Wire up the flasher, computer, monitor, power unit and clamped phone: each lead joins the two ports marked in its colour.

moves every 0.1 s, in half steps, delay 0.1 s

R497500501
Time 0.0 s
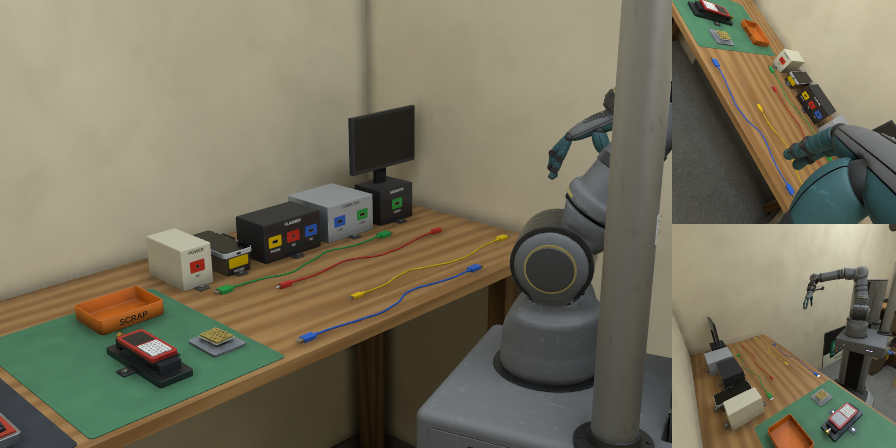C518 R598595599500600500413500549081t513490603i518589604m503590605e603543514

Rm500499500
Ri498500500m500484499
Ri496500500m500463488
Ri496500500m501453468
Ri497500500m502465463
hold
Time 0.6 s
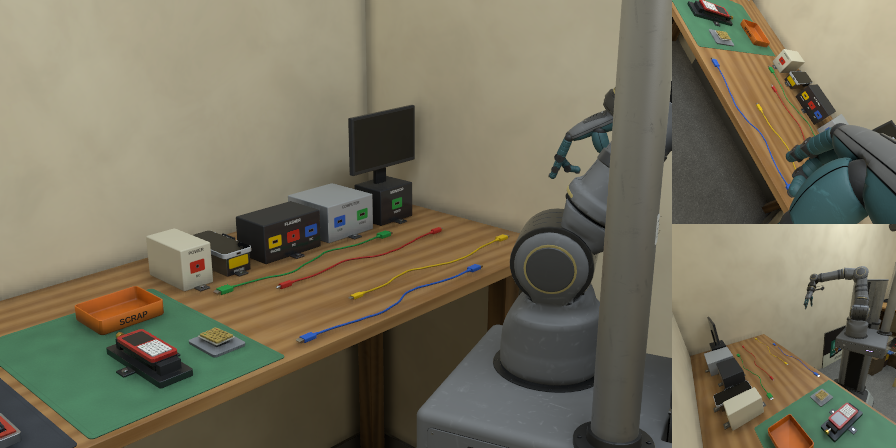C518 R598595599500600500413500549062t513490603i514589604m504540577e603543514

hold
Rm500499494
Rm500500496
R501492498t500506501i500495501
R504480495t500509500i500490498
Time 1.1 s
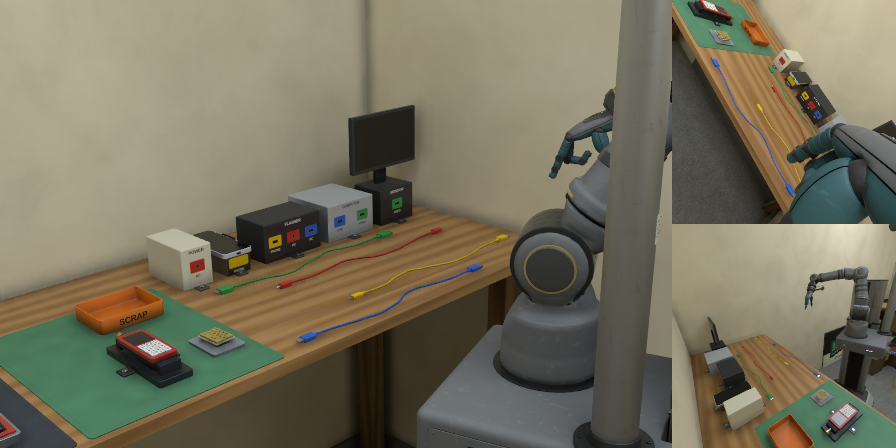C518 R598595599500600500413500549060t513490603i513588604m505536563e603543514

R507488492t500512495i500487493m500500499
R505516493t500513488i500487486e497498497
R501552496t500511487i500489489e502500501
R497578501t500511491i500490494e504502508
R494590504t501511496i501490499e510506514
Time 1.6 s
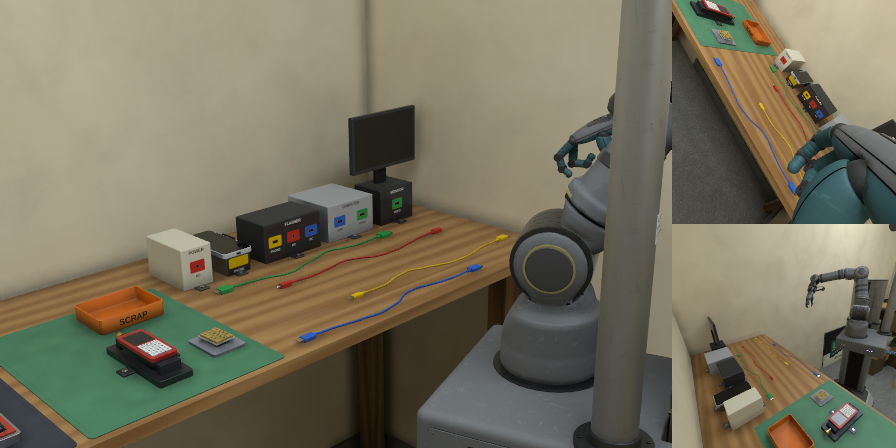C518 R599599598500600500413500549029t513510592i513566592m505536562e603543513

R494596506t501510499i502488500e513508517
R491592507t501511500i501492500e516510521
R491584507i501495500e513508522
R494562506i500497500e508506520
Rt500499500
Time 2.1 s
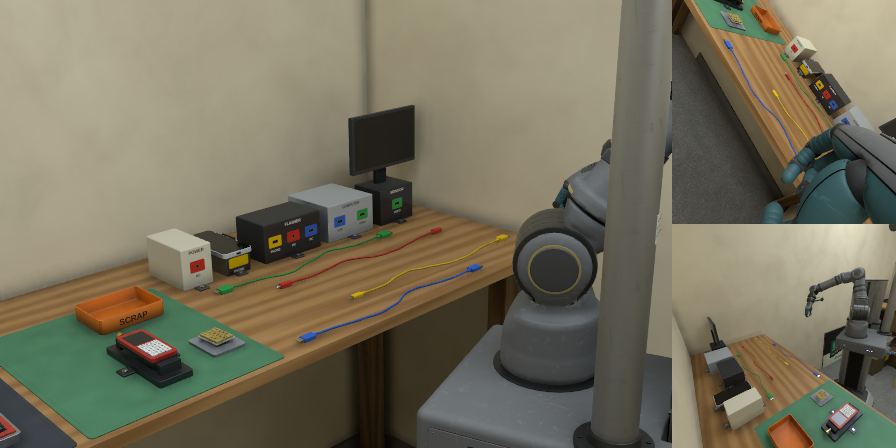C518 R598617599499600500413500549010t514524591i515555592m505536562e606545517

R497512501t500500498i501492497m500500499
Rt500499500i500499500m500501500
Rt500502499i500498499m500501500
Rt500502500i499503501m500500501
hold
hold
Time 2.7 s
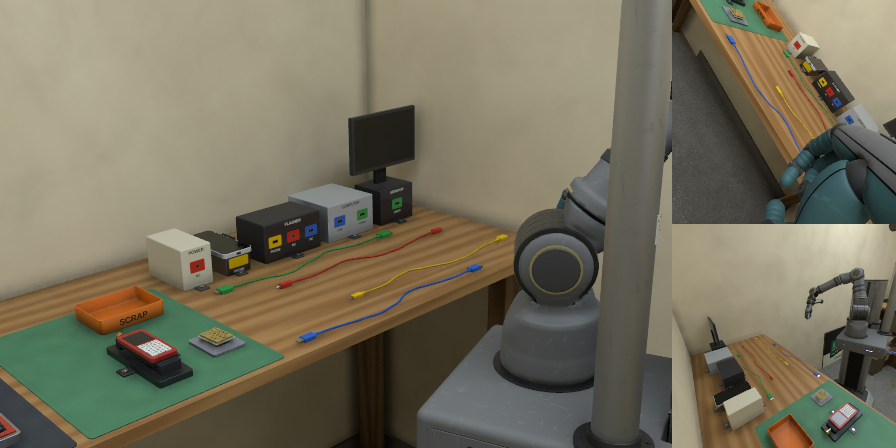C518 R598620599500600500413500549007t514525590i515552591m505537562e606545518

R497498503
hold
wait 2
R498496499
R504484495
R505466491
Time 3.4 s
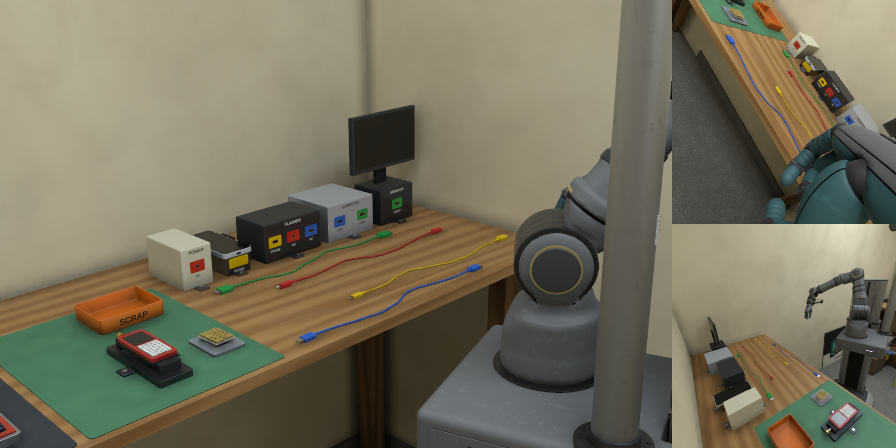C518 R598619600500600500413500549007t514526590i515553591m505537563e606545518

R501450498
R494442506
R490456509
hold
hold
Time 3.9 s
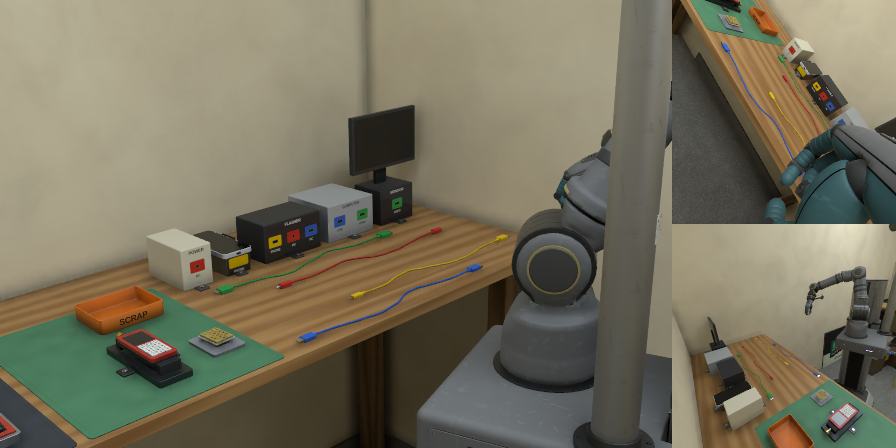C518 R598610599500600500413500549007t514526590i515553592m505537563e602543517

hold
hold
R495498502
R479494512499502496500
R448486528499504491500
R402476548500506487500e463478521
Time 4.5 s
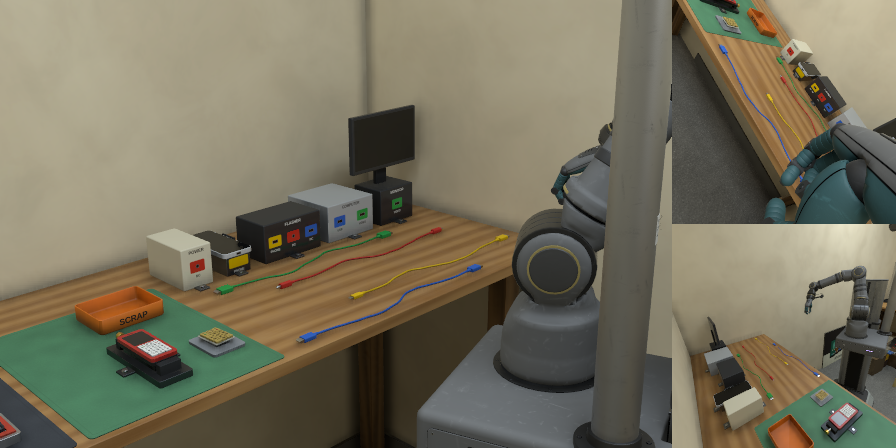C518 R597609600501600500413501549007t514526590i515553592m505537563e602542517

R349470561502508484500e448474526
R295468563506510483500e432470529
R241476548510512482500e411468530
R195492517514510490500e393468526
R162516471514506496500e381474517
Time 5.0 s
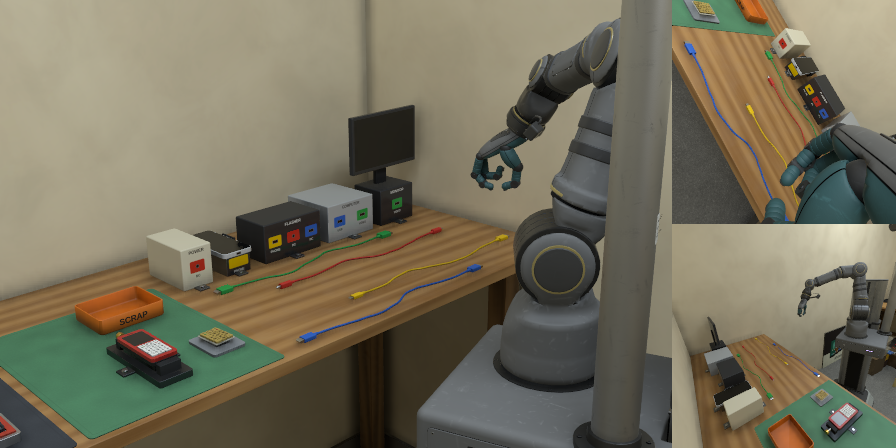C518 R560603612513599502417510555007t514526590i515553592m505537563e590537523

R151544414513500507500
R159572355507496515500
R190596303498490523500
R240612265491488526500
R298618250482486526500
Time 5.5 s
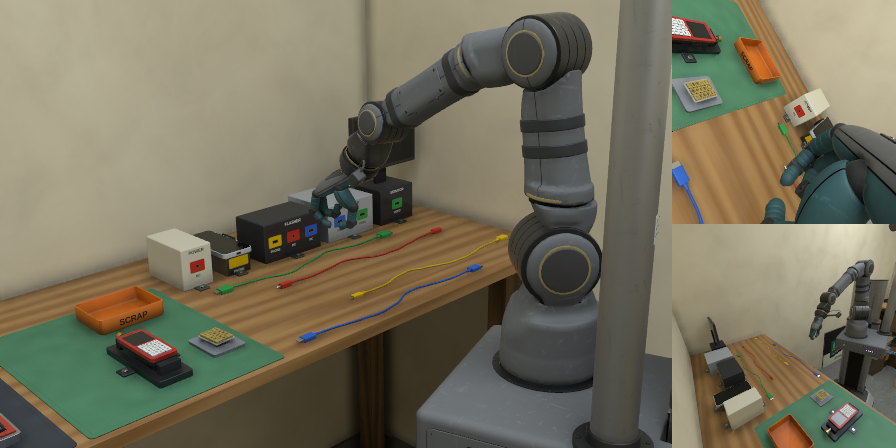C518 R490615588507599508416502555007t514526590i515553592m505537563e563533524

R357612256477486522500
R409598283475486517500
R448576329476490513500
R475548385482494509500
R490524439490496505500
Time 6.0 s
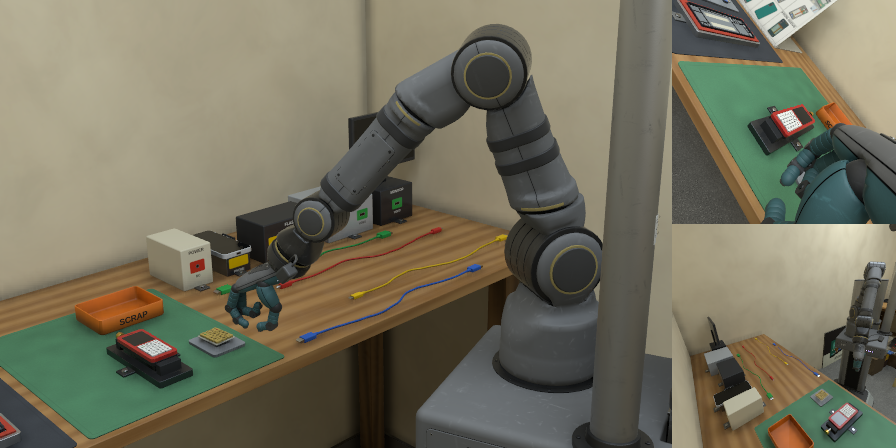C518 R464636543495600493412499547007t514526590i515553592m505537563e545536517

hold
hold
hold
hold
B504497497
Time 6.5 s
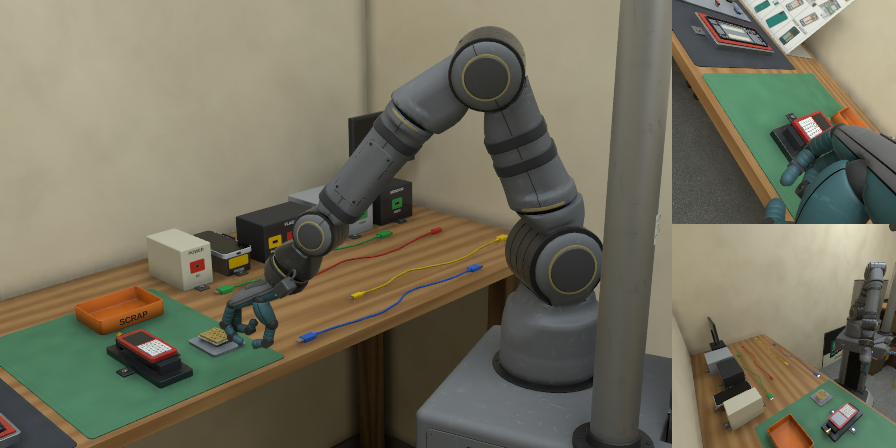C518 R464638538494599490411499546007t514526590i515553592m505537563e544537516

B513491491
B524484483
B533477476
B541471470
B548466465
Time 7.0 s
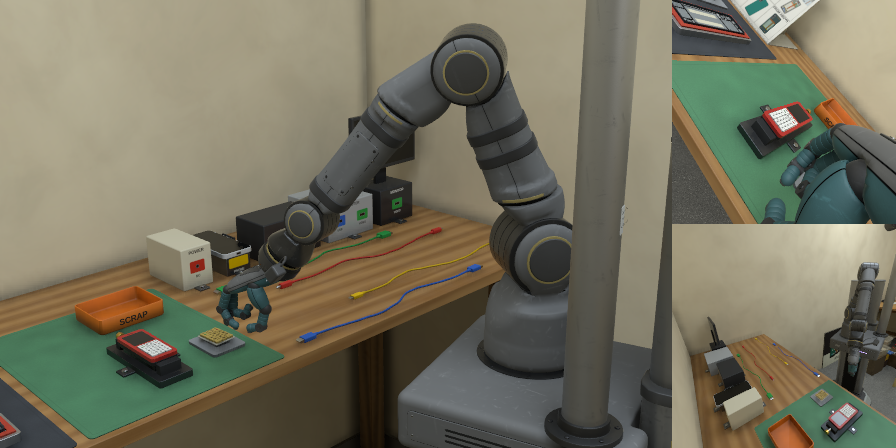C518 R460638554493599491414499551007t514526590i515553592m505537563e540537527

B553462462
B556459459
B557458458
B557459459
B554462461
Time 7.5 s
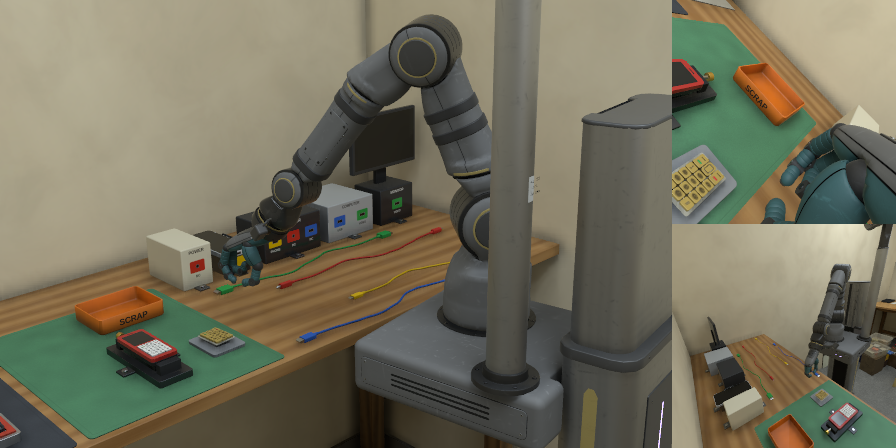C518 R454638602492599492422499562007t514526590i515553592m505537563e530537562

B549466464
B542470469
B535476475
B526482482
B515490489
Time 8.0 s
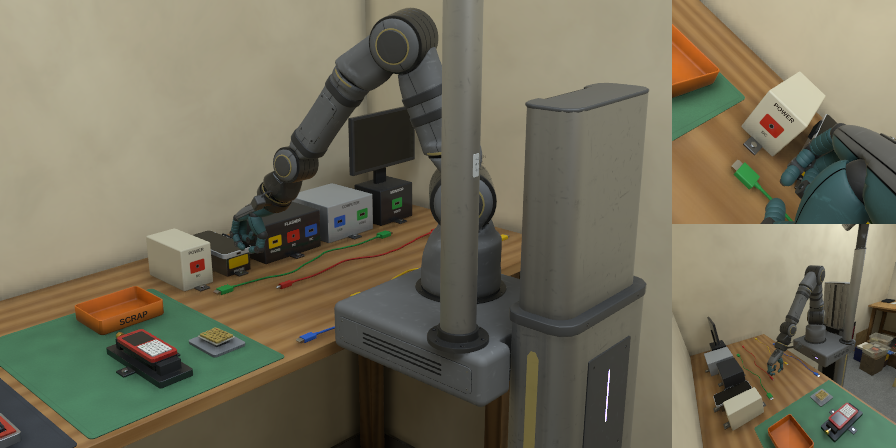C518 R454638640491599492429499570007t514526590i515553592m505537563e525537594

hold
hold
hold
hold
hold
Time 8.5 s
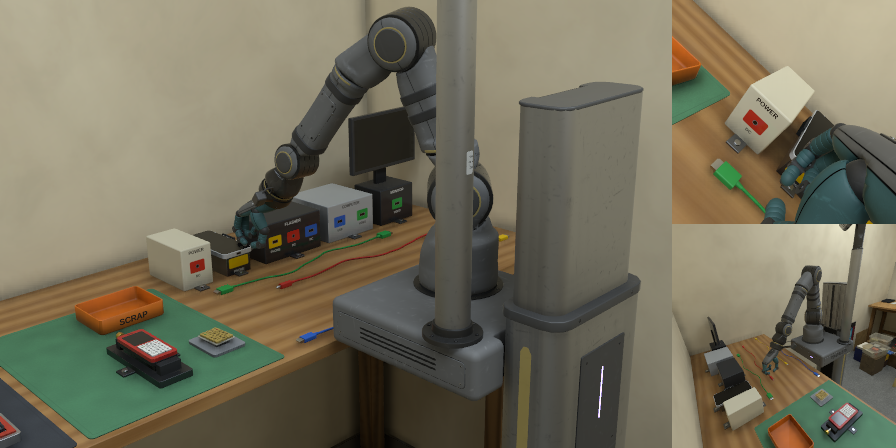C518 R454638644491599493430499571007t514526590i515553592m505537563e524537599

R476530513499502502500
R451558523497504501500
R434584532497508503500
R432582531
R454558522
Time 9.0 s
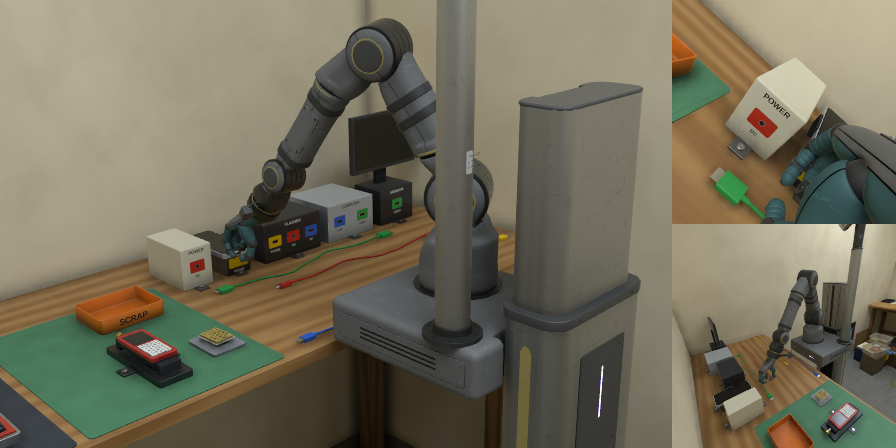C518 R446648647490599492432499573007t514526590i515553592m505537563e516541604

R476530513499502502500
hold
R500500500
hold
hold
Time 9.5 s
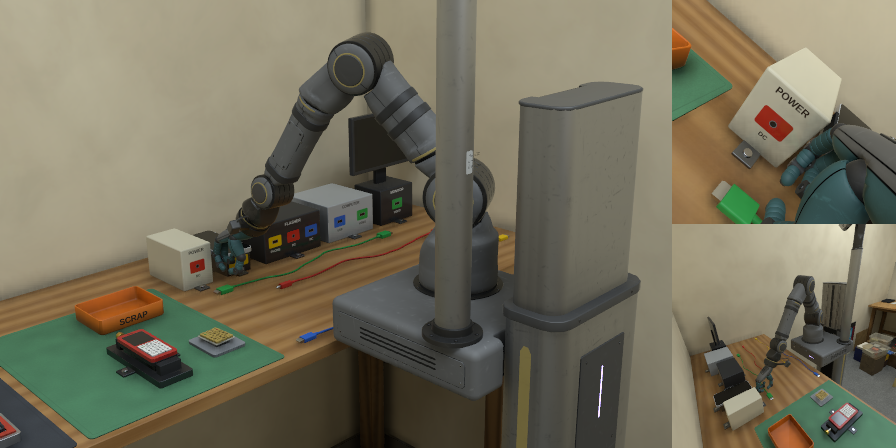C518 R442653649489599491433499574007t514526590i515553592m505537563e508547608

hold
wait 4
R509514499
R514528496
R514538496498498499500
R510536497
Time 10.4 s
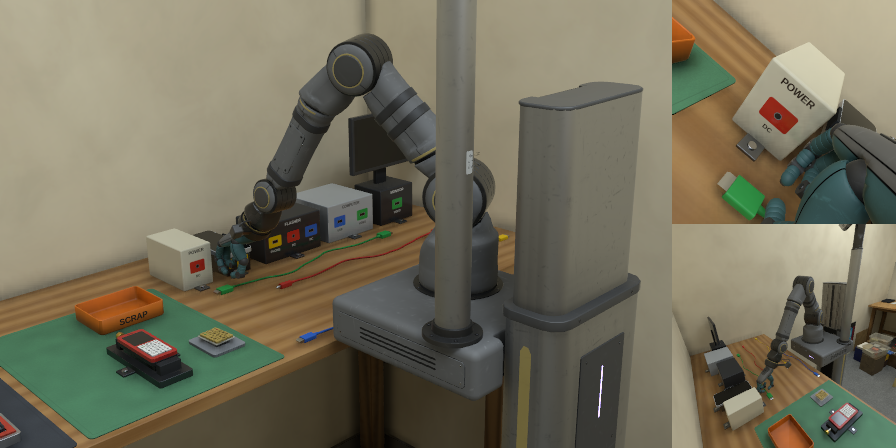C518 R443656648489599492433499574007t514526590i515553592m505537563e508548608

R507532498
R504526499500500500500
R502518501
hold
hold
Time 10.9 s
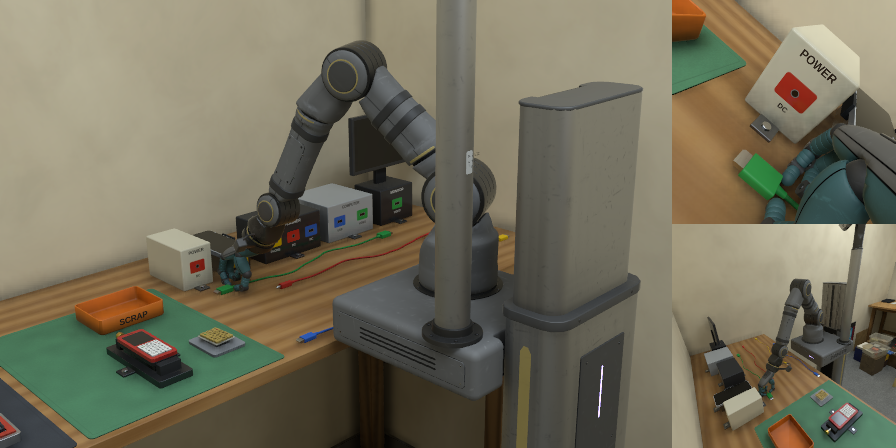C518 R444662648489599491432499573006t514526590i515553591m505537563e506551612

hold
Rt500504501i500495501
hold
hold
Rt501503500i501495500
Ri501495500
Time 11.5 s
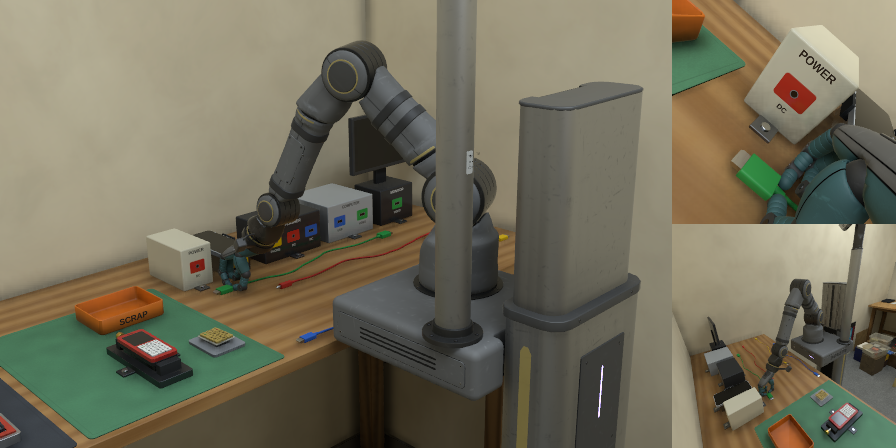C518 R444662648489599491432499573000t514530590i515548592m505536562e506551612

Rt500503500i501495500
Rt500500499i500498499
Rt501506497i501493496m500500498
Rt501511494i502489493m500500497
Rt501512494i502488493
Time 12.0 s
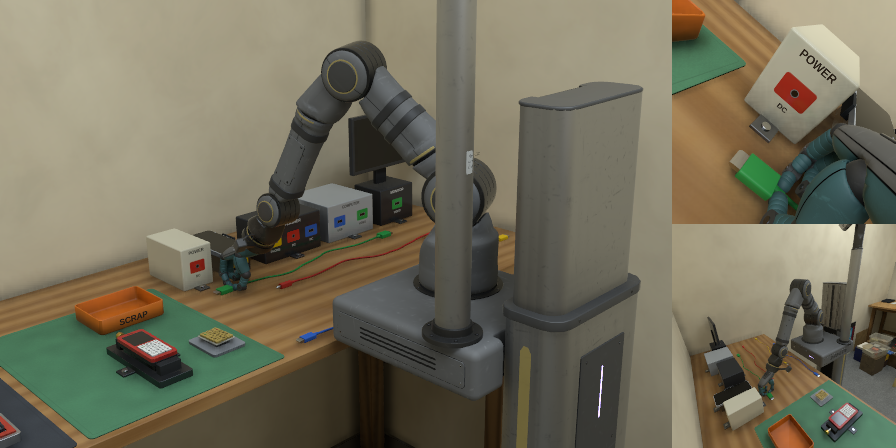C518 R444662648489599491432499573000t515531590i516544591m505536561e506551612

Ri502489493m500500497
hold
Rm500500497
hold
hold
R502492501m500500498
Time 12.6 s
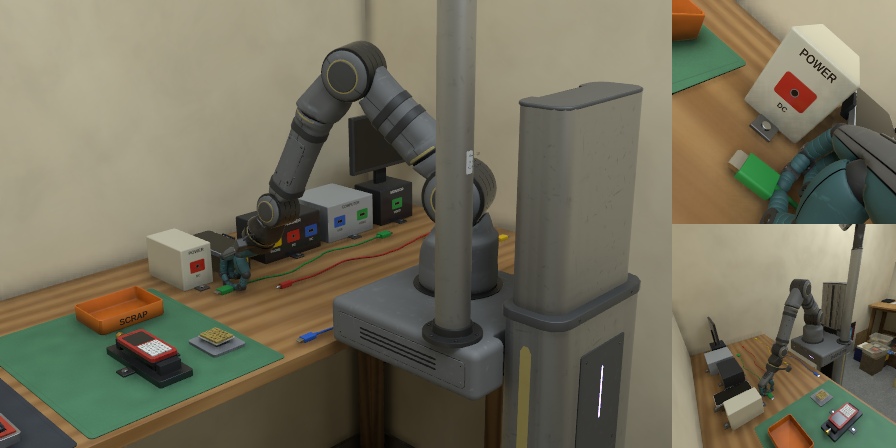C518 R444662648489599491432499573000t515532590i516544591m505537556e506551612

R504480501
R510462508500504500500t501509495i502491494m500500498
R521446518500508500500t501506498i501494497m500500498
R543436534500518500500t500505498i501495497m500501498
R567436549500528500500
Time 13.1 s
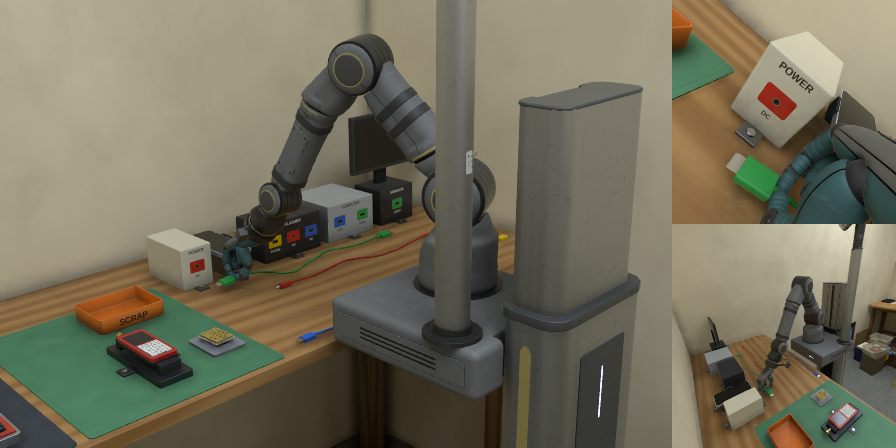C518 R446656650489599491434499575000t515532590i516544592m505537554e508548610

R590450564500542500500
R603466575500554500500i501494497
R610484579500564500500t501507497i502492496
R611494582500568500500t501508496i502491495
R611498582500570500500t501510495i502490494
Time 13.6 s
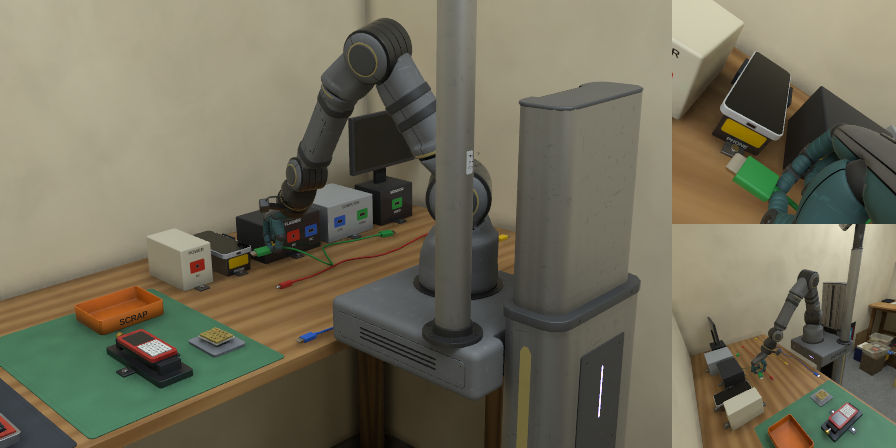C518 R465647664486599495463499593000t515531590i516544592m505538553e515542603

R611500582501570498500t501511494i502489493
R611500582501570498500t502512493i503488492
R609500581501570498500
R609500581503570499500
R609500581503570499500
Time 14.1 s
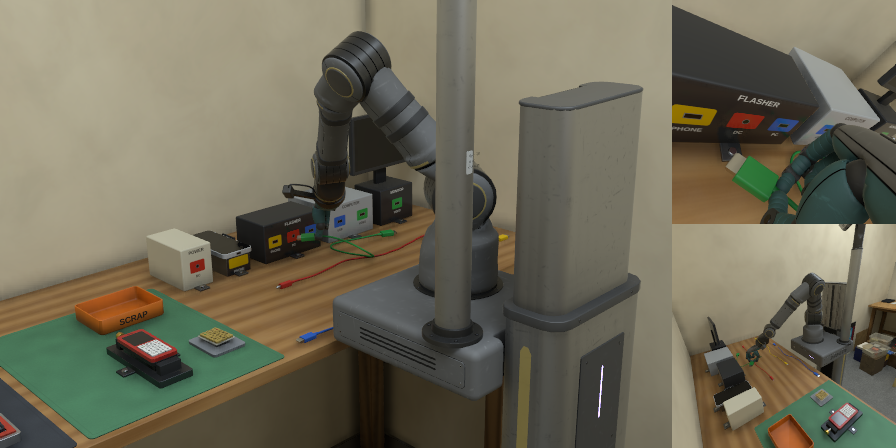C518 R488647681486599502513500599000t515532590i516544592m505538553e506547597

R609500581503570499500
R609498581501570498500
R612500580500568500500t501511495i502490494
R611502582500566500500t501509495i502491494
R607510582500558500500t501506498i501494497
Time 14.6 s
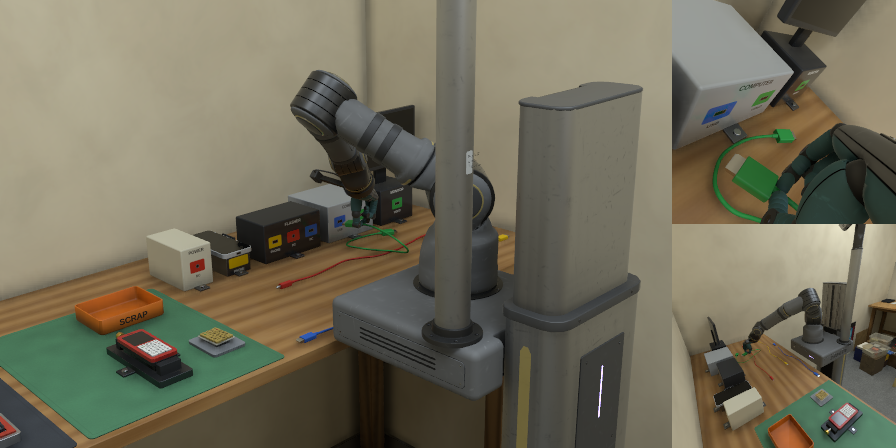C518 R511647698489599509560500580000t515532590i516544592m505538553e493562602

R592516582501548498500t501506497
R553520572501530498500
R515522558t501508496i502492495
R492516535t501510495i502491494
R492508516500502500500t501511494i502490493
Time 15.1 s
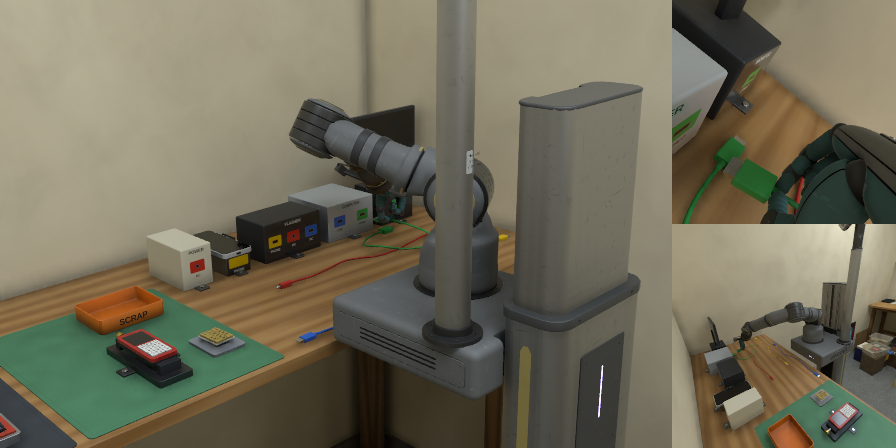C518 R524651714492599511579499561000t515531591i516544592m505538553e490577619

R496502505t501509495i502491494
Rt501506497i501494496
hold
hold
hold
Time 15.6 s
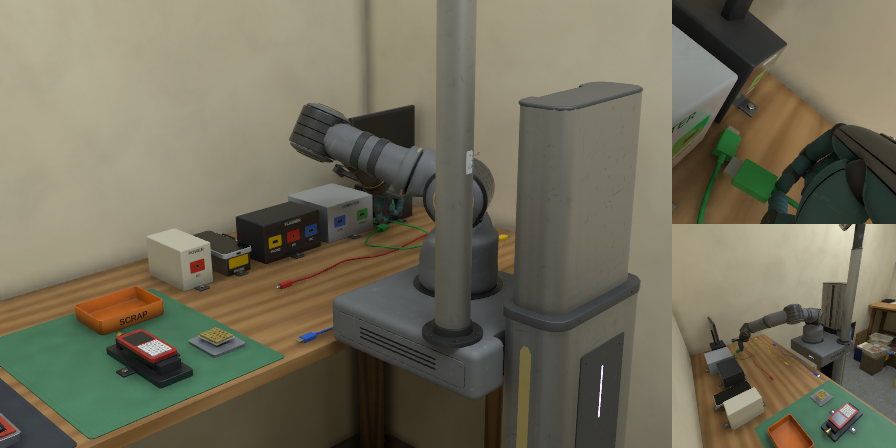C518 R524651714492599511580499561000t515531591i516544592m505538553e490578620

hold
hold
hold
R494500504502500511500
R488500511503500522500
R484500515504500529500
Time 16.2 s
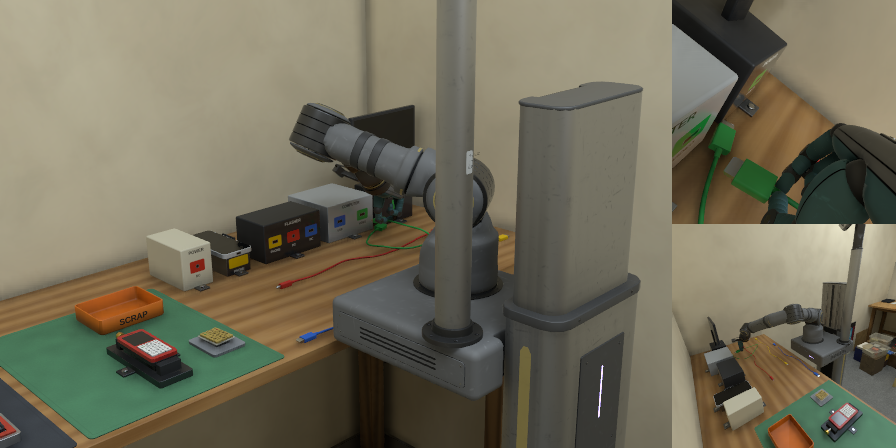C518 R523651714491599512579500561000t515531591i516544592m505538553e491577620

R481500519504502529500
R480500520503502522500
R483500519
R487500512
hold
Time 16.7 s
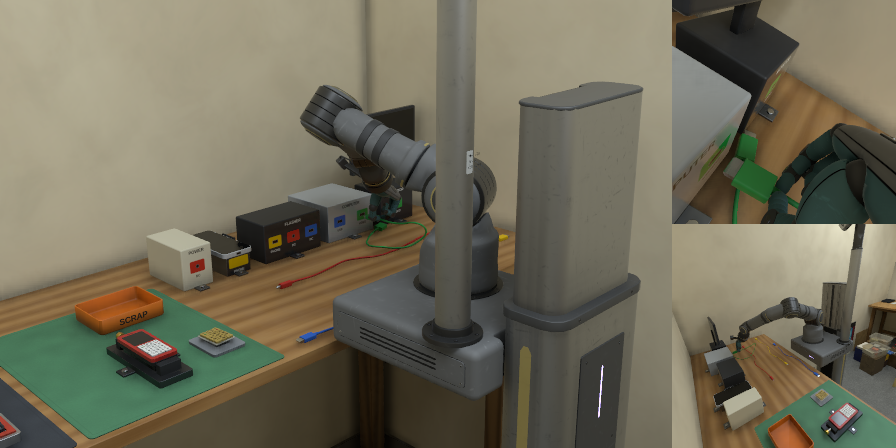C518 R519651718474595514579513560000t515531591i516544592m505538553e496571624

hold
hold
R499500504501500503500
R498500506503500503500
R497500508
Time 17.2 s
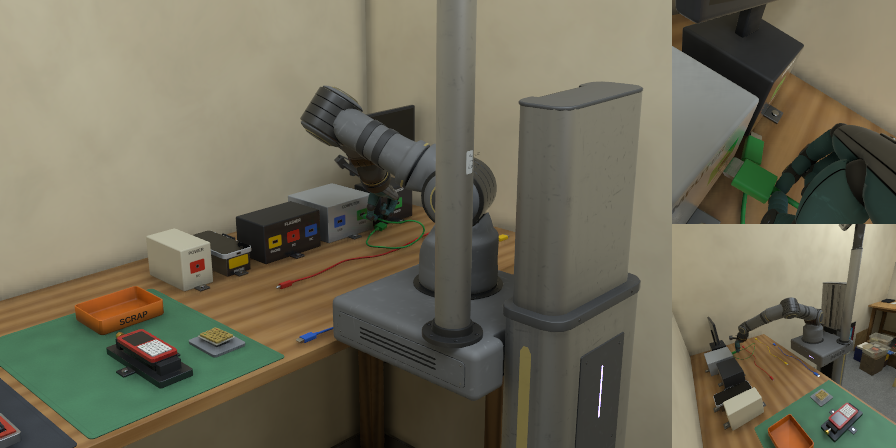C518 R518651719473595514579513560000t515531591i516544592m505538553e496572624

R498500506
hold
R499500504
R497500503
R496500505
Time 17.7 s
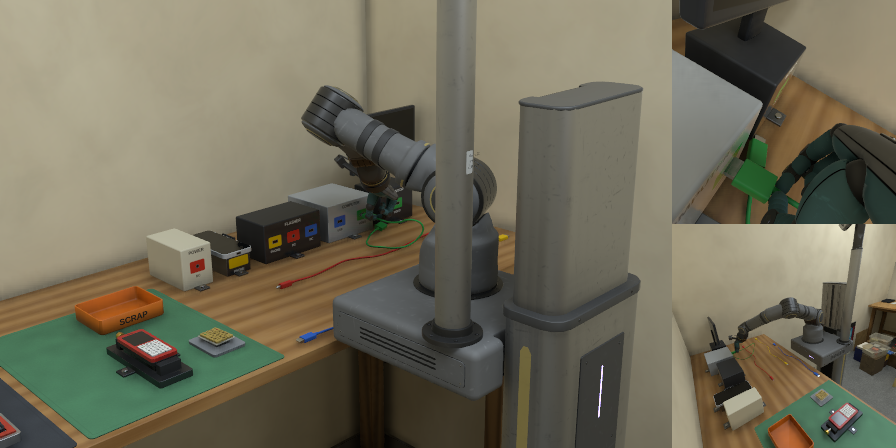C518 R517652720472595515579513560000t515531591i516544592m505538553e496572625

R494500506
R491498507
R488498509t501507496i501493495
R485498512t502509496i502491495
R483500513t502510495i502490494
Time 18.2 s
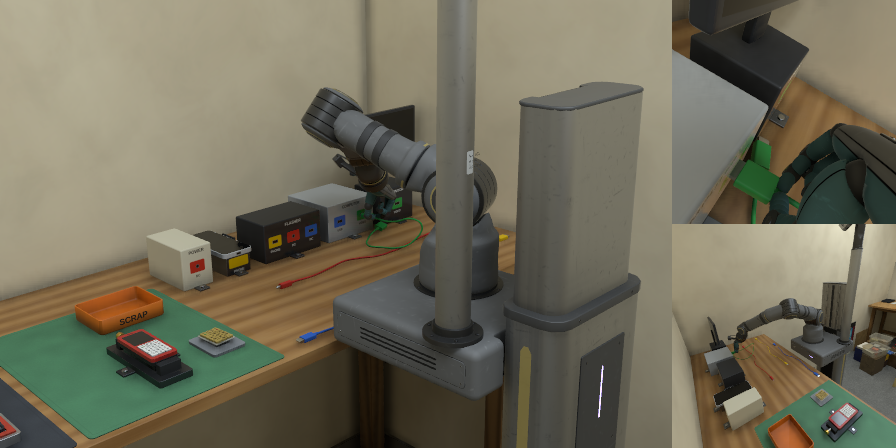C518 R516651720472595515579513560000t514532590i516544592m505538553e496573625

R482500515t502511494i502489493
R485500514t503512493i503488492
R488500511
hold
hold
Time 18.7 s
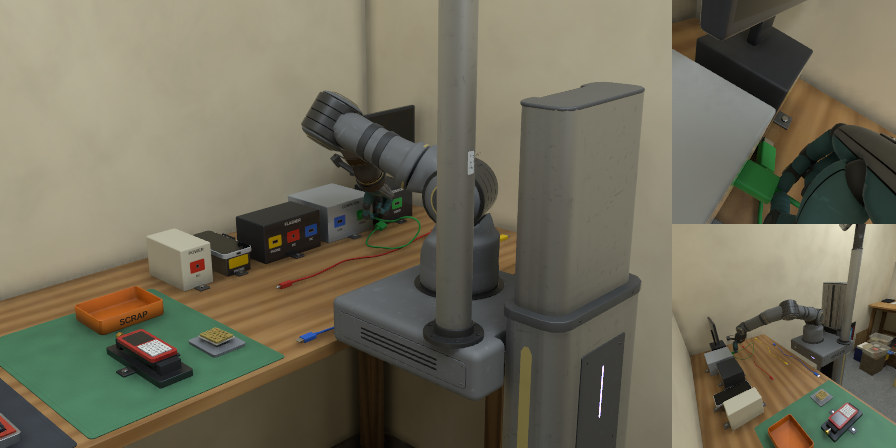C518 R515651721472595515579513560000t513532590i516544592m505538553e495574626

R492500504t503510494i502489493m500500501
R498500499t502504497i501497497m500498503
Rt501496500i499506500m500500505
R499500497t501493501i498509500m500501507
Rt501493501i498509500m500500505
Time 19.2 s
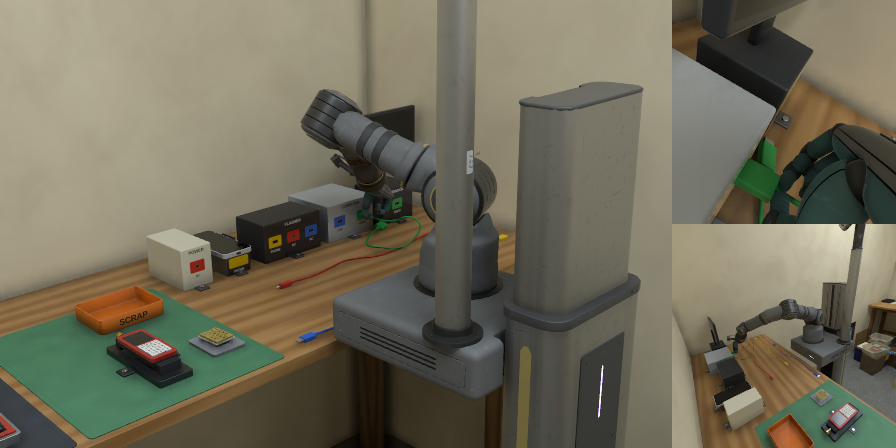C518 R515652721472595515579513560000t514531590i516548591m505537557e495573625

R503496497t501493501i499505500m500500504
R509480493i500501500m500499503
R519462494503498499500t500499500m500500502
R538462518509494493500t500501500e511484504
R555478549515488486500t500502500e518500528
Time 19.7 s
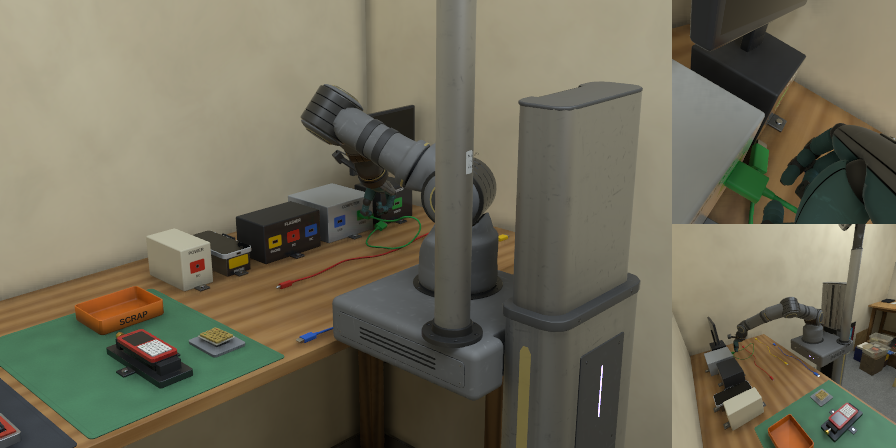C518 R518647721473595517578512561008t514524591i515554592m505536562e496570624

R561516568518486485500e522522550
R553544566515488486500e526532558
R536546542
R518528521
hold
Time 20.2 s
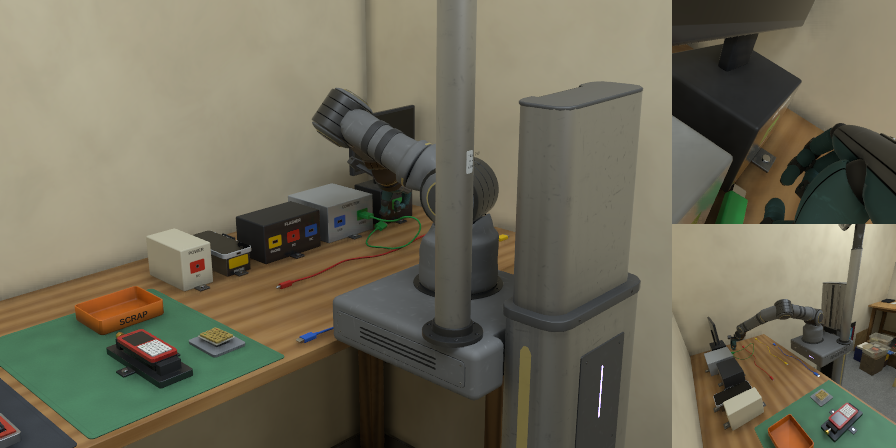C518 R527652732479595523574500567007t515526591i515554592m505537563e500574632

R500502500502500501500
hold
hold
hold
R492508506494514511500
R481518510488528521500
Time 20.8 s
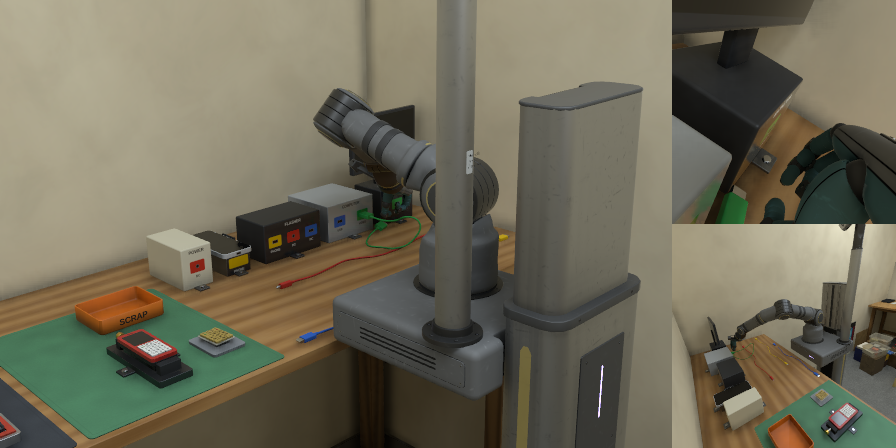C518 R528653732479595524574499567007t515526591i515554592m505537563e501575634

R478528513487534525500
R479530512490530522500
R487530508495518515500
R492526504
hold
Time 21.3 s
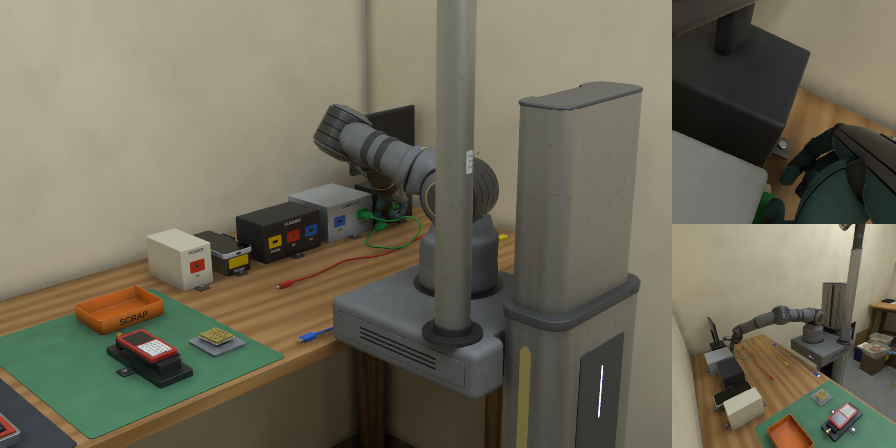C518 R524658734470593522584514552007t515526591i515554592m505537563e500582636

R497508501
hold
hold
hold
R506502496t500499501
R510502491
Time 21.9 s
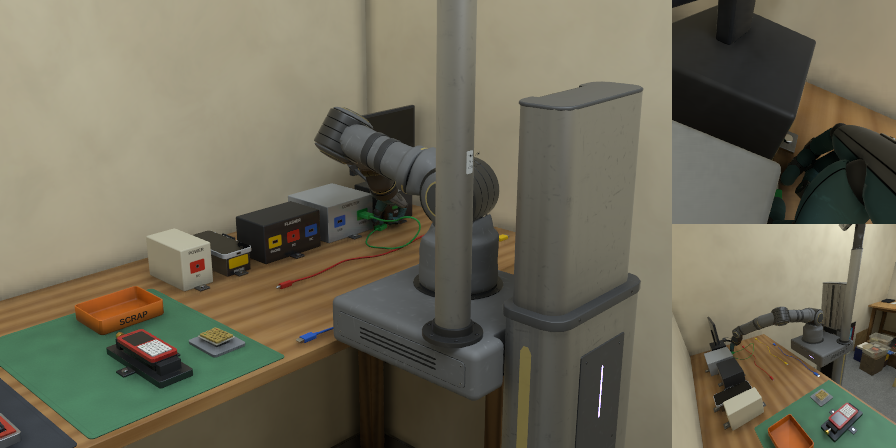C518 R523660734469592523584516551006t515526590i515554592m505537563e501583637

R518502485
R523502483t499499501
R528502480
R533500480
R533500478
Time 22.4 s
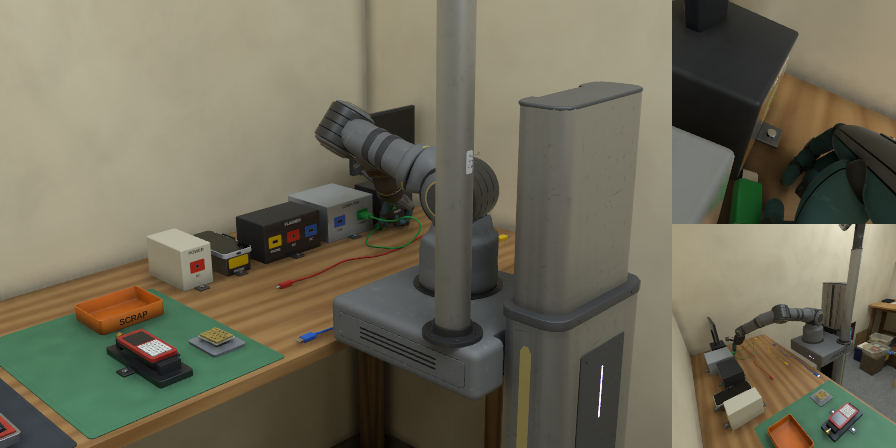C518 R527660731469592523584516551007t515525591i515554592m505537563e501580637

R536500477
R536498477t500500499
R538500477
R535498479
R530498481
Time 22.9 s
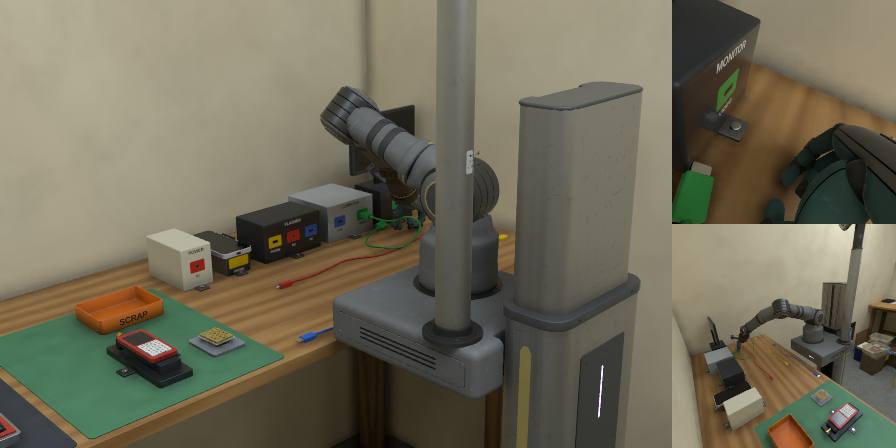C518 R535660726469592523584516551007t515525590i515554592m505537563e505573637

R519490488
R509482493498504499500
R498476493498522495500
R491474488495544490500
R486478485495562485500
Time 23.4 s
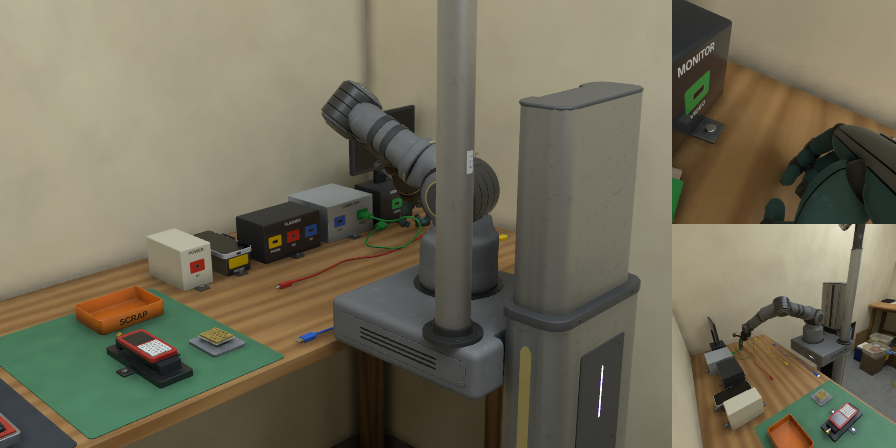C518 R538657724471593523588515546007t515525590i515554592m505537563e504572635

R485484482493572485500
R485490482493576485500e469600493
R485494482490578486500
R485496482488578487500
R485498482485576488500
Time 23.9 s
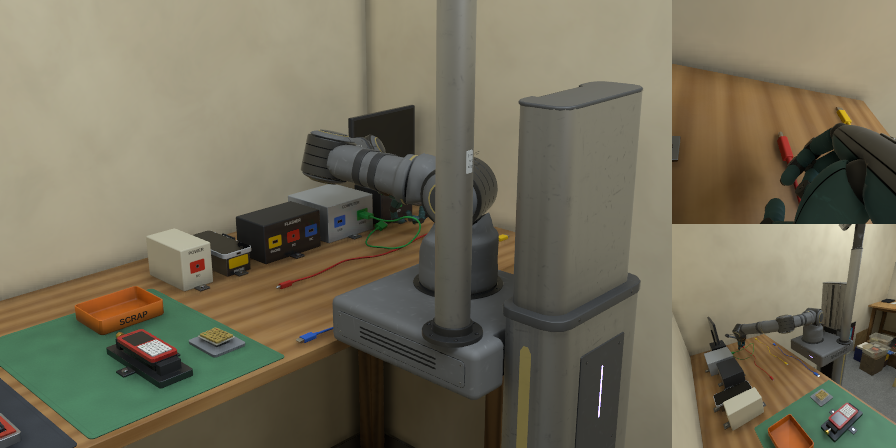C518 R535654720495596527600507495007t515525590i515554592m505537563e494591631

R487498483486570491500
R490496486487560493500
R495496490492540497500
R498498495
R499500497
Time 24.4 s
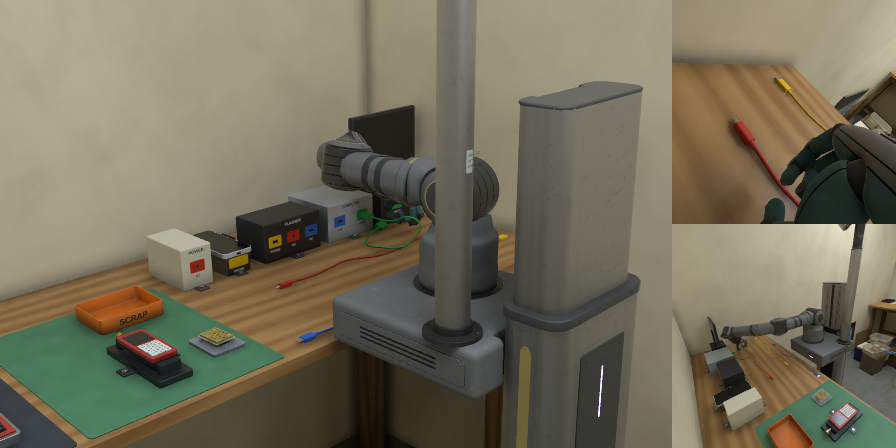C518 R533654717510598518589499453007t515525590i515554592m505537563e502598640

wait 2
R500500500500500500500
hold
R500496506500490500500
R498490516503470499500
R496486528504448499500
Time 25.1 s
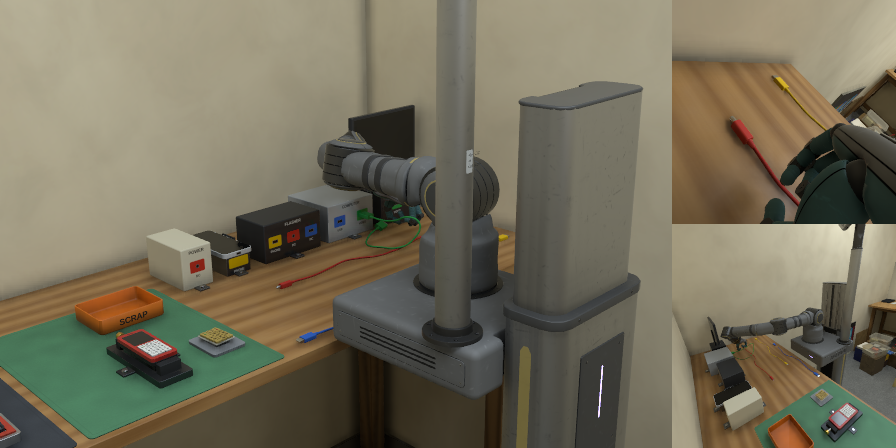C518 R533654718509598518590499457007t515525590i515554592m505537563e501597640

R495482537508430501500e460484456
R495482543510420501500
R495484545510416501500
R494490547509414503500
R494498547509414503500
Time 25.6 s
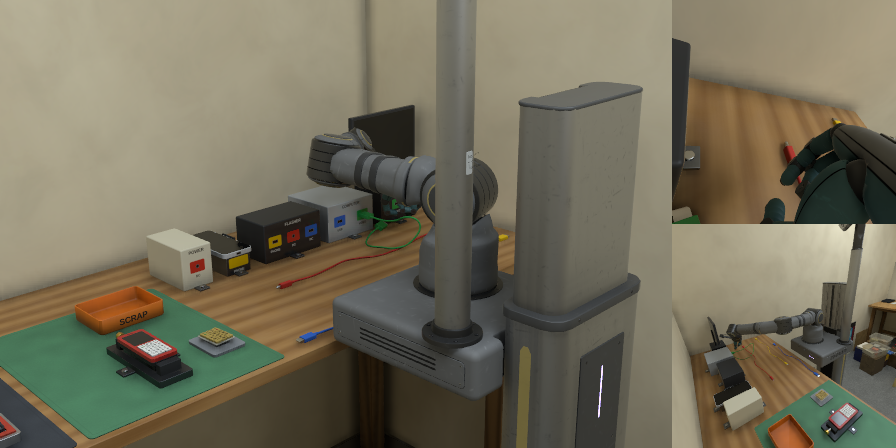C518 R532651725498597525600501505007t515525590i515554592m505537563e496594634

R495504545509418505500
R496506541509426505500
R497504531505444504500
R498502518
R497500508502486501500
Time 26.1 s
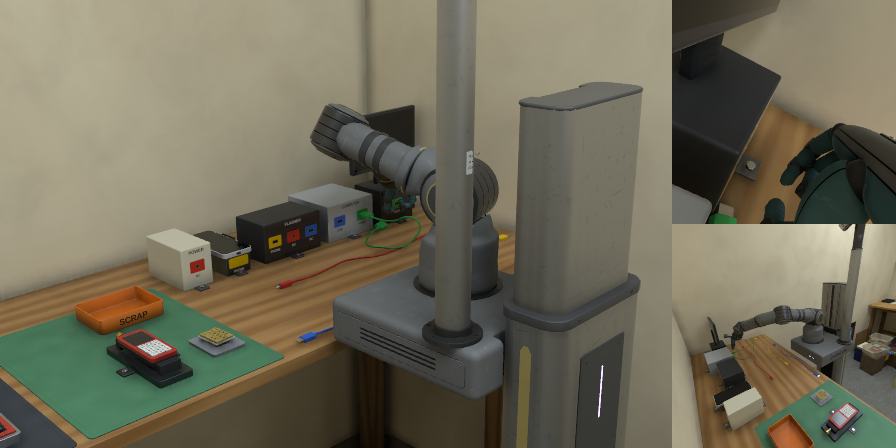C518 R530651734481595524583503555007t515525590i515554592m505537563e499581634

hold
hold
hold
Rt495497505
Rt496500505
Rt496499505
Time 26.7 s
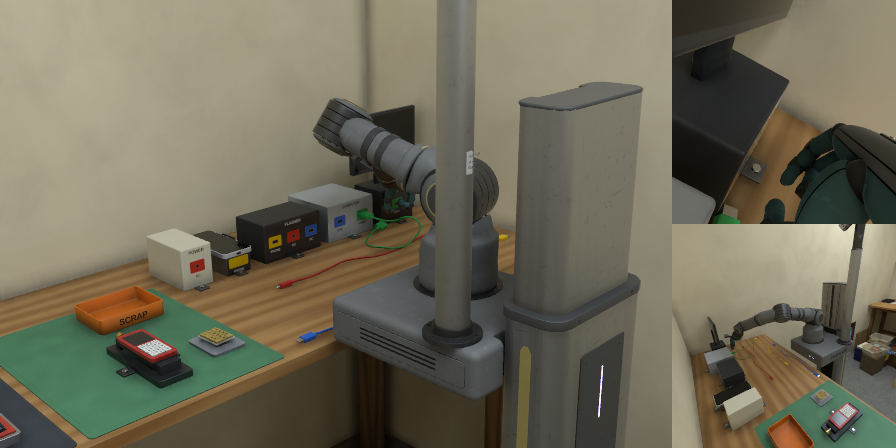C518 R530651734480595524582503558009t512524593i515554592m505537563e500579635

Rt497497505
Rt497494505
Rt497493504
Rt498492504
Rt498491503
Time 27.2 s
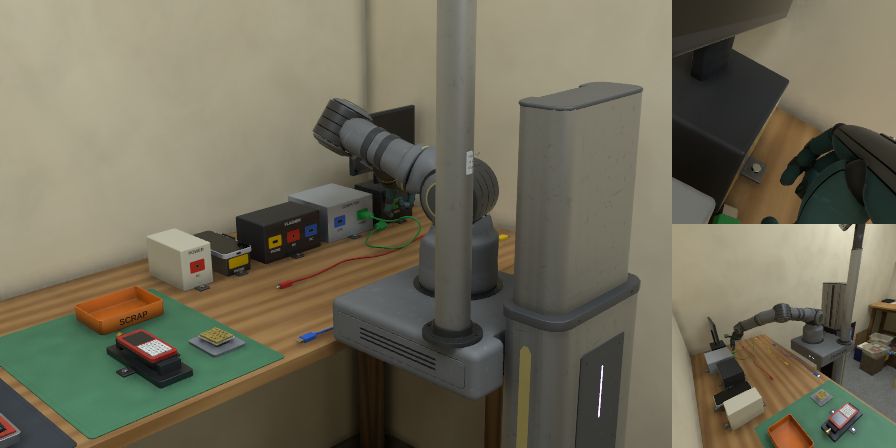C518 R530651734480595524582503558015t508517600i515554592m505537563e500579635

Rt498491502
Rt498491502
Rt498491501
Rt498492500
Rt499493500
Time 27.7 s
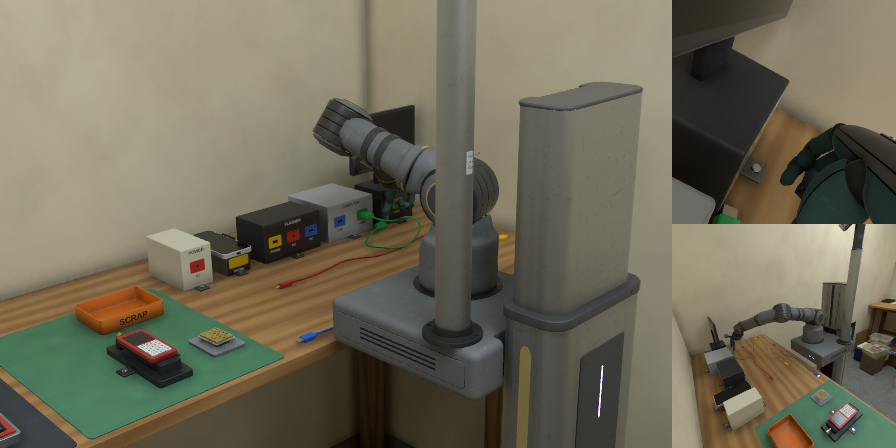C518 R530651734480595524582503558030t504502603i515554592m505537563e500579635

R500500500499502502500t499495500
R491506501500508513500t499496500
R480512502500516525500t499496500
R473520503501520534500t499496499e507502509
R471524503502522535500t500496499e507502509
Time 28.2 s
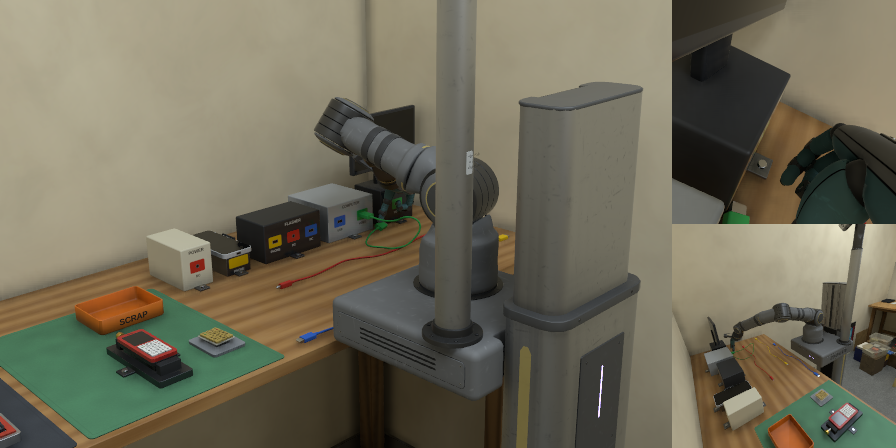C518 R527653734471592526585512552038t503495603i515554592m505537563e501579636

R478526503501516526500t500497499e506506508
R485528501501510515500t500499500
R491526501t500499500
R495522502t500499500
R497514501
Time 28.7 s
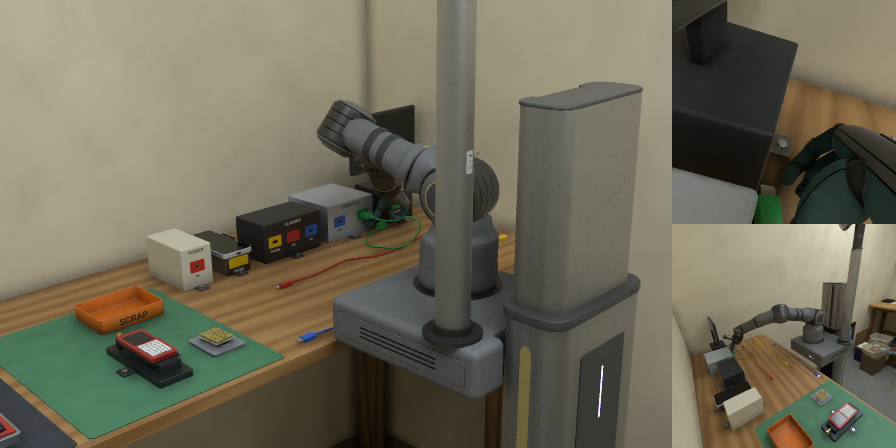C518 R524658735463588529586522545041t503492603i515554592m505537563e502580637

hold
R506502496
R510500491
R515498486
R519498483501500498500
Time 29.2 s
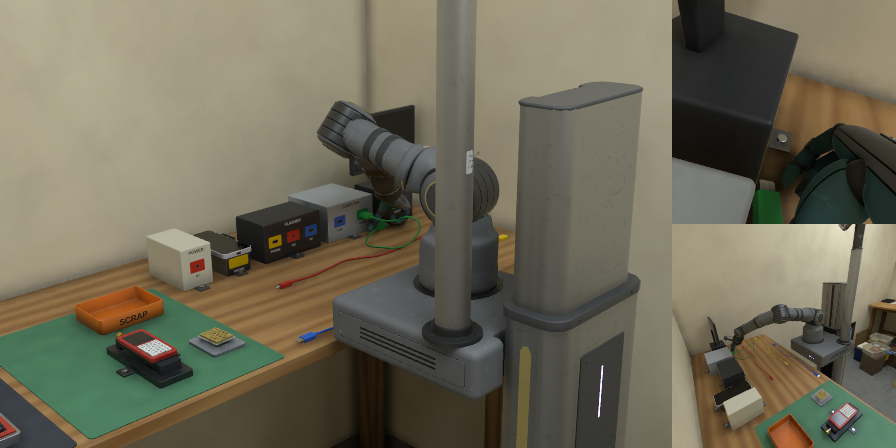C518 R525660734463588529586522546041t503491603i515554592m505537563e502580637

R523498483
R528498482501498496500
R531498485500494494500
R534496489499490491500
R536496494498486489500
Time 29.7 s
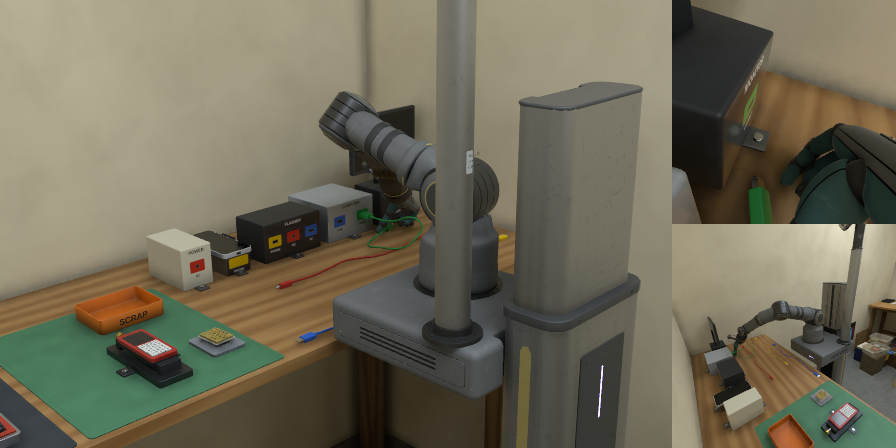C518 R530659731465589529586519547041t503491603i515554592m505537563e503577637

R539496497496484488500
R540496501495484485500
R540496506495484485500
R540496508495484485500
R539498510496484488500
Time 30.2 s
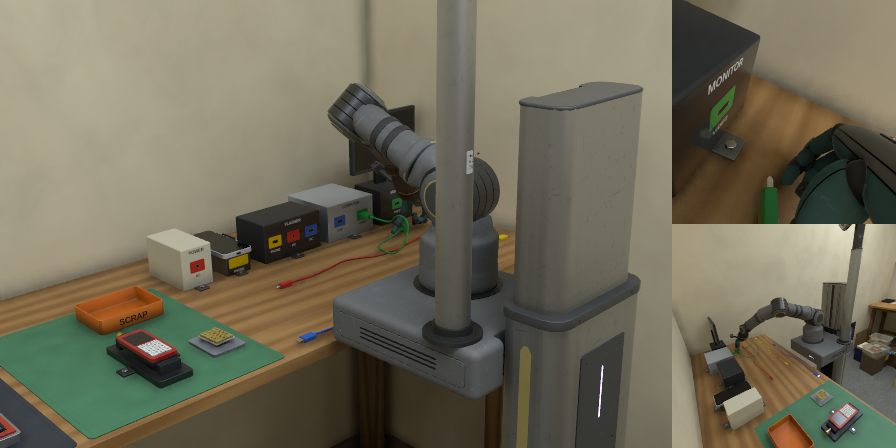C518 R538659730470593522582513556041t503491602i515554592m505537563e507574639

R537498509498486489500
R531498509497488490500
R521498505
hold
hold
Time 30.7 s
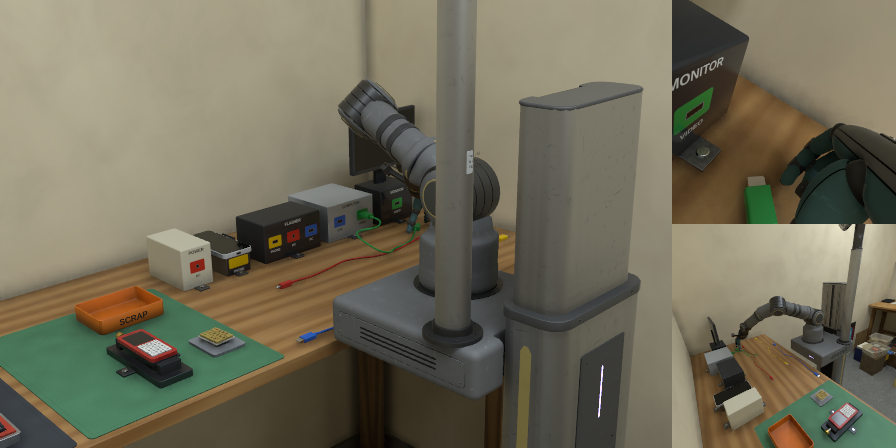C518 R544658732475595517577508563041t503491602i515554592m505537563e512573642

R500498500
hold
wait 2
R498488499t510507501
R496476499501506498500t510510498
R492470493499526496500t508513491
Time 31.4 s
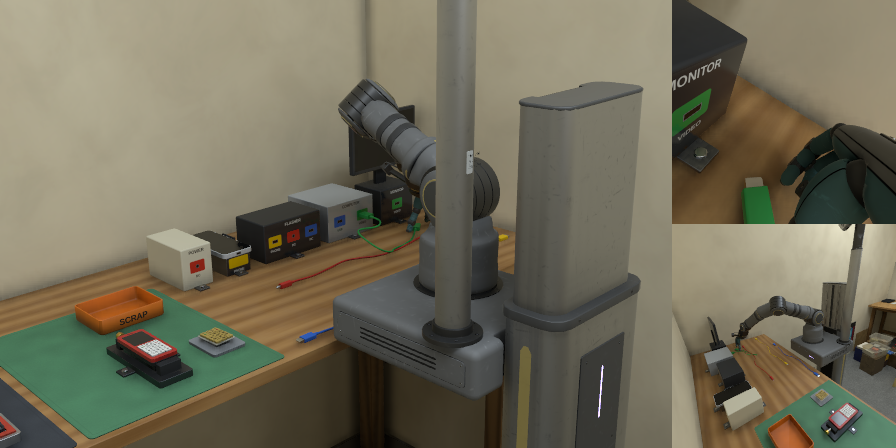C518 R544657732476595518578508563035t510497603i515554592m505537563e511572642

R490472486498550493500t503513487
R488480481498570489500t501512490
R487488478496578488500t500510494
R487496478494580487500t501510498
R488502479493580489500t501511499
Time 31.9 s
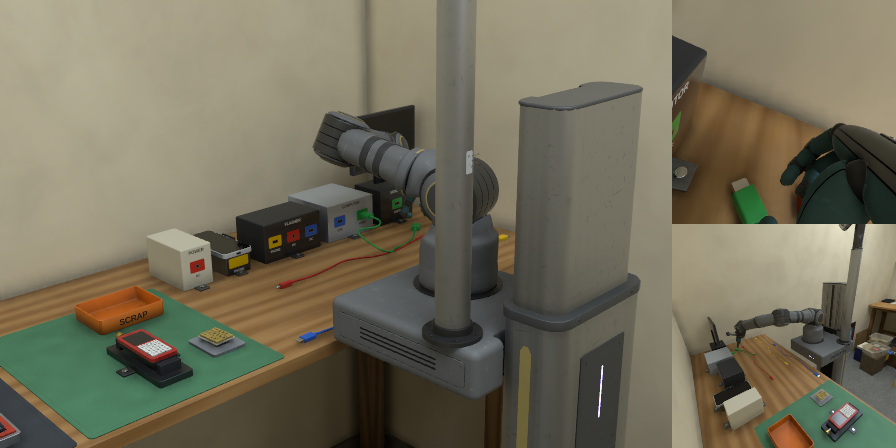C518 R543653729489597523596504528018t513514591i515554592m505537563e500585637

R490506481493574491500t501505500i500498500
R491508484494564492500t500502499i501495498m500500498
R494506487496542494500t500501500i499500500m499500500
Rt501503500i500502500m500500501
Rt501502500i500502500m500500501
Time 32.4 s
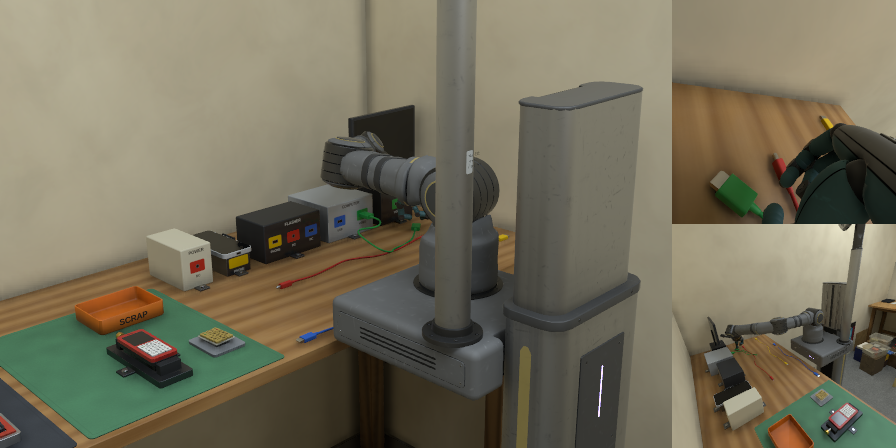C518 R541654725506598520598498482009t514523590i515552591m505536562e502597641

Rt500504498i501496498m500500499
Rt500502500i500500501m500500499
R501502503499500502500t500503500i500498500
R497512508t500500501i499502501m500500501
R496526511499498504500
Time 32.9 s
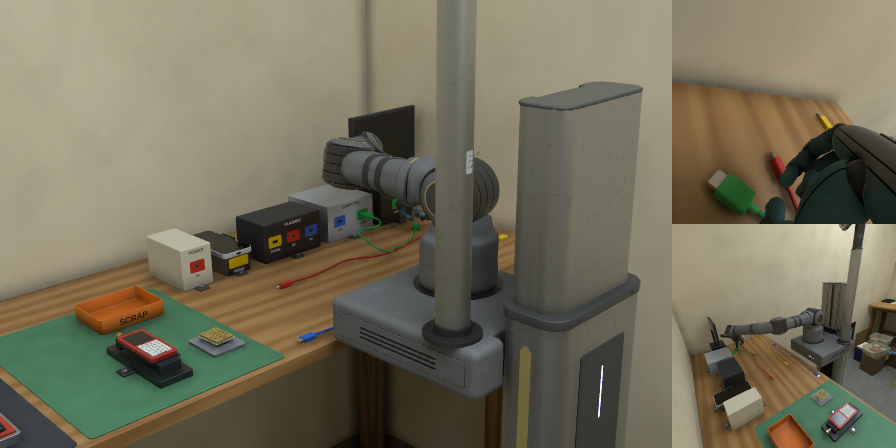C518 R541654725505598519598498482005t515526590i515551591m505536562e502597641

R496534511e512522508
R499534508e509524505
R498528506i500501500
R499522502
R499514502
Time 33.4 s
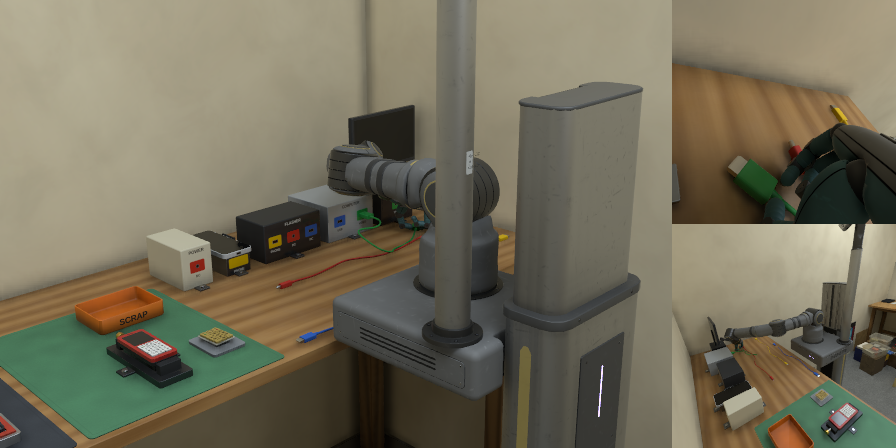C518 R540661727504598519598499483007t515525590i515553591m505536563e504601643

hold
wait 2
Rt500504501i500496501
R502502501500498500500
Ri500495500
Rt500503500i501495500
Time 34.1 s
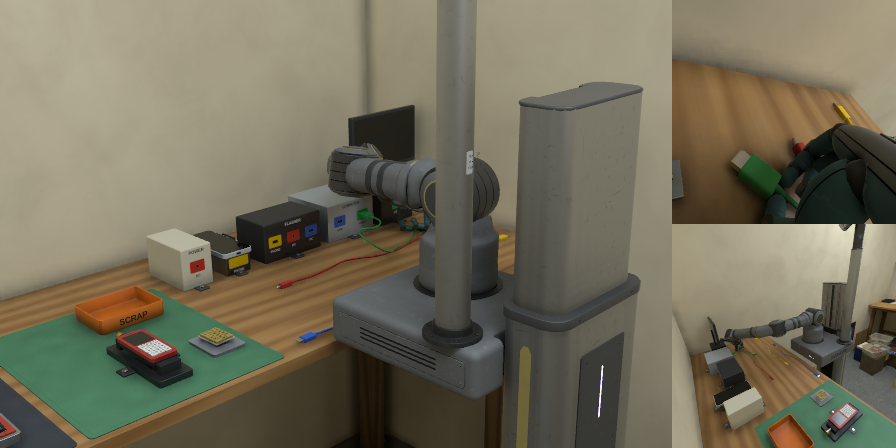C518 R541662727504598519599499483002t515529590i515550592m505536563e505602643

Ri501495500
R500502500t500502500i501495500
Rt500503500i500497500
Rt500503499i500496498m500500499
Rt501508496i502491495m500500497
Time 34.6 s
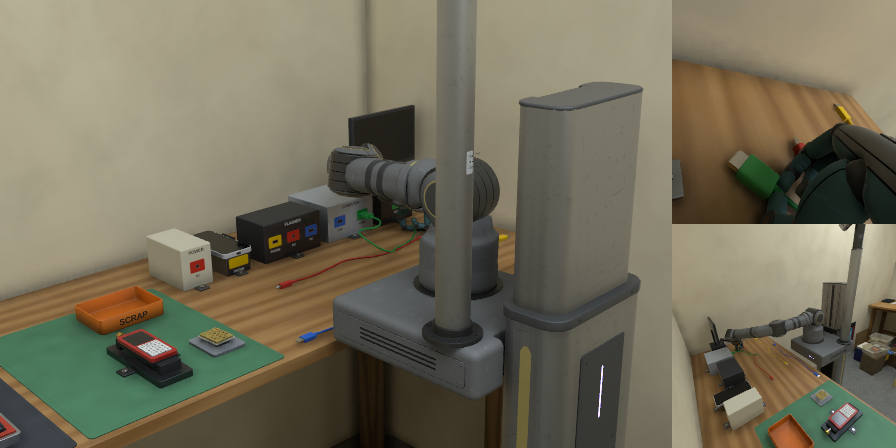C518 R540662727504598519599499484000t515531590i516545592m505536562e504602643

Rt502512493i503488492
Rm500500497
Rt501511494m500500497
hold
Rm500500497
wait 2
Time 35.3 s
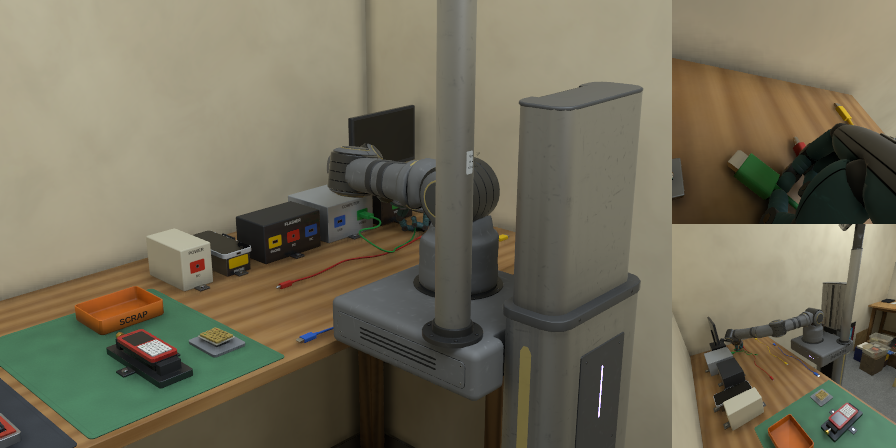C518 R540662727504598519599499484000t515532589i516544591m505537556e504602643

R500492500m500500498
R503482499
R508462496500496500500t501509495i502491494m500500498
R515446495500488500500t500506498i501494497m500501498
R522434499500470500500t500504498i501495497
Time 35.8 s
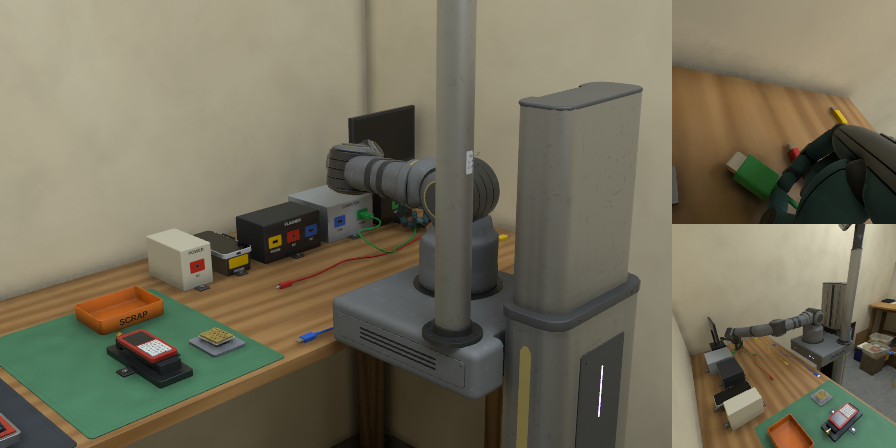C518 R541658727503598519599500485000t515532590i516544591m505537554e504600642

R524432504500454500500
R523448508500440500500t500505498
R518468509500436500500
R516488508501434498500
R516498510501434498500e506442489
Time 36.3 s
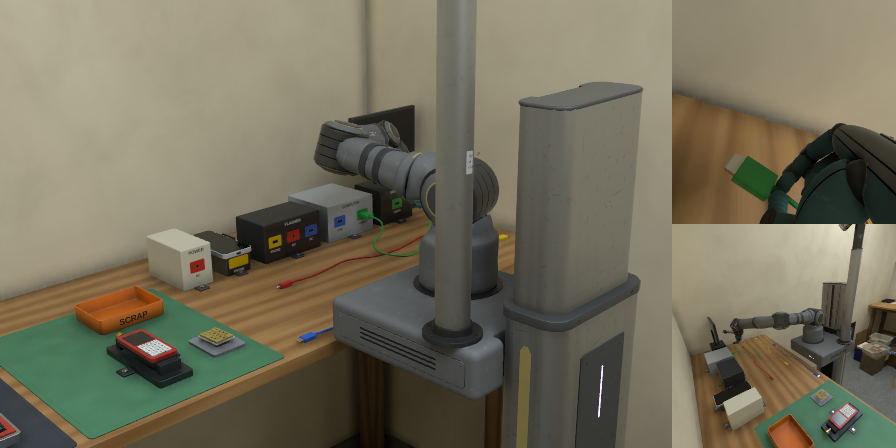C518 R545647728496598519598500521000t515532590i516544591m505538553e499589637

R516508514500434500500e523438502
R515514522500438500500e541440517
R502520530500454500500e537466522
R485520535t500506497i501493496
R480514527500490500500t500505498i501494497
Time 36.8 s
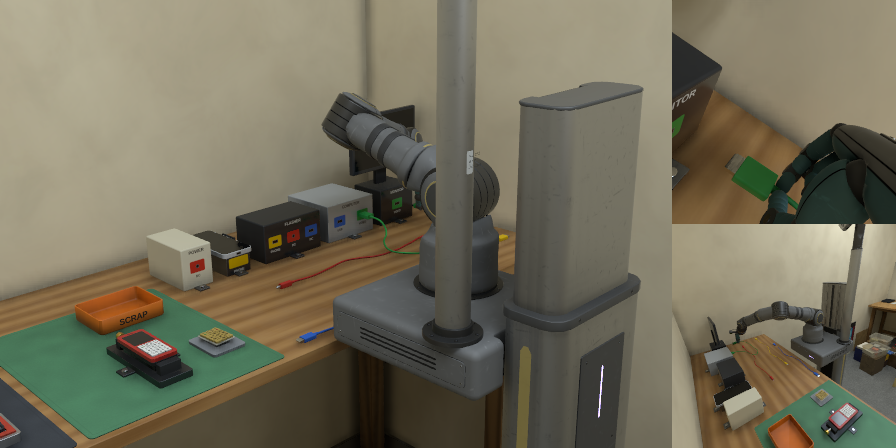C518 R547650732489598516581500559000t515532590i516544592m505538553e504577638

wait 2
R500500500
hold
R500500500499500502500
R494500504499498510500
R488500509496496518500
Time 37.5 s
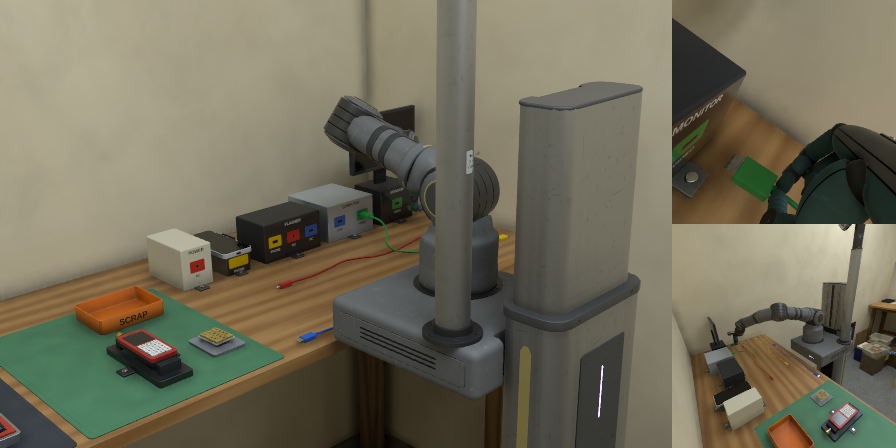C518 R545651734488598515579500561000t515531590i516544592m505538553e505579640

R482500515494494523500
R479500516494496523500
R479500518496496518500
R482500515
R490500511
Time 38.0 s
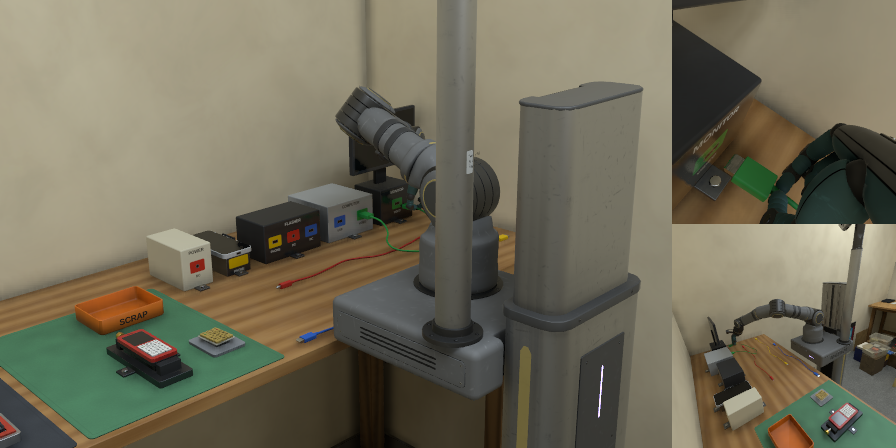C518 R541651737474596512577513563000t515531590i516544592m505538553e511576643

R496500505499500502500
hold
hold
R497498501
R494498504
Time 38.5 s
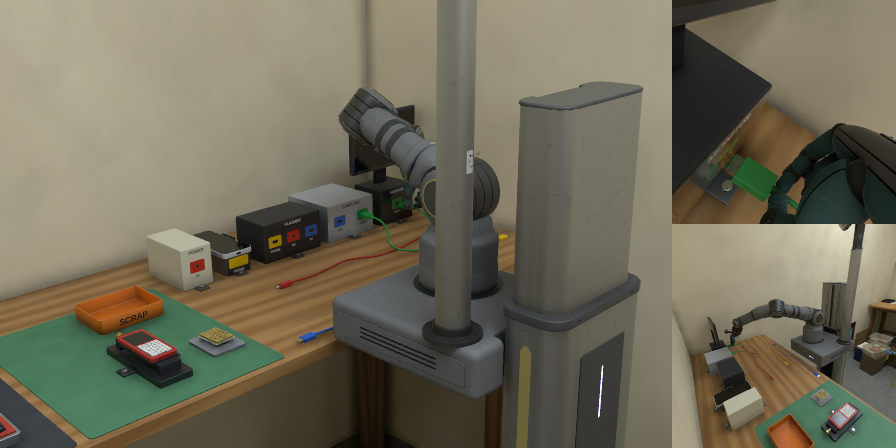C518 R540652738472595511576515563000t515531590i516544592m505538553e512576644

hold
R496498505
R497498503
R497498503
R497500503
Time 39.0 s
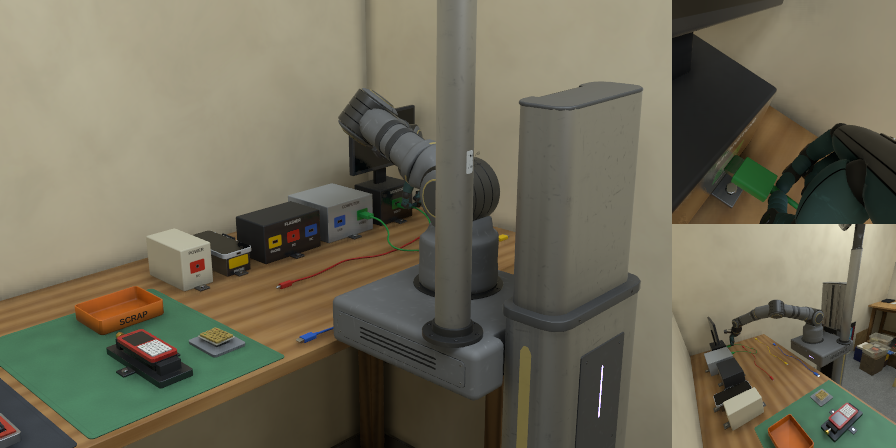C518 R539651739472595511576515563000t515531590i516544592m505538553e512577644

R496500505
R494500506
R492500506
R489500507t501507497i502493496
R487500508t502508496i502492495
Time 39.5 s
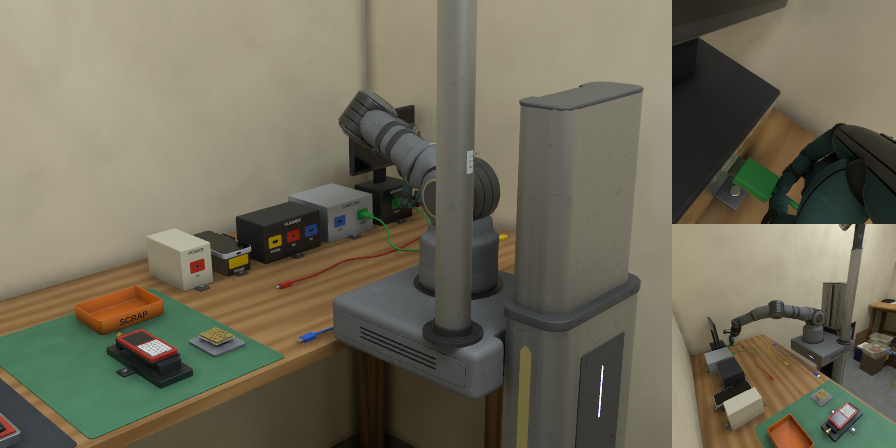C518 R538651739472596511576515563000t514532590i517544592m505538553e512578644

R484500509t502509495i501491494
R481498510t501510494i500490493
R483498511t502511494i502489493
R485498514t503512494i503488493
R488500511
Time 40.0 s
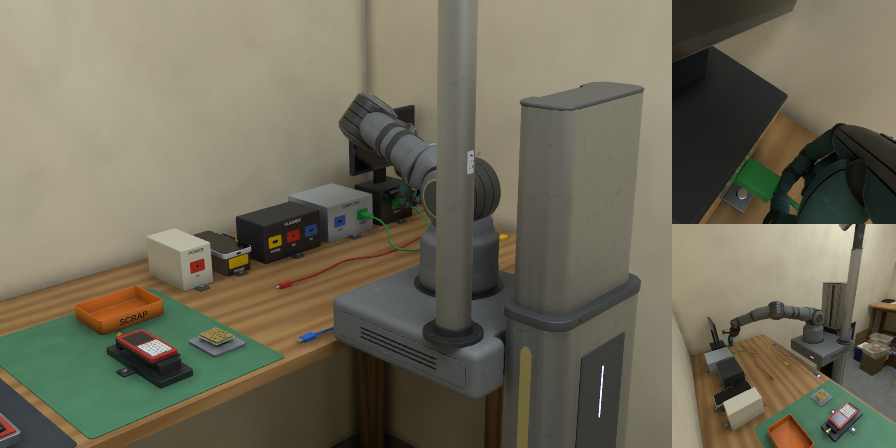C518 R537651741472596511576515563000t513532590i516544592m505538553e512579645

hold
hold
R492500504i503488492
R496500499t503507495i502493494m500500502
R497500497t502499498i500502498m500499506
R498500495500500500500t501494501i499508500
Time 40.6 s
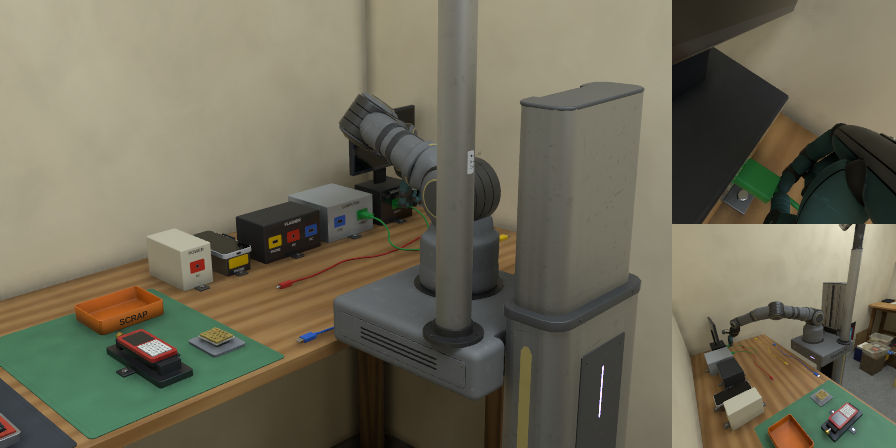C518 R537651741472595511576515563000t513533590i516544592m505538553e512579645

R499498496t501493501i499509500m500499507
R501496496t501492502i499507501
R506484494t500496500i499503500
R507470486500498500500t500499500
R493462466501492498500i500499500m500501501
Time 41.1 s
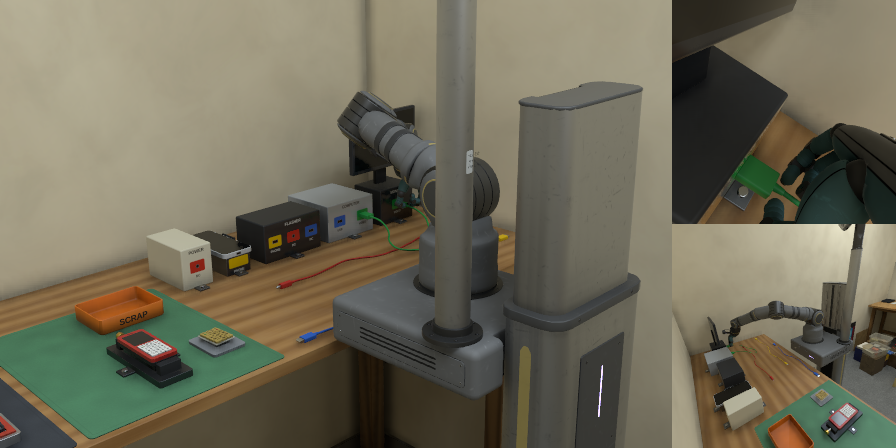C518 R537651740472595511576515563008t515525591i515554592m505536562e511578644

R474466442503484497500t500501500
R451478423503476497500e470432434
R437490414506472496500
R430496409504470495500
R427500408506468496500
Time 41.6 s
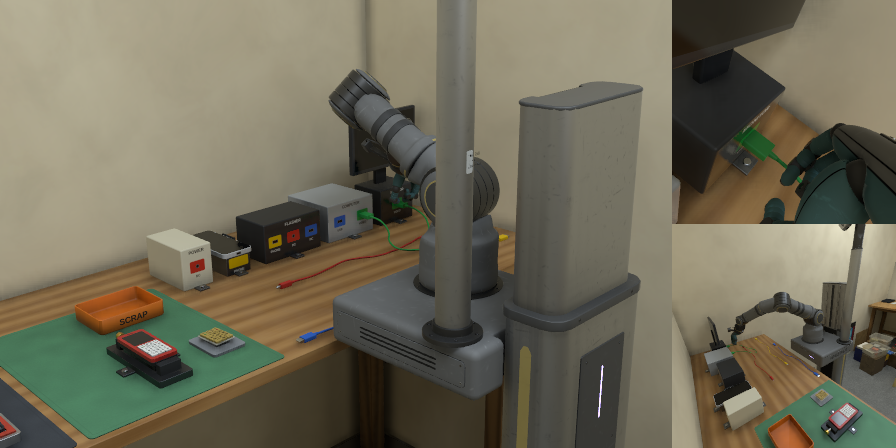C518 R531645728473596510569512572007t515525591i515553592m505537562e507566634

R423500405506466496500
R420500402506464496500
R415500398506464496500
R412500395505462498500
R411502392507458498500
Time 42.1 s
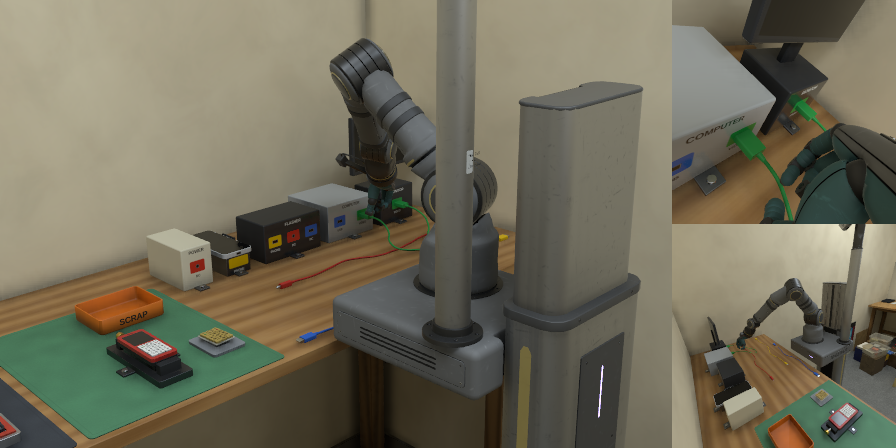C518 R514645708474596509549506587007t515526591i515553592m505537562e509551618

R412502390508454496500
R412502388504442495500
R415500391503430492500
R424496403501418490500
R431494414501414490500
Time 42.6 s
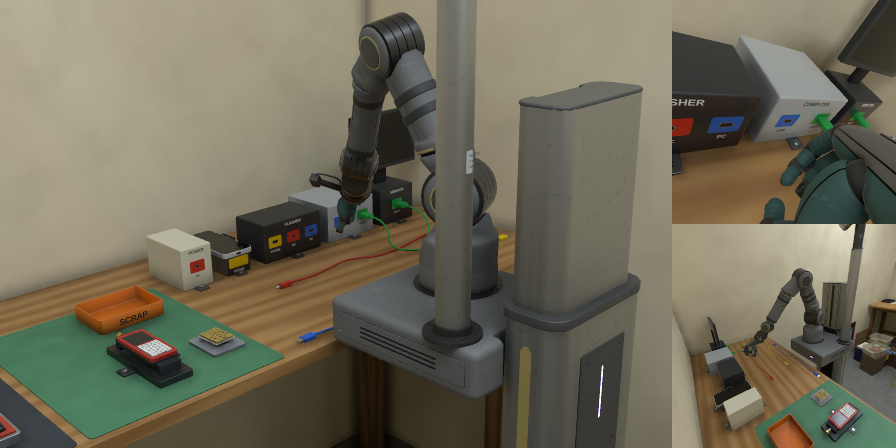C518 R496646684475597503515501599007t515526591i515553592m505537562e523540610

R438498418502414488500
R438504418502414488500
R435518413503420491500
R433534413503428492500
R439546421501446496500
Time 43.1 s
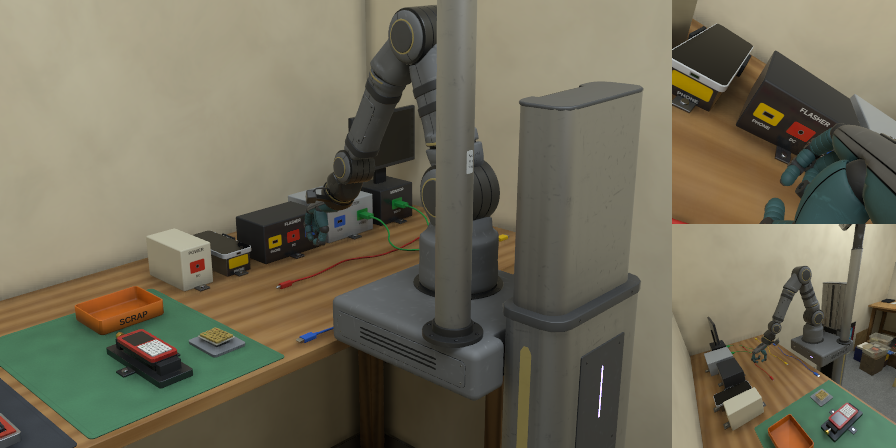C518 R482646666485599493454499589007t515526591i515553592m505537562e533537612

R450548438501466498500
R469536461500482500500
hold
hold
hold
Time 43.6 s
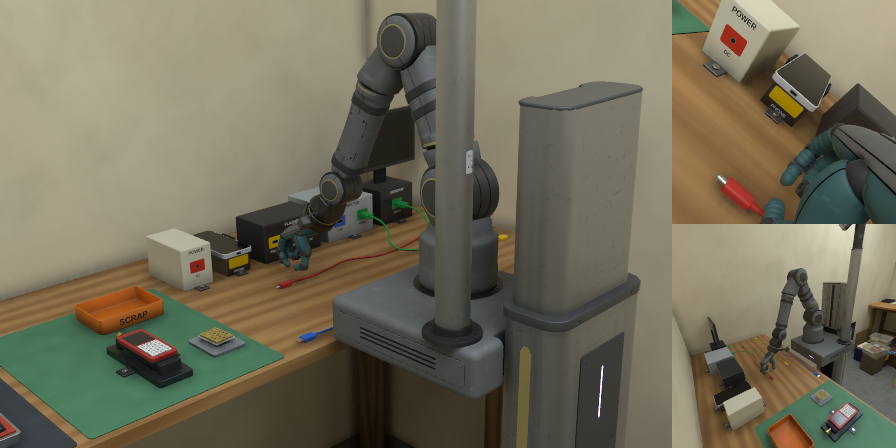C518 R473654653489599491433499574007t515526591i515553592m505537562e529540617

hold
R500514500
R501528498
R501536496
R501534498
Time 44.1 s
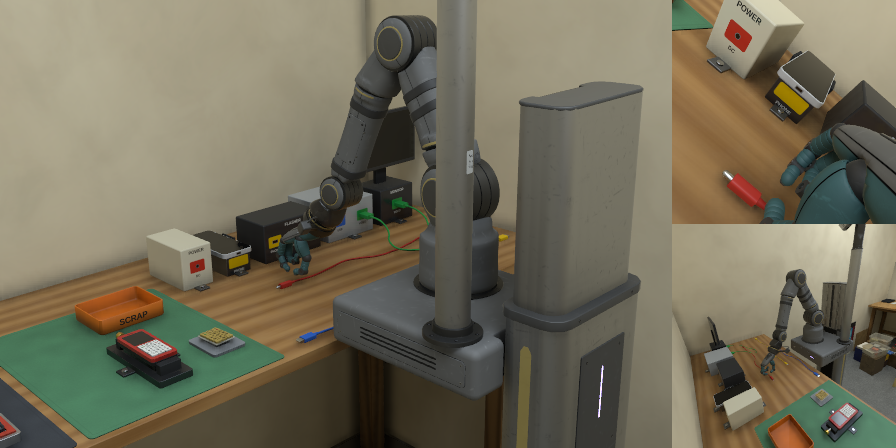C518 R473657653489599491433499574007t515526591i515553592m505537562e528541618

R501528498
R500524500
R500516500
hold
hold
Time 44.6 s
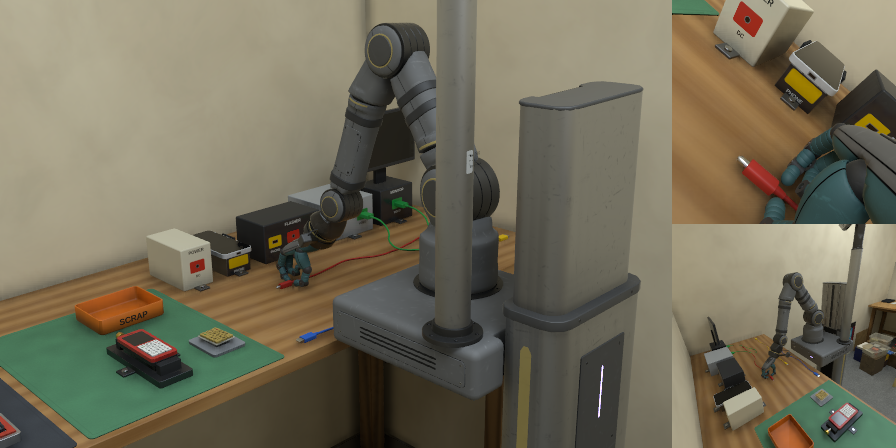C518 R473662652489599491433499574007t515526590i515553591m505537562e524544622

hold
Rt500503500i501495500
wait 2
Rt500502501i500496501
Ri500496501
Rt500502500i500495500
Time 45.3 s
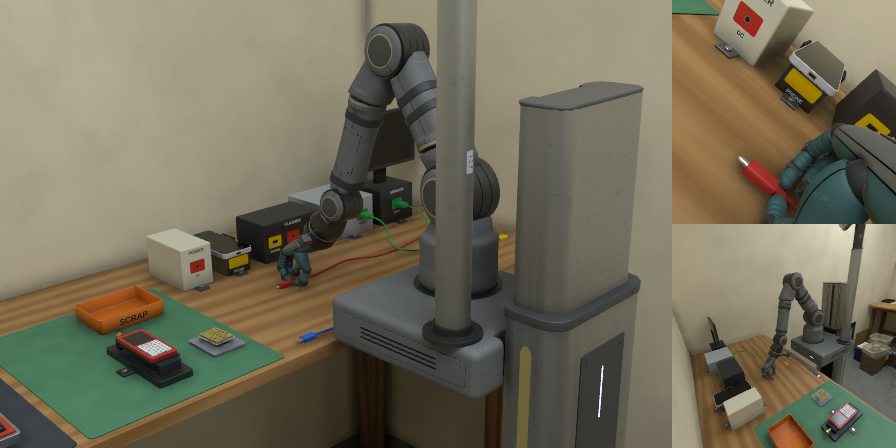C518 R473662652489599491433499574001t515528590i516547592m505537562e524544622

Rt500503500i501495499
Rt500499500i500499500
Rt500504498i501496497m500500499
Rt501509496i502492495m500500497
Rt501512494i502489493
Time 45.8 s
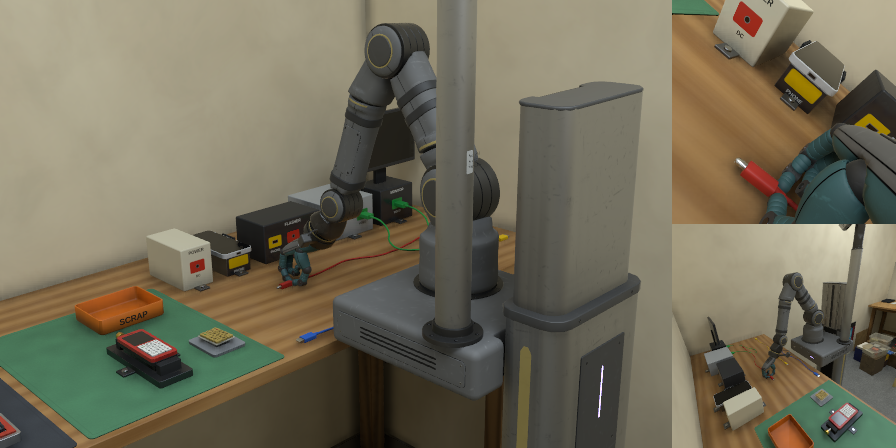C518 R473662653489599491433499574000t515529590i516544591m505537562e524544622

Rm500500497
Rm500500497
hold
Rm500500497
hold
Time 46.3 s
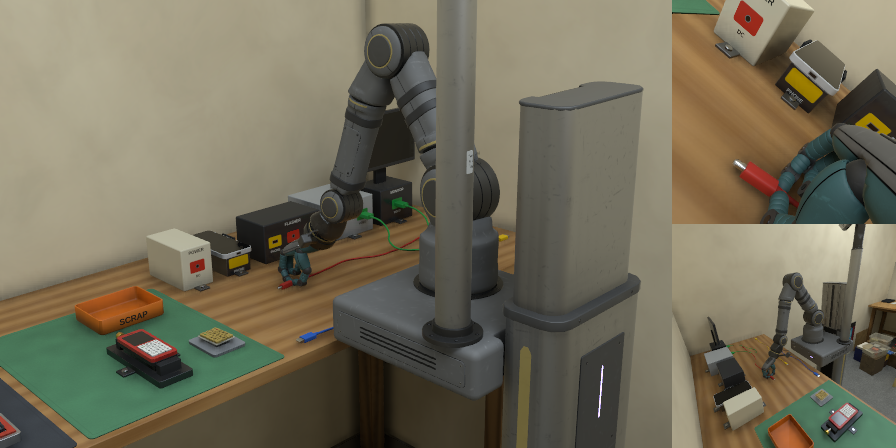C518 R473662652489599491433499574000t515531589i517543590m506537556e524544622

hold
R500490500m500500498
R498480499
R486466491500506500500t501509496i501491495m500500498
R471458481500512500500t501505498i501494497m500501498
R451458466500520500500t501504499i500495498
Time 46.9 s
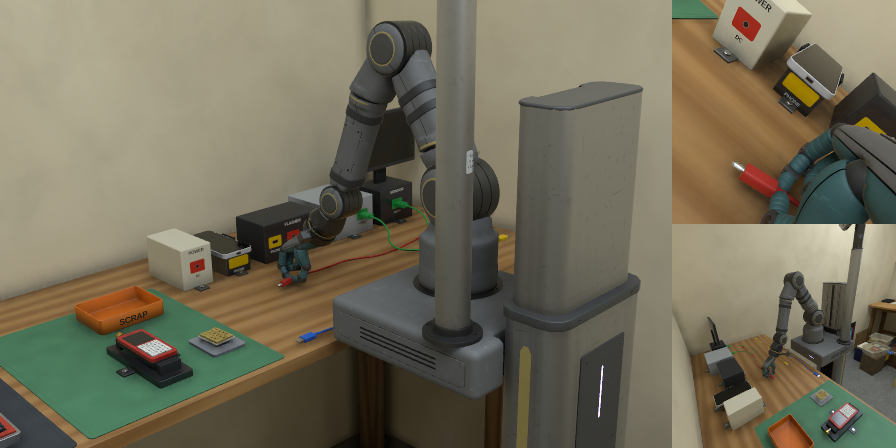C518 R473659652489599491433499574000t515531589i517543591m506537554e525543620

R438462454500526500500
R430468447500530500500t501505498
R428472445500532500500
R426470446502532501500
R426470446502532501500e471508432
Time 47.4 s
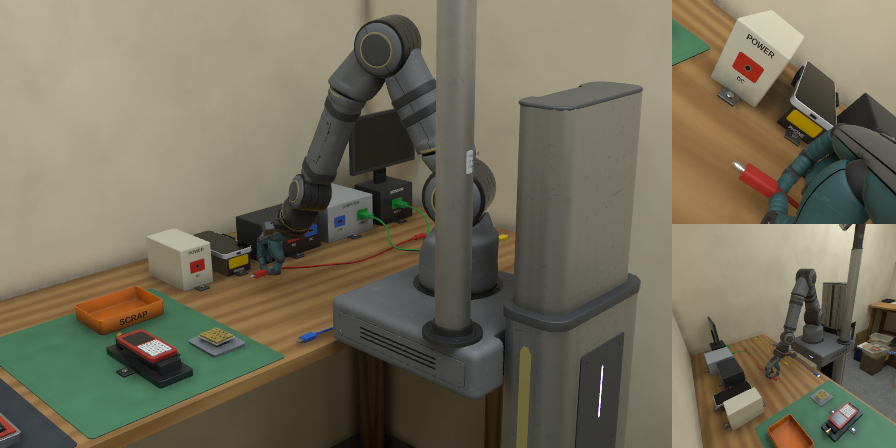C518 R459651642488599494450499586000t514530590i516544592m506538552e516540599

R425470443500532500500e479510463
R423470441498534499500
R421472436498536499500t501507497i501493496
R419470435498538499500t502508496i502492495
R439480451498546499500t502509496i502491494
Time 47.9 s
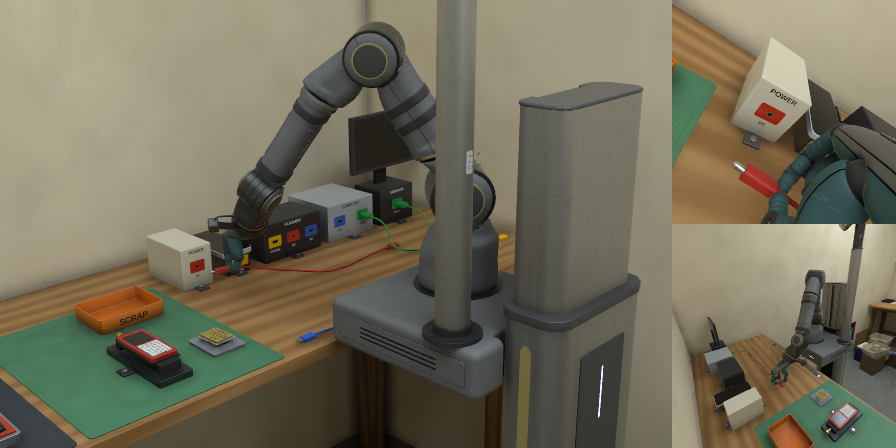C518 R444645632486599497469498595000t514531590i516544592m506538552e512542594

R471494479497556501500t502510495i502490493
R501506504499566502500t502512495i503489493
R515512518499572502500t502512494i502489492
R519512519500572500500t502508496i502492495
R517510519500574500500t501505498i501494497
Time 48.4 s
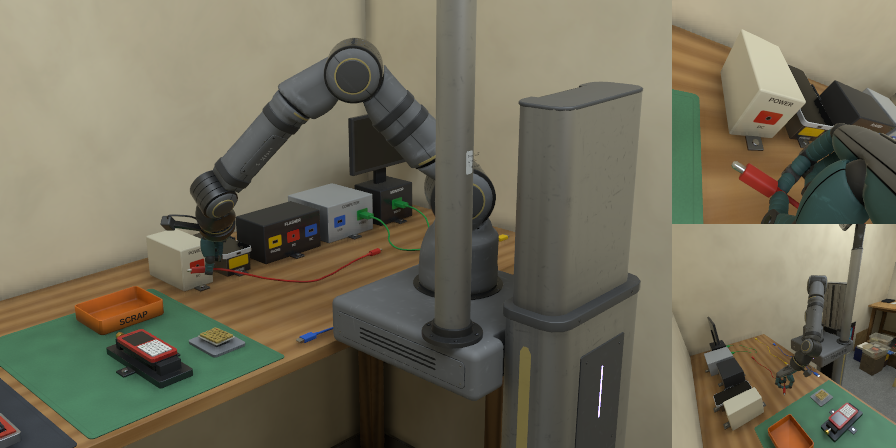C518 R438644627486599502510499600000t514531590i516543591m506538552e504548592

R517510517500572500500e462538499
R517510517500574500500
R517514523500572500500t501507497
R520518533500572500500t501506497e465544545
R511524542500558500500e470546560
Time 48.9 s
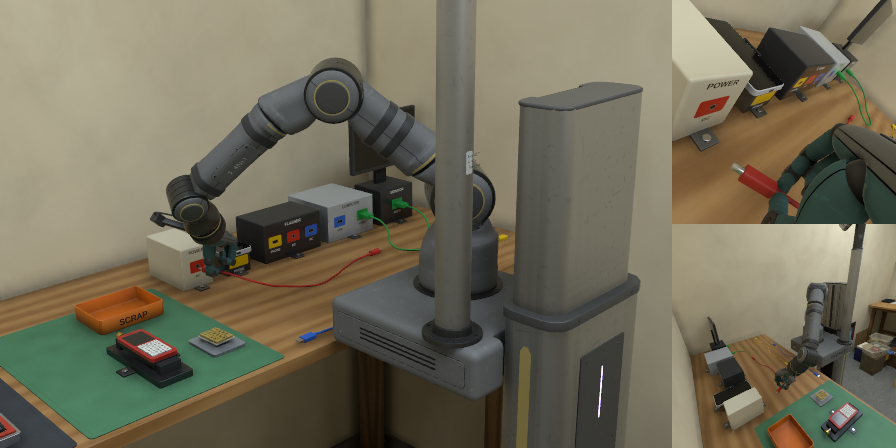C518 R441647631489599509560499580000t514531590i516544592m506538552e497556593

R494526547500538500500e473548563
R484522539500518500500e478542543
R487512525
hold
hold
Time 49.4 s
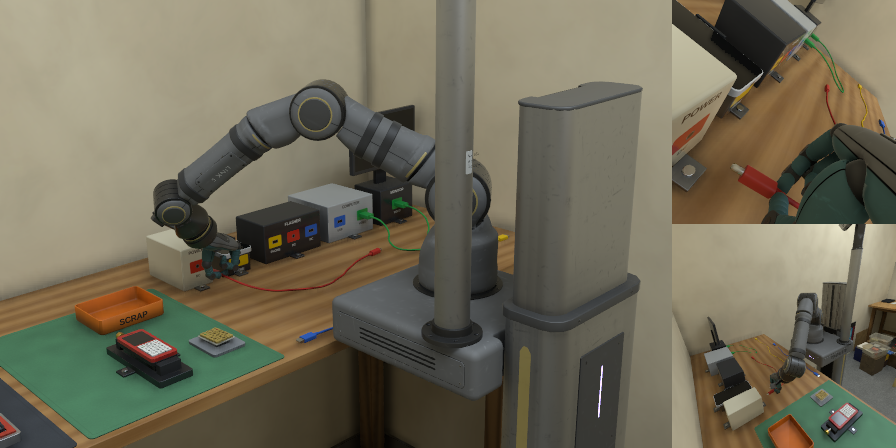C518 R441651638492599512579499561000t514531590i516543592m506538552e491565603

hold
R491498507501506503500
R481498512501512503500
R474498518503516503500e485536518
R476500519501512503500e484536520
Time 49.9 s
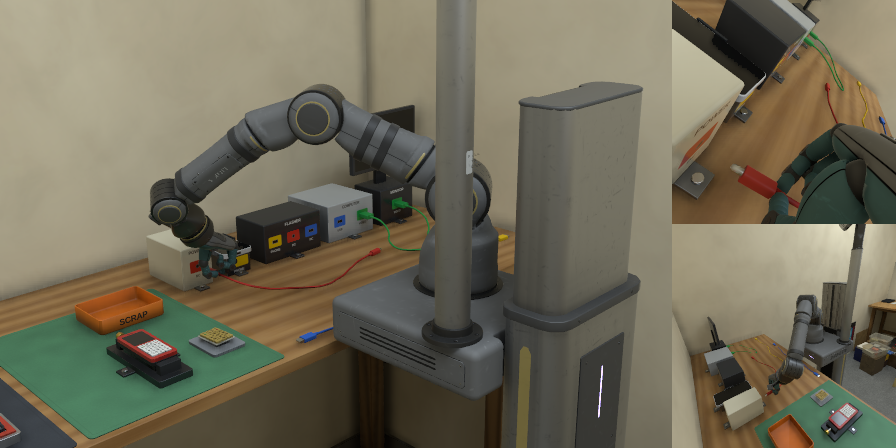C518 R439651640492599513582499558000t514531590i516543592m506538552e490566604

R483500519502508501500e490530518
R486500516
R492498512
hold
hold
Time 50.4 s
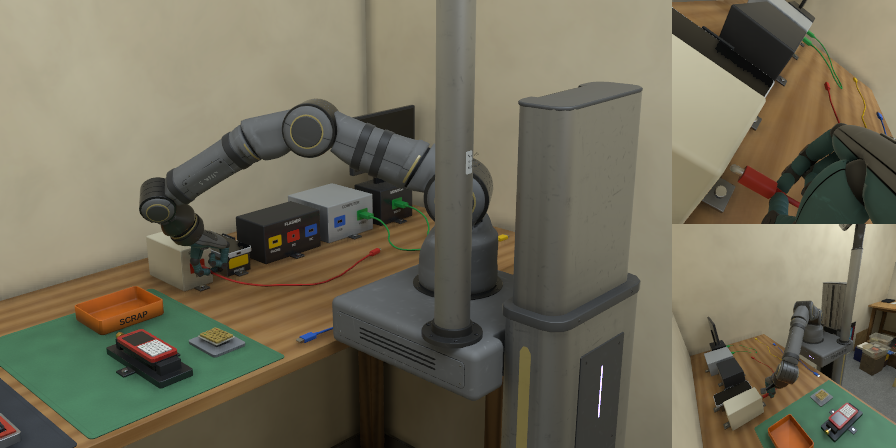C518 R435651643492599514584499554000t514531590i516543592m506538552e488573607

hold
R499500504503500503500
R496500505504500506500
R496500505
R498498506
R498498506
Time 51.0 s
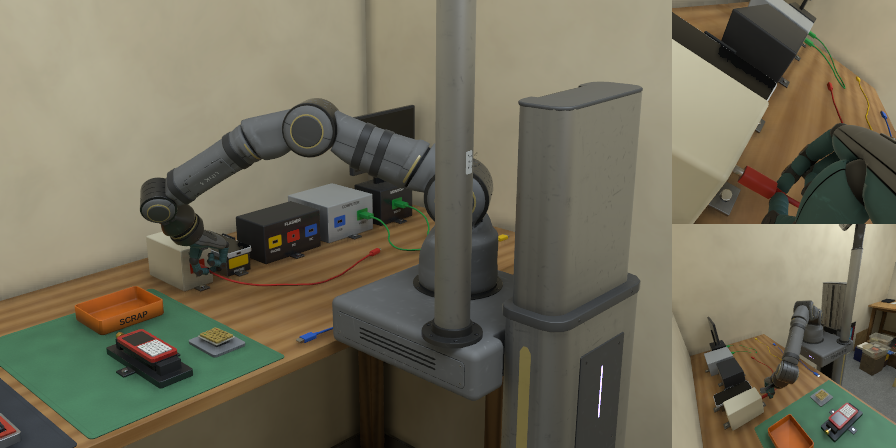C518 R434651644490598516584500554000t514531590i516544592m506538552e488573607

hold
R496500505t502507497
R495500507t502508497i502492495
R495500509t502509496i502491494
R492498510t503510495i502490493
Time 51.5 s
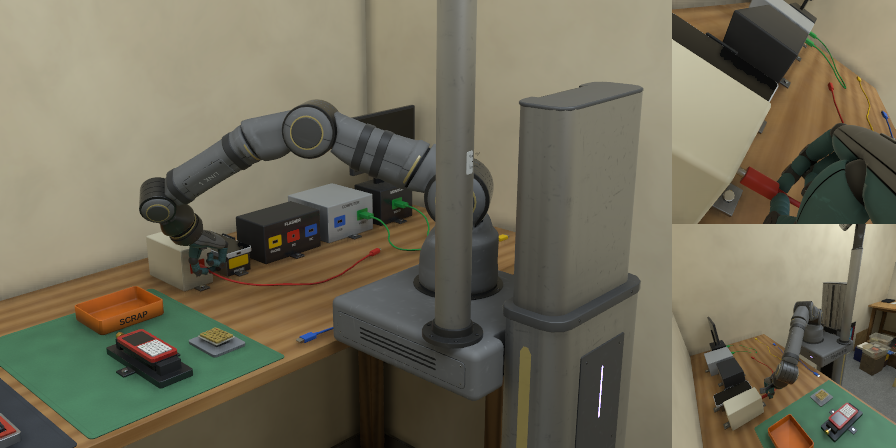C518 R434651644490598516584500554000t513531590i516544592m506538552e488573607

R491498514t503511494i502489492
R488498517t504512494i503487491
R484500520500500500500
R482500521t504510495
hold
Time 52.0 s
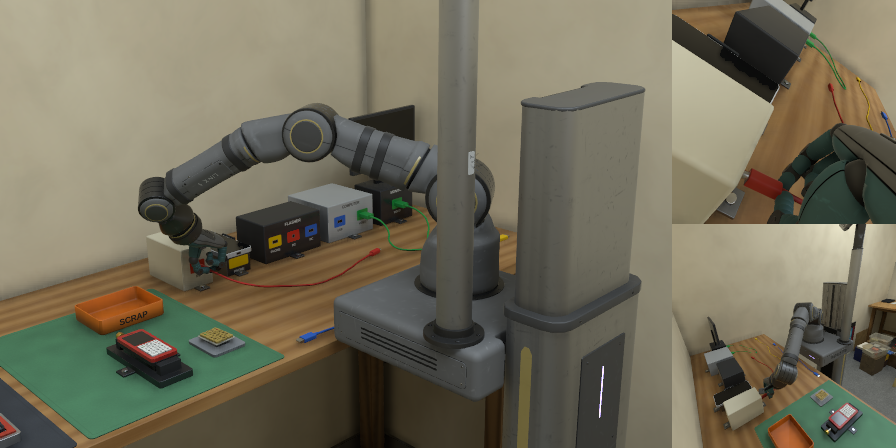C518 R433651645490598516585500553000t511534589i515546593m506538552e487575608

hold
hold
hold
R488496511
R494496506
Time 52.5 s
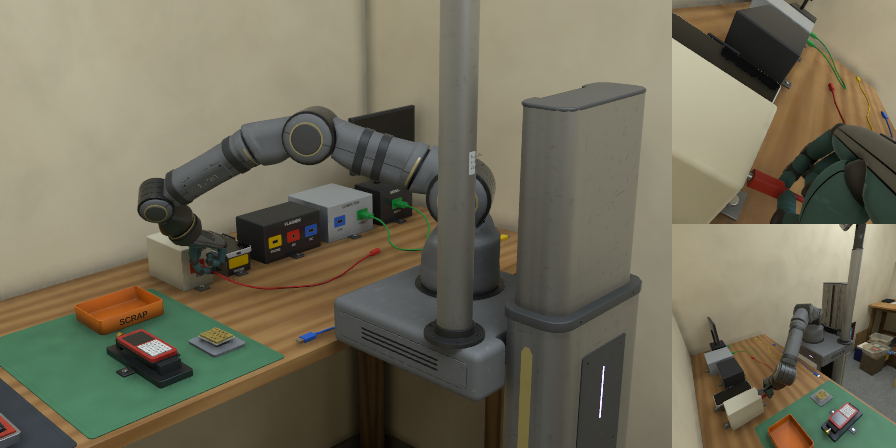C518 R433652645491598516585499553000t510536588i515547593m506538552e487576608

R497496503
R503496499
R506498496
R507498492
R506500494
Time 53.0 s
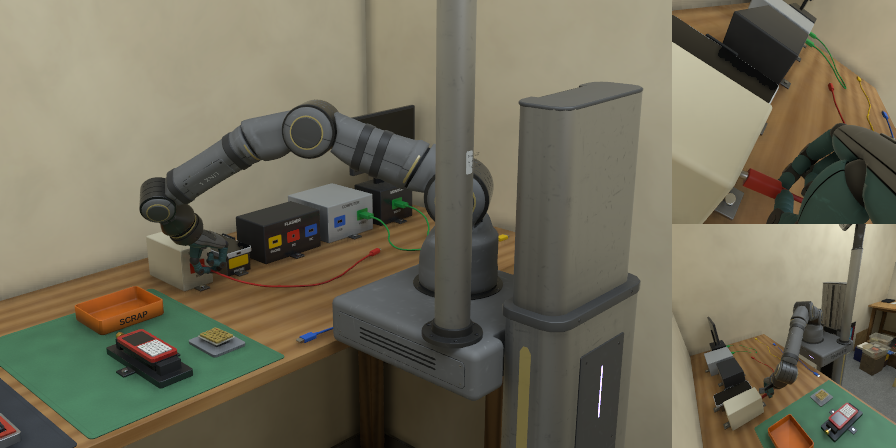C518 R434651644490598517584500554000t512534589i516545593m506538552e488573607

Rt504508497i503488492
Rt503505499i502491495
Rt503503499i502492495
hold
R502498501498502499500
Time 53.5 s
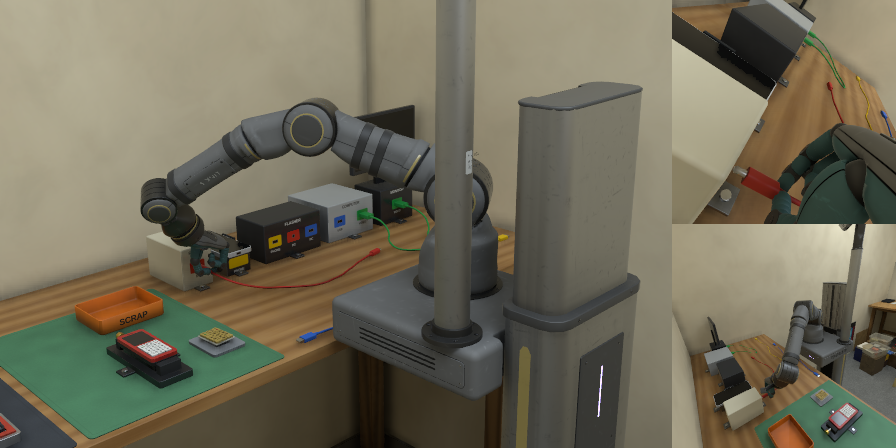C518 R434652644490598516584500554000t513532589i516544593m506538552e488572607

R502500501495510496500t502505498
R503502499491518490500e491540520
R504502501491516490500
hold
hold
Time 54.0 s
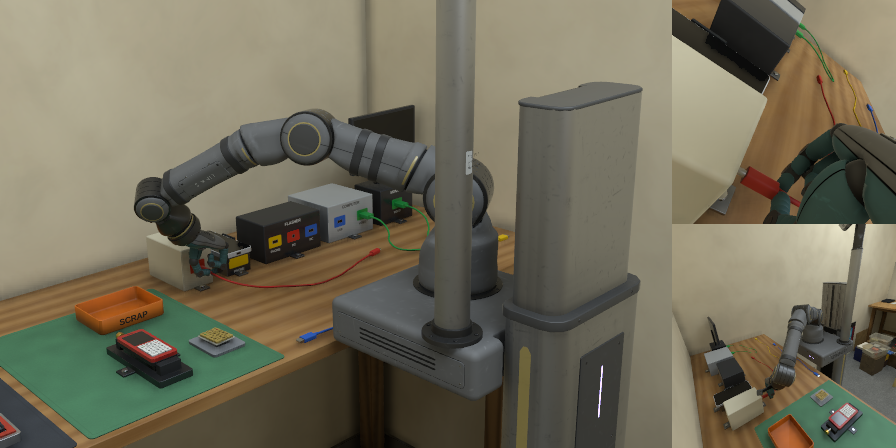C518 R435652643496599512589498546000t513532589i516544593m506538552e487578610

R502500501
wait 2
R499498504501496503500
R498498506503492503500
R498498506503492503500
R498500506
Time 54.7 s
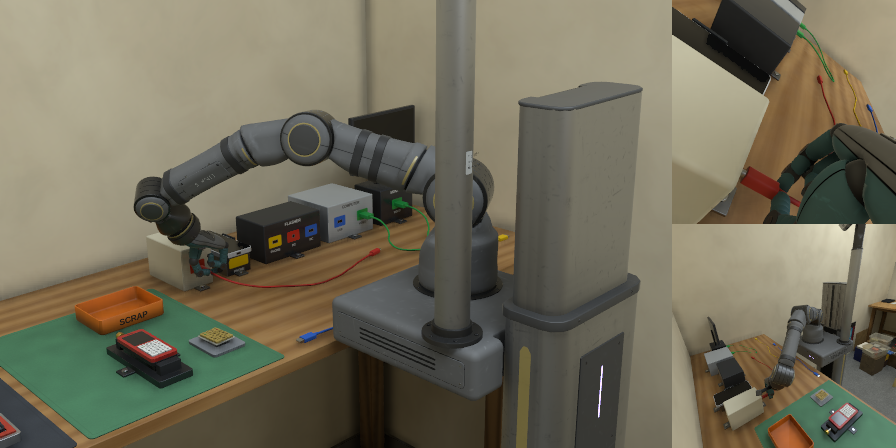C518 R435652644495599513588499548000t513532589i516544593m506538552e487577610

R498498506
R498498506
R498498506
R498498506
R495500507t502506498
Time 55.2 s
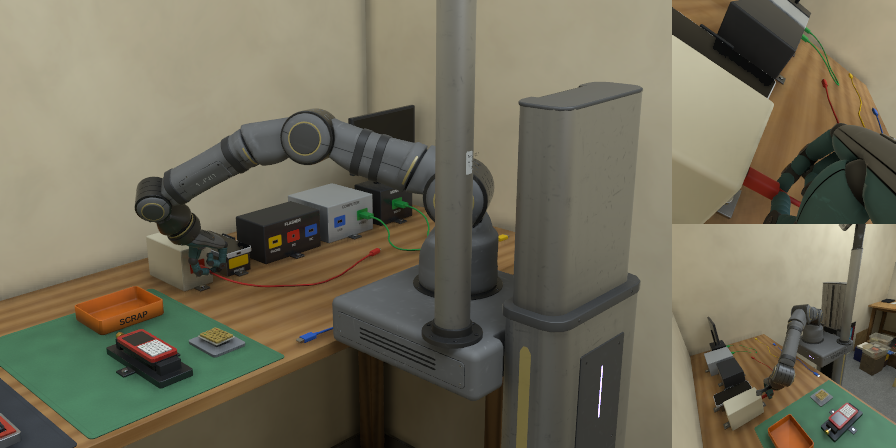C518 R434652645494599513587499550000t513532589i516544593m506538552e487577610

R494500511t503507497i502491494
R492500512t503508497i502490493
R490498516t503509496i502489492
R490498516t504510495i503488491
R488498517t504511495i503486490
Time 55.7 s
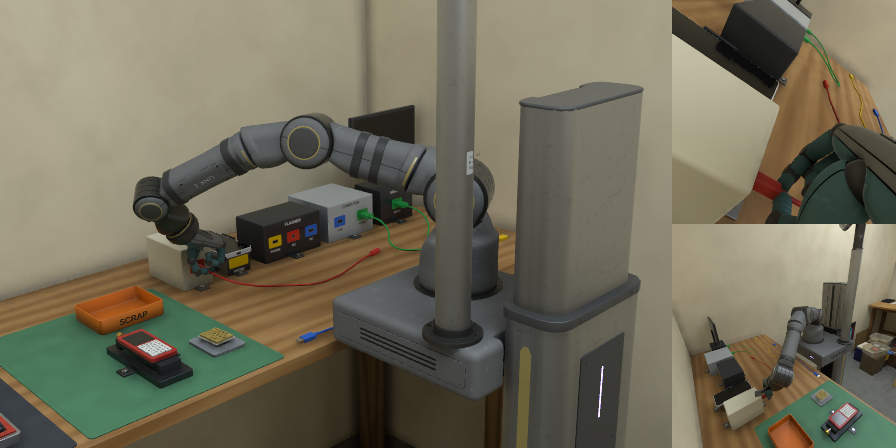C518 R433652645494599513587499550000t512533589i516544593m506538552e486579610

hold
hold
R494500511i503486490
hold
hold
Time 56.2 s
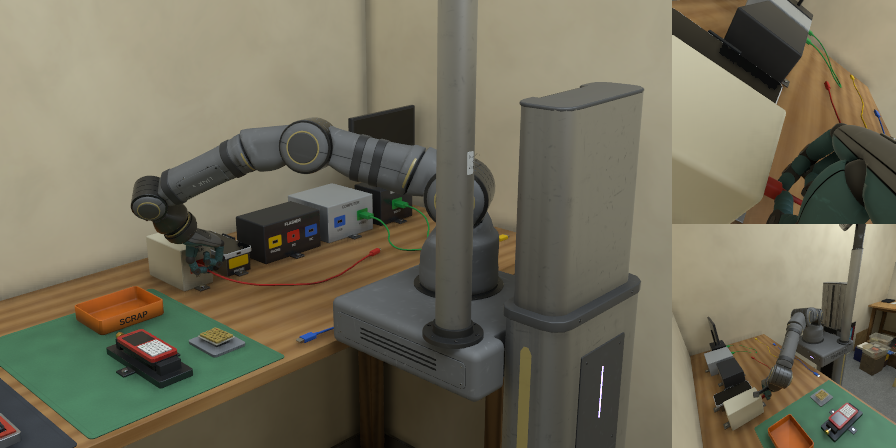C518 R432652646494599513587499550000t512534589i516545593m506538552e486581610

hold
R500500506
R501500503t504506497i502491493m500499502
R503500503t503498500i500501497m500498506
R503500503t503493502i499508499m500499506
R504498501t503492502i499508499m500499507
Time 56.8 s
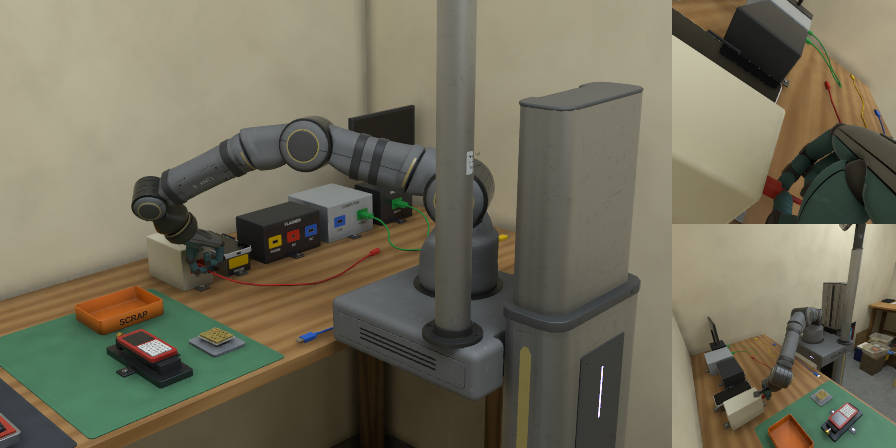C518 R432652646494599514587499550000t512532588i516546592m506536556e486580610

R504496499t503492502i499507500m500500503
R506484496t503494502m500500502
R513472494i500501500m500501502
R539462503500508500500t501499500
R569464520500516500500t500501500i500499500
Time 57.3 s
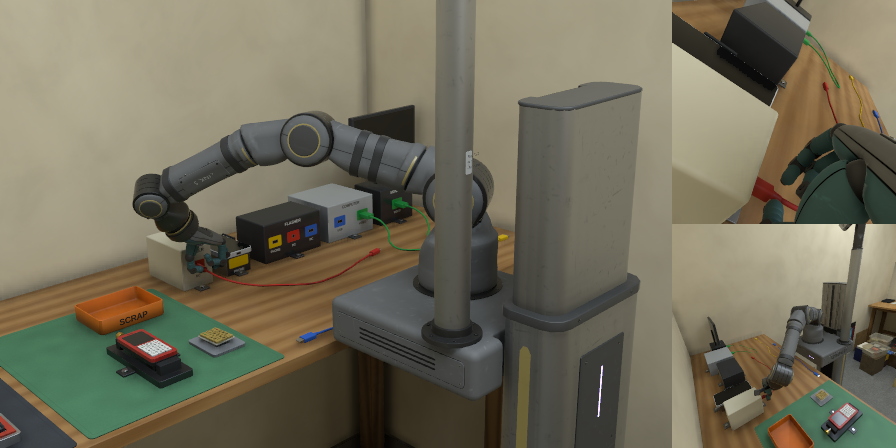C518 R433650646494599513587499550009t515524591i515554591m506536561e487577610

R600474542500532500500t499502499
R619486559498544499500t499502500
R631494568498556499500
R635498573498562499500
R635500573500566500500e555470555
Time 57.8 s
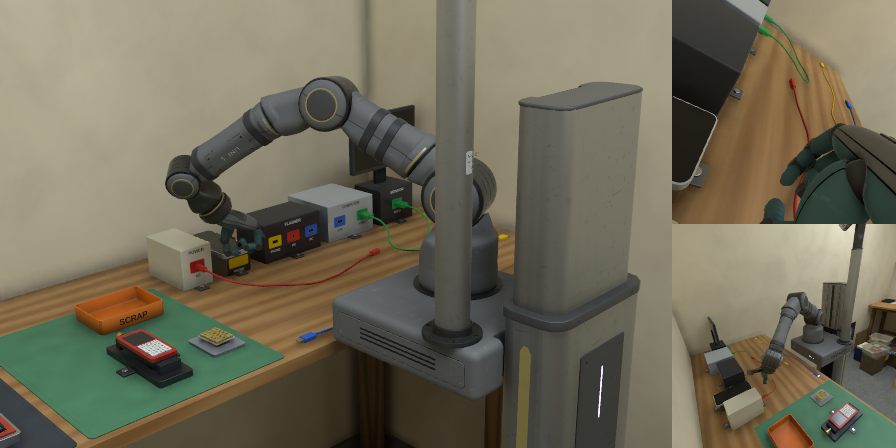C518 R453645654496599514596499529007t515525591i515553591m506537562e496563616

R635500573500566500500e561476562
R635500573500566500500e564484565
R635498573499566497500e566490564
R633500573498566499500e570498565
R631504572500564500500e574504567
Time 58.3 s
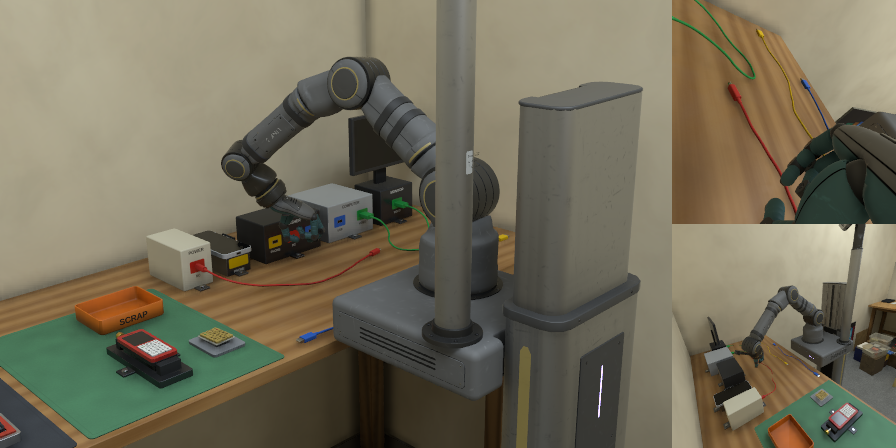C518 R481645669503599514598500481007t514526591i515553591m506537562e509558629

R626520570500556500500e571514563
R618536563501548498500e565524561
R596546551500534500500e553530553
R571546538500522500500
R543532524500512500500
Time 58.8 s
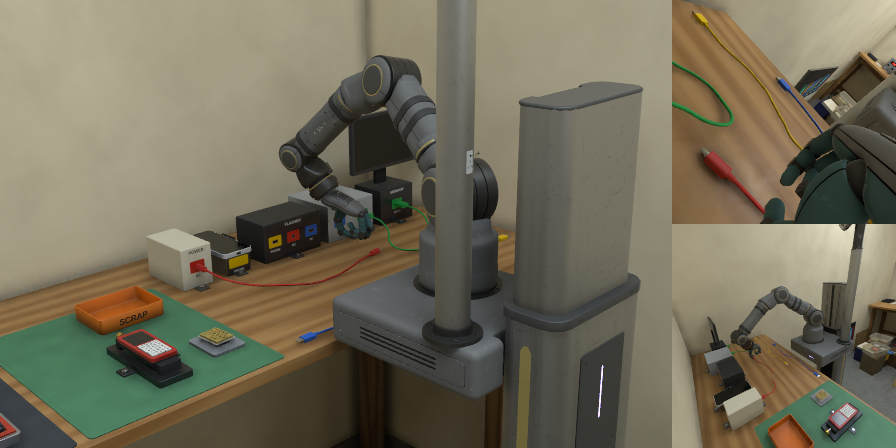C518 R507650683509599511583499445007t514526591i515553591m506537562e523561642

hold
R505504504
hold
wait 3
R498500499
hold
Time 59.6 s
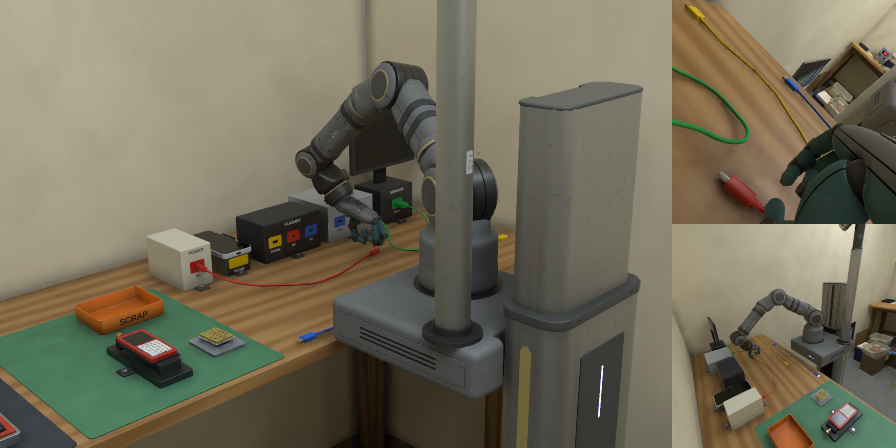C518 R512654686509599511580499440007t514526591i515553591m506537562e526564645

hold
R501518503500498500500
R502536505500496500500
R504546506
R502540505
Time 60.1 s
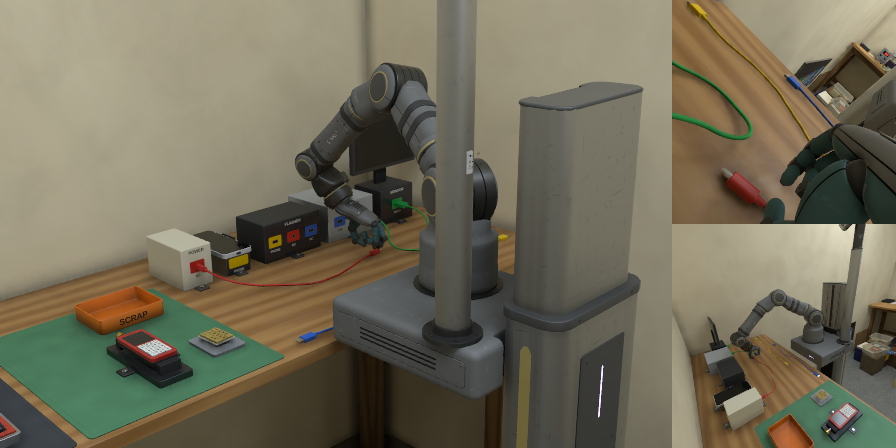C518 R512657686509599511581499441007t514526591i515553591m506537562e525565645

R501526503
hold
R500504500
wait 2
Rt500503500i500495500
hold
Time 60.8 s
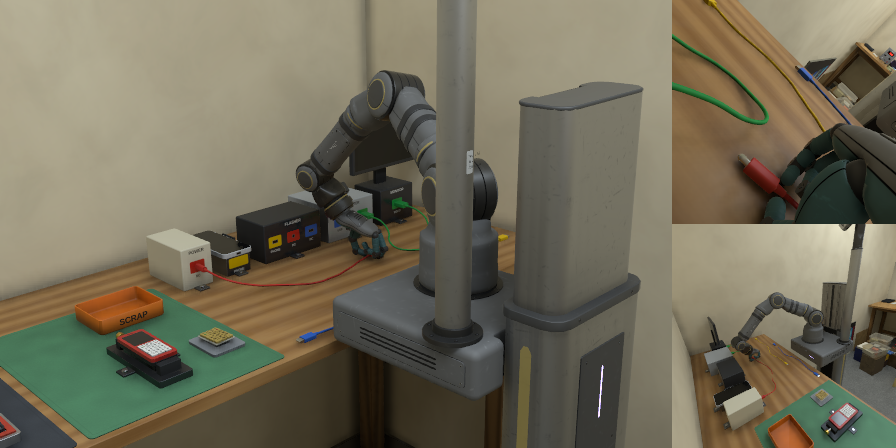C518 R512662687509599511581499442006t515526590i515553591m506537562e525568647

hold
Ri501496501
Rt500502501i501496501
Rt500502501i501496501
Rt500503501i500495500
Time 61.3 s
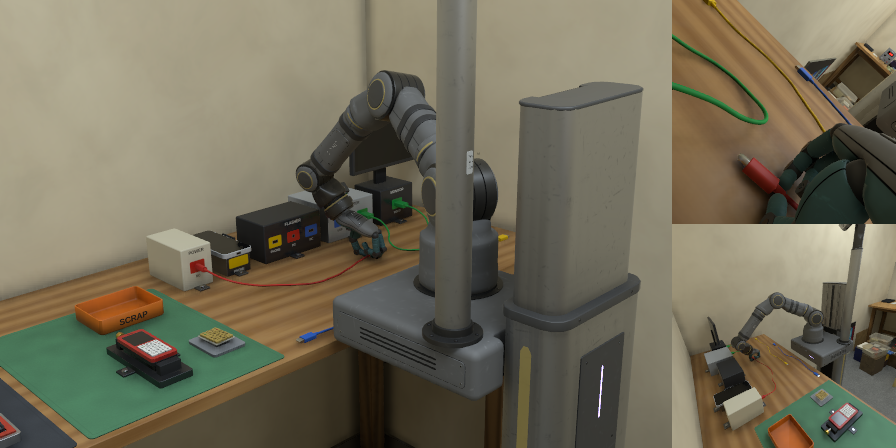C518 R512662687509599511581499442000t515529590i516547592m506537562e525568647

Rt500501499i500498499
Rt501506497i501494496m500500498
Rt501511494i502490493m500500497
Rt501512494i502489493
Rm500500497
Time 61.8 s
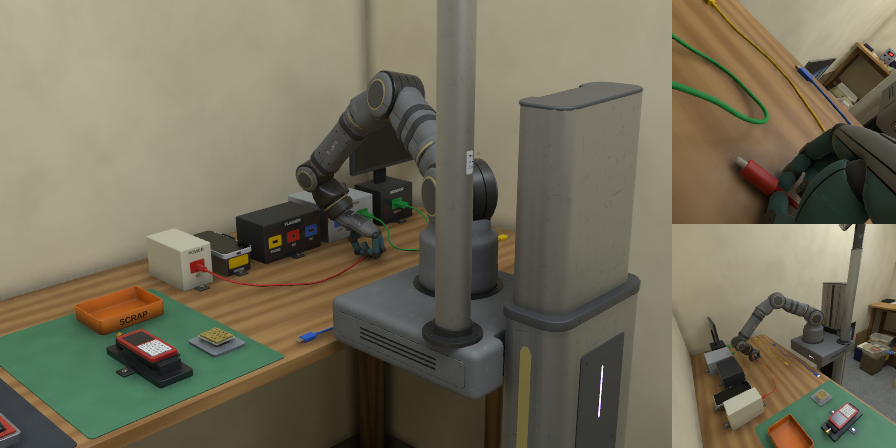C518 R512662687509599511581499442000t515531589i516544591m506537560e525568647

hold
Rm500500497
hold
hold
R500492500m500500498
R500480500499498502500
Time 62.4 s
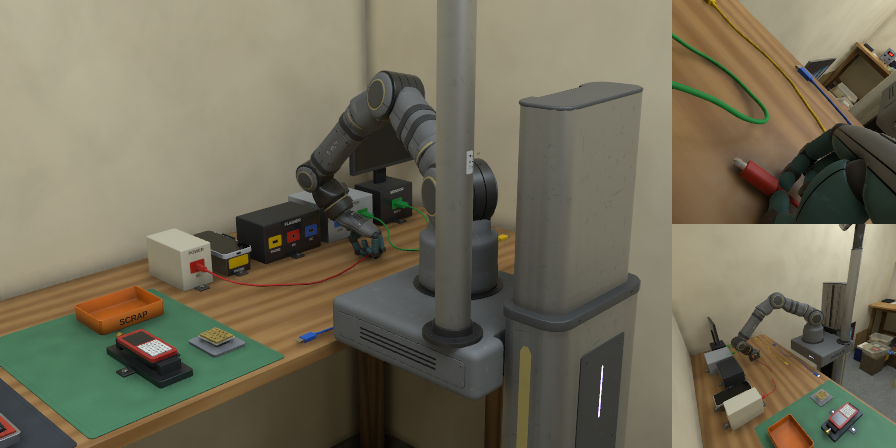C518 R512662687509599511581499442000t515532589i516544591m506537556e525568647

R492462497500492500500t501509496i501491495m500500498
R482446491500482500500t501505498i501494497m500500498
R466438482500464500500t501504499i500495498
R457438476500448500500m500501498
R457452476498436499500t501505498
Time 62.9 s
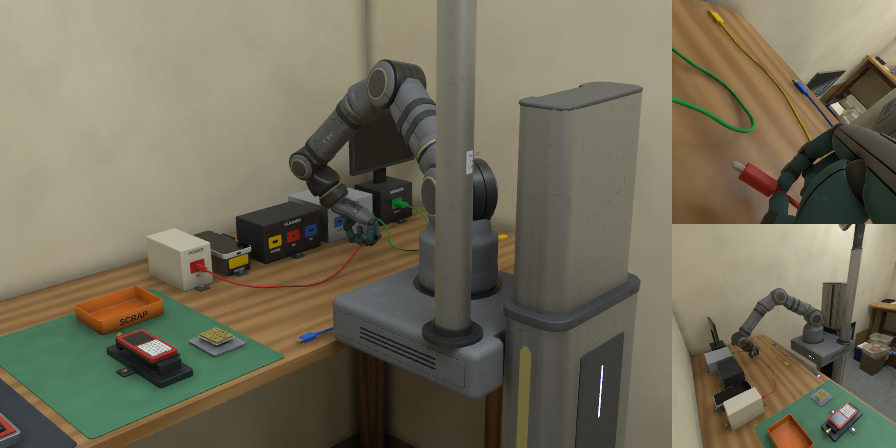C518 R509653685507599512588500453000t514531590i516544592m506537553e525563644

R461466480498432499500
R469482485498432499500t501507497i501493496
R473490486500432500500t501506498i501494497
R477496488500432500500
R474498489500432500500
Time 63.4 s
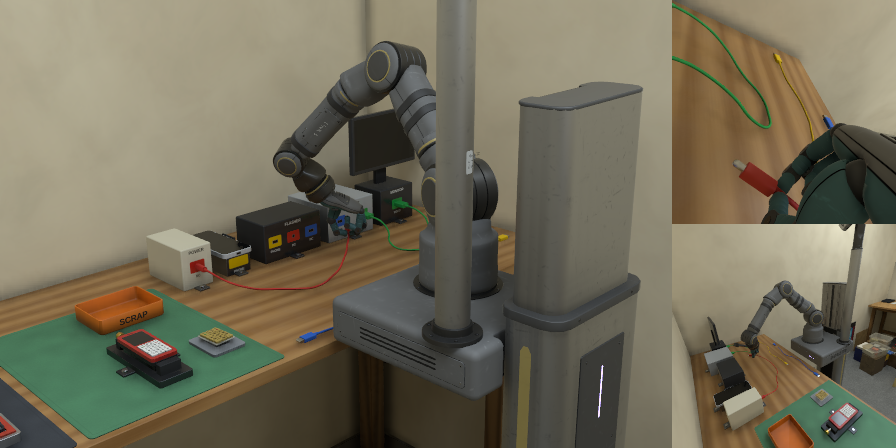C518 R501647681500599514600499505000t514531590i516544592m506538552e524553634

R471502487500432500500
R465504485500432500500
R454508481500434500500
R442514484500438500500
R441518500500454500500
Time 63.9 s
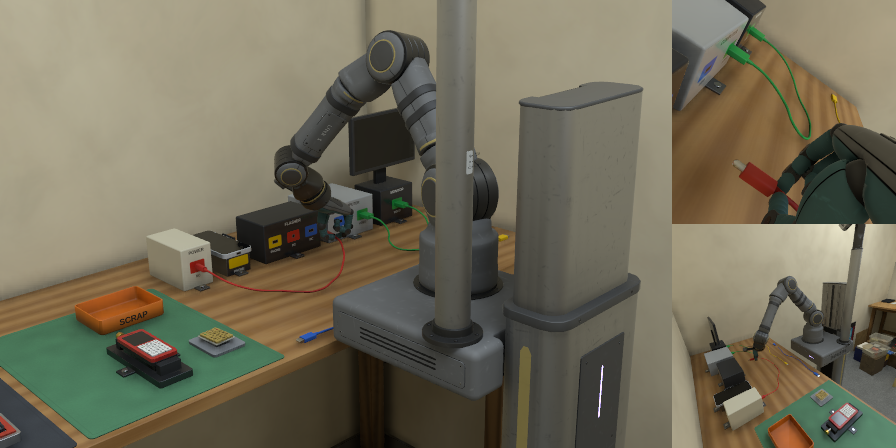C518 R494648678495599513588499548000t514531590i516544592m506538552e525549630

R450520516499474502500
R469514521499490502500
R486508514
hold
R499500502502500501500
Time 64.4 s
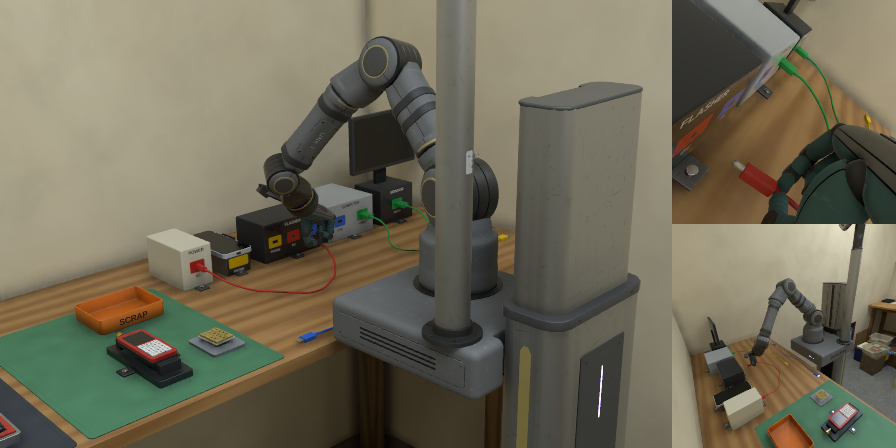C518 R485651680492599511579499561000t514531590i516544592m506538552e521552631

hold
hold
R493500508501502503500
R486502516503502503500
R480502520503502503500
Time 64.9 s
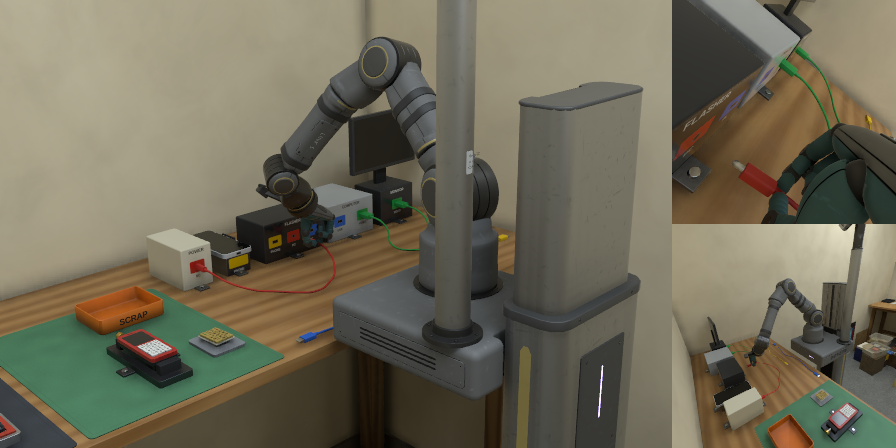C518 R485651680492599512579499561000t514531590i516544592m506538552e521552631

R480502520503502503500
R483502519
R485500518
hold
R495498507
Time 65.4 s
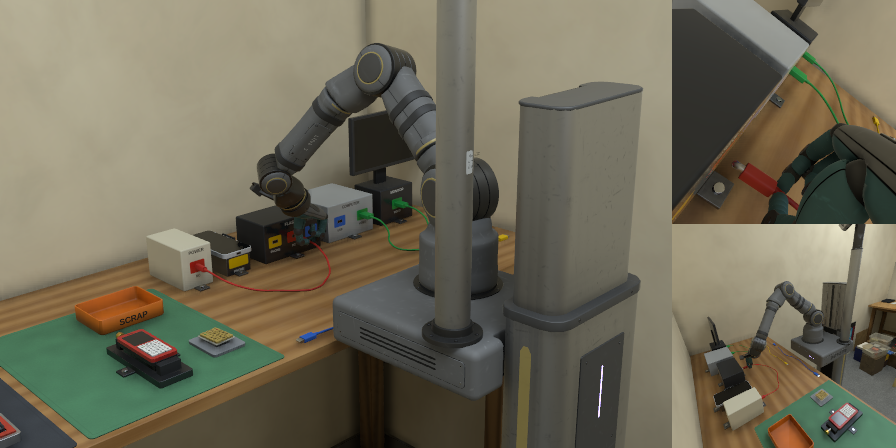C518 R481652684490599514580500560000t514531590i516544592m506538552e519555633

hold
R499500502
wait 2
R497498501
R497498503500502500500
hold
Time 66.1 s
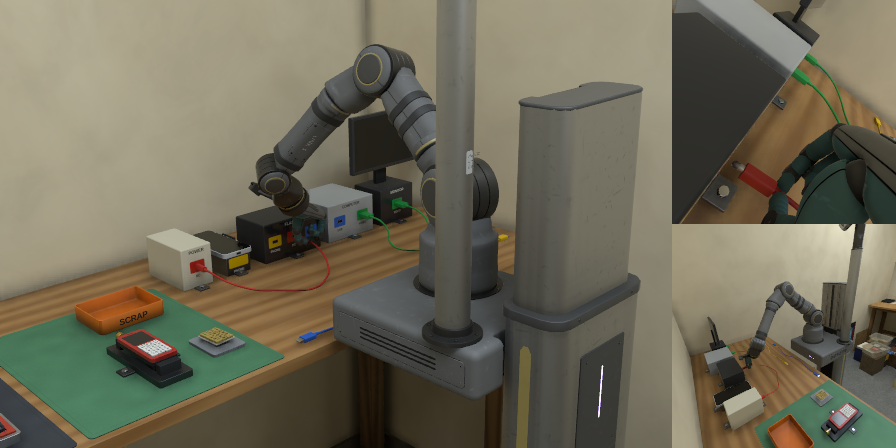C518 R480652685490599514580500560000t514531590i516544592m506538552e519555634

R497500503
R497500503
R497500503
R498500506
R496498505
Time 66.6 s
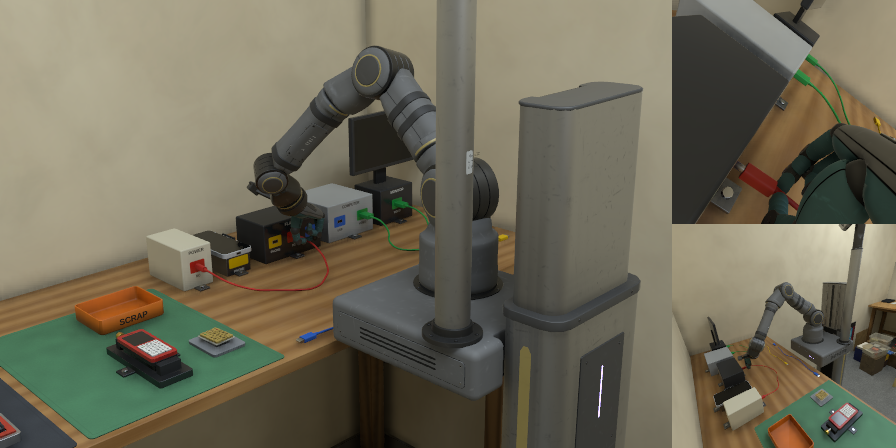C518 R479652685490599514581500559000t514531590i516544592m506538552e518556634

R495498507
R491498507t502507497i502493496
R488500509t502508496i502492495
R486500510t502509496i501491494
R483500513t502510495i500490493
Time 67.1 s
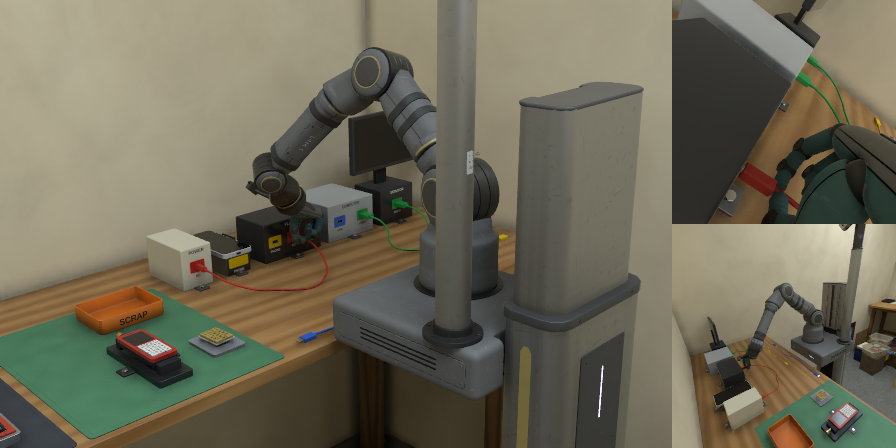C518 R479652686490599514581499559000t514532590i517544592m506538552e518557635

R484500515t503511494i503489492
Rt503512493i503488491
hold
Rt503511494i503487492
hold
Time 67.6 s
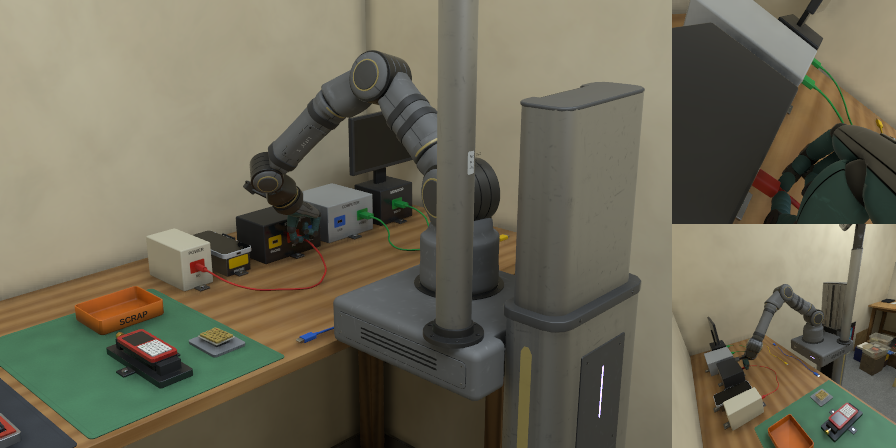C518 R478652687490599514581499559000t513532590i516544592m506538552e517558635

hold
R494500504t503510495i502489493m500500501
R498500499t502503498i501497497m500499504
R501500498t502496500i500505499m500499506
Rt501493501i498508500m500498507
R501498498t501493501i498508500m499499506
R503496497t501494501i499505500m499500504
R506486494t501498501m500500502
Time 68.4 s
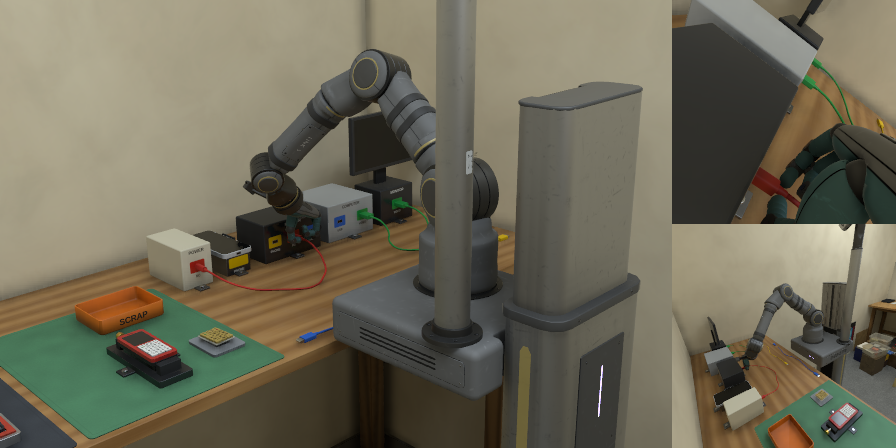C518 R477652687490598514581500559004t514527590i515552592m506536560e517557635

R513474488500498500500m500501501
R524464468498488499500t500501500i500499500
R540462453499472497500
R566474458499452497500
R588486480498436495500
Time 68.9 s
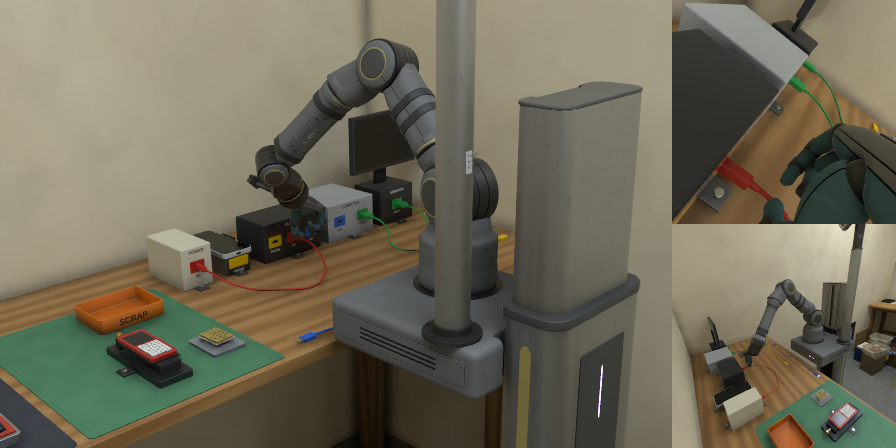C518 R481647683490599513577500564007t515525591i515554592m505537562e521551631

R607496517498426495500
R614498545496422494500
R616500562498422495500
R613500570498424495500
R611500569499426496500
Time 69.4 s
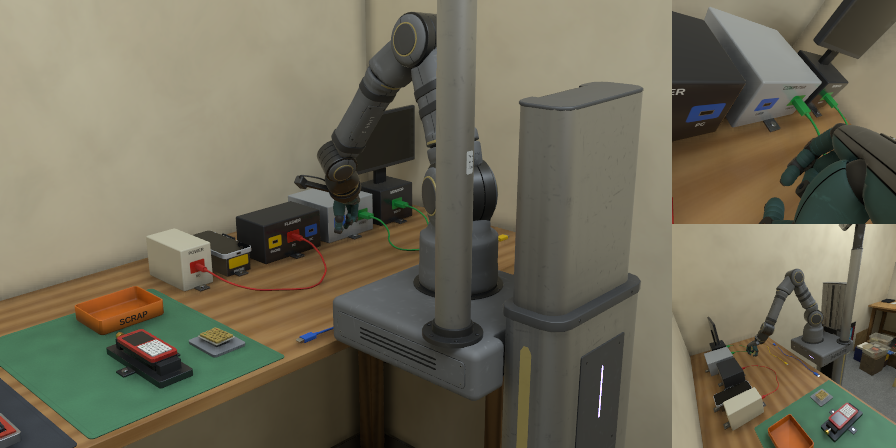C518 R502645685488599506535499594007t515526591i515553592m505537562e536540621

R606500565499428496500
R599502556498436495500
R583502548498446495500
R554500532499464497500
R527498518
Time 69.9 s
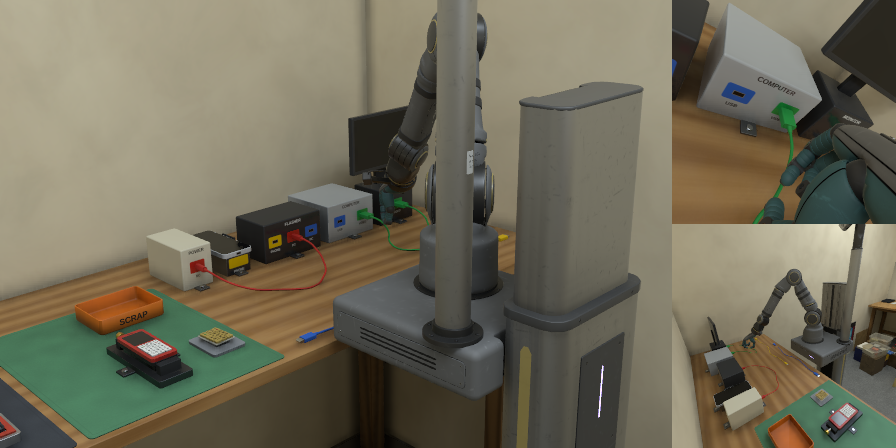C518 R523645698490599499487500599007t515526591i515553592m505537562e551540624

hold
hold
hold
hold
B498506500
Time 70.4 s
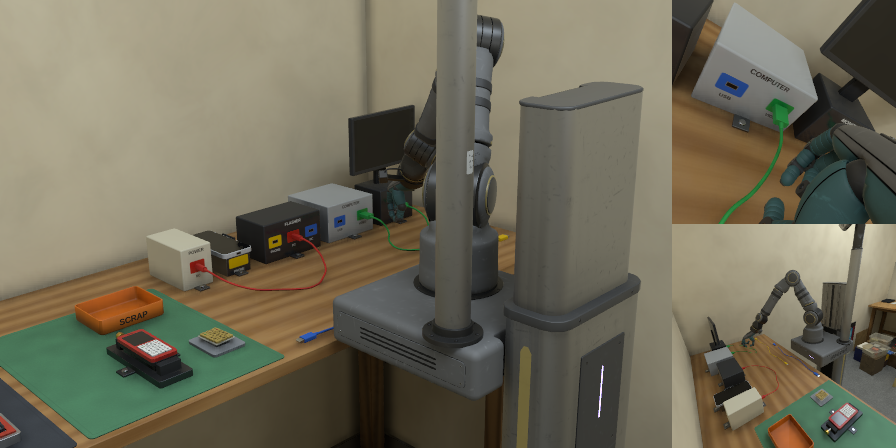C518 R527645700490600499478499598007t515526591i515553592m505537562e556542625

B495516500
B492529500
B489541500
B486551500
B483558500
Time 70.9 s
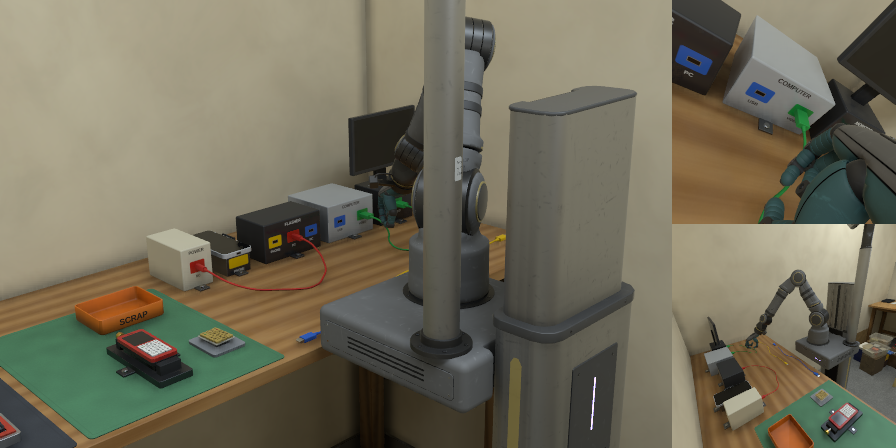C518 R520645689490599498479499598007t515526591i515553592m505537562e551542616

B482564500
B481567500
B481568501
B482565501
B483561500
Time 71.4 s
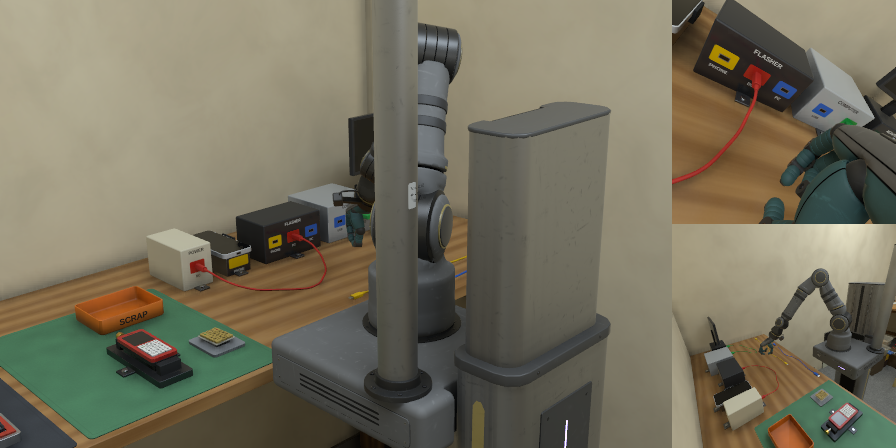C518 R502645660490600499478499598007t515526591i515553592m505537562e534542588

B485554500
B487545500
B490535500
R501500504500500500500 B494523500
B497511500
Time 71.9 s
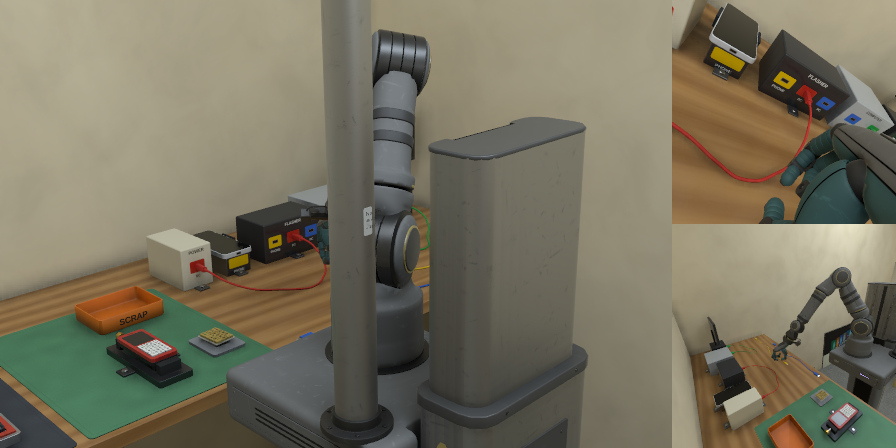C518 R489645639490600499479499598007t515526591i515553592m505537562e520542565

hold
hold
hold
hold
R531500520501478498500
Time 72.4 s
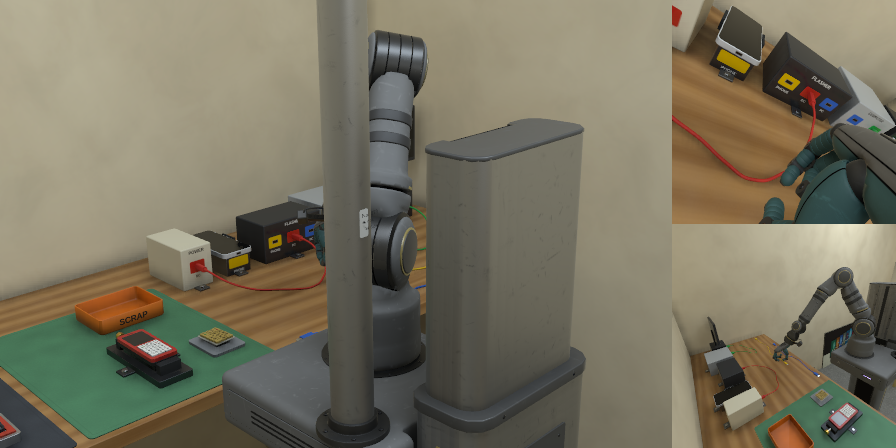C518 R488645638490600499478499598007t515526591i515553592m505537562e518542563

R563504537501458496500
R591514537501438496500
R594528516501434496500
R578542483503440497500
R558550461503452499500
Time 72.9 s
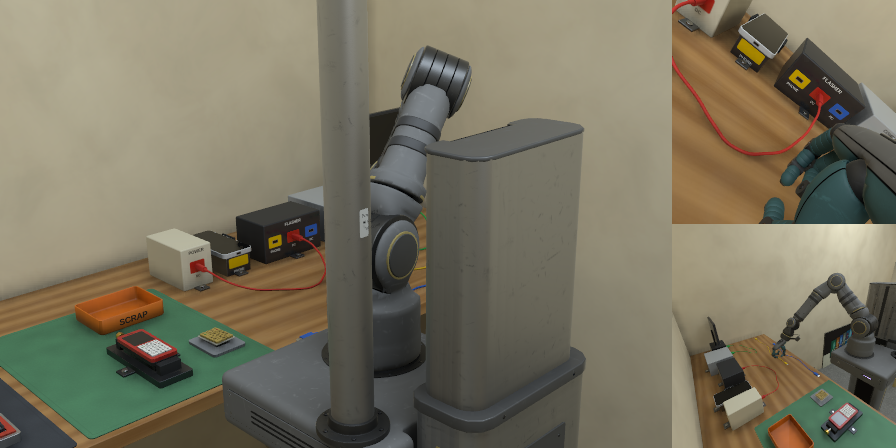C518 R502648643494600497447500585007t515526591i515553592m505537562e534549566

R532538463503470499500
R512522477500484500500
hold
hold
hold
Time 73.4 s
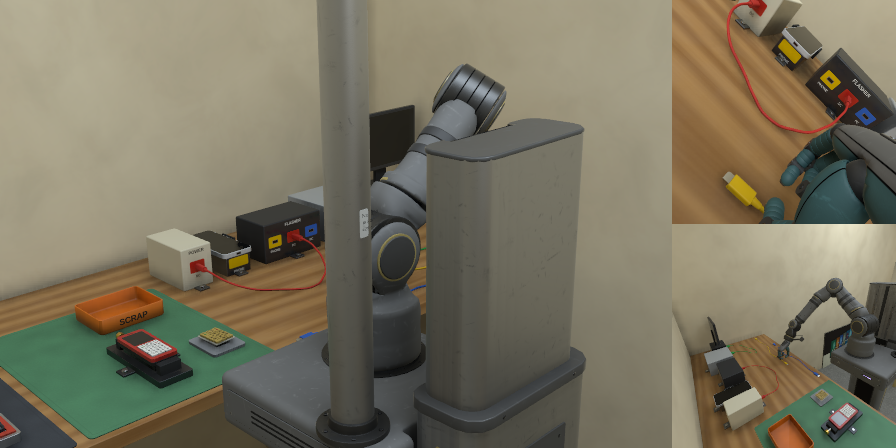C518 R508654637495600497433499574007t515526591i515553592m505537562e546556565

R498518499500498500500
R498536499
R498548499
R497542501500498500500
R497526501
hold
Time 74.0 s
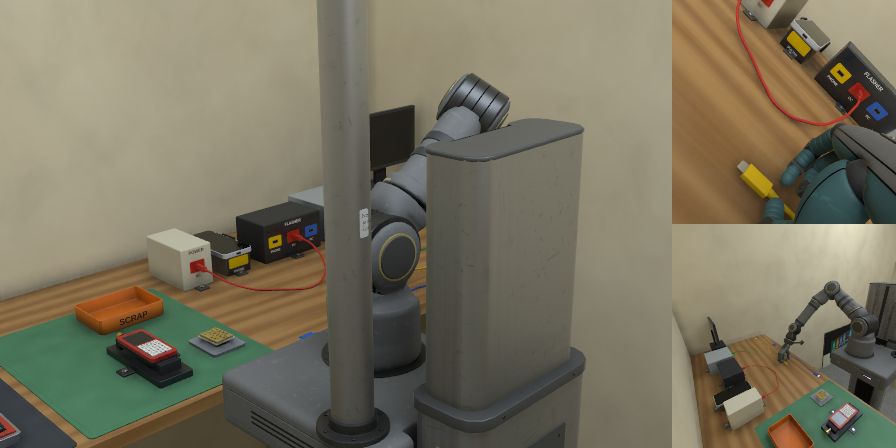C518 R508660637495600497432499573007t515526591i515553592m505537562e548560567

hold
hold
Rt500504500i501495500
hold
hold
Ri500496500
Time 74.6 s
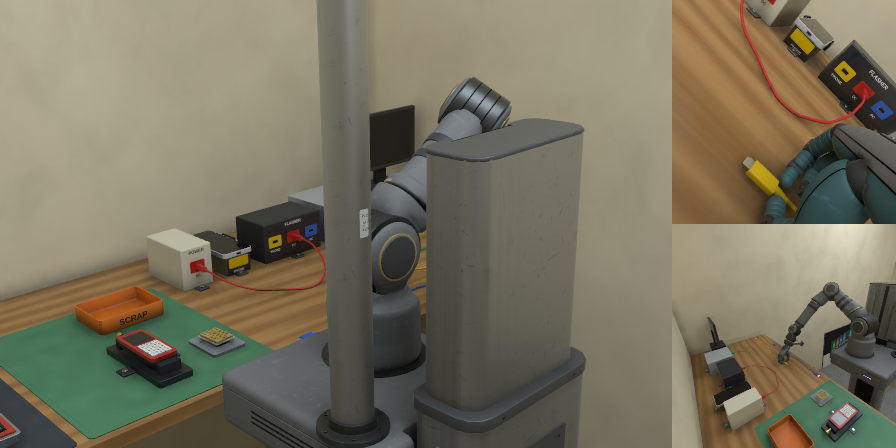C518 R508662637495600497431499573003t515528590i515550591m505537562e548561568

Rt500502501i500496501
Ri500496501
Rt500503500i501496500
Rt500500499i500499500
Rt500505497i501495497m500500499
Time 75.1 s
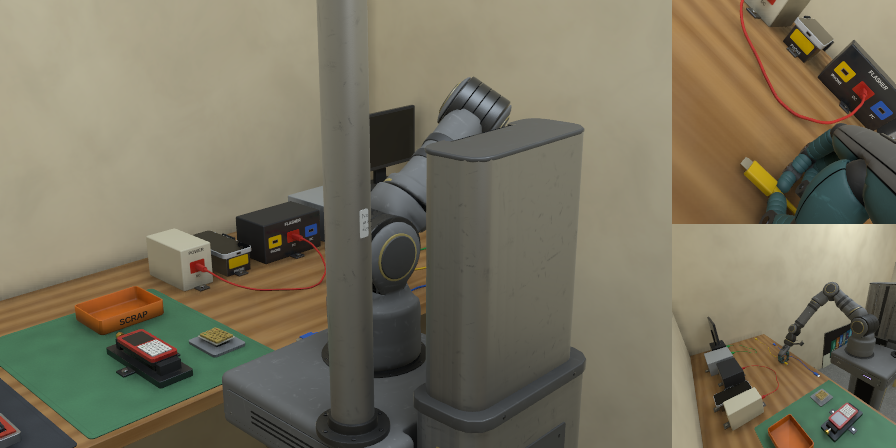C518 R508661637495600497431499573000t515530591i516545592m505537562e548561568

Rt500504498i500496498m500500498
Rm500500497
hold
hold
R500492500
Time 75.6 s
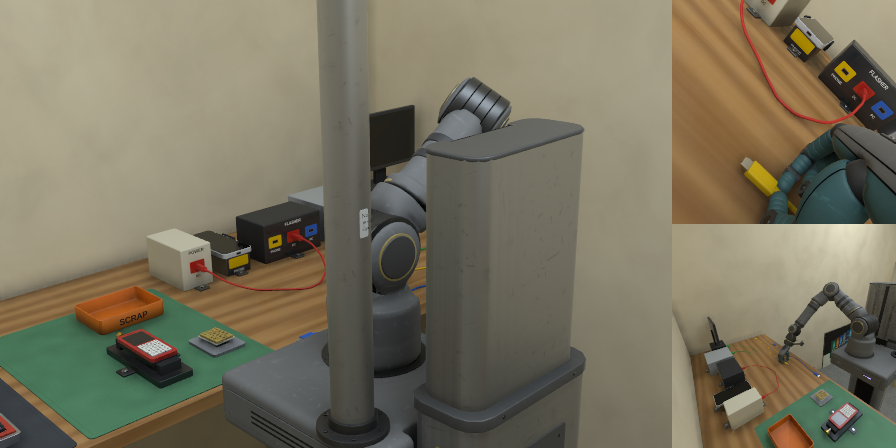C518 R508662637495600497431499573000t515531590i516544591m505537559e548561568

R498482499
R486468493500508500500
R469462485500516500500
R447464475500528500500
R432470465498538499500
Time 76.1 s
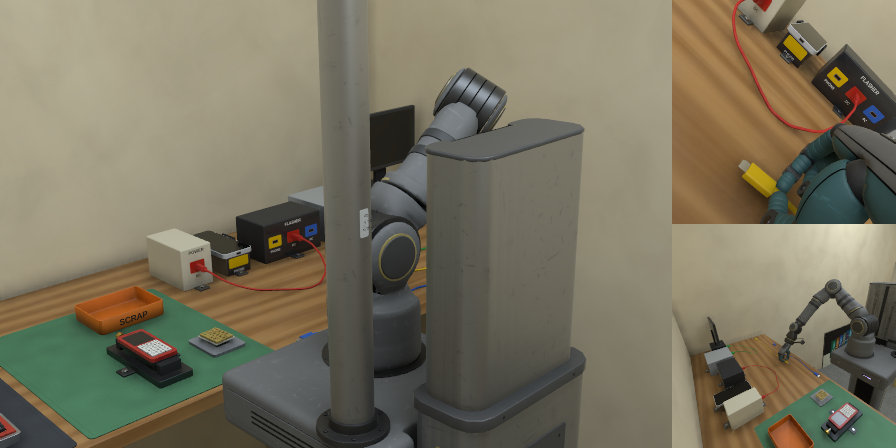C518 R505657636494600497435499576000t515531590i516544592m505537559e546558566

R420476461498544499500
R415478457498546499500
R412480456500546500500
R411480458500548500500e405454485
R413478471501552498500e396462488
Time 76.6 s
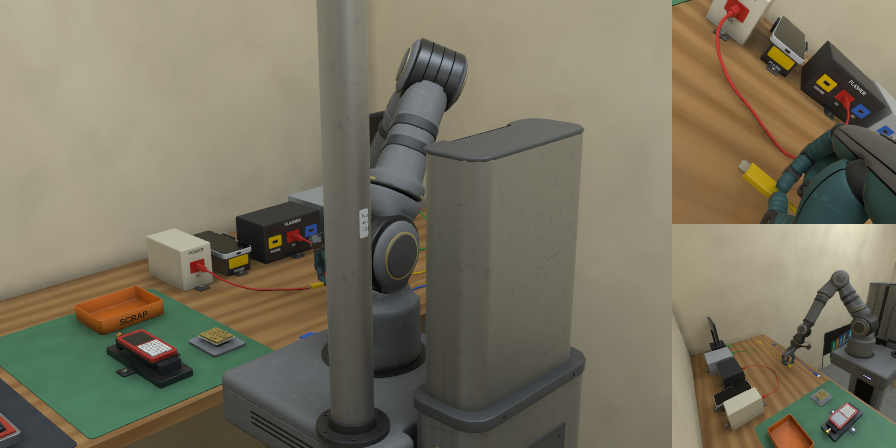C518 R488652627494600498463499593000t515531590i516544592m505537559e532546563

R420476493500558500500
R436478524500564500500
R454482547500568500500
R468488554500570500500
R476494549500570500500
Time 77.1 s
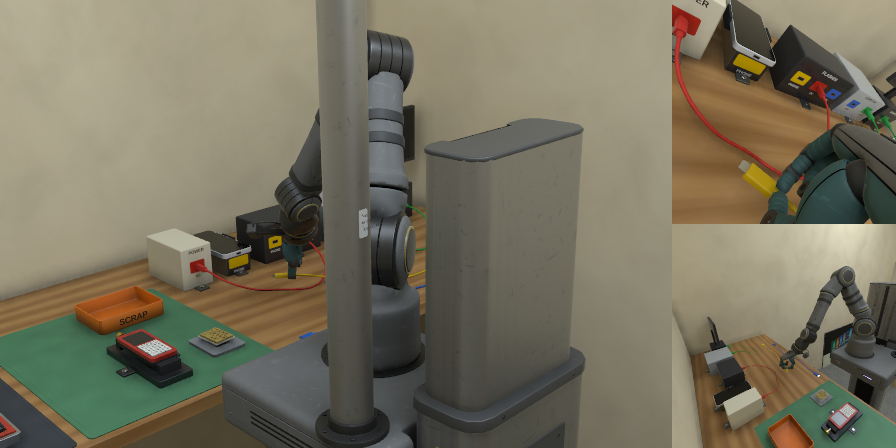C518 R474647630494600502506499600000t515531590i516544592m505537559e513541563

R482498540500570500500
R483500536500570500500
R482502540500570500500
R478504545500570500500
R470510561500566500500
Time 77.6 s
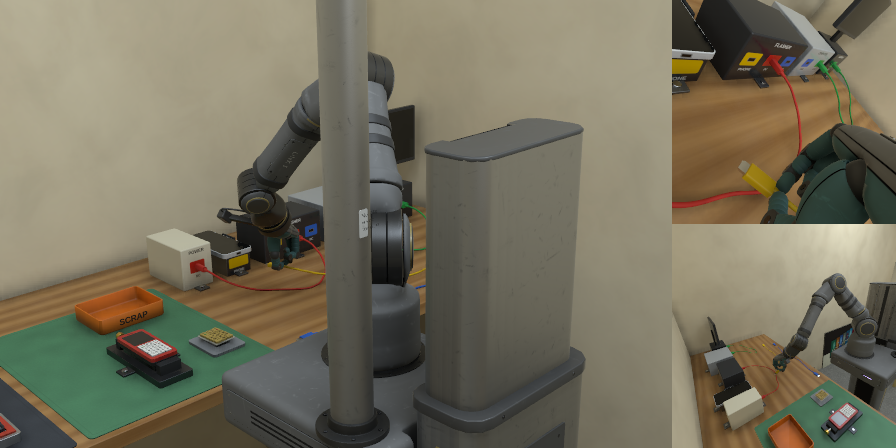C518 R470647639495600504554499584000t515531590i516544592m505537559e506548573

R461514573500560500500
R459520573500542500500
R462520559500524500500
R474514537
hold
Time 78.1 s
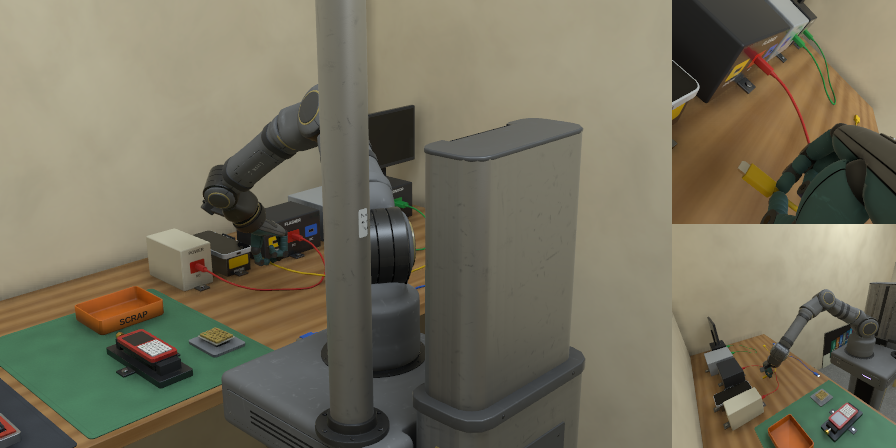C518 R462651652497600504579500561000t515531590i516544592m505537559e496564585

hold
hold
hold
R491500507505498498500
R483500513510498497500
R474500520514496496500
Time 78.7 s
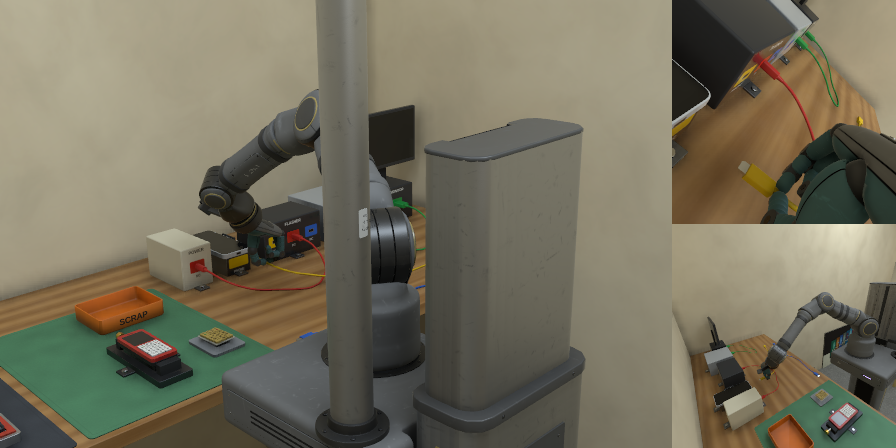C518 R461651654497600506579498561000t515531590i516544592m505537559e493567587

R470498525516496497500
R469498527511496498500
R472498526509498499500
R477498522
R485500518
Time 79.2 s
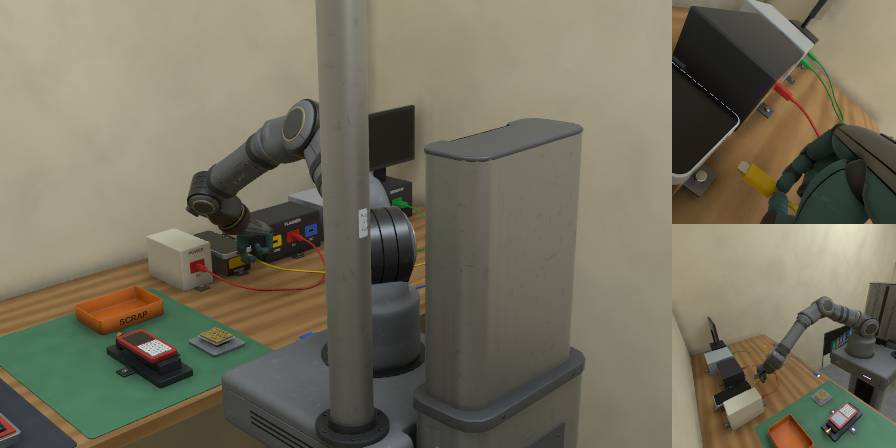C518 R455651659499599514578492562000t515531590i516544592m505537559e489571587

hold
hold
R499498502
hold
hold
R497498503493502502500
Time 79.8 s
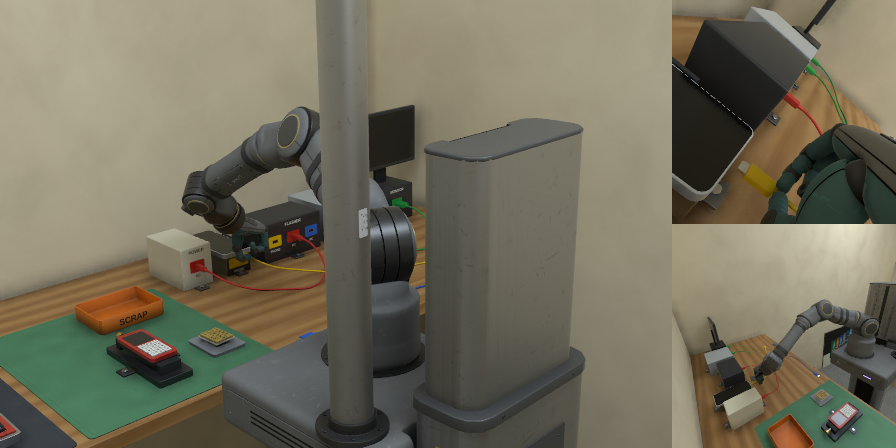C518 R453651661499599515578491562000t515531590i516544592m505537559e487574587

R496498505487506502500
R496500505487506502500
R497500503
R497500503
R497500503
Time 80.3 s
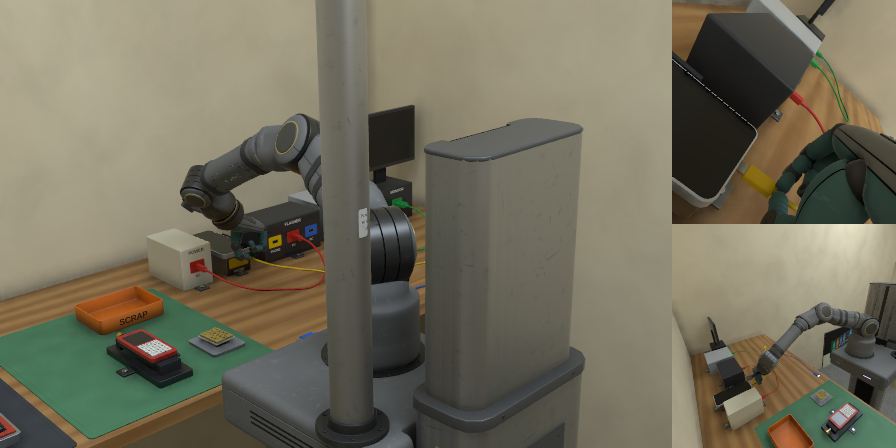C518 R452651662498600509580496560000t515531590i516544592m505537559e486577588

R496500505
R496498505
R492498506
R489500507t501505498i501495497m500500499
R487500506
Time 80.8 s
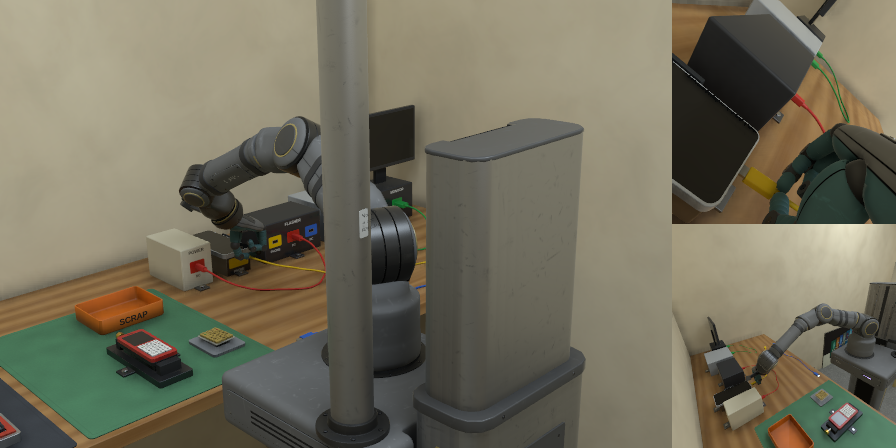C518 R452651662499600509580496560000t514531590i516545592m505537559e485578588

R484500509t502506497i501493496m500500498
R483500511
R480502514499498502500t502506497i502491495m500500498
hold
Rt502507496i502490494
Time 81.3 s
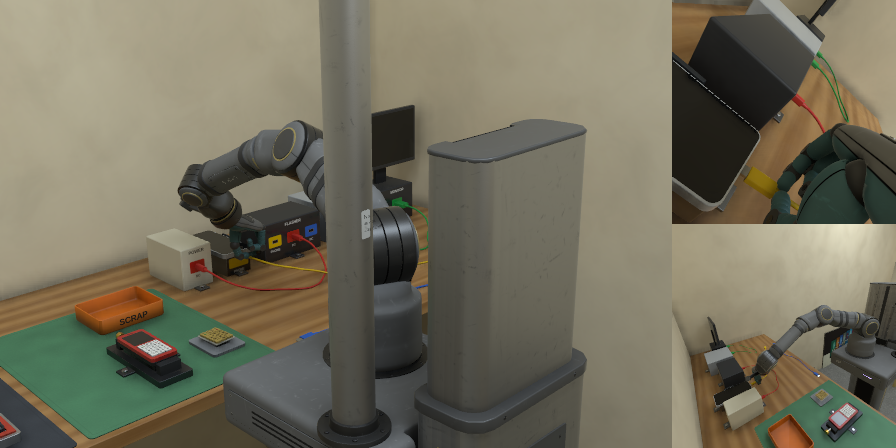C518 R451651662499600508580496560000t513533590i515546593m505537557e484579588

hold
R482500515t503508496i503488493m500500498
R496502505500500500500t502508496i502487491
Rt502506498i503487491
Rt501506497i503486490m500501499
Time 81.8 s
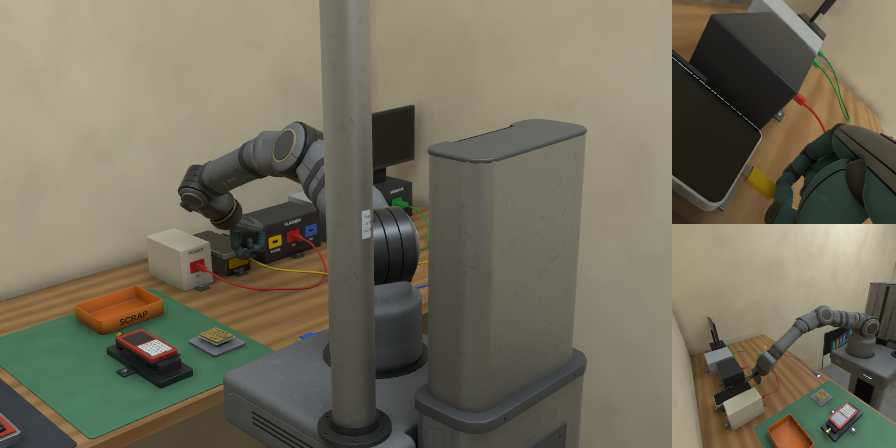C518 R452651662499600508580496560000t515537588i515546593m505537554e484580589

Ri503486490m500501499
hold
R494498504t502507496m500500499
R495500502i503486490
R497500501
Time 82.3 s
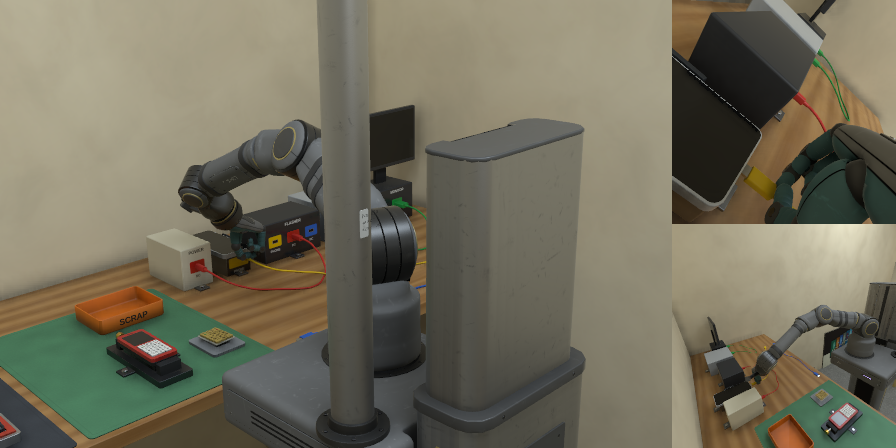C518 R452651662499600508580496560000t515537588i516545593m505538553e485579589

R498500499
R501498498
hold
R503498497t501505497i502490492m500500501
R503500497t500498500i500499496m500499505
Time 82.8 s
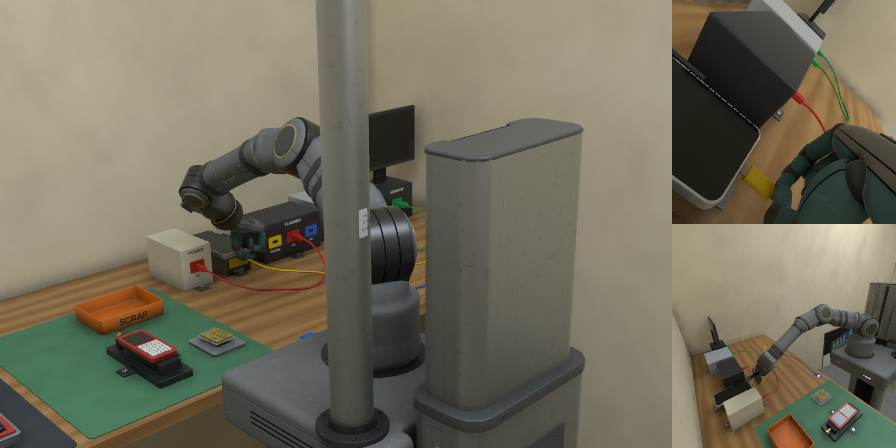C518 R452651662499600508580496560000t515536588i516544592m505538553e485578589

R506500494500498500500t500491502i499507499m500499507
R510498491501496503500t500490502i499510500m500499508
R513498488502492505500t500492502i499508501
R518498485502490505500m500500502
R518500485502488507500m500500501
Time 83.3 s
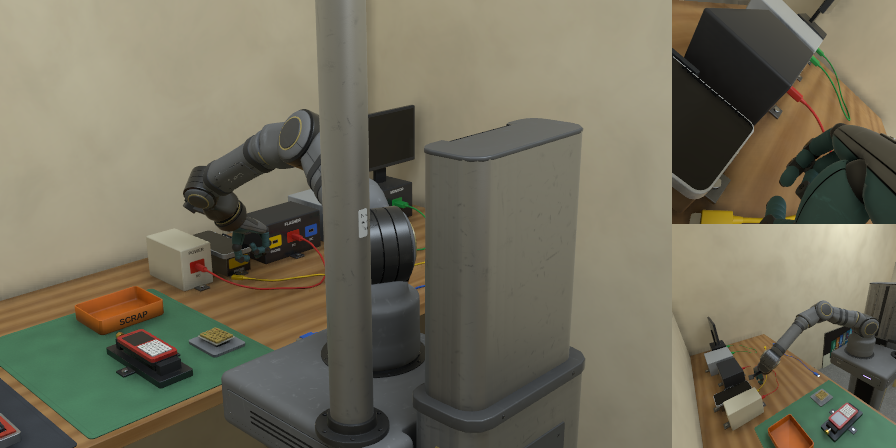C518 R453651660497600509578497562005t515526590i515553591m505536562e488575588

R518500485502488507500
R512500489502490507500
R506500494
hold
hold
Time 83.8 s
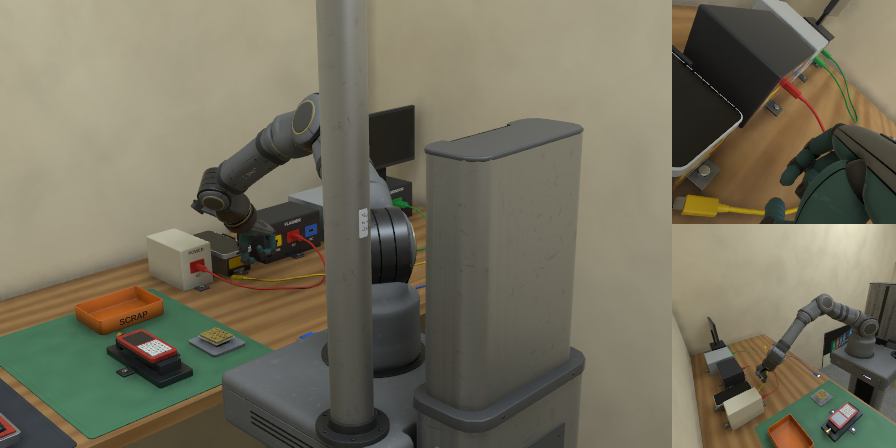C518 R456651658492599510574499568006t515526590i515553591m505536562e493568587

hold
hold
hold
R503500499
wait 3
R492504504499474497500
R483508507496448494500
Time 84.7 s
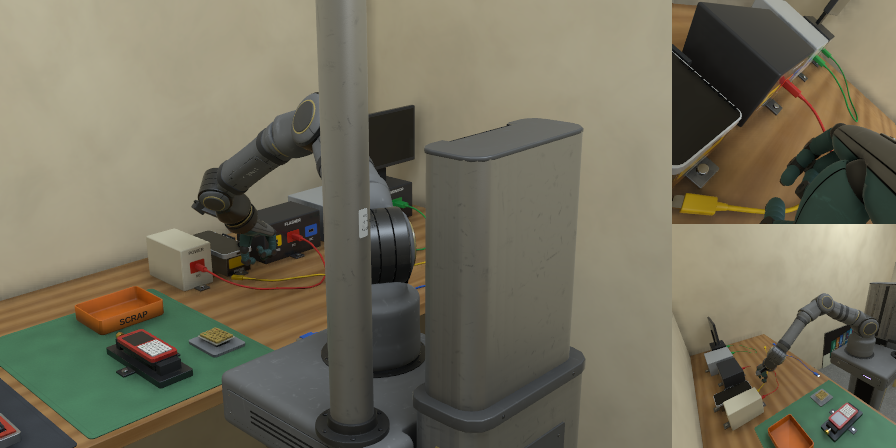C518 R456652658492599509572499569006t515526590i515553591m505536562e494568587

R476512508494426492500
R476512508495424490500
R483508507498446493500
R490504503499472497500
hold
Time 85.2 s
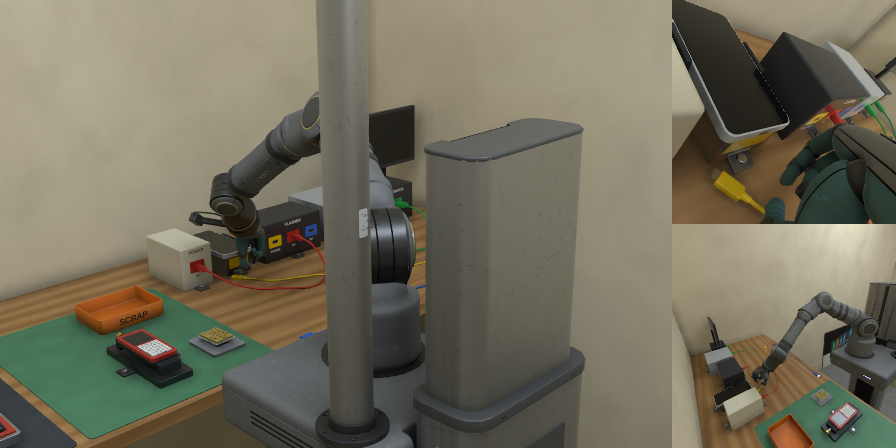C518 R452654659495600504537498593006t515526590i515553591m505536562e497567587

hold
R500500500500500500500
R499502502
R492512504
R487526506500498500500
R486534504
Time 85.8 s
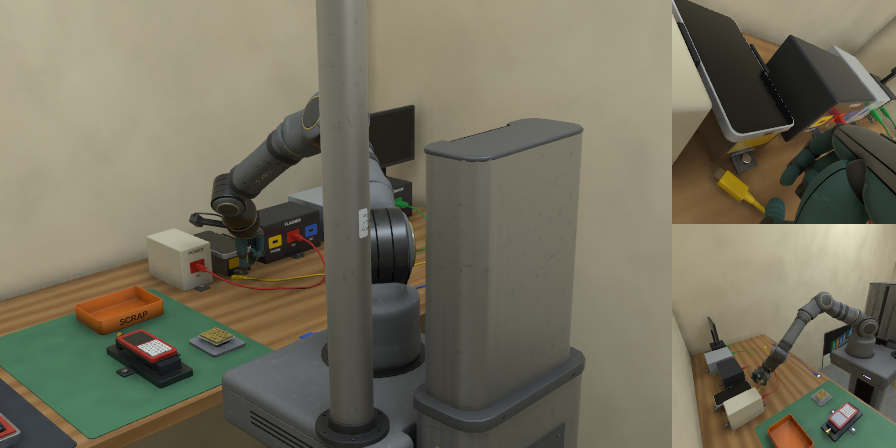C518 R452654659495600504535499594006t515526590i515553591m505536562e497567587

R490534505
R495528502
R497524501
R500514500
hold
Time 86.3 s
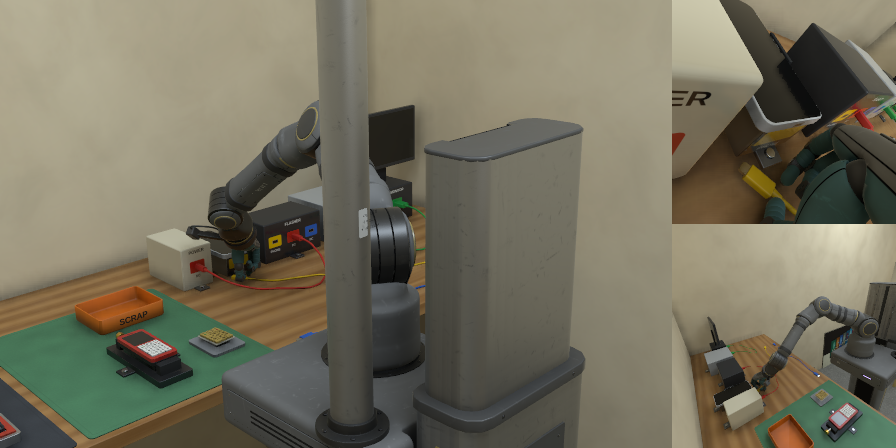C518 R450661660495600503534499594006t515526590i515553591m505536562e495572589

hold
R502502501498500499500t500503500i500498500
Rt500505500i500496500
hold
Ri501496501
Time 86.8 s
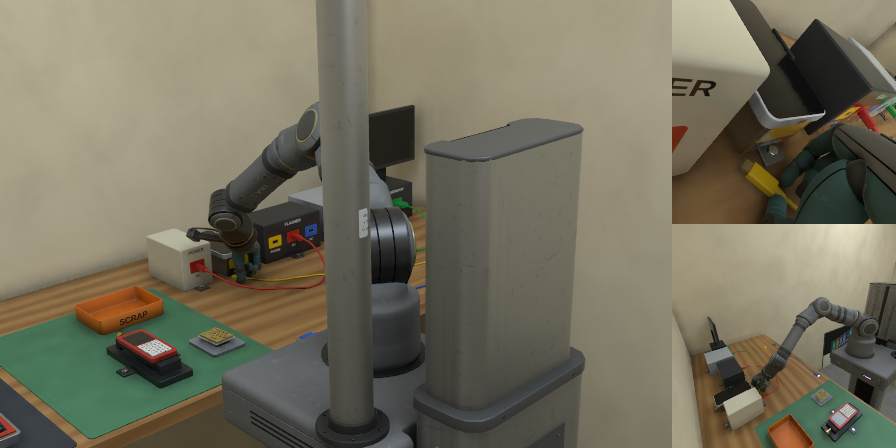C518 R450662660495600503535499594001t515530590i515550591m505536562e494572589

Ri500496501
Rt500502501i500496501
Rt500503500i500495500
Rt500503500i500499500
Rt501503498i501496498m500500499
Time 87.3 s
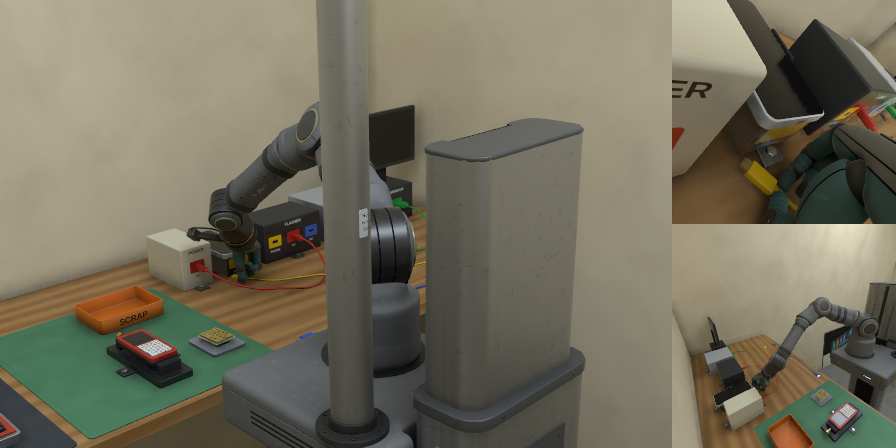C518 R450661660495600503535499594000t515532591i516546592m505536562e495572589

Rm500500498
hold
Rm500500498
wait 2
R499494497
R501484496
R507466492500504500500
R518448485500508500500
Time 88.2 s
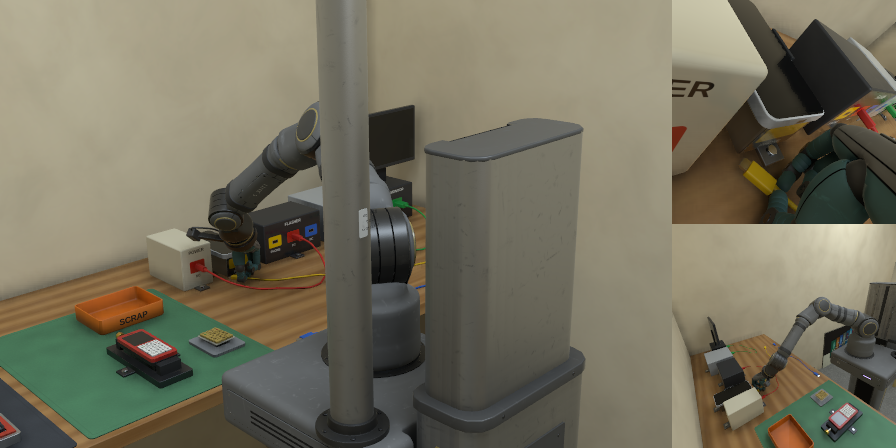C518 R450661660495600503534499594000t515532590i516545591m505536560e495572589

R530432477500520500500
R538428471500534500500
R540444470500550500500
R538468471500558500500
R541494468500564500500
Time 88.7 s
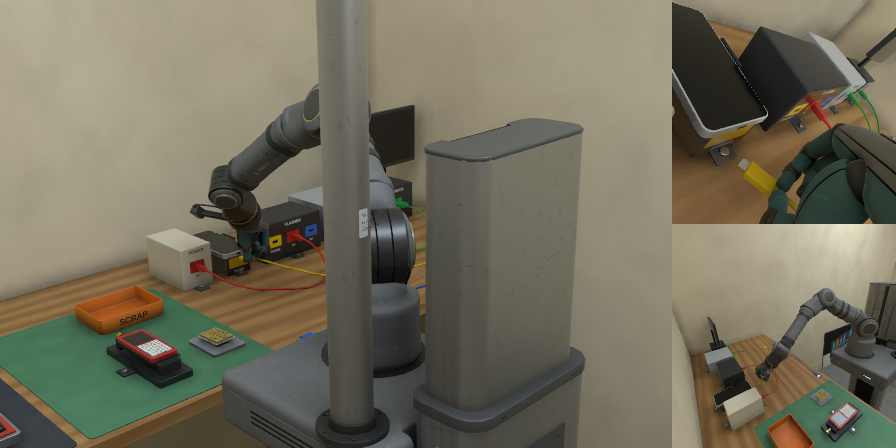C518 R456649655495600504550499587000t515532590i516545591m505536560e498562584

R542510470500562500500
R523520489498546499500
R498522512498526499500
R486516521
hold
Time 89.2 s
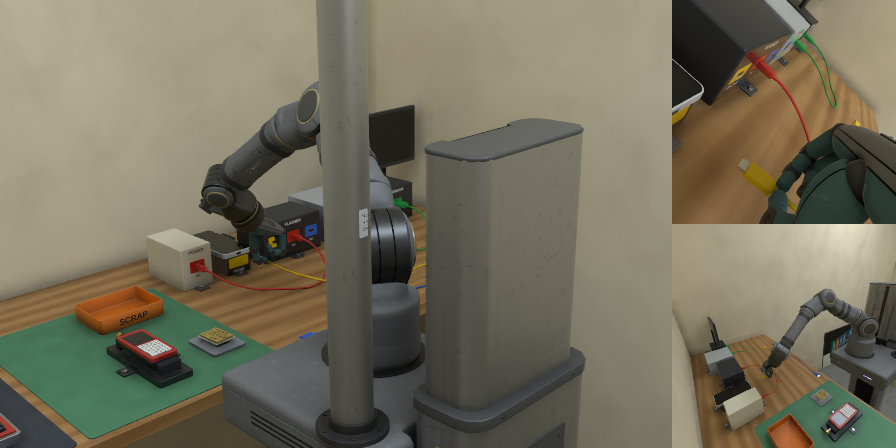C518 R462650651497600505579499562000t515532590i516545591m505536560e495564585

hold
R500500500
hold
R499500502
R491500507505498498500
R482500515510498497500
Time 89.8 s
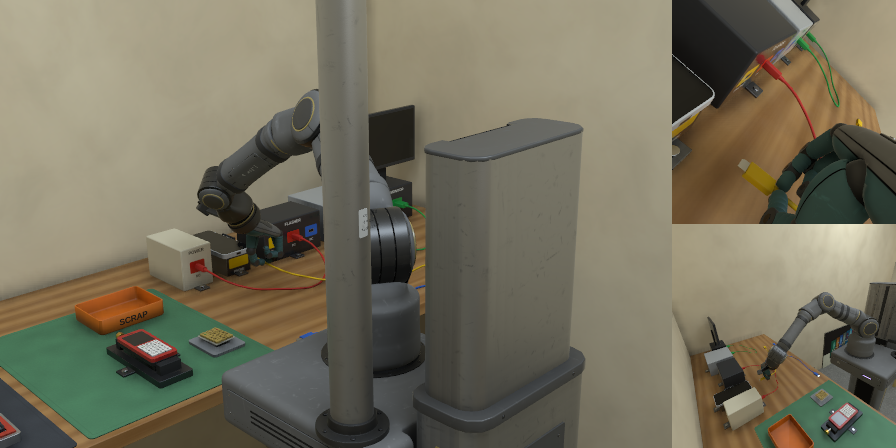C518 R460651653497600505579499561000t515532590i516545591m505536560e493567586

R476500521515496495500
R472498524515498495500
R474498527512498496500
R475500523507498498500
R480500520504498499500
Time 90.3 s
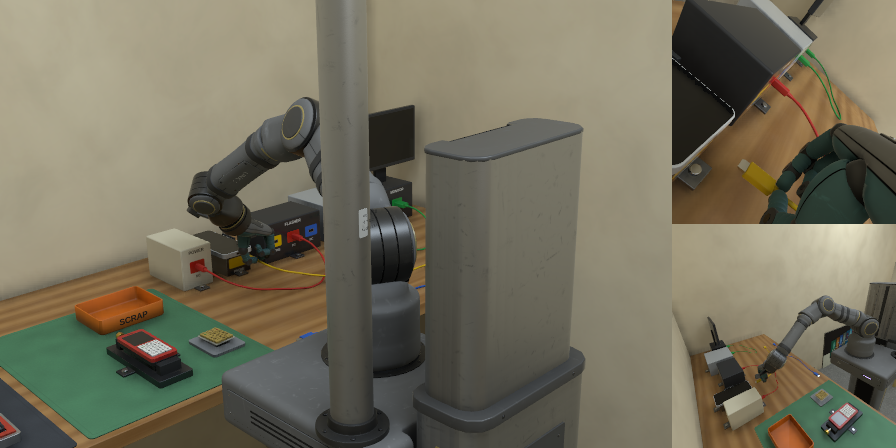C518 R456651657500599513578492562000t515532590i516545591m505536560e489570586

R486500516
R492498512
hold
hold
R500500500
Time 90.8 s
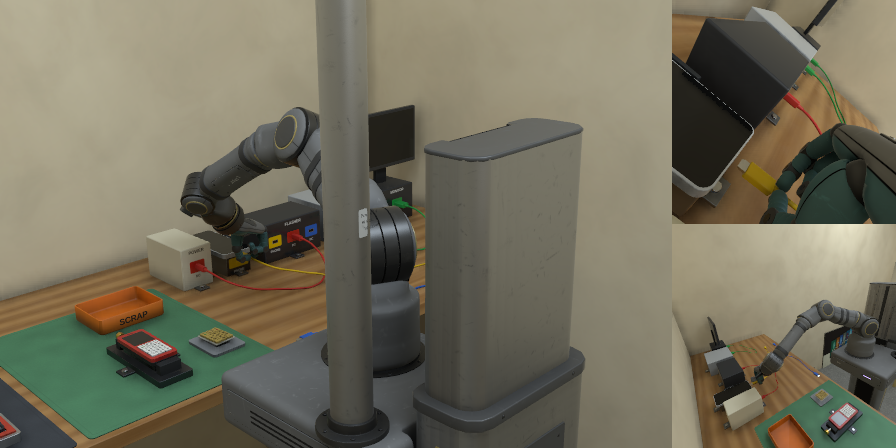C518 R453651661500599515577490562000t515532590i516545591m505536560e486574587

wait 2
R499500502497500503500
R499500504496500505500
hold
R497500503
R497500503
hold
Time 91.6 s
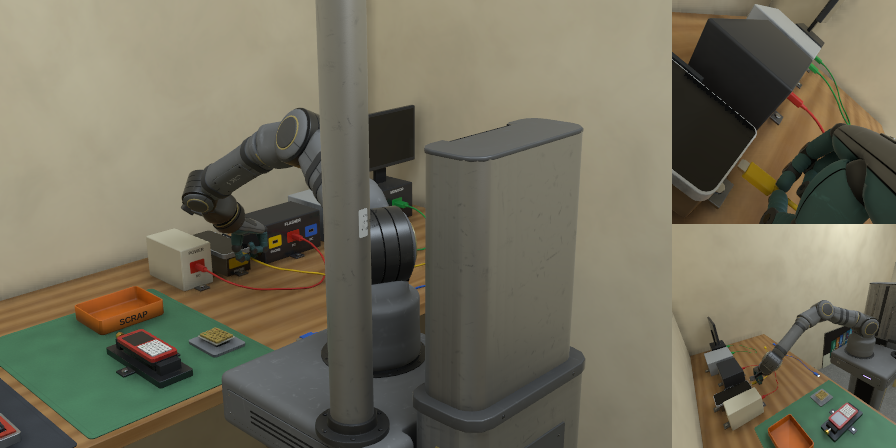C518 R452651661498599513578493563000t515532590i516545591m505536560e487574587

hold
R497498503t500505498i500495498m500501498
hold
Rt501506497i501494497
Rt501507497i501493496m500500499
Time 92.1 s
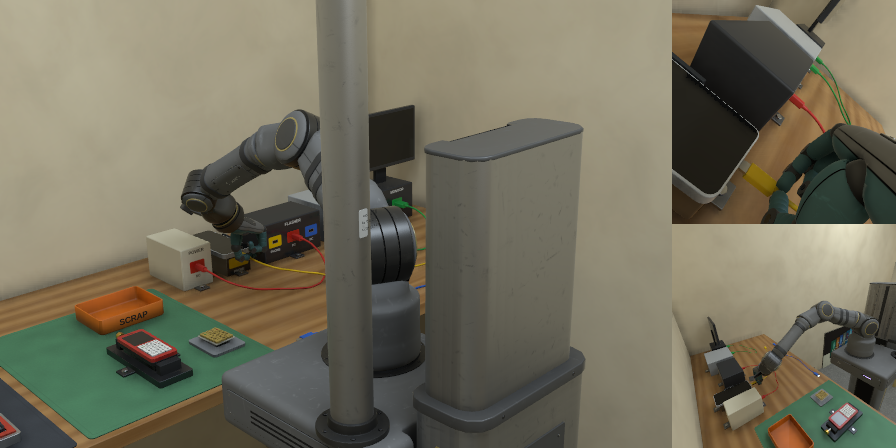C518 R452651662498599513578493563000t514532590i516545592m506537558e486575588

R499500502m500500498
Rt502508496i502492495
hold
Rt502509495i502491495m500500499
hold
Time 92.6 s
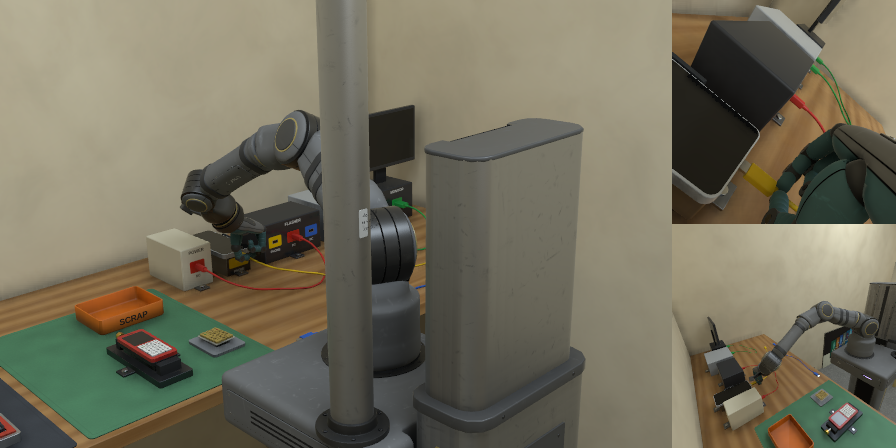C518 R452651662498599513578493563000t514532590i516545592m506537556e486575588

R497498501t502511494i502490494m500500499
R497496503
Rt502512494i502489493m500500498
Rt502513493i502488492
R496498505
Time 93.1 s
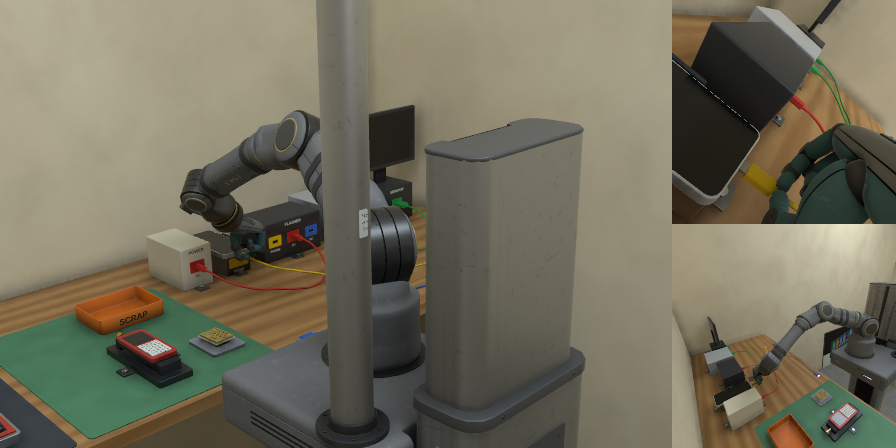C518 R452651662498599513578493563000t514533591i516545592m506537554e486575588

hold
hold
hold
R494498504496500505500
R494498504493500508500
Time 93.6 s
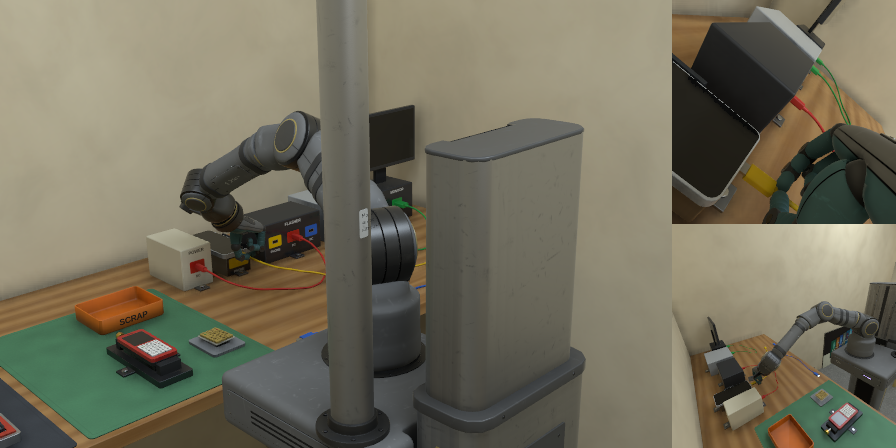C518 R452651662498599513578493563000t514533591i516545592m506537553e486575588

R494498504492500510500
R494498504492500510500
R494498506
R492498506
R489498507
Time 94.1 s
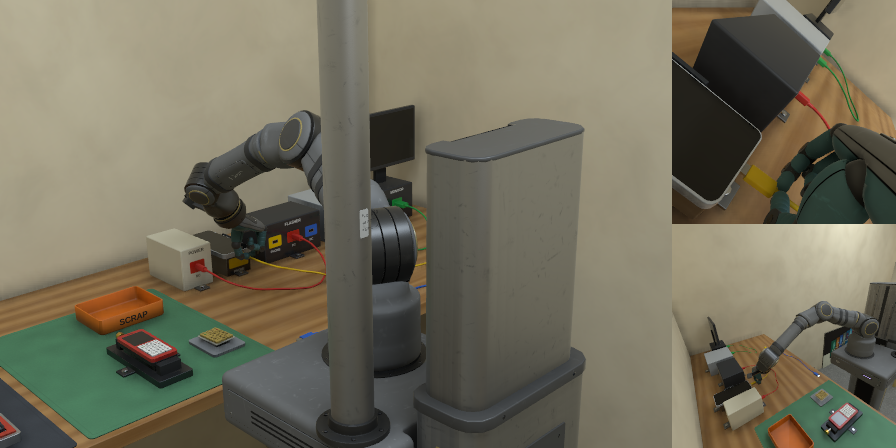C518 R451651662492599508578501562000t513533591i516545592m506537553e487576588

R489498507
hold
hold
hold
R489500507
R488500509503498499500
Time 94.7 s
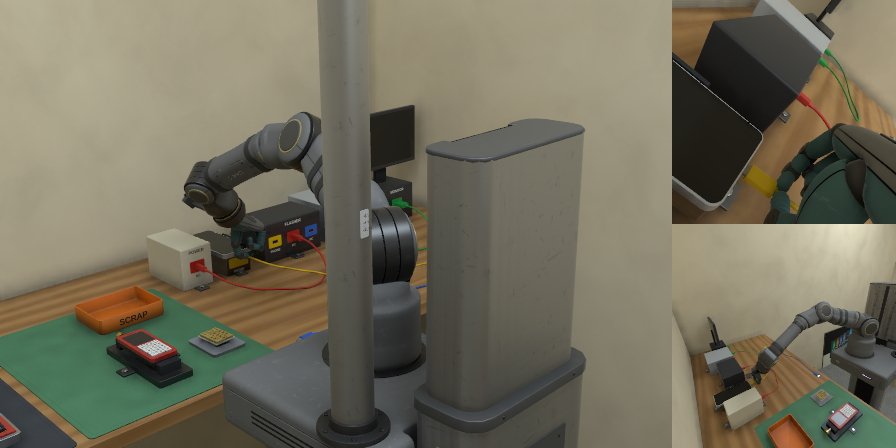C518 R451651662492599508578501562000t513533591i516545592m506537553e487576589

R487500508503498497500
R488500509
R488500509
R486500510
hold
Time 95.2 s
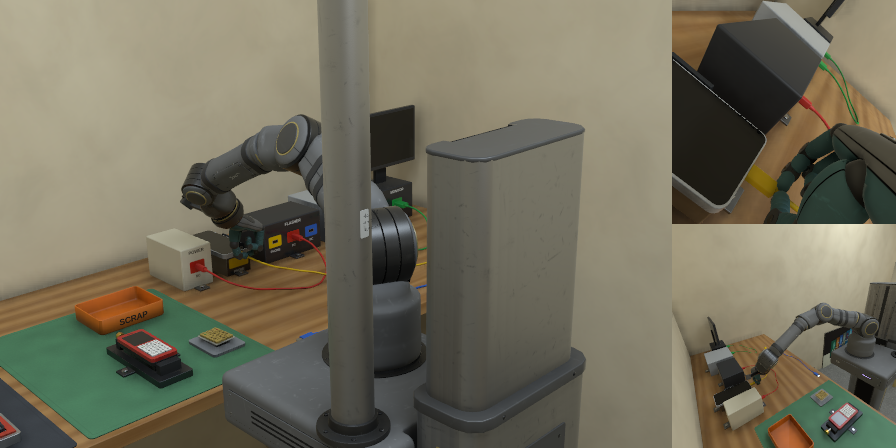C518 R450651663494599509578499563000t513533591i516545592m506537553e486577588

hold
hold
R492498504m500501499
R496498499t503508495i501492494m500500501
R499498497t502499498i500501498m500500505
R497498497t501493499i498507499m500499509
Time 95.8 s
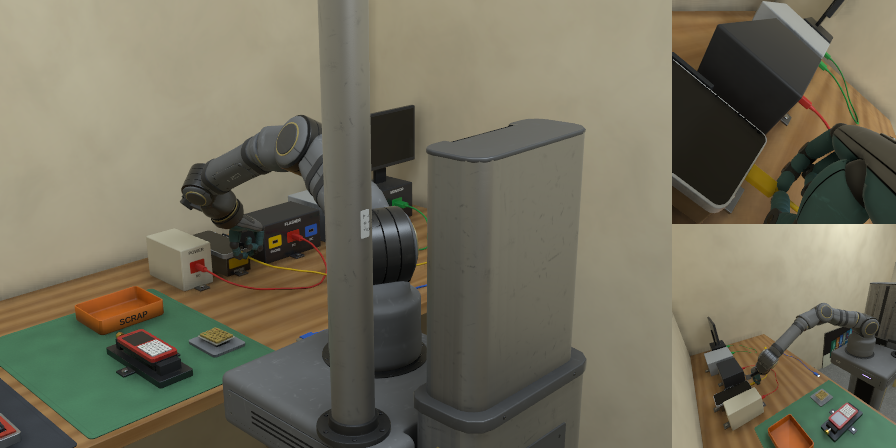C518 R451651663494599509578499563000t514533591i517545592m506538553e486577588

R496498499t500492500i497508499
R501498496i498507500
R509484493t500497501
R519468488500504500500i499501500
R550462486500518500500i500499500
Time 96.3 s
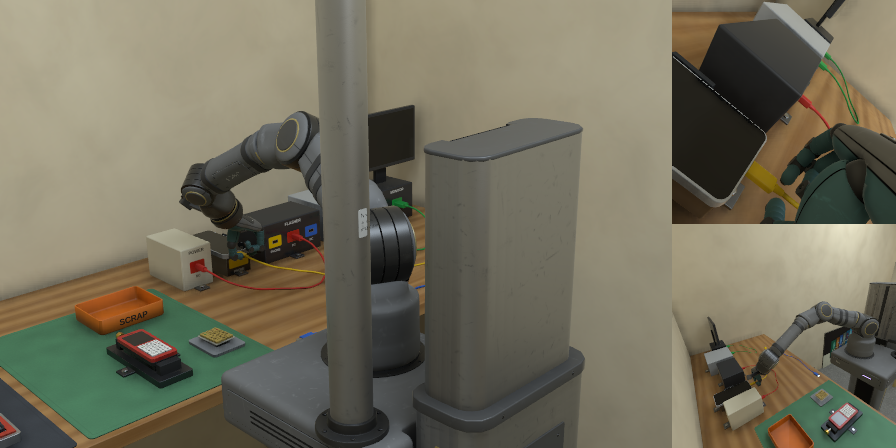C518 R450650662494599509578499563007t515525590i515554591m506537562e487575588

R576470478500536500500
R578484449498560499500
R556494414498578499500
R529498383498590499500
R512500371499594497500
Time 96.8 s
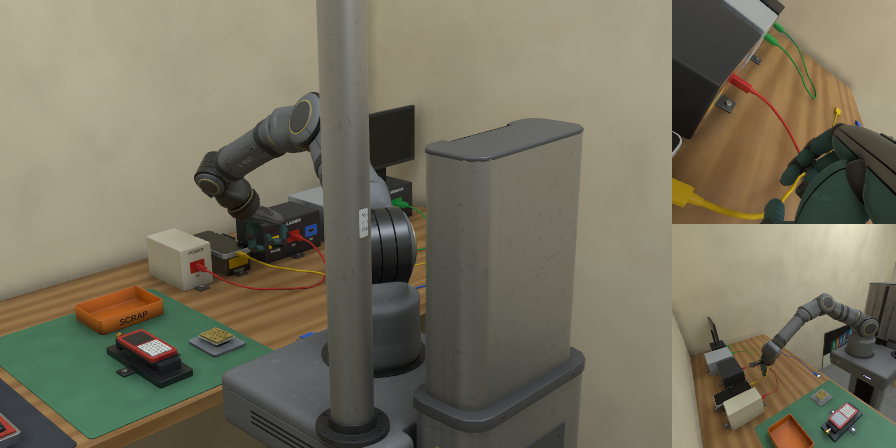C518 R463645654496599511592499538007t514525591i515553591m506537562e492567586

R506500377496588499500
R502500393496576499500
R502498429496550499500
hold
hold
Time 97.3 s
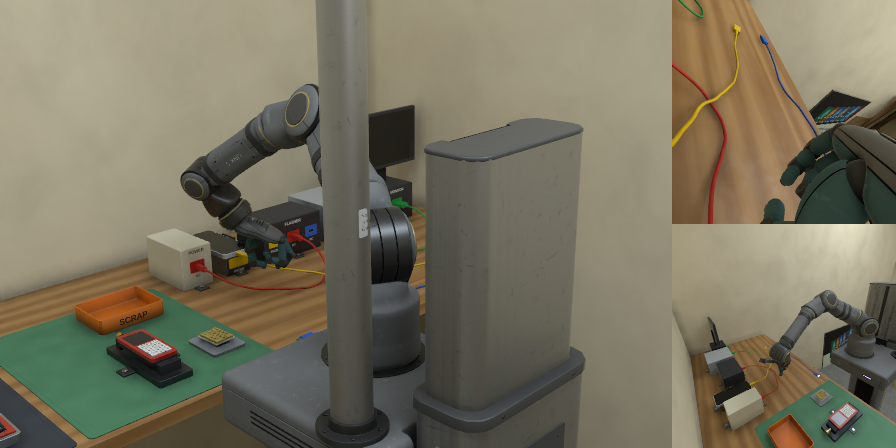C518 R465645631503599510598499481007t514525591i515553591m506537562e491564584

R499500497
R498500499500500500500
hold
R500500500
hold
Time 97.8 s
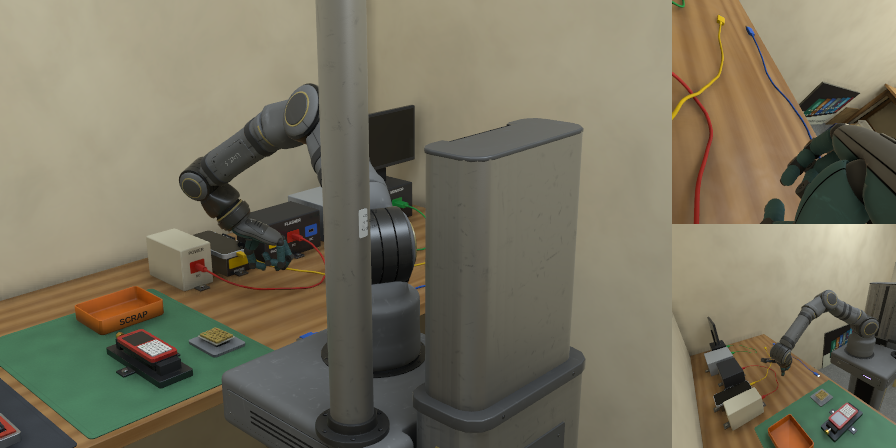C518 R465645629504599510597499477007t514525591i515553591m506537562e491564584

B500495500
B501487500
B502476499
B503466499
B503456499
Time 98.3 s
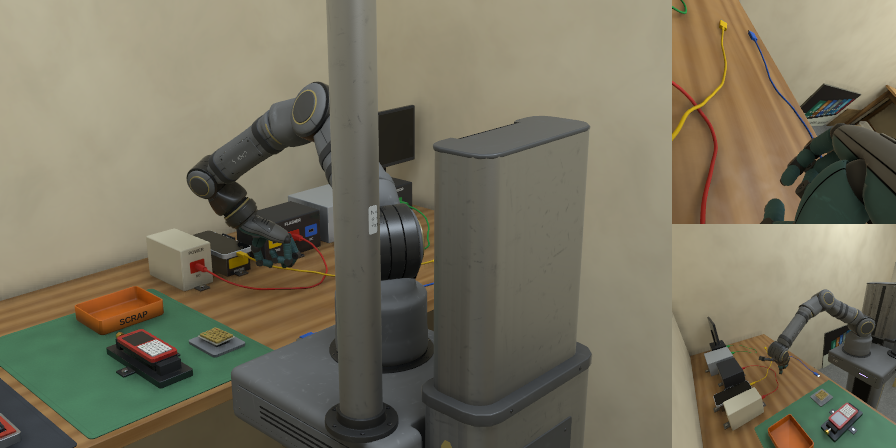C518 R469645634504599510597499477007t514525591i515553591m506537562e494564587

B504448499
B504441499
B505435499
B505430499
B506427499
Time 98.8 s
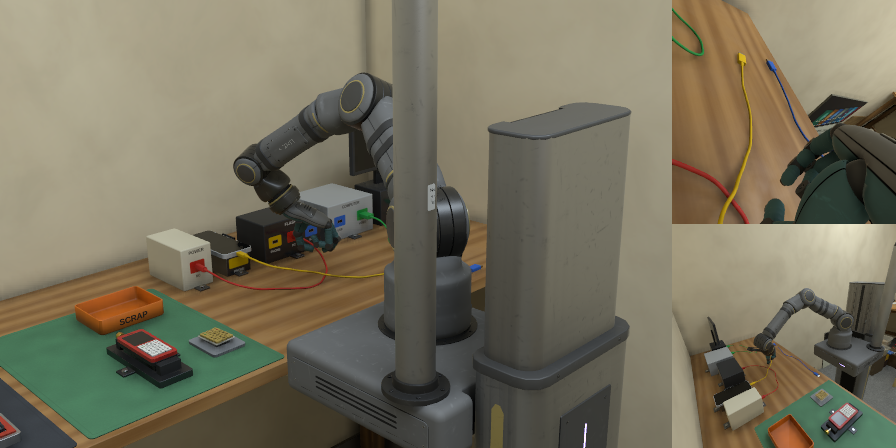C518 R489645655504599510597499477007t514525591i515553591m506537562e512564607

B506426498
B506426498
B506427499
B505430499
B505434499
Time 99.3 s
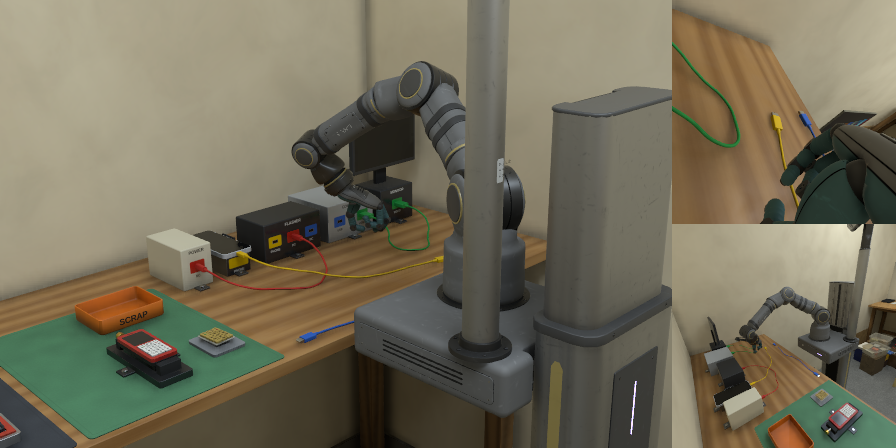C518 R515645683504599510597499477007t514525591i515553591m506537562e538564634

B505440499
B505447499
B503456499
B502464499
B502474500
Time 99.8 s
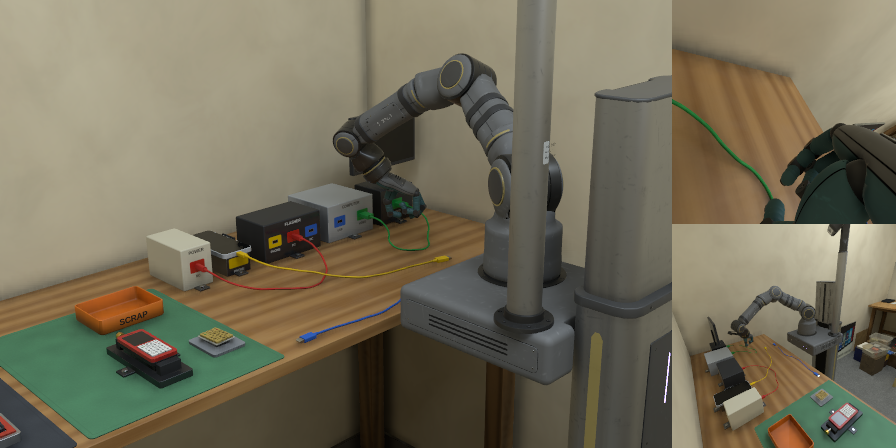C518 R534645703504599510597499476007t514525591i515553591m506537562e558564655

B502484500
hold
hold
hold
hold
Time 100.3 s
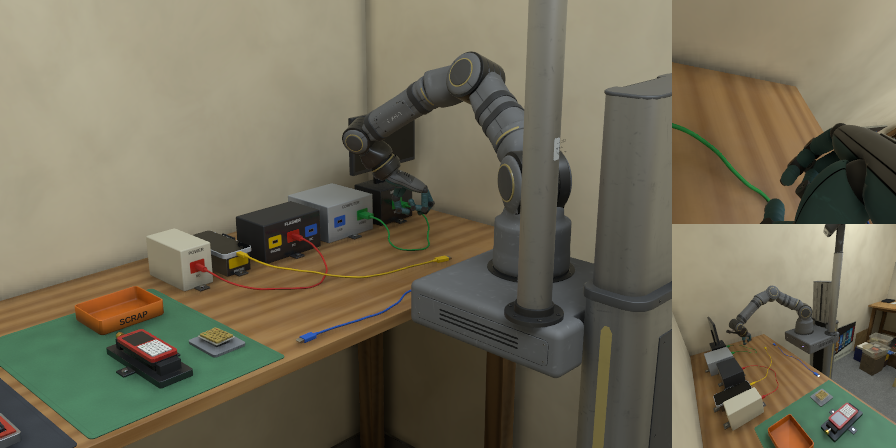C518 R537645707504599510597499476007t514525591i515553591m506537562e563564661

hold
R497500473500518500500
R493500442500538500500
R490498409499560502500
R489498392497572501500
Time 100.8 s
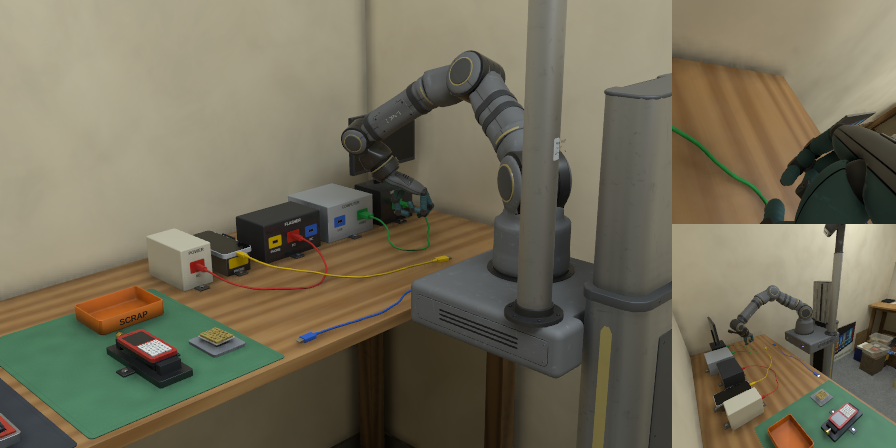C518 R537645701505599510593499465007t514525591i515553591m506537562e563563660

R490500384497580501500
R494506385497582501500e529478491
R515520404497578501500e550486503
R537536426497572501500e567498513
R555546460497556501500e573512522
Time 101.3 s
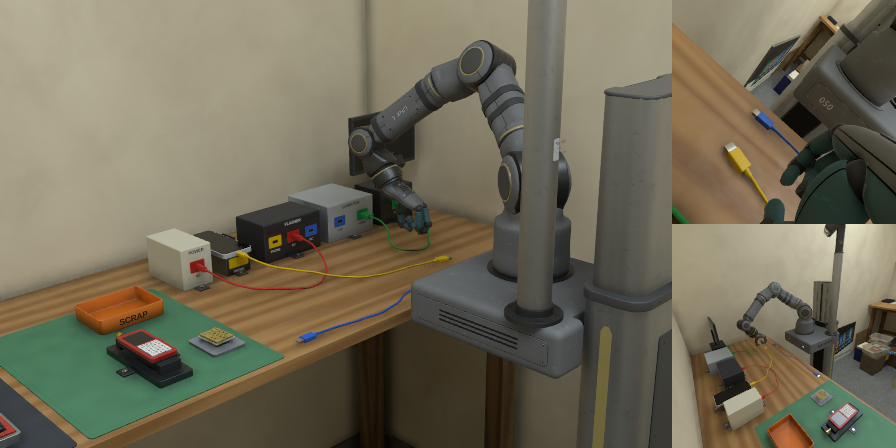C518 R537647679508600506561500421007t514525591i515553591m506537562e567559658

R554544485497538501500e565520521
R539530499e543518515
R520516503
R506504502500502500500
hold
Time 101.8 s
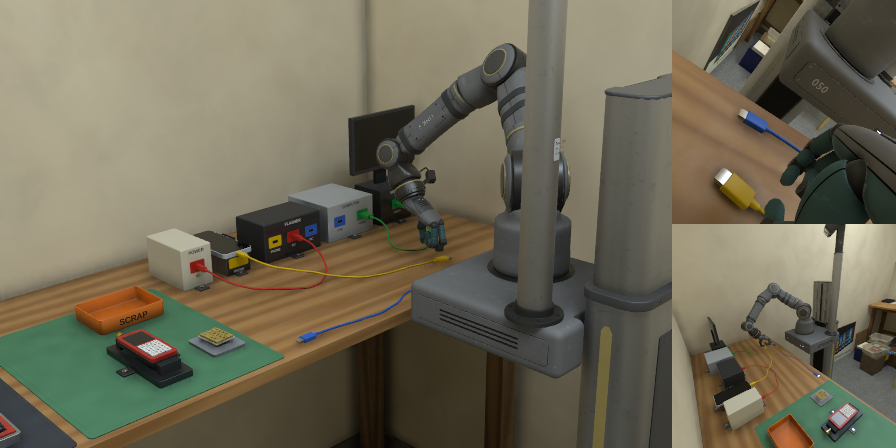C518 R545654676508600503542499409007t514525591i515553591m506537562e579561662

hold
R500500500
hold
R500508500
R501520503500498500500
R503532503
R503534503501496498500
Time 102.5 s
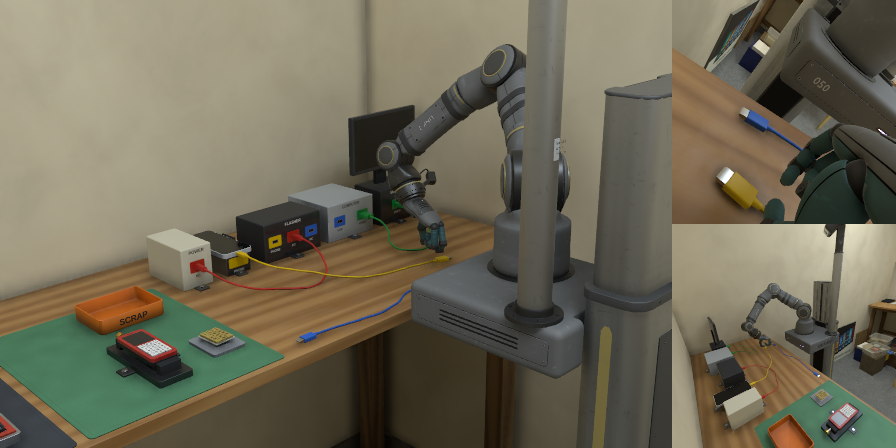C518 R545655676508600503542499409007t514525591i515553591m506537562e579562662

R502532501
R499526502
R500520500500500500500
hold
R500504500
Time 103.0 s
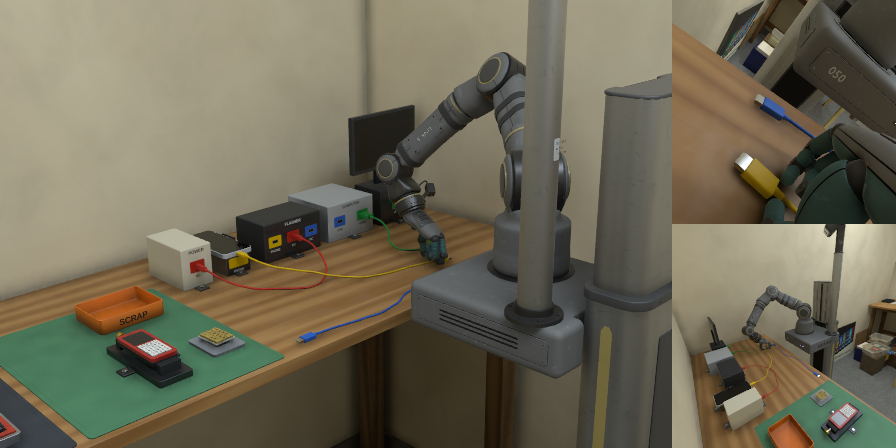C518 R545662676509600503544499410007t514525590i515553591m506537562e577566664

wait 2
Rt500502501i500498501
Rt500504501i500496501
Ri500496501
Ri501495500
Rt500502500i501495500
Rt500502500i501495500
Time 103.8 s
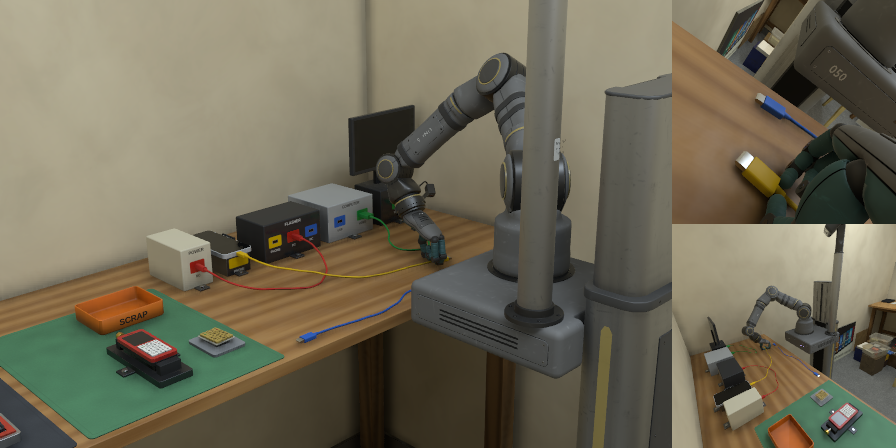C518 R545662676509600503543499410001t515529590i515549592m506537562e577566665

Rt500502500i500496500
Rt500499500i499500500
Rt501504498i501496498m500500499
Rt501509496i502491495m500500497
Rt501512494i502489493
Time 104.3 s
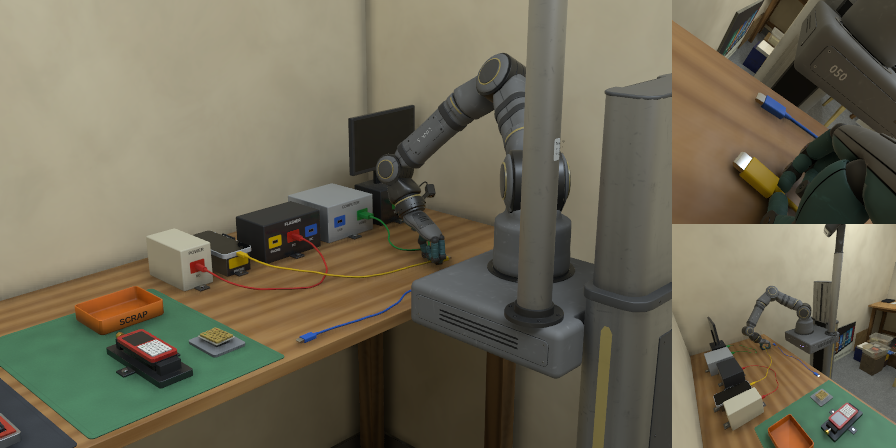C518 R545662676509600503543499410000t515531589i516545591m506537561e577566665

Ri502490494m500500497
Rt501511495m500500497
hold
Rm500500497
Ri502489494
R500500500m500500498
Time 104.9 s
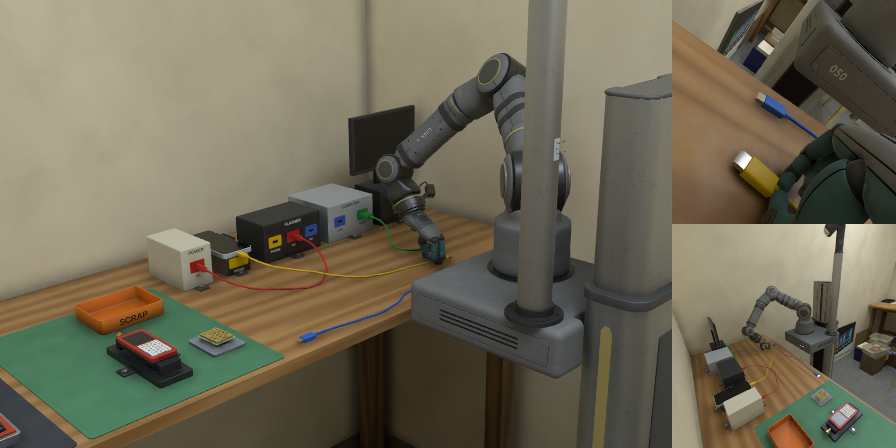C518 R545662676509600503543499410000t515532589i516544591m506537556e577566665

R500494500m500500498
R500486500t501508496i502492495m500501498
R496472499500498500500t501505498i501494497m500501500
R490460499500496500500t500503498i501496498m500500502
R473450497500488500500
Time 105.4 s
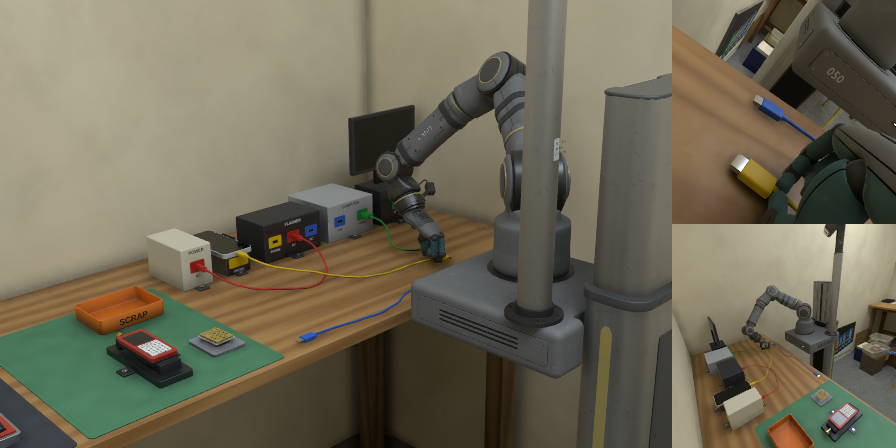C518 R545660676509600503544499410000t515531590i516544591m506538553e578565664

R458446493500480500500t500504498m500499503
R446444491500474500500
R446450491500474500500m500500502
R460464494500480500500
hold
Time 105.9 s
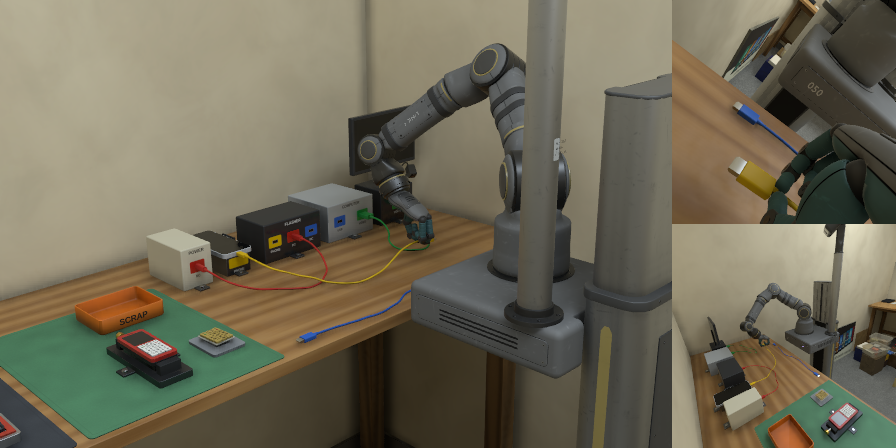C518 R537649675508600505555499417000t515531590i516544592m506537557e573561661

hold
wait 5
R499500502
hold
hold
hold
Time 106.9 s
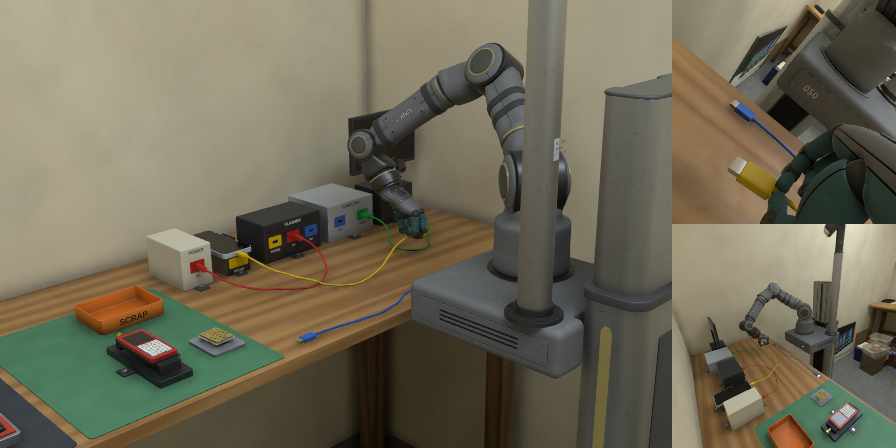C518 R534647675508600505559499419000t515531590i516544592m506537558e571560661

hold
B502504500
B504509500
B505510500
hold
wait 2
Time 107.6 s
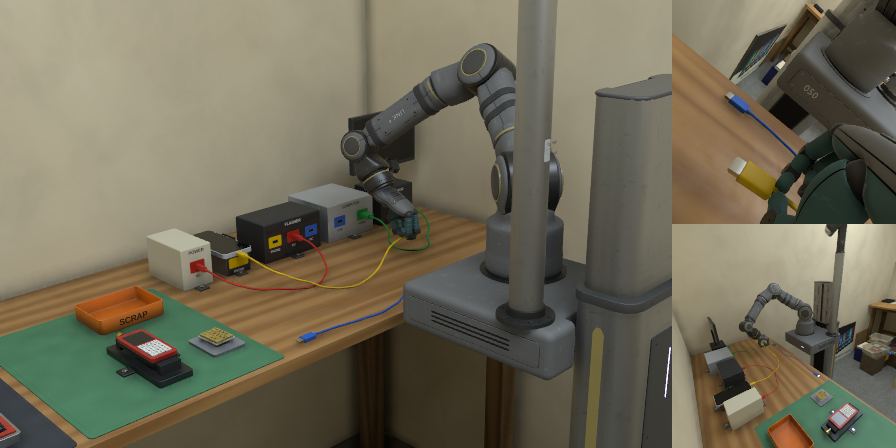C518 R531647674508600505559499419000t515531590i516544592m506537558e568560660

hold
hold
R484500498500484500500
R468500495500466500500
R450500493500446500500
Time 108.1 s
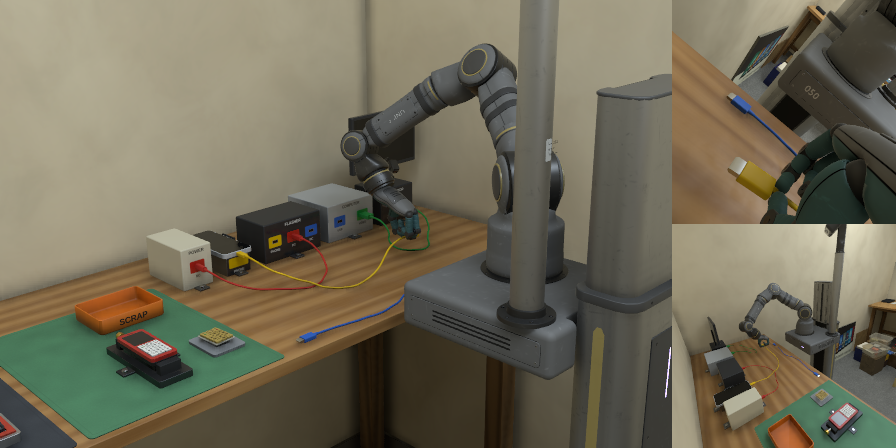C518 R530647674508600505562499422000t515531590i516544592m506537558e568561660

R440498489500436500500
R436498490500430500500
R434500489500428500500
R431500490500428500500
R431500490500428500500
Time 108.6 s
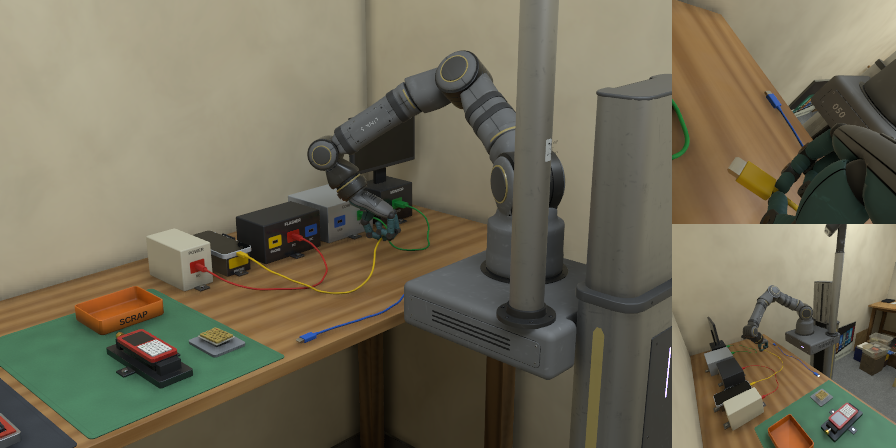C518 R517647672505600508591499459000t515531590i516544592m506537558e557563659

R433498491500430500500
R433498491499430502500
R433498491500428500500
R431500490500428500500
R427502491500428500500
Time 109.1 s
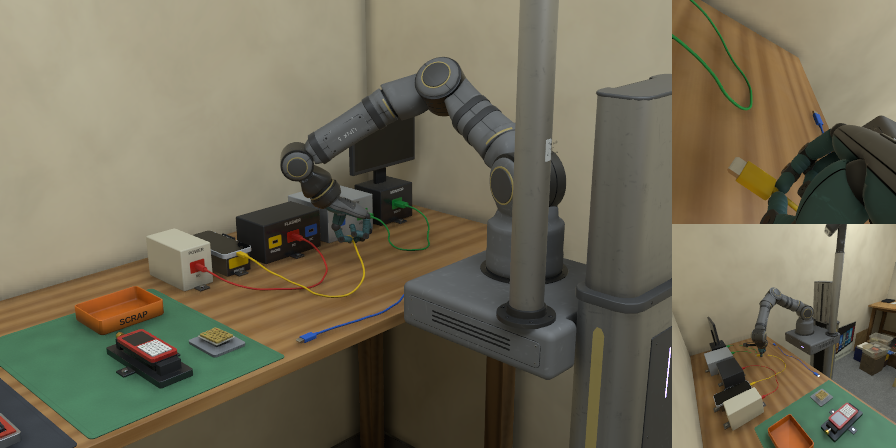C518 R503647670500600509599499510000t515531590i516544592m506537558e547566655

R420504491499430502500
R409508493499432502500
R401512497499440502500
R411518511502458501500
R434520523502478501500
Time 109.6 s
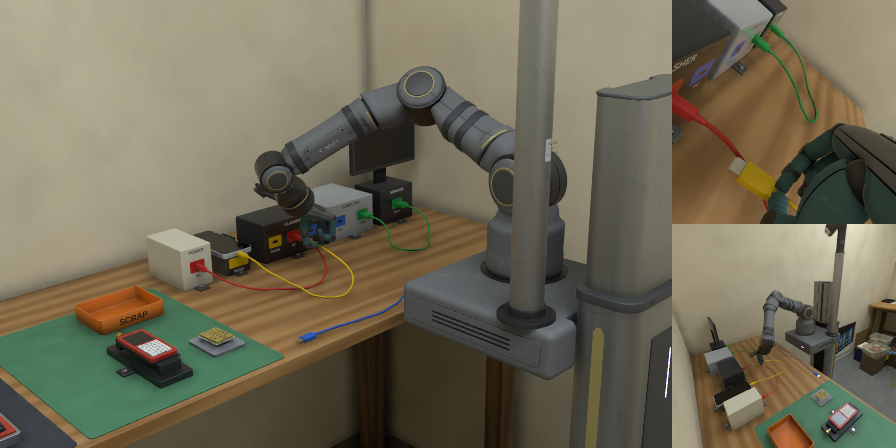C518 R484649668496600507583499556000t515531590i516544592m506537558e538569650

R464516523
hold
R496502505
R501500503
hold
R501500503
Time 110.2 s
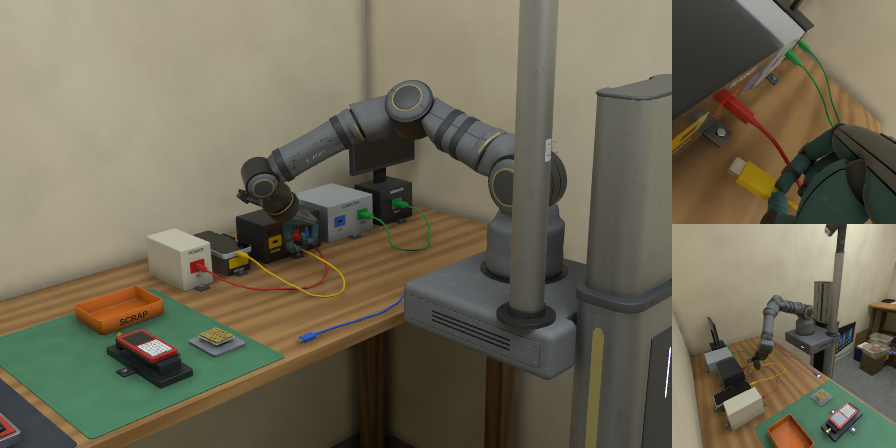C518 R477651671496600508580499561000t515531590i516544592m506537558e532575649

R491500507504500506500
R480500514509500510500
R474500518511502512500
R476500521509502510500
R478500520
R483500517503500503500
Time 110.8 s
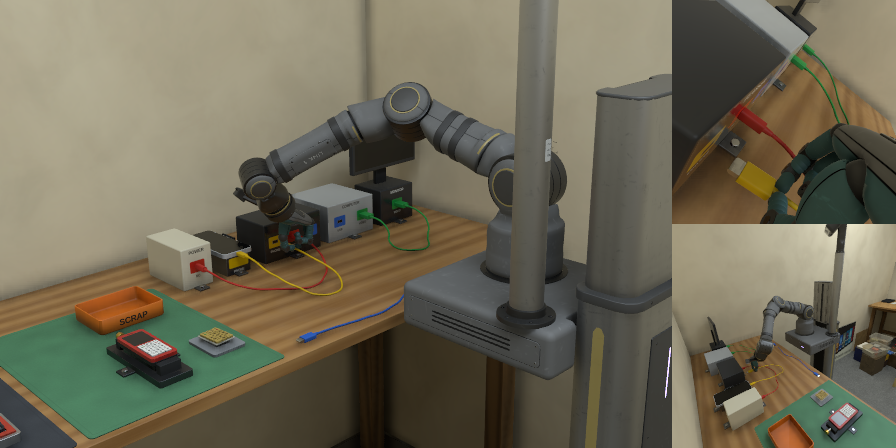C518 R473651674490599513580500560000t515531590i516544592m506537558e531576648

R491498514501500503500
hold
hold
R500498500
hold
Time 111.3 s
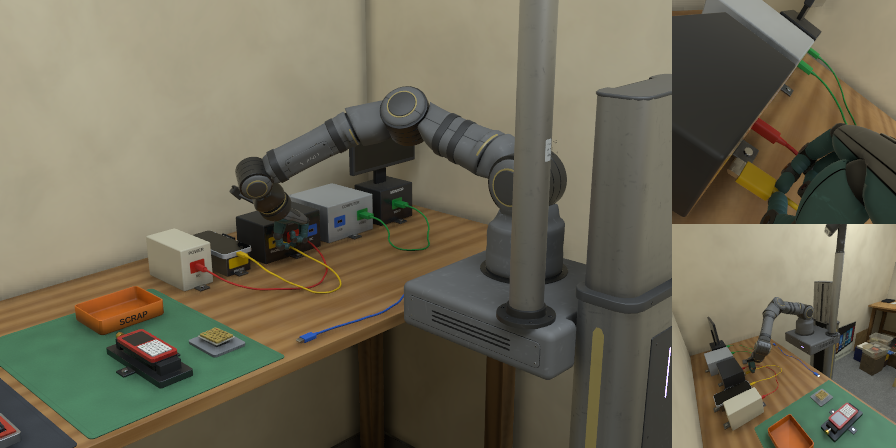C518 R471651676488598514580501560000t515531590i516544592m506537558e530577647

hold
R499498502501502498500
R497498501
R497498503501502498500
R497500503
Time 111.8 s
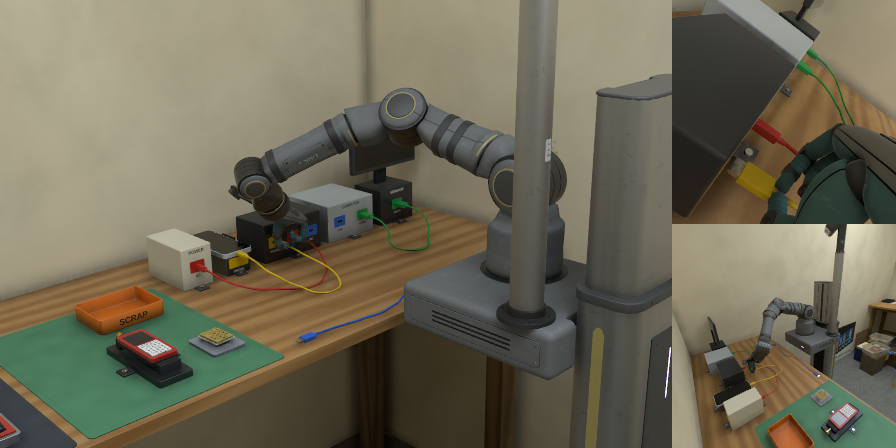C518 R471651676489598515581500559000t515531590i516544592m506537558e530578647

R498498506
hold
R499498504
R498500506
R495500507
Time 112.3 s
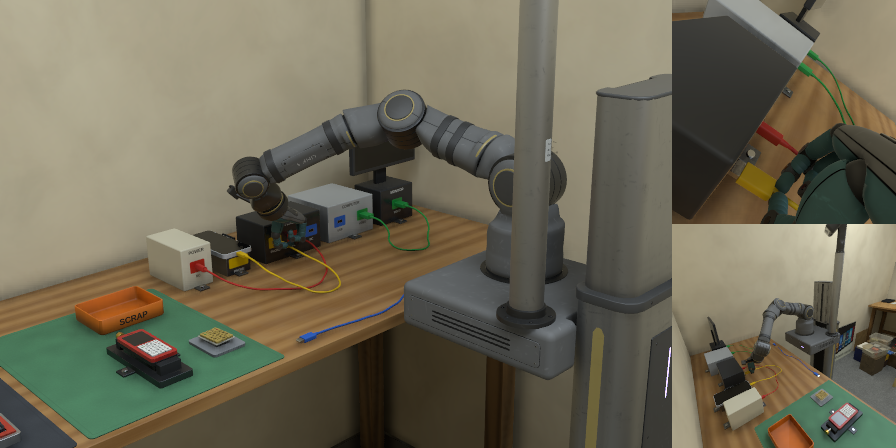C518 R470651677490598515581500559000t514531590i516544592m506537558e529579647

R493500508
R490498509
R488498511
R486498514t502506498i501495497
R486500516
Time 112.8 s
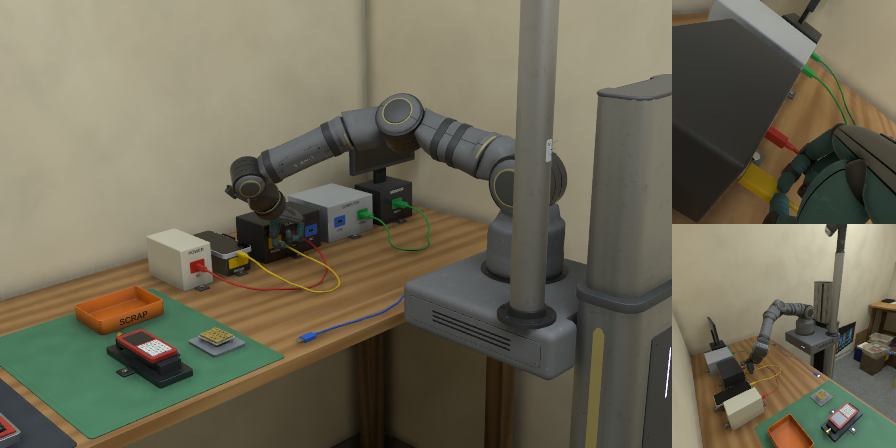C518 R469651678490598515581499559000t513531590i516544592m506537558e528581646

Rt502507497i501493496m500500499
hold
Rt502507496i501491495m500500498
hold
R492500510t502508495i501490494
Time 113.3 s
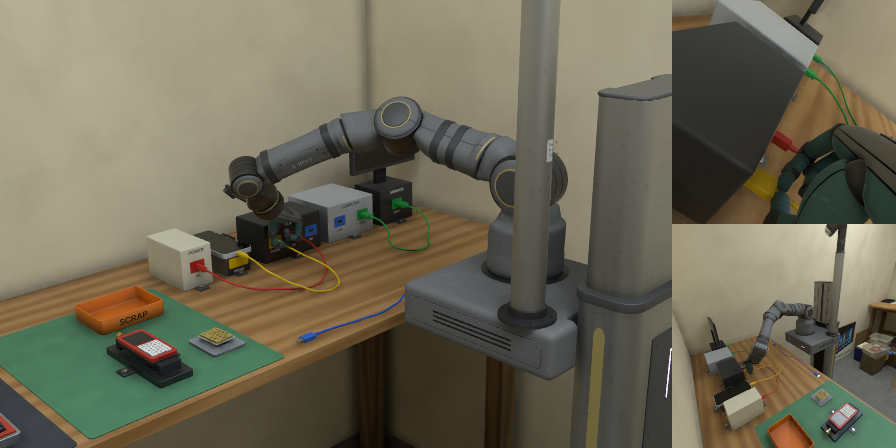C518 R469651678490598515581499559000t514532590i518545592m506537556e527582645

hold
Rt502510494i500489493m500500499
R489498513
R486498514t503511494i502488493m500501498
R486498514
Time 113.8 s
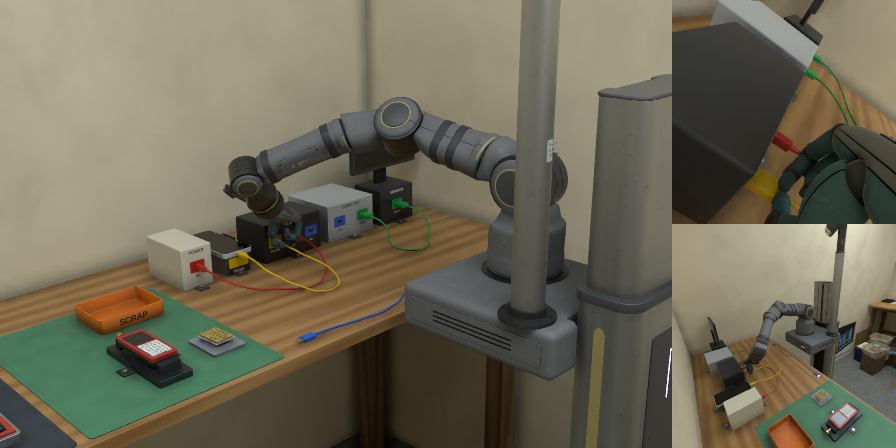C518 R468651679490598515581499559000t512532590i516545592m506537555e527582645

R484498515
Rt504511493i503487492m500500499
hold
hold
R493500508
R499500502t503506495i502491494m500500502
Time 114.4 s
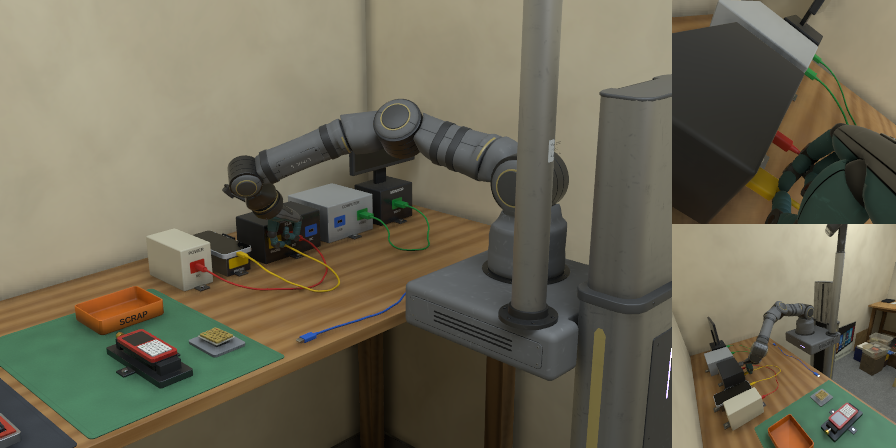C518 R468651679490598515581499559000t512533590i515546592m506538553e526583645

R501500498t502498499i500500498m499500505
R501500498t502493501i499507500m499499508
R501498498t502492501i499508500
R503496497t502492501i499508500
R508484494i500504500m500500502
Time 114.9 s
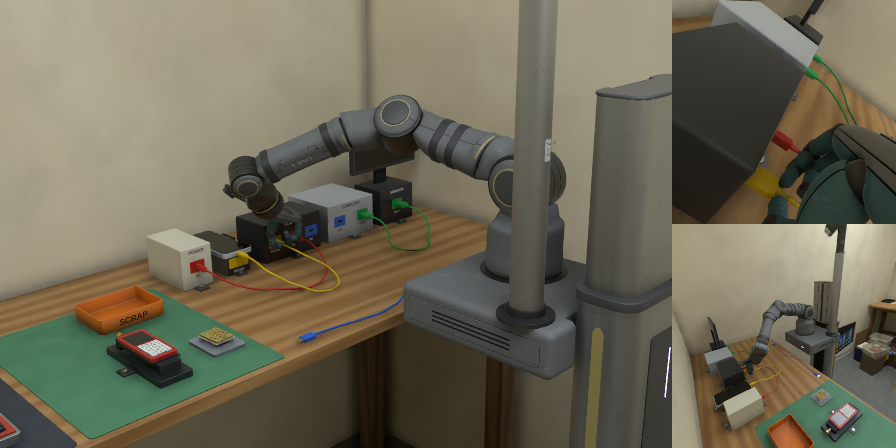C518 R468651678489598515581500559005t514527590i515552592m505537561e527581646

R512470483500498500500t500499500i500501500
R520464456498488499500t500501500i500499500
R526468422499474497500
R528480391499452497500t500501500e540428500
R531490371497432497500e543428494
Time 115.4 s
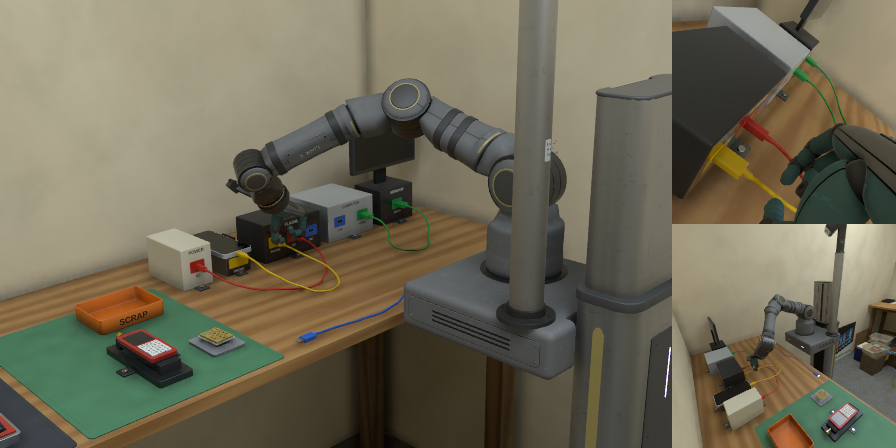C518 R471646670489598514575499566008t515525590i515554591m505537562e531574646

R529496364497418497500e542434489
R531498365498412495500
R530500366498412493500
R529500370498412493500
R527500370498412493500
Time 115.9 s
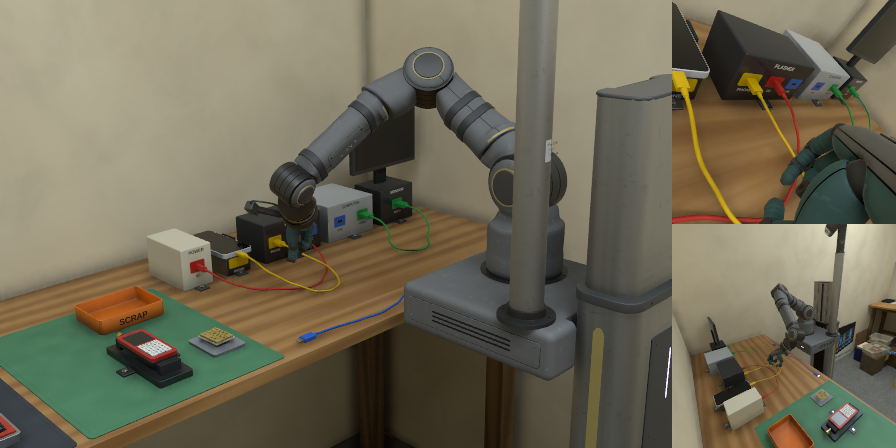C518 R477645641486599505526498597007t515525590i515554591m505537562e539559643

R525500369498410493500
R526502367498410493500e512474479
R526506367499412496500e504482482
R526518367499418496500e486496480
R524534373501426496500e468510476
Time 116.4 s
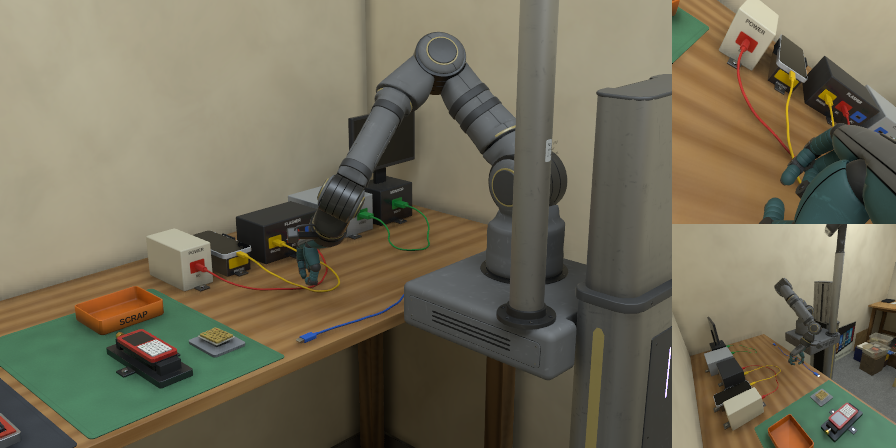C518 R482646613490599497461498592007t515525590i515554591m505537562e542552638

R521546393501444496500e454524475
R516548419501462498500
R510534453
R505516479498492499500
hold
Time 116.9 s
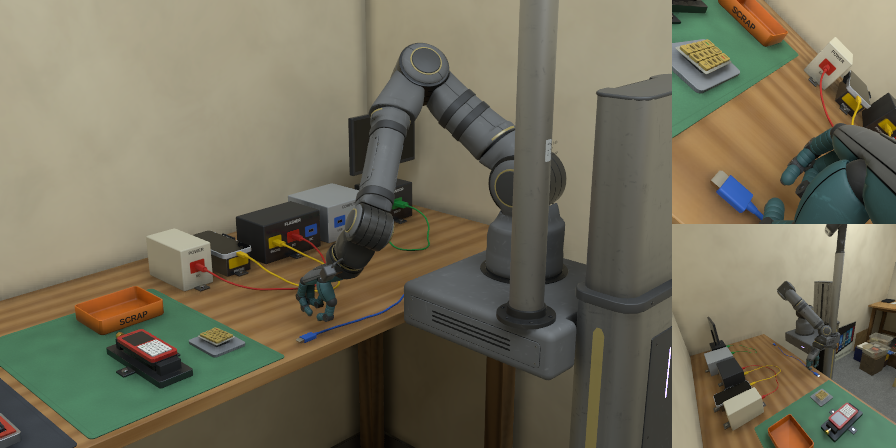C518 R486654594493600495433499574007t515525590i515554591m505537562e534556633

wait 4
R499498502
hold
hold
R499512502
R500526500
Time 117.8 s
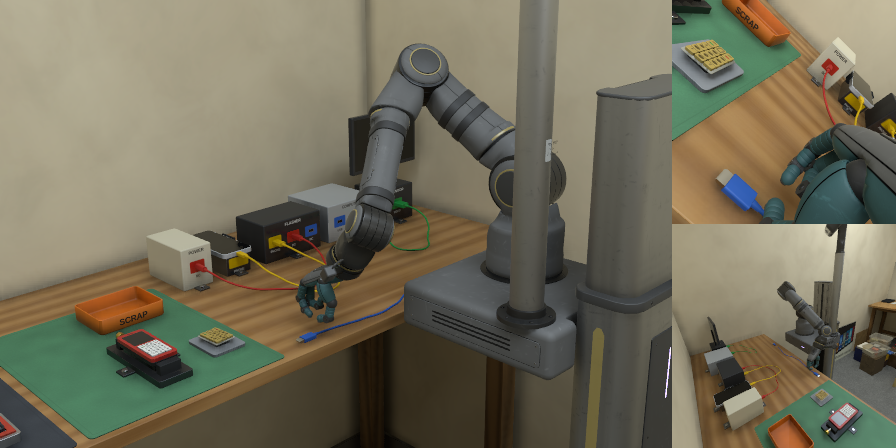C518 R486654594493600495433499574007t515525590i515554591m505537562e534557633

R500536500499498502500
R500534500
R500528500
R502524501500500500500
hold
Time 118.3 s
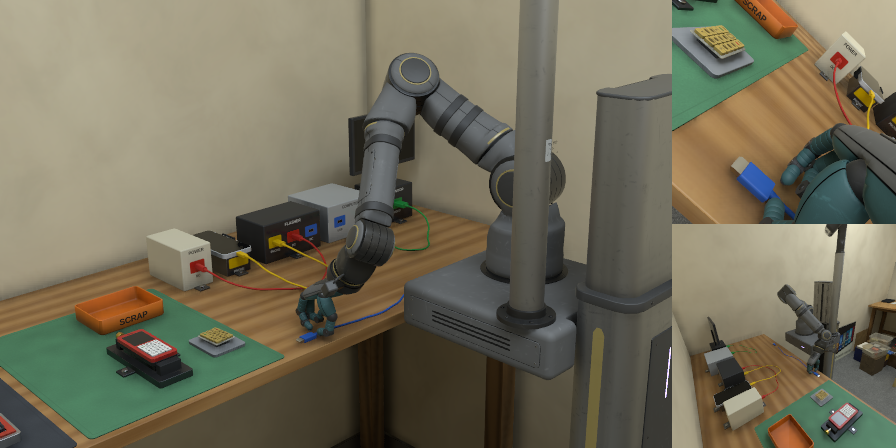C518 R486661593492600495432499574007t515525590i515554591m505537562e530560632

hold
R501502503i500499500
Rt500504498i501495498m500500499
Rt500508496i501491496m500500497
Rt501510495i502490495
R499498502t501509497i502492497m500500497
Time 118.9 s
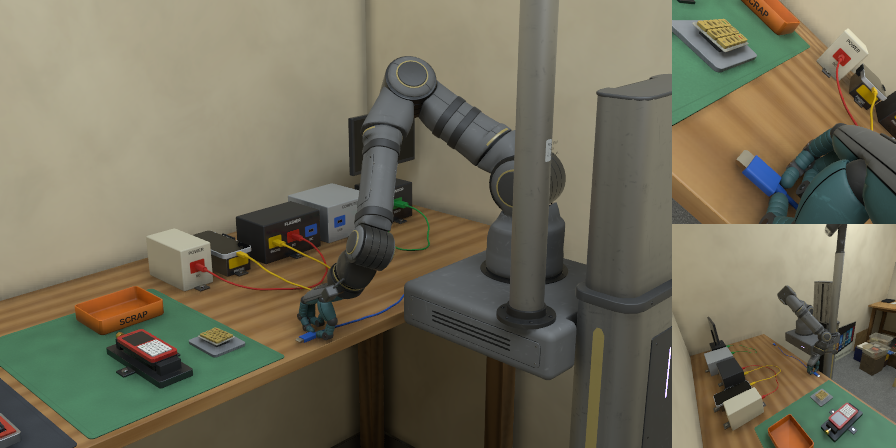C518 R486662593492600495433499574000t515531588i516548589m505537560e529562632

Rt500503500i500497500m500500497
Rt500500501i500500501
Rt500502500i500498500m500500497
Rt500501501i500499501
Rm500501498
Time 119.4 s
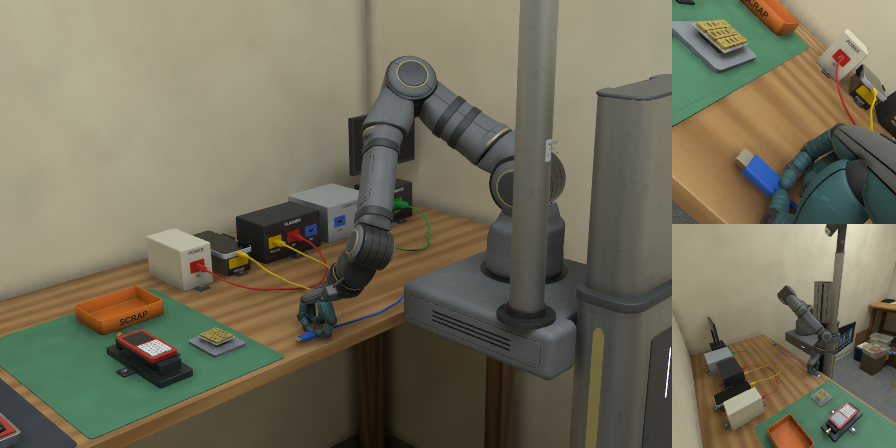C518 R486662593492600495433499574000t515532589i516546590m505537555e529561632

Rt500502500i500498500m500501500
Rm500500501
Rm500500502
hold
Rm500500502
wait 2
R500492500m500500501
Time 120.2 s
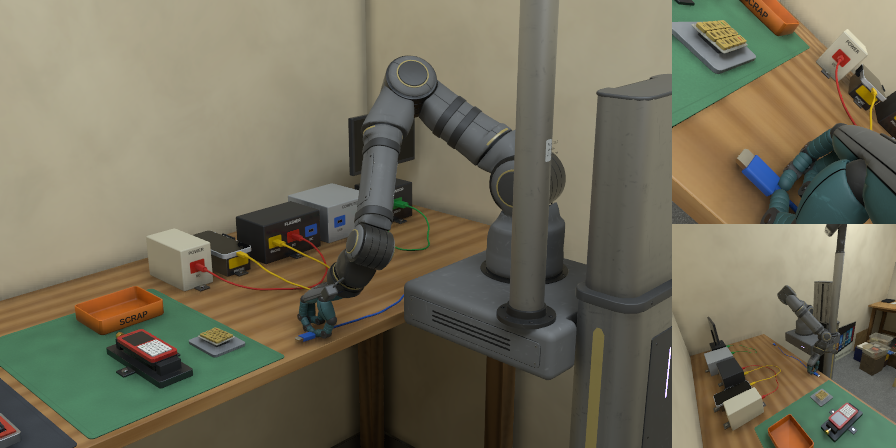C518 R486662593492600495433499574000t515532589i516546590m505537557e529561632

R501482503
R502464511500504500500
R506448525500508500500t500503499i500497499e541464517
R509436552500518500500t500504499m500500499
R512436579500530500500i501496498m500500497
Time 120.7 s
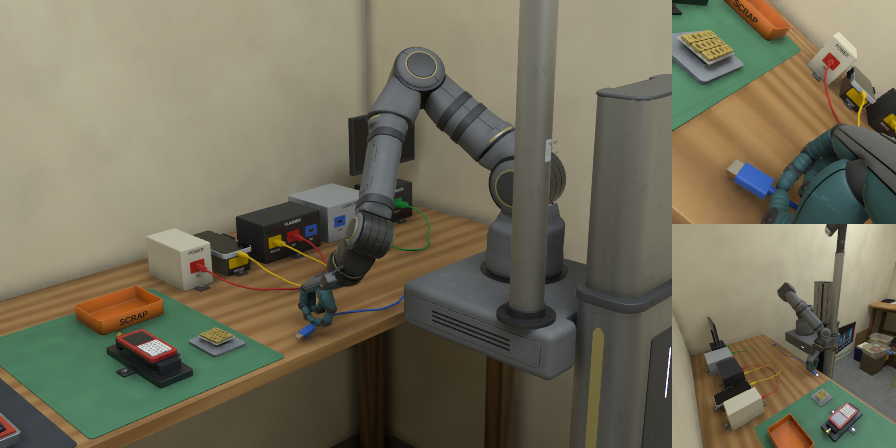C518 R486654597492600495436499577000t515534589i516545590m505537558e535556634

R517448602500544500500t501504498i501496498
R519464615500556500500t501504498i501496498m500500498
R522482618500564500500t501505498i501495498m500501498
R520492617500568500500e529498525
R521498616500570500500t501506497i501494497
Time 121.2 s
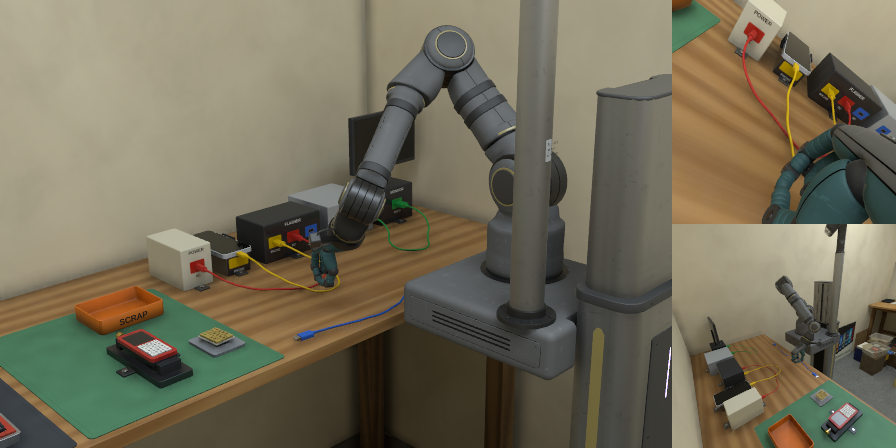C518 R490647617491600498465499594000t515535589i517544590m505538554e546550637

R519498615500570500500t501507496i500493496
R519500615501570498500t500503499i499497499m500500498
R516498597501558498500t500500501i497500500m500500499
R510500561503536499500i497501500m500499501
R505500527502516501500m500499503
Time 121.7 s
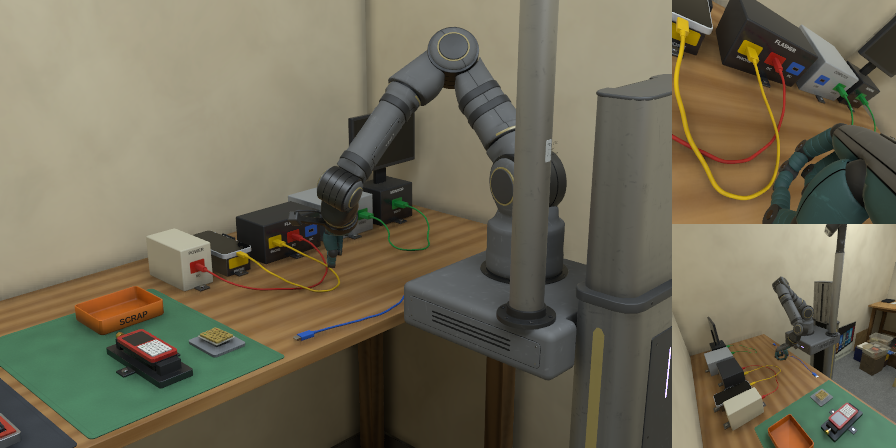C518 R493647640491600502512499599000t515535590i517544591m505538553e550551643

Rt500501499m500499503
Ri500498499
Rm500500502
R498496480500494500500t500500499i500499500m500500502
R492490451500484500500t500496500i499504500m500499503
R486488414500464500500t500492501i499508500m500499503
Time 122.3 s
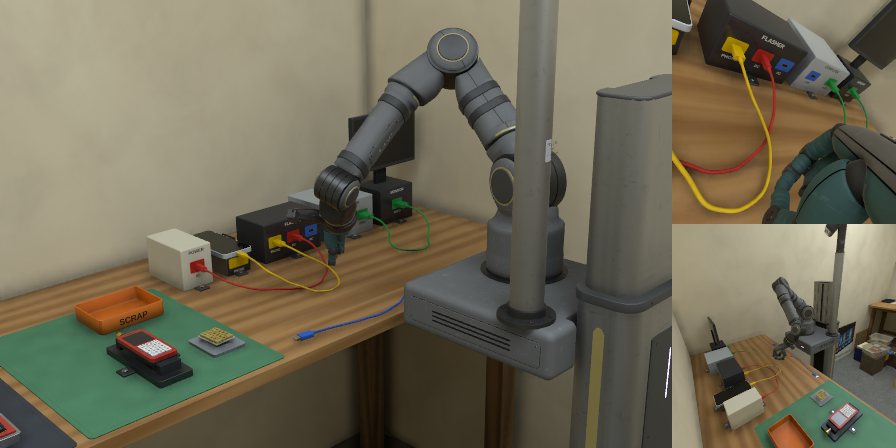C518 R494647641491600503516499599000t515534590i516544591m505537557e550551643

R481488385500444500500t500492501i499508500m500499503
R478494371500428500500m500500502
R477500367498418499500m500500502e477500475
R478514371498420499500e464512481
R479530374498428499500m500501501e448526479
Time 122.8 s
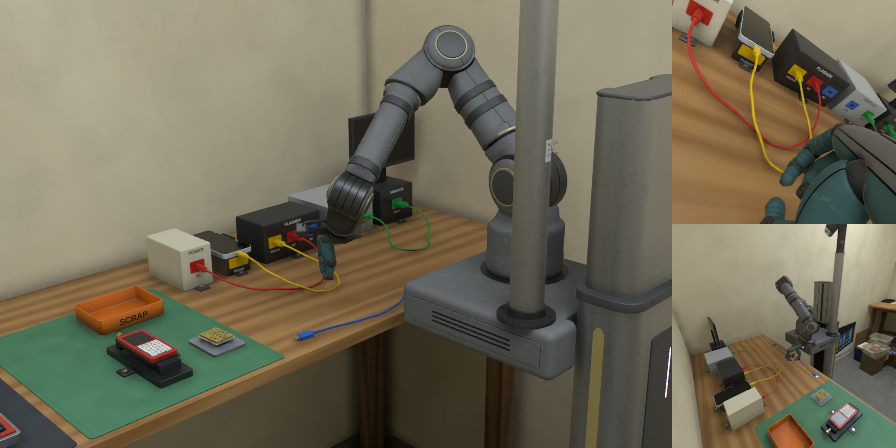C518 R490645618491600500477498597006t515526590i515553591m505536561e546550637

R481542391500446500500m500501501
R485548412498464499500
R492538446498480499500
R497522473
hold
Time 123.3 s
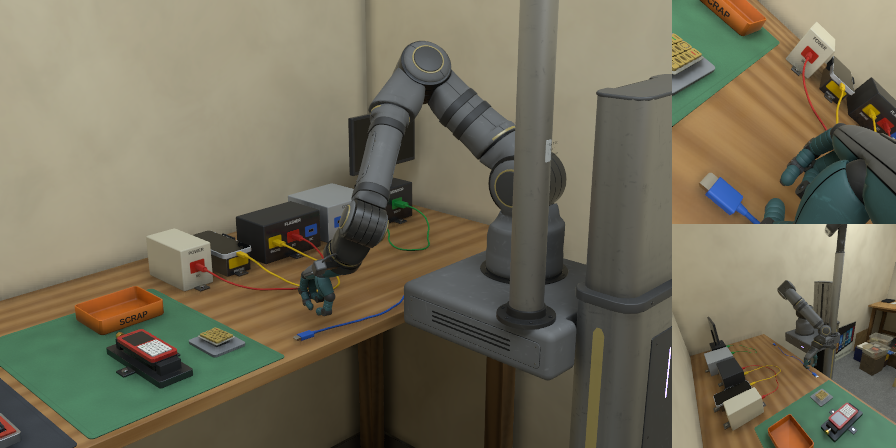C518 R486653596493600496442499582007t514525590i515553591m505536562e534556632

hold
hold
R500518500499500502500
R498536499
R498544499499498502500
R498540499
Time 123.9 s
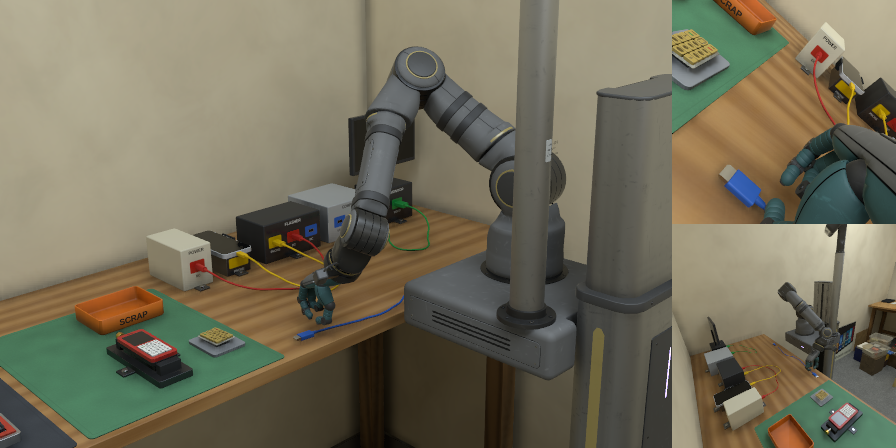C518 R486657595492600495441499581007t514525590i515553591m505536562e531558631

R502524501
hold
hold
hold
Rt500504500i500496500
R499500502
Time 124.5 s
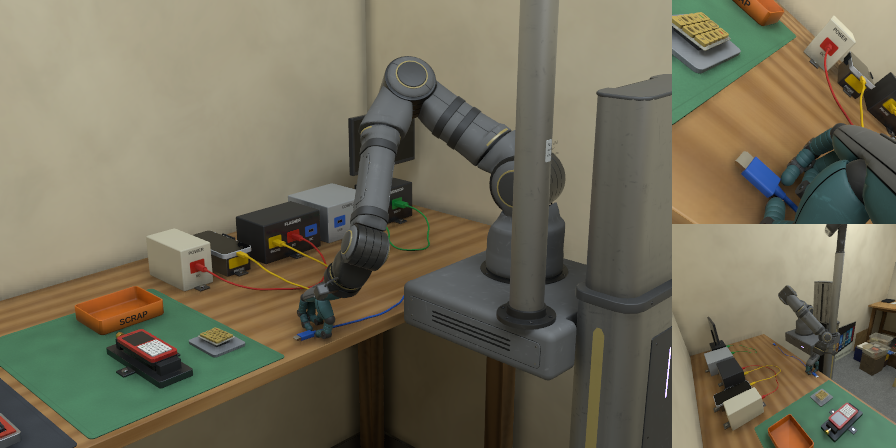C518 R485662595492600495440499580006t515526590i515553591m505536562e529561631

Ri500496500
Rt500502501i501496501
Rt500502501i500496501
Rt500502500i500495500
Rt500503500i500495500
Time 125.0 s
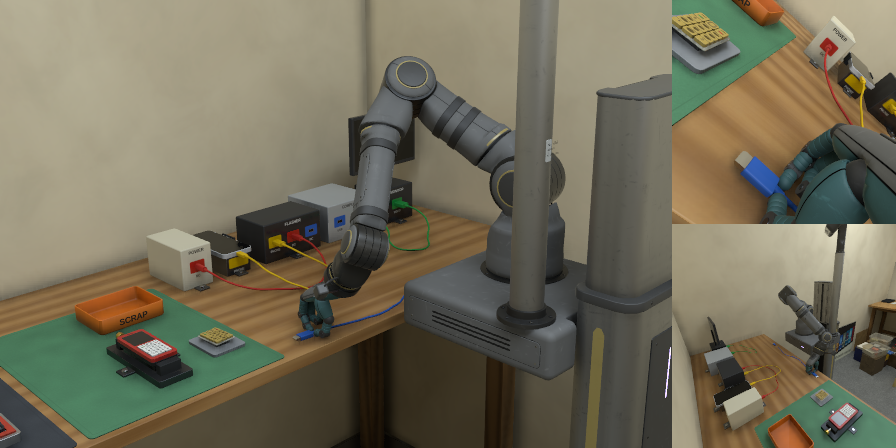C518 R485662595492600495440499580000t515530590i516547592m505536562e529561631

Rt500499500i500499500
Rt501505497i501495497m500500499
Rt501510495i502491494m500500497
Rt502513493i503488492
Ri502489493m500500497
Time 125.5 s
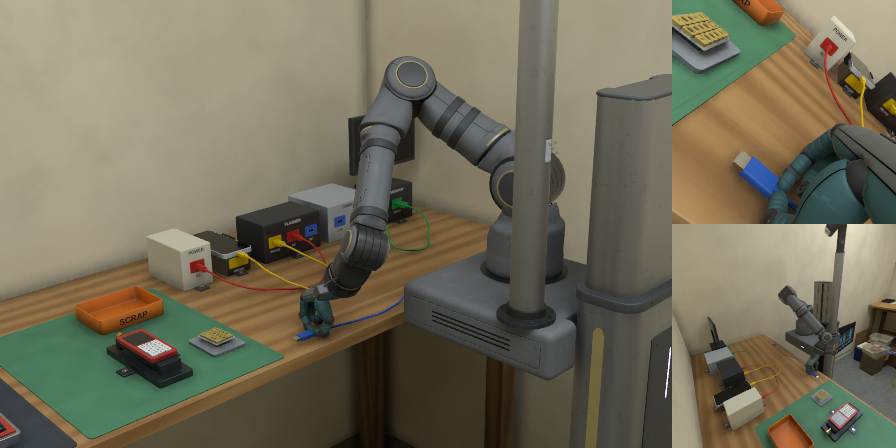C518 R485662595492600495440499580000t515532590i516545591m505536560e528562631

Rt501511494m500500497
Rt501508496i502492495
Rt500505497i500494497m500500497
Rt500503499i501497499
Rm500501500
Rt500504498i501496498
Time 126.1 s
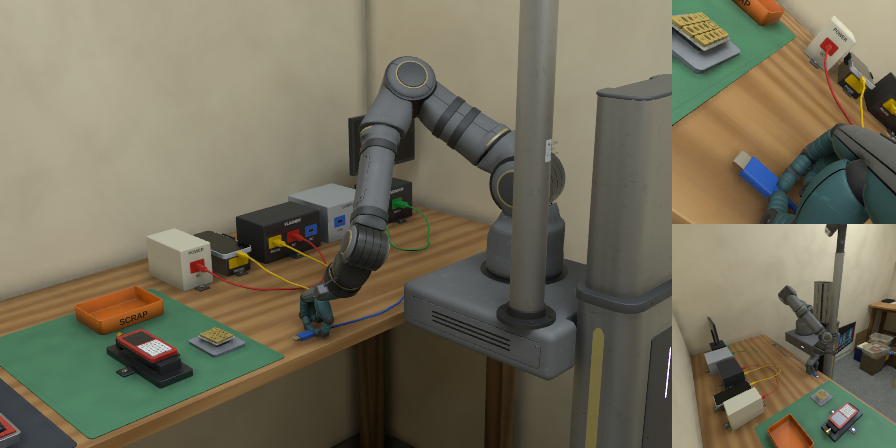C518 R485662595492600495440499580000t515531590i516544591m505537556e528561631

R500496500
R502486501t500506497i500494497m500500501
R501470509500502500500
R505452521500506500500t500504498i501496498e533468514
R509438546500516500500e551458523
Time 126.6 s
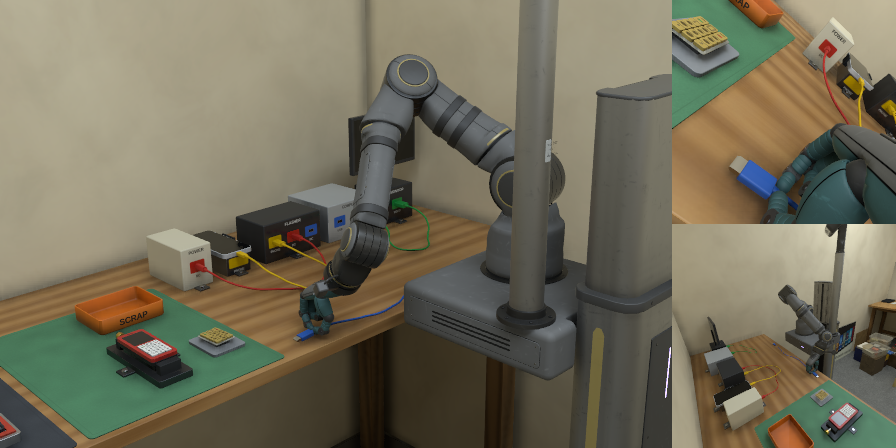C518 R485660595492600495440499580000t515531590i516544592m505537557e530560631

R514432575500528500500m500500501
R517442602500542500500
R521460620500556500500
R523478627500566500500
R524490630500570500500
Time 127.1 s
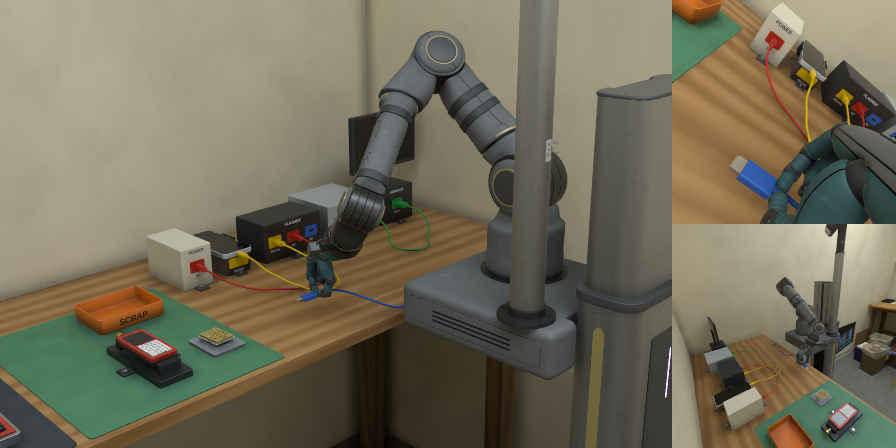C518 R488648610491600497459499591000t515531590i516544592m505537558e542551636

R523496627503572499500e524502528
R523498627501572498500e519510530
R523500625501572498500e514514533
R523500627500572500500e515516531
R522500624502572501500e510520531
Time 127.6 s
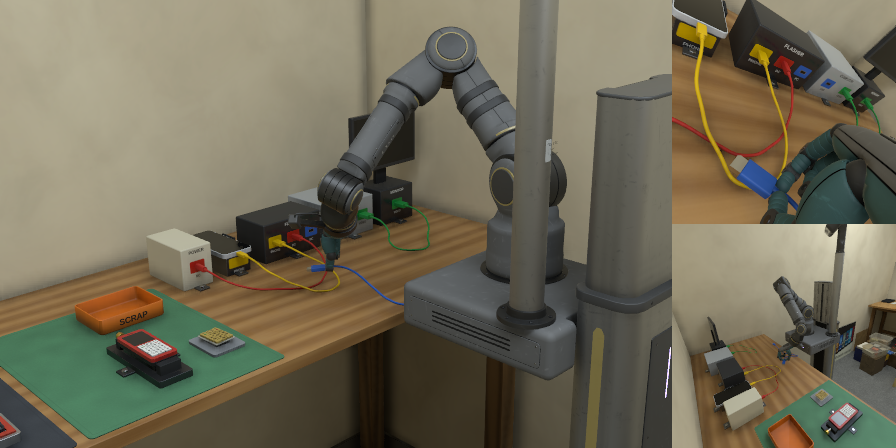C518 R493647637491600502510499599000t515531590i516544592m505537558e549551642

R522500624502572501500
R521500626502572501500
R523500631500572500500
R521504633500566500500
R517512631500556500500
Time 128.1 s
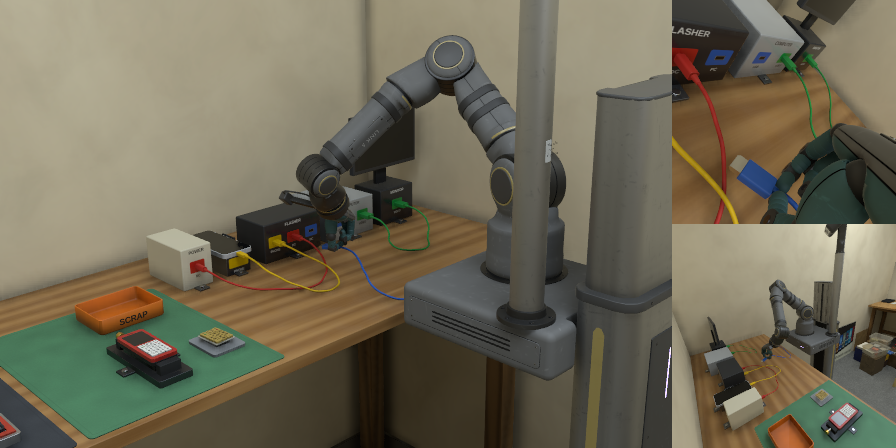C518 R497647667493600507563499577000t515531590i516544592m505537558e550557650

R506518615503540499500
R489522590503522499500
R482518557
R484512528
R492504510
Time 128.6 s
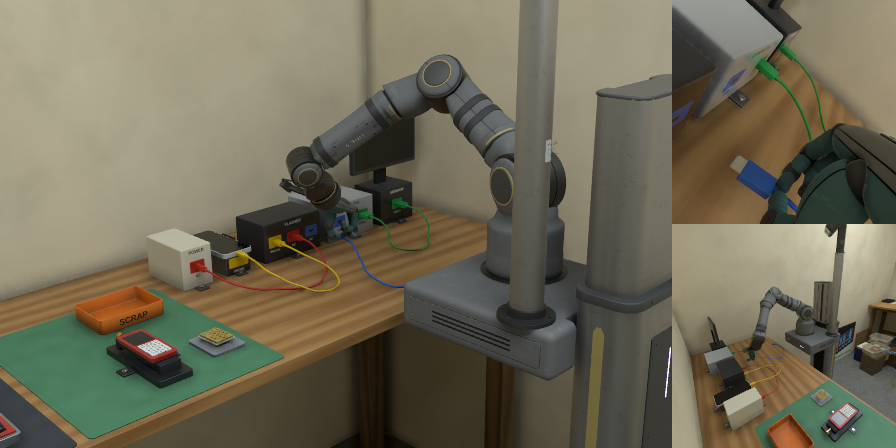C518 R497650686496600508579498561000t515531590i516544592m505537558e548565655

hold
hold
hold
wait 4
R494500504501502504500
R486500510504502508500
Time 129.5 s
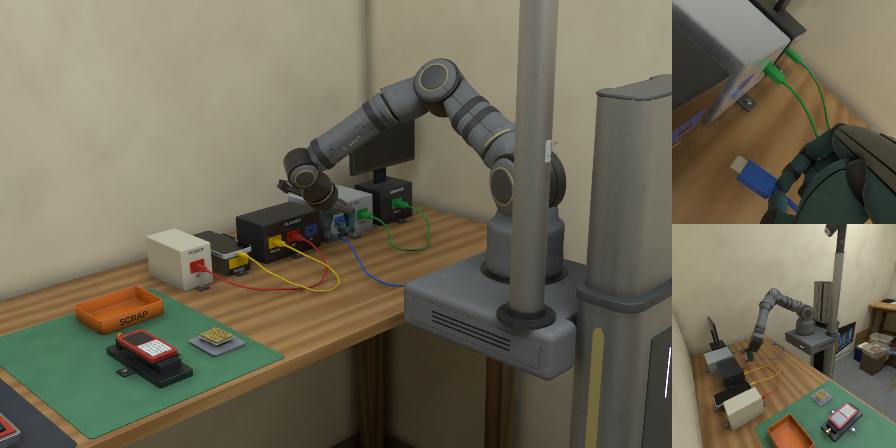C518 R496651687495600509579498561000t515531590i516544592m505537558e547566655

R478500513505500510500
R475498517506500508500
R476498519504500508500
R480498520504500506500
R483500517
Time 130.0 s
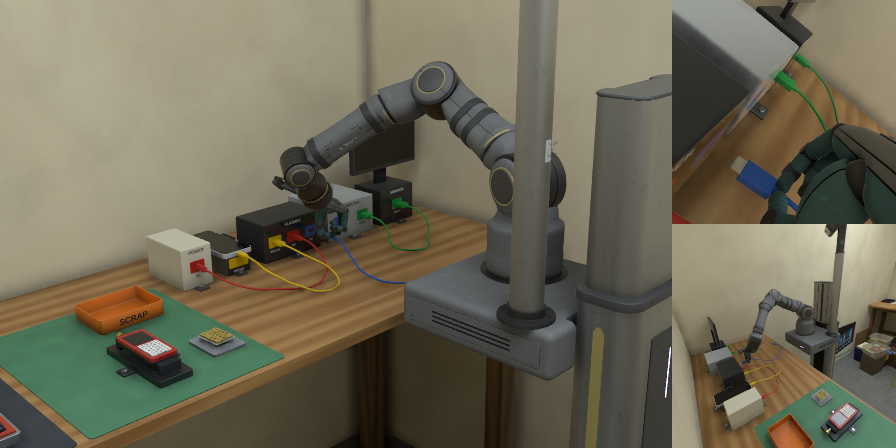C518 R492651690490599512580501561000t515531590i516544592m505537558e545567655

R489500513
R493500508
hold
hold
hold
R499498504
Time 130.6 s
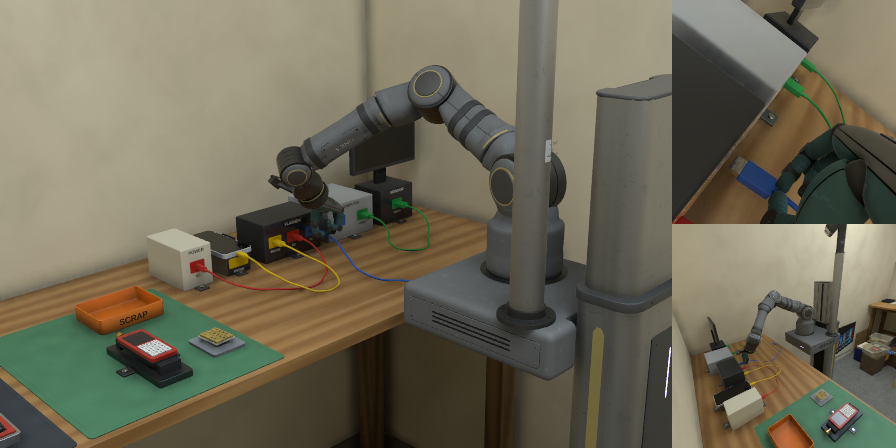C518 R489651692489599513579501561000t515531590i516544592m505537558e544569655

R498498506
hold
R498500506
hold
R496500505
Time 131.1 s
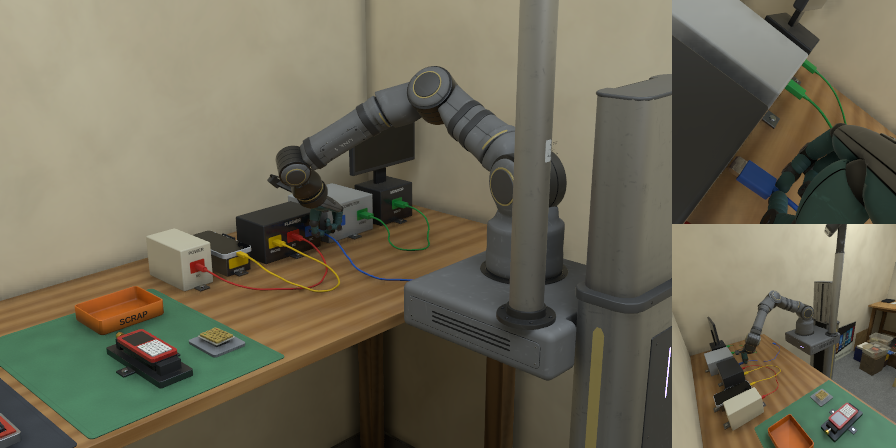C518 R489651693489599513579501561000t515531590i516544592m505537558e544570655

hold
R496498505
R495498507
R493498508t501505498i501495497
R490498509
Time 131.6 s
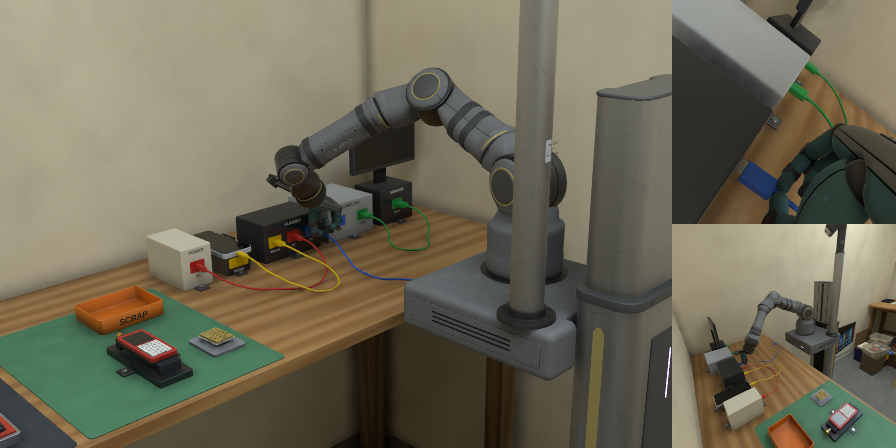C518 R488651694489599513579501561000t514531590i516544592m505537558e543570655

R487498512t502507497i501493496m500500499
R484498515502500501500
R485498518
R488500517t503508496i502492495m500500498
R492500512t503509495i502491494
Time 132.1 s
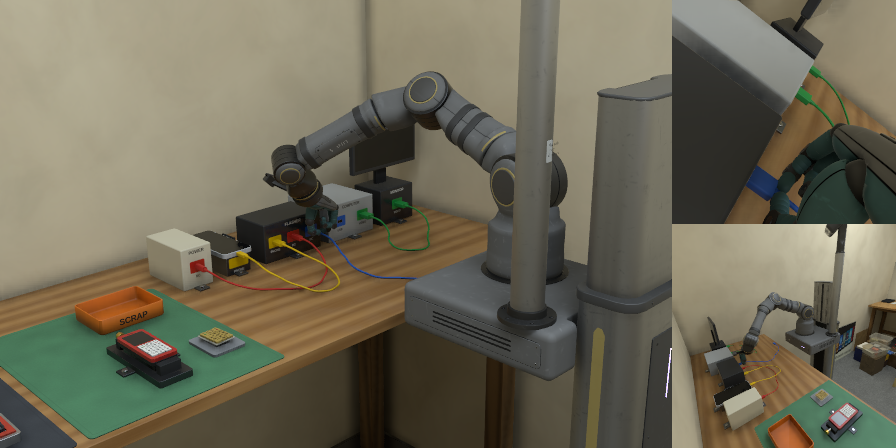C518 R487651695489599513580501561000t513532590i516545592m505537557e542572655

hold
Rt503510495i502489494m500500499
hold
Rt503510494i502489493m500500499
R496498505t502506496i501493495m500500501
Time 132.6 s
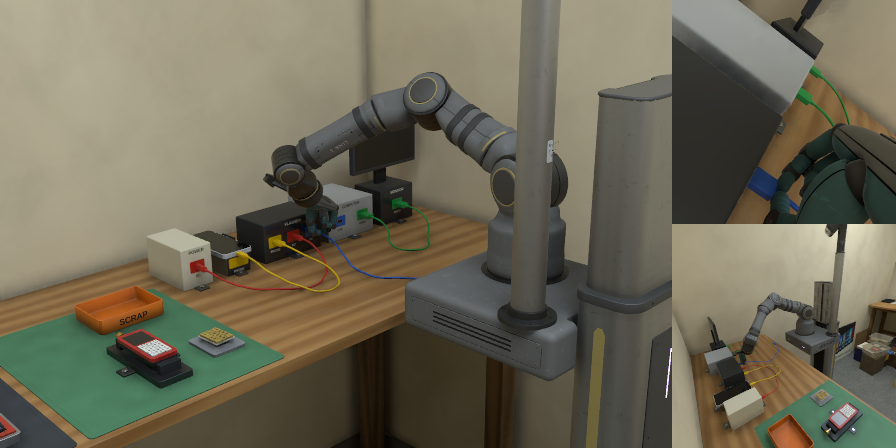C518 R487651696489598513580501561000t513532591i516545592m506537555e541572655

R499498502t502499499i500501498m500500505
R501498498t501494500i499507499m500500507
Rt502493501i499508500
R503498499t501492501i499508501m500499503
R503496497i500504500m500500501
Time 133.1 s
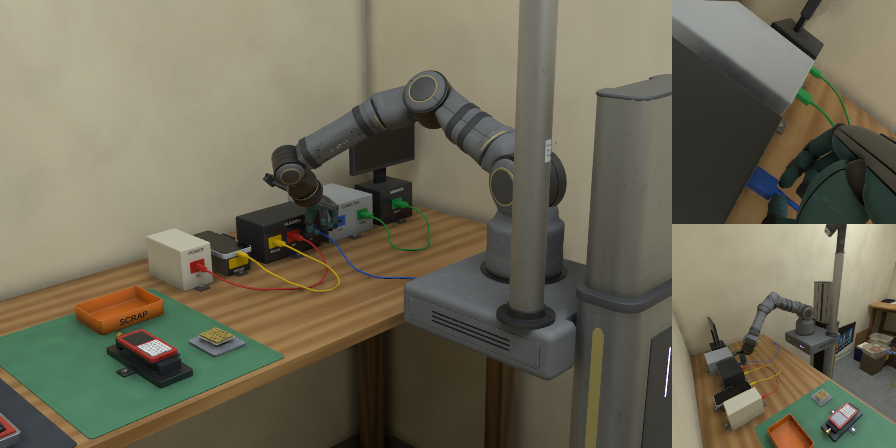C518 R487651695489598514579501561004t514527590i515552591m506537561e542572655

R509484493t500498500i500501500m500500501
R518468485500504500500t500501500i500499500
R548464472498514499500
R583470457498528499500e549450498
R617484446496552499500e559450502
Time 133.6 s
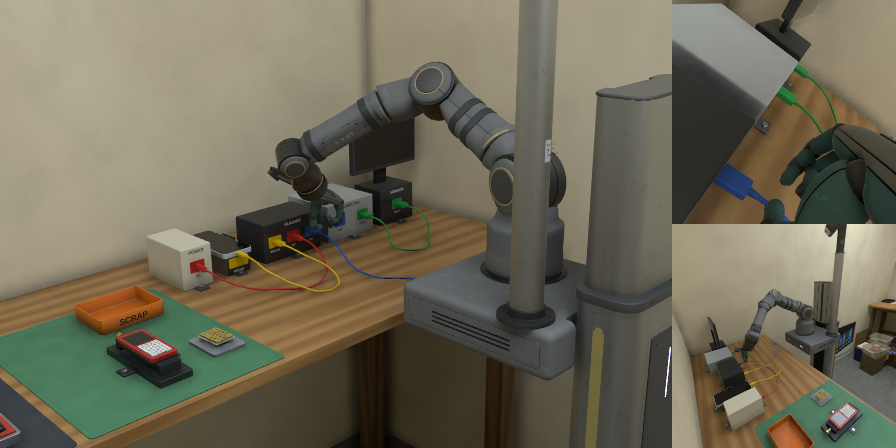C518 R491646692489598514582501558007t514525591i515554592m506537562e544568654

R636492440497572497500
R645498437495586496500
R646500435493594495500
R645500437492596497500
R645498437492598497500
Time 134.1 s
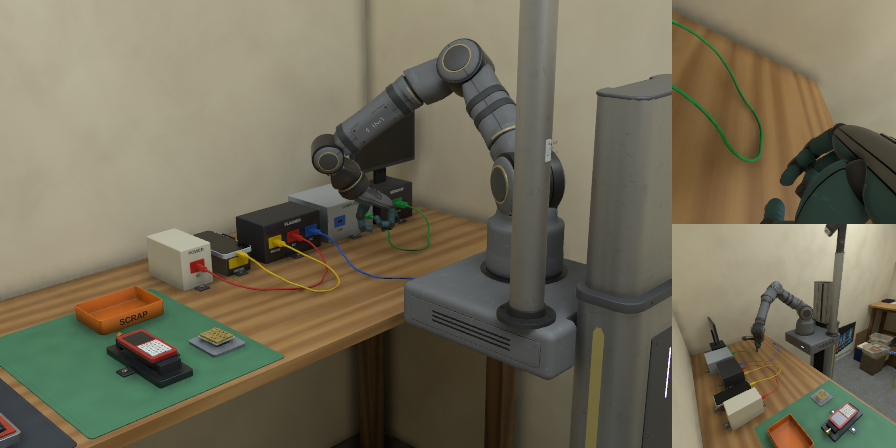C518 R519645680498599515600501508007t514525591i515553592m506537562e557557654

R645500437492598499500
R645502437492596499500
R642516440494590500500
R635532442494580500500
R613546451496560501500
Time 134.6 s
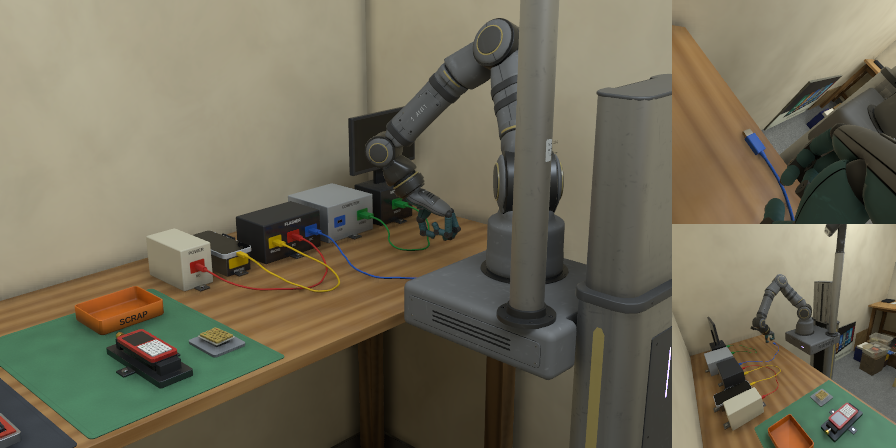C518 R550646667506599509582500443007t514525591i515553592m506537562e573548649

R586550462496540501500e544502501
R550536479
R522518491498508499500
R505504498500502500500
R500500500
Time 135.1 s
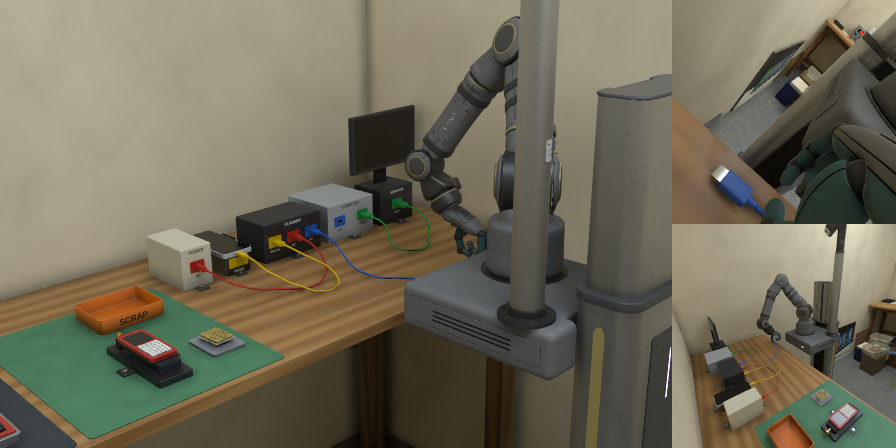C518 R564654660507600505567499426007t514525591i515553592m506537562e582547648

hold
R501502503
R502514505
R506526508
R505534510
R504534508500498500500
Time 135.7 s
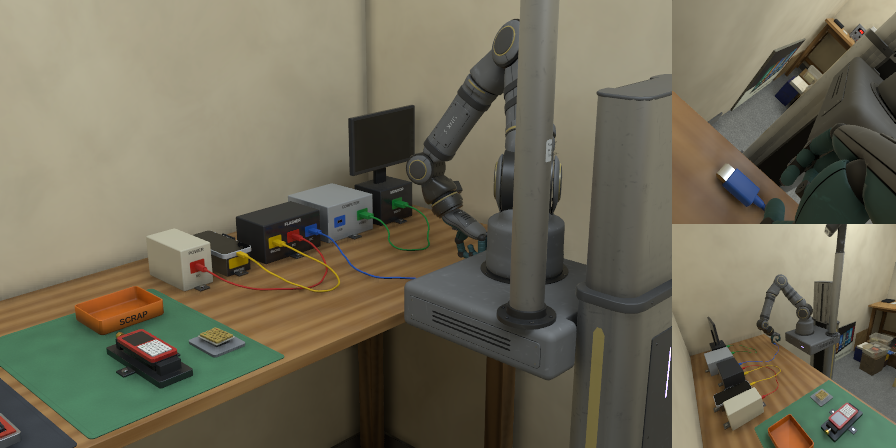C518 R565657661507600505567499426007t514525591i515553592m506537562e582548649

R501530504
R499524502
hold
R500506500
hold
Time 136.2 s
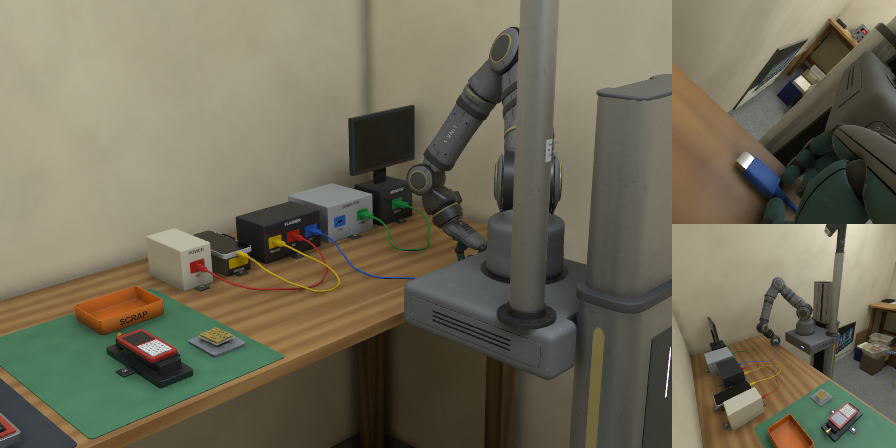C518 R565662662507600505567499426007t515526590i515553591m506537562e581552653

hold
Rt500503500i500495500
hold
Rt500503500
Ri500496500
Rt500502501i500496501
Rt500503501i500496501
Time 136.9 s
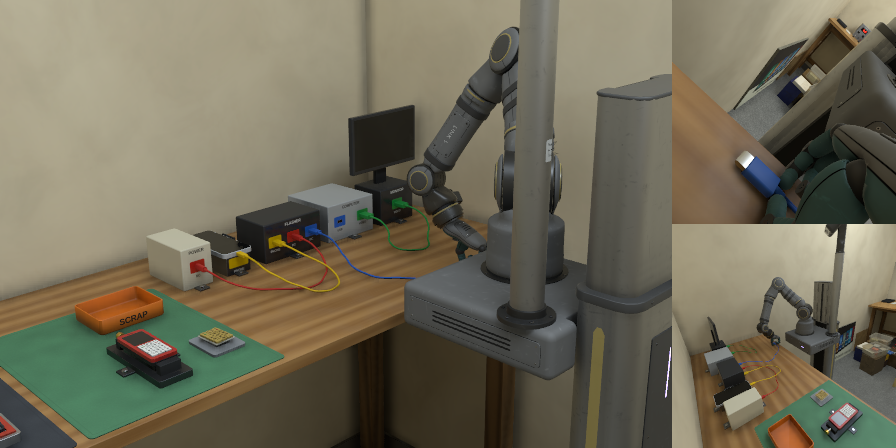C518 R565662662507600505567499426001t515528590i515548591m506537562e581552653

R499502502t500503500i501496500
Rt500499500i500499500
Rt501504498i501495498m500500499
Rt501509496i502491495m500500497
Rt501512494i502489493
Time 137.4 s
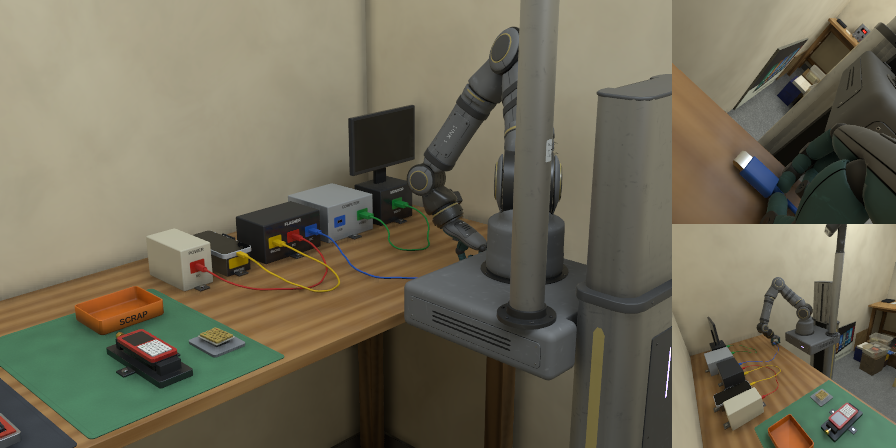C518 R565662662507600505567499426000t515530590i516544591m506537562e581552653

Rt501512494m500500497
Ri502489493m500500497
hold
Rt501510495i502490494m500500497
Rt500507497i501493496
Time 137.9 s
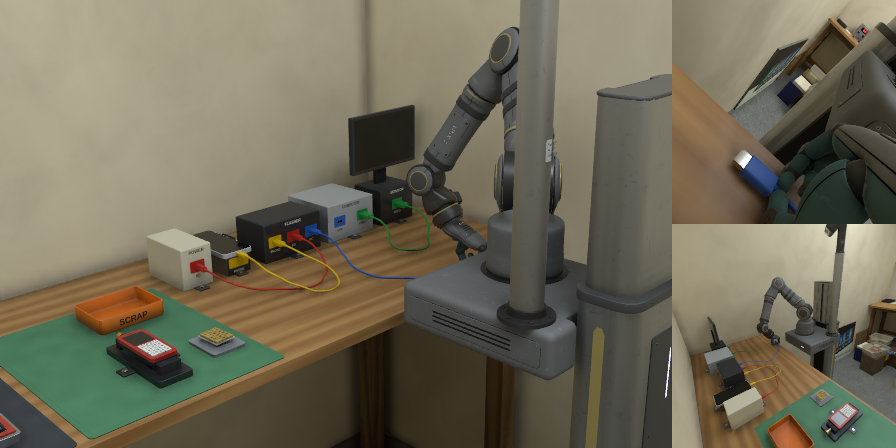C518 R565662662507600505567499426000t515531590i517544591m506537557e581552653

Rt500504498i501495498m500500498
Rt500503499i501497499m499500500
R499496502
R499488502t500505498i500495498m500500502
R494470506500496500500
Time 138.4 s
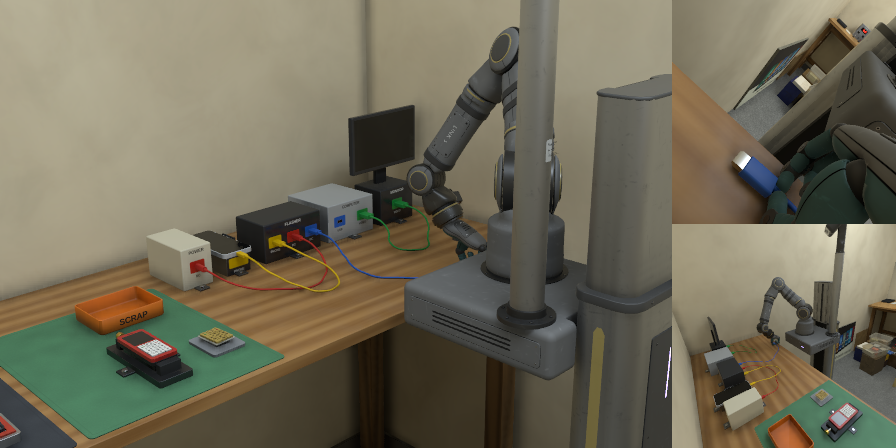C518 R565661662507600505567499426000t515531590i516544592m505537556e581552653

R483450513500492500500
R463438525498478499500t500504498i501496498
R440434542500462500500m500500501
R426444552500446500500
R422462557501436498500
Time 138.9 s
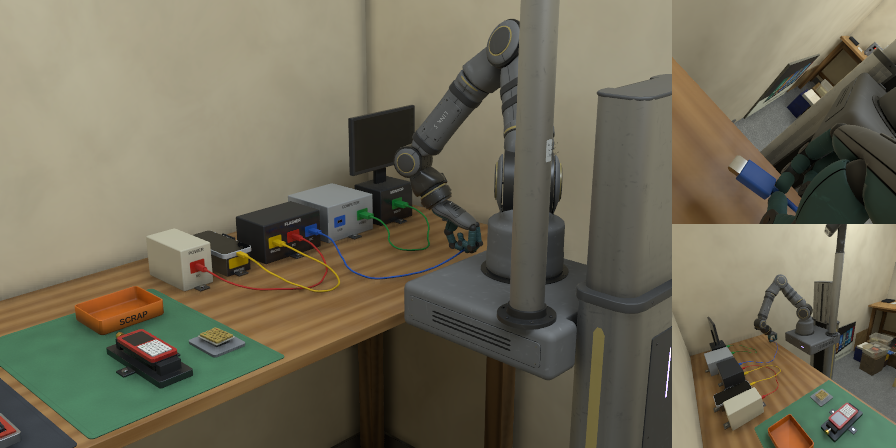C518 R558651667506600506577499437000t515531590i516544592m505537557e579548649

R425480556501430498500
R427492555500426500500
R431496552500426500500
R433498551500426500500
R433500551502426501500
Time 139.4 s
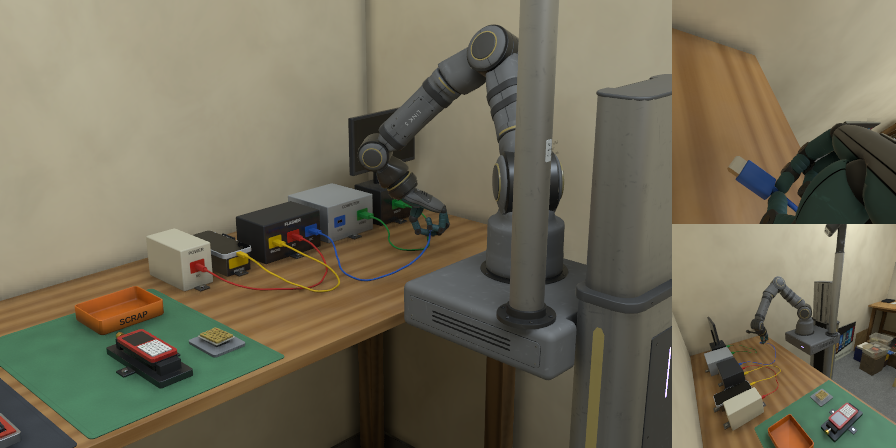C518 R543647678503600508599499483000t515531590i516544592m505537558e571551652

R431500552502426501500e479516512
R430500554500426500500
R426502554500426500500
R421506561499430502500
R410512568501436503500
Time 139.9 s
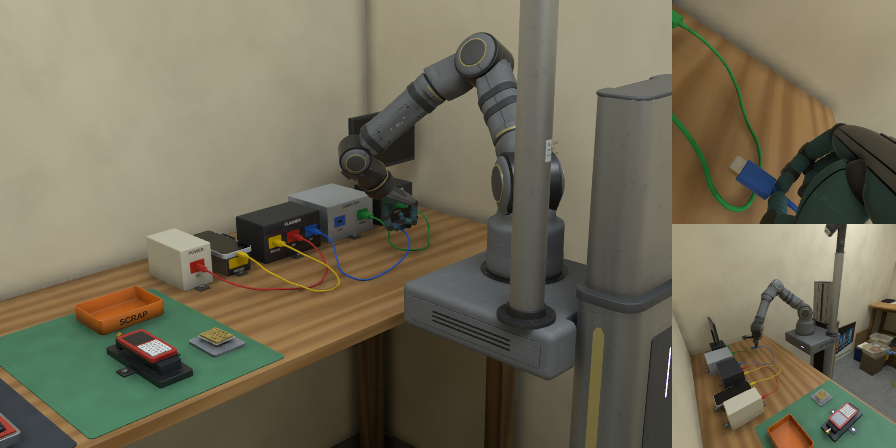C518 R528647689499600508593498536000t515531590i516544592m505537558e566555654

R416518570501450503500
R429522562502470501500
R454518545502486501500
R476512525
hold
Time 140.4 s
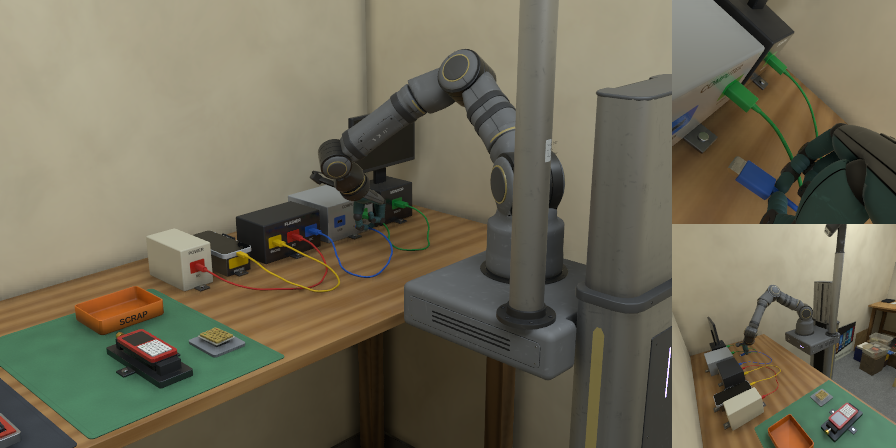C518 R512651702496600508579499561000t515531590i516544592m505537558e558563659

hold
hold
R489498507502502505500
R478498513506502508500
R472498520507502511500
R474498520506502508500
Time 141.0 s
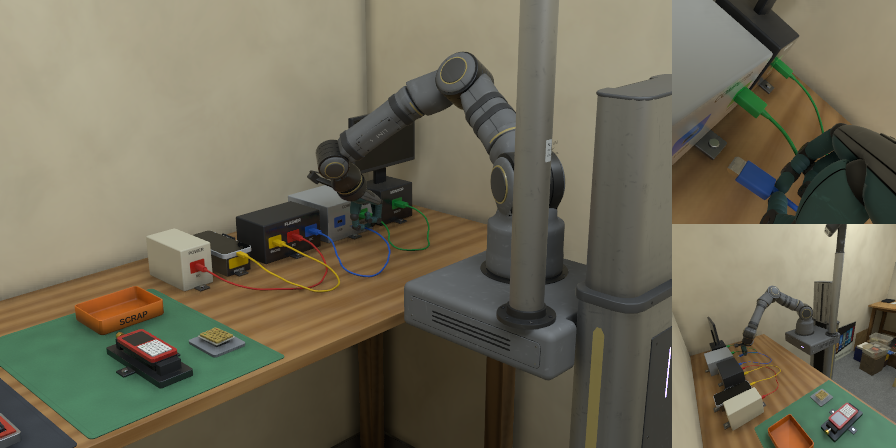C518 R510651703494599509580499560000t515531590i516544592m505537558e557564659

R478500520
R481498519
hold
hold
R499500502
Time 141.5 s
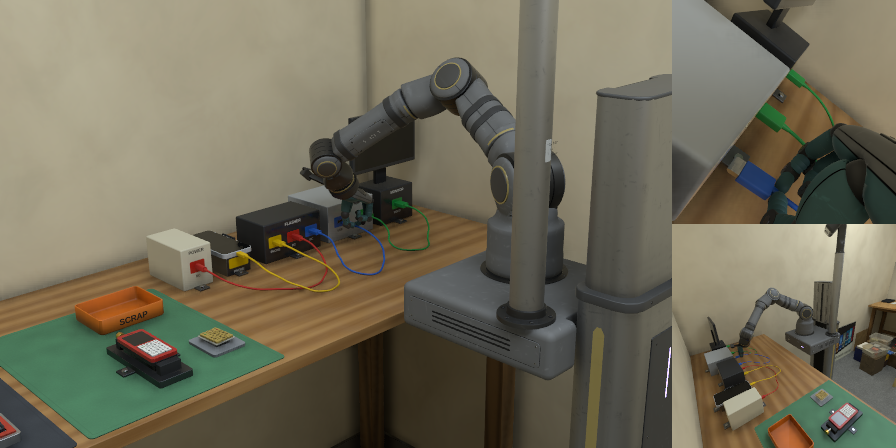C518 R505651707490599512580501559000t515531590i516544592m505537558e555567660

hold
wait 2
R499498502502502501500
R497498503
R496498505
R496500505
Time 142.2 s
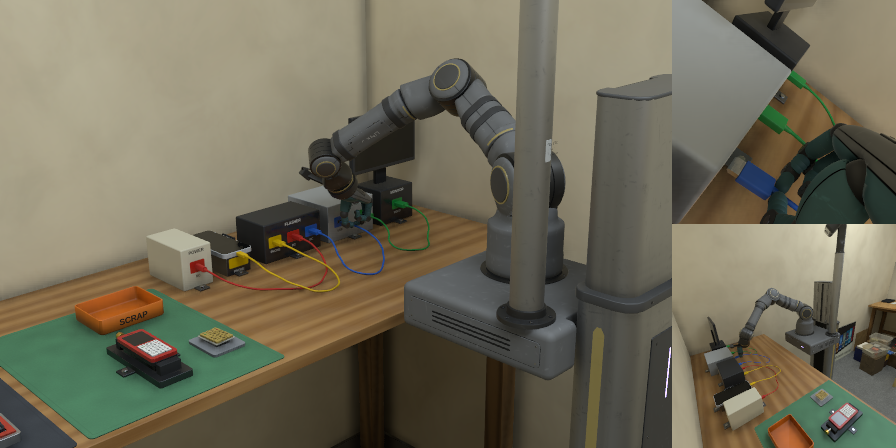C518 R505651707490599512581501559000t515531590i516544592m505537558e554567660

R498500506
R499500504
R499500504
R496498505
R494498506t501506498i501494497
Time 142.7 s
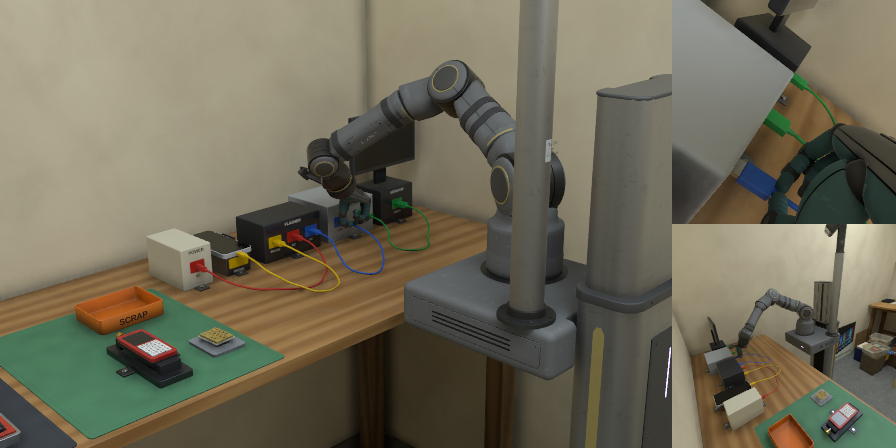C518 R504651708490599513581501559000t514531590i516544592m505537558e554568660

R491498507
R489498507t502507497i501493496m500500499
R488498509t502508496i500492495
R485498512
R481498512t501509495i498491494m500500498
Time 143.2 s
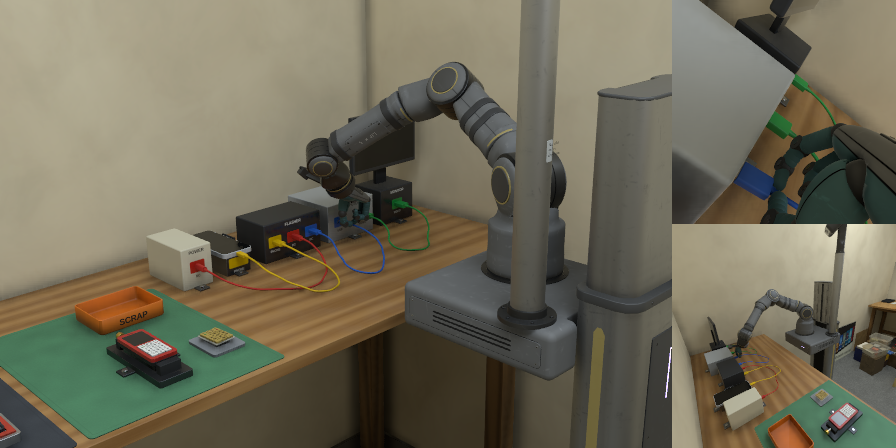C518 R504651709491599512581500558000t515531591i520544592m505537557e553569660

R480498514
R482498515t503510494i501490493
R484498515
Rt503511494i502489493m500501499
Ri503488492
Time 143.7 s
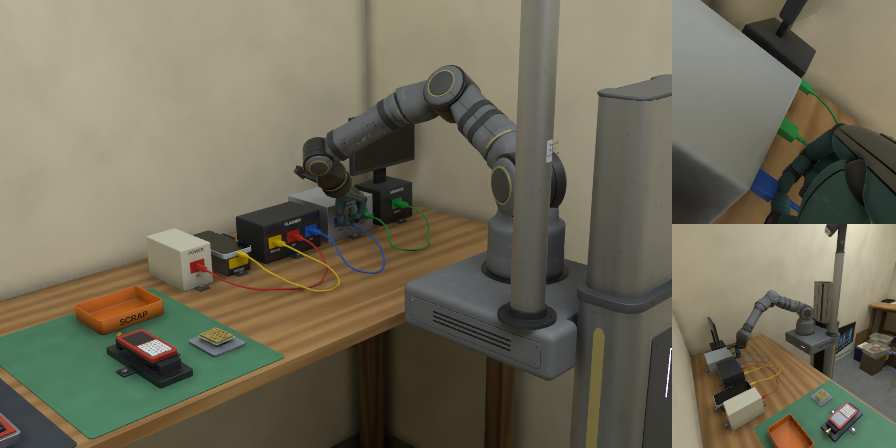C518 R502651710491599512581500558000t512532590i516544592m505537555e552570660

Rt504512493i503487492m500501498
hold
R491498507
R494498504t503508495i502492494m500500501
R498498499t502500499i500501498m500500504
R499498497t502494500i499508499m500499505
R501498498t502492501i499509500m500499507
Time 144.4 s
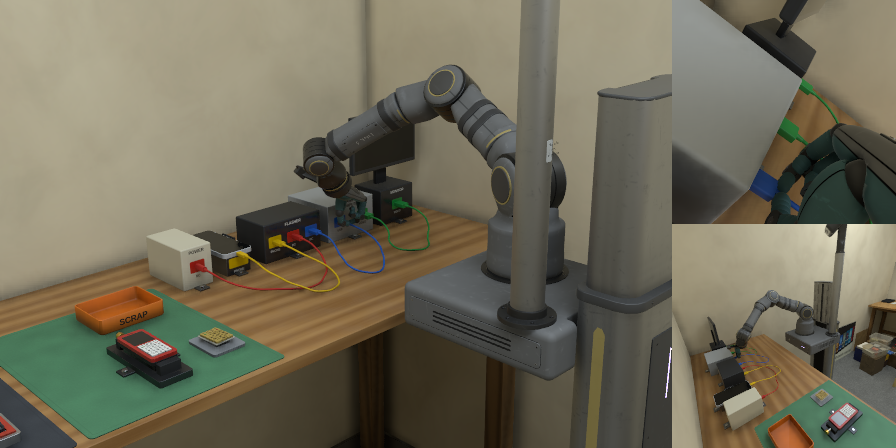C518 R502651710490599513581501559000t513532590i516546592m506538556e552569660

Rt502492501i499508500
R503498497t502494500i500503500m500499503
R507484492t501499500m500500502
R514466484t500501500i500499500
R527446471
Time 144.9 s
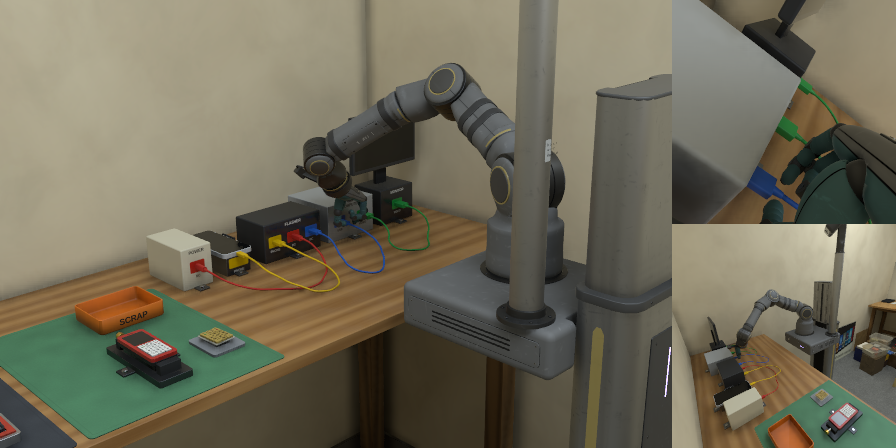C518 R503650709490599513581501559009t515524591i515554591m506536562e553567659

R540434459
R551426446e557426465
R556424439
R556430439
R549440445
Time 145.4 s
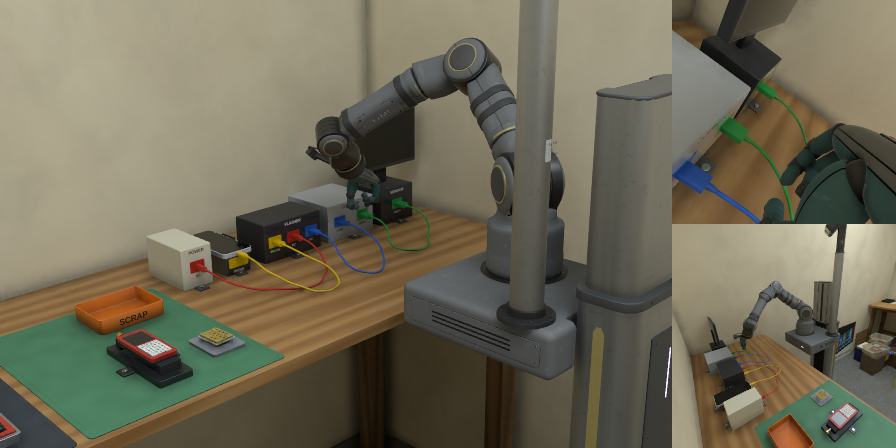C518 R511637701490599513581501559007t515525591i515553591m506537562e562556654

R534462463
R517480481
hold
hold
hold
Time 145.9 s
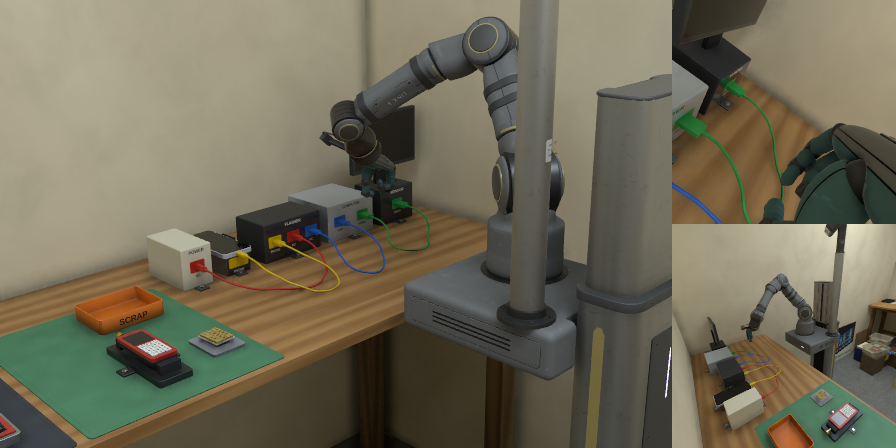C518 R517629693490599513581501559007t515525591i515553591m506537562e568547646

hold
hold
hold
hold
hold
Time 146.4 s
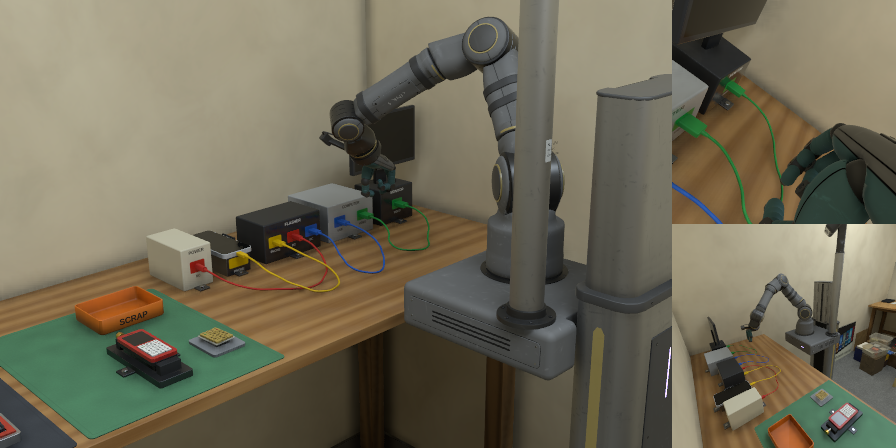C518 R517629693490599513581501559007t515525591i515553591m506537562e568547646

hold
hold
hold
hold
hold
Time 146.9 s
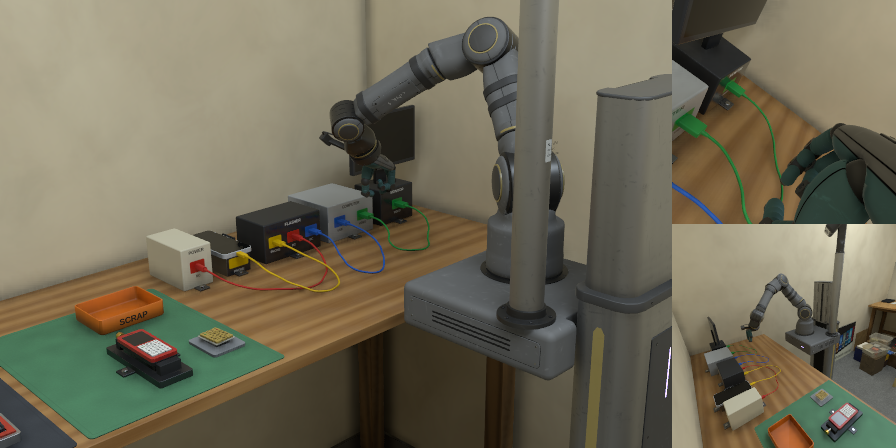C518 R517629693490599513581501559007t515525591i515553591m506537562e568547646

done
